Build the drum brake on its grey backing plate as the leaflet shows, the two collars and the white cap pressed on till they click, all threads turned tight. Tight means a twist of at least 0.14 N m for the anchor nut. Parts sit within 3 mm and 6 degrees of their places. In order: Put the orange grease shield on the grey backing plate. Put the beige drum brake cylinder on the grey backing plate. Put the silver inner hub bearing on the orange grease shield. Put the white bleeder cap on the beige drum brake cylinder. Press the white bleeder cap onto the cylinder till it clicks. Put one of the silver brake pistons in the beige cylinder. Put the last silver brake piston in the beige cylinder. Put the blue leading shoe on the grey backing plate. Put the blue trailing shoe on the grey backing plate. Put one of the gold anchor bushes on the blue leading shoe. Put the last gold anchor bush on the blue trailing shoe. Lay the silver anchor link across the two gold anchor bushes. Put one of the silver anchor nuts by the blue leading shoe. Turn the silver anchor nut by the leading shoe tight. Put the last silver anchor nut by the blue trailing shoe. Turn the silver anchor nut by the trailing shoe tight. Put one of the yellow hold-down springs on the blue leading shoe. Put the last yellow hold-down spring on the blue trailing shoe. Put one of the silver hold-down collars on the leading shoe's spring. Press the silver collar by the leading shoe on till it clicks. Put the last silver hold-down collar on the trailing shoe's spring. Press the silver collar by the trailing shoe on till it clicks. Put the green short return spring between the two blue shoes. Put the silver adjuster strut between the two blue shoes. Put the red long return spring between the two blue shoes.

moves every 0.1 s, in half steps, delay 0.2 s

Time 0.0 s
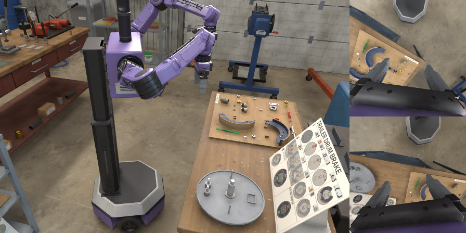C533 R531638518500600500486500599094e479604457 L549631611500600500486500599094e479568658

hold
R500494500 L500494500
R500480500e500482500 L500480500e500482500
R500464500e500464500 L500464500e500464500
R500458500e500456500 L500458500e500454500
R497468501e500464500 L497468501e500464500
Le500480500
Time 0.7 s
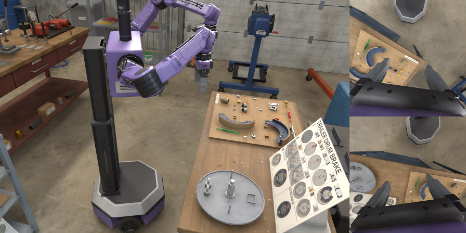C533 R532633518500600500485500599094e479599457 L549627611500600500486500599094e479563658

R500494500 L500494500
hold
hold
hold
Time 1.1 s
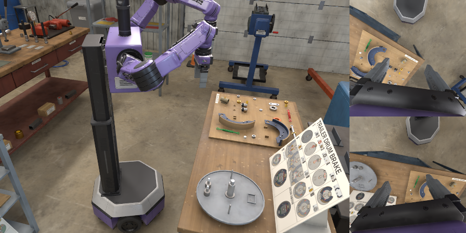C533 R531631518500600500485500599094e479597457 L548624611500600500486500599094e479561658

hold
B505500497
B517500490
B533499480
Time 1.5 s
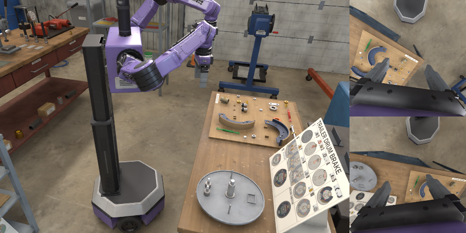C533 R531630518500600500485500599094e479597457 L549624611500600500486500599094e479561658

B546499472
B555498468
B559498466
L501500498 B557498466
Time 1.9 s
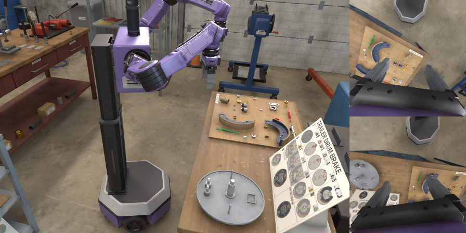C533 R544630513500600500493500600094e487597455 L569624604500600500493500600094e503561656

R494498498 B551499471
B540499476
B526499484
hold
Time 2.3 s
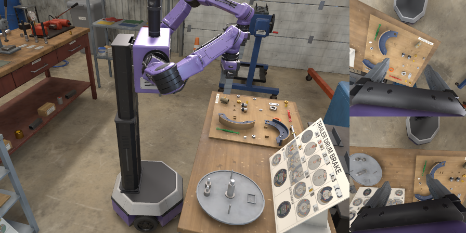C533 R559631505500600500501500600094e496597453 L591624594500600500501500600094e526561652

R490496503 B502500508
B499500520
B499500532
R507500505 L504502506 B500500543
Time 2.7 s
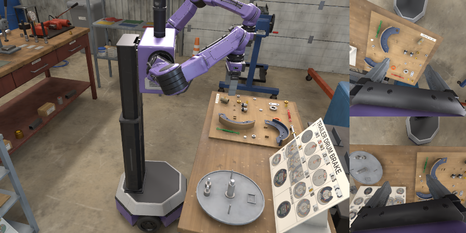C533 R562630504500600500502500600094e499597452 L594624593500600500502500600094e534561650

B500500554
B500500563
B500500570
R494498504 L494498504 B500500575
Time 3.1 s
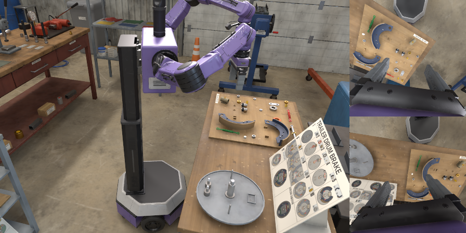C533 R573631518500600500488500599094e515596457 L592624610500600500488500599094e525561658

B500500578
B500500579
R502500501 B500500578
B500500574
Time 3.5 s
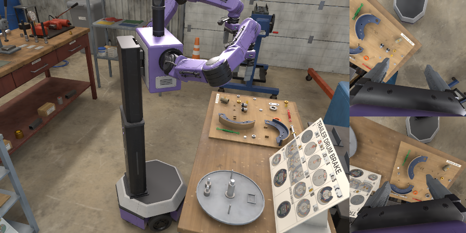C533 R584630543500600500466500594094e541596470 L582624637500600500467500594094e508561668

B500500569
B500500562
R499500497 B500500553
B500500541
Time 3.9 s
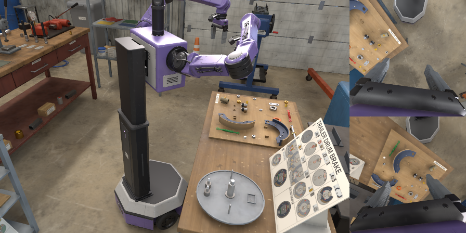C533 R590630568500600500447500585094e564596488 L568624660500600500447500585094e488561675

L503500497 B500500530
R501500496 B500500517
R499500496 L502498494
L501498496
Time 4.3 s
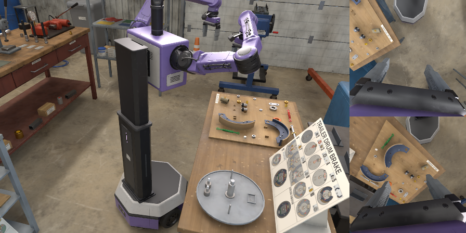C533 R590630582500600500438500578094e575596501 L559624671500600500438500578094e476561676

hold
L500500500
hold
hold
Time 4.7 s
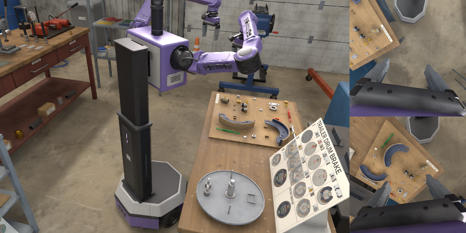C533 R591630582500600500438500578094e576596502 L559624670500600500438500578094e475561676

hold
hold
hold
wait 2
R519514494500496500500 L476506515
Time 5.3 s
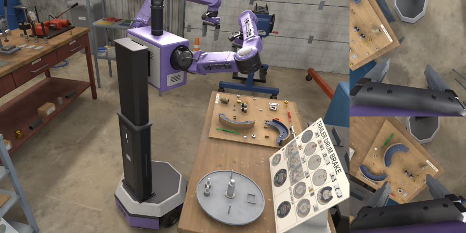C533 R591630582500600500438500578094e576596502 L559624670500600500438500578094e475561676

R542532490500490500500 L449512530
R568550482500484500500 L416518548
R583560481500480500500 L400522559e406496549
R594568477501480498500 L392524563e396504552
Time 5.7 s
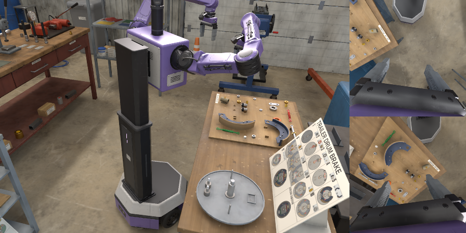C533 R595634581500600500435500576094e576598501 L553625673500600500438500578094e472560678

R596572475501478498500 L389526566e393514548
R599572474501478498500 L387526565e391520541
R599572474501478498464 L387524565e388532540
R599572474499478497500 L387524565e386556550
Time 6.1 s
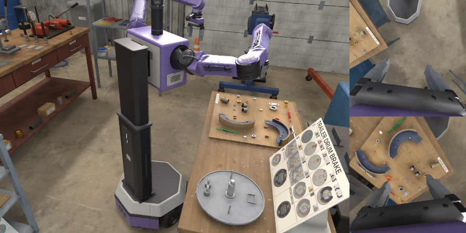C533 R612646577499600500425499567094e578603501 L534629685501600500438501578094e453560686

R598572476499478497500 L386526567e384586562
R600572477499476497500 L386528567e385614565
R600572477501476498500 L386528567e390636556
R598574476501476496500 L386526567e398652542
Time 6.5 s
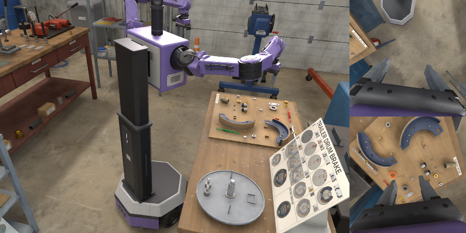C533 R629659572499600500417499556058e580605504 L513634696501600500438501578094e432570695

R594578477501478496500 L389526566e412662526
R582588479501480496500 L392524563e424662509
R566600482501484498500 L399526561
R545606489 L415522552
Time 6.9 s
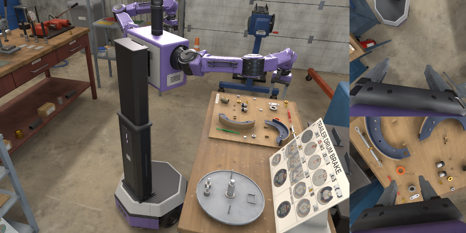C533 R648675568499600500409499542058e586607514 L491639709502600500438501579094e409605704

R528604493 L436516541
R513586498 L462508522
R507564498 Le495508496
R502536501
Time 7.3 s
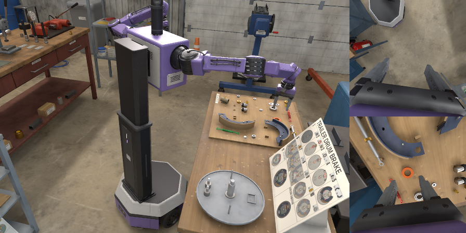C533 R654692567498600500408499538058e589610520 L479642716501600500438501578094e403620701

hold
hold
hold
hold
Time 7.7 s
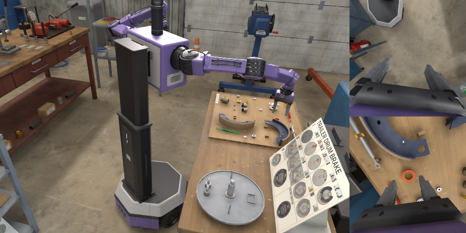C533 R655698567499600500408499538058e590613522 L478642716500600500438500578094e402621701

hold
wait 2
R499516502
R499534504
R497550503e505524510
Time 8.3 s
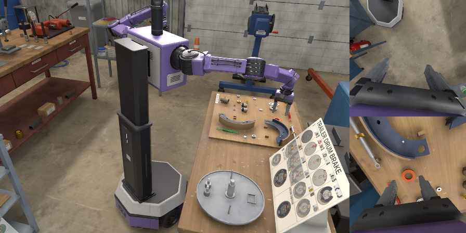C533 R655699567500600500408500538058e590613522 L478642717500600500438500578094e402621701

R499554504501498498500
R499546502
R500532500
R500518500
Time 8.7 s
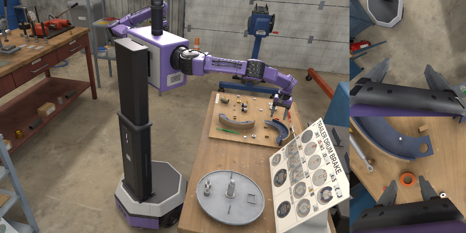C533 R654707567500600500407500538058e591616524 L478642717500600500438500578094e402621701

hold
hold
hold
R500498500500500500476
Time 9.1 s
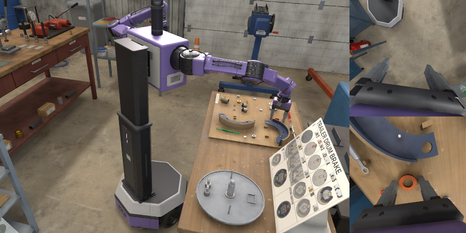C533 R654710567500600500407500537058e591618525 L478642717500600500438500578094e402621701

hold
hold
hold
hold
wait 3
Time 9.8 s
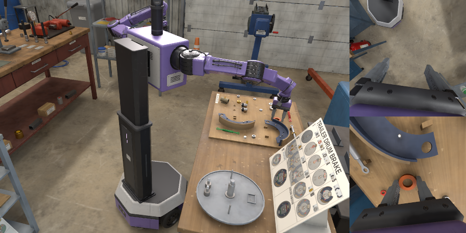C533 R654710567500600500407500537045e591618525 L478642717500600500438500578094e402621701

hold
Re504492506
Re505476517 Le502498501
Re507464528
R500500500e505460532
Re506462536
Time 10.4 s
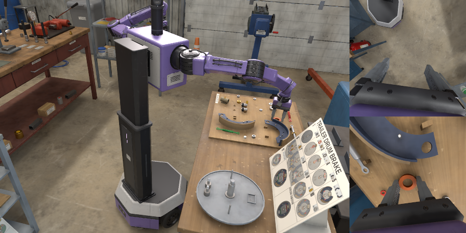C533 R654710567500600500407500537045e592616527 L478642717500600500438500578094e402621701

Re505462540
Re503464544
Re502466548 L500500500
Re501470549
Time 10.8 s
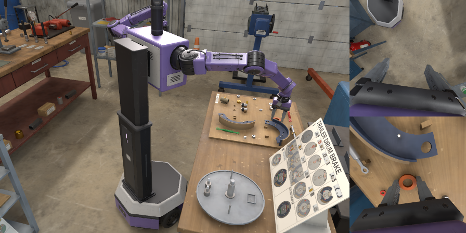C533 R654710567500600501407500537045e593609533 L478642717500600500438500578094e402621701

Re500472553
Re497476554
Re497482554
Re496486558
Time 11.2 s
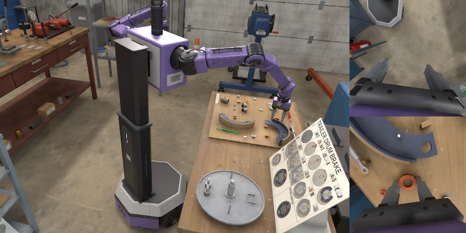C533 R654710567500600501407500537045e593604541 L478642717500600500438500578094e402621701

Re494488557
Re493492555
Re494498553
Re491500554
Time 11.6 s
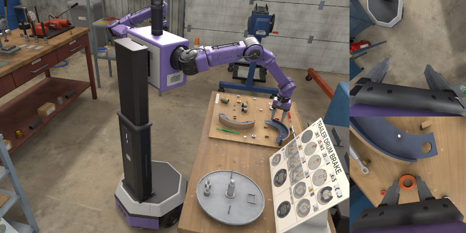C533 R654710567500600500407500537045e592601551 L478642717500600500438500578094e402621701

Re491504554
Re489508553
Re488514555
R500500500e487516553
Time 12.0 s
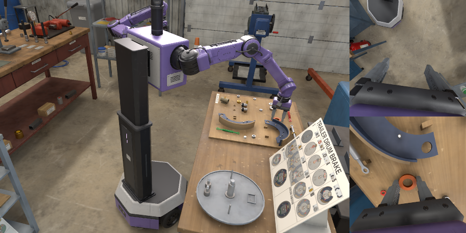C533 R654710567500600500407500537045e590601561 L478642717500600500438500578094e402621701

Re485518552
R500488500e486512546
R500462500
R495434492
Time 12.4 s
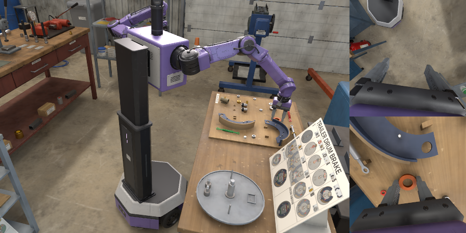C533 R654710567500600500407500538045e588603570 L478642717500600500438500578094e402621701

R482410474
R463410448
R446432421499502502500e473416482
R432460401499504502500e477430477
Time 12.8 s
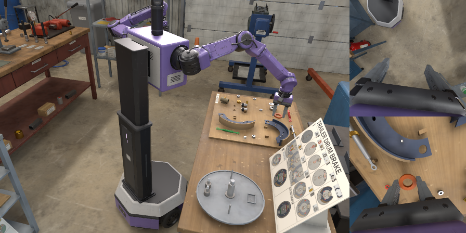C533 R653700566500600500407500537045e585596574 L478642717500600500438500578094e402621701

R425478390e480440467
R424484387e483446460
R423484389499502502500
R423482389
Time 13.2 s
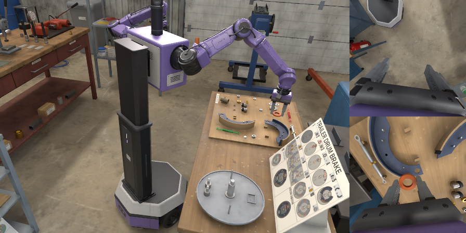C533 R643690550501600500408500539045e580582570 L478642717500600500438500578094e402621701

R421482388499502502500
R423484389499504502500e486464446
R423484389e485470448
R425484390e484472445
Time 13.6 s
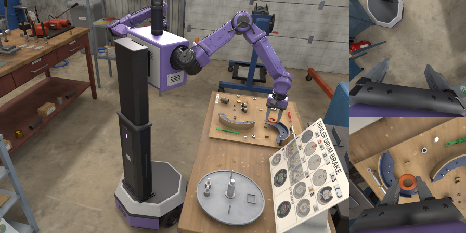C533 R628687527500600501408500540045e577572557 L478642717500600500438500578094e402621701

R425484390497502501500e483474441
R423484391e486480446
R423482389499502502500e487486448
R425482390500504500500e486490446
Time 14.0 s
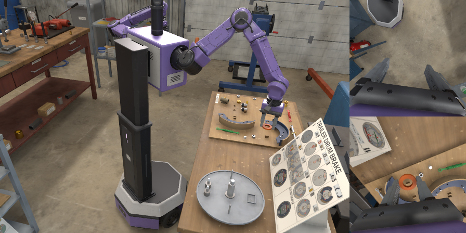C533 R616684510500600500409500541045e574568549 L478642717500600500438500578094e402621701

R425482390e483492441
R425484390e482492438
R423482389499502502500e483496436
R423482389e483500436
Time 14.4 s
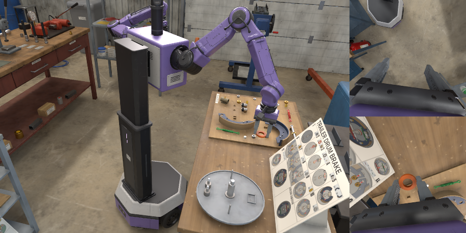C533 R601680487500600501410500543045e571565536 L478642717500600500438500578094e402621701

R425484390497504501500e488508440
R425486390e498518446
R425488390e510532450
R425490390500502500500e515540448
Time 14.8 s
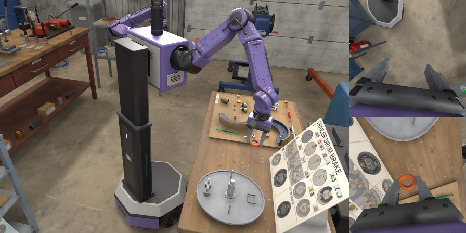C533 R589678469500600501410500544045e569565527 L478642717500600500438500578094e402621701

R425492390e514548443
R425494390e512556438
R423498389497502501500e507562434
R425502390497504501500e502570430
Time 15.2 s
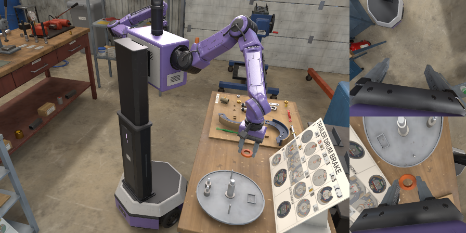C533 R576676449500600501411500546045e570572517 L478642717500600500438500578094e402621701

R429508396e500578430
R440520412e501584439
R463534444e503570456
R482538472e503546475
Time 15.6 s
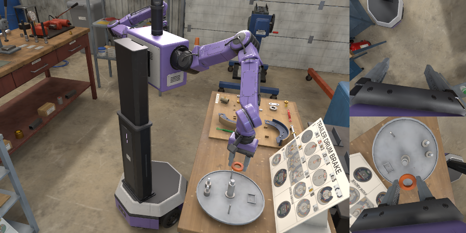C533 R561676427500600501412499547045e571588501 L478642717500600500438500578094e402621701

R496526492
hold
hold
hold
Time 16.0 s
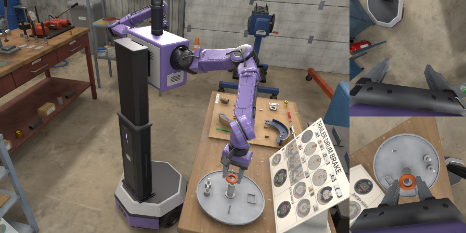C533 R558682422499600500412500547045e572594498 L478642717500600500438500578094e402621701

R500500500
hold
hold
hold
hold
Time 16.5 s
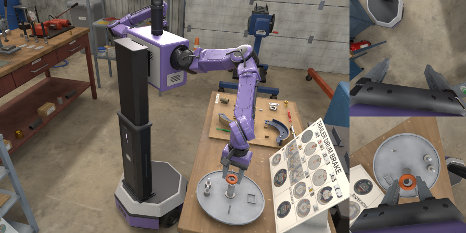C533 R558682422500600500412500547045e572594498 L478642717500600500438500578094e402621701

R504502499
R509506499501500498500
R508514501
R506522502
R502524501
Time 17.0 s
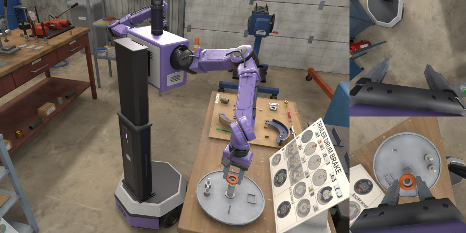C533 R559682422500600500412500547045e572594498 L478642717500600500438500578094e402621701

R500522500
R500518500
R500518500
R500520500
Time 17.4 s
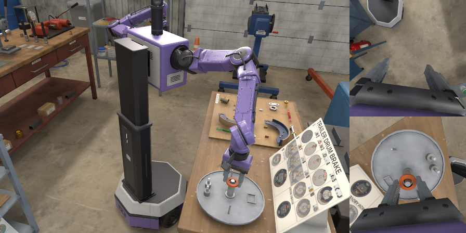C533 R559687422500600500412500547045e571596497 L478642717500600500438500578094e402621701

R500526500
R500536500
R500544500
R500548500
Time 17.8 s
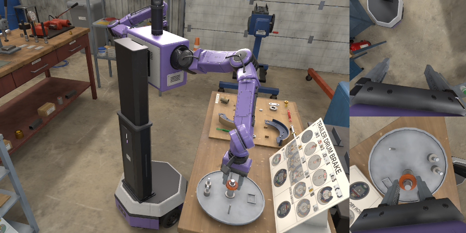C533 R559691422500600500412500547045e571597496 L478642717500600500438500578094e402621701

R500546500
R500538500
R500528500
R500516500
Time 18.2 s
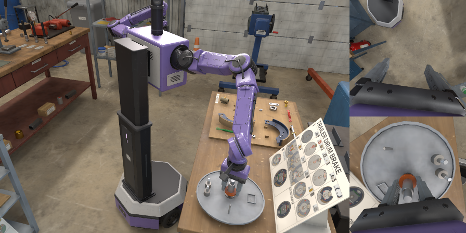C533 R559699422500600500412500547045e570601494 L478642717500600500438500578094e402621701

hold
hold
hold
R500502500500500500510
R500502500500500500508
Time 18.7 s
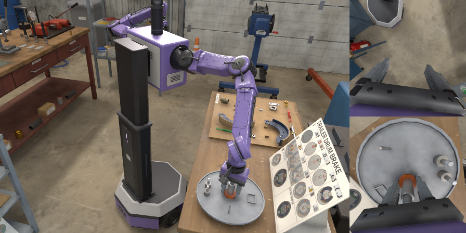C533 R559702422500600500412500547045e570603493 L478642717500600500438500578094e402621701

hold
hold
hold
hold
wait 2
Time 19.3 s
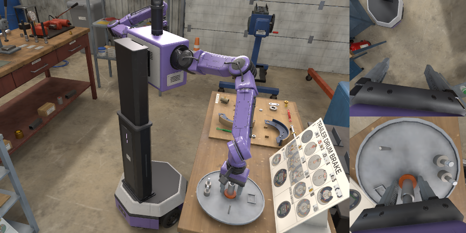C533 R559702422500600500412500547053e570603493 L478642717500600500438500578094e402621701

R500470500
R502438501
R505404508
R513394524500498500500
R531414556500488500500
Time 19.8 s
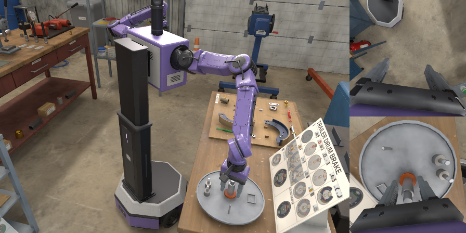C533 R559695422500600500412500547053e571598495 L478642716500600500438500578094e402621701

R552446585500478500500
R566478607502472501500e532440588
R571492615501470503500e530450592
R570500617501472503500e526458592
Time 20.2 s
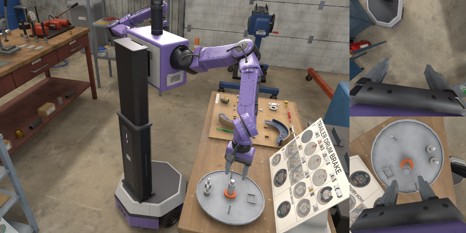C533 R566681433501600499408501540053e575585508 L478642717500600500438500578094e402621701

R570500619502472501489e520460592
R570500619502472501500e514464590
R570500619502472501500e508468590
R570502619502472501500e503472591
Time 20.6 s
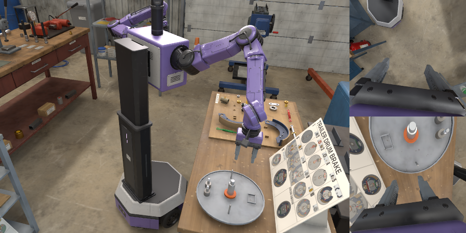C533 R578681454500600499403500523042e579578525 L478642717500600500438500578094e402621701

R568502618502472501500e499476591
R563500621502472501500e493478591
R555500624502470501500e488478591
R547500628500470500500e482480591
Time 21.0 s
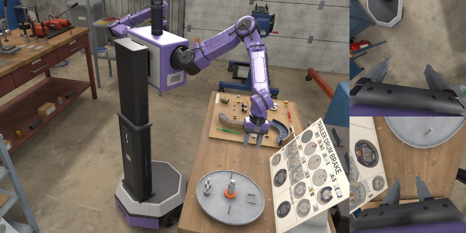C533 R589681472500600499400500508042e580574538 L478642717500600500438500578094e402621701

R540500629501470498500e474480589
R531500631503472499500e468482588
R524500632502472501500
R515500633502470501500
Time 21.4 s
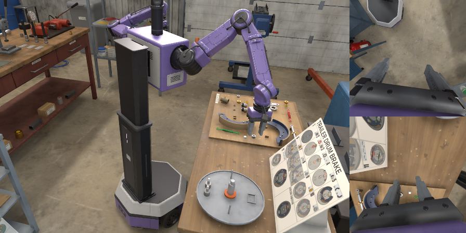C533 R598681495500600499401500490042e576571555 L478642717500600500438500578094e402621701

R508500635502470501500
R500498636502472501500e440486578
R491498635502472501500e435490579
R485500635502472501500e431484562
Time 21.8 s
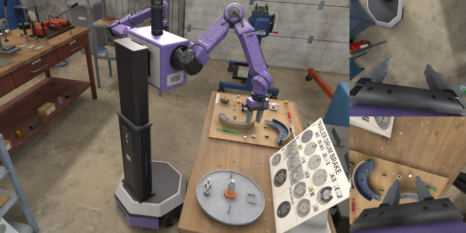C533 R601681519500600499404500472042e568568570 L478642717500600500438500578094e402621701

R481500636503472499500e429470532
R479500635503472499500e431462509
R479498633502472501500e438462495
R479498633502472501500e448468492
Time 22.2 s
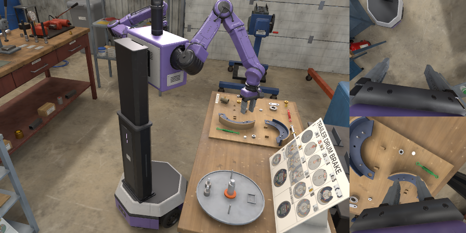C533 R598681543500600499410499456042e556565582 L478642717500600500438500578094e402621701

R481498636502472501500e458474491
R481498636502472501500e467482492
R480498637502472501500e477488494
R480498637503472499500e486494497
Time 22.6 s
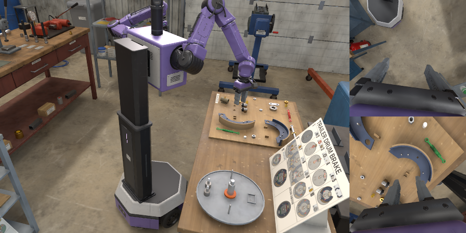C533 R593681570500600499421499439042e544559582 L478642717500600500438500578094e402621701

R480500637503474499500e496498501
R481504636503472499500e507504505
R482512632502472501500e520514509
R485538612504476501500e537530522
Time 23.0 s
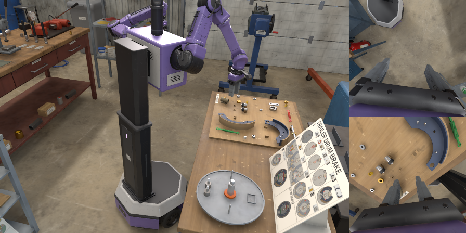C533 R589682594500600499432499426042e542558583 L478642717500600500438500578094e402621701

R489566588504484501500e550546531
R494576551e554548528
R499564525e544540518
R502538507503500499500
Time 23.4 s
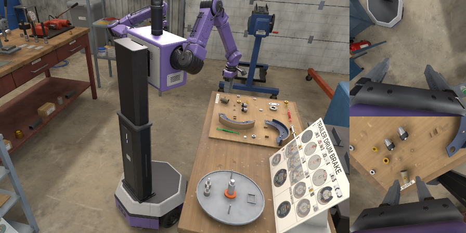C533 R586688611500600499443499418042e546563587 L478642717500600500438500578094e402621701

hold
R500502500
hold
hold
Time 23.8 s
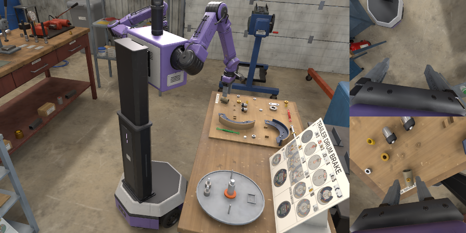C533 R586696614500600500444500417042e552568590 L478642717500600500438500578094e402621701

hold
hold
hold
R496514501500502500500
R493528502500504500500
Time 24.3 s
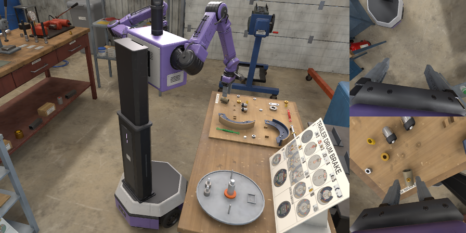C533 R586696614500600500444500417042e552568589 L478642717500600500438500578094e402621701

R494544500500504500500
R498548499
R501542498
R500530500
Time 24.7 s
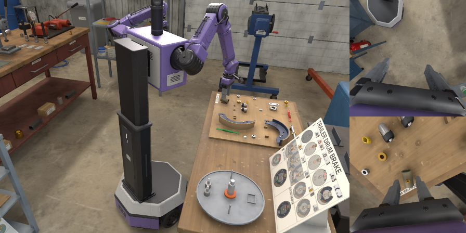C533 R585702615500600500442500419042e555573592 L478642717500600500438500578094e402621701

R500516500
hold
hold
hold
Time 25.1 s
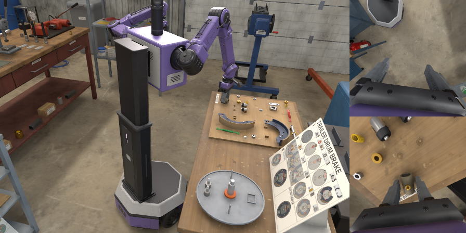C533 R585707614500600500442500419042e556575593 L478642717500600500438500578094e402621701

R500500500500500500476
hold
hold
hold
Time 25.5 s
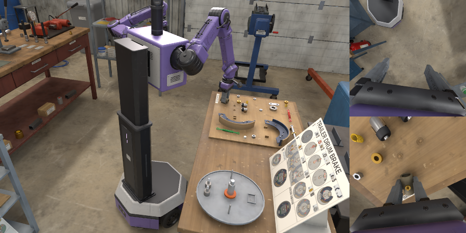C533 R585707614500600500442500419030e557575593 L478642717500600500438500578094e402621701

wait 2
R500470500
R499442496500502500500
R505420474500516500500
R509420446500532500500
R515442412500554500500
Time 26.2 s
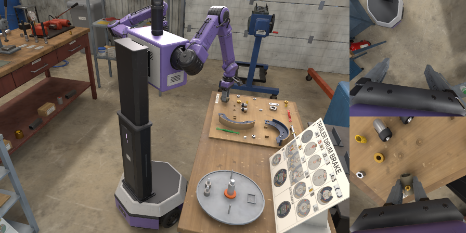C533 R585702614500600500442500419030e555572592 L478642717500600500438500578094e402621701

R520468386499570502500e498464452
R523488372499578502500e512476455
R526492369499582502500e519482454
R525494367500582500500e522486451
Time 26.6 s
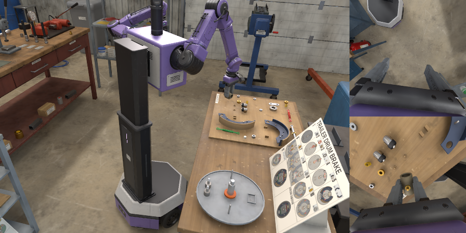C533 R587691601500600500421500439030e551563583 L477642717500600500438500578094e402621701

R525492367500582500500
R523492366498582499500
R523492366497582501500
R525494367498582499500
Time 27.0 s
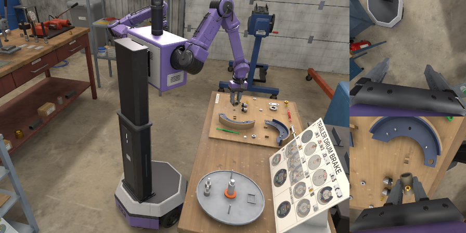C533 R592690577500600501401500486030e556559573 L478642717500600500438500578094e402621701

R525494367498582499500
R526494365498582499500e528506457
R524492364498582499500e531512462
R521492365498582499500e531514462
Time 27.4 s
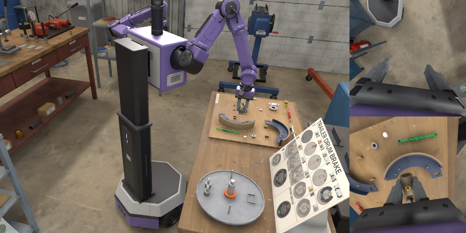C533 R598689551500600501409500542030e562559561 L478642717500600500438500578094e402621701

R519492366498582499500e531518460
R512492366500582500500e532520458
R509492365499582502500e532524458
R502490365497582501500e531524456
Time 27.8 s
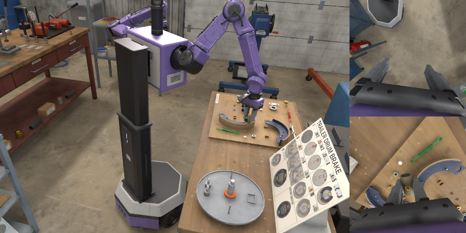C533 R601688527500600501442500581030e568562553 L478642717500600500438500578094e402621701

R497492367498582499500e530526453
R490492369498582499500e529528451
R484492369498582499500e527530448
R479490369498582499500e524532445
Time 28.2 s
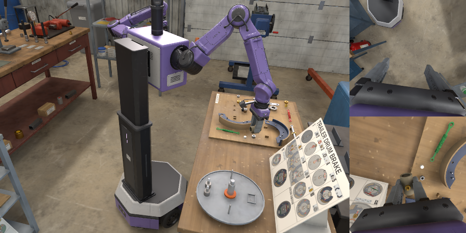C533 R602687506500600501484499599030e572565547 L478642717500600500438500578094e402621701

R473492369498580499500e522534440
R468492371500580500500e517536436
R464492372500580500500
R459492372500582500500
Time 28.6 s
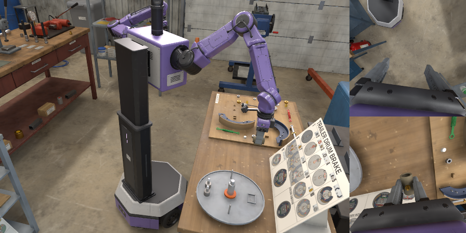C533 R599685479500600500541500591030e577572534 L478642717500600500438500578094e402621701

R457492374498582499500
R457492374498582499500
R458492374498580499500
R457492374500580500500
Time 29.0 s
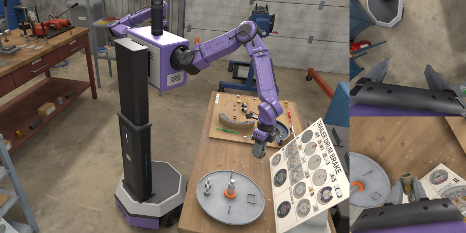C533 R593684459500600501577499564030e578578523 L478642717500600500438500578094e402621701

R457494374500582500500
R458496376498582499500
R461504384498578499500
R471536411498558499500
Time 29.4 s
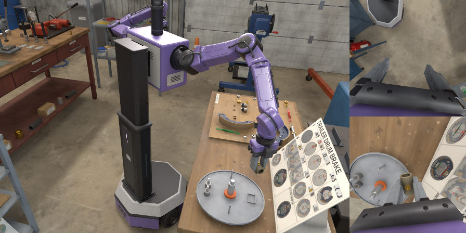C533 R585683436500600501598500518030e576587508 L478642717500600500438500578094e402621701

R481568442498536499500
R493578472498516499500
R499564491
R502536501
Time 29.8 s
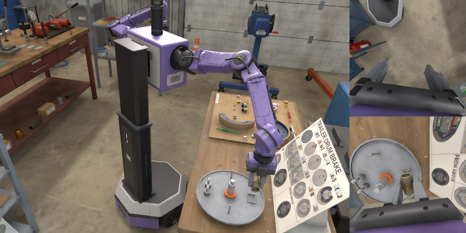C533 R579688418500600501598500479030e571601495 L478642716500600500438500578094e402621701

R501514503
hold
hold
hold
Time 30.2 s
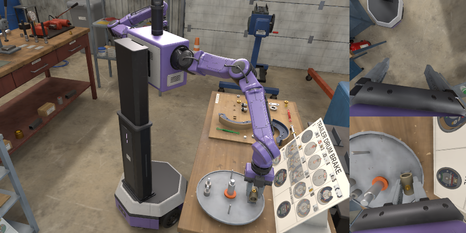C533 R579697417500600500597500477030e570606492 L478642717500600500438500578094e402621701

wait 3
R499502502
R497506501
R497510501
R499508502
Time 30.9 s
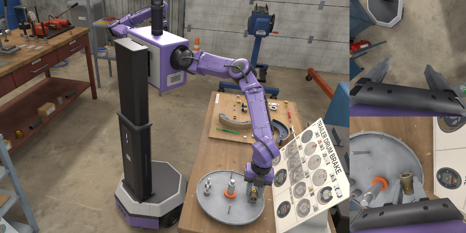C533 R579697417500600500597500477030e570606492 L478642717500600500438500578094e402621701

R500504500
R500504500502500501500
hold
hold
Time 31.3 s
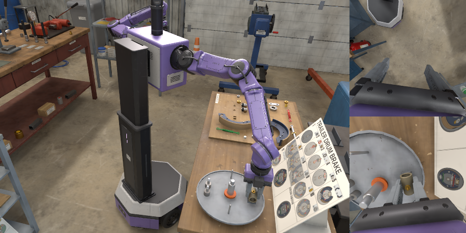C533 R579698417500600500597500477030e570607492 L478642717500600500438500578094e402621701

R500504500500500500500
hold
hold
R501504503
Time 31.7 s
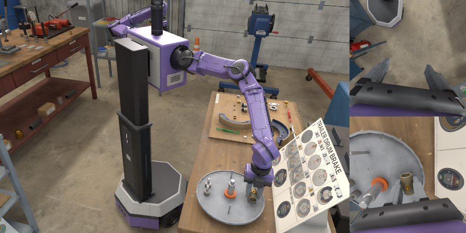C533 R579698417500600500597500477030e570607492 L478642717500600500438500578094e402621701

hold
hold
hold
R499504502
R497504501
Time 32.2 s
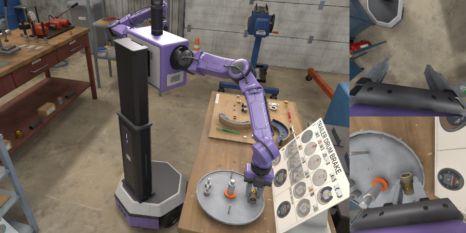C533 R579698417499600499597500477030e570606492 L478642717500600500438500578094e402621701

hold
R498504499
hold
R499504497
R501504498
R503504499
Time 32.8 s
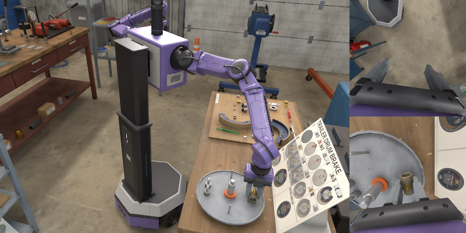C533 R579698417500600500597500477030e570607492 L478642717500600500438500578094e402621701

hold
R502504501
R501504503
hold
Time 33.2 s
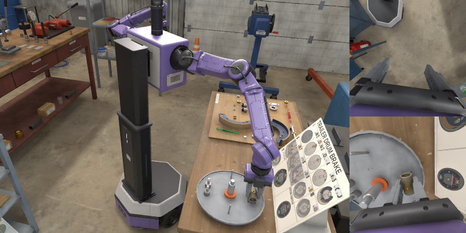C533 R579698417499600500597501477030e570607492 L478642717500600500438500578094e402621701

hold
R500504500
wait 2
R499504502
hold
R501504504
hold
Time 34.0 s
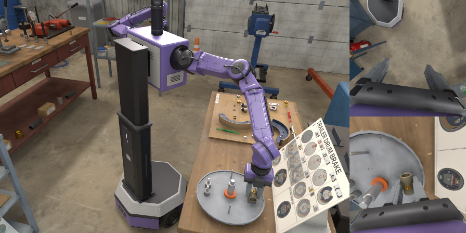C533 R579698417499600500597500477030e570607492 L478642717500600500438500578094e402621701

hold
hold
R500500500
hold
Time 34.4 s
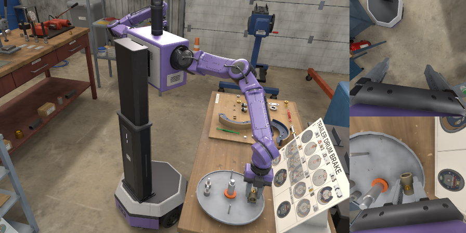C533 R579699418500600500597500477030e570606492 L478642717500600500438500578094e402621701

R498500499
R499504497
hold
hold
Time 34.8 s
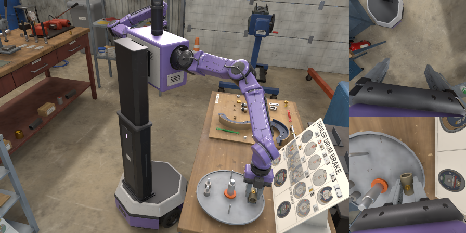C533 R579699418500600500597500477030e570607492 L478642717500600500438500578094e402621701

hold
R501502498500500500510
R501502498500500500508
hold
hold
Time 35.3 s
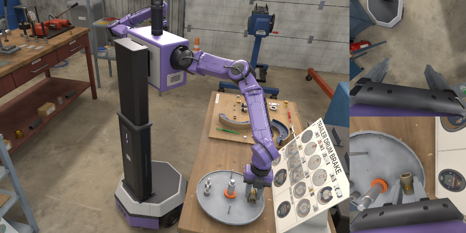C533 R579700417500600500597501477040e570607492 L478642717500600500438500578094e402621701

hold
hold
R500472500
R502446505500498500500
R514430531500488500500
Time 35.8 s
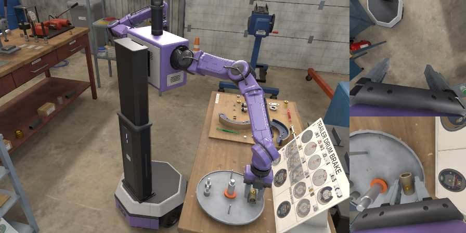C533 R579700417500600500597500477038e569607492 L478642717500600500438500578094e402621701

R526440563500478500500
R541460593500468500500e539426574
R551482612500462500500
R554498620502458501500
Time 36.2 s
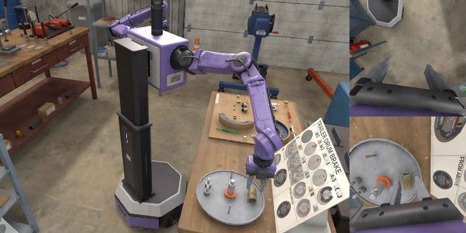C533 R581690422500600500599500483038e573598497 L478642716500600500438500578094e402621701

R556502622502456501500
R556502622502456501500
R555500624502458501519
R555500624502458501500
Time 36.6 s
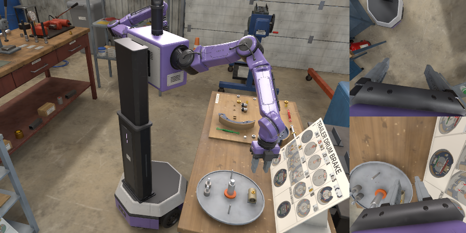C533 R590688442500600500600500508038e578587512 L478642717500600500438500578094e402621701

R556500622500458500500
R556500622500456500500e507472581
R554500622502456501500
R554500622502458501500
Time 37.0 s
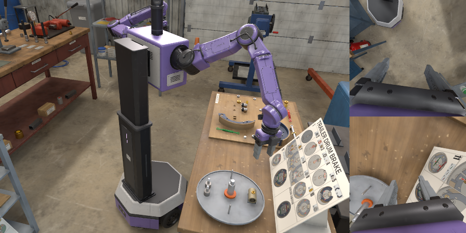C533 R600688464500600500594500534057e580579526 L478642717500600500438500578094e402621701

R554500620502458501500
R554500620500458500500
R554500620500458500500
R556498620500458500500e494496570
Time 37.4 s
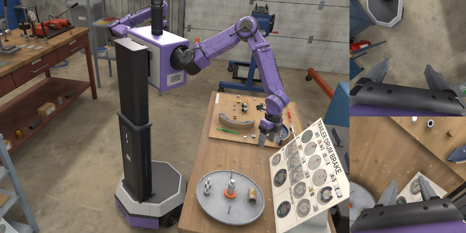C533 R610688487500600500581500558057e580575540 L478642717500600500438500578094e402621701

R556498622502458501500e494500568
R554500622502456501500e494502564
R554500622502456501500e492504557
R554500620500458500500e493508555
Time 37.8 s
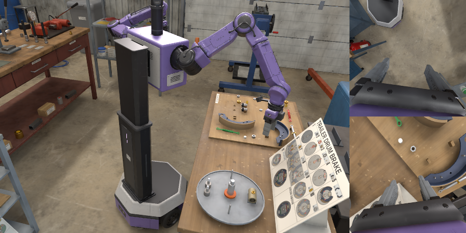C533 R619688509500600499563501577057e579573553 L478642717500600500438500578094e402621701

R554498620501458498500e494512553
R556498620501458498500
R554500622502458501500
R554500622502458501500
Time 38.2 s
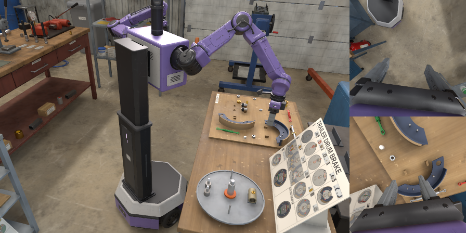C533 R629688530500600499540501592057e577575564 L478642717500600500438500578094e402621701

R554500620502458501500
R556500620501458498500e502532541
R554500620501458498500e505538540
R554500622501456498500
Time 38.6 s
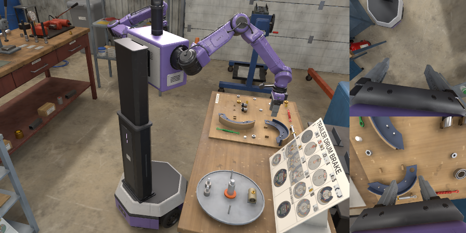C533 R639688553499600500514500599057e577579571 L478642717500600500438500578094e402621701

R554498622500456500500
R554500620500458500500
R553504617502460501500
R548522602503464499500
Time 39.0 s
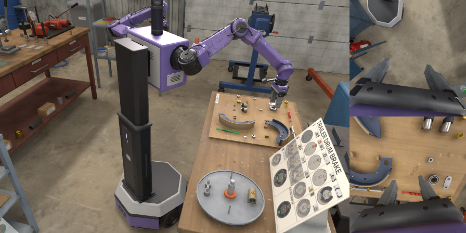C533 R648688575500600499487501599057e578586578 L478642717500600500438500578094e402621701

R538542582503470499500
R524554551501482498500
R513554524
R505536504
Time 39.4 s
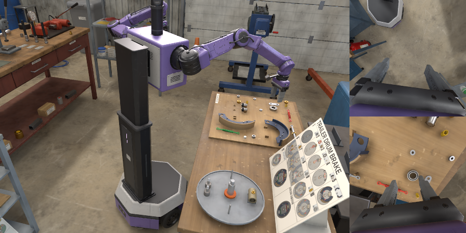C533 R657691594499600500464500593057e583599580 L478642717500600500438500578094e402621701

hold
hold
hold
hold
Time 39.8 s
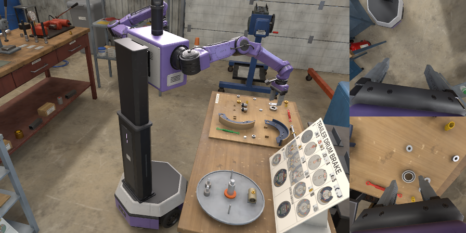C533 R658698597500600500461500592057e584607580 L478642717500600500438500578094e402621701

hold
R500500500
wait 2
R499516502
R501532503500498500500
R501550503
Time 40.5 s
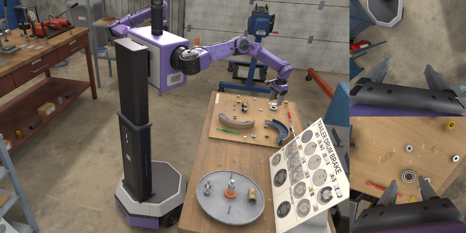C533 R658698597500600500461500592057e584607580 L478642717500600500438500578094e402621701

R501554503
R499546502
R500534500
hold
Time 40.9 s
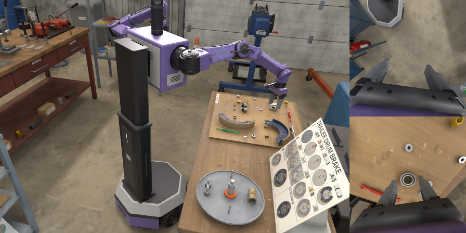C533 R658707598500600500461500592057e585615579 L478642717500600500438500578094e402621701

hold
R500500500
hold
hold
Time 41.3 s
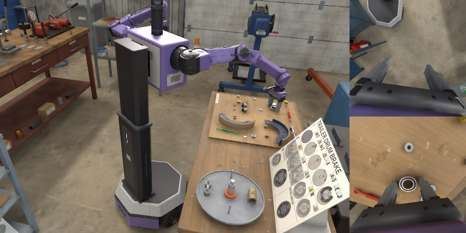C533 R658710598500600500461500592057e586616579 L478642717500600500438500578094e402621701

R500500500500500500475
hold
hold
hold
hold
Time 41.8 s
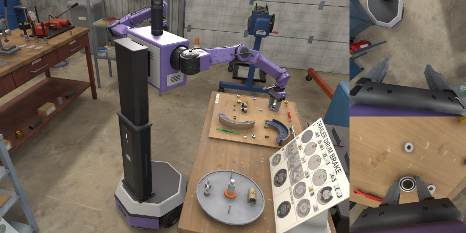C533 R658710598500600500461500592042e586616579 L478642717500600500438500578094e402621701

hold
R500472500
R500440500e492452510
R500404500e490428511
R498388499e484422509
R498400499500496500500e486434503
R498426499499494502500
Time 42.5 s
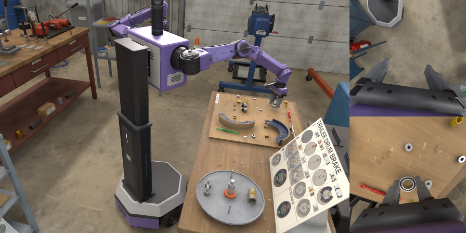C533 R658699598500600500461500592042e584605581 L478642717500600500438500578094e402621701

R498462499499494502500
R500484500
hold
hold
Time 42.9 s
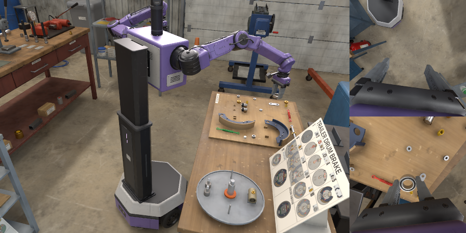C533 R658687598500600500458500591042e582600581 L478642717500600500438500578094e402621701

hold
B500500495
B500500482
R501500498 B500500464
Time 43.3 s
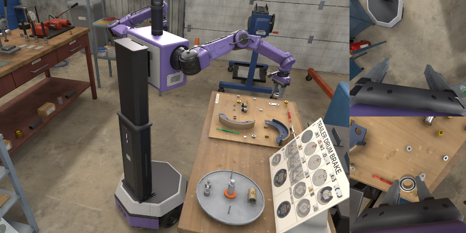C533 R658686597500600500458500591042e582600580 L478642717500600500438500578094e403621701

R502500494 L503498497 B500500448
L506498496 B500500440
R502500494 B500500439
B500500447
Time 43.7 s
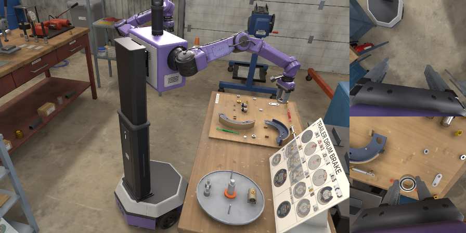C533 R659686576500600500468500595042e582599570 L493642715500600500447500585094e414621706

R497498501 B500500461
B500500480
R498498506 L496500505
R500498506 L494500504
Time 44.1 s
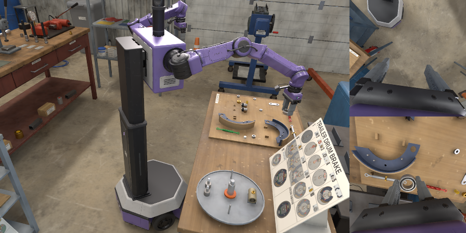C533 R656687549500600500482500598042e578599553 L512642710500600500460500591094e434621714

hold
hold
L501500498
L501500498
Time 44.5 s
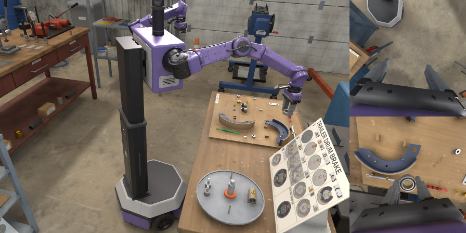C533 R656686549500600500482500598042e578600552 L511642710500600500460500592094e435621714

hold
hold
R482496479
R464494453500502500500
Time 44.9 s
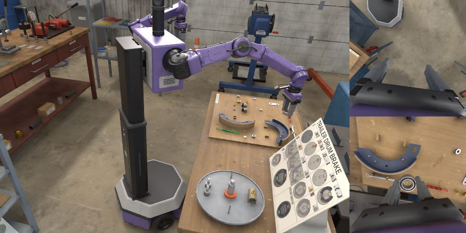C533 R656686549500600500482500598042e578600552 L511642710500600500460500591094e435621714

R442490426
R428488410500504500500
R422486399
R420486397499504502500e473438473
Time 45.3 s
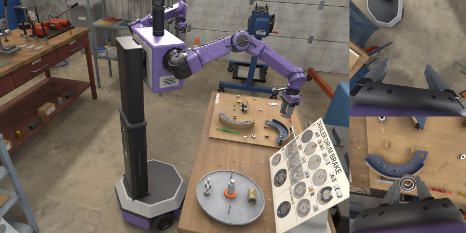C533 R649686540500600500483500599042e576593551 L512642710500600500460500591094e435621714

R420488397e475446470
R420488397499504502500e476450466
R419488396e476454460
R419486396500504500500
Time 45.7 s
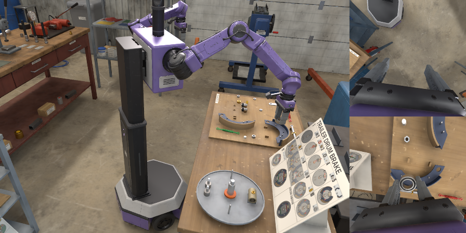C533 R635683522500600500485500599042e571580546 L512642710500600500460500591094e435621714

R419488396500504500500
R420486397499504502500
R420488397499504502500
R420488397
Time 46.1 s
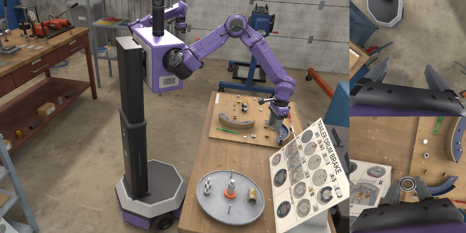C533 R621681503501600501487499599042e567572538 L511642710500600500460500592094e435621714

R418488398499504502500e476478449
R418488398e475482451
R420488399498504499500e474486448
R420488397498504499500e474488444
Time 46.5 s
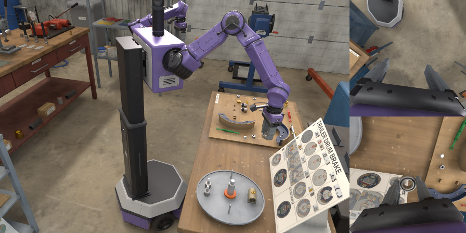C533 R607679484500600501489499599042e562567527 L512642710500600500460500591094e435621714

R420488397
R420488397499504502500
R420490397
R420492397499504502500
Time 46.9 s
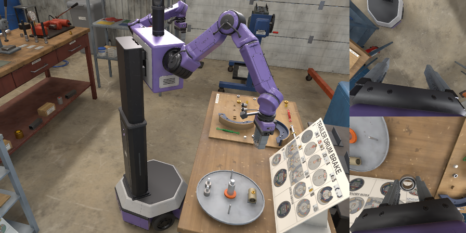C533 R591676463500600500492500600042e556564514 L511642710500600500460500591094e435621714

R419494396e476510442
R419496396498504499500e488520451
R420498399498504499500e499528455
R420500399e500534453
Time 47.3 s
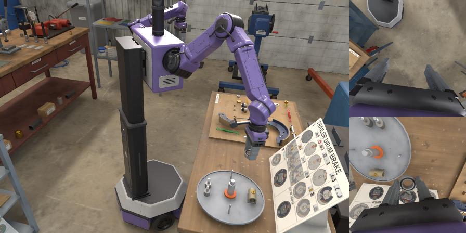C533 R578675446500600501493499600042e552565505 L511642710500600500460500592094e435621714

R425506402499504502500e502540448
R431516413e502544448
R452530440e502540458
R476538468
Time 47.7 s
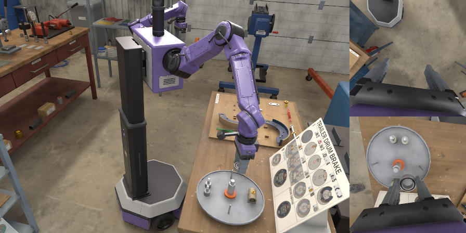C533 R564676428500600501496499600042e552571496 L511642710500600500460500592094e435621714

R493530489
R500514500498500499500
hold
hold
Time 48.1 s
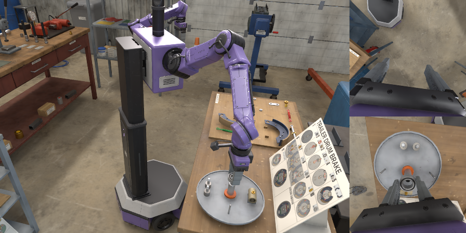C533 R560682422500600500496500600042e552577489 L512642710500600500460500592094e435621714

R500498500
hold
hold
hold
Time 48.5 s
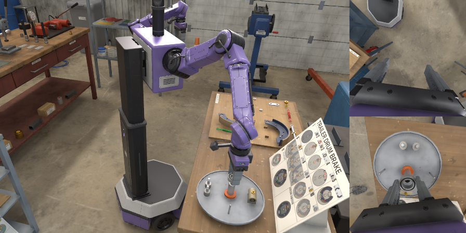C533 R559682422500600500496500600042e552577489 L511642710500600500460500591094e435621714

hold
R498506499
R496514499
R498522499
R498524499
R500522500
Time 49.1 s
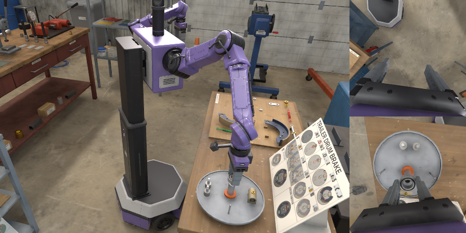C533 R559683422500600500496500600042e552578489 L511642710500600500460500592094e435621714

R500518500
R500516500
R500518500
R500528500
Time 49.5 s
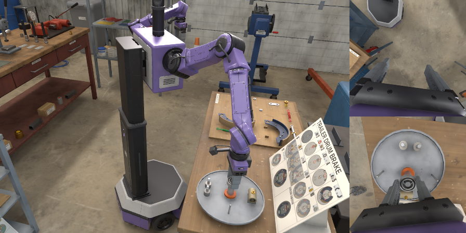C533 R559687422500600500496500600042e552580487 L512642710500600500460500592094e435621714

R500536500
R500542500
R500542500
R500538500
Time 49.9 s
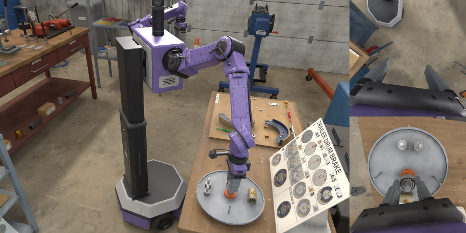C533 R559693422500600500496500600042e552583485 L511642710500600500460500592094e435621714

R500528500
R500516500
hold
hold
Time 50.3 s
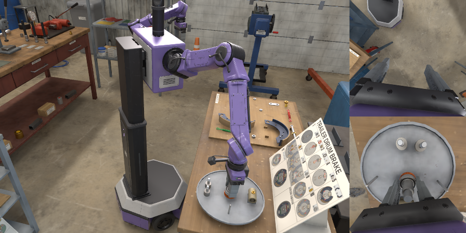C533 R559699422500600500496500600042e552586483 L511642710500600500460500592094e435621714

hold
R500502500500502500510
R500502500500502500509
hold
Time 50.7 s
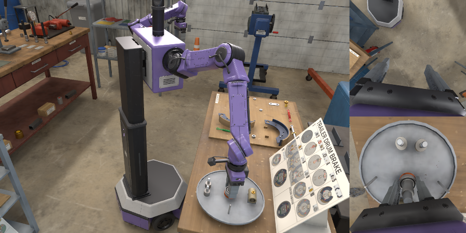C533 R559699422500600500496500600042e552587482 L511642710500600500460500592094e435621714

hold
R500498500
hold
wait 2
R500474500
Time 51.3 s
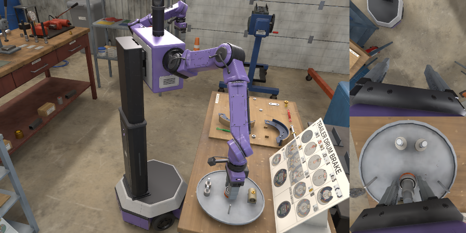C533 R559700422500600500497500600051e552587482 L511642710500600500460500591094e435621714

R501446503
R505414510
R509404527
R522422557500506500500e513440569
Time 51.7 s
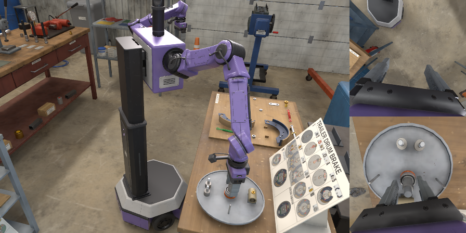C533 R559694422500600500497500600051e552584484 L512642710500600500460500591094e435621714

R534454587500510500500e523448578
R543482609502514501500
R547494617502514501500
R546500619502514501500
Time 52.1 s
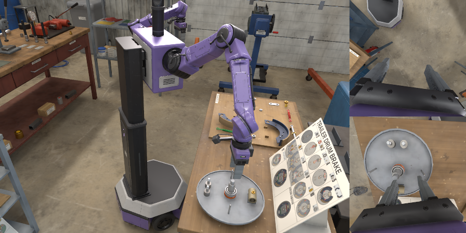C533 R564681433500600499501501600051e554574495 L511642710500600500460500591094e435621714

R546500619502514501475
R546500619502514501500
R546500619502514501500e514482586
R547502617502514501500e511486587
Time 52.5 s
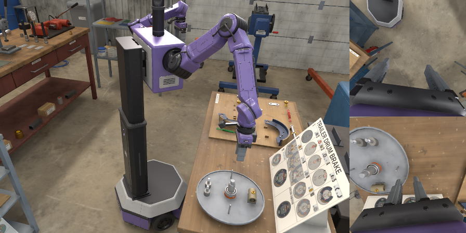C533 R572681454500600499510501600026e557567510 L511642710500600500460500592094e435621714

R547502617503514499500e507490587
R547502617503514499500e502492588
R546500619500514500500e498494587
R546500619502514501500e495496585
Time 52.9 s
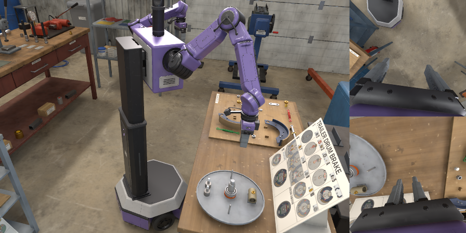C533 R581681478500600500520500598026e559564530 L512642710500600500460500592094e435621714

R546500619502514501500e491500584
R547500617503514499500e487506583
R547504617503512499500
R546514614503514499500
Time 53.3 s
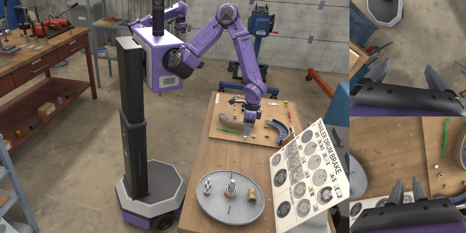C533 R588681497500600499528501596026e558563543 L511642710500600500460500591094e435621714

R543530609502516501500
R535558585
R527578561e537544516
R514578531e542542496
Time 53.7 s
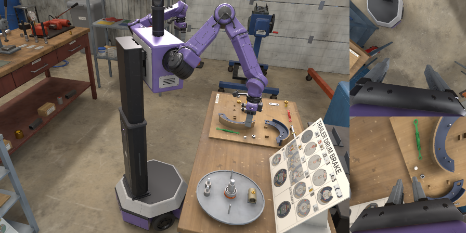C533 R595684517500600499536501593026e556566556 L511642710500600500460500591094e435621714

R506562513
R501536503501500498500
hold
hold
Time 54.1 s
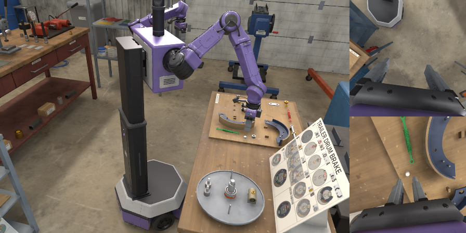C533 R598697522499600500537501593026e563573558 L512642710500600500460500592094e435621714

hold
hold
hold
hold
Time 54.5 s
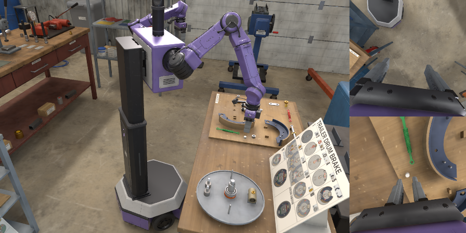C533 R598698523500600500537500593026e564574557 L511642710500600500460500591094e435621714

hold
R498516499
R497534501
R496550501
R498554499
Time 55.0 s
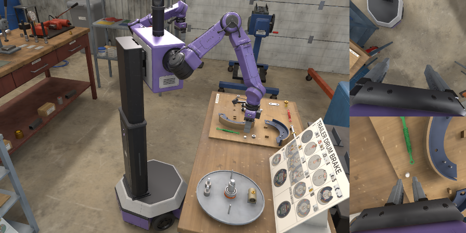C533 R598699522500600500537500593026e564575557 L511642710500600500460500591094e435621714

R498546499
R498534499
R500518500
hold
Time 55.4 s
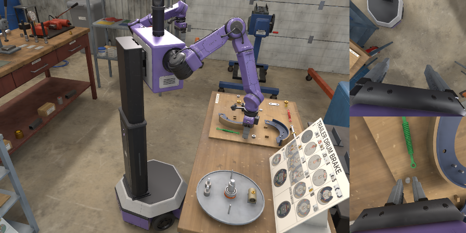C533 R597708522500600500537500593026e569580553 L512642710500600500460500592094e435621714

hold
hold
R500500500501500498474
Re501504504
hold
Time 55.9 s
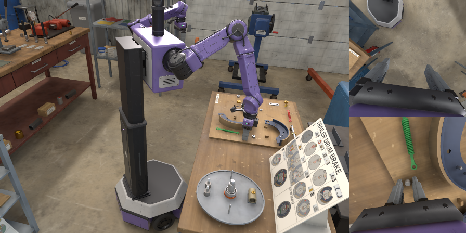C533 R597710522500600500537500593026e570581552 L511642710500600500460500591094e435621714

hold
hold
hold
R498474499
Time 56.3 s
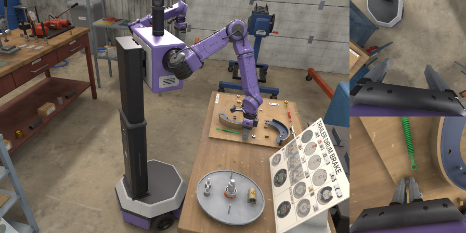C533 R597710523501600500537500593013e570581553 L511642710500600500460500592094e435621714

R499446496
R496420477
R489414454499502502500
R483432419
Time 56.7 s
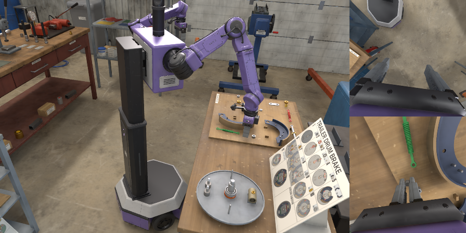C533 R597704522501600500537500593013e568578554 L512642710500600500460500591094e435621714

R481456395499504502500
R478476379e511494434
R479482375500504500500e514500433
R477482375500504500500
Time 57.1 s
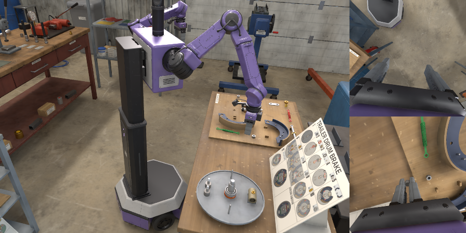C533 R595693508500600500538500592013e564571549 L511642710500600500460500591094e435621714

R477480377500504500500
R475480376497504501500
R477482377497504501500
R477482377e506516432
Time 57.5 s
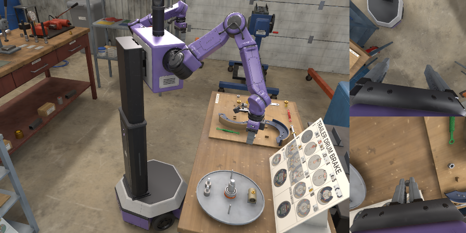C533 R591689485500600501540499591013e566571536 L511642710500600500460500591094e435621714

R479482377500504500500e503518429
R477482377498504499500e501522426
R477484377498504499500e496524422
R477488377498504499500e493530421
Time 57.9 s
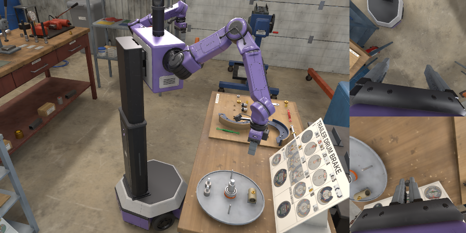C533 R587686463500600501543499590013e567573522 L512642710500600500460500592094e435621714

R477492377e490536417
R477496377500504500500e486542416
R477498377498504499500
R478508384498504499500
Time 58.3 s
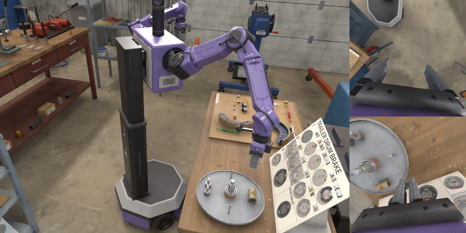C533 R583684440500600500545500589013e566579508 L511642710500600500460500592094e435621714

R482518398
R487530429498502499500
R494538464
R502528490
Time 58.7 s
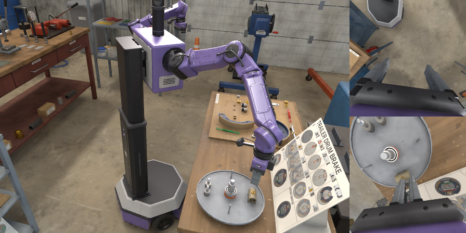C533 R579686418500600501546500589013e561590489 L511642710500600500460500592094e435621714

R502514501
R501502503
hold
hold
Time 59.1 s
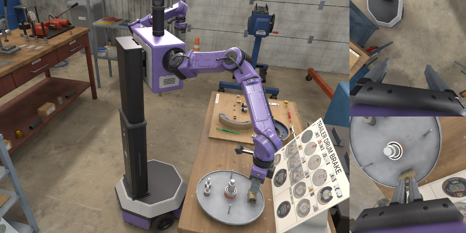C533 R579690417500600500547500588013e561593488 L512642710500600500460500591094e435621714

hold
hold
hold
R500504500
R497510501
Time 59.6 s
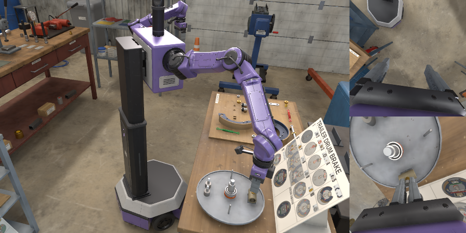C533 R579690417500600500547500588013e561593488 L512642710500600500460500592094e435621714

R497512501
R500512500
R500510500
R500510500
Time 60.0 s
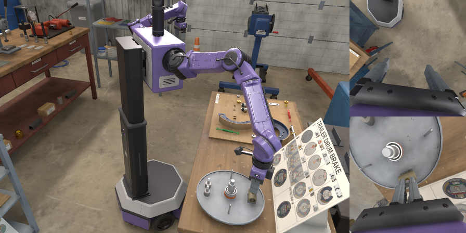C533 R579692417500600500547500588013e561593487 L511642710500600500460500592094e435621714

hold
hold
hold
R500500500500500500510
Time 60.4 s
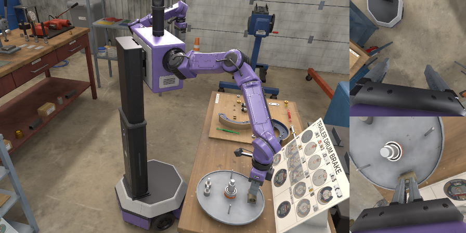C533 R579693417500600500547500588013e561594487 L511642710500600500460500592094e435621714

R500500500500500500508
hold
hold
R498498499
R498490499
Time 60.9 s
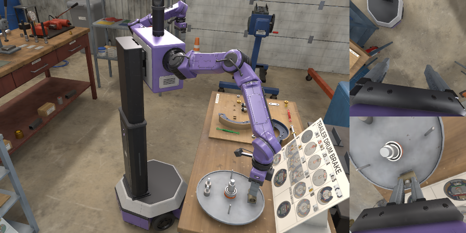C533 R579693417500600500547500588021e561594487 L511642710500600500460500591094e435621714

R500482500
R500480500
R499484502
R499490502
hold
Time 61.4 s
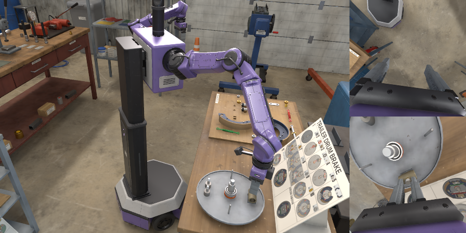C533 R579691417500600500547500588021e561593487 L511642710500600500460500591094e435621714

hold
hold
R500500500500500500479
hold
hold
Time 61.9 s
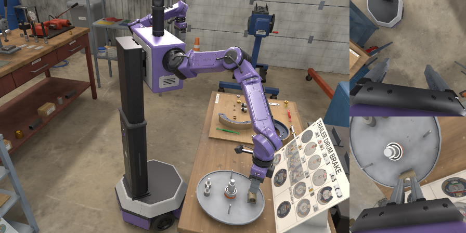C533 R579690417500600500547500588021e561592488 L511642710500600500460500592094e435621714

hold
R500502500
R500504500
R500506500
R500506500
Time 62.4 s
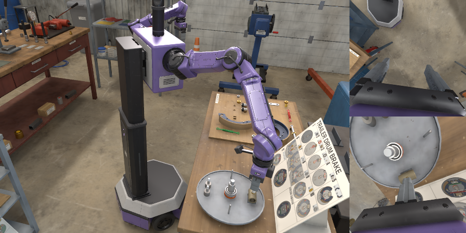C533 R579690417500600500547500588000e561592488 L511642710500600500460500592094e435621714

hold
R500502500
hold
hold
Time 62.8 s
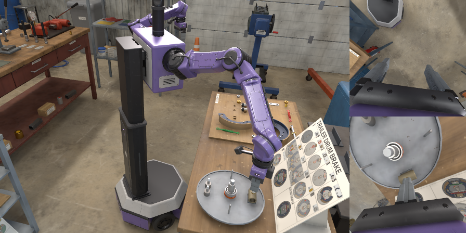C533 R579691417500600500547500588000e561593487 L511642710500600500460500592094e435621714

R500508500
R500514500
R500520500
R500524500
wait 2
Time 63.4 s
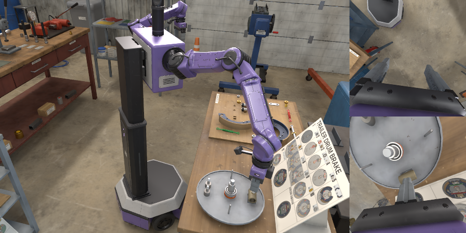C533 R579691417500600499547501588000e561593487 L511642711500600500460500592094e435621714

hold
R503500510
R504480525e512476526
R512476562502498501500
R518478598502496501500
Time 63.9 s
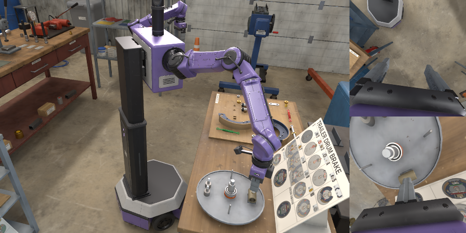C533 R579691418500600499547501588000e561593487 L511642710500600500460500592094e435621714

R521488625500494500500
R521494631500494500500
R521498629502494501500
R524500628502494501539e512458590
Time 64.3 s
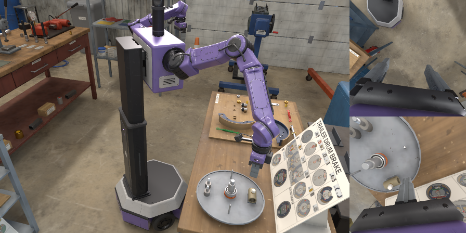C533 R582687438501600499544501590000e566581503 L511642711500600500460500591094e435621714

R525502630502494501500e509464593
R522500632502494501500e505468591
R522498633502494501500
R522498632502494501500
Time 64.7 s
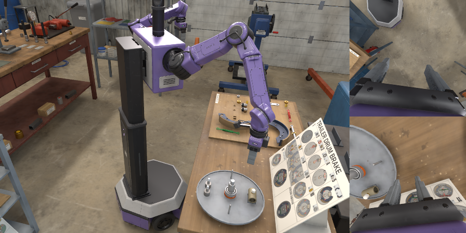C533 R586688458500600499541500591039e567576515 L512642710500600500460500592094e435621714

R522500632502494501500
R523500630502494501500
R523500630500494500500e482486589
R525500630500494500500e480490591
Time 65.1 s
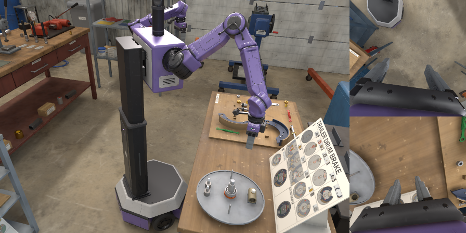C533 R590688482500600500538500593039e566570531 L511642710500600500460500591094e435621714

R522500632500494500500e476494589
R522500632502494501500e472496583
R523500630503494499500e469500580
R523500630503494499500
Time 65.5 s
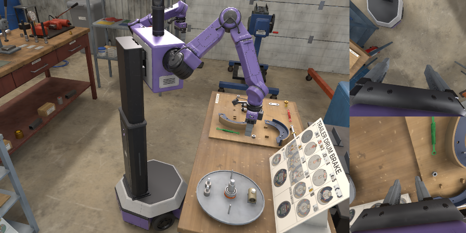C533 R593688506500600499534501594039e562568548 L511642710500600500460500591094e435621714

R523500630502494501500
R522500632502494501500e466498552
R524500632502494501500e470492530
R524498632e476488513
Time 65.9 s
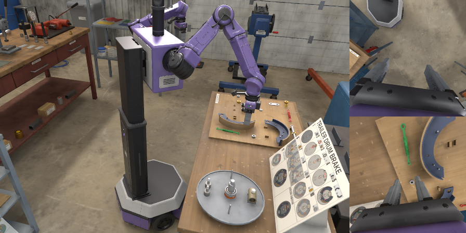C533 R597688532500600499530501595039e554569565 L511642710500600500460500591094e435621714

R525498630503494499500e482492508
R525498630503494499500e488496509
R525498630502494501500e495502509
R525498630502494501500e503508510
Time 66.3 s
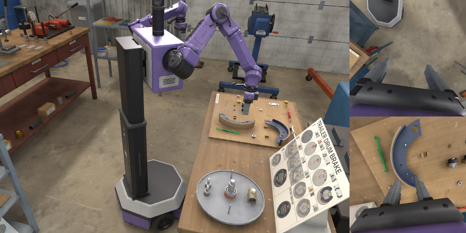C533 R601688553500600499528501596039e550567567 L511642710500600500460500592094e435621714

R523500630502494501500e507512509
R523500630501494498500e514518509
R523500630501494498500e518524509
R522502627e524530509
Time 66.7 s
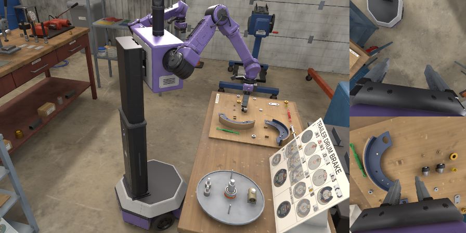C533 R605688577500600499524501597039e550569570 L511642710500600500460500591094e435621714

R520520616502496501500e536542507
R518542596502496501500e544554507
R512556560e540554508
R507554528e527542508
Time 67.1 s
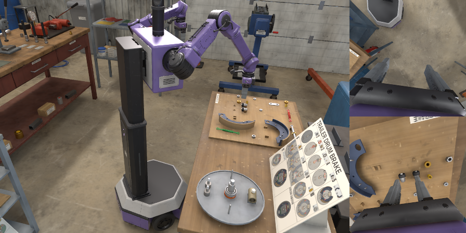C533 R608690599500600499521501598039e554574572 L511642710500600500460500591094e435621714

R502536505
hold
hold
hold
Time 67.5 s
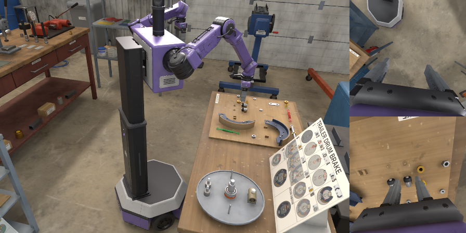C533 R610698605499600499520501598039e560583573 L512642710500600500460500592094e435621714

hold
R500500500
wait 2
R498514499
R496528499501502498500
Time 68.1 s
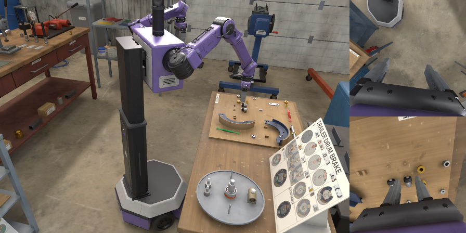C533 R609698604500600500520500598039e560583573 L511642710500600500460500591094e435621714

R497544497
R499548497
R501542498500500500500
R500530500
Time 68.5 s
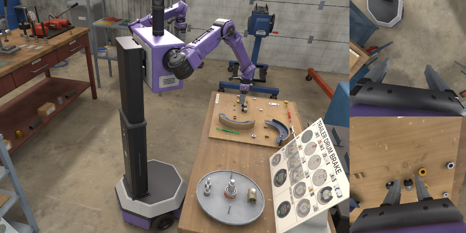C533 R609703604500600500521500598039e561585574 L511642710500600500460500591094e435621714

R500516500
hold
hold
hold
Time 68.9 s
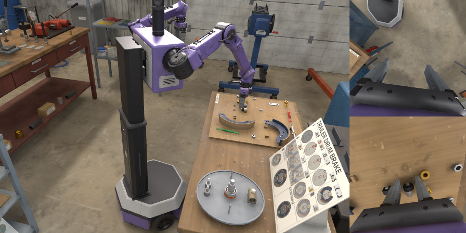C533 R609709604500600500521500598039e563589575 L511642710500600500460500592094e435621714

R500500500500500500461
hold
hold
hold
hold
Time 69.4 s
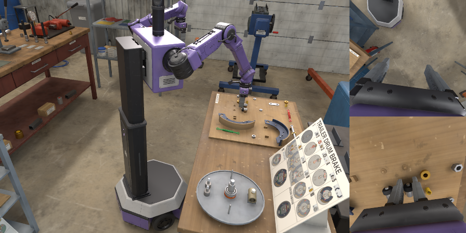C533 R609709604500600500521500598026e563590575 L511642710500600500460500591094e435621714

hold
R500470500
R498442493
R495418468500494500500
R487420436499486502500
R482442402499478502500
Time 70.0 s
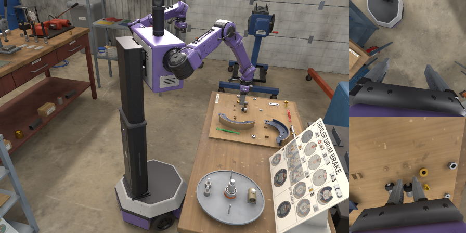C533 R609702604501600500521500598026e561586574 L512642710500600500460500592094e435621714

R480468380499474502500
R478486368500472500500
R476492366498470499500
R474492365498470499500
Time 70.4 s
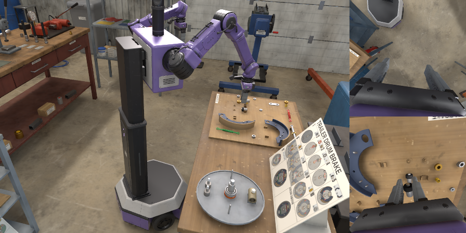C533 R606693586500600500507500600026e559573564 L511642710500600500460500592094e435621714

R474492365497470501500
R474492365499472502500
R476492366497472501500
R476492366498472499500
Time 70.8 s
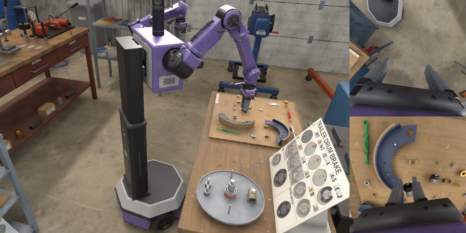C533 R602691562501600500489500599025e559566548 L511642710500600500460500592094e435621714

R476490366498470499500
R474490365497470501500
R474490365497470501500
R476492366497472501500
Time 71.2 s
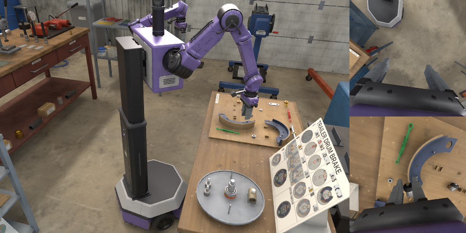C533 R598689535501600501469500595025e556561526 L511642710500600500460500592094e435621714

R476492366498472499500
R477492364498472499500
R475492363498470499500e455506424
R475492363497470501500e461506443
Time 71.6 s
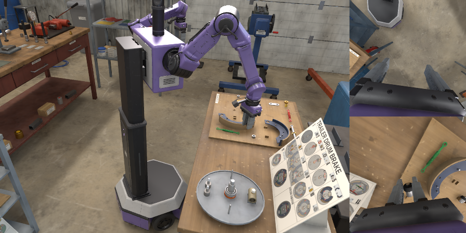C533 R594688511501600501452500588025e549561508 L512642710500600500460500592094e435621714

R474490365497472501500e469504461
R476490366497472501500e476506468
R477490364497472501500e484508473
R477490364498470499500e493510478
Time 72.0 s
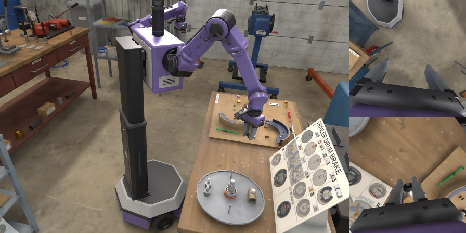C533 R589686487500600501437499577025e543562498 L511642710500600500460500592094e435621714

R477490364498470499500e499514478
R477492364498472499500e503520475
R476492366498472499500e503526469
R474494365498472499500e506532466
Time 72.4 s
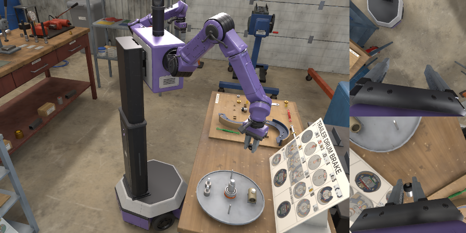C533 R586685463500600501424500564025e542565493 L511642710500600500460500592094e435621714

R474496367498470499500e510538465
R474498365497470501500e517546464
R476498368497470501500e520554463
R478498368498470499500e521564461
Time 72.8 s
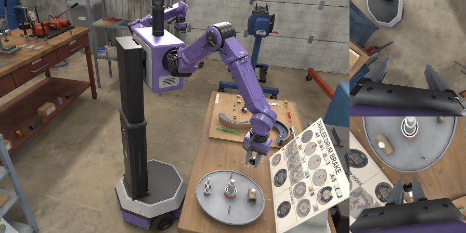C533 R582684442500600501414500552025e542570489 L511642710500600500460500592094e435621714

R478500368498470499500e519576458
R478504368498470499500e517590453
R478512373498472499500e511606451
R482546402498478499500e509614457
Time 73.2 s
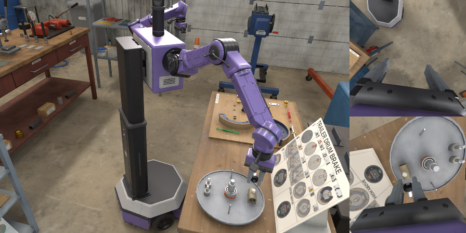C533 R578684418500600501406499535025e546581481 L511642710500600500460500592094e435621714

R489578436498486499500e502612465
R494586470e500588477
R498568489499500497500
R501538498
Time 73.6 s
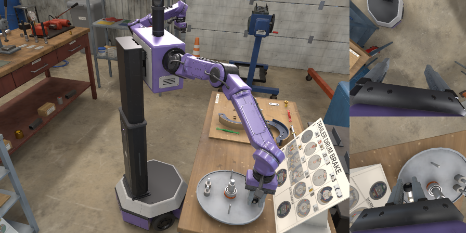C533 R575693401499600501402499522025e548601473 L511642710500600500460500591094e435621714

hold
hold
hold
hold
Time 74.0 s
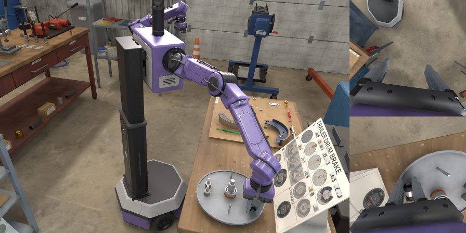C533 R575700400501600500403501522025e547609471 L511642710500600500460500592094e435621714

R500500500
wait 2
R501500504500498500500
R503500510
R504498512
R502498513
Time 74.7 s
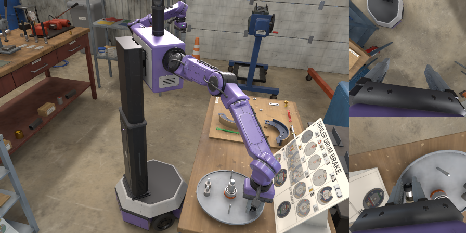C533 R575700401501600500402500522025e547609471 L511642710500600500460500592094e435621714

R502498513
R503500514
R504500518
R505500521
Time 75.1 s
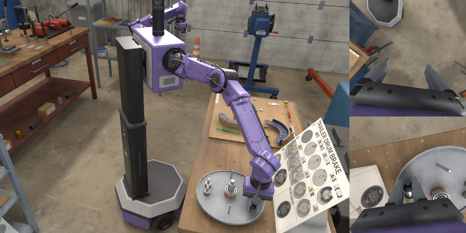C533 R576700403501600500402501522025e548606472 L511642710500600500460500592094e435621714

R505500521
R506500519
hold
hold
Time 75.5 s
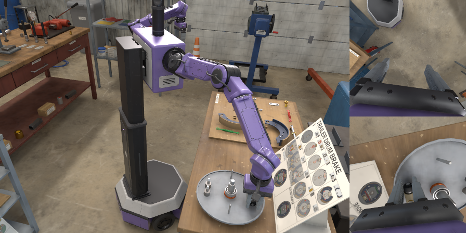C533 R577700407501600500402500522025e550602474 L511642710500600500460500592094e435621714

R501502503
hold
hold
R499502502500500500510
R499502502500500500509
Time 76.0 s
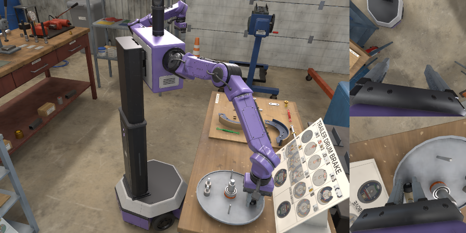C533 R577700408501600500402500522025e550602475 L511642710500600500460500592094e435621714

R500500500
hold
hold
hold
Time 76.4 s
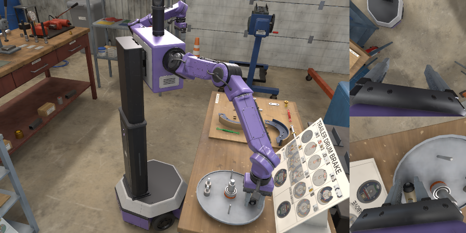C533 R577700408501600500402500522034e550602475 L511642710500600500460500591094e435621714

hold
R500470500
R502444507
R507428534500508500500
R510438572500518500500
R517458604502526501500
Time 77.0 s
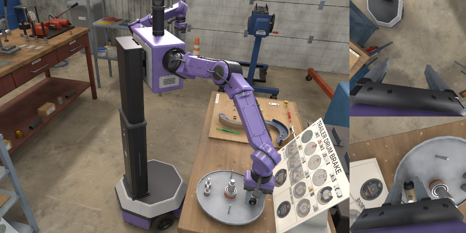C533 R577694408501600500402501522034e551595478 L512642710500600500460500591094e435621714

R521480623502530501500
R523496630502532501500
R522502632502532501500e533446586
R522502632502532501500e530454587
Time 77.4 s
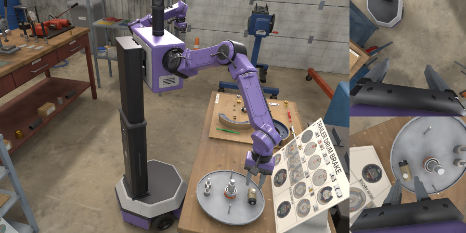C533 R580687424501600500406501535034e555583487 L511642710500600500460500591094e435621714

R521502625501530503500e523462583
R515500588501522503500e506472549
Re490482511
R502502518502506501505e483486489
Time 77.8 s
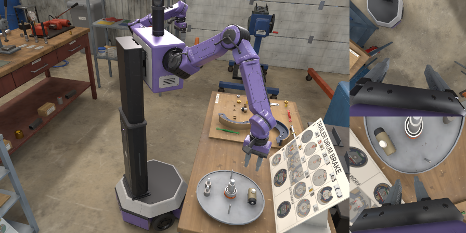C533 R583687447501600500415501553034e560574503 L512642710500600500460500592094e435621714

R507504545503512499500e491482514
R517502589503522499500
R523498623500528500500
R524496634499532502500
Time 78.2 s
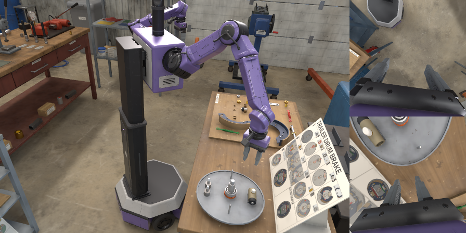C533 R584688454500600500419500559039e558571505 L511642710500600500460500591094e435621714

R522498633500532500500
R521500629502532501500
R521502629502532501500e504488595
R523502630502532501500e502494601
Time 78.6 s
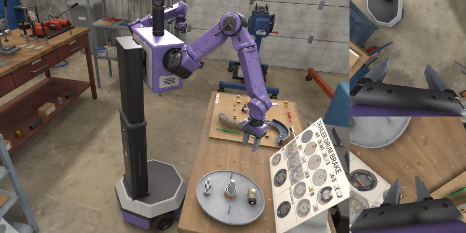C533 R588687477500600499431501573039e560566520 L512642711500600500460500591094e435621714

R524500632502532501500e495496600
R524500634503532499500e489500596
R522498632503532499500
R522500632503532499500
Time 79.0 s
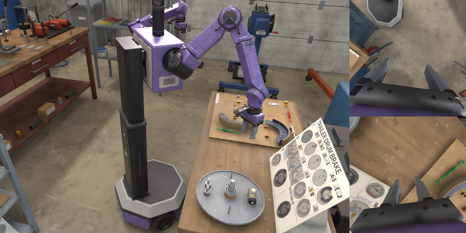C533 R592688501500600499448501585039e560564538 L512642710500600500460500592094e435621714

R523500630502532501500
R524500632502532501500
R524500632502532501500e470510570
R524500634502532501500e474504548
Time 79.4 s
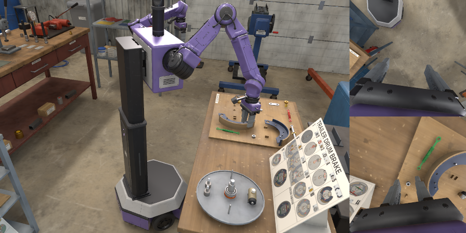C533 R596688524500600499466501594039e556565555 L511642710500600500460500592094e435621714

R524498632503532499500e478502530
R527498631503532499500e483502524
R527498631503532499500e490506522
R526498633502532501500e494510521
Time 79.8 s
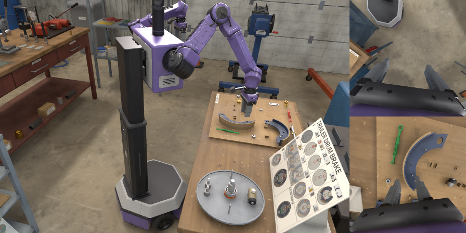C533 R599688548500600499486501599039e550567567 L511642710500600500460500591094e435621714

R524498634502532501500e501514522
R523504630502532501500e506522519
R522520616503530499500e520530516
R518542596503524499500e535540510
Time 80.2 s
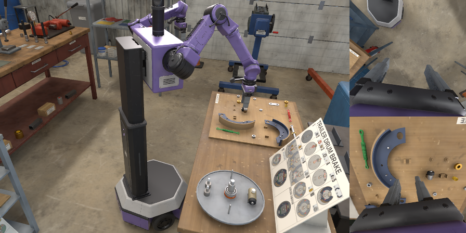C533 R604688575500600499508501600039e549570572 L511642710500600500460500591094e435621714

R512554562503516499500e540540500
R507554528e539534493
R502536507e524520492
Re513508494
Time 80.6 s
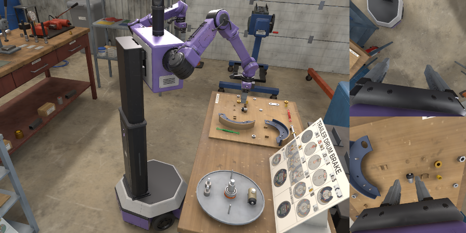C533 R606694590500600499521501598039e553575574 L511642710500600500460500591094e435621714

hold
hold
hold
R503500499
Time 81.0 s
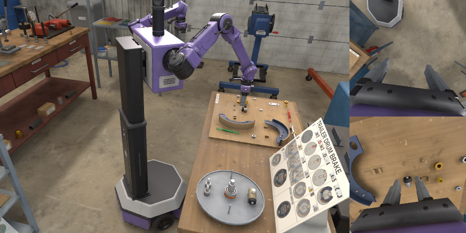C533 R606698591500600500522500597039e557578573 L511642710500600500460500592094e435621714

hold
hold
hold
R497514497e510506495
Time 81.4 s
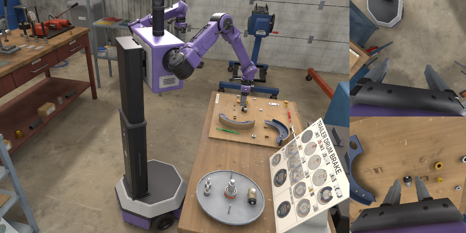C533 R607698591500600500522500597039e557578573 L511642710500600500460500591094e435621714

R497528497500498500500e519514490
R497544497e524524492
R499548497
R499542497
R500530500
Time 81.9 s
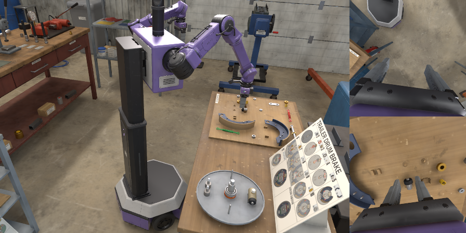C533 R606702591500600500522500598039e559580572 L511642710500600500460500592094e435621714

R500514500
hold
hold
R500500500500500500461
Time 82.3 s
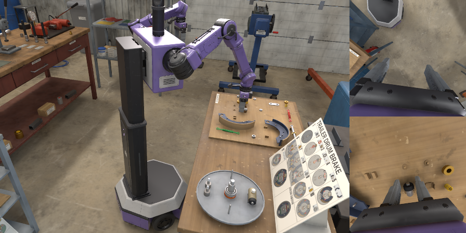C533 R606709591500600500521500598039e562584572 L511642710500600500460500591094e435621714

R500500500
hold
hold
hold
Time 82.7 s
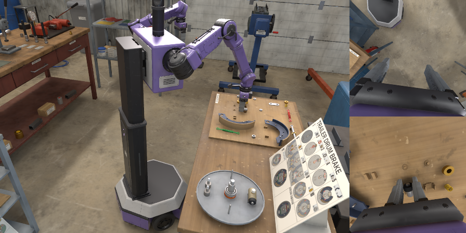C533 R606709591500600500521500598026e562584572 L511642710500600500460500591094e435621714

hold
R501472498
R498442493
R495418468500510500500
R487420436500518500500
R484442403500528500500
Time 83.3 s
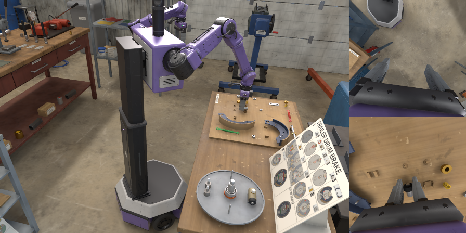C533 R606702590500600500522500598026e559578570 L512642710500600500460500592094e435621714

R480468380499534502500
R480486367499538502500
R479492365499540502500
R479492365499540502500
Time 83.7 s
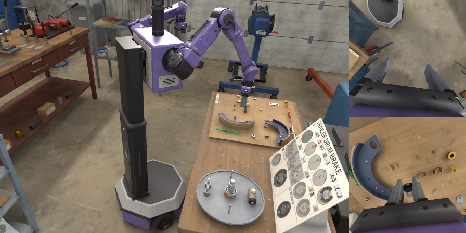C533 R604693576501600500536499593026e556570563 L511642710500600500460500592094e435621714

R476492366498540499500
R476492366498538499500
R476492366498538499500
R479492365499538502500
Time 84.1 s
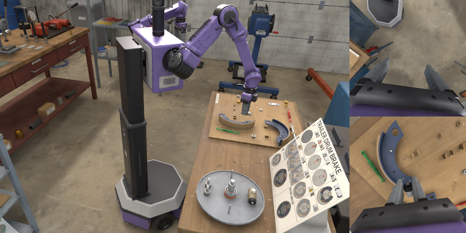C533 R600691551500600501557500582026e557564551 L512642710500600500460500592094e435621714

R479492365499540502500
R479492365497540501500
R478490367498540499500
R478490367498538499500
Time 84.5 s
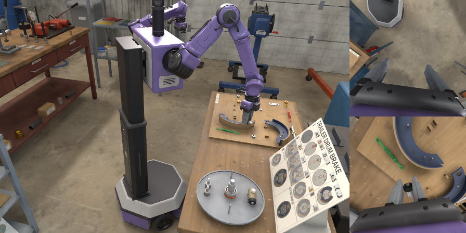C533 R596690524500600501577500563026e557561535 L512642710500600500460500592094e435621714

R479490365498538499500
R477492364497538501500
R480490363497540501500
R479490365500540500500
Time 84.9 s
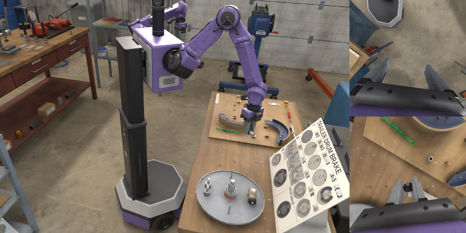C533 R593688503500600501589500545026e556561525 L511642710500600500460500591094e435621714

R479490365498540499500
R479492365498538499500
R479490365497538501500
R478490367500538500500
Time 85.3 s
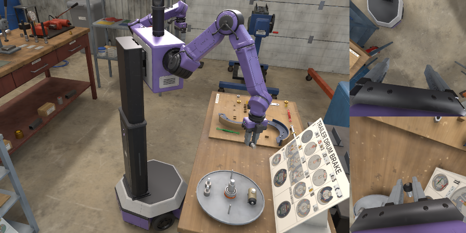C533 R589687479500600501598500522026e555564514 L512642710500600500460500592094e435621714

R478490367498540499500
R478494367498540499500
R478504373497538501500
R485538401498528499500
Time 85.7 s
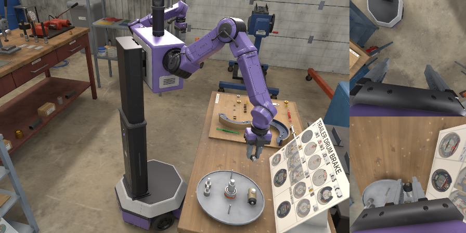C533 R586685455500600501600500498026e555569503 L512642710500600500460500592094e435621714

R490574435498518499500
R496584469
R500568489
R502538501
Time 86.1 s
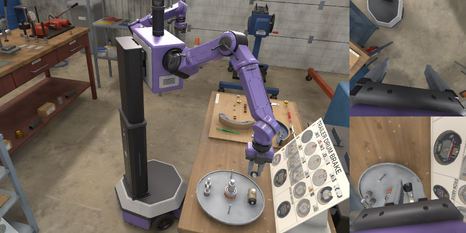C533 R583693435500600501598500478026e557583490 L511642710500600500460500592094e435621714

hold
hold
hold
R500500500
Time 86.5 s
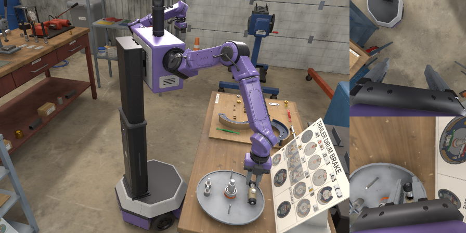C533 R583700434500600500597500477026e557586488 L512642710500600500460500591094e435621714

hold
R500500500
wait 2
R499500496500502500500
R497500490
R496498488
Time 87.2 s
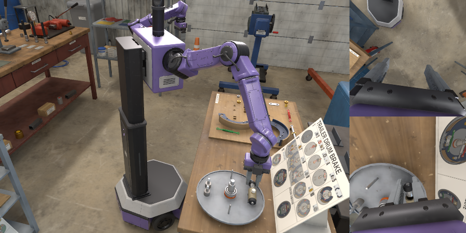C533 R583700434500600500597500478026e557586488 L511642710500600500460500592094e435621714

R496498488500502500500
R498498489
R496500488
R495500483
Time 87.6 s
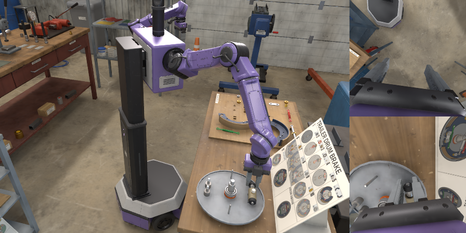C533 R582700432500600500597500476026e557586487 L512642710500600500460500592094e435621714

R494500481
R495500479
R494498481
R496498488
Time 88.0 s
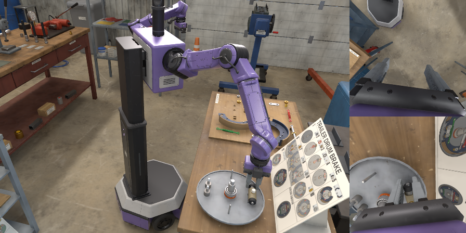C533 R582700429500600500597500476026e556588486 L512642710500600500460500592094e435621714

hold
hold
R501500498
hold
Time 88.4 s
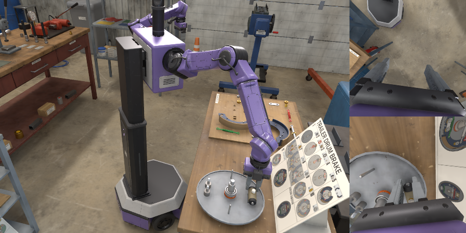C533 R581700427500600500597500476026e556589484 L511642710500600500460500591094e435621714

R501500498500500500510
R501500498500500500508
hold
hold
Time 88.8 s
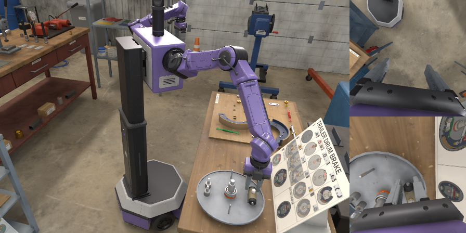C533 R581700427500600500597500476036e556589484 L511642710500600500460500591094e435621714

hold
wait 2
R500472500
R500444506500498500500
R503430537500486500500
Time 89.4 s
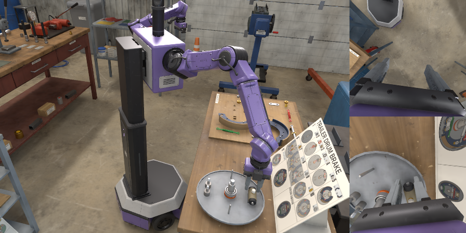C533 R581699427500600500597500476034e556588485 L512642710500600500460500592094e435621714

R504438576500472500500
R505460608500460500500
R507482626499454502500
R509496633499450502500
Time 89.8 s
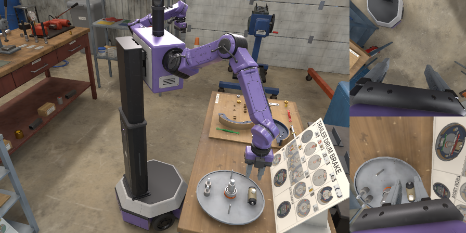C533 R582688438501600500599499490034e555576493 L511642710500600500460500591094e435621714

R510502636502448501500
R508502637502448501500
R508500637502450501492
R508498635502450501500
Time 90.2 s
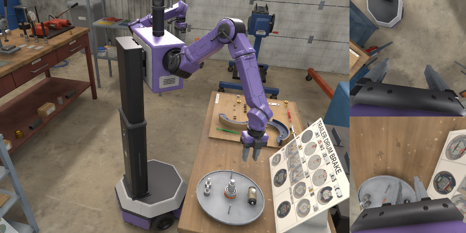C533 R583688462500600500598500521034e553566505 L512642710500600500460500591094e435621714

R510500636502450501500
R510500636502450501500
R510500636500450500500
R508500635500450500500
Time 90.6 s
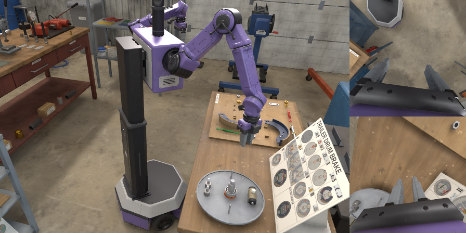C533 R584687483500600500588500547026e552562513 L511642710500600500460500591094e435621714

R508500635500450500500
R508500635502450501500
R508500635502450501500
R510500636502450501500
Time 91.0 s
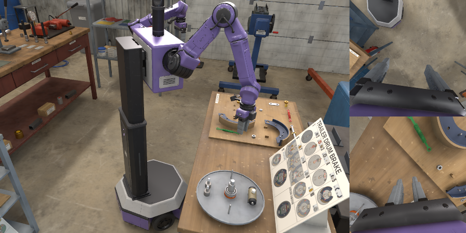C533 R586687508500600499569501572026e551558525 L511642710500600500460500591094e435621714

R511504634502452501500
R509520622502454501500
R509538605502460501500
R507550569503474499500
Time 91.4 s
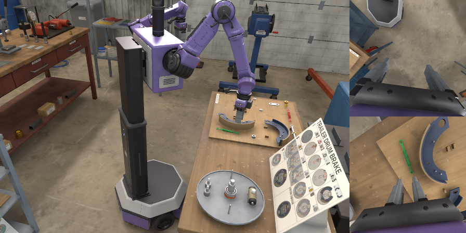C533 R587688532500600499544501590026e551557537 L511642710500600500460500592094e435621714

R505552534
R503536510
hold
hold
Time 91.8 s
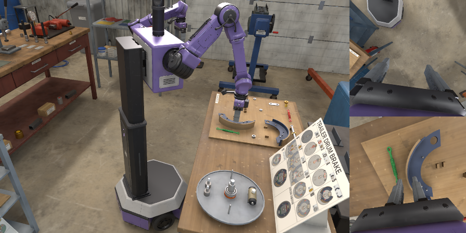C533 R588696543500600499530501595026e556562544 L512642710500600500460500592094e435621714

hold
hold
hold
hold
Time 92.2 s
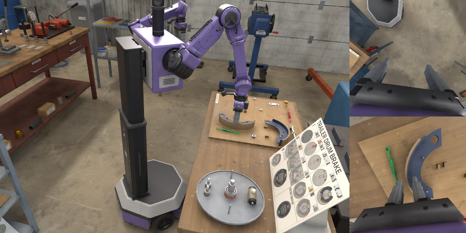C533 R588697543500600500530500595026e558564543 L511642710500600500460500592094e435621714

hold
hold
R498510499
R496520499
R496530499499502502500
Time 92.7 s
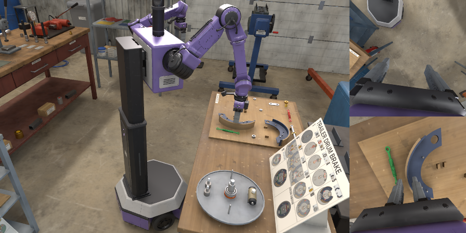C533 R588697543500600500530500595026e558564543 L511642710500600500460500591094e435621714

R499530497
R498526499
R500518500
hold
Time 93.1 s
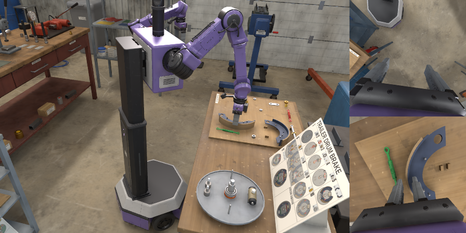C533 R587702543499600500531501595026e562568544 L512642710500600500460500592094e435621714

R500504500
hold
hold
hold
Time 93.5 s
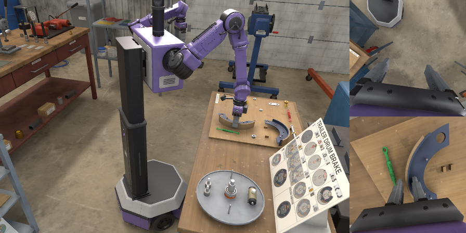C533 R587704543500600500531500595026e563569543 L511642710500600500460500591094e435621714

R500500500500500500474
hold
hold
hold
hold
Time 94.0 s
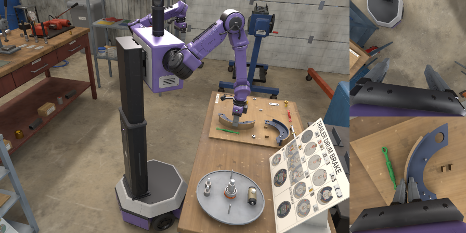C533 R587704543500600500531500595010e563569544 L511642710500600500460500591094e435621714

hold
R498472499
R498442495
R496412475
R490400452
R485416418501500498500
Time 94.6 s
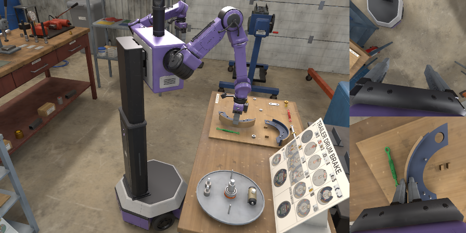C533 R587699542499600499531501595011e560566544 L512642710500600500460500592094e435621714

R481440393
R479458377
R480464374
R477464375
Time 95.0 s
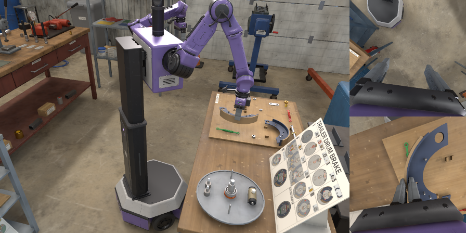C533 R584684525500600500531500595011e546554532 L511642710500600500460500591094e435621714

R475464376
R475464376e468494452
R475468374e483498470
R479472371e499504480
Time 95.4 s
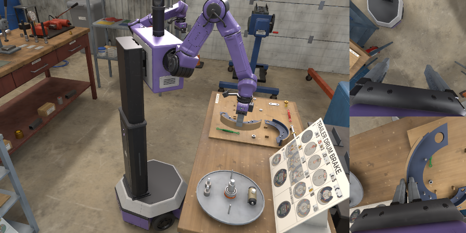C533 R581679505500600500531500595011e541552523 L512642710500600500460500592094e435621714

R479480371e512512479
R478486368e524518475
R473490369e532526471
R471494370e536530466
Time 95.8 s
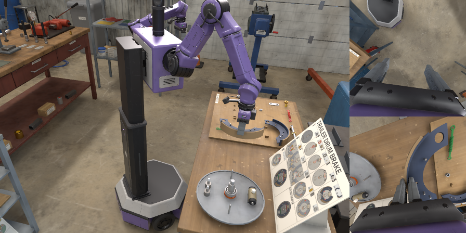C533 R577675482500600500531500595011e540553517 L512642710500600500460500592094e435621714

R466496371e537536462
R462496371e538540459
R458494374e537546456
R456494375e535550451
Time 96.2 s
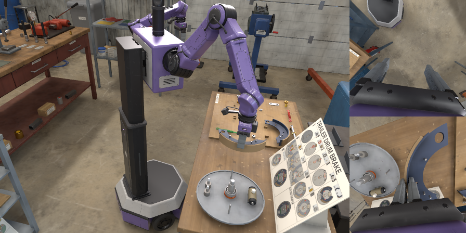C533 R572675459500600500531500595011e546558511 L512642710500600500460500592094e435621714

R455494377e522550440
R453496377e513554435
R453496379e499556427
R453496379e495562426
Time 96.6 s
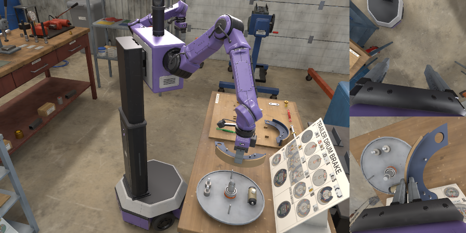C533 R565675436500600500531500595011e552566502 L512642710500600500460500592094e435621714

R453496379e489568424
R453498379e487578423
R456504382e481588423
R464530400e483598430
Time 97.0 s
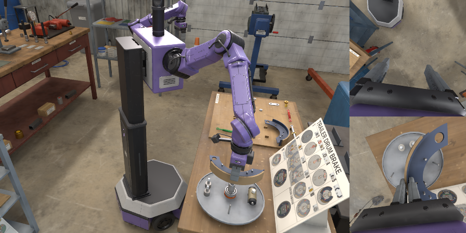C533 R556675411500600501531499595011e551581485 L512642710500600500460500592094e435621714

R472558424e481596442
R483568458
R493556483
R498530499
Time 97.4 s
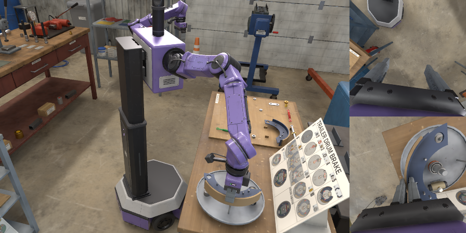C533 R551682396500600500531500595011e548595476 L512642710500600500460500592094e435621714

hold
hold
hold
hold
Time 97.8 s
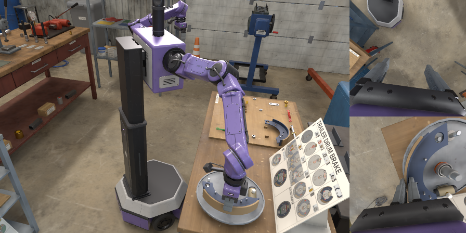C533 R550688395500600499531501595011e547601473 L512642710500600500460500591094e435621714

hold
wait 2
R501492504
hold
hold
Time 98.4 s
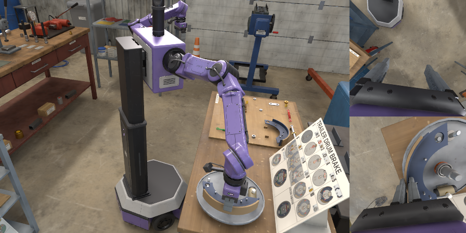C533 R550688395500600500531500595011e547600473 L512642710500600500460500592094e435621714

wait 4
R499498504502502501500
R500504506502504501500
R500508506
R499510504
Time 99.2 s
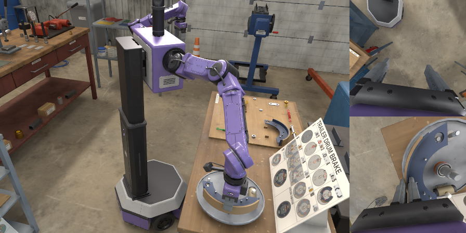C533 R550688395500600500531500595011e547600473 L512642710500600500460500592094e435621714

R499518502500502500500
R499524502
R499526502
R499520502
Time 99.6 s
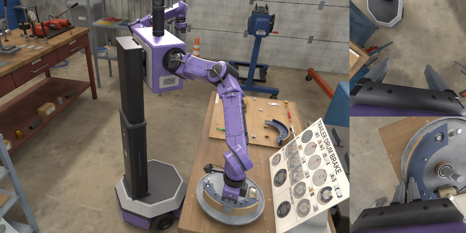C533 R550691396499600500533500594011e547602472 L512642710500600500460500592094e435621714

hold
hold
R499494502
hold
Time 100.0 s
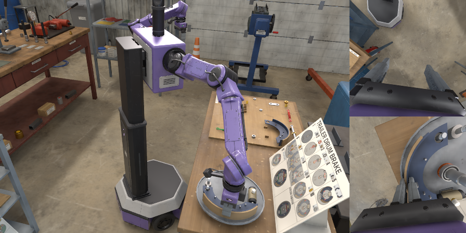C533 R550696396499600500533501594011e546604472 L512642710500600500460500591094e435621714

hold
hold
R499496504
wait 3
R499496502
R499498502
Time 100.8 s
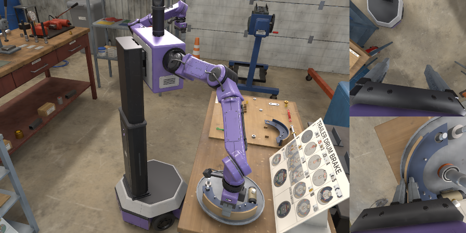C533 R550696396499600500533501594011e546604472 L512642710500600500460500592094e435621714

R499502502
hold
hold
hold
hold
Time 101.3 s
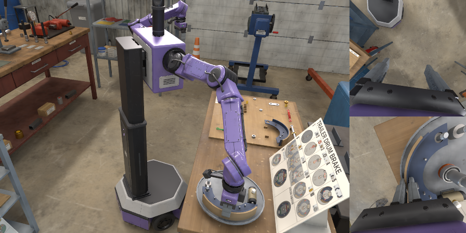C533 R550697396499600500533500594011e546605471 L512642710500600500460500592094e435621714

R499500502500500500510
R499500502500500500504
hold
hold
hold
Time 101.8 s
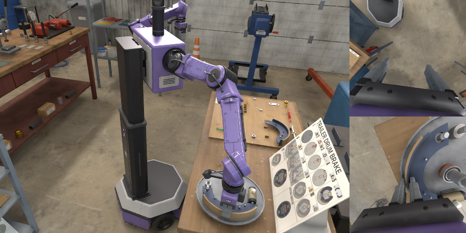C533 R550697396499600500534501594015e546605471 L511642710500600500460500592094e435621714

hold
hold
hold
R500500500
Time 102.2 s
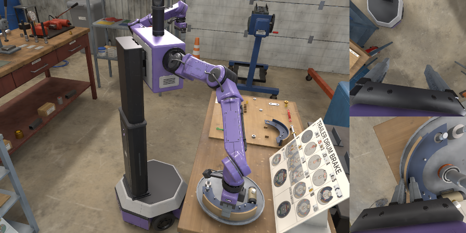C533 R550697396499600500533500594015e546605471 L511642710500600500460500591094e435621714

hold
R501502498
hold
hold
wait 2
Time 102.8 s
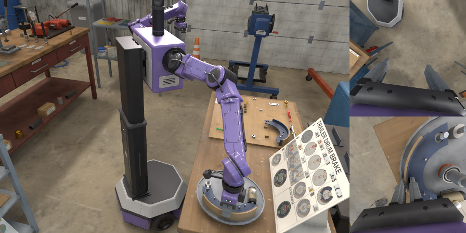C533 R550697396499600500533500594015e546605471 L511642710500600500460500591094e435621714

R499472502
R501444504
R514418520500504500500
R531414543500510500500
R551434570500518500500
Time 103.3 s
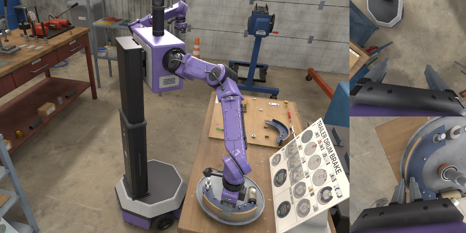C533 R550693396499600500534501594015e547603472 L512642710500600500460500592094e435621714

R565464590500524500500
R574488601502528501500
R577498605502528501500
R577500605502528501500
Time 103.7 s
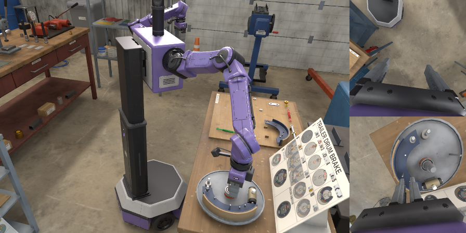C533 R558681406500600499542501591015e554589482 L511642710500600500460500591094e435621714

R576500606502528501506e543472580
R576500606502528501500e541478581
R576500606503528499500e536482581
R577500605503528499500
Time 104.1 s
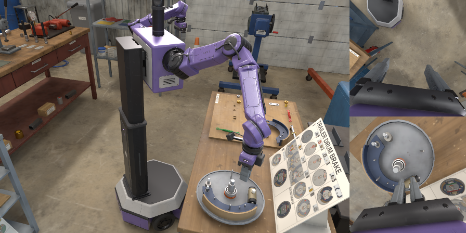C533 R571681425500600499558501582021e562581496 L511642710500600500460500592094e435621714

R577500605503528499500
R575500604502526501500
R575500604502526501500
R575500604500528500500e519500581
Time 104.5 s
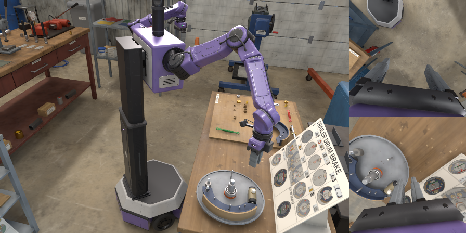C533 R587681446500600499573500569021e568578515 L511642710500600500460500591094e435621714

R577500605501528498500e517504581
R577500605501528498500
R577500605503528499500
R576500602502528501500
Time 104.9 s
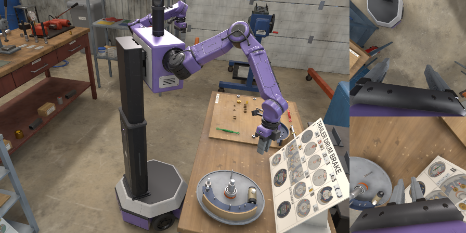C533 R598681463500600499582501557021e571578526 L511642710500600500460500591094e435621714

R576500600502526501500
R579500599500526500500e505520562
R581500600501528498500e507524558
R583500598501528498500e507528551
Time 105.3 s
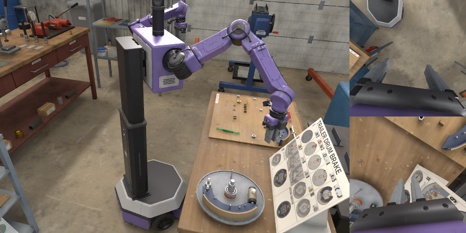C533 R612681482499600500591501542021e572579539 L511642710500600500460500592094e435621714

R584500596503528499500e507528541
R585500595503528499500e509532533
R585500593500528500500
R587500593500526500500
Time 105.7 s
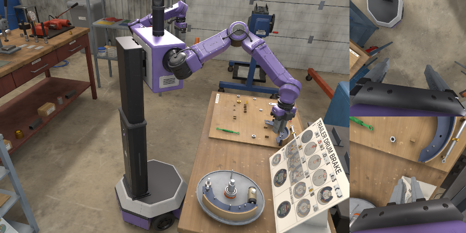C533 R627681500500600500597500525021e573584549 L511642710500600500460500592094e435621714

R588502592500528500500
R587510589501530498500
R583524583501530498500
R567554567503522499500
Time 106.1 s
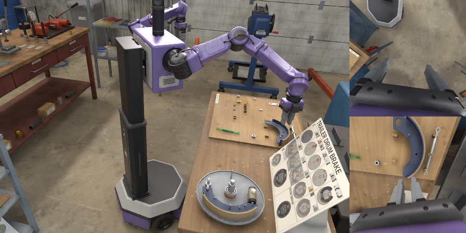C533 R642681517499600499600501508021e575591553 L511642710500600500460500592094e435621714

R549576547503512499500e522586487
R527578525
R512564509501502498500
R502536501
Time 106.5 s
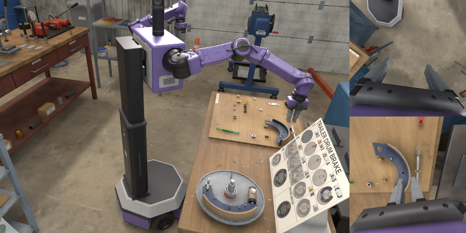C533 R656691531499600500600501494021e580608550 L512642710500600500460500591094e435621714

R499516497
hold
hold
hold
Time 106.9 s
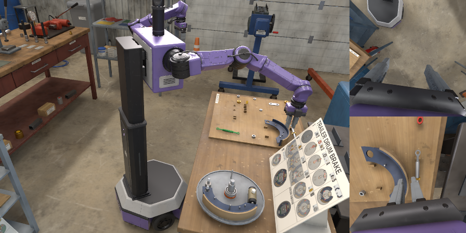C533 R656697532499600500600501493021e581611550 L512642710500600500460500592094e435621714

hold
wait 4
R496508501500500500505
R492518499500502500500
R492528499
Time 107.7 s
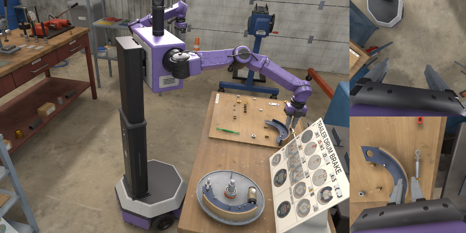C533 R656697531500600500600500493021e581611550 L511642710500600500460500591094e435621714

R496532499
R500528500
R500520500
R500510500
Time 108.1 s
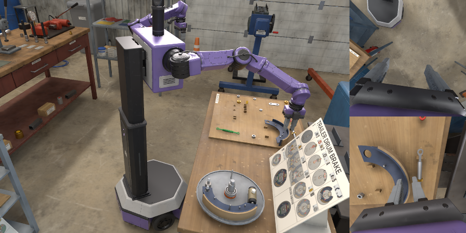C533 R655702531500600500600500492026e581613550 L511642710500600500460500592094e435621714

hold
hold
R500500500500500500475
hold
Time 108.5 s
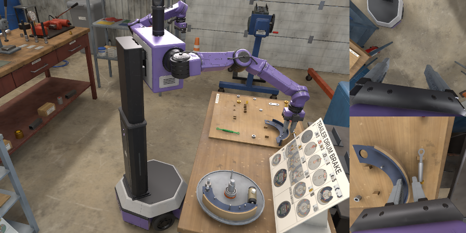C533 R655704531500600500600500492026e581615549 L511642710500600500460500591094e435621714

hold
hold
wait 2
R500472500
R495442496500498500500
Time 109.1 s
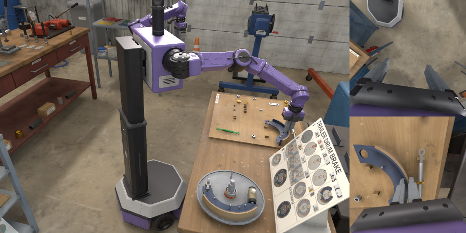C533 R655704531500600500600500492011e581615549 L511642710500600500460500591094e435621714

R473418482500488500500
R440412461500476500500e476406532
R412428445500464500500
R397446433499458502500
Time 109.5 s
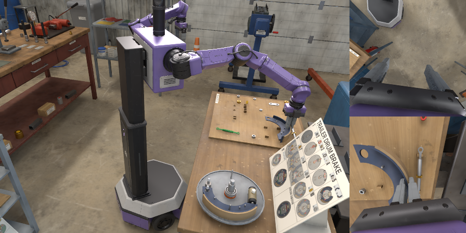C533 R651694528500600500600500499011e579603553 L512642710500600500460500592094e435621714

R388462427499456504500
R388468423499454504500e470428502
R389468424499454502500e470436494
R390466422499454502500e474442484
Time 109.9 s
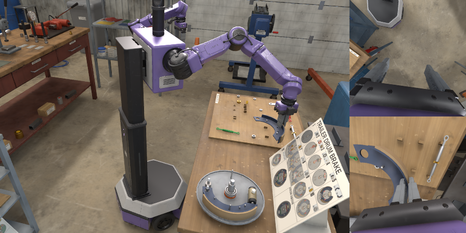C533 R635686517501600500597499522011e574591556 L512642710500600500460500591094e435621714

R391466418499456502500
R395466413499454502500
R399468410499454502500
R402470407499454502500e481460453
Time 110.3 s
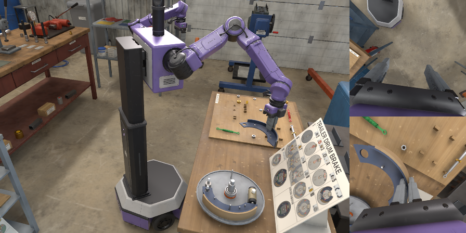C533 R614680501501600500585499553011e567576551 L512642710500600500460500591094e435621714

R401472404499456504500
R403474405497456501500
R403480405497454501500
R403484405497452501500e481476429
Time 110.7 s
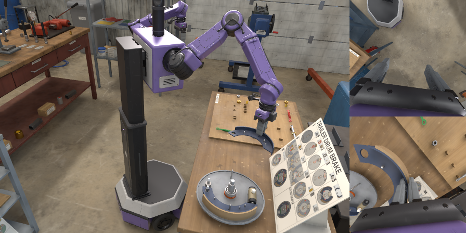C533 R599677486500600501569499572011e565571544 L512642710500600500460500592094e435621714

R401490402499454502500e482484426
R401492402499454502500
R401496402497454501500
R404504406497454501500
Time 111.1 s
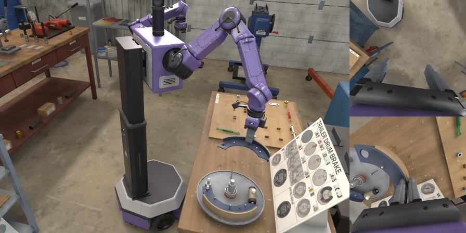C533 R580675466501600501541499591011e560565527 L512642710500600500460500591094e435621714

R417530419497460503500
R436556436497470503500e496528418
R461566460496484501500e506534436
R483556481496494501500e509530458
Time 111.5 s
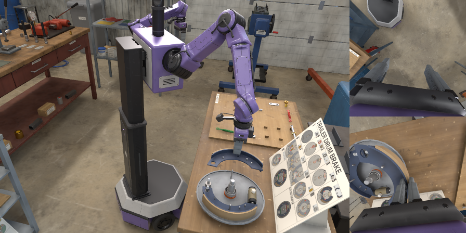C533 R566678453500600501519499598011e556564514 L511642710500600500460500592094e435621714

R496532494
hold
hold
hold
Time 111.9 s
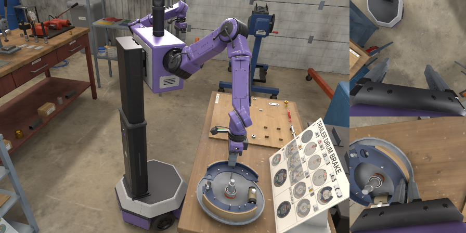C533 R563688449500600500514500599011e557570505 L512642710500600500460500592094e435621714

hold
hold
R500496500
hold
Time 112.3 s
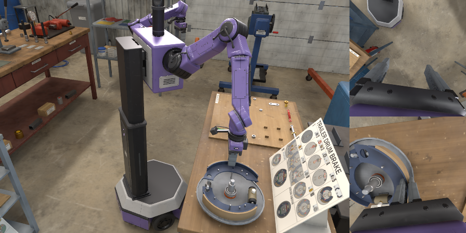C533 R563688449500600500514500599011e557570505 L512642710500600500460500591094e435621714

hold
R499500502498498499500
R499506502498496499500
R499510502
R498512499
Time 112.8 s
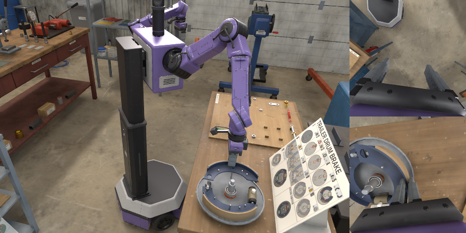C533 R563688449500600500514500599011e557570505 L512642710500600500460500592094e435621714

R498518499
R500524500
R500524500
R500520500
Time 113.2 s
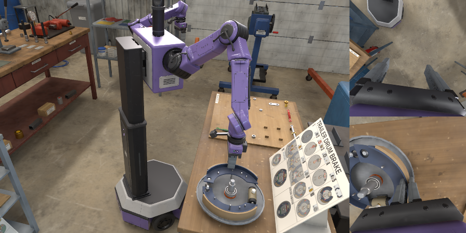C533 R563692449500600500512500599011e557571503 L512642710500600500460500592094e435621714

hold
hold
hold
R500498500
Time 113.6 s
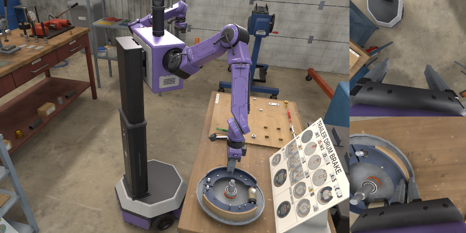C533 R563696449500600500513500599011e558574500 L512642710500600500460500591094e435621714

R500502500
R500504500
R500502500
R500500500
hold
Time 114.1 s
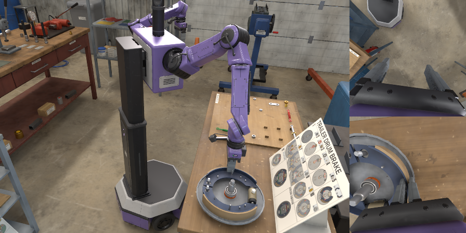C533 R563697449500600499513501599011e558574500 L512642710500600500460500592094e435621714

hold
R500494500
R500490500
R499488502
R499490502497502501500
hold
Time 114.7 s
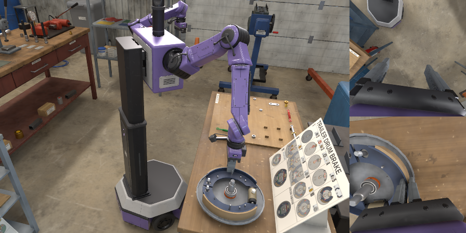C533 R563697449500600500513500599011e558574500 L512642710500600500460500592094e435621714

hold
hold
hold
hold
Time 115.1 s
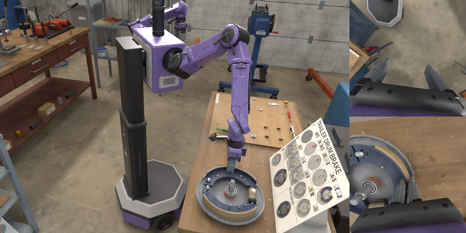C533 R563696449499600499513501599011e558574500 L512642710500600500460500592094e435621714

hold
hold
R500494500
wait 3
R498498499
R498502499
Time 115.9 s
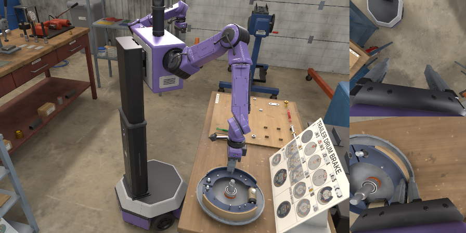C533 R563696449499600499513501599011e558574500 L512642710500600500460500591094e435621714

R500504500
R500502500
hold
hold
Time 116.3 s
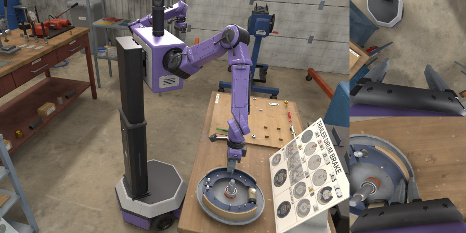C533 R563697449499600499513501599011e559575500 L512642710500600500460500591094e435621714

hold
R500502500500500500510
R500502500500500500504
hold
hold
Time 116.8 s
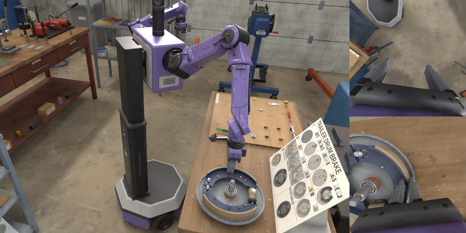C533 R563697449500600500513501599019e558574500 L511642710500600500460500591094e435621714

hold
hold
hold
hold
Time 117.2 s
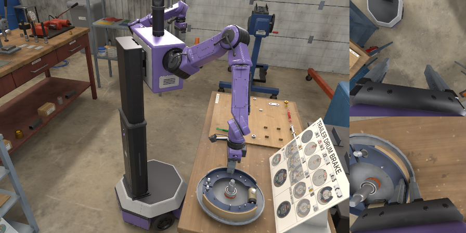C533 R563697449500600499513501599015e559575500 L511642710500600500460500591094e435621714

hold
R499474502
R505448510500498500500
R521440542500496500500
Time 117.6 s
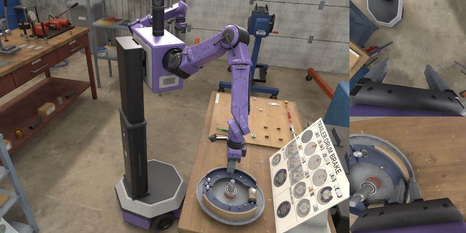C533 R563697449500600499513501599015e559575500 L511642710500600500460500592094e435621714

R538454576500492500500e506462577
R552476604500490500500e512470585
R559492613500488500500e512478585
R562500616502488501500e509484582
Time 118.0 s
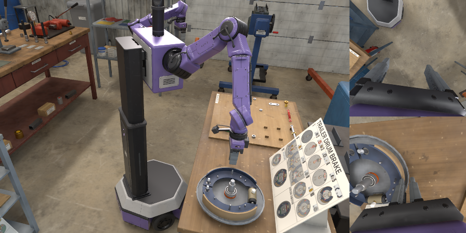C533 R567688458500600499510501599015e559567513 L511642710500600500460500591094e435621714

R561500618502488501500e507488581
R561500618503488499500e504490582
R561500620503488499521
R561500620503488499500
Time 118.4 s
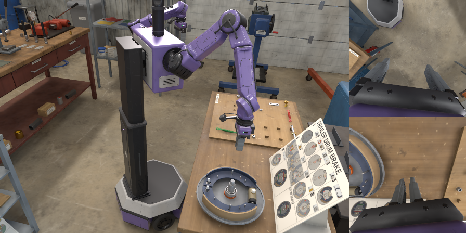C533 R577687476499600499504501600015e560565524 L512642710500600500460500592094e435621714

R561500620502490501500
R559500619502490501500
R556500620503488499500
R553498624503488499500e487508578
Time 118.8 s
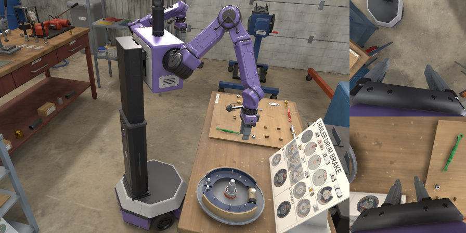C533 R589687500500600499496501600036e559565543 L511642710500600500460500591094e435621714

R549498624503488499500e484512579
R546500625503488499500
R541500628503488499500
R536500628502488501500
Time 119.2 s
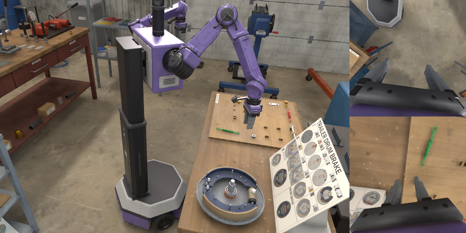C533 R597687523500600499489501599036e556567558 L511642710500600500460500591094e435621714

R532500629500488500500e480504537
R525500630500488500500e485496518
R522498632503488499500e490494505
R518498632503488499500e494498506
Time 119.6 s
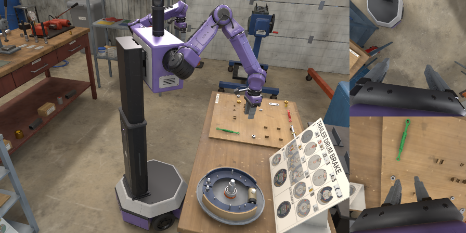C533 R603688546499600499481501598036e553568566 L511642710500600500460500591094e435621714

R514498633503488499500e497504508
R511498634503488499500e501508509
R507500632502488501500e507514511
R507500632502490501500e511518510
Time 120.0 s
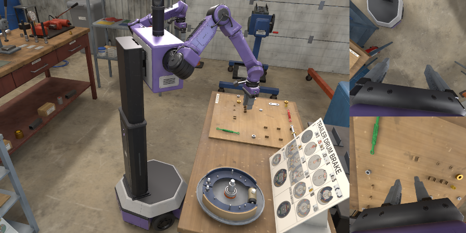C533 R606687567500600499475501597036e552568568 L511642710500600500460500592094e435621714

R506500630500490500500e517524511
R508498631501488498500e522530510
R507502628503488499500e528538512
R506522617502490501500e532552518
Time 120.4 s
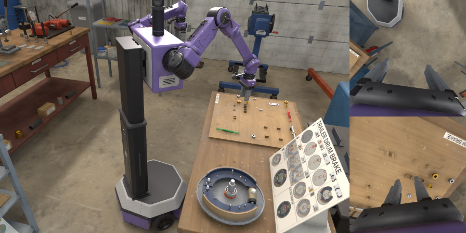C533 R607687591500600499468501595036e553572570 L511642710500600500460500591094e435621714

R505542598502492501500e537564520
R503556563e530560517
R502554529e521546514
R500536506e510524508
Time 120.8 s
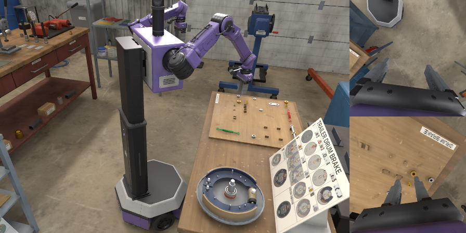C533 R608691612500600499462500592036e558580573 L511642710500600500460500591094e435621714

Re504508501
hold
hold
R500500500
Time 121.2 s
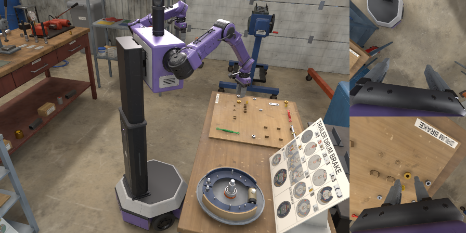C533 R608698616500600500461500592036e561586575 L512642710500600500460500591094e435621714

hold
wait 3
R500516500
R500532500
R500546500
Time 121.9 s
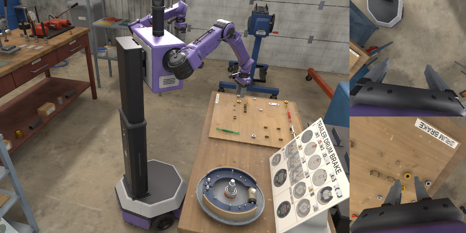C533 R608698616500600500461500592036e561586575 L511642710500600500460500591094e435621714

R500550500
R500544500
R499532497
R501516498
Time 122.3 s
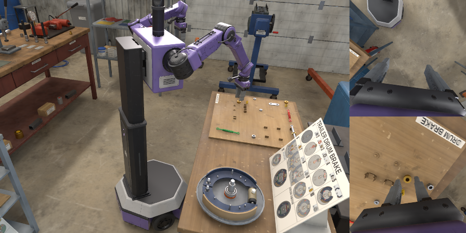C533 R608705616500600500461500592036e563591576 L511642710500600500460500592094e435621714

R500506500
hold
hold
hold
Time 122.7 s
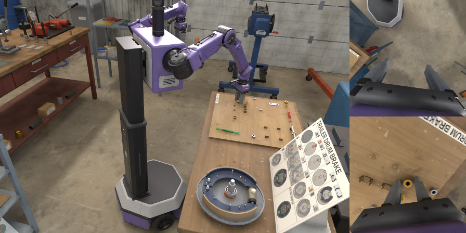C533 R608709616500600500461500592036e563594577 L511642710500600500460500592094e435621714

R500500500500498500464
hold
hold
hold
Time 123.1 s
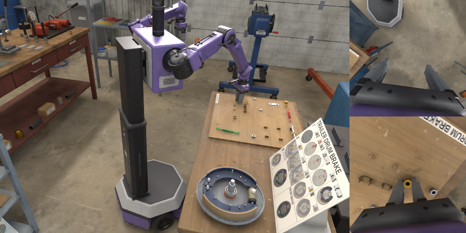C533 R608709616500600500460500592023e563594577 L511642710500600500460500591094e435621714

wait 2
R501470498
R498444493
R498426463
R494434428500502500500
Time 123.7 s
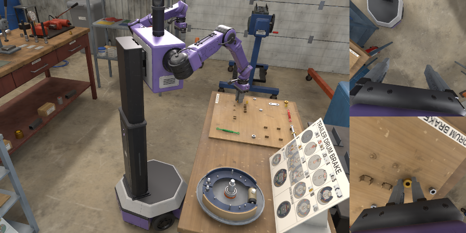C533 R608707616500600500460500592023e563594577 L512642710500600500460500592094e435621714

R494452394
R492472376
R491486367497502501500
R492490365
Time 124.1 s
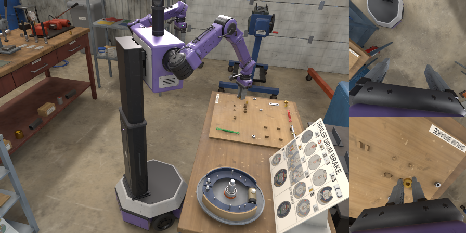C533 R607696603501600501461500592024e561580570 L511642710500600500460500591094e435621714

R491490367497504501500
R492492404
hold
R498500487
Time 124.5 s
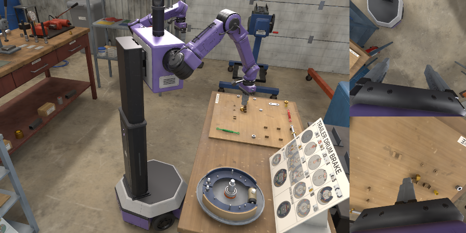C533 R606693579500600500462500593000e562572557 L511642710500600500460500592094e435621714

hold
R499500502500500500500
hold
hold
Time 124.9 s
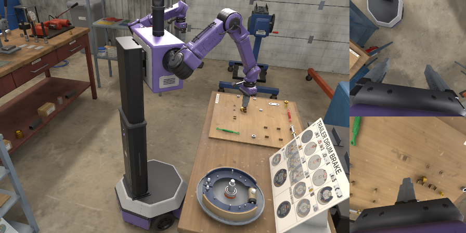C533 R606693576500600500463500593000e562570553 L511642710500600500460500591094e435621714

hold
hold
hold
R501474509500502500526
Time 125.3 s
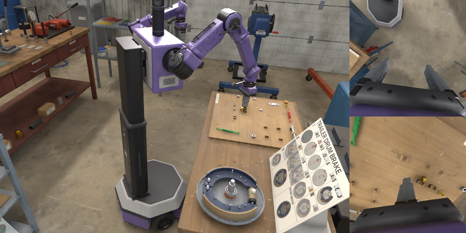C533 R606693576500600500463500593000e562570553 L511642710500600500460500592094e435621714

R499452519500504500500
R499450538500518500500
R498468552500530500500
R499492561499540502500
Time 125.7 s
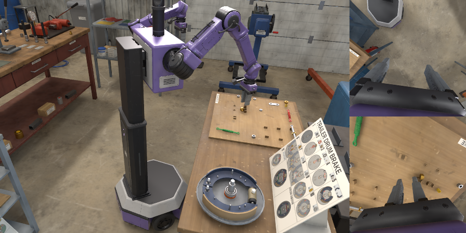C533 R606687579500600500466500594026e558567554 L512642710500600500460500592094e435621714

R502516560499540502500
R502552548500528500500
R499582532502514501500
R499586515
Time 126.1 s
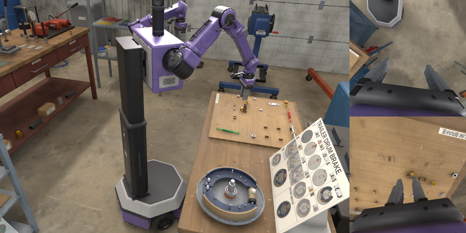C533 R606689589500600499489501599026e557571563 L511642710500600500460500591094e435621714

R501568504
R500538500
hold
R498504499
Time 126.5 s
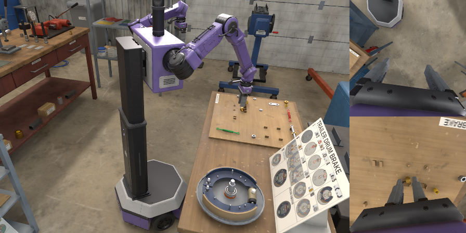C533 R606702591499600500491500600026e562579567 L512642710500600500460500592094e435621714

hold
hold
hold
hold
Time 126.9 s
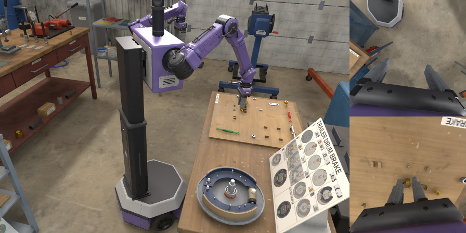C533 R605702591499600500490500600026e562579567 L511642710500600500460500591094e435621714

hold
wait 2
R500510500500496500494
R500520500500490500500
R500530500
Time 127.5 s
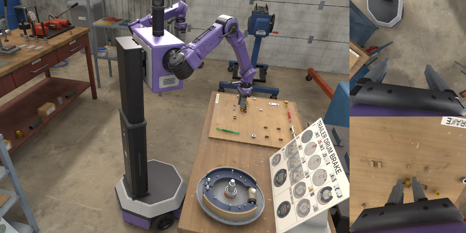C533 R605703591500600500490500599020e562580567 L511642710500600500460500592094e435621714

R500530500
R501528498
R500520500
R500514500
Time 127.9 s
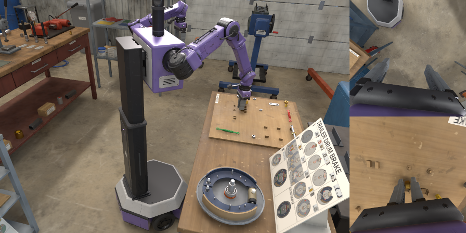C533 R605707591499600500486500599020e564583567 L512642710500600500460500592094e435621714

hold
hold
hold
R498500499500500500480
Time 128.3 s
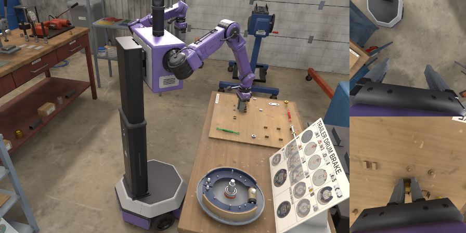C533 R605710591499600500486500599020e565585568 L511642710500600500460500591094e435621714

hold
hold
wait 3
R501478498
R501456498
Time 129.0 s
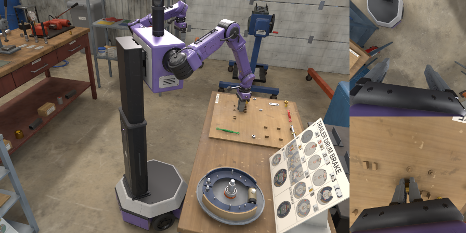C533 R605710591499600500486500599013e565585568 L511642710500600500460500591094e435621714

R501436498
R500434494500506500500
R499450474500528500500
R501474456500552500500
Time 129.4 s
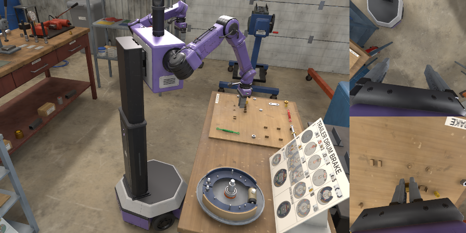C533 R605702591500600500486500599013e563580566 L512642710500600500460500592094e435621714

R500492441499570502500
R501502439499572502500
R502518448500558500500
R503536463498540499500
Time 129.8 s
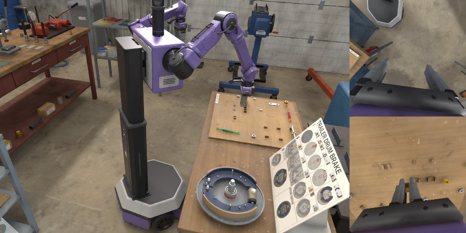C533 R606697583500600500518500598013e560574564 L511642710500600500460500592094e435621714

R501552481498522499500
R500556494
R500548500
R500534500
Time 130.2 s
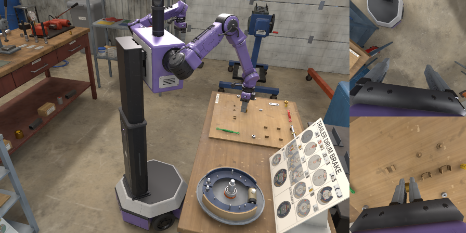C533 R606704577499600500542501591013e562577564 L511642710500600500460500591094e435621714

hold
R500506500502500501512
R500500500
hold
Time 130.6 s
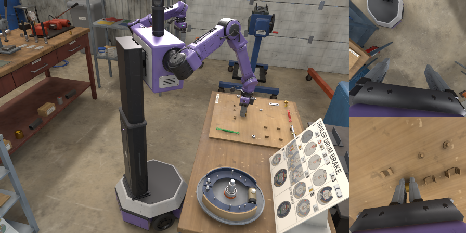C533 R606710577500600500542500591013e565582565 L512642710500600500460500592094e435621714

hold
hold
R500500500
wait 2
R500486500
R500472500
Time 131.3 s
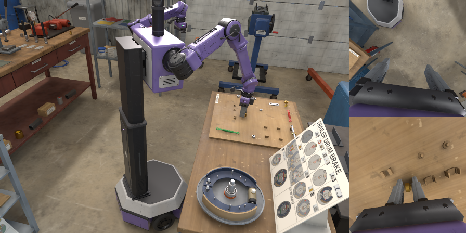C533 R606710577499600500542500591025e565582565 L511642710500600500460500592094e435621714

R500466500
R498472499
R500482500
hold
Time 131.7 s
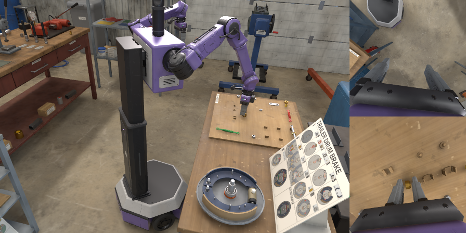C533 R606705577500600500542500591025e563578564 L511642710500600500460500591094e435621714

hold
hold
hold
hold
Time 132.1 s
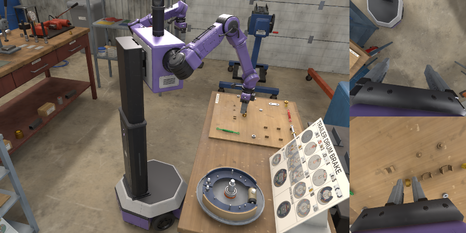C533 R606704577499600500542500591025e563578564 L511642710500600500460500592094e435621714

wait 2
R501496498495476490511
R501492496493452478500
R501488496491436471500
R503488497495432468500
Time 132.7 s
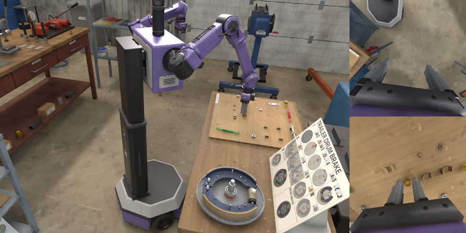C533 R606703577505600499530500595036e561576565 L512642710500600500460500591094e435621714

R503488497499430468500
R505490498501428468500
R503490497505430470500
R505490498509430469500
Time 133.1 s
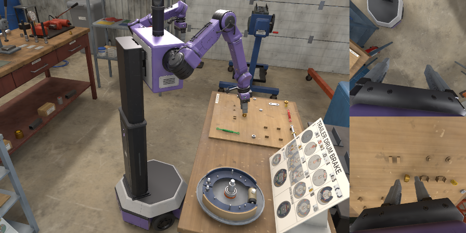C533 R607701576522597502492500600036e558573565 L511642710500600500460500591094e435621714

R503490497513430471500
R503488497515430471500
R503488497518430475500
R503490499522430476500
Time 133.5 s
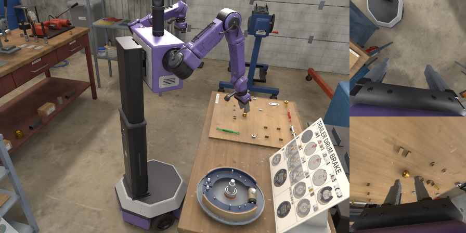C533 R608699576535591521449500586036e562570554 L511642710500600500460500592094e435621714

R502492501522434480500
R500494500523438483500e514574299
R501504498517452487500e503582333
R502520494511472493500
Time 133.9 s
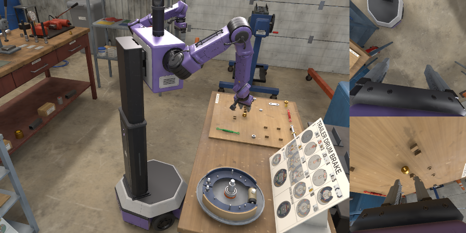C533 R608697576533582547418500557036e568574527 L511642710500600500460500592094e435621714

R501524496
hold
R499506502
hold
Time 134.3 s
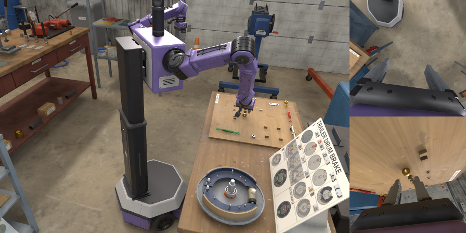C533 R608700576527577558409500542036e570587504 L512642710500600500460500592094e435621714

hold
R501500498
hold
hold
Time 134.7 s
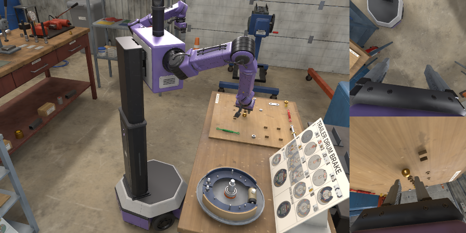C533 R608701576527577558409500542036e570588504 L511642710500600500460500591094e435621714

hold
hold
hold
R502512501501502498500e509496522
R502522501e517500536
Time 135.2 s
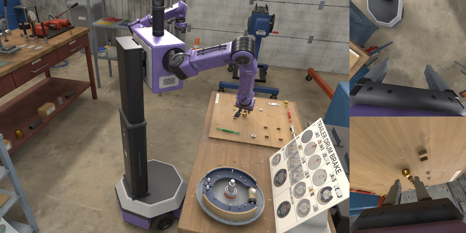C533 R608701576527577558409500542036e570588504 L511642710500600500460500592094e435621714

R502530501e519508535
R499530502e517514523
R498528499e514516516
R501522498e509514510
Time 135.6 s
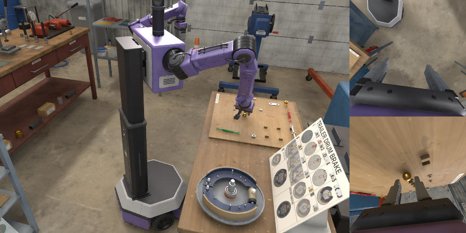C533 R608705576528577558410500543036e572588509 L511642710500600500460500591094e435621714

R501512498e505510504
Re502506501
hold
hold
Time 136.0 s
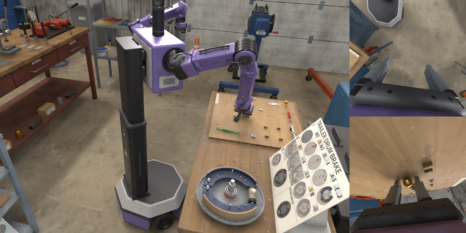C533 R608708576528577558410500543036e574591511 L511642710500600500460500592094e435621714

R500500500500500500464
hold
hold
hold
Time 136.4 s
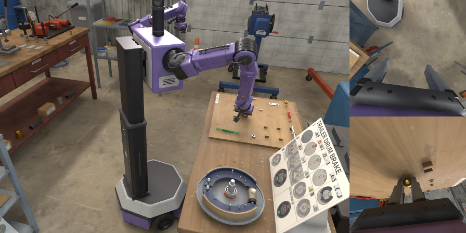C533 R608708576528577558410500543022e574591511 L511642710500600500460500591094e435621714

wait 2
R499482502497500501500
R499466502492500504500
R500468500474500514500
R498482499453500525500
R501496498437500533500
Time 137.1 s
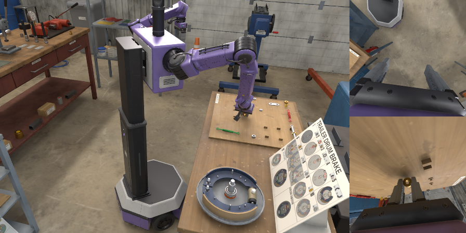C533 R608706576527578557410500543021e573588511 L512642710500600500460500592094e435621714

R501500498430500534500
R501500498430500534500
R498498499430500534500
R496498499430500534500
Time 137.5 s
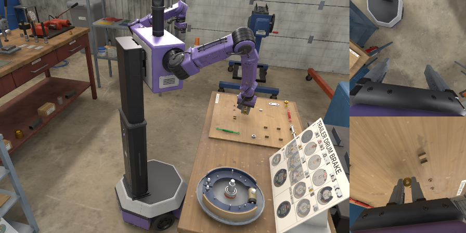C533 R608704575513595527410500543021e573583521 L511642710500600500460500591094e435621714

R496500501430498534500
R497500501430498534500
R497502501433498533500
R497510503446498527500
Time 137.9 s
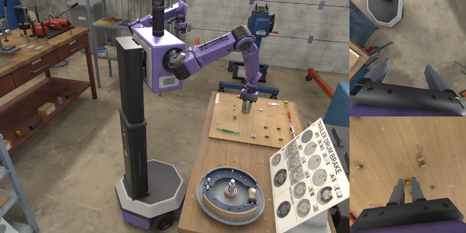C533 R608703575493598484410500543021e575587541 L511642710500600500460500592094e435621714

R497522503462498518500
R497528501480500510500
R501526498
R501516498
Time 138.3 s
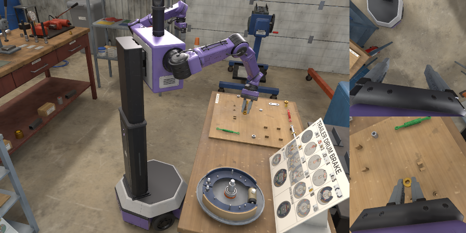C533 R608706575476583449409500542021e576604561 L512642710500600500460500592094e435621714

R500506500500500500515
hold
hold
hold
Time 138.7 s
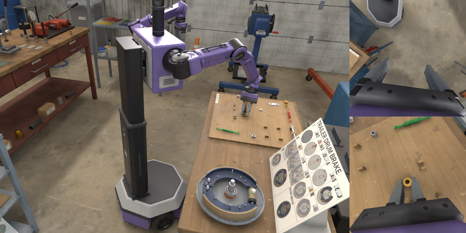C533 R608708575475582448409500542035e576606562 L512642710500600500460500592094e435621714

hold
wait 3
R500486500
R500474500
R500466500
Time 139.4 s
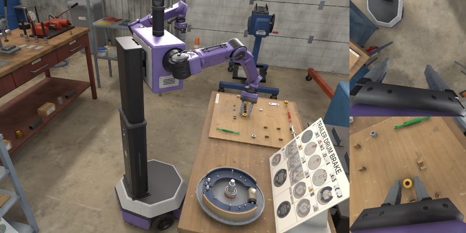C533 R608708575475582448409500542036e576606562 L511642710500600500460500591094e435621714

R500470500
hold
R501492498
hold
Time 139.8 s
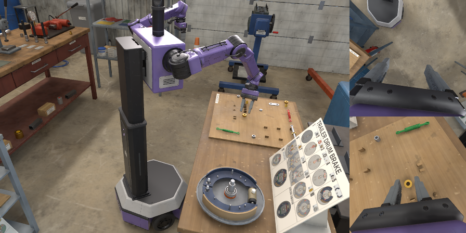C533 R608703575476582448409500542036e575602561 L511642710500600500460500591094e435621714

hold
hold
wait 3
R499478497503500499500
R498460495508498496500
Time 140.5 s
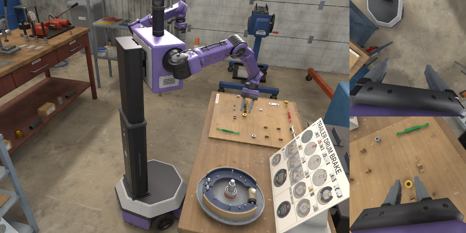C533 R608702575475582448409500542036e575602561 L511642710500600500460500592094e435621714

R501462498529498485500
R502484501551496476500e495414407
R503500503566494471500e495422379
R502504505568492471500
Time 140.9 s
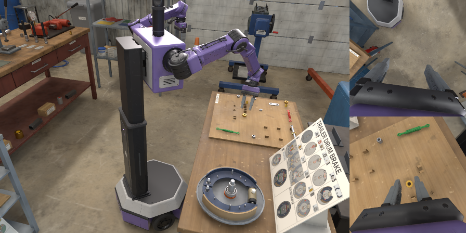C533 R608697575480588456409500542036e575594557 L512642710500600500460500591094e435621714

R502504507556494476500
R500502506543496482500
hold
R499500502510500495500
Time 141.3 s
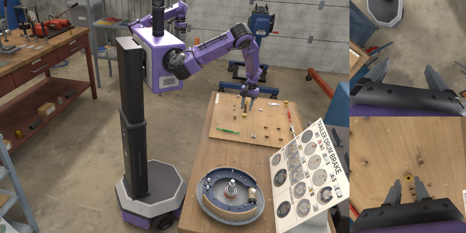C533 R608698575497600492407500538036e574582537 L511642710500600500460500592094e435621714

hold
hold
hold
hold
hold
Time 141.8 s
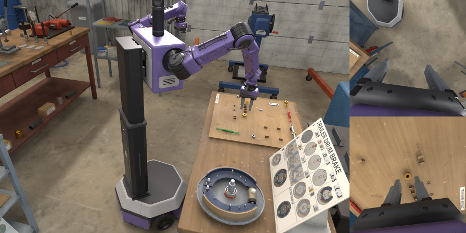C533 R608698576500600500407500538036e573581532 L511642710500600500460500592094e435621714

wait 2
R500514500
R500530500
R500546500
R501550498
R501544498
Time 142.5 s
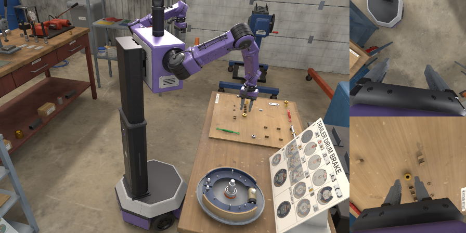C533 R608700576500600500407500538036e574582533 L511642710500600500460500592094e435621714

R500530500
R498516499
hold
hold
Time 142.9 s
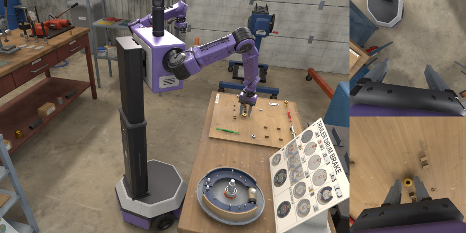C533 R608708576500600500407500538036e576587535 L512642710500600500460500592094e435621714

R500500500
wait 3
R500500500500498500464
hold
hold
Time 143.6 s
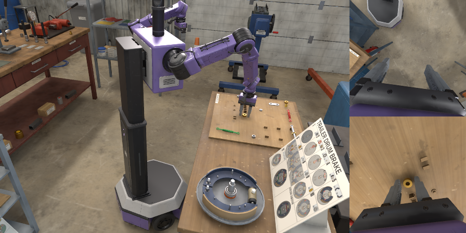C533 R608709576500600500407500538036e576587536 L511642710500600500460500591094e435621714

hold
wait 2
R500472500
R498444493e486468469
R493428466500502500500e474452444
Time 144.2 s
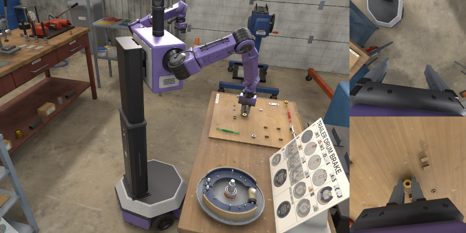C533 R608708576500600500407500537022e576587535 L512642710500600500460500591094e435621714

R487432431
R482452398
R478470379499502502500
R477484370
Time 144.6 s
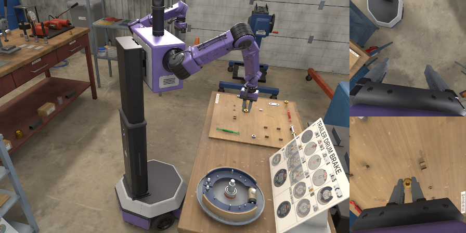C533 R607697568501600500407501538022e572580527 L511642710500600500460500591094e435621714

R475486370499504502500
R475486370
R475486370e440492408
R475486370497502501500e434496412
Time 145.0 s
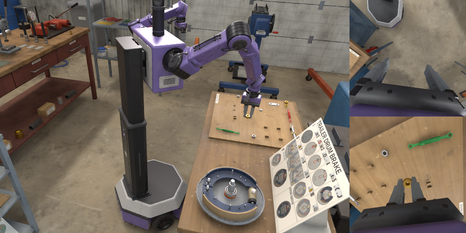C533 R603693545500600501408500539022e564575510 L512642710500600500460500592094e435621714

R473488369e435490434
R473488369497502501500e440476466
R475488370e447468487
R473486369497504501500e457462506
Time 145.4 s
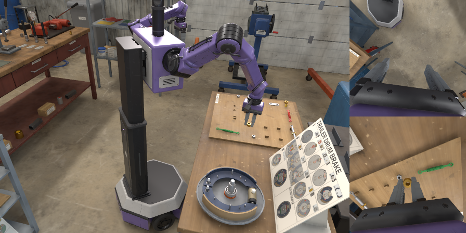C533 R599691522500600501408500540022e553573494 L511642710500600500460500591094e435621714

R471484368e469460521
R464482370498504499500e480460533
R455484373e485464535
R444484380498502499500e487470531
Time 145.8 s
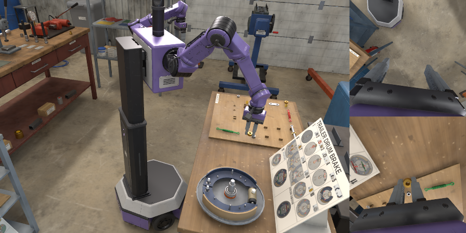C533 R594688499500600500409500541022e544567493 L511642710500600500460500591094e435621714

R433484386498502499500e487478523
R424484394e489482519
R418486398499502502500e491488512
R413488398499502502500e492494505
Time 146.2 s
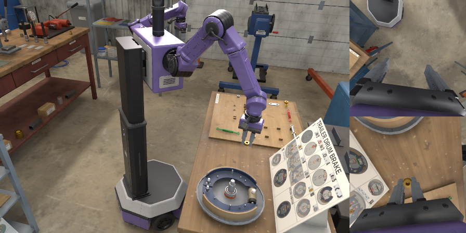C533 R584686477500600500410500543022e541562498 L512642710500600500460500592094e435621714

R413490400e495500496
R412492402500502500500e495504490
R412494402e498510482
R410496401497502501500e501516475
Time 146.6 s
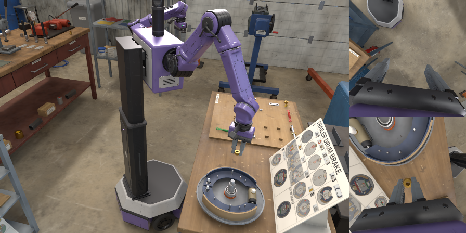C533 R569683459500600500410500544022e539561499 L511642710500600500460500592094e435621714

R410498401497502501500e501522468
R410500401e503528463
R412502402500502500500e504536459
R417508406499502502500e511544457
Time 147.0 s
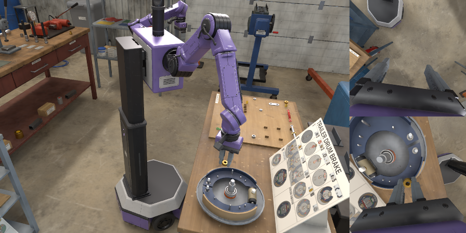C533 R553683441500600500411500546022e538563494 L511642710500600500460500591094e435621714

R424516415e518552457
R448530443497502501500e521550465
R473538469e522544474
R493530491e517526487
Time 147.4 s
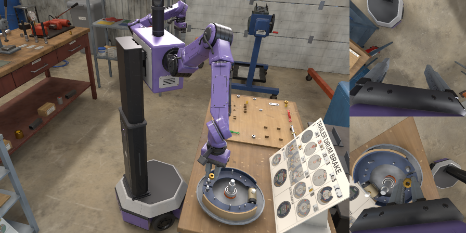C533 R538685423500600500412500547022e541573484 L511642710500600500460500592094e435621714

hold
hold
R499500502
hold
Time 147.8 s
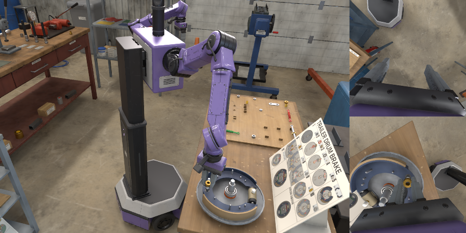C533 R537689422500600500412500547022e543576483 L512642710500600500460500591094e435621714

hold
hold
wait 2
R500504500
R501510498e508512496
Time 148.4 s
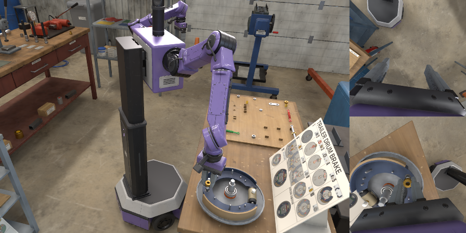C533 R537689422500600500412500547022e543576483 L512642710500600500460500592094e435621714

R501514498e512516496
R500516500e514516497
R499520502e510516495
R497524501e511520493
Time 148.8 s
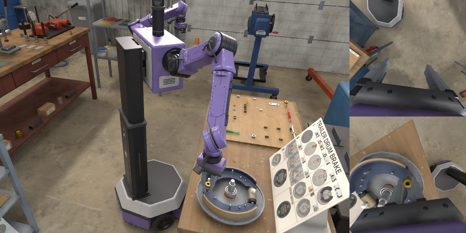C533 R537691422500600500412500547022e544578482 L511642710500600500460500592094e435621714

R497524501e511520493
R497520501e511518493
R500516500500498500500e510516495
R500512500e510514497
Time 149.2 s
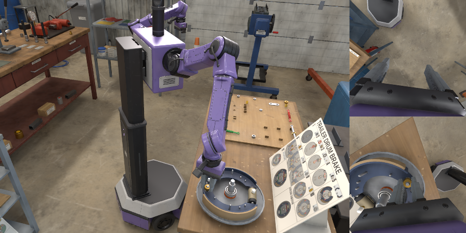C533 R536695422500600500412500547022e546581482 L511642710500600500460500591094e435621714

Re507510498
R500502500
hold
hold
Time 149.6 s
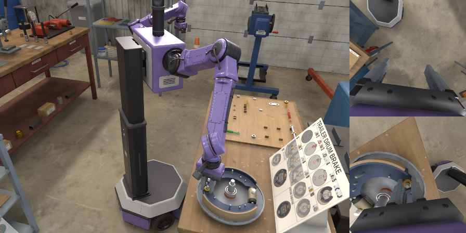C533 R536697422500600500411500546022e548583481 L511642710500600500460500591094e435621714

R500502500500500500510
R500502500500500500508
hold
hold
hold
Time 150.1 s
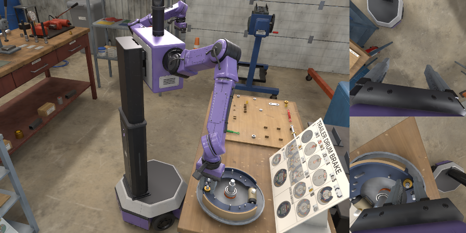C533 R536697422500600500411500546030e548584481 L511642710500600500460500592094e435621714

hold
R500472500
R502442501
R509412512500502500500
R517402530502508501500
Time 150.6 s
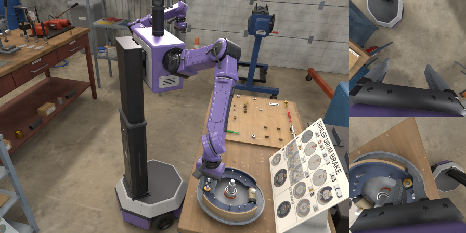C533 R537693422500600499411500546030e548581483 L512642710500600500460500591094e435621714

R524418545502532501500
R530444553502554501507e530464569
R533472557500562500500e533480561
R530488551500554500500e530488551
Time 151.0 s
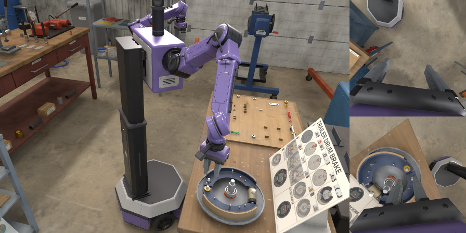C533 R540679427500600499417500556032e549573491 L511642710500600500460500591094e435621714

R519496535502534501500
R509500516503516499500
hold
hold
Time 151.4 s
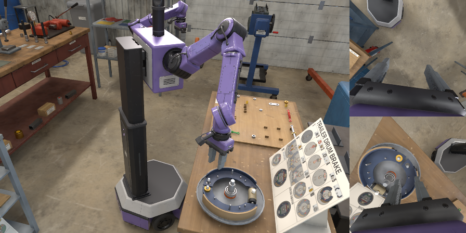C533 R544676435499600499437500578037e554570501 L512642710500600500460500592094e435621714

R500500500500500500500
hold
B500500501
B500500508
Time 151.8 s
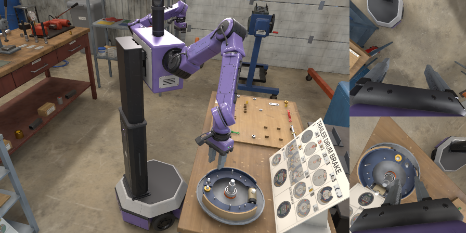C533 R544677436500600500438500578037e554570501 L511642710500600500460500592094e435621714

B500500521
B500500536
R502498501 L497500501 B500500549
R503498503 B500500560
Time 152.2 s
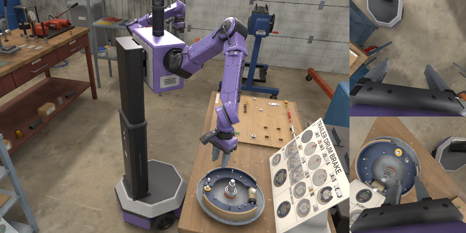C533 R550677438500600500435500576037e557570503 L507642711500600500456500590094e431621713

L497500503 B500500568
L497500501 B500500573
B500500575
R500500500 B500500573
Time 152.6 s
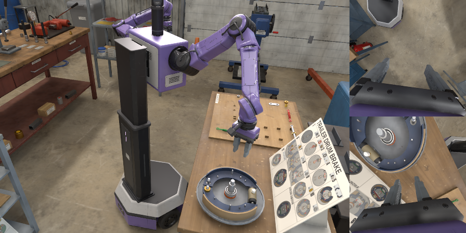C533 R575677456500600500422500563037e569570519 L482642716500600500441500581094e410621705

B500500568
B500500559
B500500549
R499500497 B500500536
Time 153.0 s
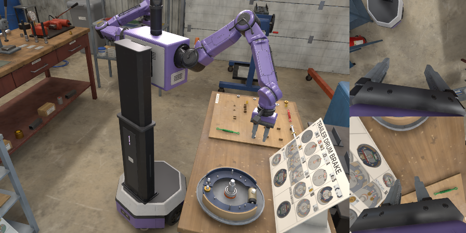C533 R599677481500600500411500545037e580570542 L454642716500600500425500566094e385622689

L503500499 B500500521
B500500509
R499502496 L504500499 B504500512
B509500527
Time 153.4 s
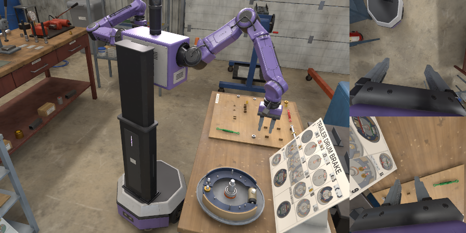C533 R608676493500600500407500537037e584570554 L442642714500600500419500559094e374622679

R501500503 L501500503 B515501545
R501498509 L498502506 B519501558
R501498509 B521501565
R501498504 L497502503 B522501568
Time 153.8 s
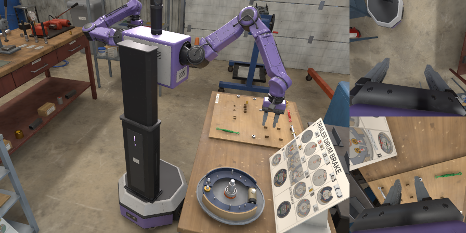C533 R618677510500600500404500528037e588570565 L432642714500600501414500551094e369621675

B522502569
B521501564
B518501553
B513501539
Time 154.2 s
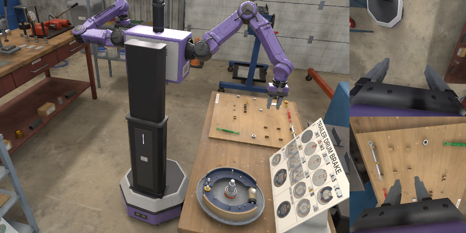C533 R635677550500600500400500508037e593570598 L411642712500600500406500533094e357622661

R499500497 B508500525
R498500493 L501498496
R499500491
hold
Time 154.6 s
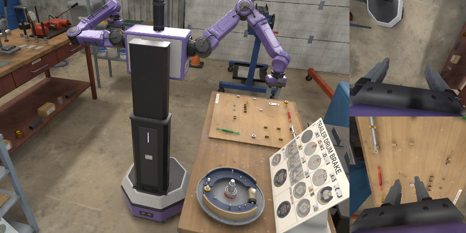C533 R640676571500600499400500498037e594570618 L401642711500600500403500523094e352622651

L502500501
R499500502
hold
hold
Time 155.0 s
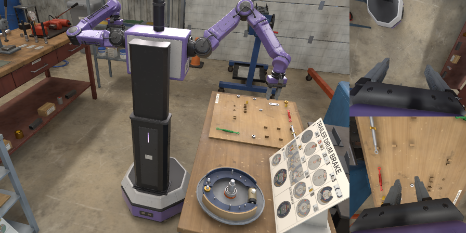C533 R640677570500600500400500498037e594570618 L401642710500600500403500523094e352621651

hold
hold
hold
R520500520500514500500
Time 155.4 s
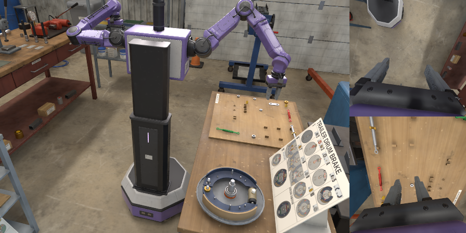C533 R640677570500600500400500498037e594570618 L401642710500600500403500523094e352621651

R543500541500530500500
R570502564500548500500
R587502578500558500500
R596502588500566500500
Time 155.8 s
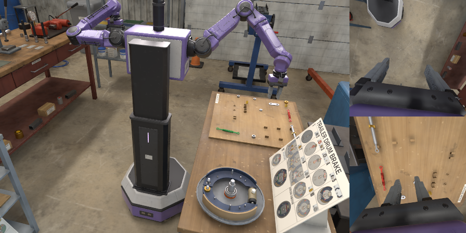C533 R644677574500600500400500509037e594571619 L401642710500600500403500523094e352621651

R597502591500568500500e522548533
R597502591503568499500e524552528
R595502590503568499500e527556520
R597502591503568499500
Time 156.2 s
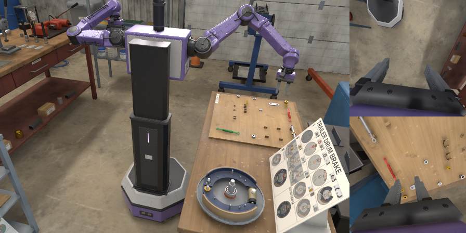C533 R661677590500600499412500548037e598578625 L401642710500600500403500523094e352621651

R596506588501568498500
R591522584501568498500
R581542576501564498500
R561572556503546499500
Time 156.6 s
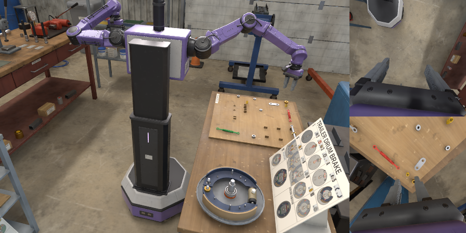C533 R678678606500600499440500580037e603589628 L401642710500600500403500523094e352621651

R541592534
R521588514
R508568503
R502538501
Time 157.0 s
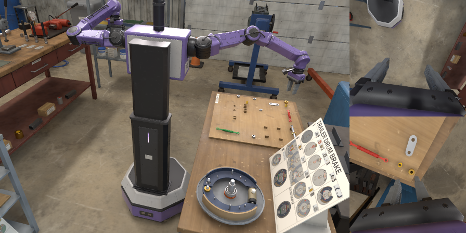C533 R688693616499600500462500593037e610608623 L401642710500600500403500523094e352621651

hold
R500502500
hold
hold
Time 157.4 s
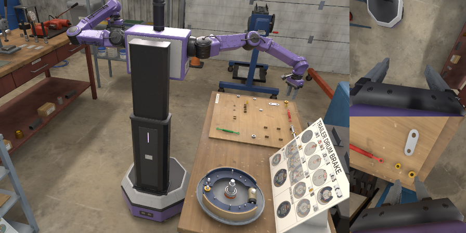C533 R688698616500600500462500592037e611612622 L401642710500600500403500523094e352621651

hold
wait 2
R494502511e496502516
R487508519
R486524521
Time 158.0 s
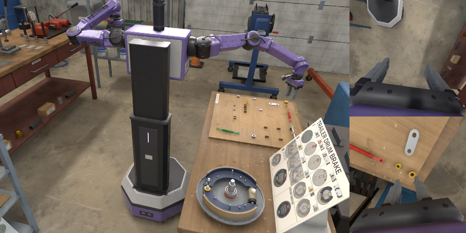C533 R688698616500600500462500592037e611611622 L401642710500600500403500523094e352621651

R491538514
R496546505
R500546500
R501536498
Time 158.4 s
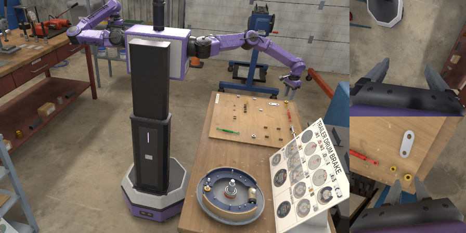C533 R686702619500600500462500592037e610613626 L401642710500600500403500523094e352621651

R500524500
R500512500
hold
hold
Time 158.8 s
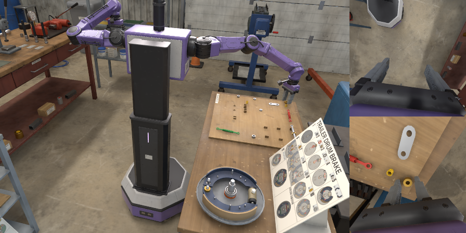C533 R686709619500600500462500592037e610618624 L401642710500600500403500523094e352621651

hold
R500500500500500500464
hold
hold
hold
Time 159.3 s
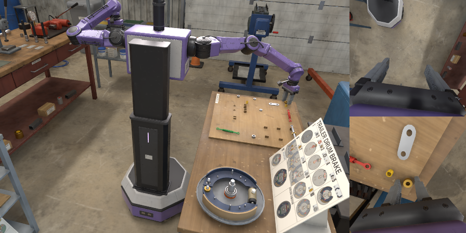C533 R686709619500600500462500592032e611618624 L401642710500600500403500523094e352621651

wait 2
R500474500
R497450497
R485428482500506500500
R470424459500514500500
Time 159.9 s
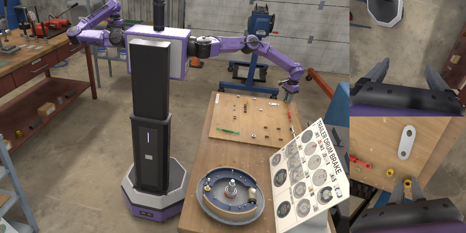C533 R687707619500600500462500592022e610618624 L401642710500600500403500523094e352621651

R454436434499522502500e481422518
R443452418499528502500
R438466407497530501500
R435468404499530502500
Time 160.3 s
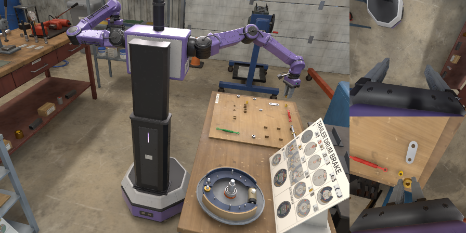C533 R681695612500600501470500595022e608604627 L401642710500600500403500523094e352621651

R433470403499530502500
R433470403499532502500e488460493
R433470403499532502500e489470494
R435470404499532502500
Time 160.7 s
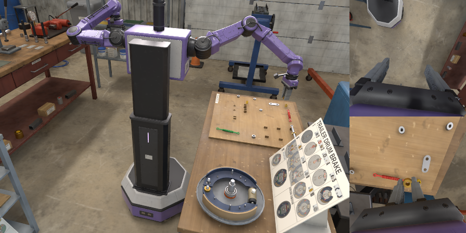C533 R670689594500600501489500599022e605593627 L401642710500600500403500523094e352621651

R436470407499530502500
R438470412500530500500
R445474423500526500500
R455480437500520500500
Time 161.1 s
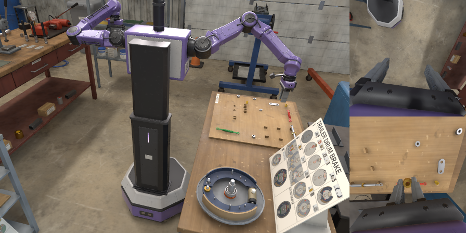C533 R657683575500600500511500599022e603586624 L401642710500600500403500523094e352621651

R472488460499512502500
hold
hold
hold
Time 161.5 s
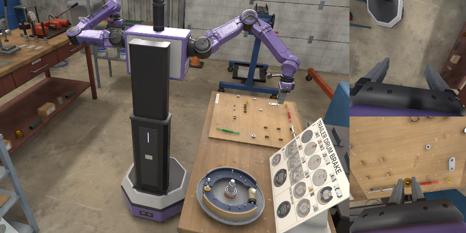C533 R651680567500600501520499598022e603584622 L401642710500600500403500523094e352621651

hold
hold
B500500495
B499500487
B499500476
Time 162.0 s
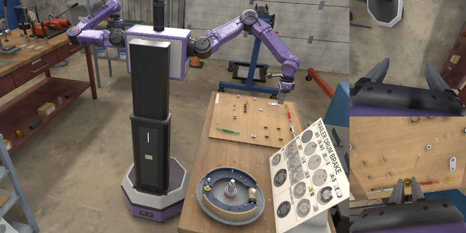C533 R651680567500600500520500598022e603584621 L401642710500600500403500523094e352621651

R501500498 B498500466
L503498499 B498500457
R499500497 L502500501 B497500450
R499500497 L502500501 B497500442
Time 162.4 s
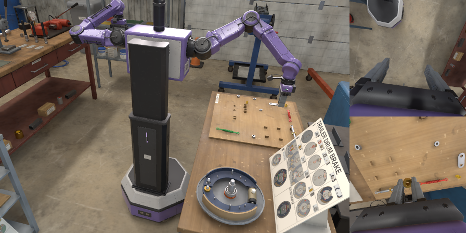C533 R648680556500600500526500597022e604584613 L408642714500600500404500529094e355621658

R499500497 B497500435
B497500429
B496500425
B495500421
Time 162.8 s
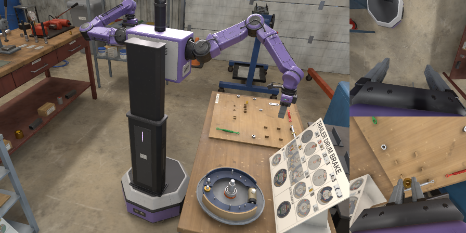C533 R638680526500600500542500591022e604584591 L428642723500600500410500545094e366621677

R499500497 L500500500 B495500418
B496500416
R498498499498502499500 B496500415
L502500501 B496500416
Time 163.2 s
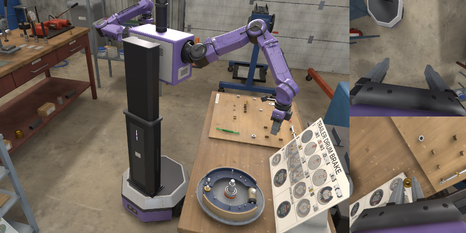C533 R617680490500600500561500579022e598584561 L457642730500600500423500564094e386621699

B495500418
B495500422
B496500426
R500500500 B497500431
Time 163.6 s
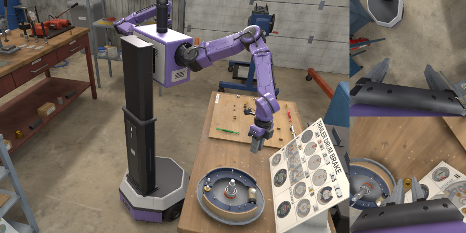C533 R586680458500600500579500561022e585584531 L489642729500600500441500581094e413620716

L499500502 B497500438
B497500446
L497500501 B497500453
R500498500 B497500462
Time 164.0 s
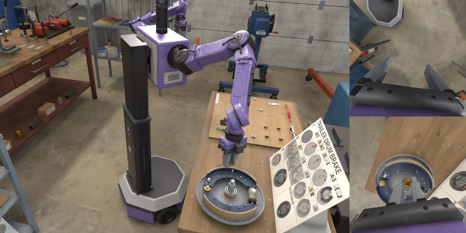C533 R551680436500600500591500542022e564584506 L517642722500600500460500592094e442621727

R502498501500498500500 B498500471
L497500501 B499500481
R503500503 B499500491
R503500503
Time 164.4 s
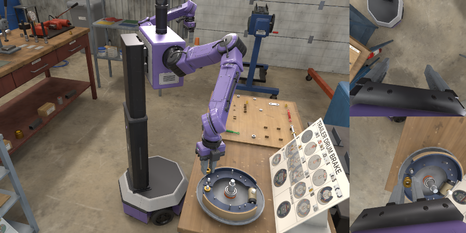C533 R533680428500600500595500533022e555584497 L529642716500600500470500595094e454621729

hold
L497500501
hold
hold
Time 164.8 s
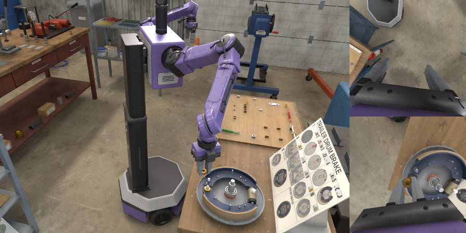C533 R532680428500600500595500532022e555584497 L530642716500600500471500596094e454621729

hold
hold
R516502514500502500500
R531506526500504500500
R542524532500506500500
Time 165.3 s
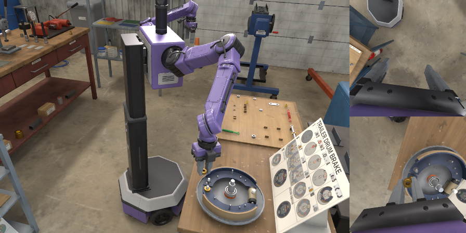C533 R532680428500600500595500532022e555584497 L529642716500600500471500596094e453621729

R540542531
R527548520
R511542510
R503526503
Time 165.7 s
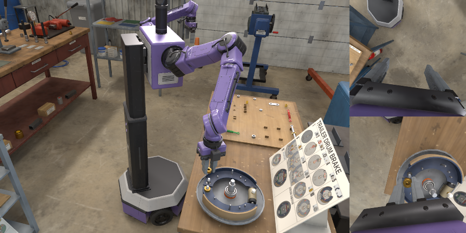C533 R538684433500600500596500529022e558584501 L529642716500600500471500596094e453621729

hold
hold
hold
R500500500
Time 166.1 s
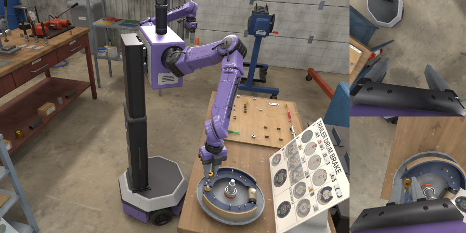C533 R539689434500600500596500529022e558585500 L529642716500600500471500596094e453621729

hold
hold
hold
hold
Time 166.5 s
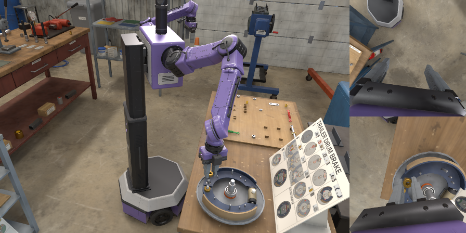C533 R540690434500600500596500529022e558585500 L529642716500600500471500596094e453621729

R498500495
R497502490
R494502487
R496504488
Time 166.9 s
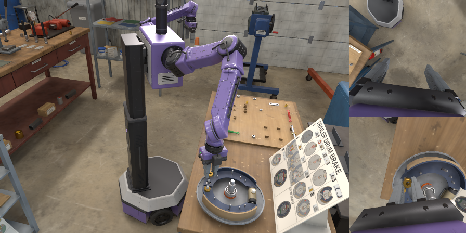C533 R539689434500600500596500529022e558586500 L529642716500600500471500596094e453621729

R497506490
R499508496
R498512499
R498516499
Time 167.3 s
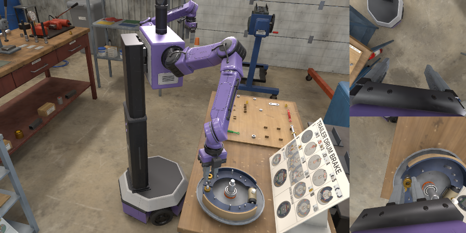C533 R539690431500600500596500529022e557587498 L529642716500600500471500596094e453621729

R498520499
R499524497e503516492
R499520497
R498520499
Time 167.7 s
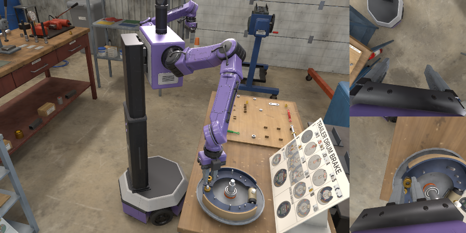C533 R539694431500600500596500529022e557588496 L529642716500600500471500596094e453621729

R498514499
R500510500
R500506500
hold
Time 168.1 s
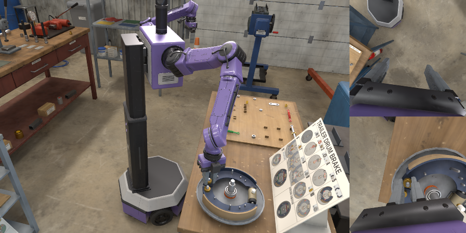C533 R539697431500600500596500529021e557590495 L529642716500600500471500596094e453621729

hold
hold
R500500500500500500510
R500500500500500500508
hold
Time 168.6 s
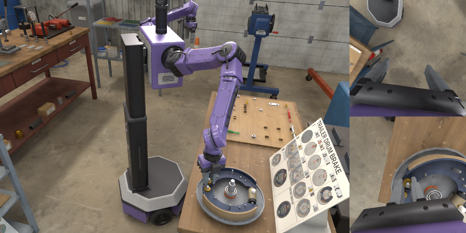C533 R539697431500600500596500529024e557590495 L529642716500600500471500596094e453621729

hold
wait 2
R500476500
R500450500
R500420500
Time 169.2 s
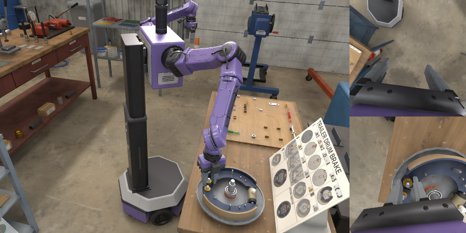C533 R539697431500600500596500529029e557591495 L529642716500600500471500596094e453621729

R499408502500500500509
R497430501500492500500
R497466501502486501500e500488511
R498494499502486501500e502502501
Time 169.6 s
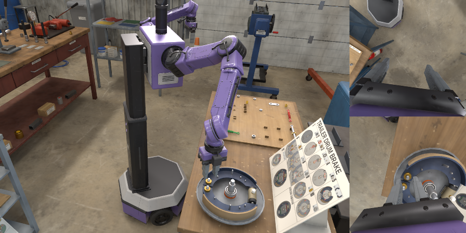C533 R539685431500600499596500529039e557584500 L529642716500600500471500596094e453621729

hold
hold
hold
hold
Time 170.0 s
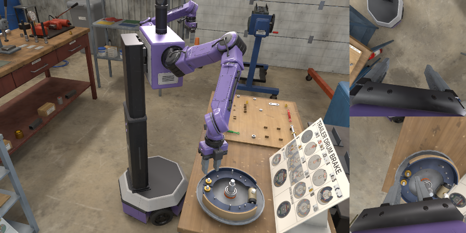C533 R539681431500600500593500536038e557583501 L529642716500600500471500596094e453621729

B500500503
B500500512
B500500525
R504498501 L499500502 B500500539
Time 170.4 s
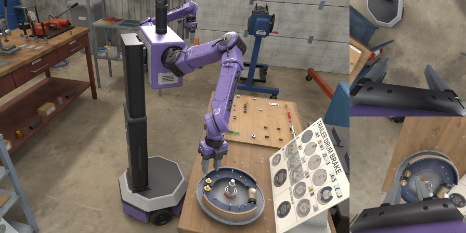C533 R539681432500600500593500537038e558583502 L529642716500600500470500596094e452621728

R503498503 B500500551
R503498503 L497502503 B500500562
B500500569
R502500501 B500500574
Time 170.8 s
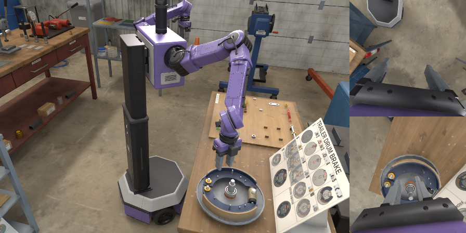C533 R556681439500600500589500546038e567583511 L516642721500600500461500592094e439621726

L498498499 B500500576
B500500577
B500500575
B500500570
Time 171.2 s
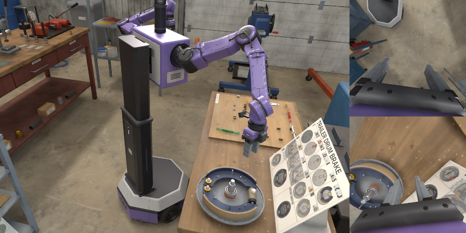C533 R587681461500600500577500564038e582583533 L488642728500600500442500582094e412622716

B500500563
B500500553
R499500497 B500500542
L502500501 B500500529
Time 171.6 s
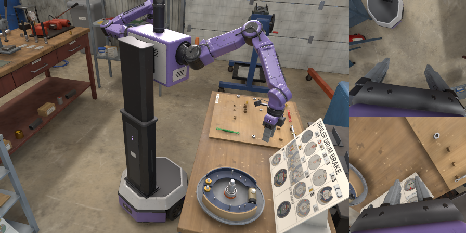C533 R612681488500600500562500578038e593583557 L460642728500600500427500568094e388622701

R499500497 B500500516
R497500497 L504500499
hold
hold
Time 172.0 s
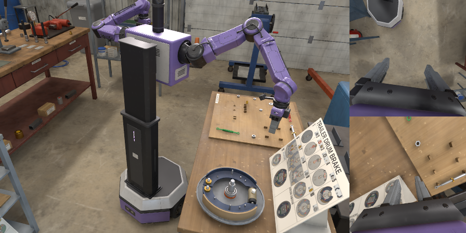C533 R621681501500600500555500584038e596583568 L447642726500600500421500561094e378622692

hold
R500500500
hold
hold
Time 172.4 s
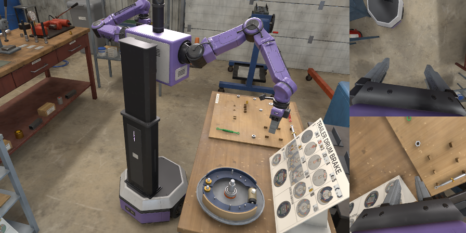C533 R621681501500600500555500584038e596583568 L448642726500600500421500561094e378621692

R512500526500496500500
R524500556500494500500
R538498588500490500500
R544498607500488500500e489488571
R549498618500486500500e487492578
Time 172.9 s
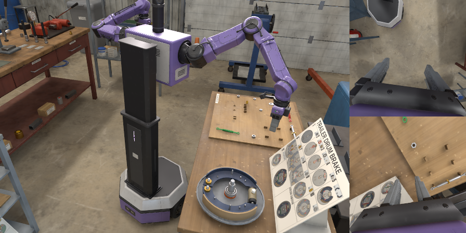C533 R623681506500600500553500585038e595582571 L448642726500600500421500561094e379621693

R549500622500486500500e485496577
R552500621502486501500e481496570
R552500621502486501500e481498565
R552500621502486501500e480502561
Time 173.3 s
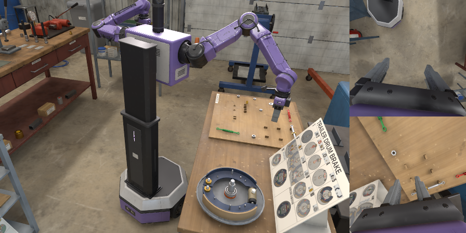C533 R632681528500600499545501589038e593580584 L448642726500600500421500561094e379621693

R551500623500486500500e481506559
R553500624500486500500e480508555
R551500623500486500500e482510549
R551498623503484499500e486514544
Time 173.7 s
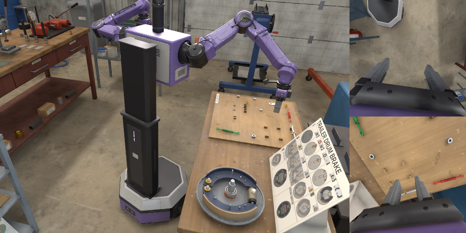C533 R641681550500600499537501593038e589581596 L448642726500600500421500561094e379621693

R552498621503484499500e488518540
R554500622503486499500e491522535
R552500621500486500500e495526530
R551500623500486500500e499528527
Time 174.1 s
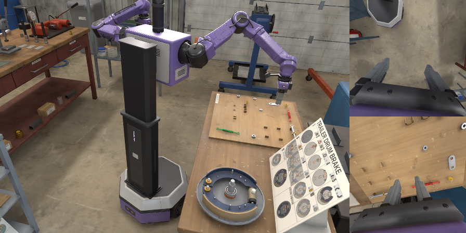C533 R650681572500600500528500596038e586583605 L448642726500600500421500561094e379621693

R552502621500486500500e503534522
R550510620503484499500e510544519
R548524613503484499500
R539554593503488499500
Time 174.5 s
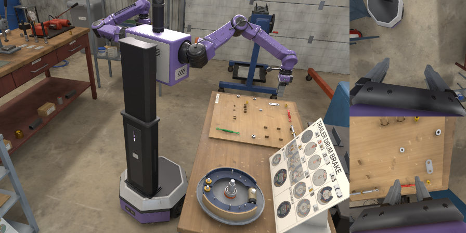C533 R659681594500600499520501598038e585589610 L448642726500600500421500561094e379621693

R529578566
R517582536
R510566514
R504538501
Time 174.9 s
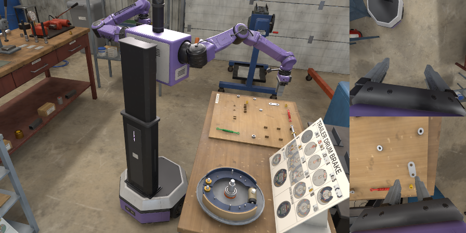C533 R666691610499600500513500599038e589600612 L448642726500600500421500561094e379621693

R501516498
hold
hold
hold
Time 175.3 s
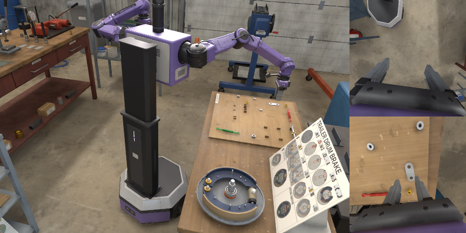C533 R666698611500600500513500599038e591606611 L448642726500600500421500561094e379621693

hold
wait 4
R495504509500498500500
R489512517500496500500
R489528517
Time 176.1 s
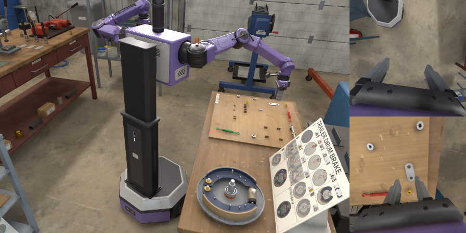C533 R666698611500600500513500599038e591606611 L448642726500600500421500561094e379621693

R493544508e499532508
R497550501
R500548500
R502538501500498500500
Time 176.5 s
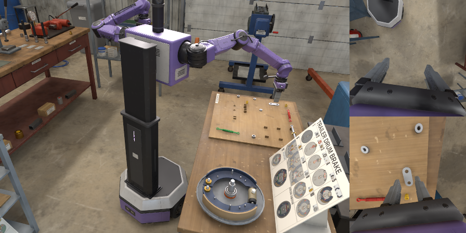C533 R665704614500600500512500599038e590608612 L448642726500600500421500561094e379621693

R500528500
hold
hold
R500500500
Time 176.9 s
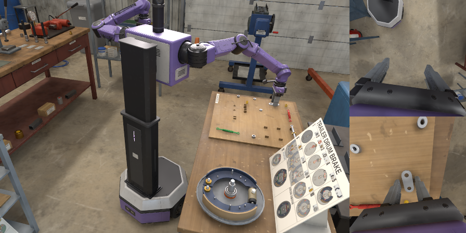C533 R665710614500600500511500599038e591614612 L448642726500600500421500561094e379621693

hold
hold
R500500500500500500462
hold
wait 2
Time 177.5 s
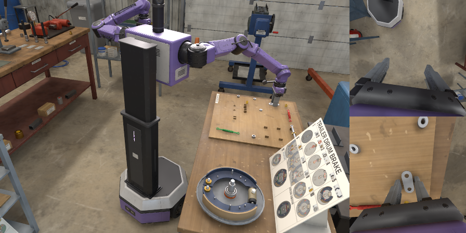C533 R665711614500600500511500599025e591615612 L448642726500600500421500561094e379621693

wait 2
R500474500
R498448495500502500500
R489428472500508500500
R476428442500516500500
R465444415500522500500e485432501
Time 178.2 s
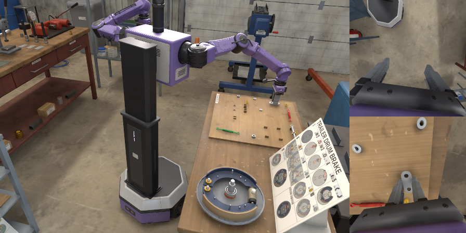C533 R665707614500600500511500599025e591611612 L448642726500600500421500561094e379621693

R457464395499528502500e487444495
R454478386499530502500e493454489
R453482383499532502500e498458482
R453482383499530502500
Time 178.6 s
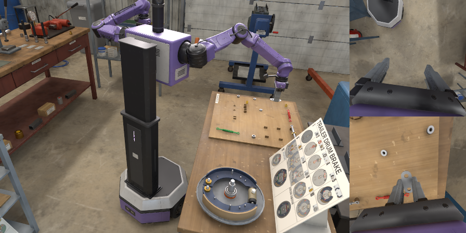C533 R659696598501600501526499597025e588597612 L448642726500600500421500561094e379621693

R451482382499530502500
R451482382499530502500
R453482383500532500500e506474466
R452482385500532500500e508480467
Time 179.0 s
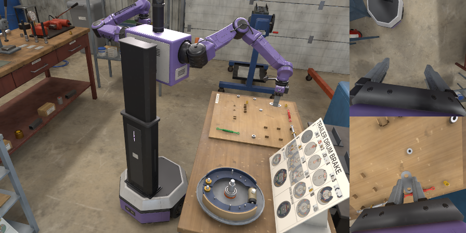C533 R652693579500600501541499591025e588591608 L448642726500600500421500561094e379621693

R452482385498530499500
R452482385497530501500
R452482385499530502500
R452482385499532502500e517490449
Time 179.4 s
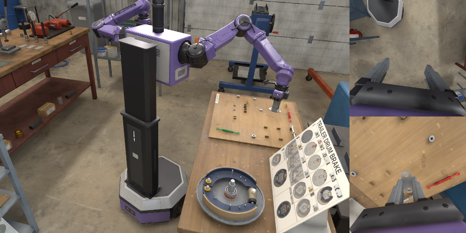C533 R643689558500600501558499581025e589586601 L448642726500600500421500561094e379621693

R452482385500532500500e517494449
R454480386498530499500e515498446
R454480386500530500500e516498440
R452482385499530502500
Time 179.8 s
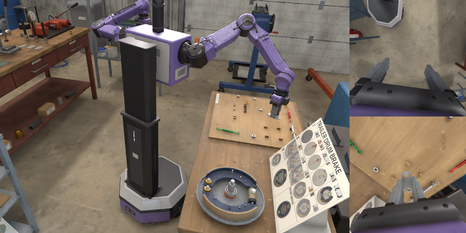C533 R634686535500600501575499566025e593583589 L448642726500600500421500561094e379621692

R455482390499530502500
R461486403498526499500
R469488421498520499500
R479492452498512499500
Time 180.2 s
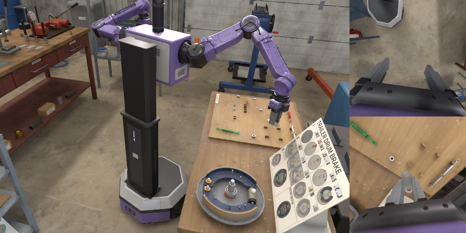C533 R627683517500600501585500553025e595583580 L448642726500600500421500561094e379621693

hold
R499498497500502500500
R500500500
hold
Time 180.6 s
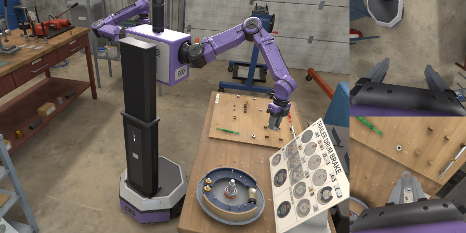C533 R623681506500600500589500545025e596584574 L448642726500600500421500561094e379621692

hold
B500500493
B500500481
L502500501 B500500466
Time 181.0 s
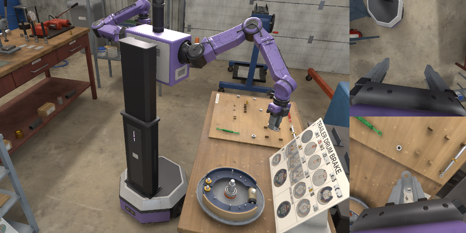C533 R623681506500600500589500545025e596584573 L448642726500600500421500561094e379621693

R499500497 B500500453
B500500442
L503498499 B500500433
R499500497 B500500427
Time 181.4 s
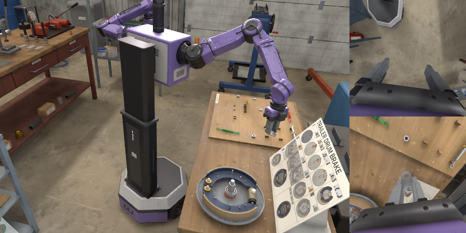C533 R614681493500600500593500537025e594584563 L459642728500600500426500568094e388621700

B500500424
B500500424
B500500425
B500500430
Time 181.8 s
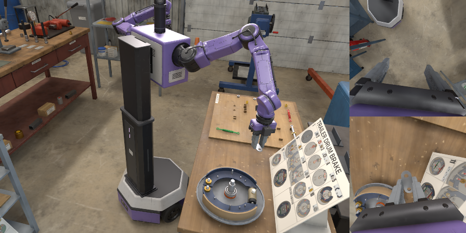C533 R586681462500600500599500514025e581584531 L492642727500600500444500583094e419621719

B500500437
B500500448
B500500459
R501498503 L497502501 B500500472
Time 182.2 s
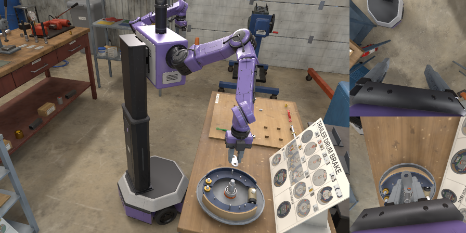C533 R561681444500600500600500496025e570584516 L515642721500600500460500592094e438621726

B500500486
R503498503e506506506 L497500503
hold
L499500502
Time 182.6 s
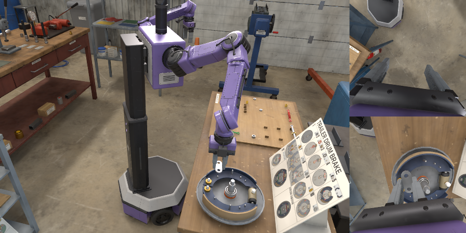C533 R547681436500600500599500487025e563584507 L526642717500600500468500595094e450621728

hold
hold
hold
R500500500
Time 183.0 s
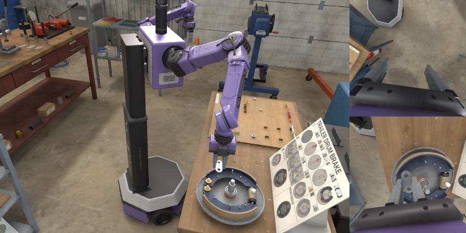C533 R548681437500600500599500487025e564584508 L526642717500600500468500595094e450621728

hold
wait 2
R479500486500506500500
R457504472500510500500
R440522461500514500500
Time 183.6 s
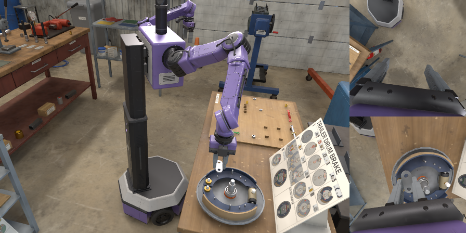C533 R548681437500600500599500487025e564584508 L526642717500600500468500595094e450621728

R440540461500514500500
R457550472498512499500
R478546484
R495530496497502501500
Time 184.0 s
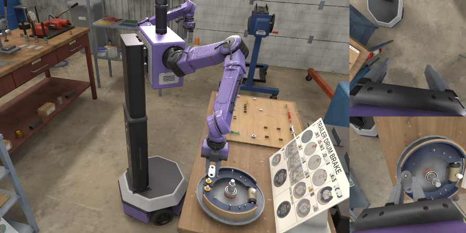C533 R539684431500600501598500480025e560587500 L526642717500600500468500595094e450621728

hold
hold
hold
R498500499
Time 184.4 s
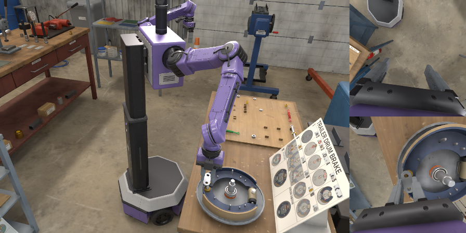C533 R537691429500600500597500477025e559590497 L526642717500600500468500595094e450621728

hold
hold
hold
hold
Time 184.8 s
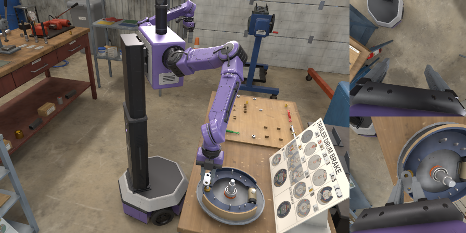C533 R536691429500600500597500477025e559590497 L526642717500600500468500595094e450621728

hold
R501502496
R505502491
R506504489
R506504489
R505506491
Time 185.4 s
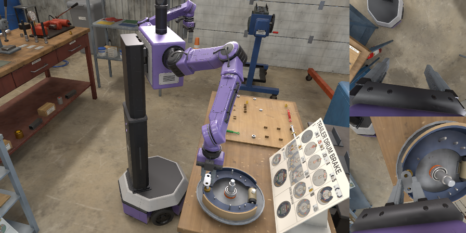C533 R537691428500600500597500477025e559591496 L526642717500600500468500595094e450621728

R504508495
R501510498
R500514500e503512497
R500514500
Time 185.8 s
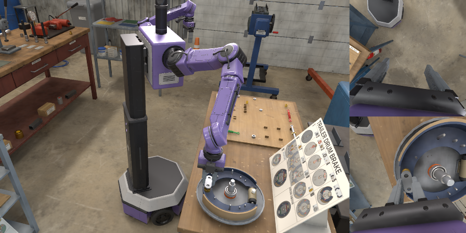C533 R538693427500600500597500477025e558592495 L526642717500600500468500595094e450621728

R500516500
hold
hold
hold
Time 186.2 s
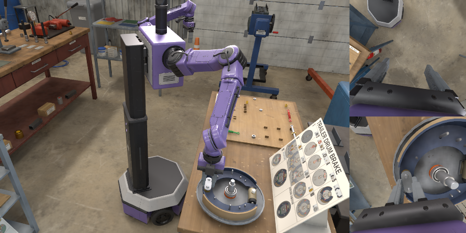C533 R538695427500600500597500477025e558594494 L526642717500600500468500595094e450621728

R500502500502498501510
R500502500502498501508
hold
hold
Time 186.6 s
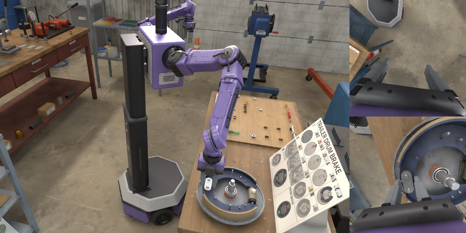C533 R538695427500600500597500478035e558594494 L526642717500600500468500595094e450621728

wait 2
R502474505
R509452516500498500500
R530450545500486500500
R552468579500474500500
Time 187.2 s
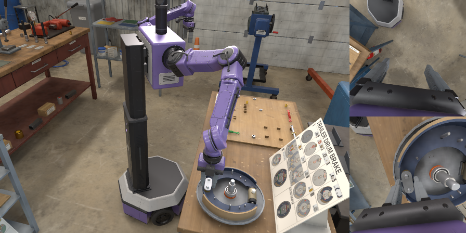C533 R538694427500600500598501478033e558594494 L526642717500600500468500595094e450621728

R569486604500466500500e540460589
R572496611500464500500e538464595
R572500611500464500500e531468596
R573502609502464501496e523470596
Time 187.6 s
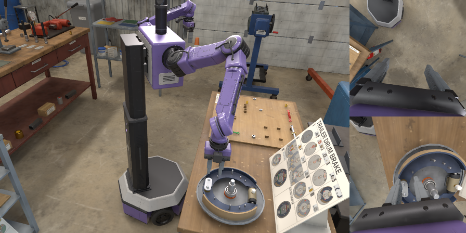C533 R547687441500600500600500493033e565584511 L526642717500600500468500595094e450621728

R572502611502464501500e516474595
R574500612502464501500e511476598
R574500612500464500500e505478598
R574500612500464500500e499482596
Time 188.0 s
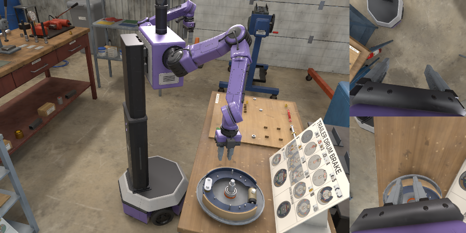C533 R558688459500600500599500513029e568580524 L526642717500600500468500595094e450621728

R574500612503464499500e494484593
R574500612503464499500e491488590
R572500611502464501500e486492586
R572500611502464501500e482494585
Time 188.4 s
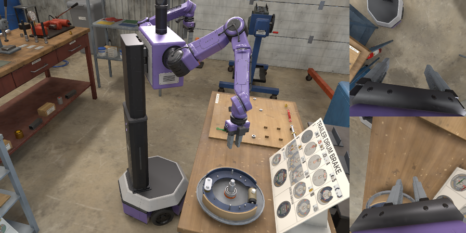C533 R571688479500600499594500535029e568577542 L526642717500600500468500595094e450621728

R572500613502464501500e479498582
R569500614503464499500e476500578
R564500617501464498500
R559500619501464498500e467492561
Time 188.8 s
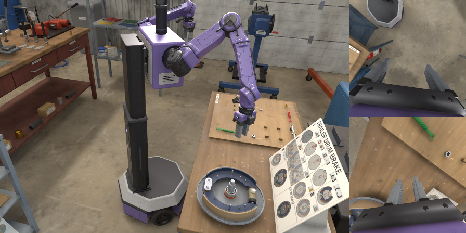C533 R586688502499600500582501557029e564576562 L526642717500600500468500595094e450621728

R554500622500464500500e465480538
R549500622502464501500e464470517
R544498625502464501500e466468505
R540498625503462499500e472472501
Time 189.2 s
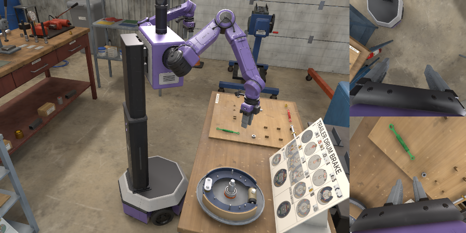C533 R596688524500600499567501574029e558573571 L526642717500600500468500595094e450621728

R534498629503462499500e477476500
R529500630503464499500e483482500
R522500632500464500500e487488500
R519500630500464500500e492492499
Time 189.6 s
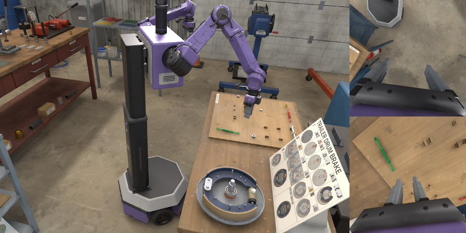C533 R602688544500600500550500587029e554570571 L526642717500600500468500595094e450621728

R516498631502464501500e496496501
R514498633503464499500e502502501
R512498632503464499500e508508503
R512500632500466500500e514516503
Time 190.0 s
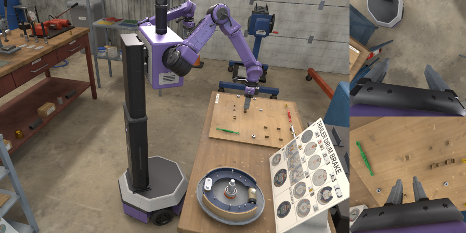C533 R605688568500600499529501596029e552568572 L526642717500600500468500595094e450621728

R512500630500466500500e517524511
R512500632502464501500e521530512
R512500632502464501500e525536513
R512500632502464501500e529544515
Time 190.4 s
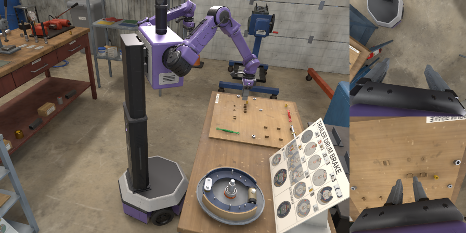C533 R607688592500600499507501600029e554571573 L526642717500600500468500595094e450621728

R512500630501464498500e529552521
R511504627501466498500e530562522
R509522616503470499500e535576521
R508542596502474501500e537588522
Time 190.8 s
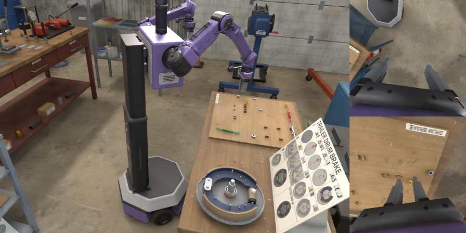C533 R609688616499600499484501599029e558579577 L526642717500600500468500595094e450621728

R506556560e529578515
R505554527501492498500e520556509
R502536505
R500516500
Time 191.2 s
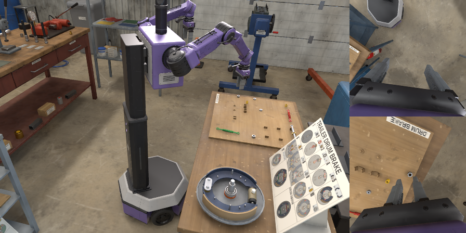C533 R610693634499600500468500595029e564593581 L526642717500600500468500595094e450621728

R498504499
hold
hold
hold
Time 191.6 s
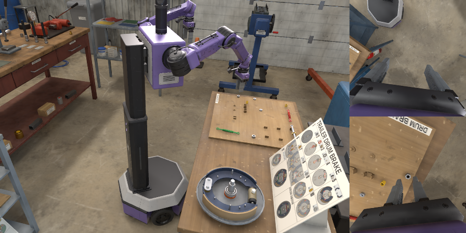C533 R611698635500600500467500595029e565597581 L526642717500600500468500595094e450621728

hold
R501500498
hold
R501500498
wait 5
R502516501
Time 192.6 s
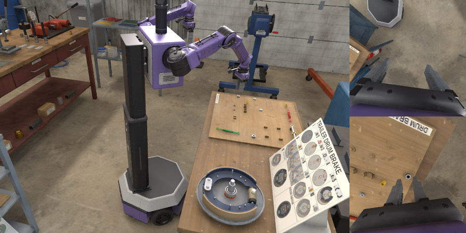C533 R611698635500600500467500595029e565597581 L526642717500600500468500595094e450621728

R502534501
R502550501
R504554501502498501500
R504546501
R502534501
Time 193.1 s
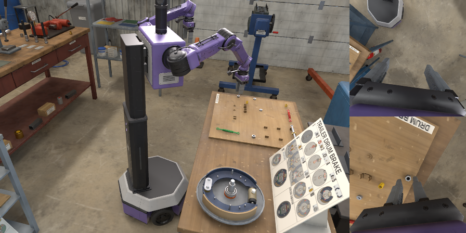C533 R611703635500600500467500595029e566600582 L526642717500600500468500595094e450621728

R500518500500500500500
hold
hold
hold
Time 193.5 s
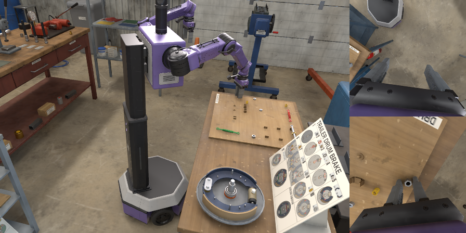C533 R611710635499600500467499594029e567606583 L526642717500600500468500595094e450621728

R500500500500500500471
hold
hold
hold
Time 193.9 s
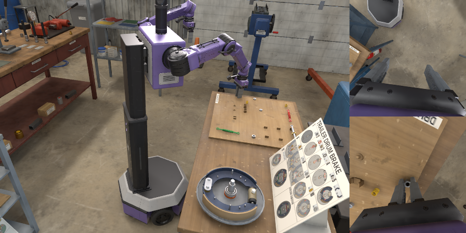C533 R611710635499600500467500594016e567606583 L526642717500600500468500595094e450621728

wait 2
R500472500
R500446494
R498428465500496500500
R491436431500492500500
R488456398500488500500
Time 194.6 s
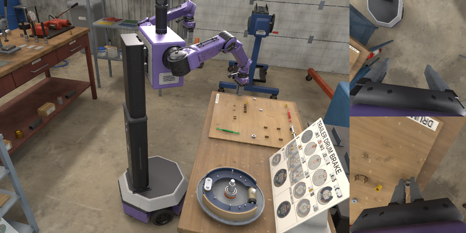C533 R612704634500600500467500594016e567603582 L526642717500600500468500595094e450621728

R487476378497486501500
R488488370497486501500
R488492370497486501500
R486492369499484502500e503454410
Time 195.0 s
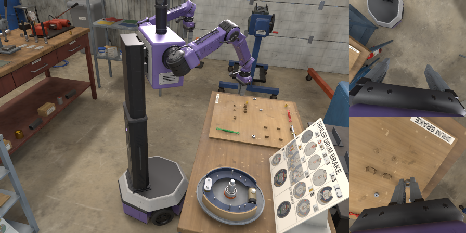C533 R610697616501600500460500591016e567587572 L526642717500600500468500595094e450621728

R486494369499484502500e502460407
R486494367499484502500e497466408
R486494367499486502500e492468410
R486494367498486499500e488474409
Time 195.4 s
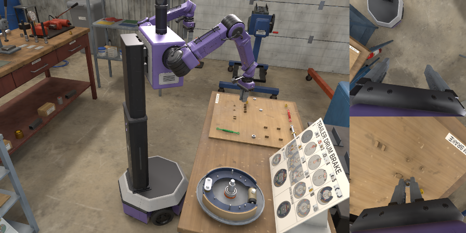C533 R608695593500600501451500587016e567578557 L526642717500600500468500595094e450621728

R486492369498484499500e483476407
R486492369497484501500
R486492369499484502500
R484494369499486502500
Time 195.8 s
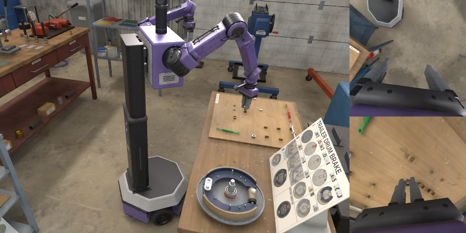C533 R606694570501600501443500582016e565573540 L526642717500600500468500595094e450621728

R479494369498486499500
R475494370498484499500
R470492372497484501500
R465492373497484501500
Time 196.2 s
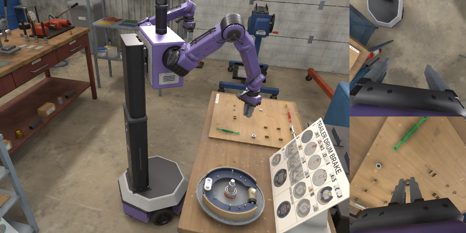C533 R603692546500600501435500576016e560570523 L526642717500600500468500595094e450621728

R461492373497484501500e437500415
R454494375497484501500e435496432
R449494377497484501500e441488457
R446494380497486501500e447478481
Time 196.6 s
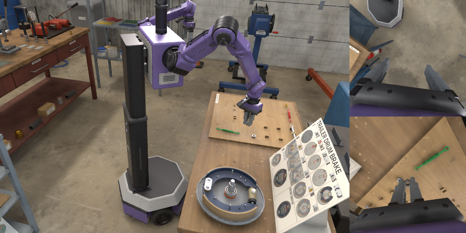C533 R597691524500600501428500569016e550569507 L526642717500600500468500595094e450621728

R443492381497486501500e453476494
R438492384498486499500e465472509
R433490384498484499500e477470522
R431490386498484499500e487474525
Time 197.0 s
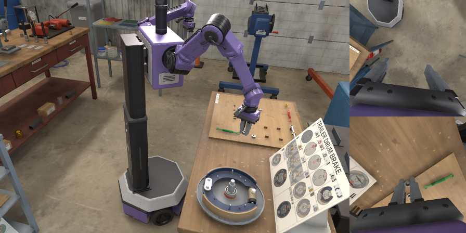C533 R586690500500600501421500561016e538566500 L526642717500600500468500595094e450621728

R430490387497484501500e491484518
R430492389499486502500e493492508
R427492391499484502500e496498501
R427492391499484502500e496502492
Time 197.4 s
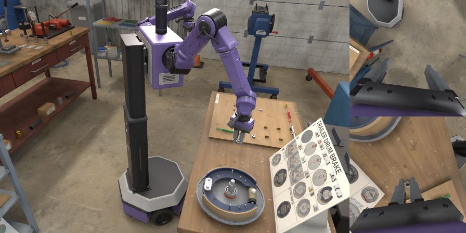C533 R575688482500600500416500554016e536562503 L526642717500600500468500595094e450621728

R427492391498484499500e497508486
R429492391498484499500e499512480
R429492391498484499500e498518476
R428492393499484502500e499524472
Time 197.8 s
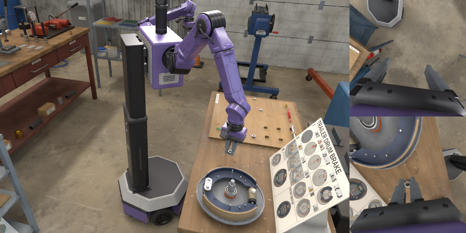C533 R562687462500600501411500546016e534563501 L526642717500600500468500595094e450621728

R428492393499484502500e499528468
R428492393499484502500e498532463
R429492391498484499500e500538460
R431500396498486499500e499546457
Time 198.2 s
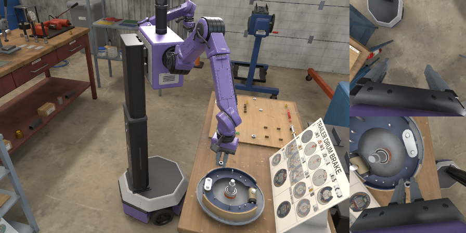C533 R550685442500600501407500537016e534567496 L526642717500600500468500595094e450621728

R438510407498486499500e500552458
R459526438e509550465
R479536469e515540476
R493530491e515524488
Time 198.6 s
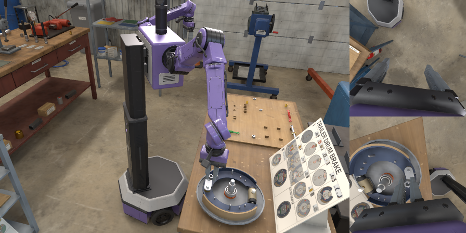C533 R538686424501600501404500529016e534575488 L526642717500600500468500595094e450621728

Re506510496
hold
hold
hold
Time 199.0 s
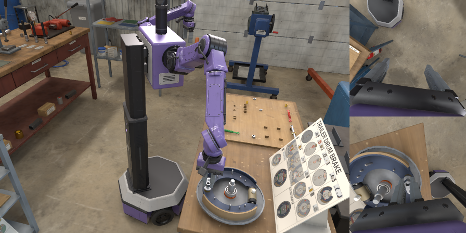C533 R537690422500600500404500528016e536580485 L526642717500600500468500595094e450621728

hold
hold
hold
hold
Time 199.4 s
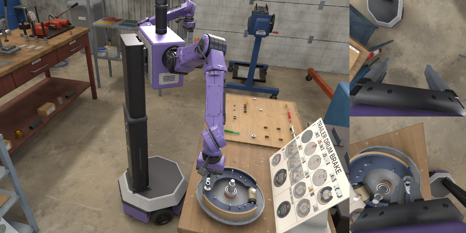C533 R536690422500600500404500528016e536580485 L526642717500600500468500595094e450621728

R500500500
hold
R502502501
R502506501499498502500
R501508503e513508500
R499508502e516510502
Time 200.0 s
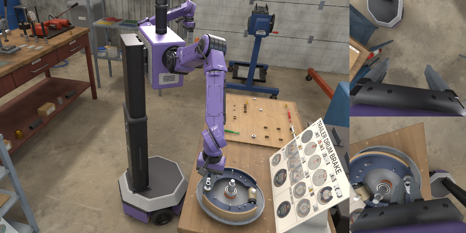C533 R537690422500600500404500528016e536580485 L526642717500600500468500595094e450621728

R500508500e516510502
R500508500e513510500
R502506501e509508499
R502504501e504504499
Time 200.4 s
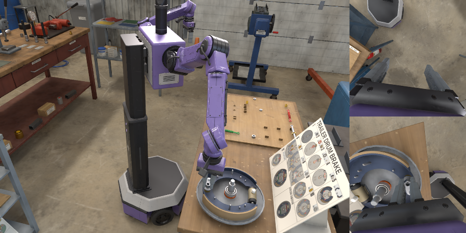C533 R537692422499600500404500527016e538582486 L526642717500600500468500595094e450621728

Re501504498
hold
hold
hold
R502504501501546498500e524512504
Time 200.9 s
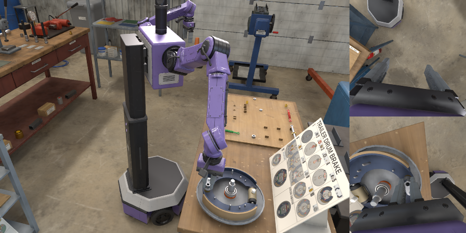C533 R537692422499600500404499527016e539583486 L526642717500600500468500595094e450621728

R502504501501592498500
R502504501500626500500
R502504501500632500500
R503504499501634498500
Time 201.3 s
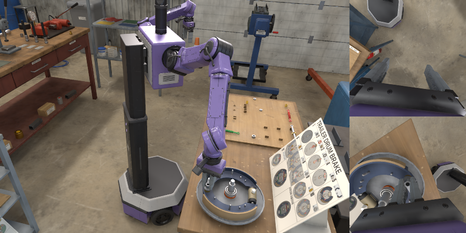C533 R537692422500600500425500566016e543584487 L526642717500600500468500595094e450621728

R503504499501632498500e523518506
R503504499501632498500
R503504499501634498500
R503504499501634498500
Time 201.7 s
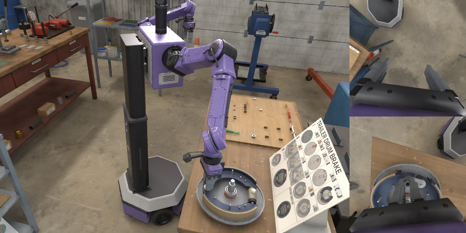C533 R537692422500600500487500599016e546586488 L526642717500600500468500595094e450621728

R503504499501634498500
R503504499501632498500
R503504499501634498500e516516504
R503504499501634498500
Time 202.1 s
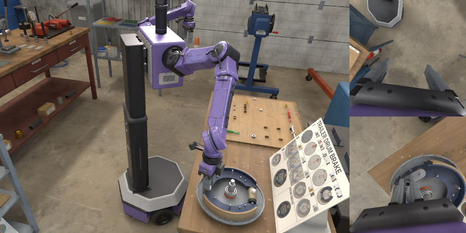C533 R537692422500600500564500577016e550589489 L526642717500600500468500595094e450621728

R503504499501634498500
R501504498501632498500
R501504498501632498500
R501504498501634498500
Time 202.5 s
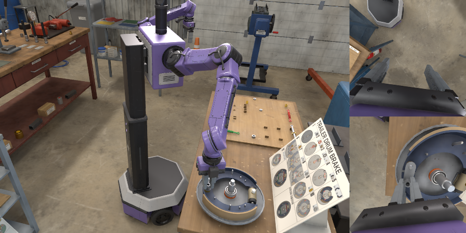C533 R537692422500600500600500504016e552591490 L526642717500600500468500595094e450621728

R501504498501634498500e512514502
R501504498501634498500
R501504498500632500500
R501504498500634500500
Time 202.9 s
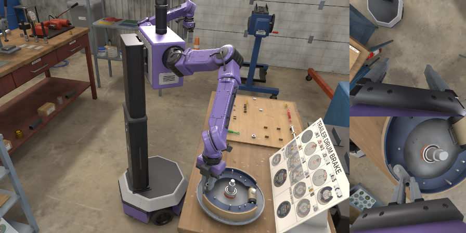C533 R536692422500600500563500423016e555593491 L526642717500600500468500595094e450621728

R500504500500634500500
R500504500500634500500
R500504500500632500500e509512503
R500504500500634500500
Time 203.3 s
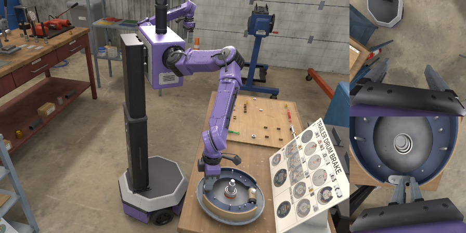C533 R536692422500600500486500401016e556594491 L526642717500600500468500595094e450621728

R500504500500634500500
R502504501500634500500
R502504501500626500500
R502504501500586500500
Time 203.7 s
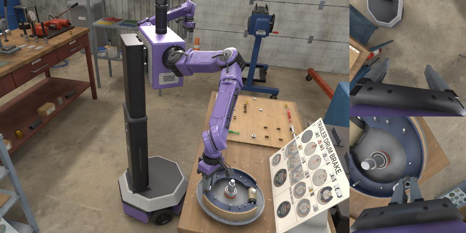C533 R536692422500600500417500444016e557596492 L526642717500600500468500595094e450621728

R500504500500544500500
hold
hold
hold
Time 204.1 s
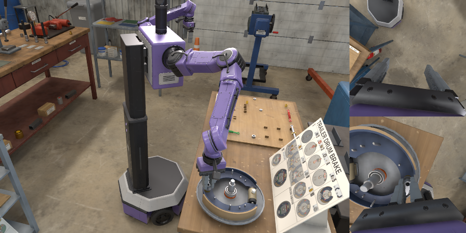C533 R536692422499600500402499478016e557596492 L526642717500600500468500595094e450621728

R500504500500500500510
R502504501500500500508
R500502500500492500500
R500500500500456500500e502502501
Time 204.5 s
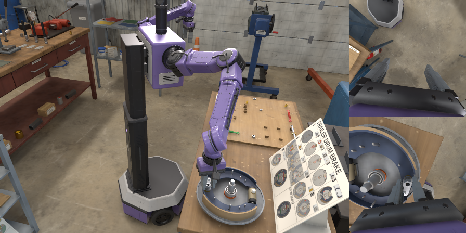C533 R537693422499600500402499479024e557596492 L526642717500600500468500595094e450621728

R500498500500414500500
R500500500500384500500
R500500500500374500500e496496499
R500500500500372500500
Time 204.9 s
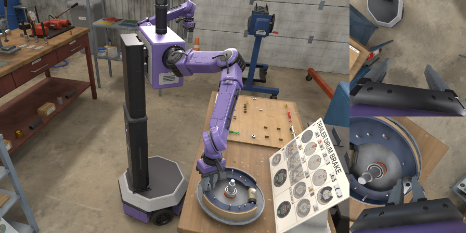C533 R537693422499600500420499440024e557596492 L526642717500600500468500595094e450621728

R500500500500370500500
R500500500500370500500
R500500500500372500500e493494495
R500500500500372500500
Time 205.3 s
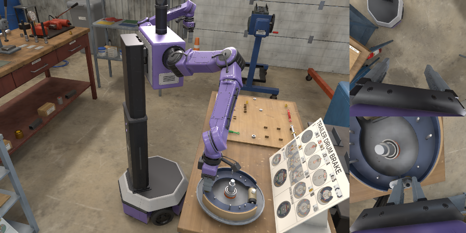C533 R537693422500600500478500402024e556595492 L526642717500600500468500595094e450621728

R500500500500372500500
R500500500500372500500
R498500499500372500500e492494497
R498498499500372500500
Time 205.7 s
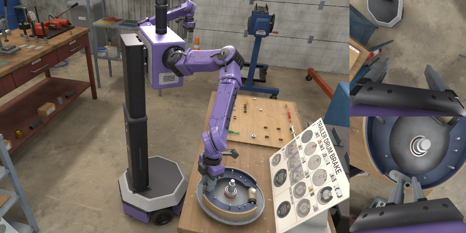C533 R537693422500600500555500417024e555593491 L526642717500600500468500595094e450621728

R500500500500372500500
R503500499500372500500
R500500500500372500500e491494495
R500498500500372500500
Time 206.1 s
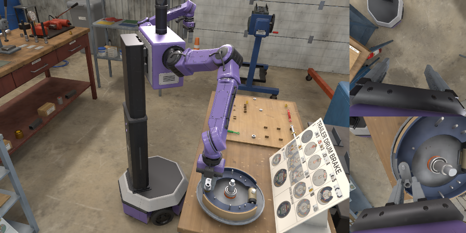C533 R537693422500600500600500492024e552591490 L526642717500600500468500595094e450621728

R500498500500372500500
R500500500500372500500
R498500499497372501500
R500500500498372499500
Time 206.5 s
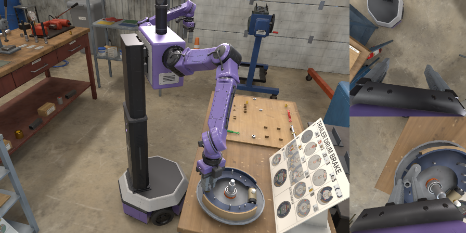C533 R537693422500600501581499558024e551590489 L526642717500600500468500595094e450621728

R500500500500372500500e489492496
R500500500500372500500
R500500500499372502500
R500500500499372502500
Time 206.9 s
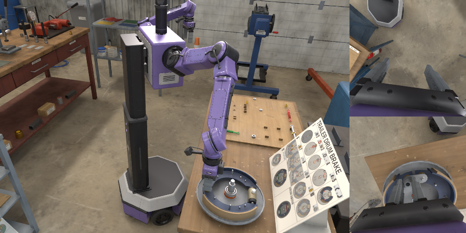C533 R537693422500600501514499599024e548588488 L526642717500600500468500595094e450621728

R500500500500378500500
R500500500500416500500
R500500500500458500500
hold
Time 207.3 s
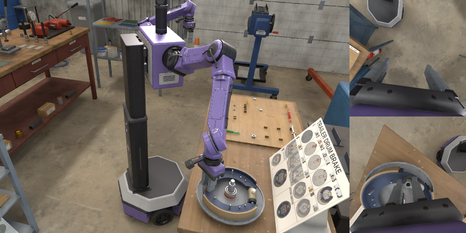C533 R537693422500600501436499577024e544586487 L526642717500600500468500595094e450621728

hold
hold
R500500500498502499476
hold
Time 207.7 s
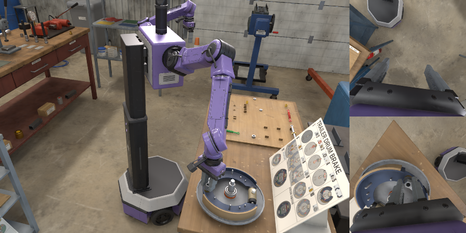C533 R537693422499600501432499574024e544586487 L526642717500600500468500595094e450621728

hold
hold
R501500498500524500500
R501500498500564500500
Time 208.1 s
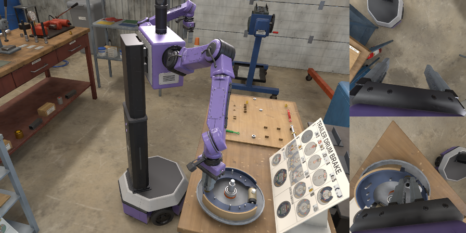C533 R536693422500600500433500574016e544586487 L526642717500600500468500595094e450621728

R501500498500602500500e521514506
R501500498500620500500
R501500498500624500500
R503500499501626498500
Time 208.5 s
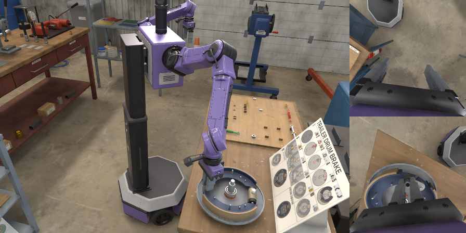C533 R536693422500600500478500598016e547587488 L526642717500600500468500595094e450621728

R501500498501626498500
R501500498500626500500
R501500498500626500500e517514506
R503500499500626500500
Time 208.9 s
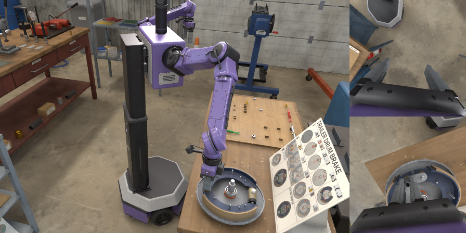C533 R536693422500600500553500585016e549589489 L526642717500600500468500595094e450621728

R503500499500626500500
R501500498500626500500
R501500498500626500500
R501500498498624499500
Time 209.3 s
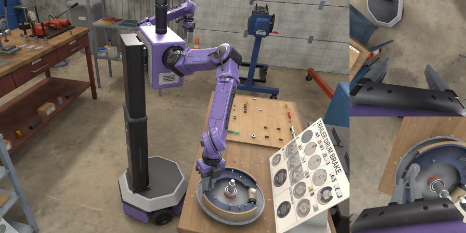C533 R536693422500600500595500531016e552591489 L526642717500600500468500595094e450621728

R501500498498624499500e513512505
R501500498500624500500
R501500498500626500500
R501500498500626500500
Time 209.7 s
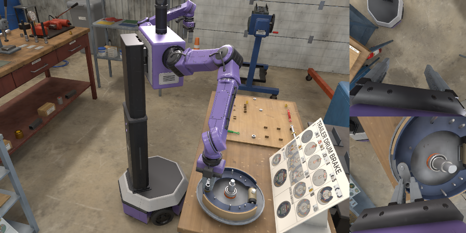C533 R537693422500600500585500447016e554593490 L526642717500600500468500595094e450621728

R501500498500626500500
R501500498500624500500e511510506
R501500498500624500500
R501500498500624500500
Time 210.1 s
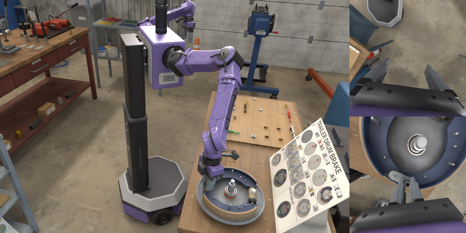C533 R537693422500600500522500402016e555594491 L526642717500600500468500595094e450621728

R501500498500626500500
R501500498500626500500
R501500498500624500500
R501500498500624500500e508510503
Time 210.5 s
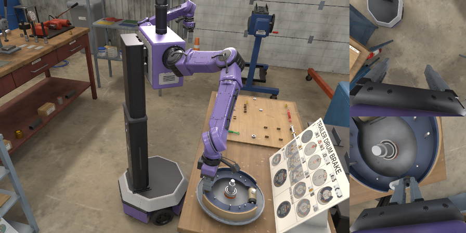C533 R537693422500600500455500411016e556595491 L526642717500600500468500595094e450621728

R501500498500602500500
R501500498500560500500
hold
hold
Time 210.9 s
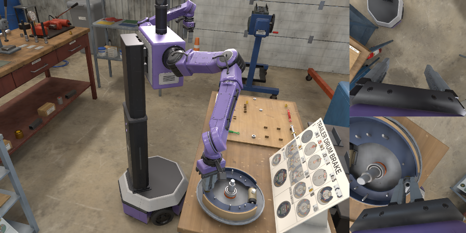C533 R536693422500600500408500461016e557597492 L526642717500600500468500595094e450621728

hold
R501500498500500500510
R501500498500500500508
hold
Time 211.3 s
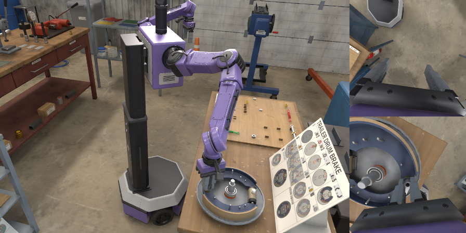C533 R536693422500600500406500466016e557597492 L526642717500600500468500595094e450621728

hold
R499498502500492500500
R499498502500454500500
R500500500500412500500
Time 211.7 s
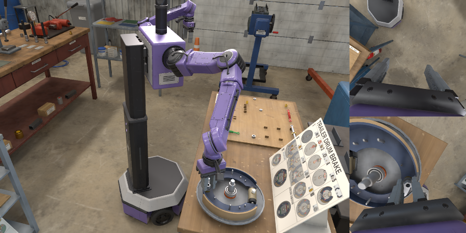C533 R537693422500600500406500465024e557597492 L526642717500600500468500595094e450621728

R500500500500384500500
R500500500500374500500e498496499
R500500500498372499500
R500500500498372499500
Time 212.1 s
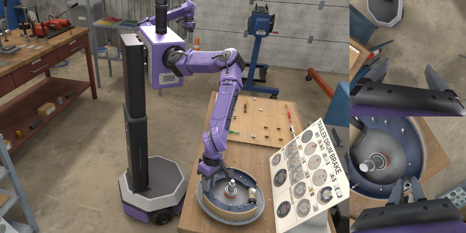C533 R537693422500600500437500423024e556596491 L526642717500600500468500595094e450621728

R500500500500372500500
R500498500500372500500
R500500500500370500500e494496498
R500500500500372500500
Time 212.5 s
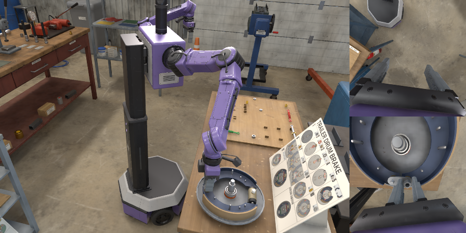C533 R537693422500600500512500401024e556595491 L526642717500600500468500595094e450621728

R500500500499372502500
R500498500500372500500
R500498500500372500500
R498500499500372500500e492492497
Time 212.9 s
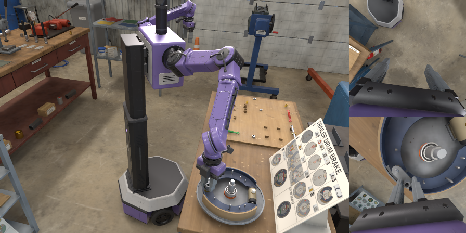C533 R537693422500600500586500448024e554593490 L526642717500600500468500595094e450621728

R500500500500372500500
R500500500500372500500
R502500501500372500500
R500498500499372502500
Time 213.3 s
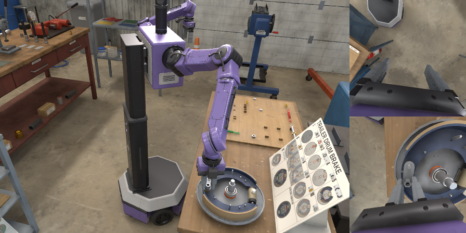C533 R537693422500600500599500516024e553592490 L526642717500600500468500595094e450621728

R500498500500372500500e490492498
R500498500500372500500
R499500502500372500500
R500500500498370499500
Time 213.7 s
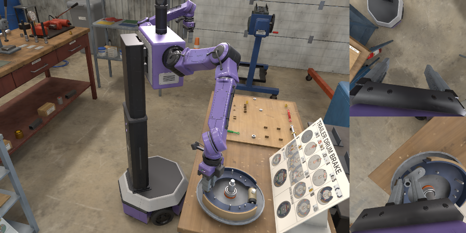C533 R537693422500600501557499582024e550590489 L526642717500600500468500595094e450621728

R498500499498372499500
R498500499500372500500e486488497
R499500502499372502500
R500500500499378502500
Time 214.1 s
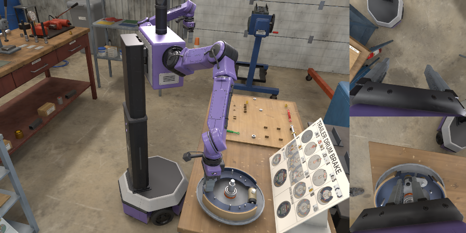C533 R537693422500600500470500595024e546587487 L526642717500600500468500595094e450621728

R502500501500416500500
hold
R500500500500490500500
hold
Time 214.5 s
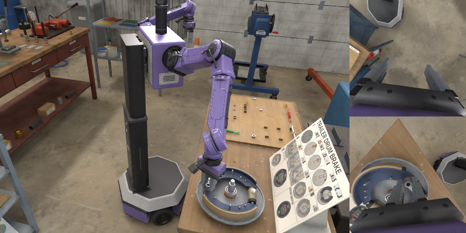C533 R537693422500600501423499564024e544586487 L526642717500600500468500595094e450621728

R500500500
R500500500500500500476
hold
hold
hold
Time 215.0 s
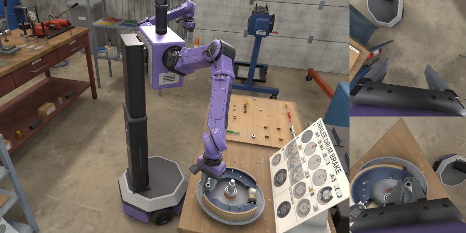C533 R537693422499600500423499564023e544586487 L526642717500600500468500595094e450621728

R501498498498508499500
R501498498498546499500
R501498498498588499500
R501500498500618500500
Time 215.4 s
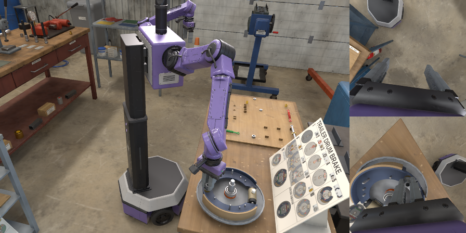C533 R536693422499600501424499565016e544586487 L526642717500600500468500595094e450621728

R501500498500628500500e523514508
R501500498500630500500
R501500498500630500500
R503500499500630500500
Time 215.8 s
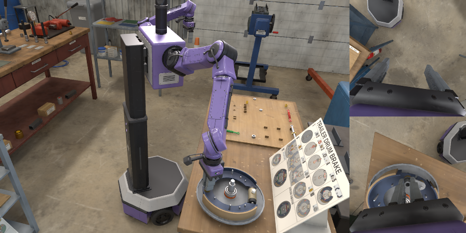C533 R536693422500600501476499597016e547587488 L526642717500600500468500595094e450621728

R503500499500630500500
R501500498500630500500
R501500498500630500500e517514506
R501500498500630500500
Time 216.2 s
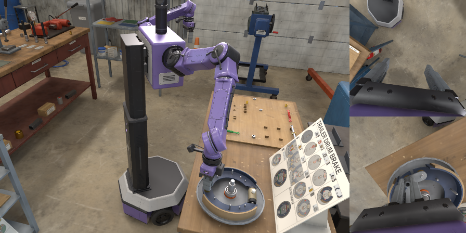C533 R536693422500600501554499584016e550589489 L526642717500600500468500595094e450621728

R501500498500628500500
R501500498500628500500
R501500498500630500500
R501500498500630500500
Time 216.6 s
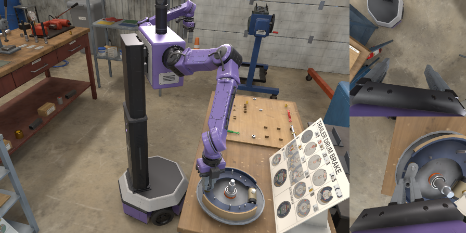C533 R536693422500600500598500519016e552592490 L526642717500600500468500595094e450621728

R501500498500630500500e512512507
R501500498500630500500
R501500498500630500500
R501500498500630500500
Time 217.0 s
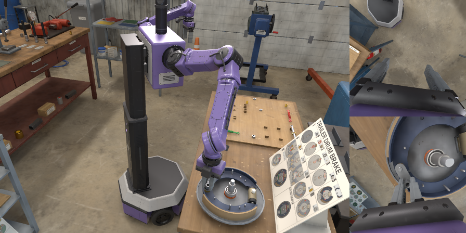C533 R537693422500600500581500442016e554593490 L526642717500600500468500595094e450621728

R501500498500628500500
R501500498500628500500
R501500498500630500500e511510506
R501500498500630500500
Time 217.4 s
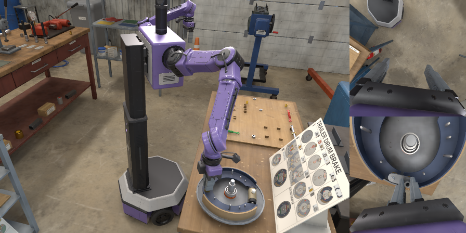C533 R537693422500600500514500401016e555594491 L526642717500600500468500595094e450621728

R501500498500630500500
R501500498500628500500
R501500498500622500500
R501500498500584500500
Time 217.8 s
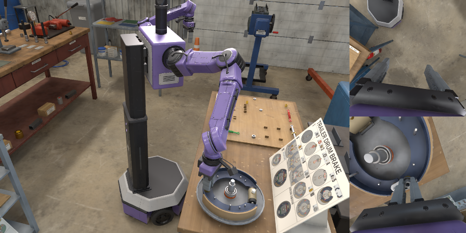C533 R537693422500600500437500422016e557596491 L526642717500600500468500595094e450621728

R501498498500542500500
hold
hold
hold
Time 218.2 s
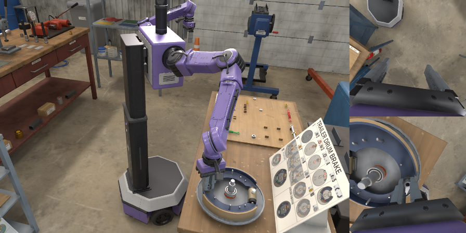C533 R536693422500600500405500469016e557596492 L526642717500600500468500595094e450621728

R501498498500498500510
R501498498500498500508
R500500500
hold
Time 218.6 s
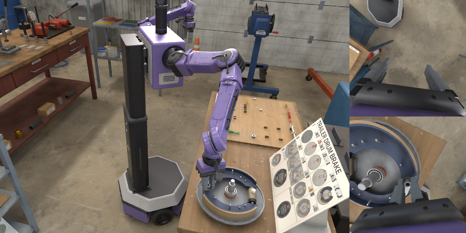C533 R537693422500600500405500469026e557596492 L526642717500600500468500595094e450621728

R499500502500476500500e504504501
R500500500500434500500
R500500500500396500500
R500500500500376500500
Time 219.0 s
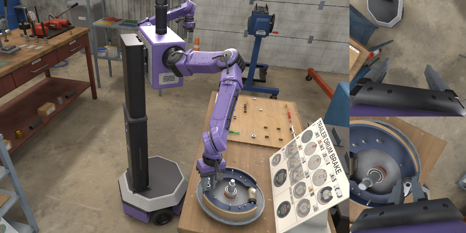C533 R537693422500600500406500465024e557596492 L526642717500600500468500595094e450621728

R500500500500372500500e496494499
R500500500500372500500
R500500500500372500500
R500500500500372500500
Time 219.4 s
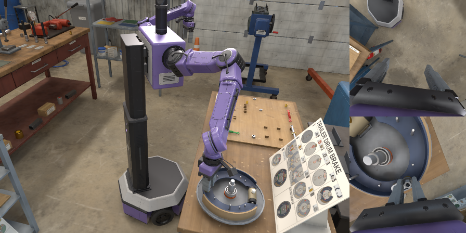C533 R537693422500600500451500413024e556596491 L526642717500600500468500595094e450621728

R500498500500372500500e494494498
R500498500500372500500
R500498500500372500500
R500500500500372500500
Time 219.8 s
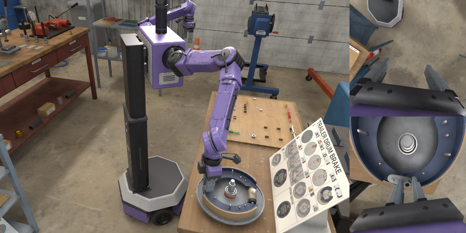C533 R537693422500600500528500404024e555594491 L526642717500600500468500595094e450621728

R500500500500372500500e492494497
R500500500500370500500
R500500500500372500500
R500500500500372500500
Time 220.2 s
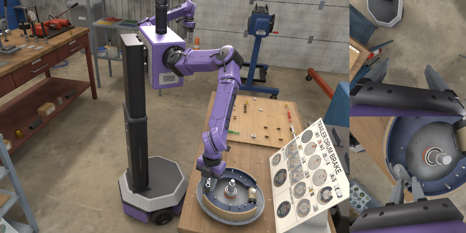C533 R537693422500600500589500454024e554593490 L526642717500600500468500595094e450621728

R500500500500372500500e492492497
R499498502500372500500
R500498500500372500500
R500500500500372500500
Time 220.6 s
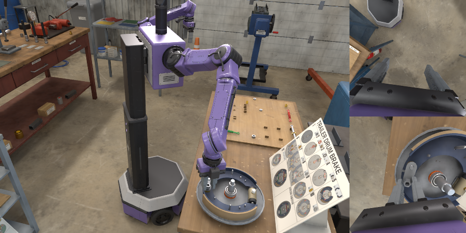C533 R537693422500600500595500532024e552591489 L526642717500600500468500595094e450621728

R498500499498372499500
R497500501500372500500e489492496
R499500502500372500500
R500498500499372502500
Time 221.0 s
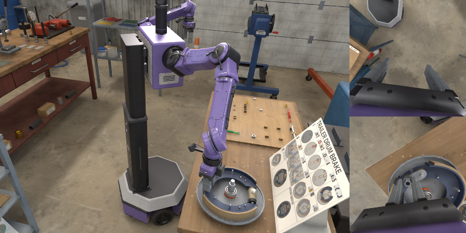C533 R537693422500600500533499594024e549589488 L526642717500600500468500595094e450621728

R500500500498372499500
R500498500498372499500
R500500500500396500500
R500500500500438500500
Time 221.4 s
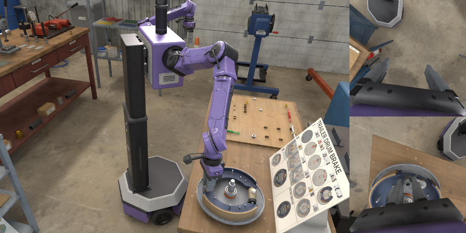C533 R537693422500600500455500589024e546587487 L526642717500600500468500595094e450621728

hold
hold
hold
R500498500500500500476
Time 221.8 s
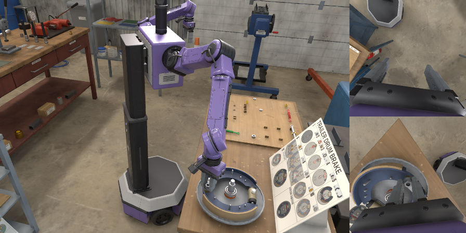C533 R537693422500600501425500566024e544586487 L526642717500600500468500595094e450621728

hold
hold
hold
R501498498500508500500
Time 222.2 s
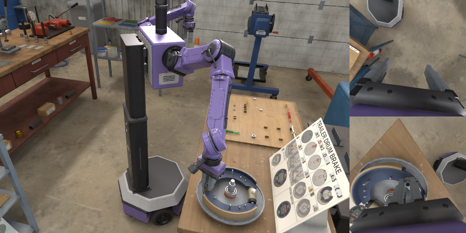C533 R536693422500600501425499566016e544586487 L526642717500600500468500595094e450621728

R501498498500546500500e515508505
R501498498500588500500
R503498499500618500500
R503498499500628500500
R503498499500630500500
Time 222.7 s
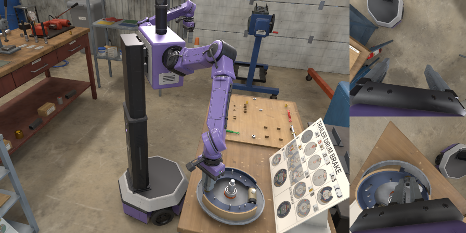C533 R536693422500600501443499582016e546587487 L526642717500600500468500595094e450621728

R503498499500630500500
R503498499500630500500
R503498499500630500500e519514507
R501498498500630500500
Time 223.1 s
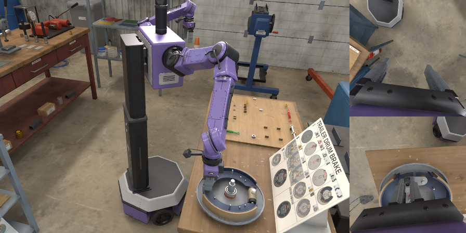C533 R536693422500600500519500598016e549589488 L526642717500600500468500595094e450621728

R501498498500630500500
R501498498500632500500
R501498496500632500500
R501498496500630500500
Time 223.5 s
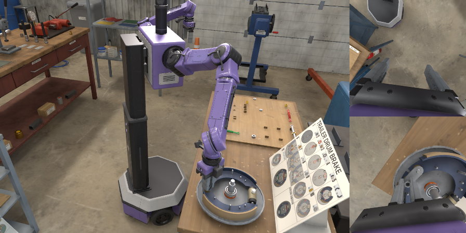C533 R536693422500600500584500554016e552591489 L526642717500600500468500595094e450621728

R501498496500630500500e513514505
R501498496500630500500
R501498496500630500500
R501498498500630500500
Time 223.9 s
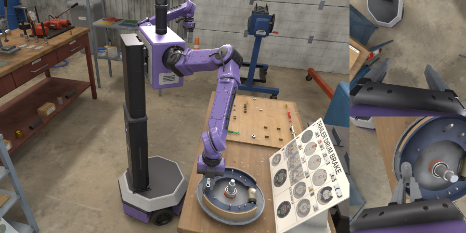C533 R537693422500600500597500476016e553592490 L526642717500600500468500595094e450621728

R501498498500630500500
R501498498500632500500e511512504
R501498498498632499500
R501498498498630499500
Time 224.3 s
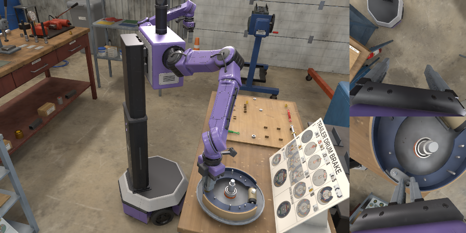C533 R537693422500600500549500413016e555594491 L526642717500600500468500595094e450621728

R501498498500630500500
R501498498500630500500
R501498498500630500500
R501498498500630500500e508510503
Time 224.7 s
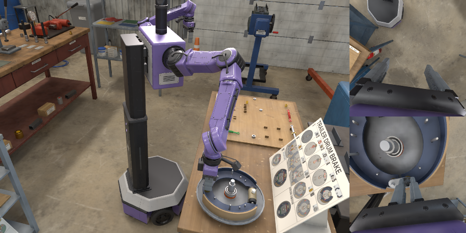C533 R537693422500600500461500408016e556596491 L526642717500600500468500595094e450621728

R501498498500622500500
R501498498500584500500
R501498498500542500500
hold
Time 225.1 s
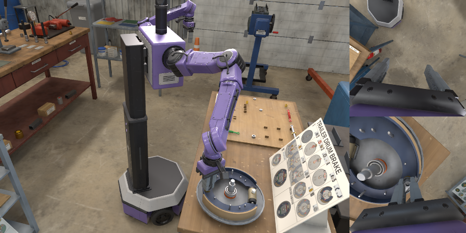C533 R537694422500600500411500455016e557597492 L526642717500600500468500595094e450621728

hold
hold
R501498498500500500510
R501498498500500500508
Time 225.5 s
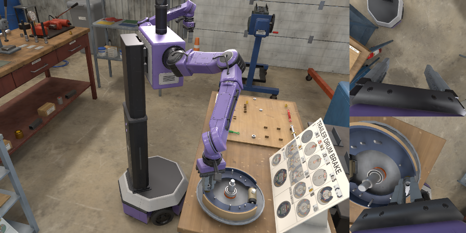C533 R537694422500600500404500472016e557597492 L526642717500600500468500595094e450621728

hold
hold
R499500502500492500500
R499500502500454500500
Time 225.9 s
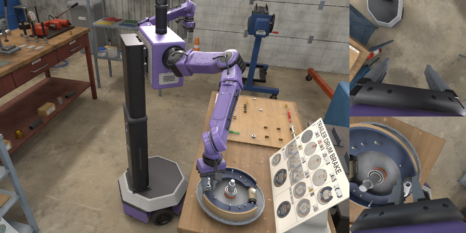C533 R537693422500600500404500472024e557597492 L526642717500600500468500595094e450621728

R500500500500412500500
R500500500500382500500
R500500500498374499500e498496499
R500500500498372499500
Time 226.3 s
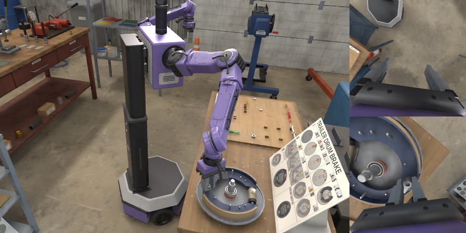C533 R537693422500600500419500442024e557596492 L526642717500600500468500595094e450621728

R500500500500372500500
R500500500500372500500
R500500500500372500500e494494498
R500498500500372500500
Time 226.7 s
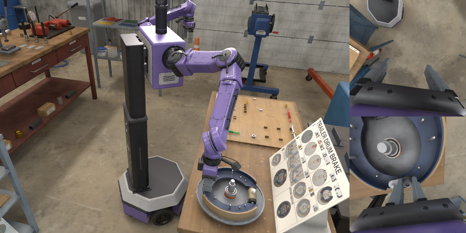C533 R537693422500600500485500401024e556595491 L526642717500600500468500595094e450621728

R500498500500372500500
R500498500500372500500
R500500500500372500500e494494498
R500500500500372500500
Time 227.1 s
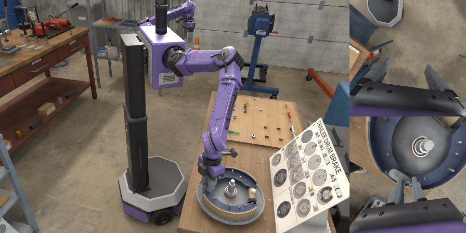C533 R537693422500600500561500421024e555594491 L526642717500600500468500595094e450621728

R500500500500370500500
R500500500500370500500
R500500500498372499500
R499498502498372499500e494492500
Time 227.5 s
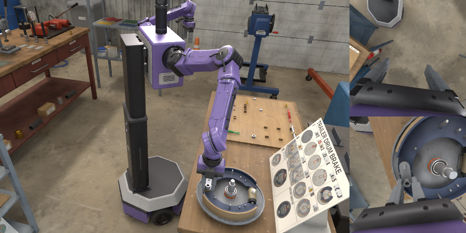C533 R537693422500600500600500500024e553592490 L526642717500600500468500595094e450621728

R499498502500372500500
R500498500499372502500
R500500500499372502500
R498500499500372500500
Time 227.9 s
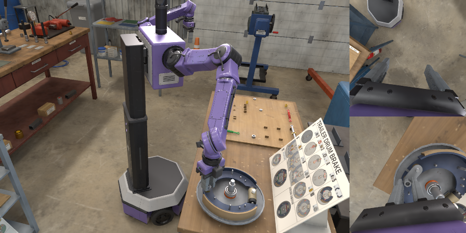C533 R537693422501600500576499564024e552591489 L526642717500600500468500595094e450621728

R500500500500372500500
R500500500500372500500e489490496
R500500500498372499500
R500500500500372500500
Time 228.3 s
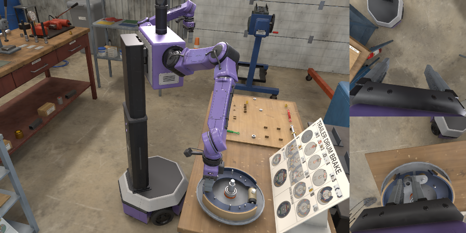C533 R537693422500600501497499600024e548588488 L526642717500600500468500595094e450621728

R500500500500380500500
R498498499500416500500
hold
R499500502
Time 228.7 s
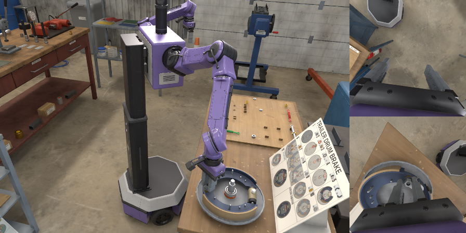C533 R537693422500600501431499573024e545586487 L526642717500600500468500595094e450621728

hold
hold
R500500500498500499476
hold
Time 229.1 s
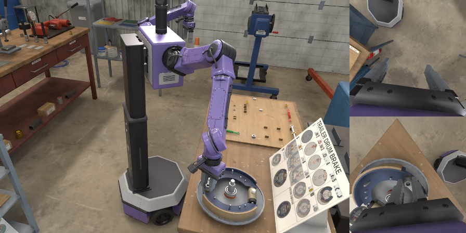C533 R537693422500600501428499569024e545586487 L526642717500600500468500595094e450621728

hold
R501498498500500500500
R501498498500508500500
R501500498500546500500
R501500498500590500500e519512507
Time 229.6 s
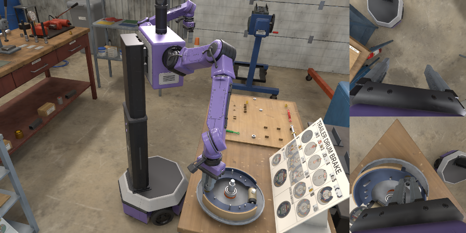C533 R536693422500600500428500569016e545586487 L526642717500600500468500595094e450621728

R501500498500620500500
R501500498500630500500
R503500499500632500500
R501500498500632500500
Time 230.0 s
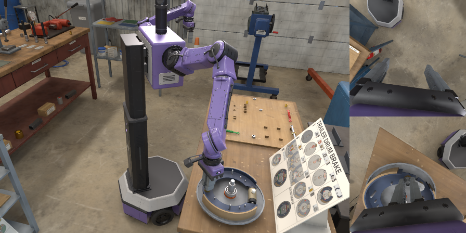C533 R536693422500600500464500593016e547588488 L526642717500600500468500595094e450621728

R501500498500632500500
R501500498500632500500e517514506
R501500498501634498500
R501500498501634498500
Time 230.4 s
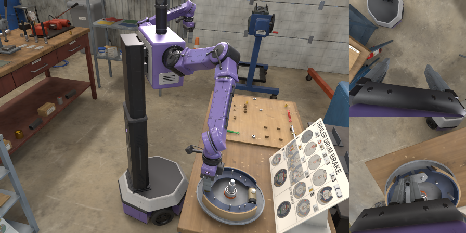C533 R536693422500600500553500585016e551590489 L526642717500600500468500595094e450621728

R501500498501632498500
R501500498500632500500
R501500498500632500500e513514505
R501500498501634498500
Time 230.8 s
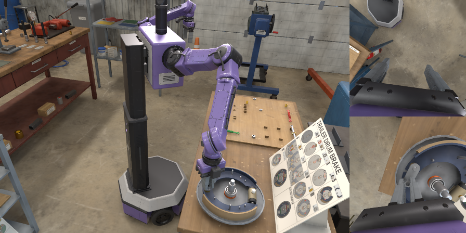C533 R536693422500600500596500529016e552591490 L526642717500600500468500595094e450621728

R501500498501634498500
R501500498500632500500
R501500498500632500500
R501500498500632500500e511512504
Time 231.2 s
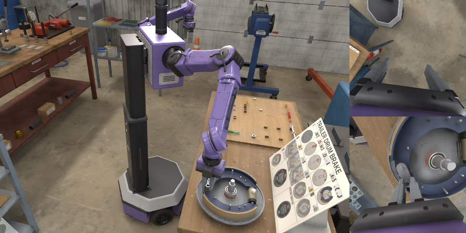C533 R537693422500600500586500449016e554593491 L526642717500600500468500595094e450621728

R501500498500632500500
R501500498500632500500
R501500498500632500500
R501500498500626500500
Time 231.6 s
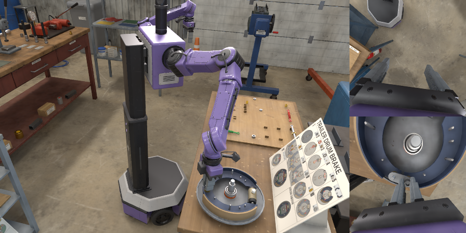C533 R537693422500600500521500402016e556595491 L526642717500600500468500595094e450621728

R501500498498588499500
hold
R501500498500514500500
hold
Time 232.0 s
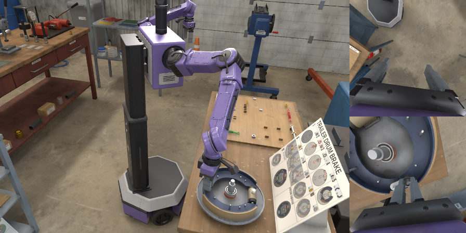C533 R537693422500600500448500415017e556596491 L526642717500600500468500595094e450621728

hold
hold
R500500500498502499510
R500500500498502499507
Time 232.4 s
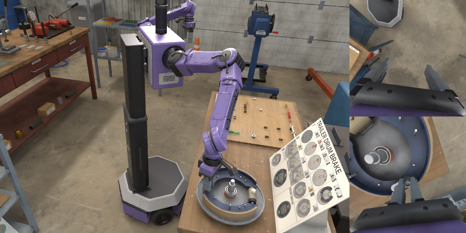C533 R537693422500600500445500416017e556596491 L526642717500600500468500595094e450621728

hold
hold
hold
hold
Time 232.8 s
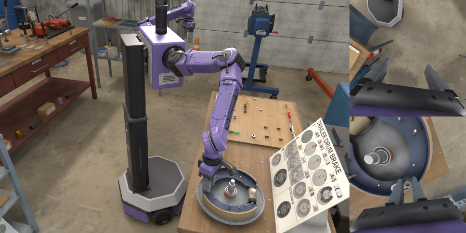C533 R537693422500600499445499417024e556596492 L526642717500600500468500595094e450621728

hold
R504478508500496500500
R512460519500486500500e518480528
R534460546500464500500
R556476575500442500500
R571492598502428501500
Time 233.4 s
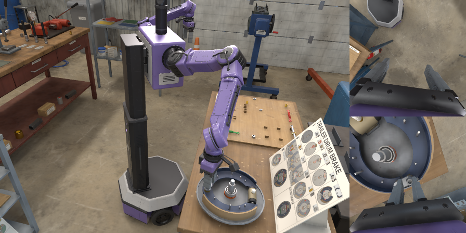C533 R538689424500600499449499414024e558594494 L526642717500600500468500595094e450621728

R575500604502422501500
R577502605502422501500e534466589
R577500605500422500505e530470592
R577500605500422500500
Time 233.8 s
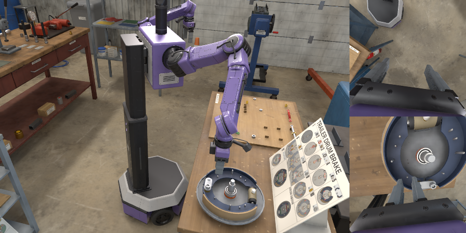C533 R550688441500600499491499400024e564586507 L526642717500600500468500595094e450621728

R576500606502420501500
R576500606502420501500
R577500605502422501500
R575500604500422500500e501480585
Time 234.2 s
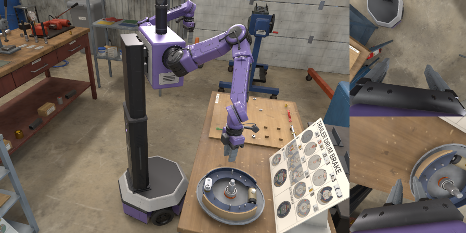C533 R564688460500600499539499408029e568581524 L526642717500600500468500595094e450621728

R577500605500422500500e497486584
R576500606502422501500e494488581
R577500605502422501500e490490575
R575498604502422501500e487492570
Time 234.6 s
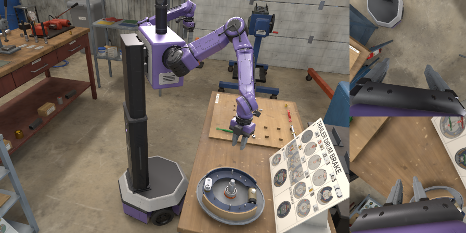C533 R577688479500600499578499438029e568577539 L526642717500600500468500595094e450621728

R577498605501422498500e485494565
R577498605501422498500e484496560
R577500605502422501500e486500557
R575500604502422501500e490506552
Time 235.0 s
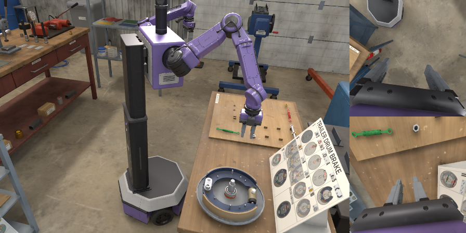C533 R591688498500600499598500483029e566575553 L526642717500600500468500595094e450621728

R574504601502424501500
R564524587500434500500
R550544567500448500500
R529554538501470498500
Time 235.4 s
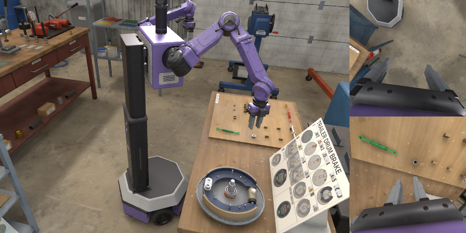C533 R604688517500600500595500531029e564576563 L526642717500600500468500595094e450621728

R513552517
R503534503
hold
hold
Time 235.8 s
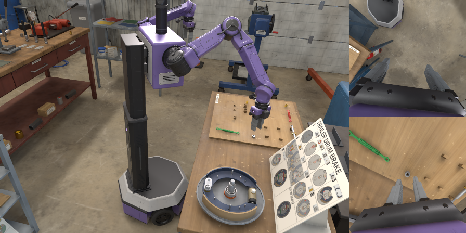C533 R609697524500600500588500548029e567581565 L526642717500600500468500595094e450621728

R500500500500500500500
R500500500
hold
hold
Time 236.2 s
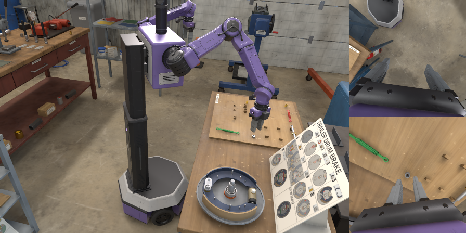C533 R609698524500600500588500548029e568582564 L526642717500600500468500595094e450621728

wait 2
R499516502
R499532502500502500500
R497550501e518532496
R498554499500502500500e519534494
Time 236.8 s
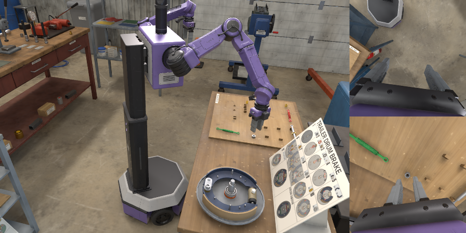C533 R609699524500600500588500548029e568583564 L526642717500600500468500595094e450621728

R498548499500502500500e517532493
R500534500
R499518502
hold
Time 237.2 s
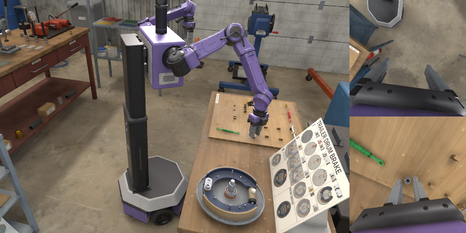C533 R609708524500600500588500547029e571588563 L526642717500600500468500595094e450621728

hold
hold
hold
R501500498500500500471
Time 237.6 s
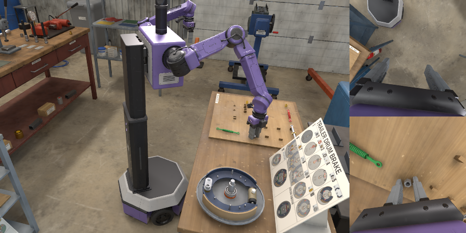C533 R609710524500600500589500546029e572590562 L526642717500600500468500595094e450621728

hold
hold
hold
hold
hold
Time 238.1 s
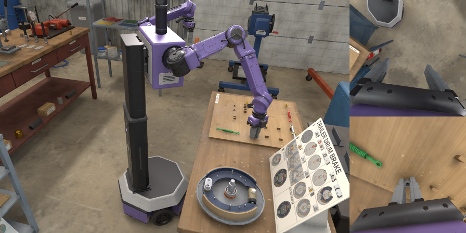C533 R609710524500600500589500546016e572590562 L526642717500600500468500595094e450621728

R500472500
R495444496500498500500
R478424473500484500500
R456428446500466500500e474442478
R436446417500450500500e480448455
R425464402499442502500
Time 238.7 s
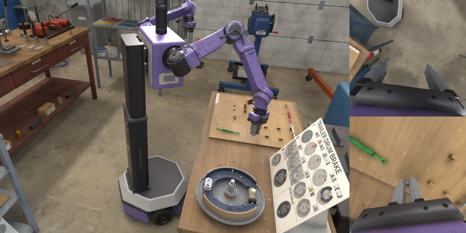C533 R608702523500600500587500549016e569584563 L526642717500600500468500595094e450621728

R420476397499440502500
R419478396499438502500
R419478396499438502500e483468417
R418476398497436501500e479472418
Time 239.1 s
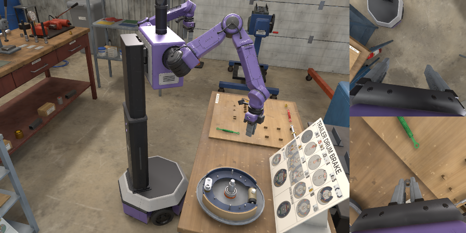C533 R596694507500600500566499575016e566575552 L526642717500600500468500595094e450621728

R419476396497436501500e474474418
R419478396498436499500e469478416
R417478393499438502500
R417478395499438502500
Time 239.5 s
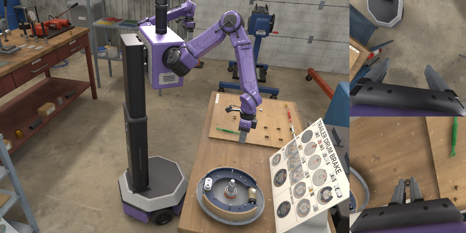C533 R582690488500600500532500595016e562569536 L526642717500600500468500595094e450621728

R419480394497436501500
R419482394498436499500
R417488393497436501500
R417490393497438501500e456510422
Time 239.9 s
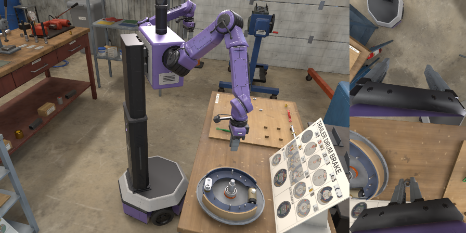C533 R565685467500600501488499599016e552566516 L526642717500600500468500595094e450621728

R417494393497436501500e471522432
R419498394497436501500e486534440
R422506397497438501500e496546441
R432514407498442499500e498552442
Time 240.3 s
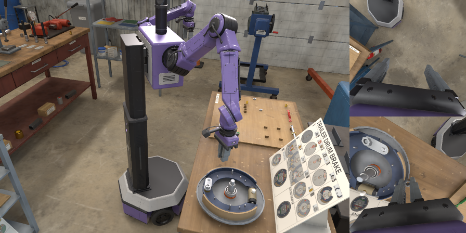C533 R550684447500600501450499587016e546569503 L526642717500600500468500595094e450621728

R451528435498460499500e502548454
R474536465e503538467
R492530487
hold
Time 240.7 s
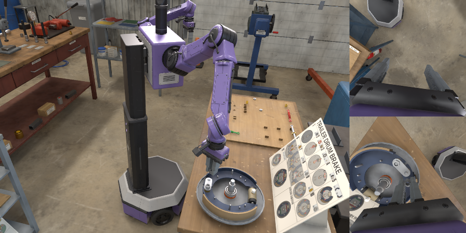C533 R540687433500600501427499568016e546576495 L526642717500600500468500595094e450621728

hold
hold
hold
hold
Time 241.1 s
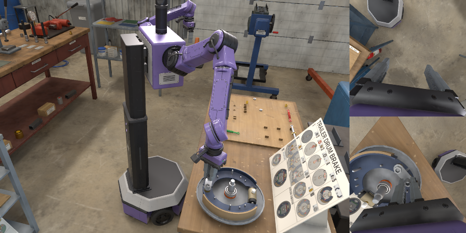C533 R539690432500600500425500566016e546579493 L526642717500600500468500595094e450621728

hold
hold
R499504502
R499508502
R499512502
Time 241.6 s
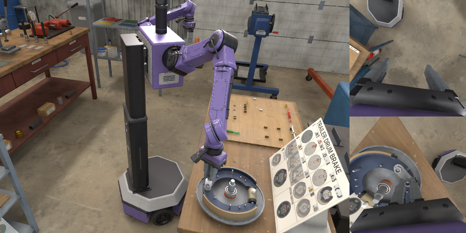C533 R539690432500600500425500566016e546579493 L526642717500600500468500595094e450621728

R500510500
hold
R500506500
hold
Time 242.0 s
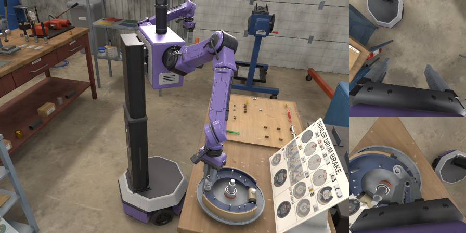C533 R539692432500600500425500566016e546579493 L526642717500600500468500595094e450621728

hold
R502504501
R502502501
hold
hold
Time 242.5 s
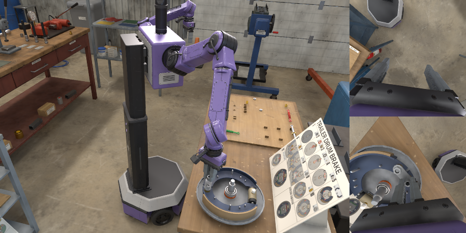C533 R539692432500600500425500566016e546579493 L526642717500600500468500595094e450621728

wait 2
R501502503
hold
R499502502
R497502501
hold
R498502499
hold
R501502498
R503502499
hold
R504502501
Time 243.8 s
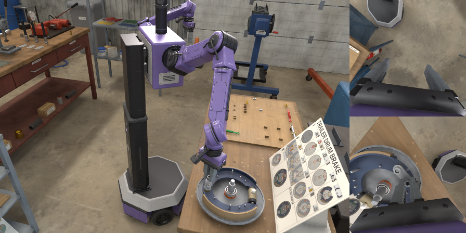C533 R539692432500600500425500566016e546579492 L526642717500600500468500595094e450621728

R502502501
hold
R500502500
hold
hold
R500504500
hold
R500506500
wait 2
R502504501
R504502501
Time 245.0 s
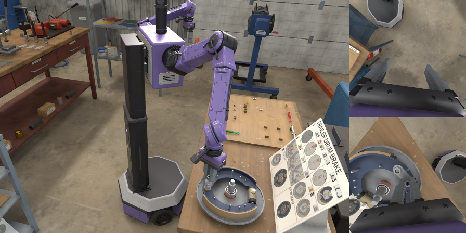C533 R539692432500600500425500566016e546579492 L526642717500600500468500595094e450621728

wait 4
R501502503
R499502504
hold
R497502501
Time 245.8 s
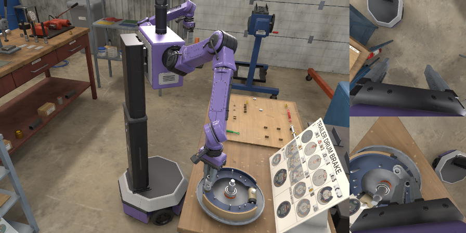C533 R539692432500600500425500566016e546579493 L526642717500600500468500595094e450621728

hold
R498502499
R499502497
R501502498
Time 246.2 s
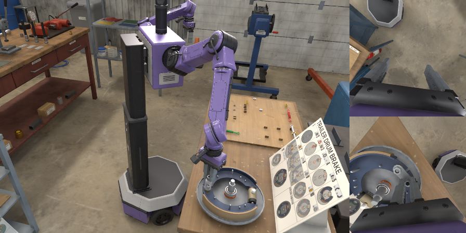C533 R539692432500600500425500566016e546579493 L526642717500600500468500595094e450621728

R503502497
R504502499
R504502501
hold
R500502500
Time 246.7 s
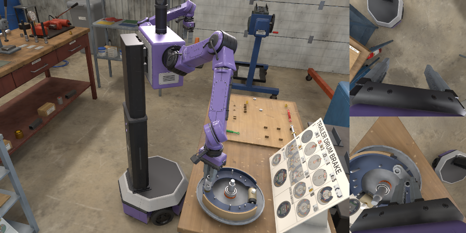C533 R539692432500600500425500566016e546579492 L526642717500600500468500595094e450621728

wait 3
R500504500
hold
R500506500
hold
hold
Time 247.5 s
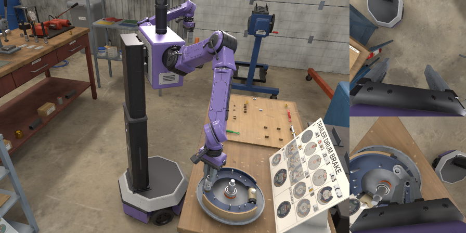C533 R539692432500600500425500566016e546579492 L526642717500600500468500595094e450621728

R500506500500546500500
R500506500502590501500
R502506501502622501500e529520508
R500506500502628501500
R500506500500630500500
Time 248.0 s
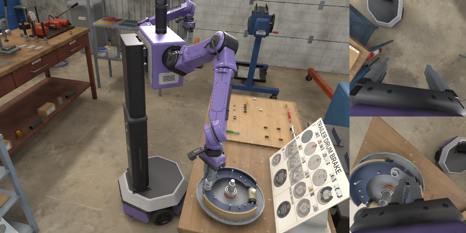C533 R539692432500600500451500587016e547580493 L526642717500600500468500595094e450621728

R501506498500630500500
R501506498500630500500e521520506
R501506498501632498500
R501506498501632498500
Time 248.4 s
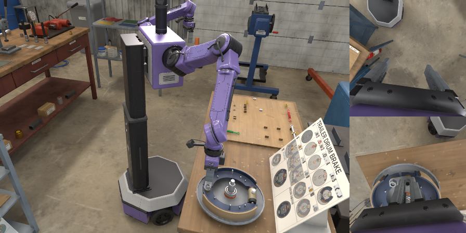C533 R539692432500600500529500596016e552583495 L526642717500600500468500595094e450621728

R501506498501632498500
R501506498501630498500e518518504
R500506500501630498500
R500506500500630500500
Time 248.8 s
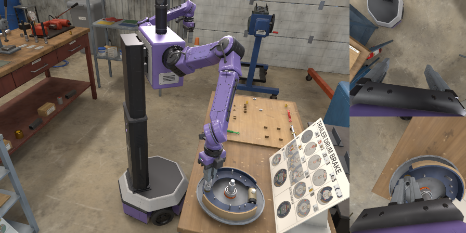C533 R539692432500600500590500545016e555585496 L526642717500600500468500595094e450621728

R500506500500630500500
R500506500501630498500
R500506500501630498500e511516504
R500506500501632498500
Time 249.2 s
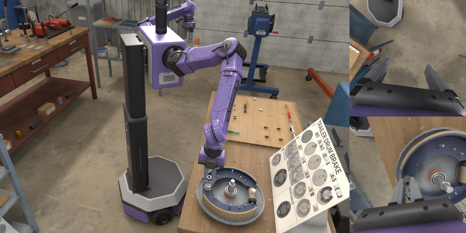C533 R539692432500600499590500457016e558588497 L526642717500600500468500595094e450621728

R500506500500632500500
R500506500500632500500
R500506500501630498500
R500506500501630498500e508512501
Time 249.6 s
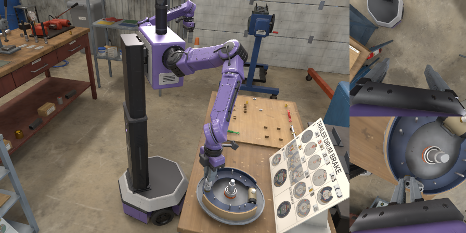C533 R539692432500600499540499408016e559590498 L526642717500600500468500595094e450621728

R500506500501630498500
R500506500500630500500
R500506500500632500500
R500506500500632500500e508512503
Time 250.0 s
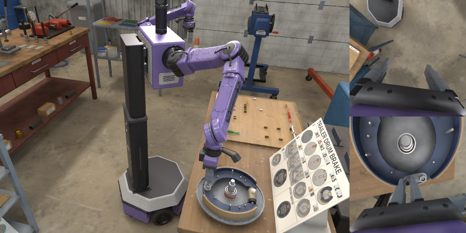C533 R539692432500600499461499408016e561591498 L526642717500600500468500595094e450621728

R500506500501624498500
R500506500501586498500
hold
hold
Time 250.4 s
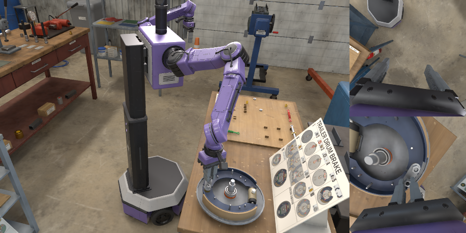C533 R539692432500600499406500467016e562592499 L526642717500600500468500595094e450621728

hold
hold
R500506500502502501510
R500506500502502501508
R500504500500500500500
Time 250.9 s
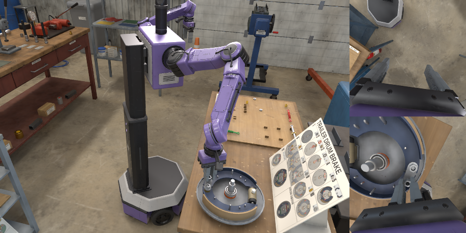C533 R539692432500600499404500471016e562592499 L526642717500600500468500595094e450621728

hold
R499498502500476500500
R500498500500434500500
R500500500500396500500e498496499
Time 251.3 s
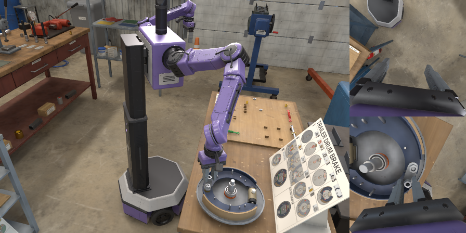C533 R539693432500600500404500472024e562592499 L526642717500600500468500595094e450621728

R501502498500376500500
R500502500500372500500
R500500500500372500500e496496499
R500498500498372499500
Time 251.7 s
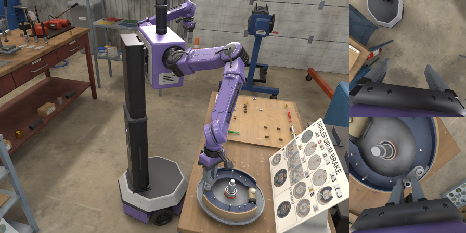C533 R539693432500600500432500427024e561592499 L526642717500600500468500595094e450621728

R500498500498372499500
R500500500500372500500
R498502499500372500500e493494495
R499502497500372500500
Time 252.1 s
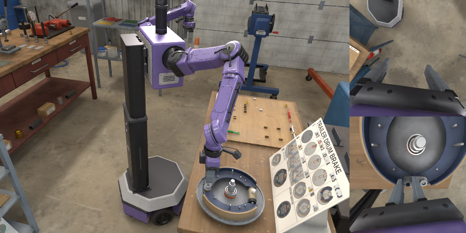C533 R539693432500600499505499400024e560590498 L526642717500600500468500595094e450621728

R500500500500372500500
R502500501499372502500
R500498500499372502500e492492497
R500500500500370500500
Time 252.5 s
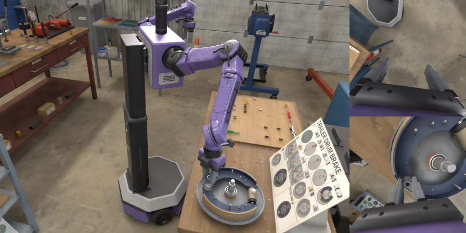C533 R539693432501600500576500435024e558589497 L526642717500600500468500595094e450621728

R500500500500370500500
R500500500500372500500e489490494
R500500500500372500500
R500500500500372500500
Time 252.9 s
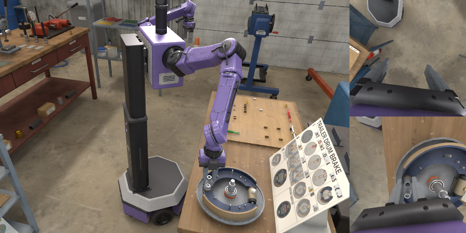C533 R539693432500600500600500510024e556587496 L526642717500600500468500595094e450621728

R500502500500372500500
R498500499500372500500e487490495
R498500499498372499500
R498500499498372499500
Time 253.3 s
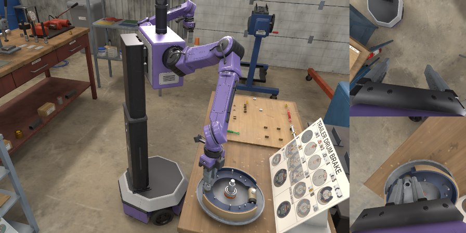C533 R539693432500600501562499579024e554585495 L526642717500600500468500595094e450621728

R500500500500372500500
R500500500499372502500
R500500500499372502500e481486495
R500500500498396499500
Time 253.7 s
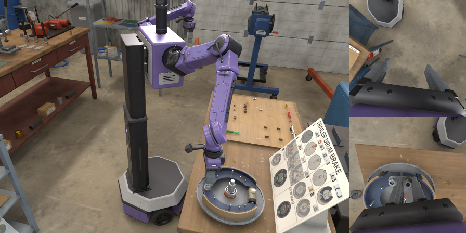C533 R539693432500600500486500599024e550583493 L526642717500600500468500595094e450621728

R500500500500438500500
hold
hold
hold
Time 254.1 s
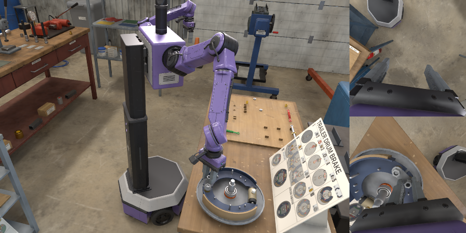C533 R539693432500600500429500570024e547581492 L526642717500600500468500595094e450621728

R500500500500502500476
hold
hold
hold
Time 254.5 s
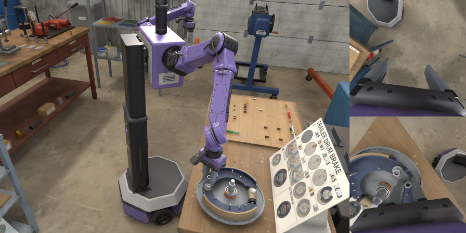C533 R539693432500600501428499569016e547581492 L526642717500600500468500595094e450621728

R500500500500508500500
R500500500500544500500
R500500500500588500500
R500500500500618500500e526516510
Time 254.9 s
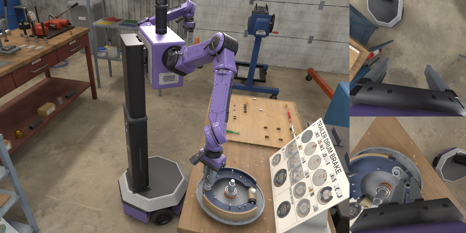C533 R539693432500600501430499571016e547581492 L526642717500600500468500595094e450621728

R502500501500626500500
R502500501500628500500
R503500499500628500500
R501500498500630500500
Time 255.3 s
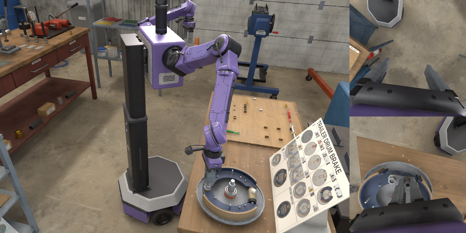C533 R539693432500600501503499600016e552583494 L526642717500600500468500595094e450621728

R501500498500630500500e520516509
R501500498500628500500
R501500498500628500500
R501500498500628500500
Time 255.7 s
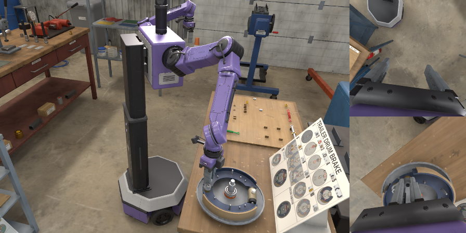C533 R539693432500600500568500573016e554585495 L526642717500600500468500595094e450621728

R501500498500630500500
R501500498500630500500e515514505
R501500498500630500500
R501500498500628500500
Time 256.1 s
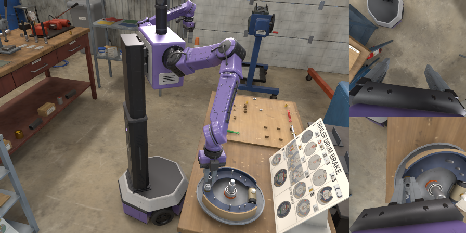C533 R539693432500600500600500491016e557588496 L526642717500600500468500595094e450621728

R499500497500628500500
R499500497500628500500e511514504
R499500497500630500500
R499500497500630500500
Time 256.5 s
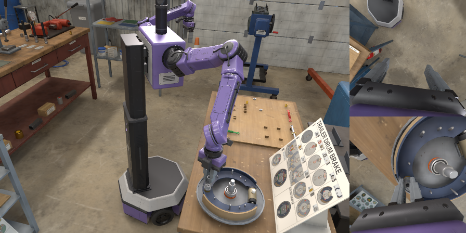C533 R539693432500600500570500429016e558589497 L526642717500600500468500595094e450621728

R499500497500630500500
R499500497500628500500
R498500499500628500500e509510505
R498500499500628500500
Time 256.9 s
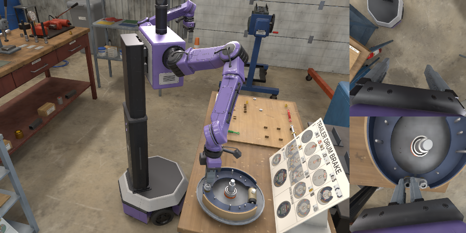C533 R539693432500600500497500400016e560591498 L526642717500600500468500595094e450621728

R498500499500630500500
R498500499500630500500
R498500499500622500500e506508502
R498500499500584500500
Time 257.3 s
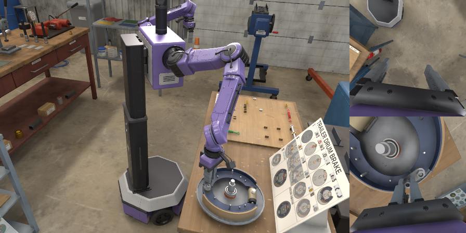C533 R539693432500600500425500434016e561592498 L526642717500600500468500595094e450621728

R500500500500542500500
hold
hold
hold
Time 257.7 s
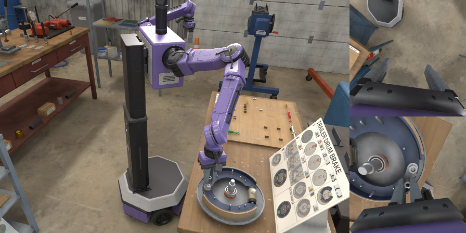C533 R539693432500600500403500475016e562593499 L526642717500600500468500595094e450621728

R500500500500500500510
R500500500500500500508
hold
hold
R500498500500492500500
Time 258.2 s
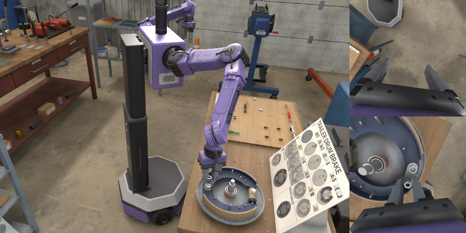C533 R539693432500600500403499476026e562593499 L526642717500600500468500595094e450621728

R500498500500454500500
R500500500500412500500
R500500500500384500500e497496497
R500500500500374500500
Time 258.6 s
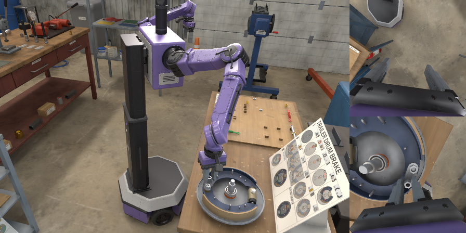C533 R539693431499600500405499467024e562593499 L526642717500600500468500595094e450621728

R500500500500372500500
R500500500500372500500e494494498
R498498499500372500500
R499498502500372500500
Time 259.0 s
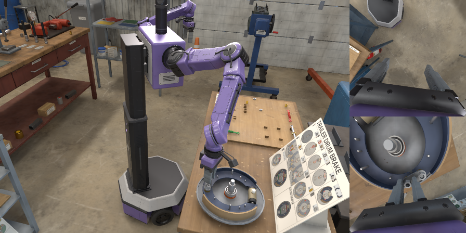C533 R539693432500600500454500411024e561592498 L526642717500600500468500595094e450621728

R499500502500372500500e494492498
R500500500500372500500
R500500500500372500500
R500500500500370500500e492492497
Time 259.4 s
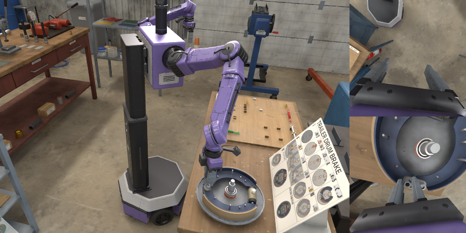C533 R539693432500600500531500405024e560590498 L526642717500600500468500595094e450621728

R500500500500370500500
R500500500500372500500
R500498500500372500500
R500500500500372500500e491490497
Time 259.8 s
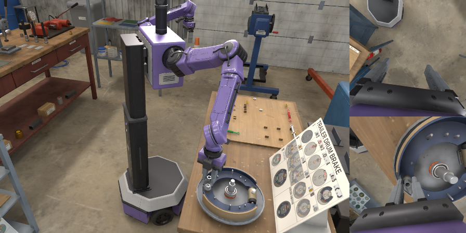C533 R539693432500600500590500457024e558589497 L526642717500600500468500595094e450621728

R500500500500372500500
R500500500500372500500
R500500500500372500500
R500500500498372499500e489490496
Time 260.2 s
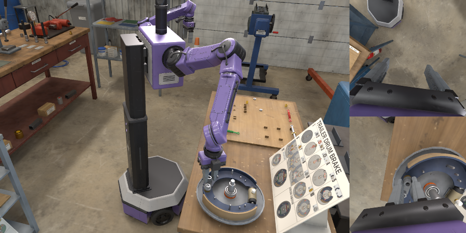C533 R539693432500600500593499536024e556587496 L526642717500600500468500595094e450621728

R499498502498372499500
R497498501497372501500
R500498500499372502500
R500500500499372502500
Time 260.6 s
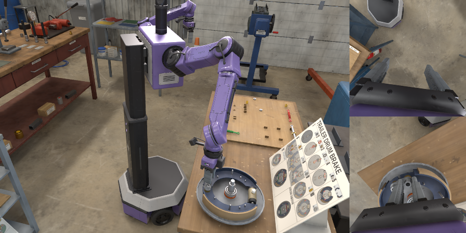C533 R539693432501600500539499592024e554585495 L526642717500600500468500595094e450621728

R500500500500372500500e482488491
R500500500500380500500
R498500499500416500500
hold
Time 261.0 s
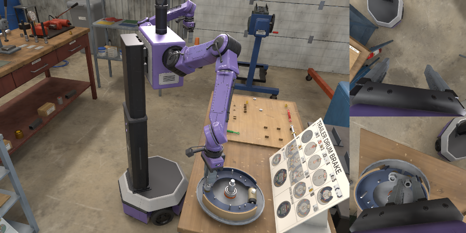C533 R539693432500600500461500592024e550582493 L526642717500600500468500595094e450621728

hold
hold
hold
R500500500500500500476
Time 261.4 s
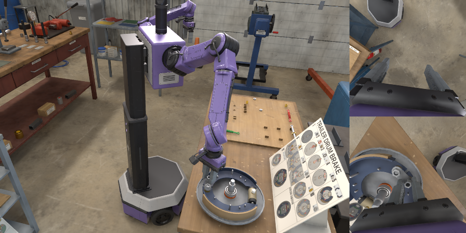C533 R539693432500600500430500571024e548581492 L526642717500600500468500595094e450621728

hold
hold
hold
R500500500500524500500
R500500500500568500500
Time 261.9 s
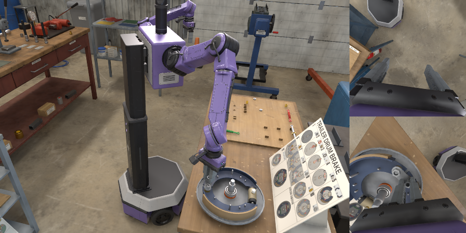C533 R539693432500600500430500571016e548581492 L526642717500600500468500595094e450621728

R500500500500606500500
R502500501500624500500
R502500501500628500500e524516511
R503500499500628500500
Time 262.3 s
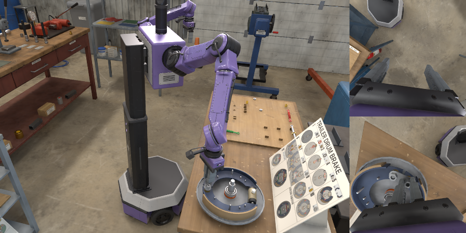C533 R539693432500600500467500594016e550582493 L526642717500600500468500595094e450621728

R501500498500628500500
R501500498500628500500
R501500498500630500500e519516507
R501500498500630500500
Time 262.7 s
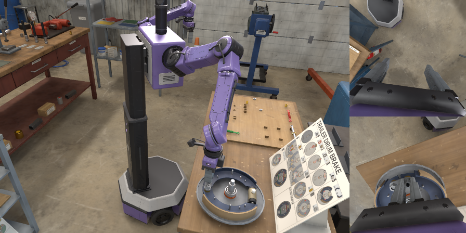C533 R539693432500600500545500589016e553585495 L526642717500600500468500595094e450621728

R501500498500630500500
R501500498500628500500
R501500498500628500500
R501500498500628500500e513514505
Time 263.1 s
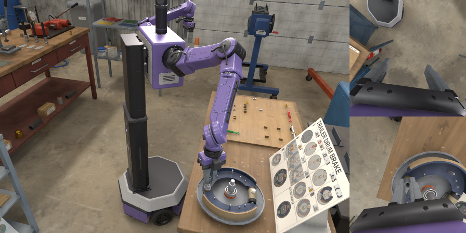C533 R539693432500600500596500528016e556587496 L526642717500600500468500595094e450621728

R501500498500630500500
R501500498500630500500
R499500497500630500500
R499500497500628500500e509510505
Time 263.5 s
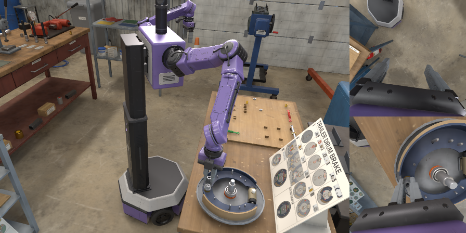C533 R539693432500600500587500450016e559589497 L526642717500600500468500595094e450621728

R499500497500628500500
R499500497500628500500
R499500497500630500500
R498500499500630500500e509508505
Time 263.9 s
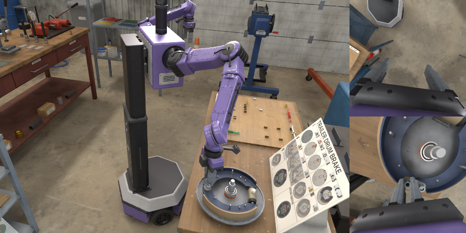C533 R539693432500600500514500401016e560591498 L526642717500600500468500595094e450621728

R498500499500630500500
R498500499500630500500
R498500499500628500500
R498500499500628500500e506508502
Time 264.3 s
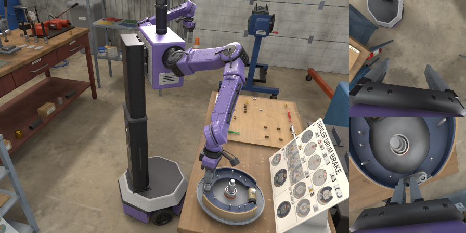C533 R539693432500600500446500416016e561592498 L526642717500600500468500595094e450621728

R498500499500604500500
R500500500500562500500
R500500500500524500500
hold
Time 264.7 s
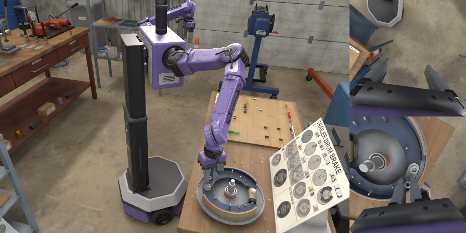C533 R539693432500600500403500476016e562593499 L526642717500600500468500595094e450621728

hold
hold
R500500500500500500510
R500500500500500500508
hold
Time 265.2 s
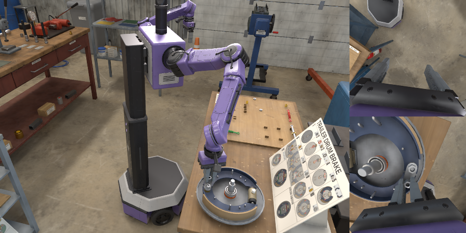C533 R539693432500600500402500478016e562593499 L526642717500600500468500595094e450621728

hold
R500498500500476500500
R500498500500434500500
R500500500500396500500e498498499
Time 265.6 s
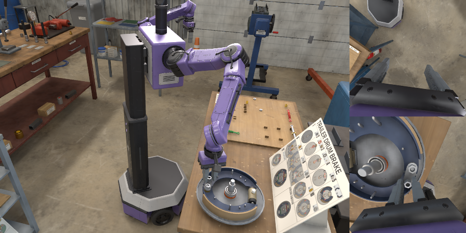C533 R539693432500600500402500478024e562593499 L526642717500600500468500595094e450621728

R500500500500376500500
R500500500500372500500
R500500500500372500500e496494499
R497500501500372500500
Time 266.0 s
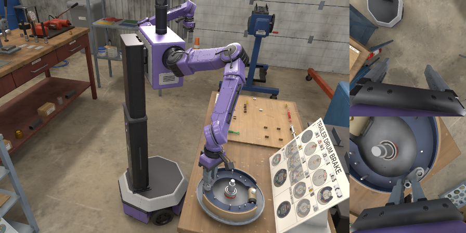C533 R539693431500600500434500425024e561593498 L526642717500600500468500595094e450621728

R500500500500372500500
R500500500500372500500e494492498
R500500500500372500500
R500498500500372500500
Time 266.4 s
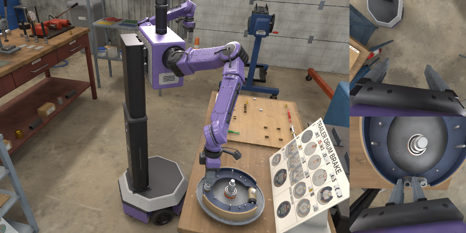C533 R539693431500600500509500400024e560591498 L526642717500600500468500595094e450621728

R500498500500372500500e492492497
R500498500500372500500
R500500500500372500500
R500500500500372500500e491492495
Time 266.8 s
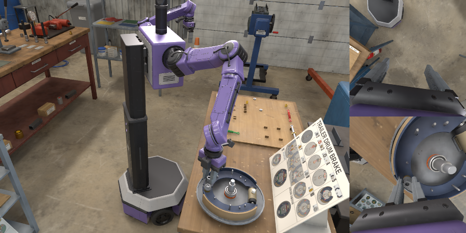C533 R539693431500600500584500445024e559590497 L526642717500600500468500595094e450621728

R500500500500372500500
R500500500500372500500
R500500500500372500500e491490497
R499500502500372500500
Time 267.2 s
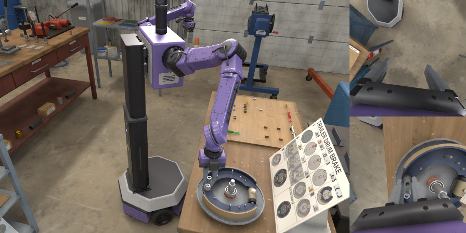C533 R539693431500600500599500512024e557588496 L526642717500600500468500595094e450621728

R497500501500370500500
R500500500500372500500
R500500500498372499500e487488495
R500498500498372499500
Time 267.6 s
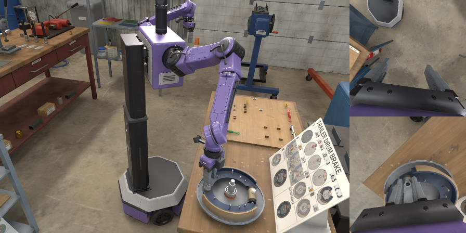C533 R539693432500600501559499580024e555586495 L526642717500600500468500595094e450621728

R500498500499372502500
R500498500499372502500
R498500499499372502500
R498500499500396500500e483490494
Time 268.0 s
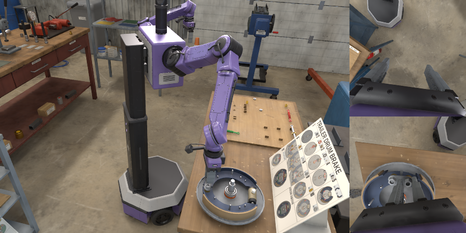C533 R539693432500600501483499599024e552584494 L526642717500600500468500595094e450621728

R500500500500438500500
hold
hold
hold
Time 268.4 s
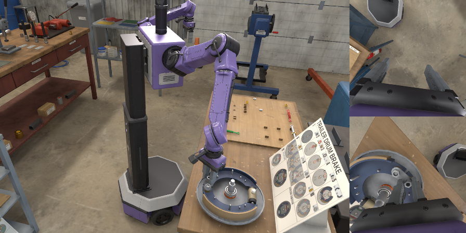C533 R539693431500600500433499574024e549582493 L526642717500600500468500595094e450621728

R499500502500500500476
hold
hold
hold
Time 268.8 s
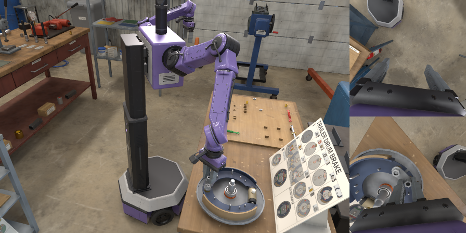C533 R539693432499600500432499574016e549582493 L526642717500600500468500595094e450621728

R500500500500508500500
R500500500500546500500
R500500500500588500500
R500500500500618500500
R500500500500626500500e523516508
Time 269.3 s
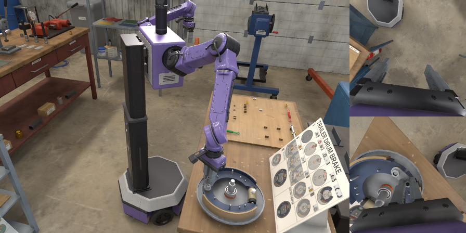C533 R539693432499600500439499579016e549582493 L526642717500600500468500595094e450621728

R501500498500628500500
R501500498500630500500
R501500498500630500500
R501500498500630500500e518514509
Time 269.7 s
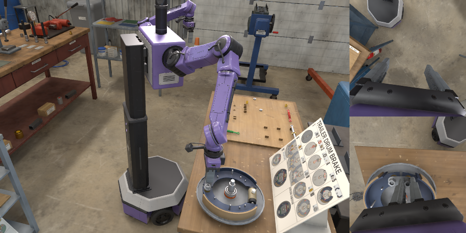C533 R539693432500600500520500598016e554585495 L526642717500600500468500595094e450621728

R501500498500628500500
R501500498500628500500
R501500498500628500500
R501500498500630500500e513512505
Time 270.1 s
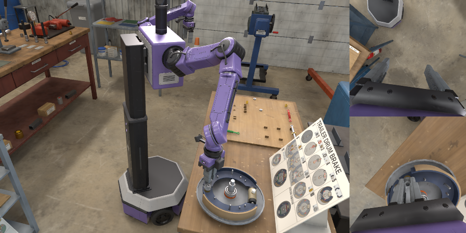C533 R539693432500600500579500561016e556587496 L526642717500600500468500595094e450621728

R501500498500630500500
R501500498500630500500
R501500498500628500500e511510506
R501500498500628500500
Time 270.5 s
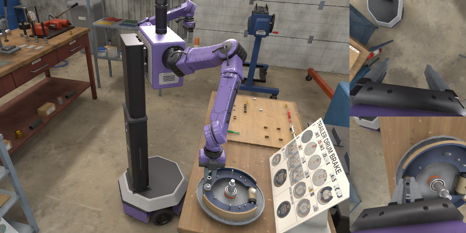C533 R539693432500600500599500485016e558589497 L526642717500600500468500595094e450621728

R501500498500628500500
R501500498500630500500
R501500498500630500500e509510505
R501500498500630500500
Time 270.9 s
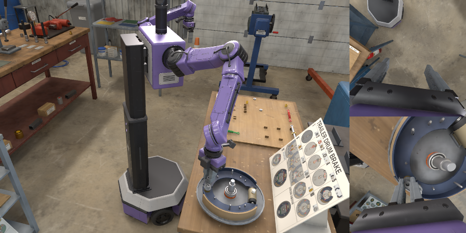C533 R539693432500600500557500418016e559590497 L526642717500600500468500595094e450621728

R501500498500628500500
R501500498500628500500
R500500500500628500500e509508505
R500500500500630500500
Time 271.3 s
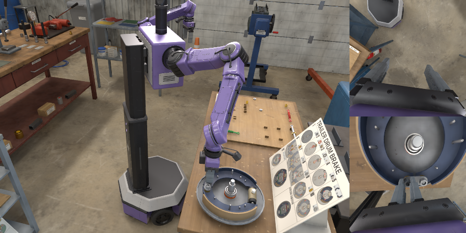C533 R539693432500600500470500405016e561592498 L526642717500600500468500595094e450621728

R500500500500630500500
R500500500500622500500
R500500500500584500500
R500500500500542500500
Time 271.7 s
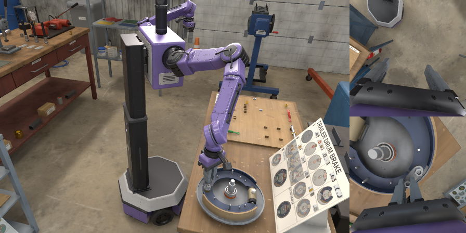C533 R539693432500600500415500447016e562593499 L526642717500600500468500595094e450621728

hold
hold
hold
R500500500500500500510
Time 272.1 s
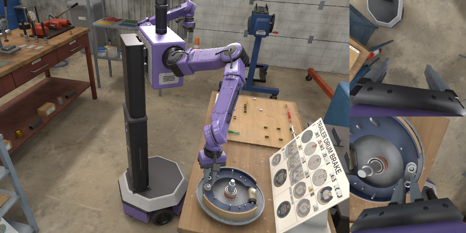C533 R539693432500600500402500482016e562593499 L526642717500600500468500595094e450621728

R500500500500500500508
hold
hold
R500500500500476500500e504506501
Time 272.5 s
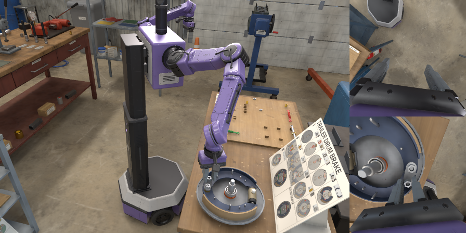C533 R539693432500600500402500482024e562593499 L526642717500600500468500595094e450621728

R500500500500432500500
R500500500500394500500
R498500499500376500500
R498500499500372500500e498496499
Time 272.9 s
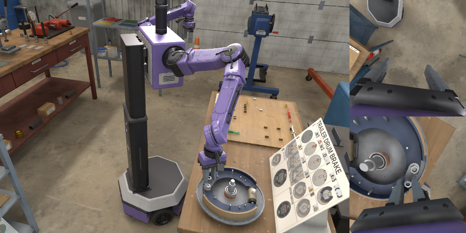C533 R539693432500600500409500459024e562593499 L526642717500600500468500595094e450621728

R500498500500372500500
R500498500498372499500
R502500501498372499500
R500500500500372500500e494494498
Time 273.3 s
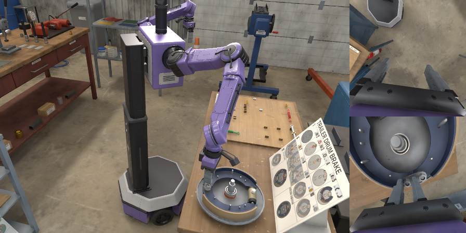C533 R539693432500600500475500403024e561592498 L526642717500600500468500595094e450621728

R500500500499372502500
R500500500500372500500
R500500500500372500500e492492497
R500500500500372500500
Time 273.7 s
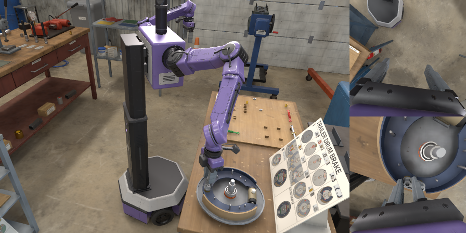C533 R539693432500600500544500410024e560591498 L526642717500600500468500595094e450621728

R498498499500372500500
R500498500500372500500e492492497
R500498500500372500500
R500500500500372500500
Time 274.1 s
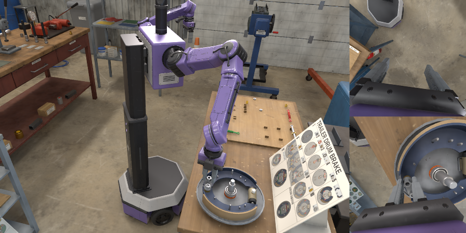C533 R539693432501600500595500469024e558589497 L526642717500600500468500595094e450621728

R500500500500372500500
R500500500500372500500e491490497
R499500502498372499500
R499500502498372499500
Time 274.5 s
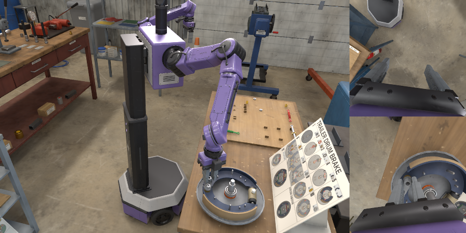C533 R539693431500600501588499547024e556587496 L526642717500600500468500595094e450621728

R499500502499372502500
R500500500499372502500e487488495
R499500497499372502500
R498500499500372500500
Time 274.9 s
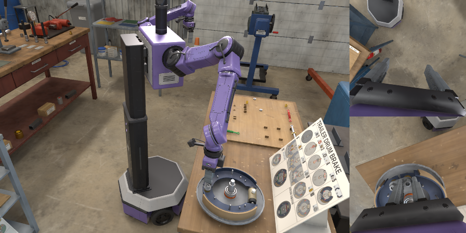C533 R539693432500600500527500596024e554585495 L526642717500600500468500595094e450621728

R500498500500372500500e483488494
R500498500500396500500
R500500500500438500500
R500500500
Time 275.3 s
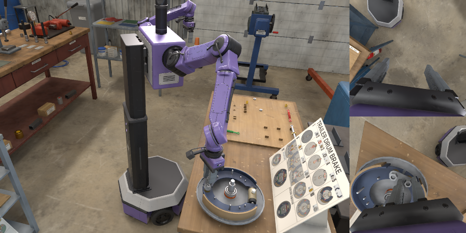C533 R539693432500600501443499582024e550583493 L526642717500600500468500595094e450621728

hold
hold
R500500500498500499476
hold
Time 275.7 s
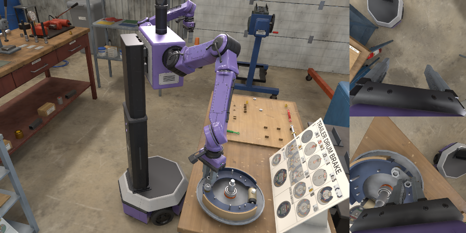C533 R539693432500600501435499576024e550582493 L526642717500600500468500595094e450621728

hold
hold
R502500501500508500500
R502500501500546500500
R502500501500588500500
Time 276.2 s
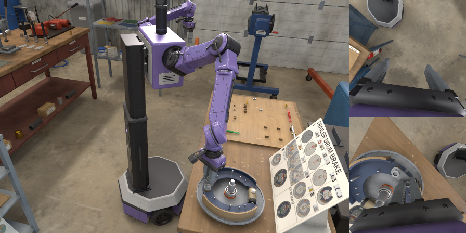C533 R539693432500600500435500576016e550582493 L526642717500600500468500595094e450621728

R502500501500618500500
R502500501500628500500e523516508
R503500499501628498500
R501500498501628498500
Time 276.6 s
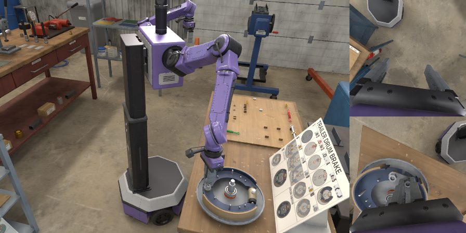C533 R538693432500600500484500599016e552584494 L526642717500600500468500595094e450621728

R501500498501630498500
R501500498500630500500e517516506
R501500498500630500500
R501500498500630500500
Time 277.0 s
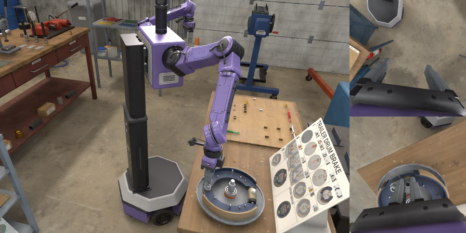C533 R539693432500600500552500586016e555586495 L526642717500600500468500595094e450621728

R501500496500630500500
R501500496500630500500e513514505
R501500496500630500500
R501500496500630500500
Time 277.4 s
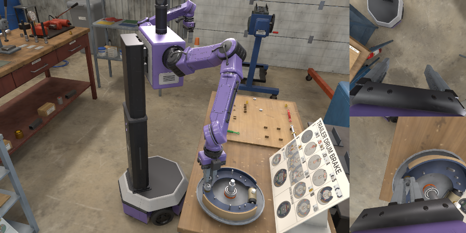C533 R539693432500600500598500521016e557588496 L526642717500600500468500595094e450621728

R501500498500628500500
R499500497500628500500e509510505
R499500497500630500500
R499500497500630500500
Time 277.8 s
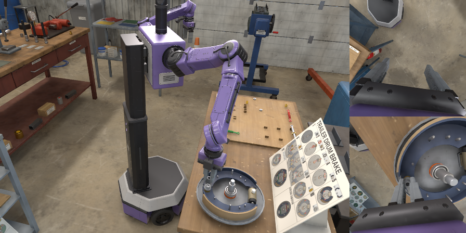C533 R539693432500600500582500443016e559590497 L526642717500600500468500595094e450621728

R499500497500630500500
R499500497500630500500e511510506
R498500499500630500500
R498500499500630500500
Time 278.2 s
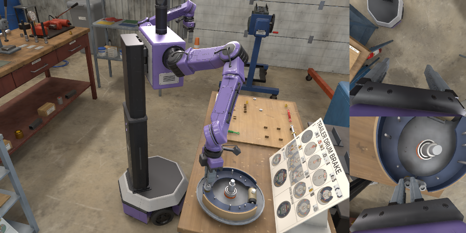C533 R539693432500600500505500400016e560592498 L526642717500600500468500595094e450621728

R498500499500630500500
R498500499500622500500
R498500499500586500500e506508502
hold
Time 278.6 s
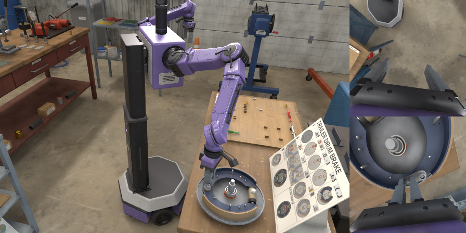C533 R539693432500600500439500421016e561592498 L526642717500600500468500595094e450621728

hold
hold
R500500500500504500500
hold
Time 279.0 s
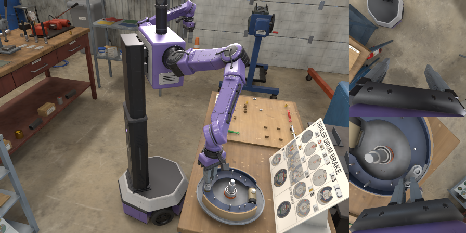C533 R539693432500600500415500448017e562593499 L526642717500600500468500595094e450621728

hold
R500500500500502500510
R500500500500502500507
hold
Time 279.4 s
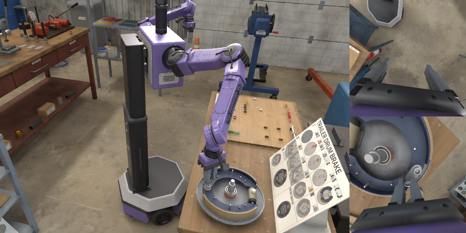C533 R539693432500600500414500448017e562593499 L526642717500600500468500595094e450621728

hold
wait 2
R505478508500496500500
R517460523500490500500
R540460553500476500500
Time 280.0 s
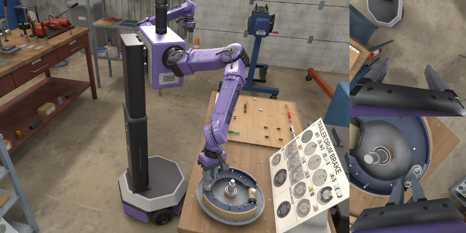C533 R539693432500600500414500449024e562593499 L526642717500600500468500595094e450621728

R559478583500464500500
R574494601499456502500e536468594
R578500607499454502500e532472599
R578502607502454501500e527476601
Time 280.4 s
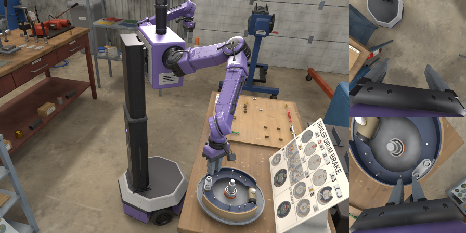C533 R545688440500600500421500439024e565587508 L526642717500600500468500595094e450621728

R578500607502454501503
R578500607503454499500
R578500607502454501500
R578500607502454501500e499484596
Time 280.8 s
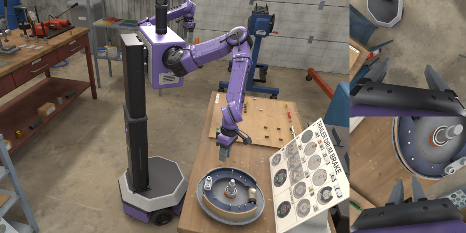C533 R558688459500600499442499419027e570583526 L526642717500600500468500595094e450621728

R580500608500452500500e495488596
R578500607501454498500e489492594
R577500609503454499500
R575500610502454501500
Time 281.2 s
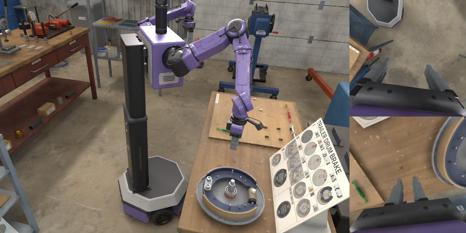C533 R572688478499600499468499405027e570579544 L526642717500600500468500595094e450621728

R574500612502452501500
R570500613503452499500e475500580
R565500615503452499500e472500573
R560500617502454501500e466486552
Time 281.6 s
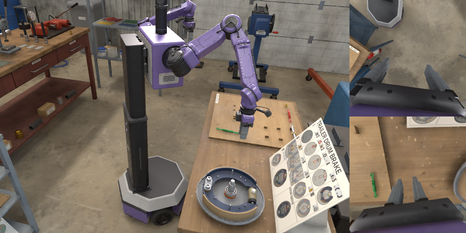C533 R586688498500600499497499400027e566578560 L526642717500600500468500595094e450621728

R557500619500454500500e464470528
R554498620501454498500e465462509
R551498623501452498500e470466502
R546498625503452499500e475472497
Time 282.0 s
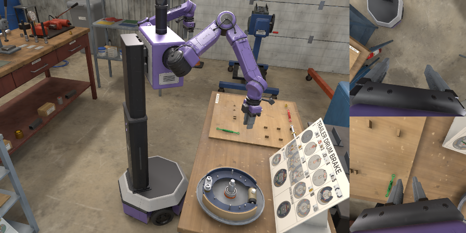C533 R597688520499600499526499403027e560576570 L526642717500600500468500595094e450621728

R542498626502452501500e482478496
R537500626502454501500e488484493
R535500627500454500500e493490495
R532500629501454498500e497498503
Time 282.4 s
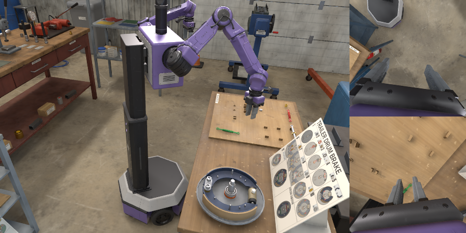C533 R605688542500600500554500416027e555571571 L526642717500600500468500595094e450621728

R532498629501454498500e501506509
R530500628502454501500e507514511
R530500628502454501500e509520516
R529500630502454501500e514526516
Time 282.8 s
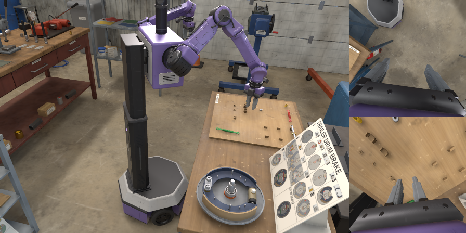C533 R611688565500600499576499435027e554570572 L526642717500600500468500595094e450621728

R529498630501454498500e517532519
R530500628500454500500e522538515
R529502625500456500500e523546519
R527522614502460501500e530560517
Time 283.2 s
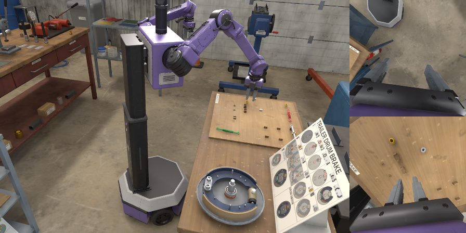C533 R616688589500600499591500460027e557575575 L526642717500600500468500595094e450621728

R521542595503466499500e532568518
R515556559503478499500e528562512
R507554528
R502536507
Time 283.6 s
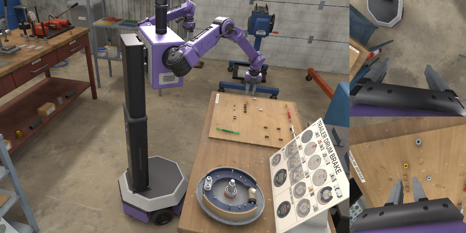C533 R621692612500600499599500486027e563588579 L526642717500600500468500595094e450621728

hold
hold
R499500497
hold
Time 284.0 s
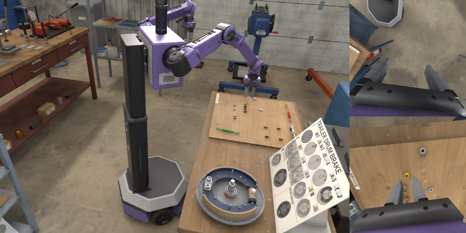C533 R621698614500600500599500489027e564592580 L526642717500600500468500595094e450621728

hold
hold
R500500500
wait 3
R499514502
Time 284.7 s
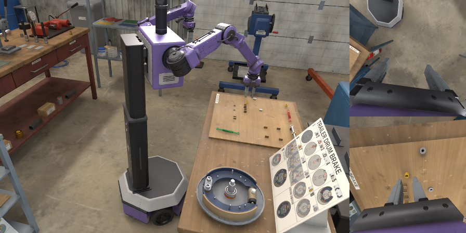C533 R621698614500600500599500489027e564591580 L526642717500600500468500595094e450621728

R499530504
R496546505
R497550503
R497544501
R500532500500500500500
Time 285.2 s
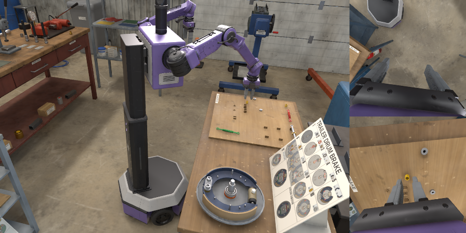C533 R621702614500600500599500489027e565595581 L526642717500600500468500595094e450621728

hold
R500506500
hold
hold
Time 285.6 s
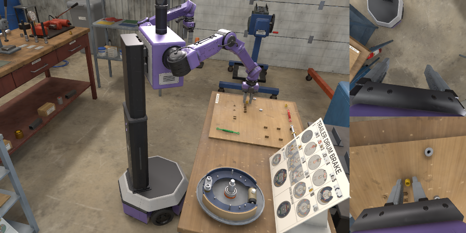C533 R621709614500600500599500489027e566599581 L526642717500600500468500595094e450621728

R500500500500500500473
hold
hold
hold
hold
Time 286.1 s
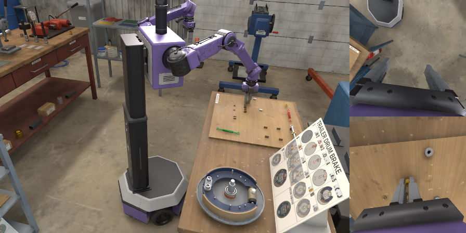C533 R621709615500600500599500489012e566600581 L526642717500600500468500595094e450621728

hold
R500472500
R498444493
R489426466
R476434432
R467452399500502500500
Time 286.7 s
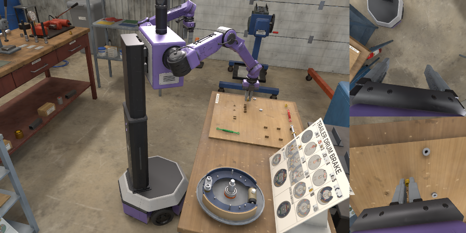C533 R621702613500600500599500489012e564593580 L526642717500600500468500595094e450621728

R461470379
R459482372499502502500
R458488370e492442429
R457488372499502502500e492448427
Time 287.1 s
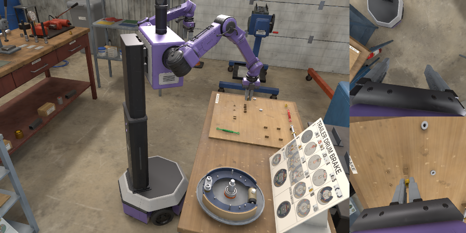C533 R615695596501600501599499488012e562581574 L526642717500600500468500595094e450621728

R457488372e489452426
R457486372497502501500e486458427
R458488370497502501500e484462426
R458486370
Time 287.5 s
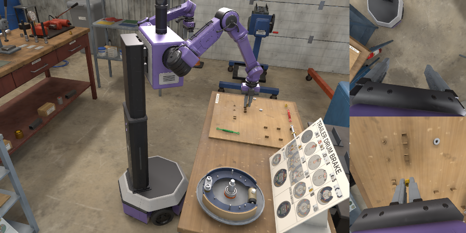C533 R607692570501600501599499487012e560569557 L526642717500600500468500595094e450621728

R457486372499502502500
R457486372
R457488372499504502500
R458488370
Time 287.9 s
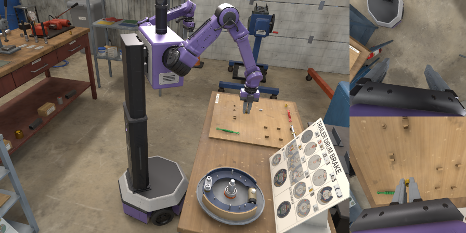C533 R601690550500600501599500486012e557564546 L526642717500600500468500595094e450621728

R457488372
R457486372498502499500
R457486372e459490426
R458486370e457494425
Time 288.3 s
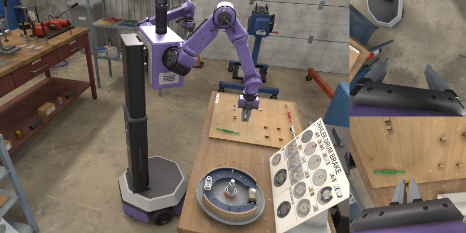C533 R593687524500600501599500485012e550559529 L526642717500600500468500595094e450621728

R458488370497502501500e456498429
R458488370e461502443
R458486370497502501500e471502462
R458486370497502501500e484504475
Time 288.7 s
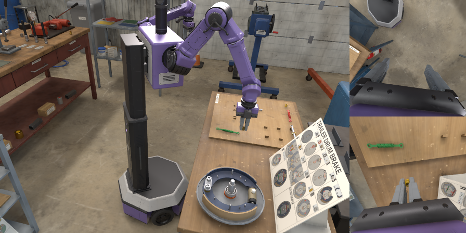C533 R586685504501600501599499484012e544559518 L526642717500600500468500595094e450621728

R458486370e492506480
R458486370497502501500e501512479
R459486368e508516479
R458490370499504502500e515522476
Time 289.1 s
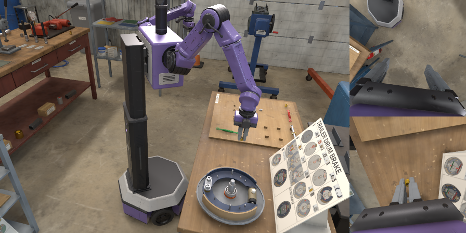C533 R579682481500600501599500483012e539559511 L526642717500600500468500595094e450621728

R460490371e520528473
R459492372e524534468
R459494372498502499500e526542465
R457496372e527550461
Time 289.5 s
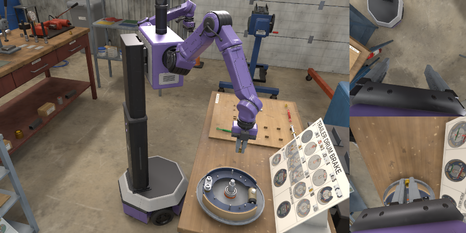C533 R572680458500600501598500481012e541563506 L526642717500600500468500595094e450621728

R457498372e528560457
R459498372498502499500e517566449
R459498372e499570438
R459500372e490578433
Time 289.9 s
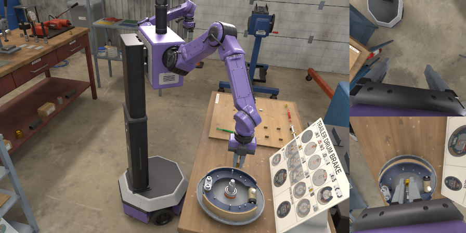C533 R565680435500600501598500480012e546572499 L526642717500600500468500595094e450621728

R458502374498502499500e479586429
R462516382
R467532397
R478546432e474590454
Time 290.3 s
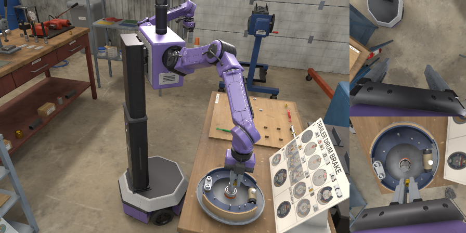C533 R558680411500600501598500479012e545586487 L526642717500600500468500595094e450621728

R489548466
R498534489
hold
hold
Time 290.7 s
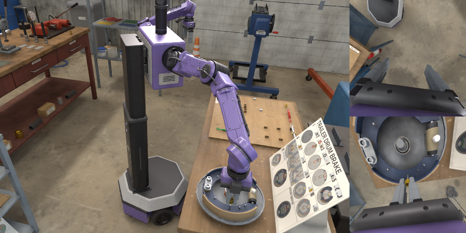C533 R554687400500600501598500479012e540602478 L526642717500600500468500595094e450621728

R499500502
hold
hold
hold
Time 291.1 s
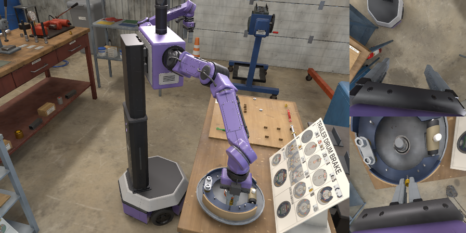C533 R554688400500600500598500479012e540604477 L526642717500600500468500595094e450621728

hold
hold
R501500503
hold
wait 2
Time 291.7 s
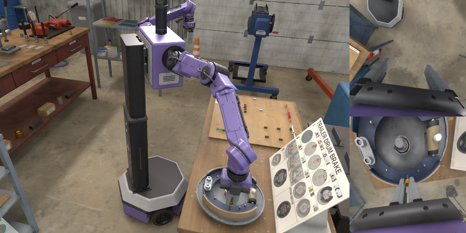C533 R554688400500600500598500479012e540604477 L526642717500600500468500595094e450621728

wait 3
R500504500
R500510500499502502500
R500514500
R498516499
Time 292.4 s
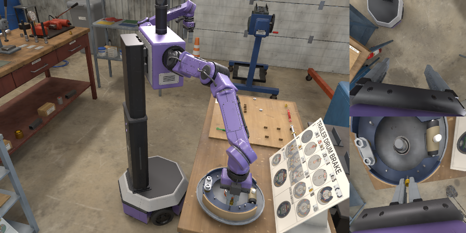C533 R554689400500600500598500478012e540604477 L526642717500600500468500595094e450621728

R498522499
R500528500
R500528500
R500524500
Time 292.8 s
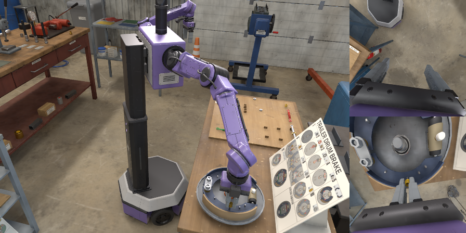C533 R554692400500600500598500478012e540605477 L526642717500600500468500595094e450621728

R498516499
R500506500
hold
hold
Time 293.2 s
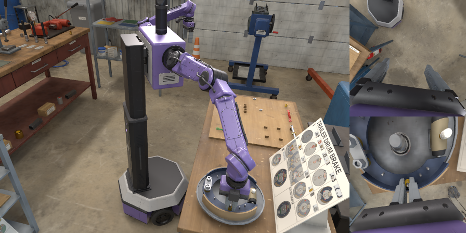C533 R554696400500600500598500478012e539608476 L526642717500600500468500595094e450621728

hold
hold
R500502500500500500510
R500502500500500500509
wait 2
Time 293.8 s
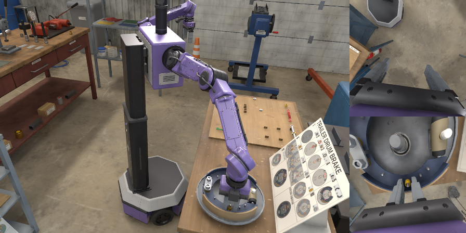C533 R554696400500600500597500478022e539608476 L526642717500600500468500595094e450621728

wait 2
R501476503
R501452509
R508428526500508500500
R509424550500518500500
R517438576500534500500
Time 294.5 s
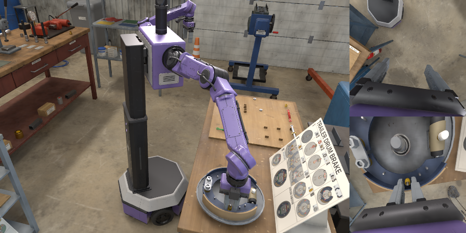C533 R554691401500600500597500478021e541602478 L526642717500600500468500595094e450621728

R522460597502548501500
R524482609502554501500
R527494612503554499500
R526500611503552499500
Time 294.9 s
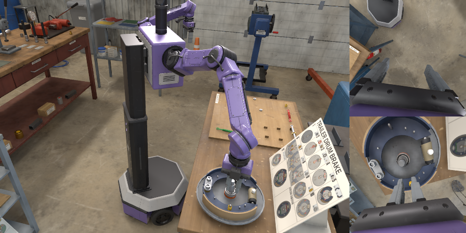C533 R557682412500600499592500461021e547589487 L526642717500600500468500595094e450621728

R524502609502550501505
R521500595502544501500
R517500576502534501500
R511502546502520501500
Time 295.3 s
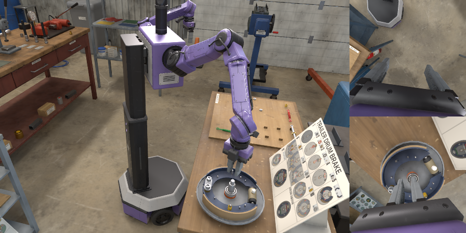C533 R561681432500600499574499433021e554578501 L526642717500600500468500595094e450621728

R503502520502510501500
R501502504
Re506504502
hold
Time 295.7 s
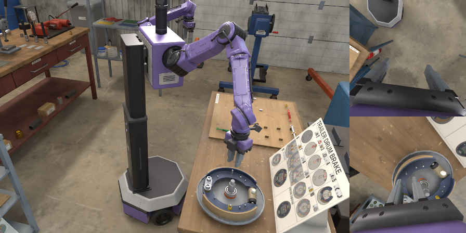C533 R563681442500600500563500422026e557575509 L526642717500600500468500595094e450621728

hold
hold
hold
hold
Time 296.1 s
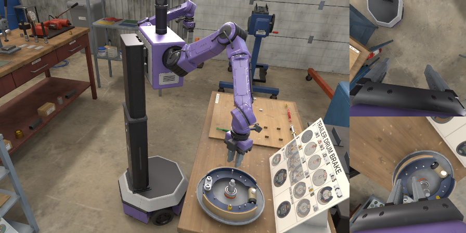C533 R563681442500600500562500422026e558575509 L526642717500600500468500595094e450621728

hold
hold
B500500505
B500500515
B500500527
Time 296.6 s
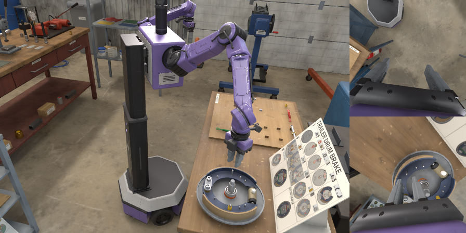C533 R563681442500600500563500422026e558575509 L526642717500600500468500595094e450621728

R501500503 B500500537
L497500503 B500500546
R501498503 B500500555
R501498503 B500500563
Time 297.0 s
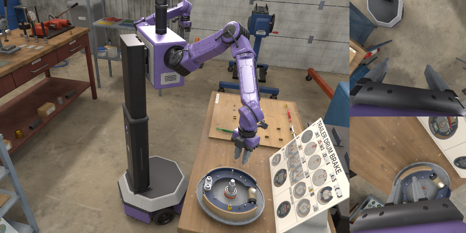C533 R574681449500600500568500426026e563575515 L517642720500600500462500592094e441621726

B500500570
B500500575
B500500578
R500500500 L497500501 B500500580
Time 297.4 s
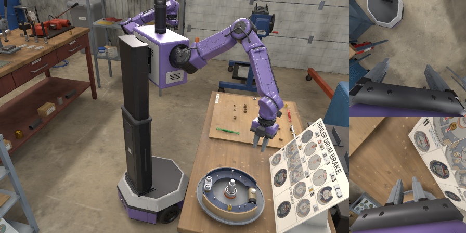C533 R598681470500600500580500440026e576575533 L494642727500600500446500584094e417621718

L498500499 B500500582
R500500500 B500500582
B500500580
B500500576
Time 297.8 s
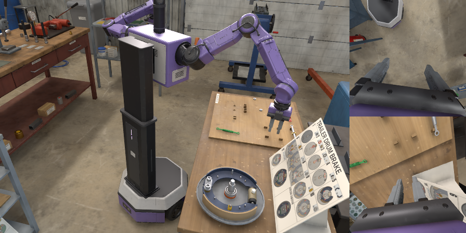C533 R624681503500600500592500460026e587575559 L462642728500600500428500569094e390622702

B500500571
L500500500 B500500564
B500500557
B500500548
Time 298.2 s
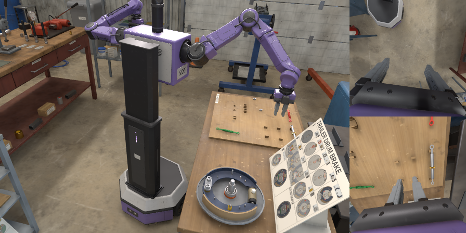C533 R640681539500600500598500482026e592575586 L432642722500600500414500551094e368622681

R501500498 B500500539
L502500501 B500500528
R499500496 B500500518
hold
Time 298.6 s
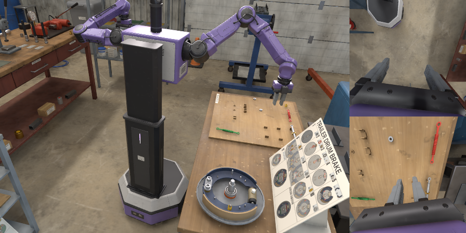C533 R647681565500600500600500496026e592575604 L413642715500600500407500538094e356622664

R499502496 L504498499
hold
hold
hold
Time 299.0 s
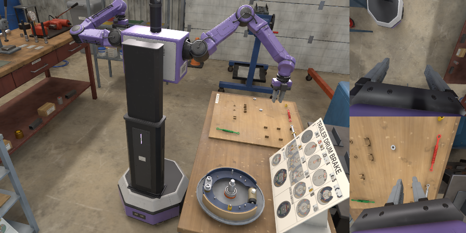C533 R647681570500600500600500500026e592575607 L410642713500600500406500535094e354621661

hold
R520500520500498500500
R543500541500496500500
R568500565500492500500
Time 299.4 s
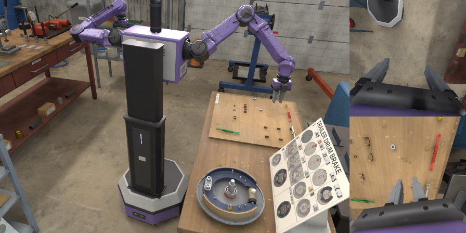C533 R647681569500600500600500499026e592575607 L410642713500600500406500535094e354621661

R584500579500490500500
R593500589500490500500
R595502590501490498500
R595510590501490498500
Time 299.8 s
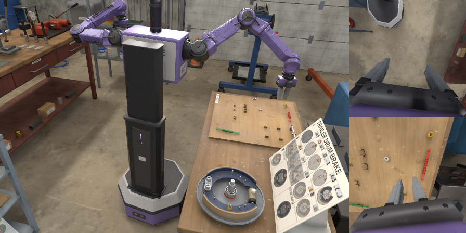C533 R660681581499600500600501504026e594580609 L410642713500600500406500535094e354621661

R590524586501488498500
R572552571
R554576551
R531580526501498498500
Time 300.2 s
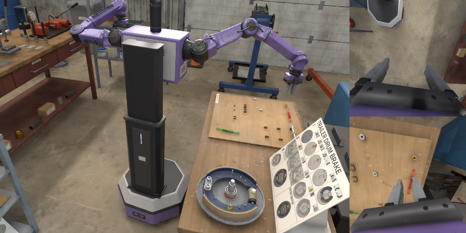C533 R676684598500600499599501511026e600591610 L410642713500600500406500535094e354621661

R514566509
R504538501
R500516500
hold
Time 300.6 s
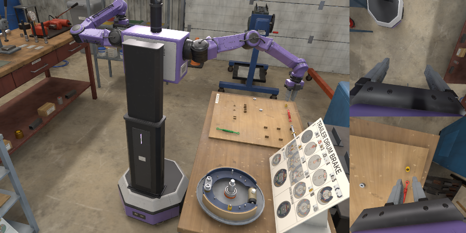C533 R682698602500600499599500513026e605607608 L411642713500600500406500535094e354621661

hold
hold
hold
hold
hold
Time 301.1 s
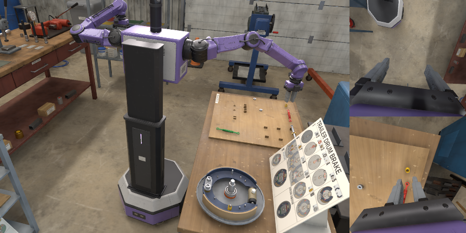C533 R682698603500600500599500513026e605607608 L410642713500600500406500535094e354621661

R500504511
R503510520
R504526518
R502538511
R501546503
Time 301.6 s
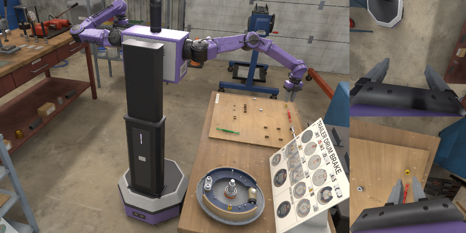C533 R682699605500600500599500513026e605608608 L410642713500600500406500535094e354621661

R500542500
R500534500
R500522500
R500512500
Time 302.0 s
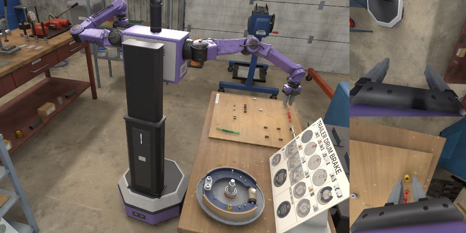C533 R682707605500600499599500513026e606615608 L410642713500600500406500535094e354621661

hold
hold
hold
R500500500502500501474
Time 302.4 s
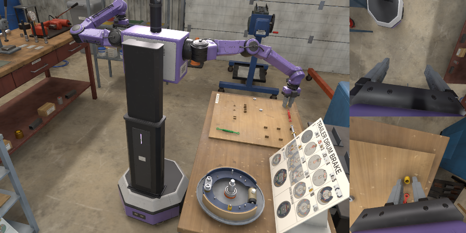C533 R682709605500600500599500513026e606617607 L410642713500600500406500535094e354621661

hold
hold
hold
hold
hold
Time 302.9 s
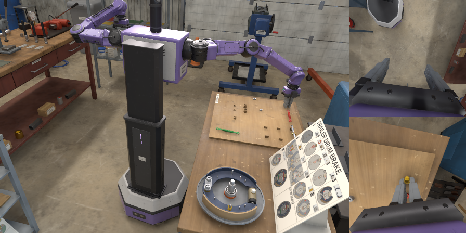C533 R682709605500600500599500513013e606617607 L410642713500600500406500535094e354621661

R500472500e496480511
R497446497
R484428475498496499500
R465430449498492499500
R448446420498488499500
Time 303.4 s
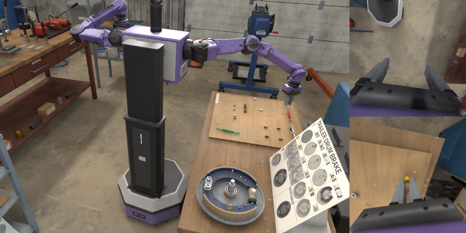C533 R682704605500600501599500513013e606614608 L411642713500600500406500535094e354621661

R437466403499486502500
R432480394499484502500
R431486392499484502500
R431486392499484502500e486450474
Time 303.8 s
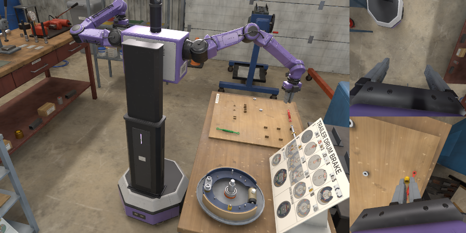C533 R672694589501600501598499521013e602594607 L410642713500600500406500535094e354621661

R430484394497484501500
R430482394497482501500
R430484394499482502500
R430484394499484502500
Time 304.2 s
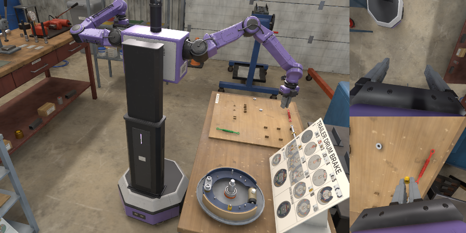C533 R661691572501600500595499530013e601587603 L410642713500600500406500535094e354621661

R432486394499484502500
R434484395499484502500
R434484400499484502500
R441486411500486500500
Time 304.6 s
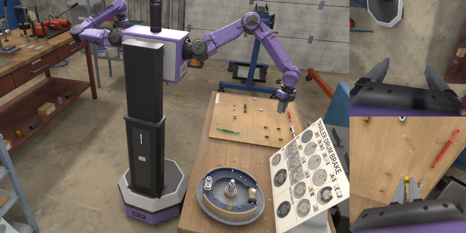C533 R647688550500600500591499541013e598580593 L410642713500600500406500535094e354621661

R453490430498490499500
R471494456
R488496481497498501500
hold
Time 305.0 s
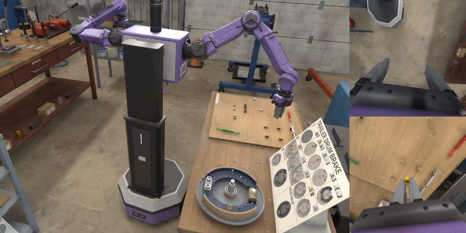C533 R639686537501600500588499547013e597578587 L410642713500600500406500535094e354621661

hold
hold
R500500500
B500500494
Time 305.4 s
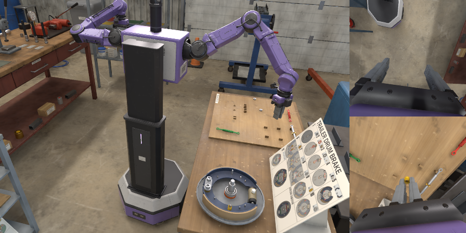C533 R638686536500600500588500548013e597578586 L410642713500600500406500535094e354621661

B500500483
B500500468
R501500498 B500500456
R499502496 L504498499 B500500446
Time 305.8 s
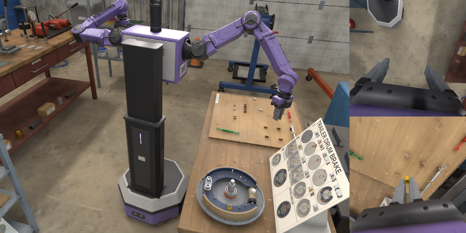C533 R636686531500600499589500545013e597578584 L414642715500600500407500538094e355621663

B500500437
R499500497 L502500501 B500500430
B500500425
B500500422
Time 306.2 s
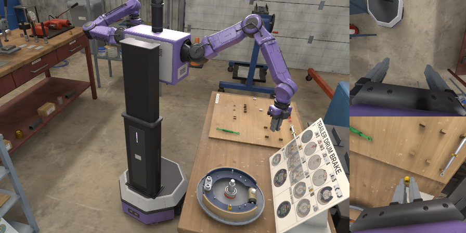C533 R623686504500600500595500530013e594578565 L435642723500600500415500553094e367620680

R498500499 B500500421
B500500422
B500500426
L500500500 B500500432
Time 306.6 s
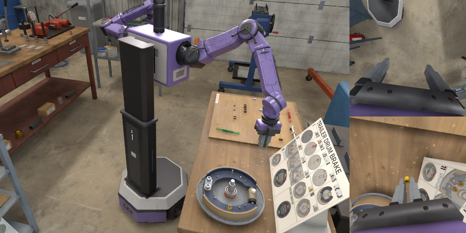C533 R599686472500600500600500507013e584578538 L466642728500600500429500571094e389620702

B500500441
B500500450
R502500501 B500500461
L497500501 B500500473
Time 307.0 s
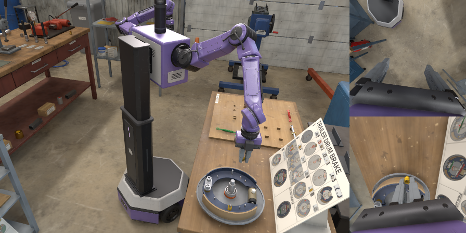C533 R573686450500600500599500488013e570578517 L492642727500600500444500583094e413620716

R503498503 B500500486
R503498503 L496500501
L497500501
hold
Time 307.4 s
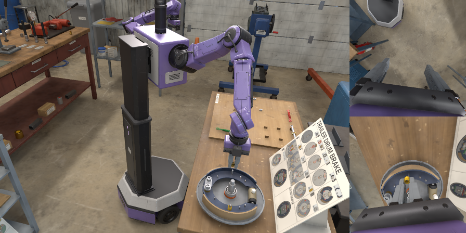C533 R563686443500600500598500481013e563578509 L501642725500600500450500587094e424621721

hold
hold
R502492501500504500500
R502488501500508500500
R502504501500508500500
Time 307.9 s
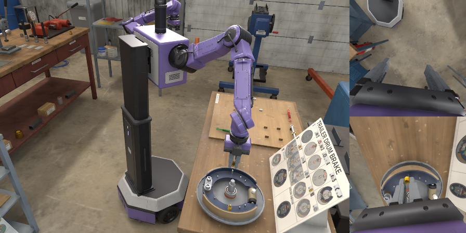C533 R563686443500600500598500481013e563578509 L500642725500600500450500587094e423621721

R500526500
R500530500
hold
hold
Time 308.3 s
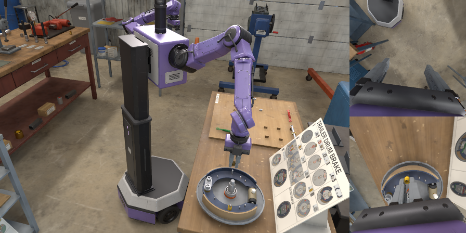C533 R564686444500600500597500477013e564578509 L500642726500600500450500587094e423621721

hold
hold
R500500500
hold
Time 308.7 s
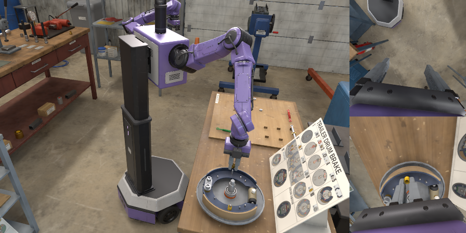C533 R564688444500600500597500477013e564579508 L500642725500600500450500587094e423621721

R499502496
hold
hold
hold
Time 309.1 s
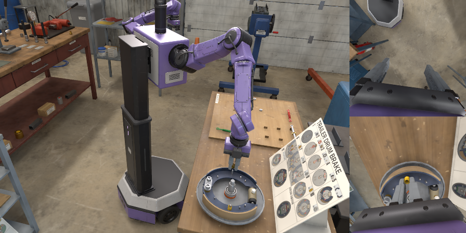C533 R564689443500600500597500477013e564580508 L500642725500600500450500587094e423621721

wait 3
R499502496
R499504491e506512496
R498508489e510518495
R499510491e511518498
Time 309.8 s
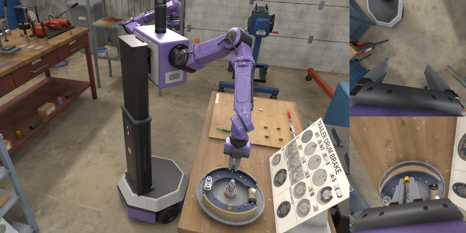C533 R564689443500600500597500477013e564580507 L500642725500600500450500587094e423621721

R499512496501500498500e506514496
R501514498
R499522502
R499528502
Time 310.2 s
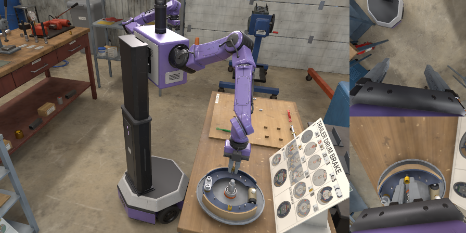C533 R563691441500600500597500477013e565583506 L500642725500600500450500587094e423621721

R500530500
R501524498
R500516500
hold
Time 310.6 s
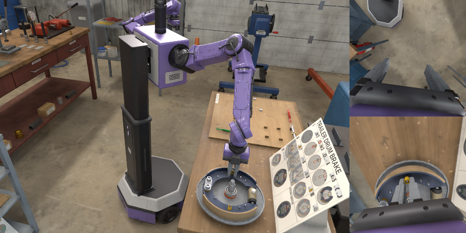C533 R563695441501600500597500477013e565585505 L500642725500600500450500587094e423621721

hold
hold
hold
R500502500500500500510
R500502500500500500508
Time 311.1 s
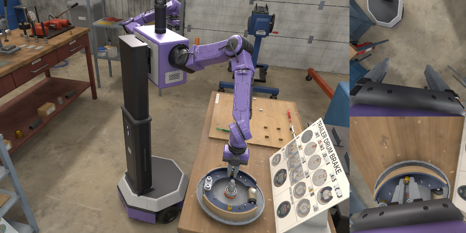C533 R563696441501600500597499477013e565586504 L500642725500600500450500587094e423621721

hold
R500500500
hold
hold
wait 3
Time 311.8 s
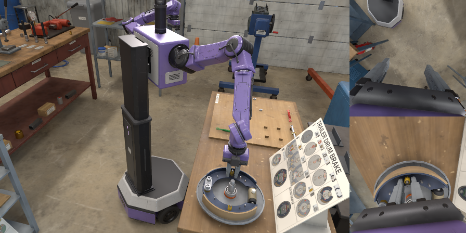C533 R563697441501600500597499477021e565586504 L500642725500600500450500587094e423621721

hold
R503470503
R506446513
R524444545500496500500
R541462581500492500500
R557482606499488502500
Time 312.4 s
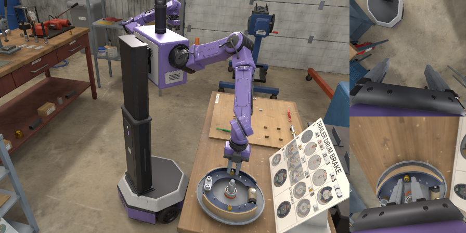C533 R565690444501600500597499478021e566581509 L500642725500600500450500587094e423621721

R562494616501488503500
R563500619502488501500
R563500619502488501500
R564500617502488501500
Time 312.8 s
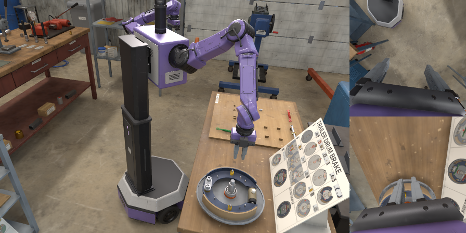C533 R574688461500600499599500484021e568575519 L500642725500600500450500587094e423621721

R563500619502488501509e514482584
R563500619503488499500
R563500619501488498500
R564500617500488500500
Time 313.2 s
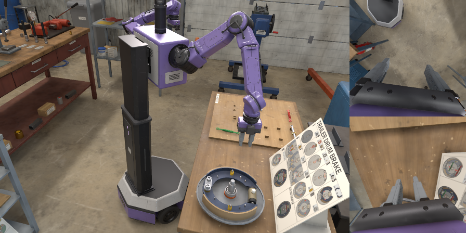C533 R587688485500600500600500492030e571569538 L500642725500600500450500587094e423621721

R562500616500488500500
R561500618502488501500
R561500620503488499500
R558500621503488499500e494506581
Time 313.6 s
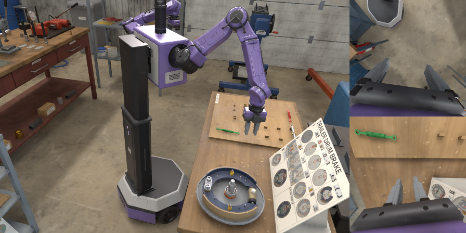C533 R596688504500600499600500499030e571568550 L500642725500600500450500587094e423621721

R556498620503488499500
R554500622502488501500
R551500623500488500500
R549500624500488500500
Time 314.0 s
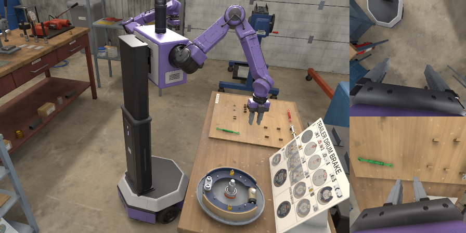C533 R608688529500600500600500507030e569569568 L500642725500600500450500587094e423621721

R548498626501488498500
R546498625503488499500
R543498626503488499500
R539500627502488501500e481526559
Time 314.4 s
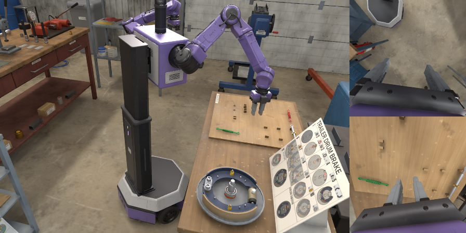C533 R615688549500600499599500514030e566571578 L500642725500600500450500587094e423621721

R537500626502488501500e485524548
R536500628502486501500e493514525
R536500628501488498500e500510511
R536500628501488498500e506514506
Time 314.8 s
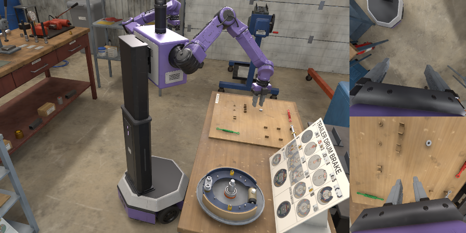C533 R622688572500600500598501521030e563575588 L500642725500600500450500587094e423621721

R536500628501488498500e512522509
R536498628502488501500e515530512
R536498628502488501500e517540519
R536500628502488501500e521550518
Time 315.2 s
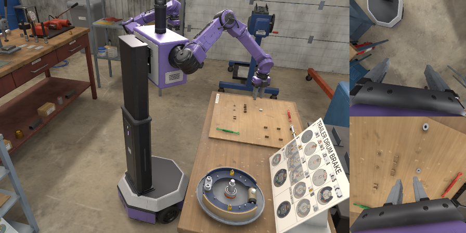C533 R628688595500600499596500529030e564578590 L500642725500600500450500587094e423621721

R535504626501488498500e523558519
R531522613501490498500e525572520
R527542595501490498500e525584518
R516556561e521576514
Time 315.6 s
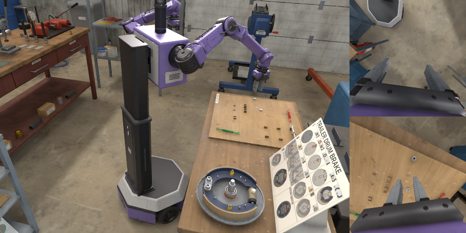C533 R635689621500600499593500537030e568590595 L500642725500600500450500587094e423621721

R509554529e514556509
R504536506
R501516498
hold
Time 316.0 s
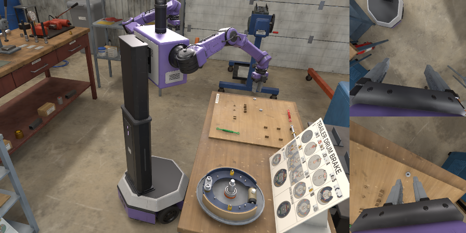C533 R637697629500600499592501539030e571600596 L500642726500600500450500587094e423621721

hold
hold
hold
hold
hold
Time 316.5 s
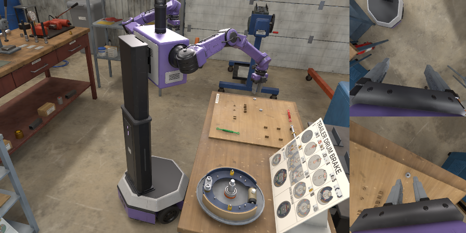C533 R637698629500600500592500539030e571601597 L500642725500600500450500587094e423621721

R499516502
R499534502
R501552503
R501556503
R499548502502500501500
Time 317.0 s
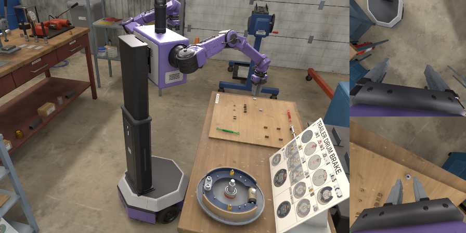C533 R637702629500600500592500539030e572603597 L500642725500600500450500587094e423621721

R500534500
R500518500
hold
hold
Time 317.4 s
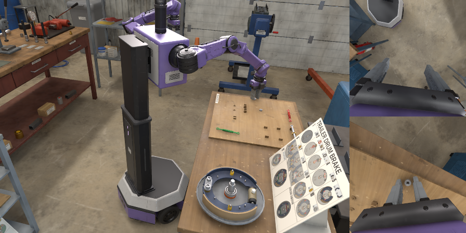C533 R637710629500600500592500539030e573610596 L500642725500600500450500587094e423621721

hold
R500500500500500500470
hold
hold
hold
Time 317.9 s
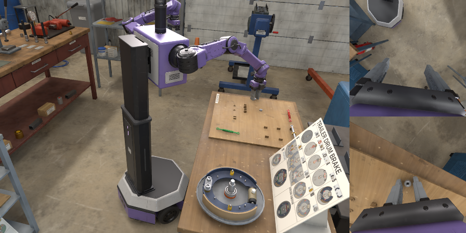C533 R637710629500600500592500539017e574611596 L500642725500600500450500587094e423621721

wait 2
R501470498
R501438498
R500402500
R498388499
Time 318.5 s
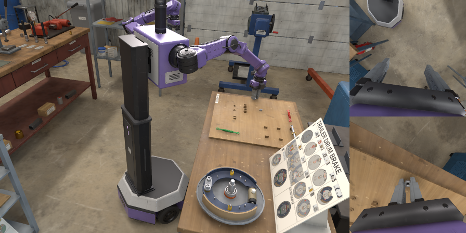C533 R637708629500600500592500539017e573610596 L500642725500600500450500587094e423621721

R498402499498496499500
R498430499497492501500
R498466499
R500486500499496502500
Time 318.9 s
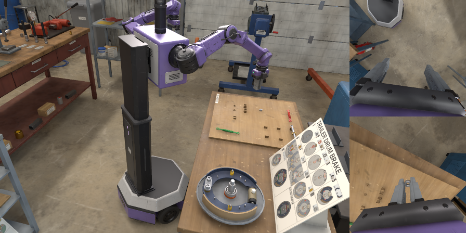C533 R637690629501600500591499540017e570597596 L500642725500600500450500587094e423621721

hold
hold
hold
B500500495
B500500482
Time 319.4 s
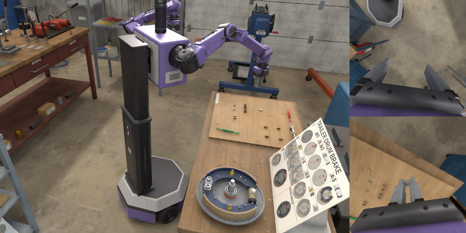C533 R637687629500600500590500543017e570595595 L500642725500600500450500587094e423621721

R501500496 B500500463
L503498497 B500500448
L506498496 B500500439
R502502494 B500500438
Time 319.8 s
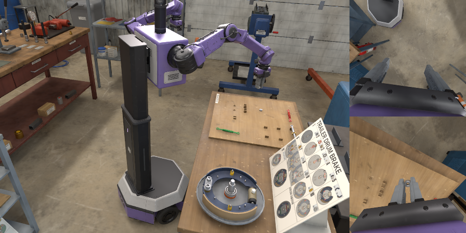C533 R638687621500600499592500538017e570595591 L506642724500600500454500589094e430621723

L501500498 B500500444
B500500458
R499498504 B500500476
R498498506 L497500503
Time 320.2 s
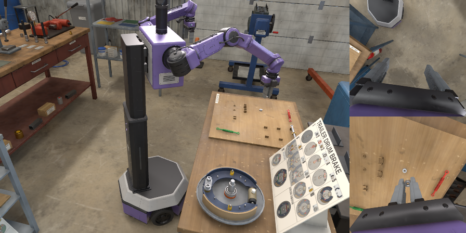C533 R641687590500600500598500521017e568594573 L530642715500600500471500596094e453620729

R500498506 L496500505
R499498504
hold
hold
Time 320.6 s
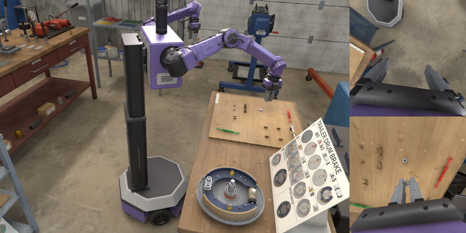C533 R640687584500600500599500517017e567595569 L534642713500600500475500597094e459621729

hold
R488498474
R474498448
R460496417500498500500
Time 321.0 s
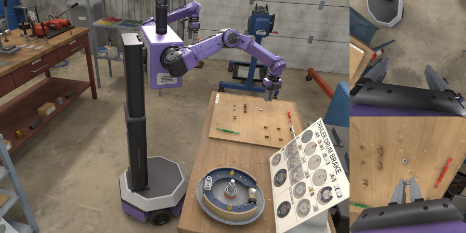C533 R641687584500600500598500517017e567594570 L534642713500600500475500597094e459621729

R451494399
R445494387
R444494384500498500500
R444494384
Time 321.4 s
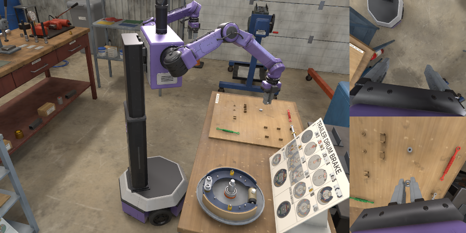C533 R635686572500600500598500518017e564586566 L534642714500600500475500597094e459621729

R444494384499498502500
R442494383499498502500
R442496383
R442496383497498501500
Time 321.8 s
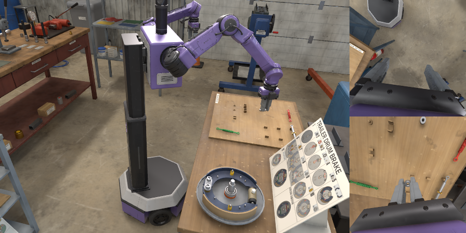C533 R625685551501600500598499519017e561575557 L534642713500600500475500597094e459621729

R444496384497498501500
R444494384
R444494384500498500500
R444494384500498500500
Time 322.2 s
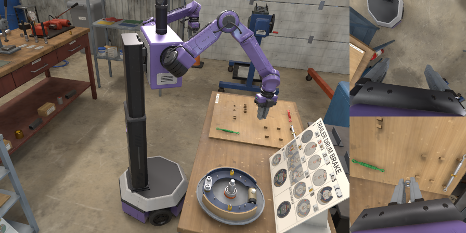C533 R615684529500600500598500521017e559569546 L534642713500600500475500597094e459621729

R442496383
R442496383499498502500
R442496383
R444494384498496499500
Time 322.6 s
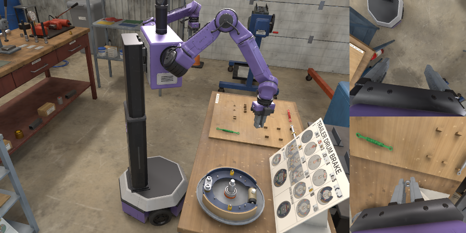C533 R605683508500600500598499522017e555565533 L534642713500600500475500597094e459621729

R444494384
R444494384
R444494384499498502500
R444496384
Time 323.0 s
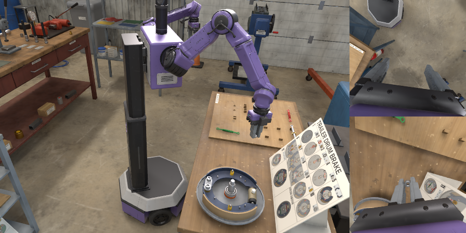C533 R595682487501600500597499524017e550564520 L534642713500600500475500597094e459621729

R444496384499498502500
R442498385
R442496383498498499500
R442498385e480526448
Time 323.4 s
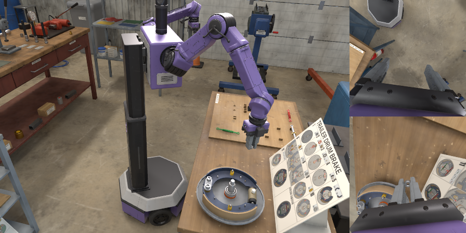C533 R584681463500600501597500525017e544567505 L534642713500600500475500597094e459621729

R444498384498498499500e489532454
R444498384499498502500e497538456
R446498385499498502500e497544454
R444500384e500550453
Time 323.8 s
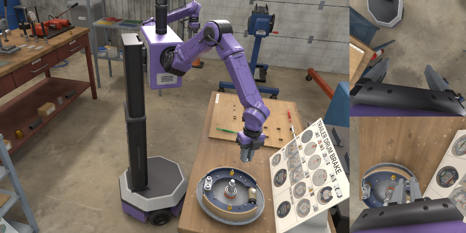C533 R574681442500600501596499526017e541572495 L534642713500600500475500597094e459621729

R444500384498498499500e491556450
R442500383498496499500e480562444
R444504386e480572444
R448516396e478582443
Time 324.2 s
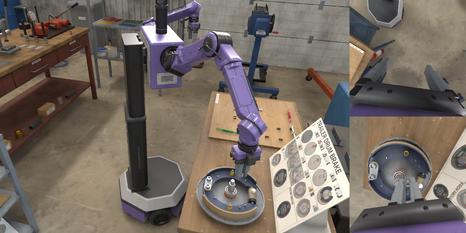C533 R565681424500600501596500527016e541579488 L534642713500600500475500597094e459621729

R458532410498498499500
R472544441
R488546470
R497532490
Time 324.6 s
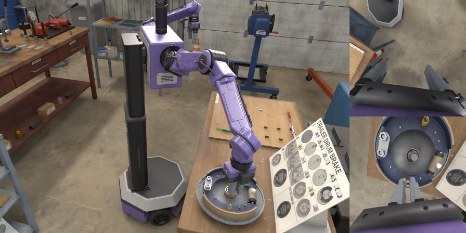C533 R556683404500600501596500529016e536594478 L534642713500600500475500597094e459621729

hold
R501504503
hold
hold
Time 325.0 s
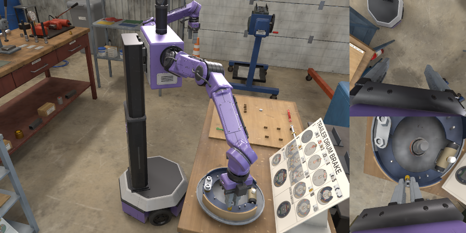C533 R554690400500600500596500529016e534601475 L534642713500600500475500597094e459621729

hold
hold
R500498500
hold
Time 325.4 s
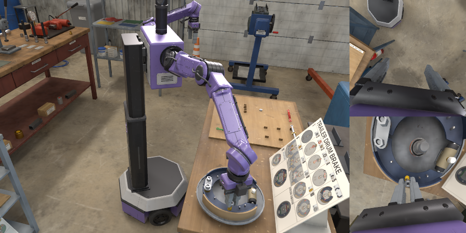C533 R554690400500600500596500529016e534601475 L534642713500600500475500597094e459621729

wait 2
R498504499
R499508497
R499510497
R499510497
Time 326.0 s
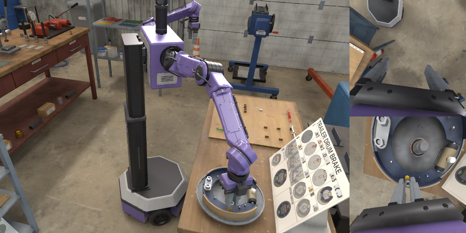C533 R554690400500600500596500529016e534601475 L534642713500600500475500597094e459621729

R500508500
R500508500
R500512500
R500514500
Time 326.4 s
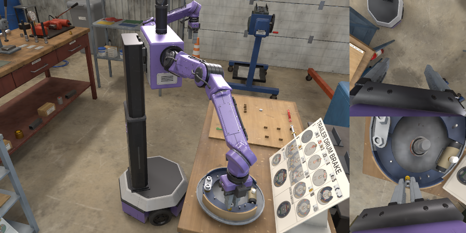C533 R554691400500600500596500529016e534602474 L534642713500600500475500597094e459621729

R499514502
hold
hold
R499508502
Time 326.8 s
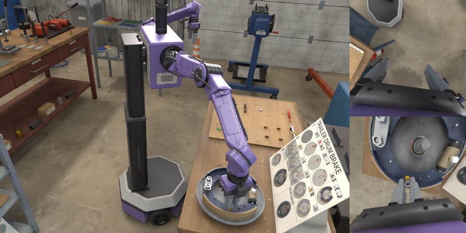C533 R554691400500600499596500529016e534603474 L534642714500600500475500597094e459621729

R501504503
hold
hold
hold
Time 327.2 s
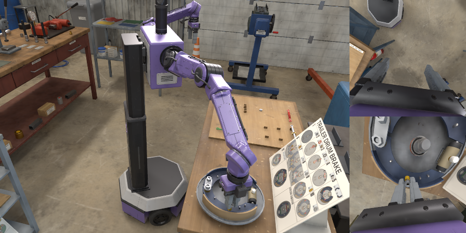C533 R554691400500600499596500529016e534603474 L534642713500600500475500597094e459621729

hold
R499502504
hold
R497502503
R498502499
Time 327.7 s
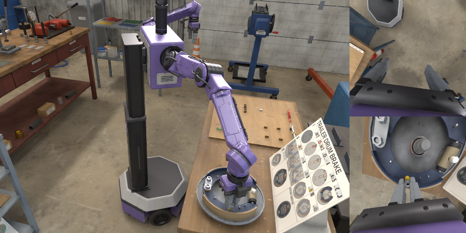C533 R554691400500600500596500529016e534602474 L534642713500600500475500597094e459621729

hold
R499500497
R499500496
R501500496
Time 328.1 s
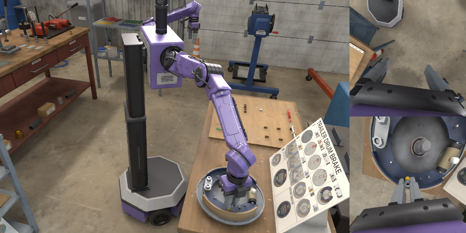C533 R554692400500600500596500529016e534602474 L534642713500600500475500597094e459621729

R503500497
R505502498
R504502499
R503502499
hold
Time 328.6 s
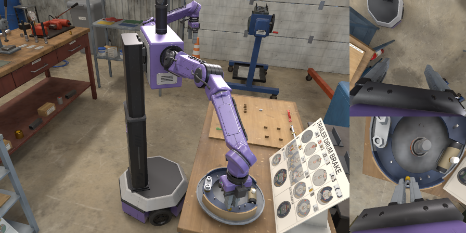C533 R554692400500600500596500529016e534603474 L534642714500600500475500597094e459621729

R500502500
hold
hold
hold
R500504500
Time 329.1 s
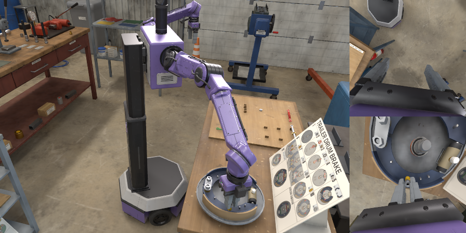C533 R554692400500600500596500529016e534602474 L534642713500600500475500597094e459621729

R501506498
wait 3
R503504499
R504504499
hold
hold
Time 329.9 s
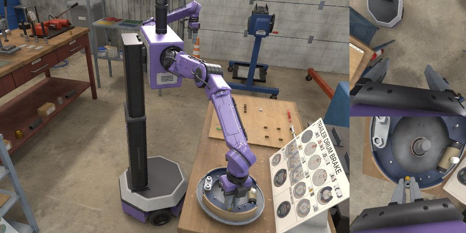C533 R554692400500600500596500529016e534603474 L534642714500600500475500597094e459621729

hold
R502502501
hold
R499502502
R497502501
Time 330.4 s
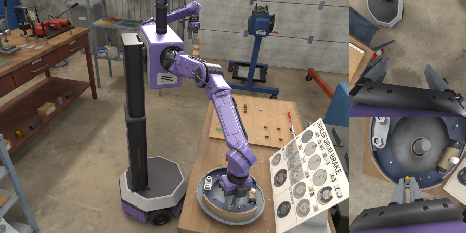C533 R554692400500600500596500529016e534603474 L534642713500600500475500597094e459621729

R496502499
R497502497
R498500495
R500500494
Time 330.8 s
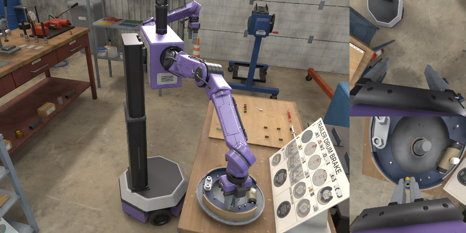C533 R554692400500600500596500529016e534602474 L534642713500600500475500597094e459621729

R502500494
R504502495
R505502498
hold
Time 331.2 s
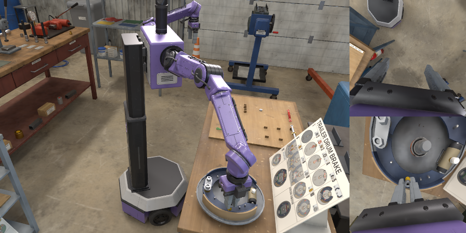C533 R554692400500600501596500529016e534603474 L534642714500600500475500597094e459621729

hold
R501502498
hold
hold
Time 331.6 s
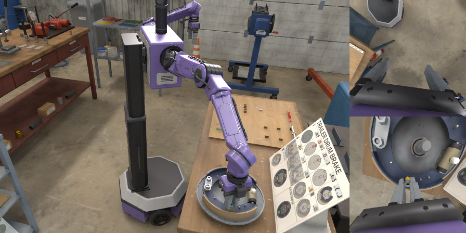C533 R554692400500600500596500529016e534603474 L534642713500600500475500597094e459621729

hold
R501504498
R501506498
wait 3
R501506496
R501508496
hold
hold
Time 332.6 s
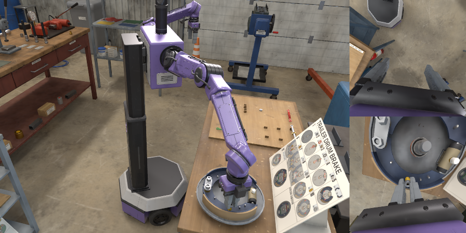C533 R554692400500600500596500529016e534603474 L534642714500600500475500597094e459621729

hold
hold
R501504496500500500510
R501506496500500500509
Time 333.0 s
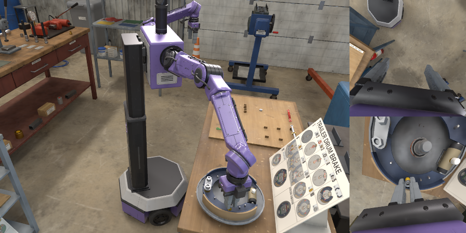C533 R554693401500600500596500529016e534603474 L534642714500600500475500597094e459621729

hold
hold
R499492502
R499486502
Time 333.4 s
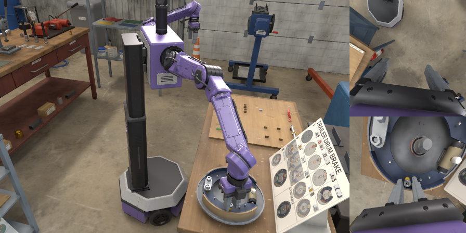C533 R554694400500600501596500529025e534604474 L534642713500600500475500597094e459621729

R500482500
R501486498
R500490500
hold
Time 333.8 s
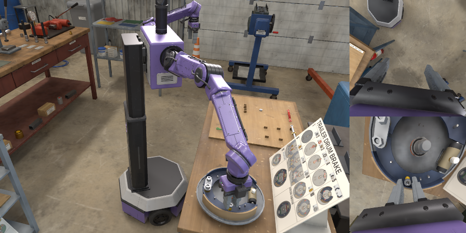C533 R554691400500600500596500529025e534603474 L534642713500600500475500597094e459621729

hold
R499500502
R499500502500500500475
hold
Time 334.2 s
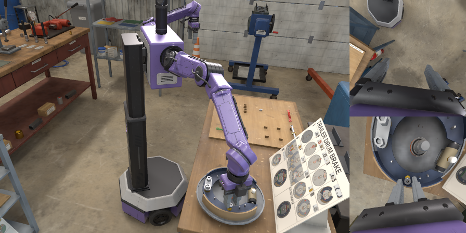C533 R554690400500600500596500529025e534602474 L534642713500600500475500597094e459621729

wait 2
R500500500
R500504500
R500506500
R500508500
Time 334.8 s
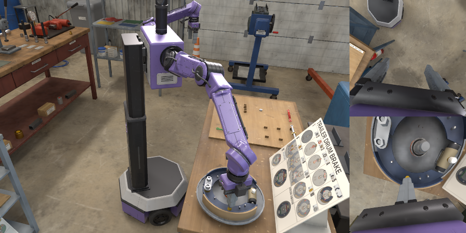C533 R554690400500600500596500529000e534601474 L534642713500600500475500597094e459621729

hold
hold
R500508500
R500514500
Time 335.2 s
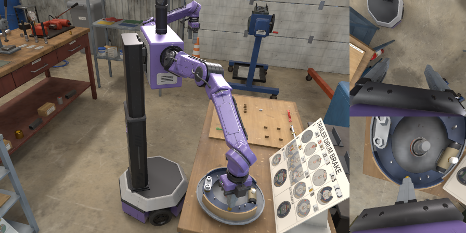C533 R554691400500600500596500529000e534602474 L534642713500600500475500597094e459621729

R500518500
R500524500
R500528500
R500532500
R498534499
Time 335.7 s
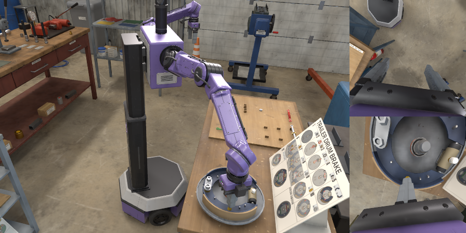C533 R554691400500600499596500530000e534603474 L534642714500600500475500597094e459621729

hold
hold
hold
R500506500
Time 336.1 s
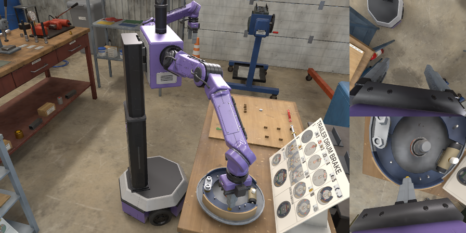C533 R554691400500600499596500530000e534603474 L534643714500600500475500597094e459621729

R502478505
R512450530502498501500
R527428561
R536440594500496500500
R544466612500494500500
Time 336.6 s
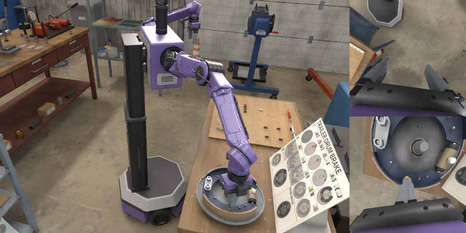C533 R555689401500600500595500530000e535598476 L534642712500600501475499597094e459621729

R551492618502492501500
R553502617502492501500
R553502617502494501500
R553500619502494501530
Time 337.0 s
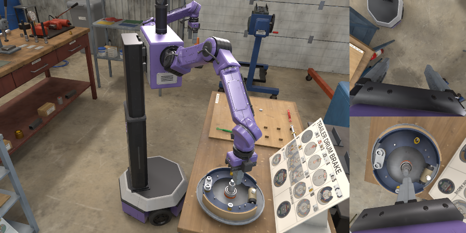C533 R563681422500600499594500534000e543578491 L534642714500600500475500597094e459621729

R551498623502494501500
R552498621502492501500
R553500619502492501500
R553500617502494501500
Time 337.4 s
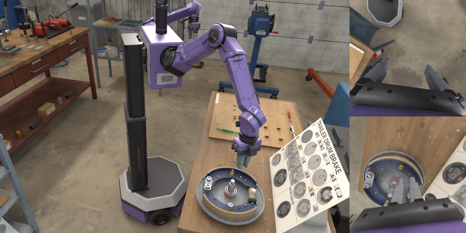C533 R571681441500600500593500536030e546572500 L534642713500600500475500597094e459621729

R551500618500494500500
R551500618500494500500
R551500618500492500500
R553500619502494501500
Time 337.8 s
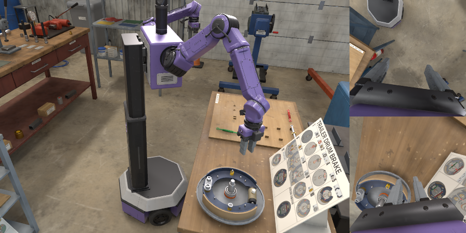C533 R582681465500600499591500541030e551566517 L534642713500600500475500597094e459621729

R553500619503494499500
R553500617503494499500
R551500617503492499500
R551500618502492501500
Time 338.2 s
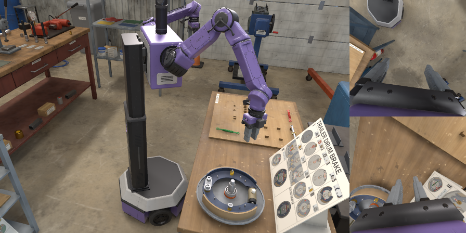C533 R591681487500600499590500545030e553564530 L534642713500600500475500597094e459621729

R551500618502494501500
R553500619500494500500e507510575
R553498617501494498500e505512574
R551500618501492498500
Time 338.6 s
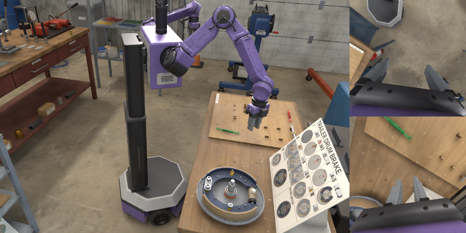C533 R600681508500600500588501548030e554564543 L534642713500600500475500597094e459621729

R551498618503492499500
R551500618502494501500
R553500617502494501500
R553500617500494500500
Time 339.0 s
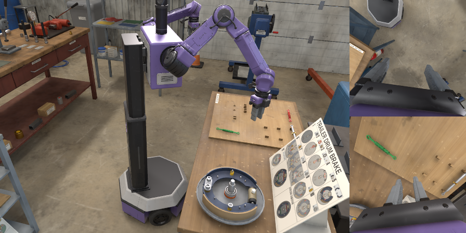C533 R608681527500600499585500552030e554566553 L534642713500600500475500597094e459621729

R553500617500492500500
R551500618e509528535
R551500618503494499500e514526520
R551500617503494499500e517530512
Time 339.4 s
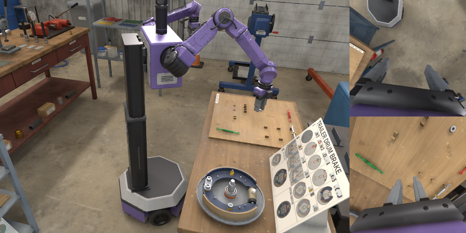C533 R618681551499600499583501556030e556573565 L534642713500600500475500597094e459621729

R551500617503492499500e521536512
R551502617501492498500e524546515
R551510617501492498500e531556513
R548526609500492500500e535572515
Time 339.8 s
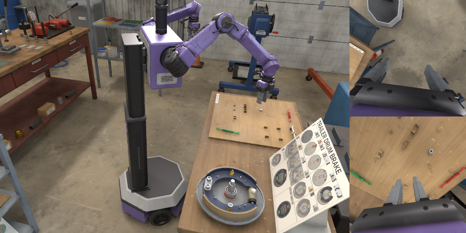C533 R626681570499600500581501558030e558577567 L534642713500600500475500597094e459621729

R539554586e537584516
R528578559
R516582533
R508566513
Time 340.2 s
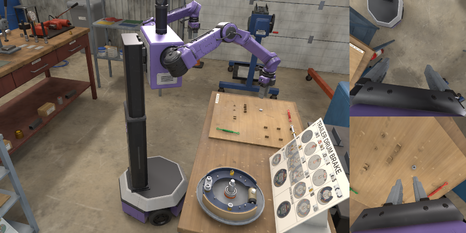C533 R635687591499600499578501562030e566594571 L534642714500600500475500597094e459621729

R501538503
hold
R499504497501500498500
R501500498
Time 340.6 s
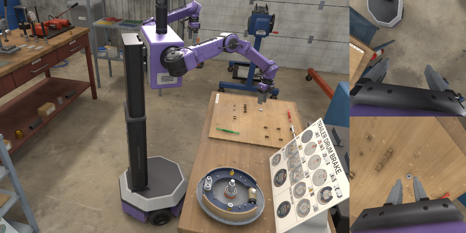C533 R636698594499600500578501562030e568601572 L534642713500600500475500597094e459621729

hold
hold
hold
hold
hold
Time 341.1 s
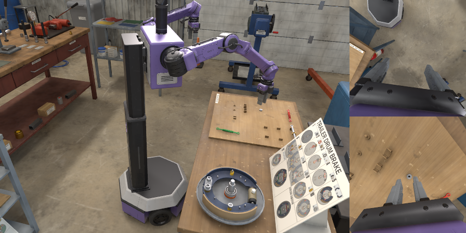C533 R636698594500600500578500562030e568600572 L534642713500600500475500597094e459621729

hold
R504514499
R509530499
R510550497
R505558498
R503552499
R500536500
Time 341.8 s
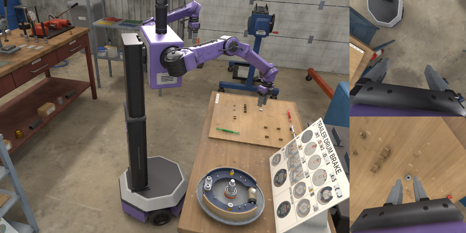C533 R637703594500600500578500562030e569605571 L534642713500600500475500597094e459621729

R499518502
hold
R500502500
hold
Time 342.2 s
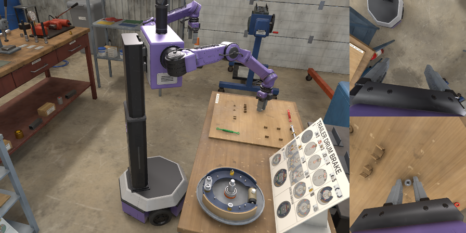C533 R638710594500600500578500562030e570611571 L534642713500600500475500597094e459621729

hold
hold
R500500500500500500470
hold
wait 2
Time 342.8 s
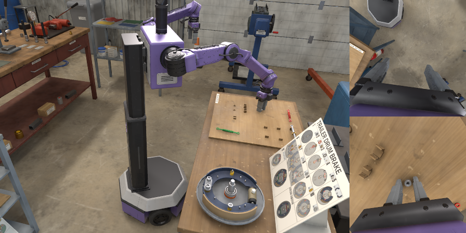C533 R638710594500600500578500562017e570612571 L534642713500600500475500597094e459621729

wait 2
R500472500
R498446495
R485430471
R468434442
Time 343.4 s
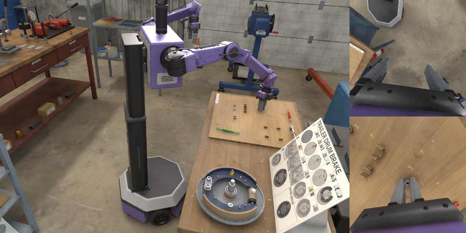C533 R638708594500600500578500562017e570611571 L534642713500600500475500597094e459621729

R455452413500502500500
R446470395
R444486386499502502500
R442490383499502502500
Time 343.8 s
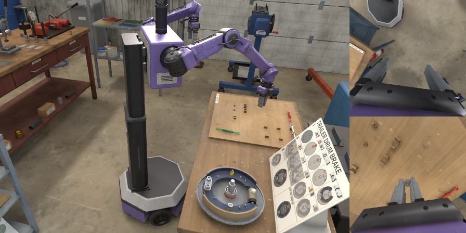C533 R632697583501600500579499562017e567594569 L534642714500600500475500597094e459621729

R442490385
R442488385499502502500
R442488385499504502500
R442490385
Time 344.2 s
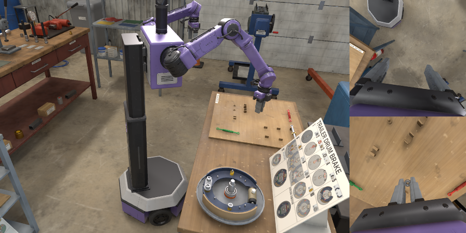C533 R622695563501600500579499561017e564581560 L534642713500600500475500597094e459621729

R442490385
R442490385499502502500
R442488385
R442490385499504502500
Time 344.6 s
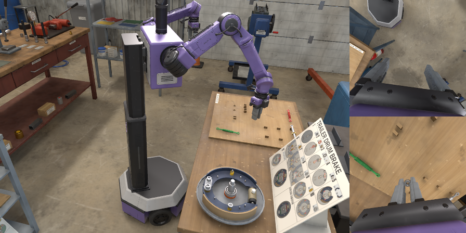C533 R612693542500600501580499560017e561572549 L534642713500600500475500597094e459621729

R443490388
R441490387
R444488386498502499500
R444488386498502499500
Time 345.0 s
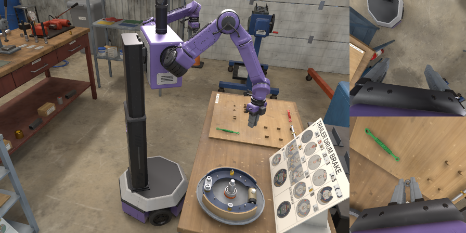C533 R602691521500600501581500558017e557567536 L534642713500600500475500597094e459621729

R444488386
R441490387499504502500
R444490386
R444490386
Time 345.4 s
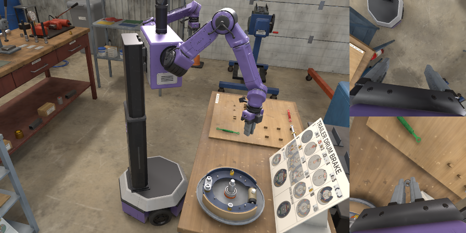C533 R592689500501600501582499557017e551564523 L534642713500600500475500597094e459621729

R444488386498502499500
R444488386
R441488387497504501500
R441488387e478512462
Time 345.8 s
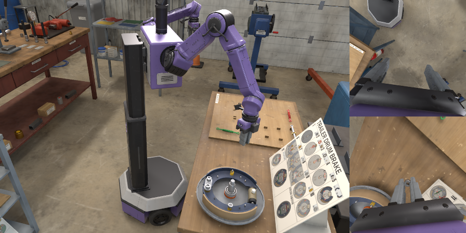C533 R582687480500600501583499556017e545563511 L534642713500600500475500597094e459621729

R443490388e493516472
R445490388500502500500e504520476
R447496394e508526471
R452506404500502500500e508532467
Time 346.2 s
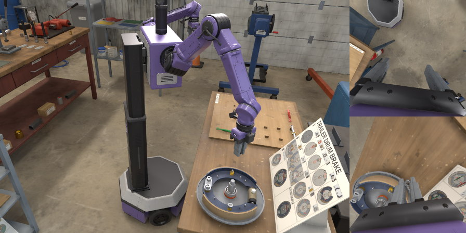C533 R572685459500600500584500555017e540565503 L534642713500600500475500597094e459621729

R467524433
R483534464
R495528490
R500514500
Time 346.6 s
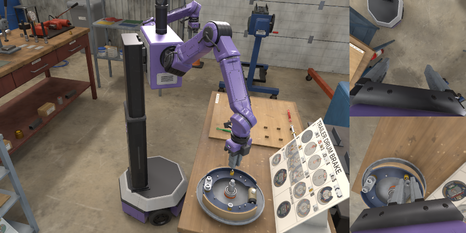C533 R564687444500600501584499554017e541570497 L534642713500600500475500597094e459621729

hold
hold
hold
hold
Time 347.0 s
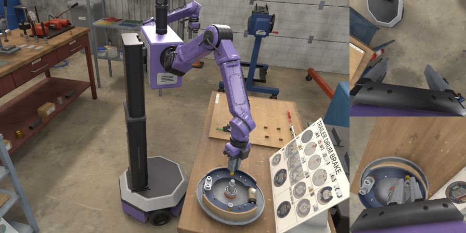C533 R564690443500600500584500554017e541573495 L534642713500600500475500597094e459621729

hold
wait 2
R499502502
R501506503
R501510503
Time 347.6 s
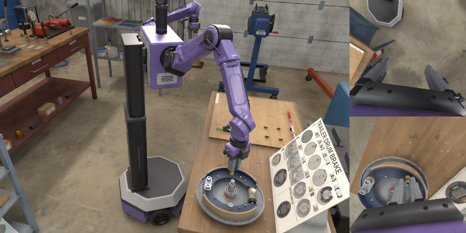C533 R564690443500600501584500554017e541573495 L534642713500600500475500597094e459621729

R502510501
R500508500
R500508500
R500508500
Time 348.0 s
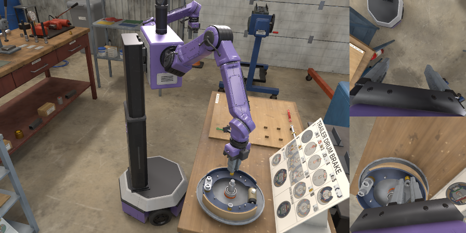C533 R564691443500600501584500554017e542574494 L534642713500600500475500597094e459621729

R501508498
R501506498
hold
hold
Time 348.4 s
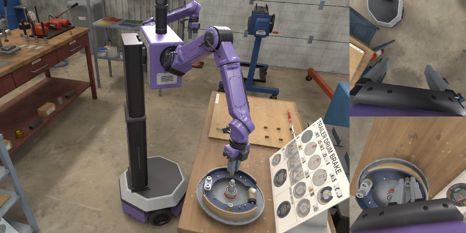C533 R564693444500600501584500554017e542574494 L534642713500600500475500597094e459621729

R501504498500500500510
R501504498500500500508
hold
hold
R500494500
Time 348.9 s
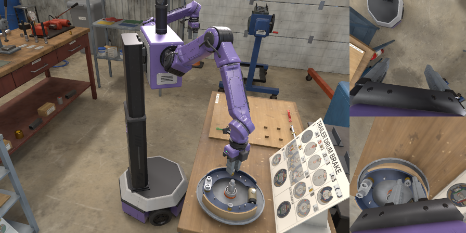C533 R564693443500600500584500554025e542575494 L534642713500600500475500597094e459621729

R500486500
R500484500
R500486500
R499490502
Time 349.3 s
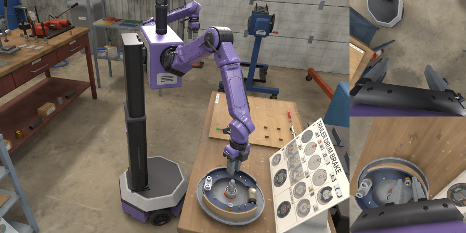C533 R564692443500600500584500554025e542574494 L534642713500600500475500597094e459621729

hold
hold
hold
R500500500500500500475
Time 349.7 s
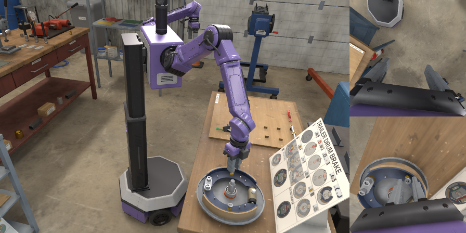C533 R564690444500600500584500554025e541573495 L534642713500600500475500597094e459621729

hold
hold
hold
R500502500
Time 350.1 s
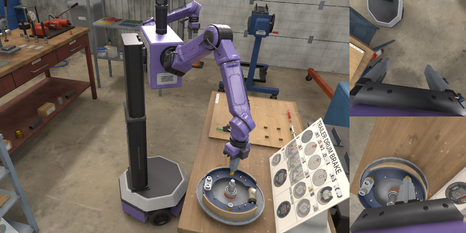C533 R564690444500600500584500554000e541573495 L534642713500600500475500597094e459621729

R500506500
R500508500
hold
R500504500
hold
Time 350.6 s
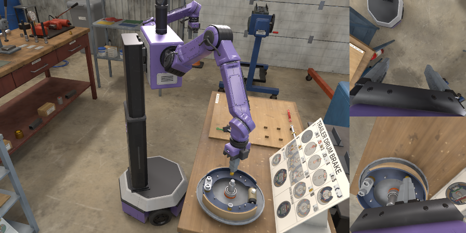C533 R564691444500600500584500554000e542573494 L534642713500600500475500597094e459621729

hold
R500508500
R500514500
R500518500
R500524500
R500528500
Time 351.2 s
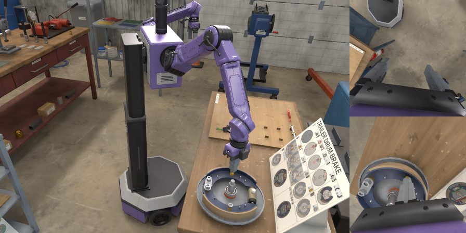C533 R564691444500600500584500554000e542574494 L534642714500600500475500597094e459621729

R500532500
R500532500
hold
hold
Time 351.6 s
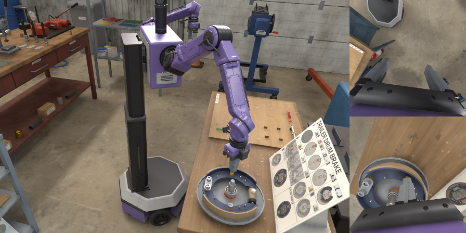C533 R564691444500600499584500554000e542574494 L533642714500600500475500597094e459621729

R501506504
R501482515502504501500
R509474552502514501500
R514472590500526500500
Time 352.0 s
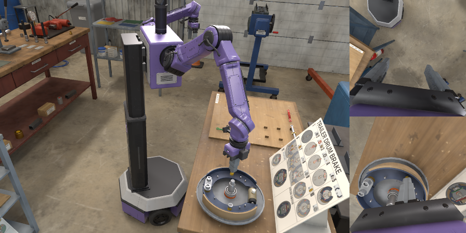C533 R564691444500600500585500553000e542573495 L534642713500600500475500597094e459621729

R516480621500534500500
R519490630500538500500
R521498629502538501500
R520504626502536501500
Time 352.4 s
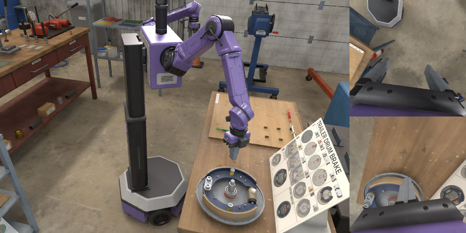C533 R566687460500600499592500540000e544567504 L534642714500600500475500597094e459621729

R520502626502536501500
R519500630500536500540
R520498633501538498540
R521498631503536499540
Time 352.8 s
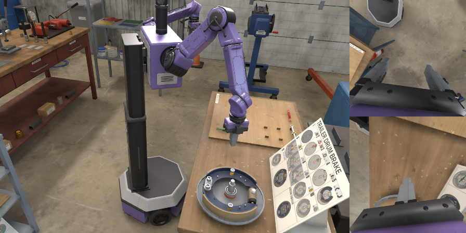C533 R570688483500600499599500517003e547561520 L534642713500600500475500597094e459621729

R521500629503536499532
R520502626502536501500
R519500628502538501500
R521500629503536499500
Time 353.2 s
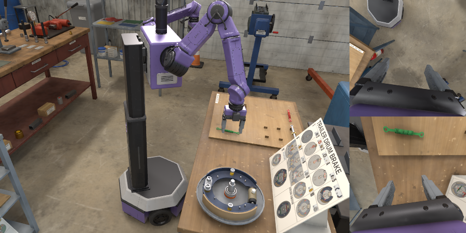C533 R573687507500600499600500494072e548559537 L534642713500600500475500597094e459621729

R520510622503534499500
R517522606503530499500
R513536571503520499500
R509542535
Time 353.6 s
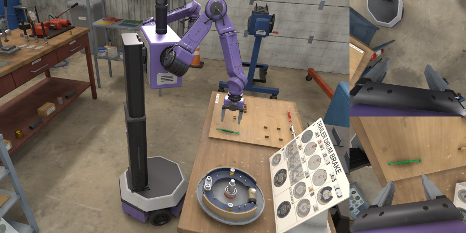C533 R576689531500600499595500470072e546560558 L534642714500600500475500597094e459621729

R505532510
hold
hold
hold
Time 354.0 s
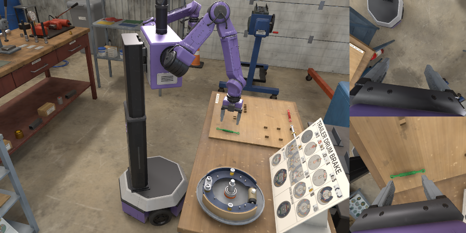C533 R577695536500600500594500466072e549563558 L534642713500600500475500597094e459621729

hold
hold
hold
R503502499
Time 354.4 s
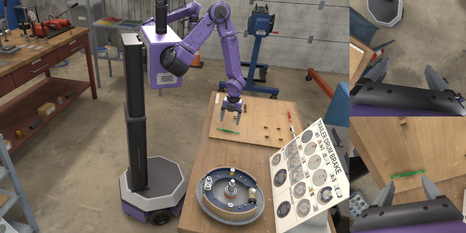C533 R577695536500600500594500466072e550563557 L534642714500600500475500597094e459621729

hold
hold
hold
hold
hold
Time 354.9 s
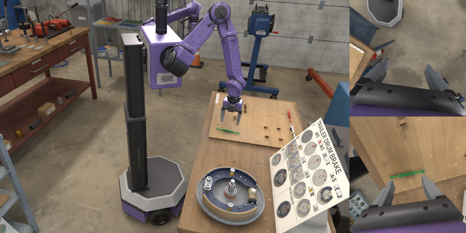C533 R577695536500600500594500466072e550563557 L534642713500600500475500597094e459621729

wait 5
R499508497511500498500e510496455
R497518497522500493500
R496528494534500489500
R495536492537498486500
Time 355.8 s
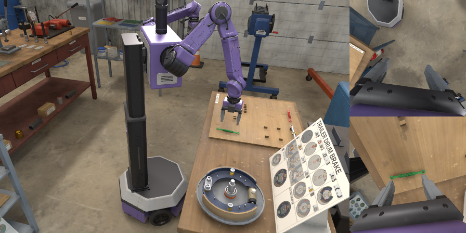C533 R577696536502600506594500466072e552563549 L534642714500600500475500597094e459621729

R497544497530498488500
R499550504518498492500
R500544511508500496500
R502534511
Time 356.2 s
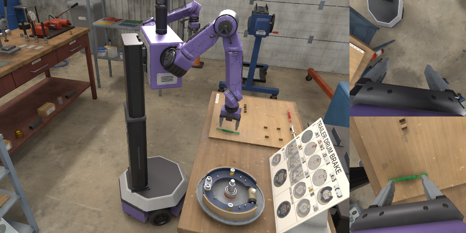C533 R577704535508597525595500467072e554569517 L534642713500600500475500597094e459621729

hold
hold
hold
R500500500
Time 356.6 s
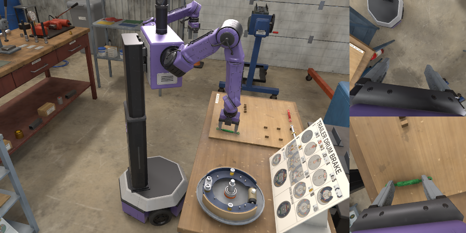C533 R577708536509596526594500467072e555574511 L534642714500600500475500597094e459621729

hold
R502500501500500500477
hold
hold
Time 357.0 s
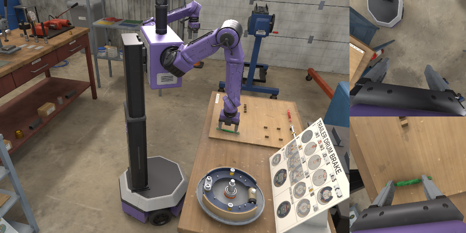C533 R577708536509596526594500467072e555574511 L534642713500600500475500597094e459621729

hold
hold
hold
R499476497485500505490
R495450490471502511500
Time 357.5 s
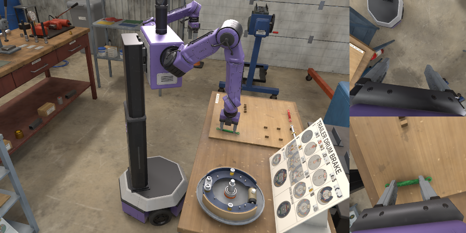C533 R577708536509596526594500467057e555574511 L534642713500600500475500597094e459621729

R489430471460508515500
R480426448462518516500
R474436418474530512500
R469452391487540506500
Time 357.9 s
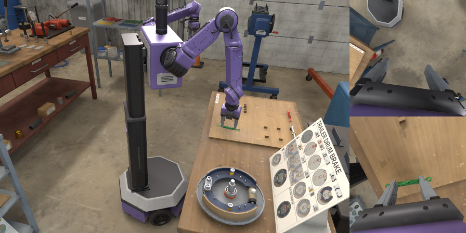C533 R576700533503600509593500464057e555565536 L534642713500600500475500597094e459621729

R466466377497544503500
R465470373499546502500
R465468379499546502500
R464466383499546502500
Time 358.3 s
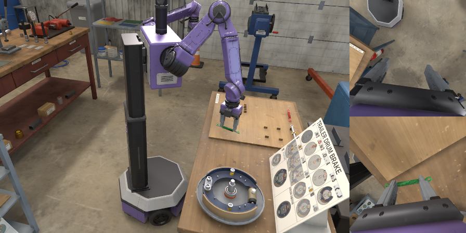C533 R571691514501600500582500443057e550561548 L534642713500600500475500597094e459621729

R464468383500546500500e509506457
R463472378500546500500e513510454
R463476374499546502500
R465478374497546501500
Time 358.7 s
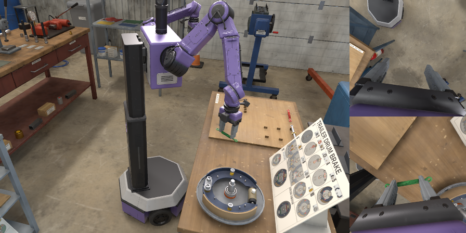C533 R565684493500600501563500422057e550561540 L534642714500600500475500597094e459621729

R464480376497546501500
R463484378497546501500
R461488378500548500500
R462492376500548500500
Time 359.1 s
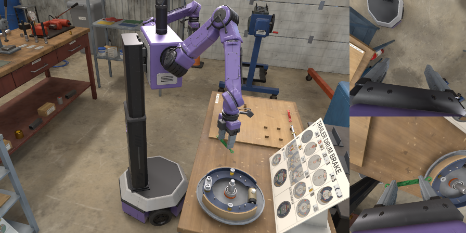C533 R558680468500600500534500406057e553565526 L534642713500600500475500597094e459621729

R462498376500548500500
R464500376497546501500
R464504376497548501500
R466510381498548499500
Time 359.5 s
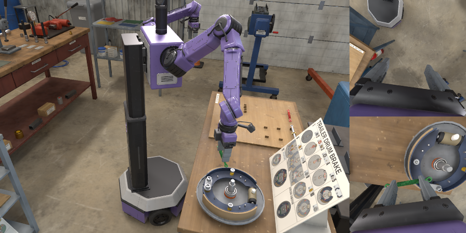C533 R552679445500600501505501400057e553572511 L534642713500600500475500597094e459621729

R470538400498538499500
R478564426498526499500
R488574457498514499500e497558450
R496562482
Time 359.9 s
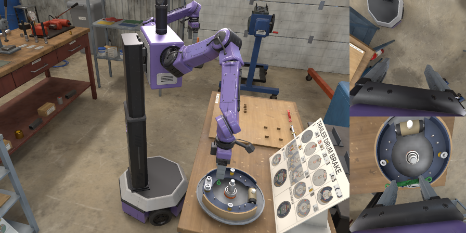C533 R547683428500600501482501402057e552579499 L534642713500600500475500597094e459621729

R501536498
hold
hold
hold
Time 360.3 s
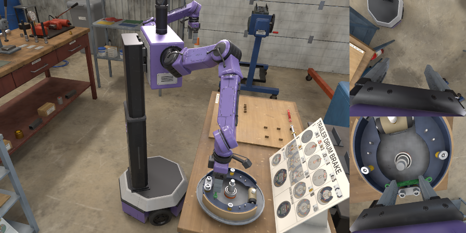C533 R546693424500600500477500403057e551587492 L534642713500600500475500597094e459621729

hold
hold
hold
hold
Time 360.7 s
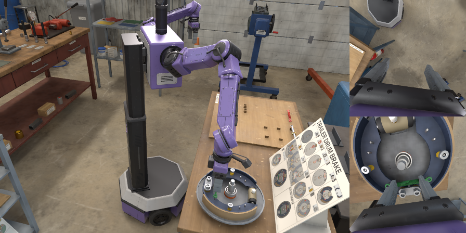C533 R546693425500600500477500403057e551587492 L534642713500600500475500597094e459621729

R499506502498500499500
R499510502499500497500
R500514500
R500514500499500497500
R500516500
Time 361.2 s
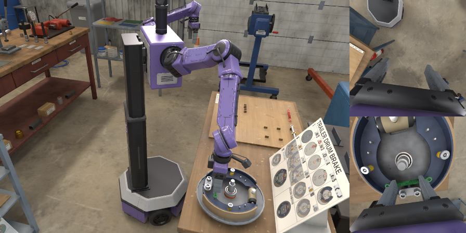C533 R546694425501600499477500403057e551588492 L534642713500600500475500597094e459621729

R500516500
R500512500
hold
hold
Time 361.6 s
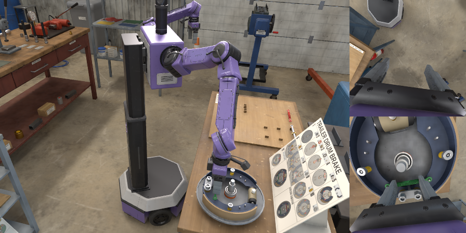C533 R546696425502600499477499403057e551589490 L534642713500600500475500597094e459621729

R500502500500500500510
R500502500500500500509
hold
R500500500
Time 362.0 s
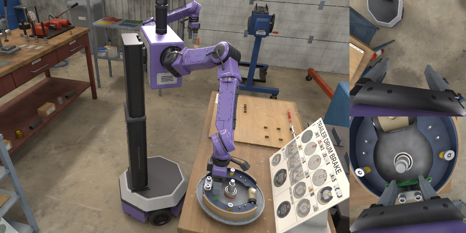C533 R546697425502600499477500403067e551589490 L534642713500600500475500597094e459621729

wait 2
R502478501
R505454504
R518430515500498500500
R531424531500492500500
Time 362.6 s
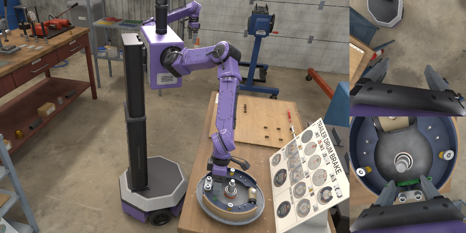C533 R546695425502600499477499403066e551589491 L534642713500600500475500597094e459621729

R552436549502482501500
R565458562501474503500
R575480568501470503500
R577494568501472503460
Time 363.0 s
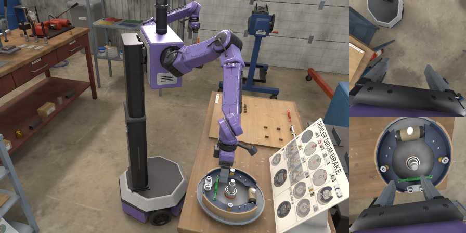C533 R553683431502600499484500401066e552580499 L534642713500600500475500597094e459621729

R569498561501476503460e527492550
R554500550501482503462e522498540
R531500531502488501500e513500524
R514500514
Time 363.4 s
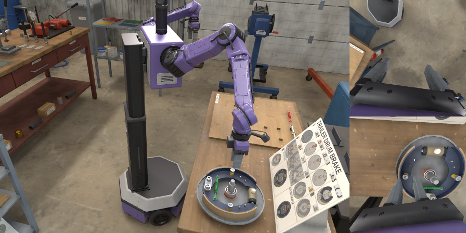C533 R567681444500600499502499400026e558576511 L534642713500600500475500597094e459621729

hold
hold
hold
hold
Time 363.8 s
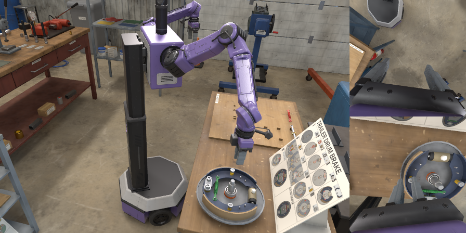C533 R569681446500600500505500400023e559576513 L534642713500600500475500597094e459621729

hold
B500500504
B500500516
B500500534
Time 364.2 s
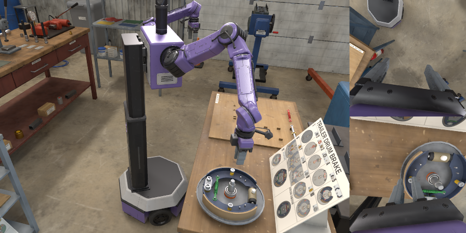C533 R569681446500600500505500400023e559576513 L534642714500600500474500597094e458621729

R501500503 L497500503 B500500551
R502498505 B500500562
B500500567
B500500566
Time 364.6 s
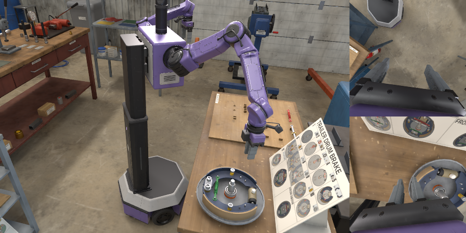C533 R585681457500600500515500401023e565576520 L520642719500600500464500593094e447621728

R500500500 B500500560
B500500550
B500500535
R499500497 B500500517
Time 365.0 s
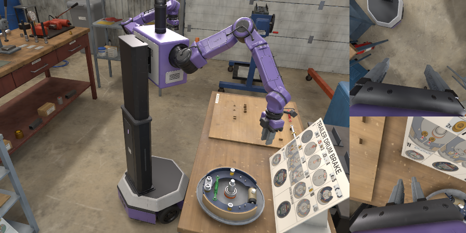C533 R610681483500600500535500406023e580576543 L494642727500600500446500584094e418621718

L503500499
R498502495
hold
hold
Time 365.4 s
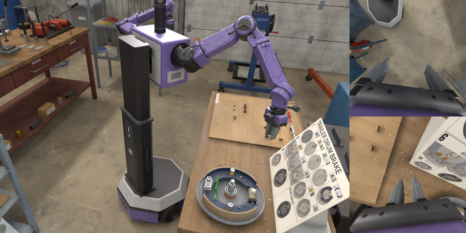C533 R613681487500600500538500407023e581576547 L490642727500600500443500582094e414621717

hold
R520498520500490500500
R545500540500478500500
R573500563500464500500
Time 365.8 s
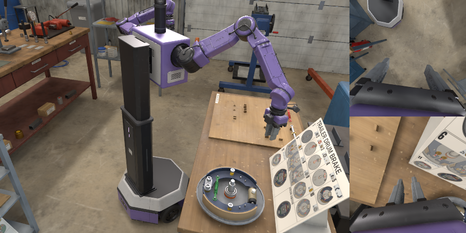C533 R613681487500600500538500407023e581576546 L490642727500600500444500583094e414621717

R587500578500456500500
R595500585500450500500
R598498589500450500500
R598500589500450500500e518530532
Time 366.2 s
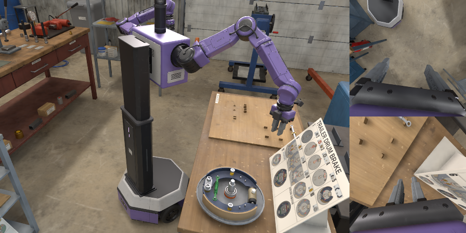C533 R626681498500600500558500418023e582577550 L490642727500600500444500583094e414621717

R600500589501450498500e519534530
R600500587501450498500
R600500587501448498500
R596508586500446500500
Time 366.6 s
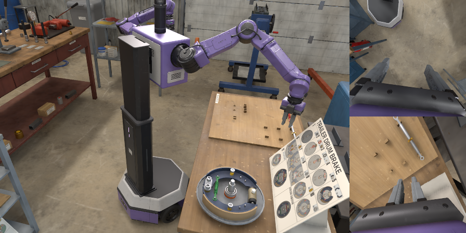C533 R646681517500600500583500444023e586584557 L490642727500600500444500583094e414621717

R591522582501446498500
R575552568501460498500
R557576548501476498500
R531582526501490498500
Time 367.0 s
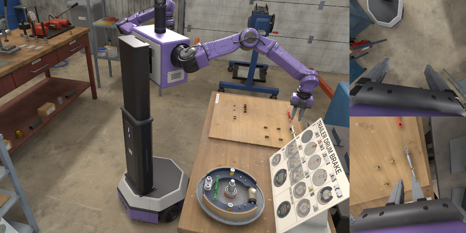C533 R660684530500600500595500470023e589592558 L490642727500600500444500583094e414621717

R514566509501496498500
R502540501
hold
R500502500
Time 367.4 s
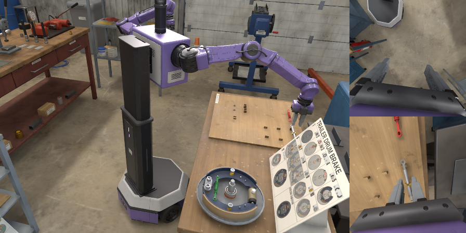C533 R666697535500600500597500478023e593605557 L491642727500600500444500583094e414621717

hold
hold
hold
hold
hold
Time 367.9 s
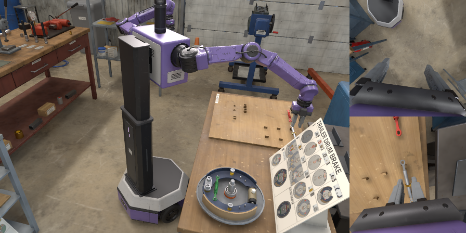C533 R666698535500600500597500477023e593607557 L490642727500600500444500583094e414621717

R495510502500498500500
R492522505
R494534506
R497538503
R500534500
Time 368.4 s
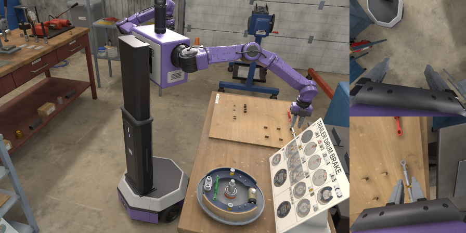C533 R665700536500600500598500478023e593608557 L490642727500600500444500583094e414621717

R500526500
hold
hold
hold
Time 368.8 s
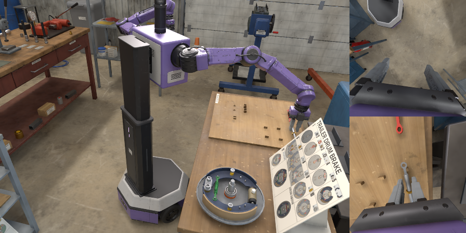C533 R665706536500600500598500478023e594611557 L490642727500600500444500583094e414621717

R500500500500500500477
hold
hold
hold
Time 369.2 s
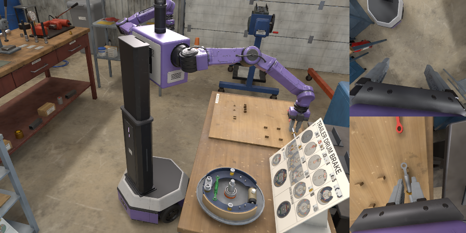C533 R665706536500600500598500478012e594612557 L490642727500600500444500583094e414621717

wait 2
R499474497
R495450496
R468434484e487422519
R435440468e479408522
R406452453
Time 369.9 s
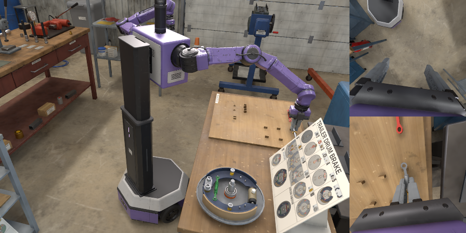C533 R665703536500600500598500478011e593608557 L491642727500600500444500583094e414621717

R395466445
R388476440
R388480440
R387480442
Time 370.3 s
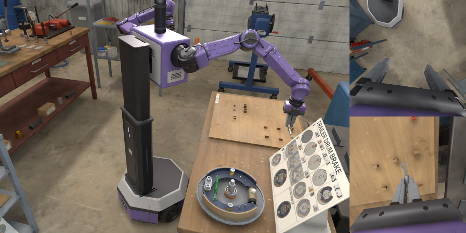C533 R651693528501600500598499478011e589591560 L490642727500600500444500583094e414621717

R387480442
R388478438e466448477
R390478433
R397478426
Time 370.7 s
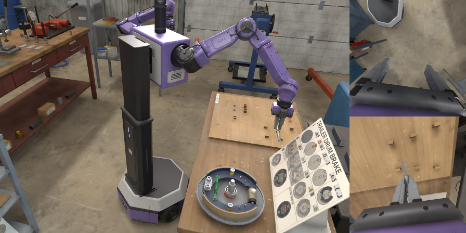C533 R631690518501600500598499478011e582578556 L490642727500600500444500583094e414621717

R402480420
R411480410499502502500
R418480404
R427480397
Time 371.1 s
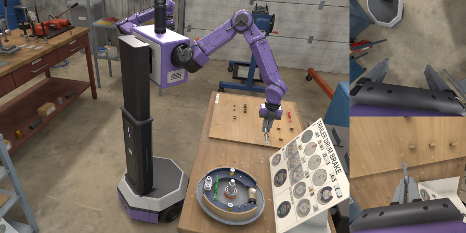C533 R610685503501600500598499478011e575569547 L490642727500600500444500583094e414621717

R431480392
R436482389
R438484388
R438486390e488516438
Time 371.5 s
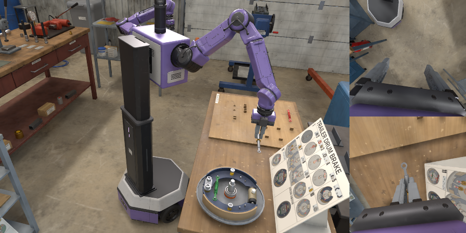C533 R599682486500600501597500478011e572567538 L490642727500600500444500583094e414621717

R438488390e492522440
R438492390e501532445
R438496388e507544445
R438498388e506552443
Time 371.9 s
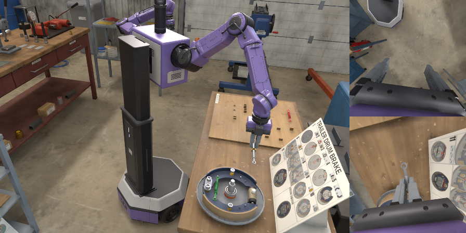C533 R588680466500600501597500478011e569570527 L490642727500600500444500583094e414621717

R438498388e501558439
R438504390e498564435
R441514393e498576435
R452542415e493578438
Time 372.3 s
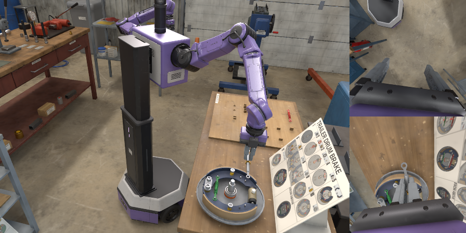C533 R576679443500600501597500477011e570582512 L490642727500600500444500583094e414621717

R467566439
R484572467498502499500
R495560485
R501536498
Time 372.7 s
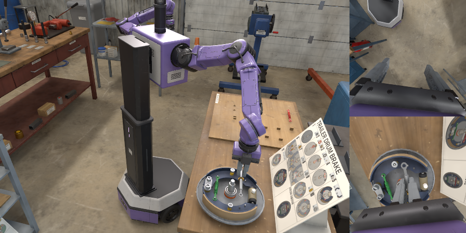C533 R568685430500600501597500478011e569592504 L490642727500600500444500583094e414621717

hold
R501500503498500499500
hold
hold
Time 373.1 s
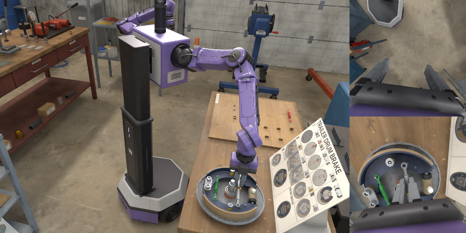C533 R567694428500600500597500477011e568597501 L490642727500600500444500583094e414621717

R500500500
hold
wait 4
R505500498
R510504497
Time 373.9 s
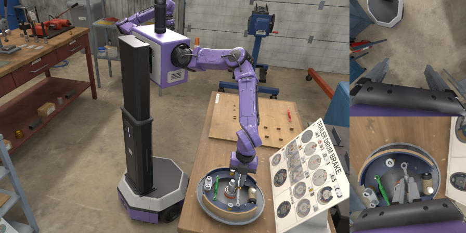C533 R567694428500600500597500477011e568597501 L490642727500600500444500583094e414621717

R510506497498498499500
R507508498
R504510499
R502512501
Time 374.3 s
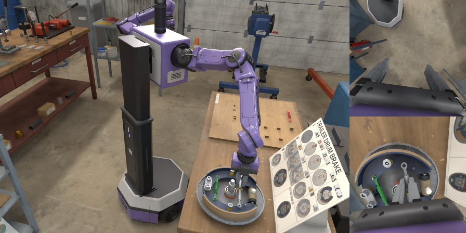C533 R569694427501600500597499477011e568598501 L490642727500600500444500583094e414621717

R500514500
R500514500
hold
hold
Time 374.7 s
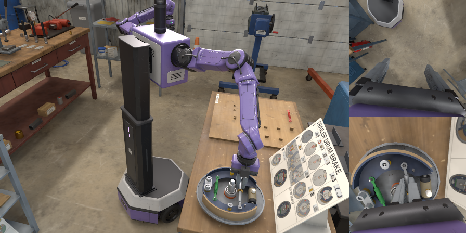C533 R569697427501600499597499478011e568599500 L490642727500600500444500583094e414621717

hold
R500502500500500500510
R500502500500500500503
hold
hold
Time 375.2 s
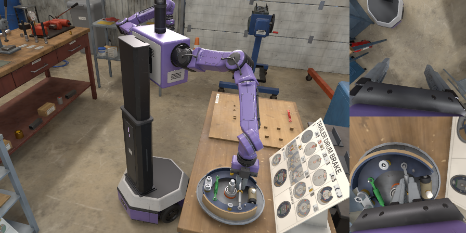C533 R569698427501600500597499478011e567600500 L490642727500600500444500583094e414621717

R498498499
hold
hold
hold
hold
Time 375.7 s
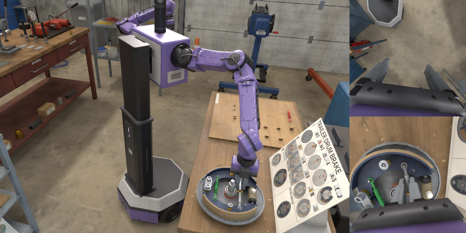C533 R569698427501600500597499478014e567600500 L490642727500600500444500583094e414621717

hold
R502472501
R502442505
R509416529
R516412557
R526434588
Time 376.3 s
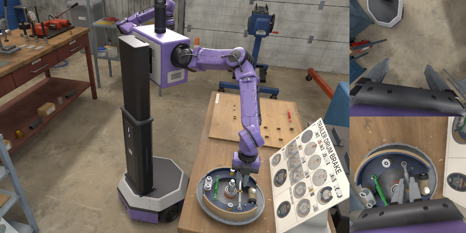C533 R569692428501600499597499478014e568597501 L490642727500600500444500583094e414621717

R533464610502502501540
R533490608504502501540
R527498591503500503540
R516502555501500503528
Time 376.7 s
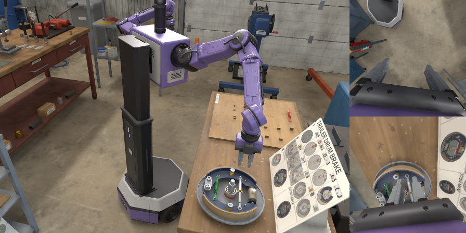C533 R575681446501600499597499477054e573581517 L490642727500600500444500583094e414621717

R508502526502500501500
hold
hold
hold
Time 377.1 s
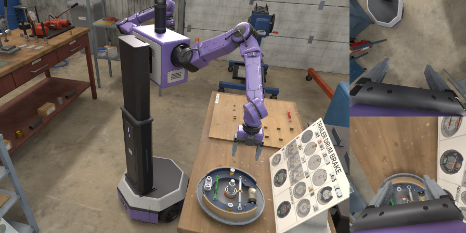C533 R577681453500600499597500477082e574578522 L490642727500600500444500583094e414621717

hold
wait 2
B500500501
B500500509
B500500523
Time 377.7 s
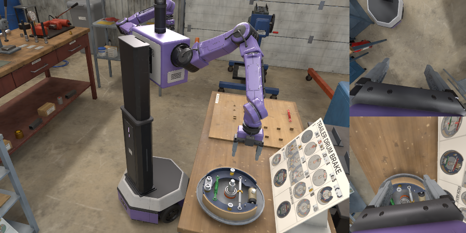C533 R577681453500600500597500477082e574578522 L490642727500600500444500583094e414621717

R501498503 B500500540
L497500503 B500500554
R501498504 B500500564
R501500503 B500500570
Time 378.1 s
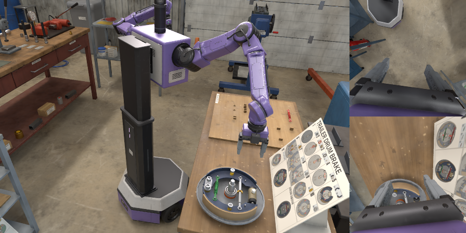C533 R585681459500600500599500483082e578578528 L482642728500600500439500579094e407621713

L498500499 B500500572
B500500570
R500500500 B500500563
B500500552
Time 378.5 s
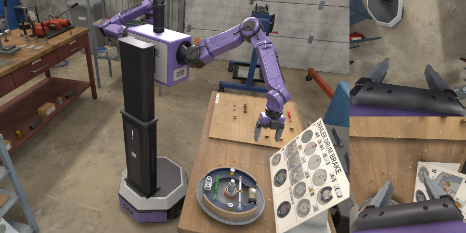C533 R610681485500600500600500503082e589578550 L455642728500600500424500565094e384621698

B500500539
R499500497 L503500499 B500500523
R499500496
R498500495 L504500499
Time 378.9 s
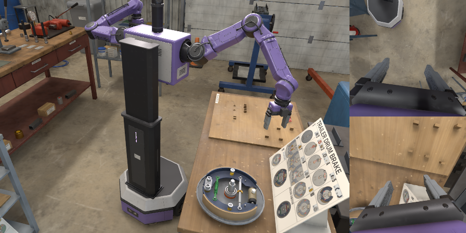C533 R625681508500600500598500519082e595578570 L434642723500600500415500552094e369621682

hold
hold
hold
R517498523500490500500
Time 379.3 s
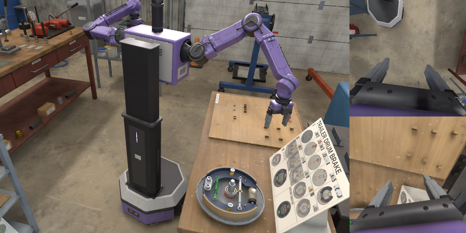C533 R626681510500600500598500520082e595578571 L433642722500600500414500551094e368621681

R536500547500478500500
R558500574500464500500
R569500591500458500500
R576498602500454500500
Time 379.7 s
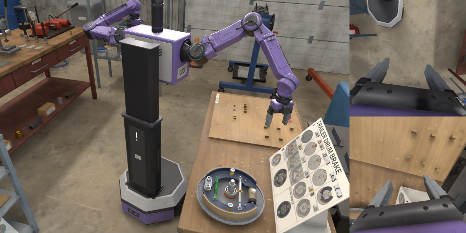C533 R630681515500600500596500528082e595577574 L433642722500600500414500551094e368621681

R579498605500452500500
R581498606500450500500e503510544
R579500605500450500500e507514541
R579500605501452498500e508518537
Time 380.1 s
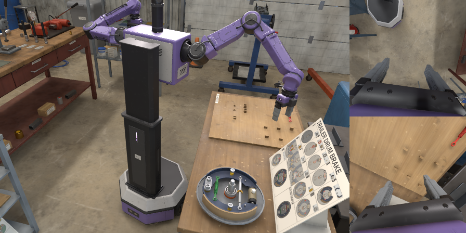C533 R642681531500600500586500551082e594577580 L433642723500600500414500551094e368621681

R578500607501452498500
R579500605501452498500
R579498605500450500500
R579502605500450500500
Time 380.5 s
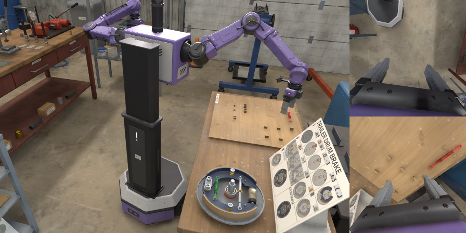C533 R656681550500600500566500575082e596580587 L433642723500600500414500551094e368621681

R576512602500450500500
R564538587503460499500
R551564565503470499500
R531570537
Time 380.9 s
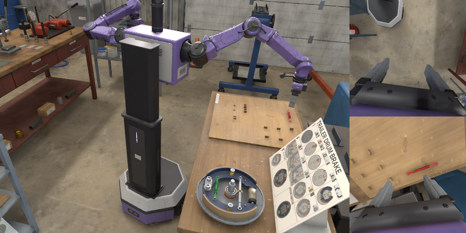C533 R670682569500600499539501592082e599587591 L433642723500600500414500551094e368621681

R514562516501494498500
R503536503
R498516499
hold
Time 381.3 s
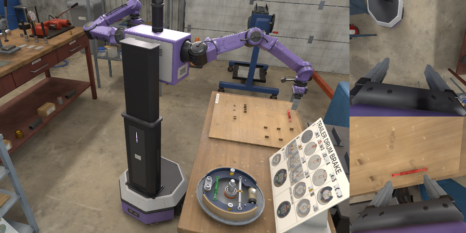C533 R677693578499600500527500596082e603599591 L433642723500600500414500551094e368621681

hold
hold
hold
hold
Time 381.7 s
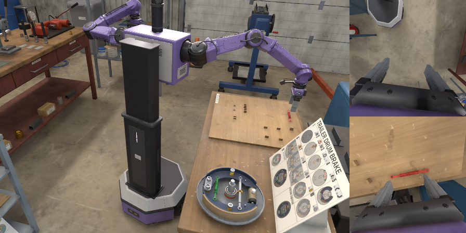C533 R676695578500600500527500596082e603600591 L433642723500600500414500551094e368621681

hold
hold
hold
R497510503497498490500e494490523
R494520506495498479500
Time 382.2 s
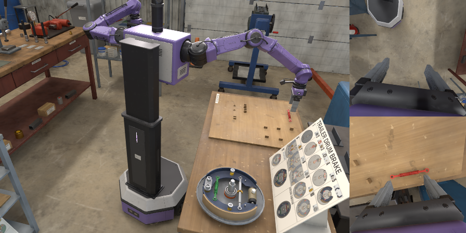C533 R676695578500600500527500596082e603600591 L433642723500600500414500551094e368621681

R488530509491498467500
R488534510488500462500
R492542505491500471500
R502550501495500483500
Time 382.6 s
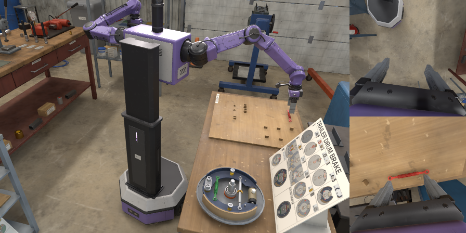C533 R675700580517598496526500597082e600595598 L433642723500600500414500551094e368621681

R508548496
R510536495
R505518498
hold
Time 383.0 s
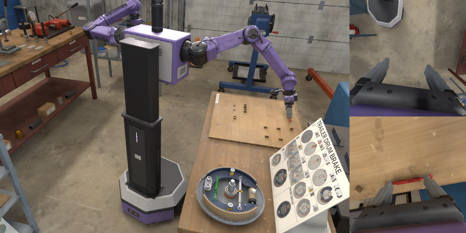C533 R675707580524597494526500597082e601598599 L433642723500600500414500551094e368621681

hold
hold
hold
hold
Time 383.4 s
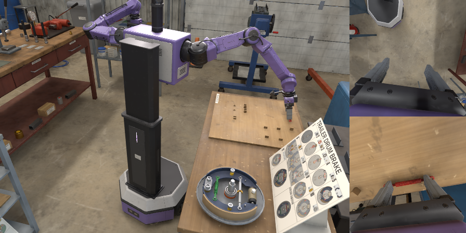C533 R676708580524597494526500597082e601600599 L433642723500600500414500551094e368621681

hold
R499500502
R501500503
hold
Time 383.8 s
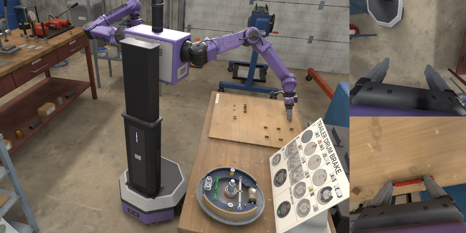C533 R676709580524597494526500597082e601600599 L433642723500600500414500551094e368621681

hold
hold
hold
R498500499500500500476
hold
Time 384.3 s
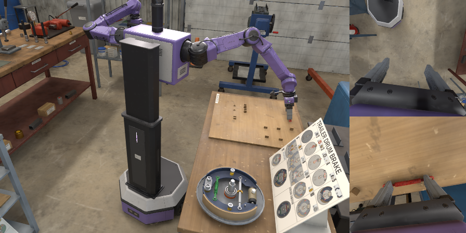C533 R676709580524597494526500597082e601600599 L433642723500600500414500551094e368621681

hold
hold
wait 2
R497474501503500516500
R491448501508502531500
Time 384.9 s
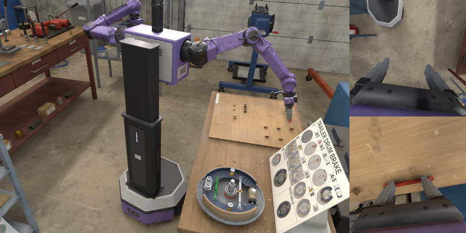C533 R676709580524597494526500597069e601600599 L433642723500600500414500551094e368621681

R473430492512514538500
R454430479513530535500
R433442467509550522500
R419458458505566510500e475440510
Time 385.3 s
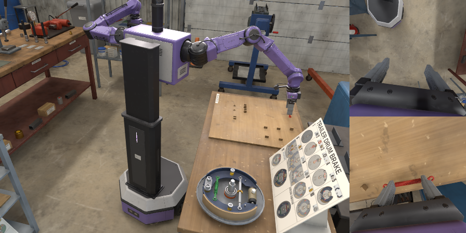C533 R673700579508600498530500595069e602598596 L433642723500600500414500551094e368621681

R411468453502576505500e468440518
R410472448501578503500
R410472448501578503500
R410474448499578502500
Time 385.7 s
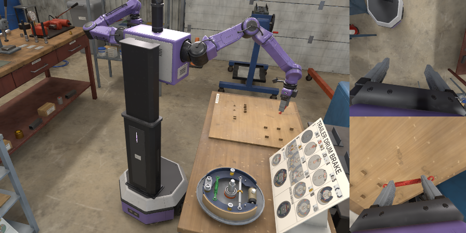C533 R657692571501600500570499572069e596585597 L433642723500600500414500551094e368621681

R408474448499578502500
R412476449499576502500
R422478457500566500500
R438482465500554500500e481478510
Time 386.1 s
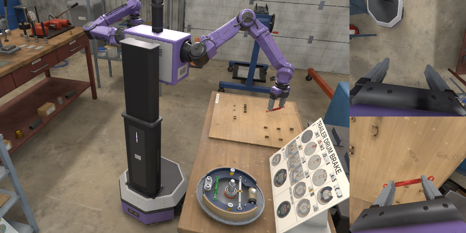C533 R643688562500600500593500537069e592578598 L433642722500600500414500551094e368621681

R461488479499534502500
R483496489
hold
hold
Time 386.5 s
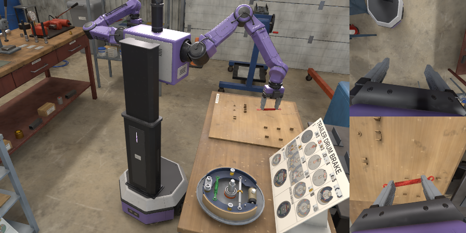C533 R633685557500600500600500507069e588574599 L433642722500600500414500551094e368621681

hold
hold
B500500492
B500500478
R501500498 B500500461
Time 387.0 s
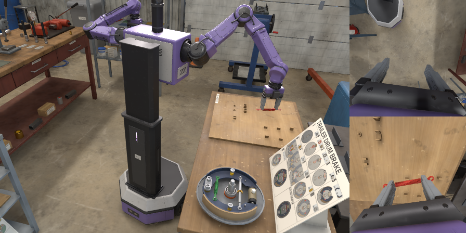C533 R633685556500600500600500506069e588574599 L433642723500600500414500551094e368621682

L504498499 B500500447
R501500496 B500500437
R499500496 B500500431
L501500498 B500500428
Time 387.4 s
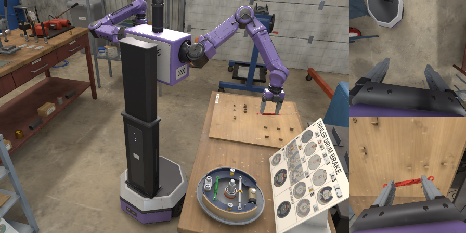C533 R627685537500600499600500494069e587574582 L449642727500600500421500561094e382620696

B500500429
B500500434
L500500500 B500500444
B500500456
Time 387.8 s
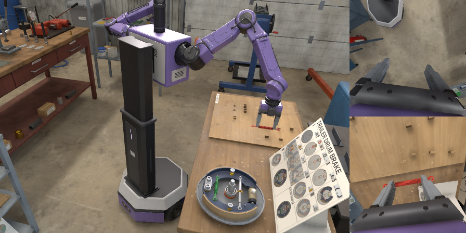C533 R614685509500600500597500476069e584574564 L474642728500600500434500575094e399620709

R501498503 B500500471
L497500503 B500500487
R502498505 L495500502
hold
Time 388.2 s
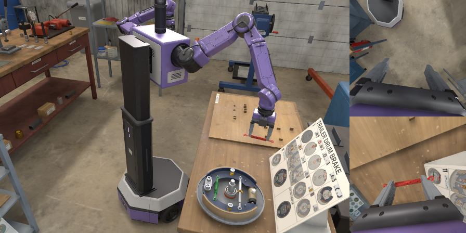C533 R601685490500600500593500462069e579574548 L493642727500600500445500583094e416620718

hold
L500500500
hold
hold
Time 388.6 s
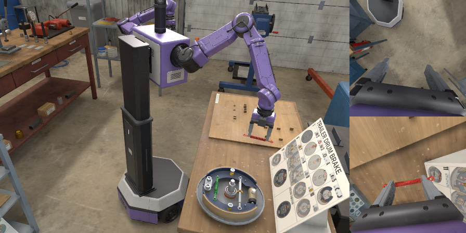C533 R601685490500600500593500463069e579574549 L492642727500600500445500583094e416621718

hold
R489494477500514500500
R479488452500528500500
R467484422500544500500
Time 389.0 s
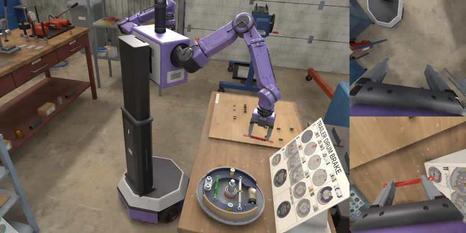C533 R601685490500600500593500462069e579574549 L492642727500600500445500583094e416621718

R458482404500554500500
R454482392500560500500
R451484389498562499500
R451486389498564499500
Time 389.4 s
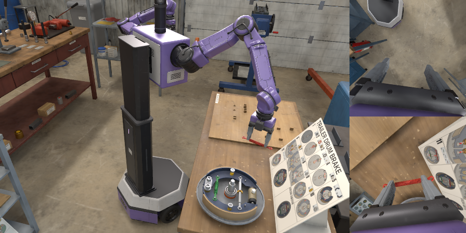C533 R595682476500600500578500438069e579575542 L492642727500600500445500583094e416621718

R452488387498566499500e497536427
R452492387500566500500e492542423
R452496387500566500500e486546421
R450498386498566499500
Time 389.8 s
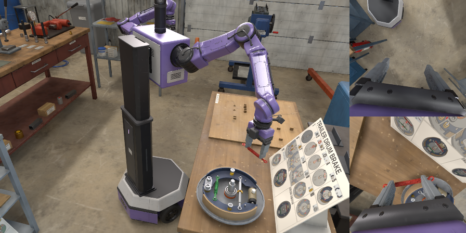C533 R587679456500600500547500412069e578580529 L492642727500600500445500583094e416621718

R452500387498566499500
R453504389498566499500
R455514396498566499500
R464540417498550499500
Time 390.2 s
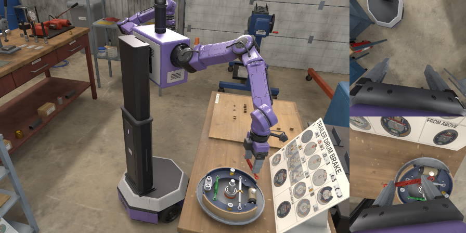C533 R578679435500600501507501400069e575589514 L492642727500600500445500583094e416621718

R475566440498532499500
R489570466
R497558486498506499500
R501532498
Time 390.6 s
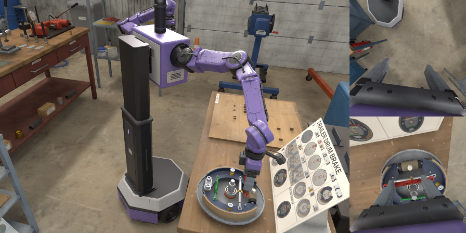C533 R572687421499600501478501402069e568601500 L492642727500600500445500583094e416621718

R501512503498500499500
hold
hold
hold
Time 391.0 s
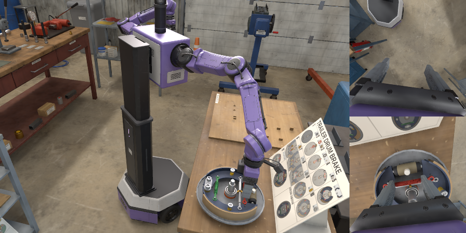C533 R572693420500600500477500403069e567605497 L492642727500600500445500583094e416621718

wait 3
R501502496
R503506491499500497500
R503508491
R503510492
R501510496
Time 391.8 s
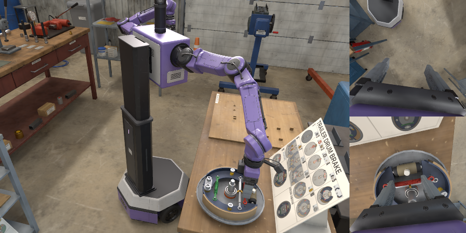C533 R572693419500600500477500403069e566606497 L492642727500600500445500583094e416621718

R500512500
R499514502
R500516500
hold
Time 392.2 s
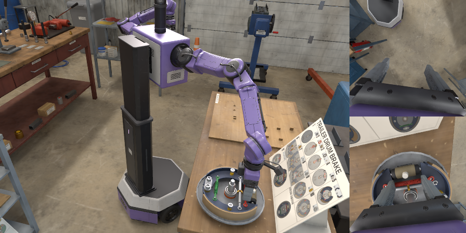C533 R573695418501600499477499403069e566607496 L492642727500600500445500583094e416621718

hold
R500502500
hold
hold
R500502500500500500510
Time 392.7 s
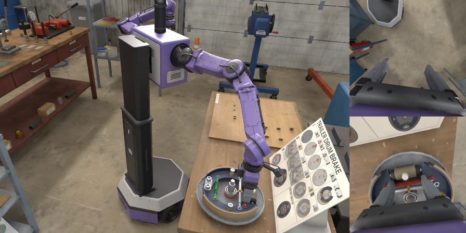C533 R573697418501600499477499403069e565608496 L492642727500600500445500583094e416621718

R500502500500500500506
hold
hold
hold
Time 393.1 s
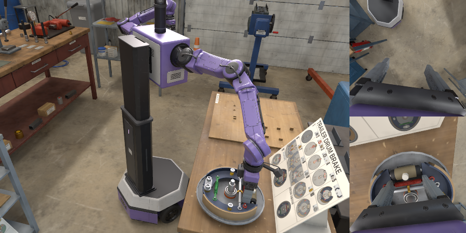C533 R573697418501600499477500403075e565608496 L492642727500600500445500583094e416621718

hold
hold
hold
R498500499
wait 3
R500476500
R500450500
R500418500
R497402501
R498390506
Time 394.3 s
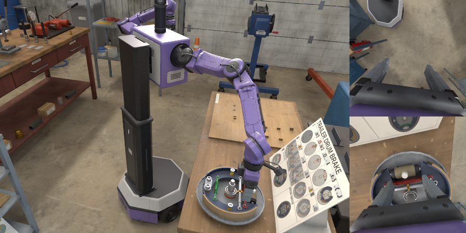C533 R573693418501600499477499403075e566607496 L492642727500600500445500583094e416621718

R496388511
R492394521
R488404528500500500519
R489426526
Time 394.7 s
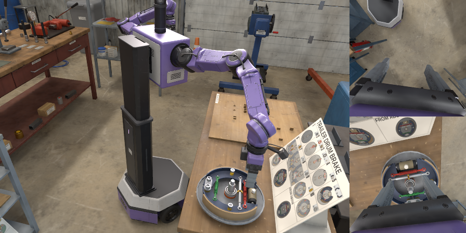C533 R572675419501600499477499403075e568598501 L492642727500600500445500583094e416621718

R491446520
R494472511
hold
hold
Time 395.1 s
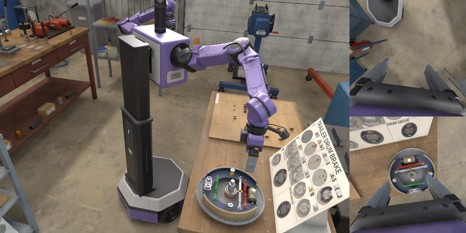C533 R570660423501600498477499403094e570589507 L492642727500600500445500583094e416621718

hold
hold
hold
hold
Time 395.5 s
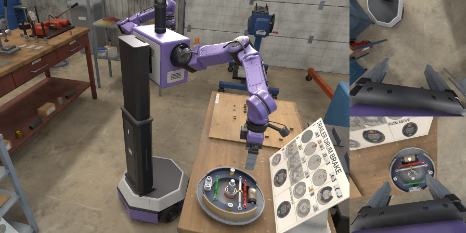C533 R570659424501600499477499403094e569588507 L492642727500600500445500583094e416621718

hold
hold
hold
hold
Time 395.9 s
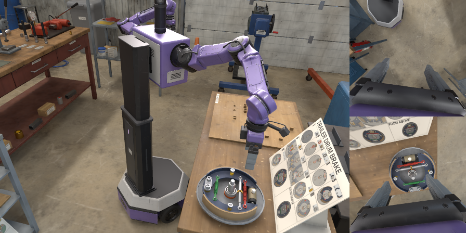C533 R570658424501600499477499403094e569588507 L492642727500600500445500583094e416621718

hold
hold
hold
hold
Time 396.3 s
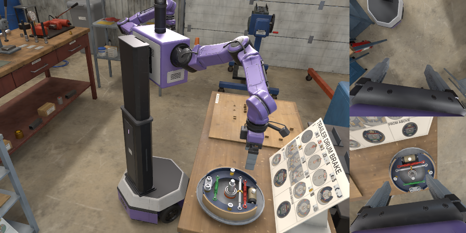C533 R570659424501600499477499403094e569588507 L492642727500600500445500583094e416621718

done
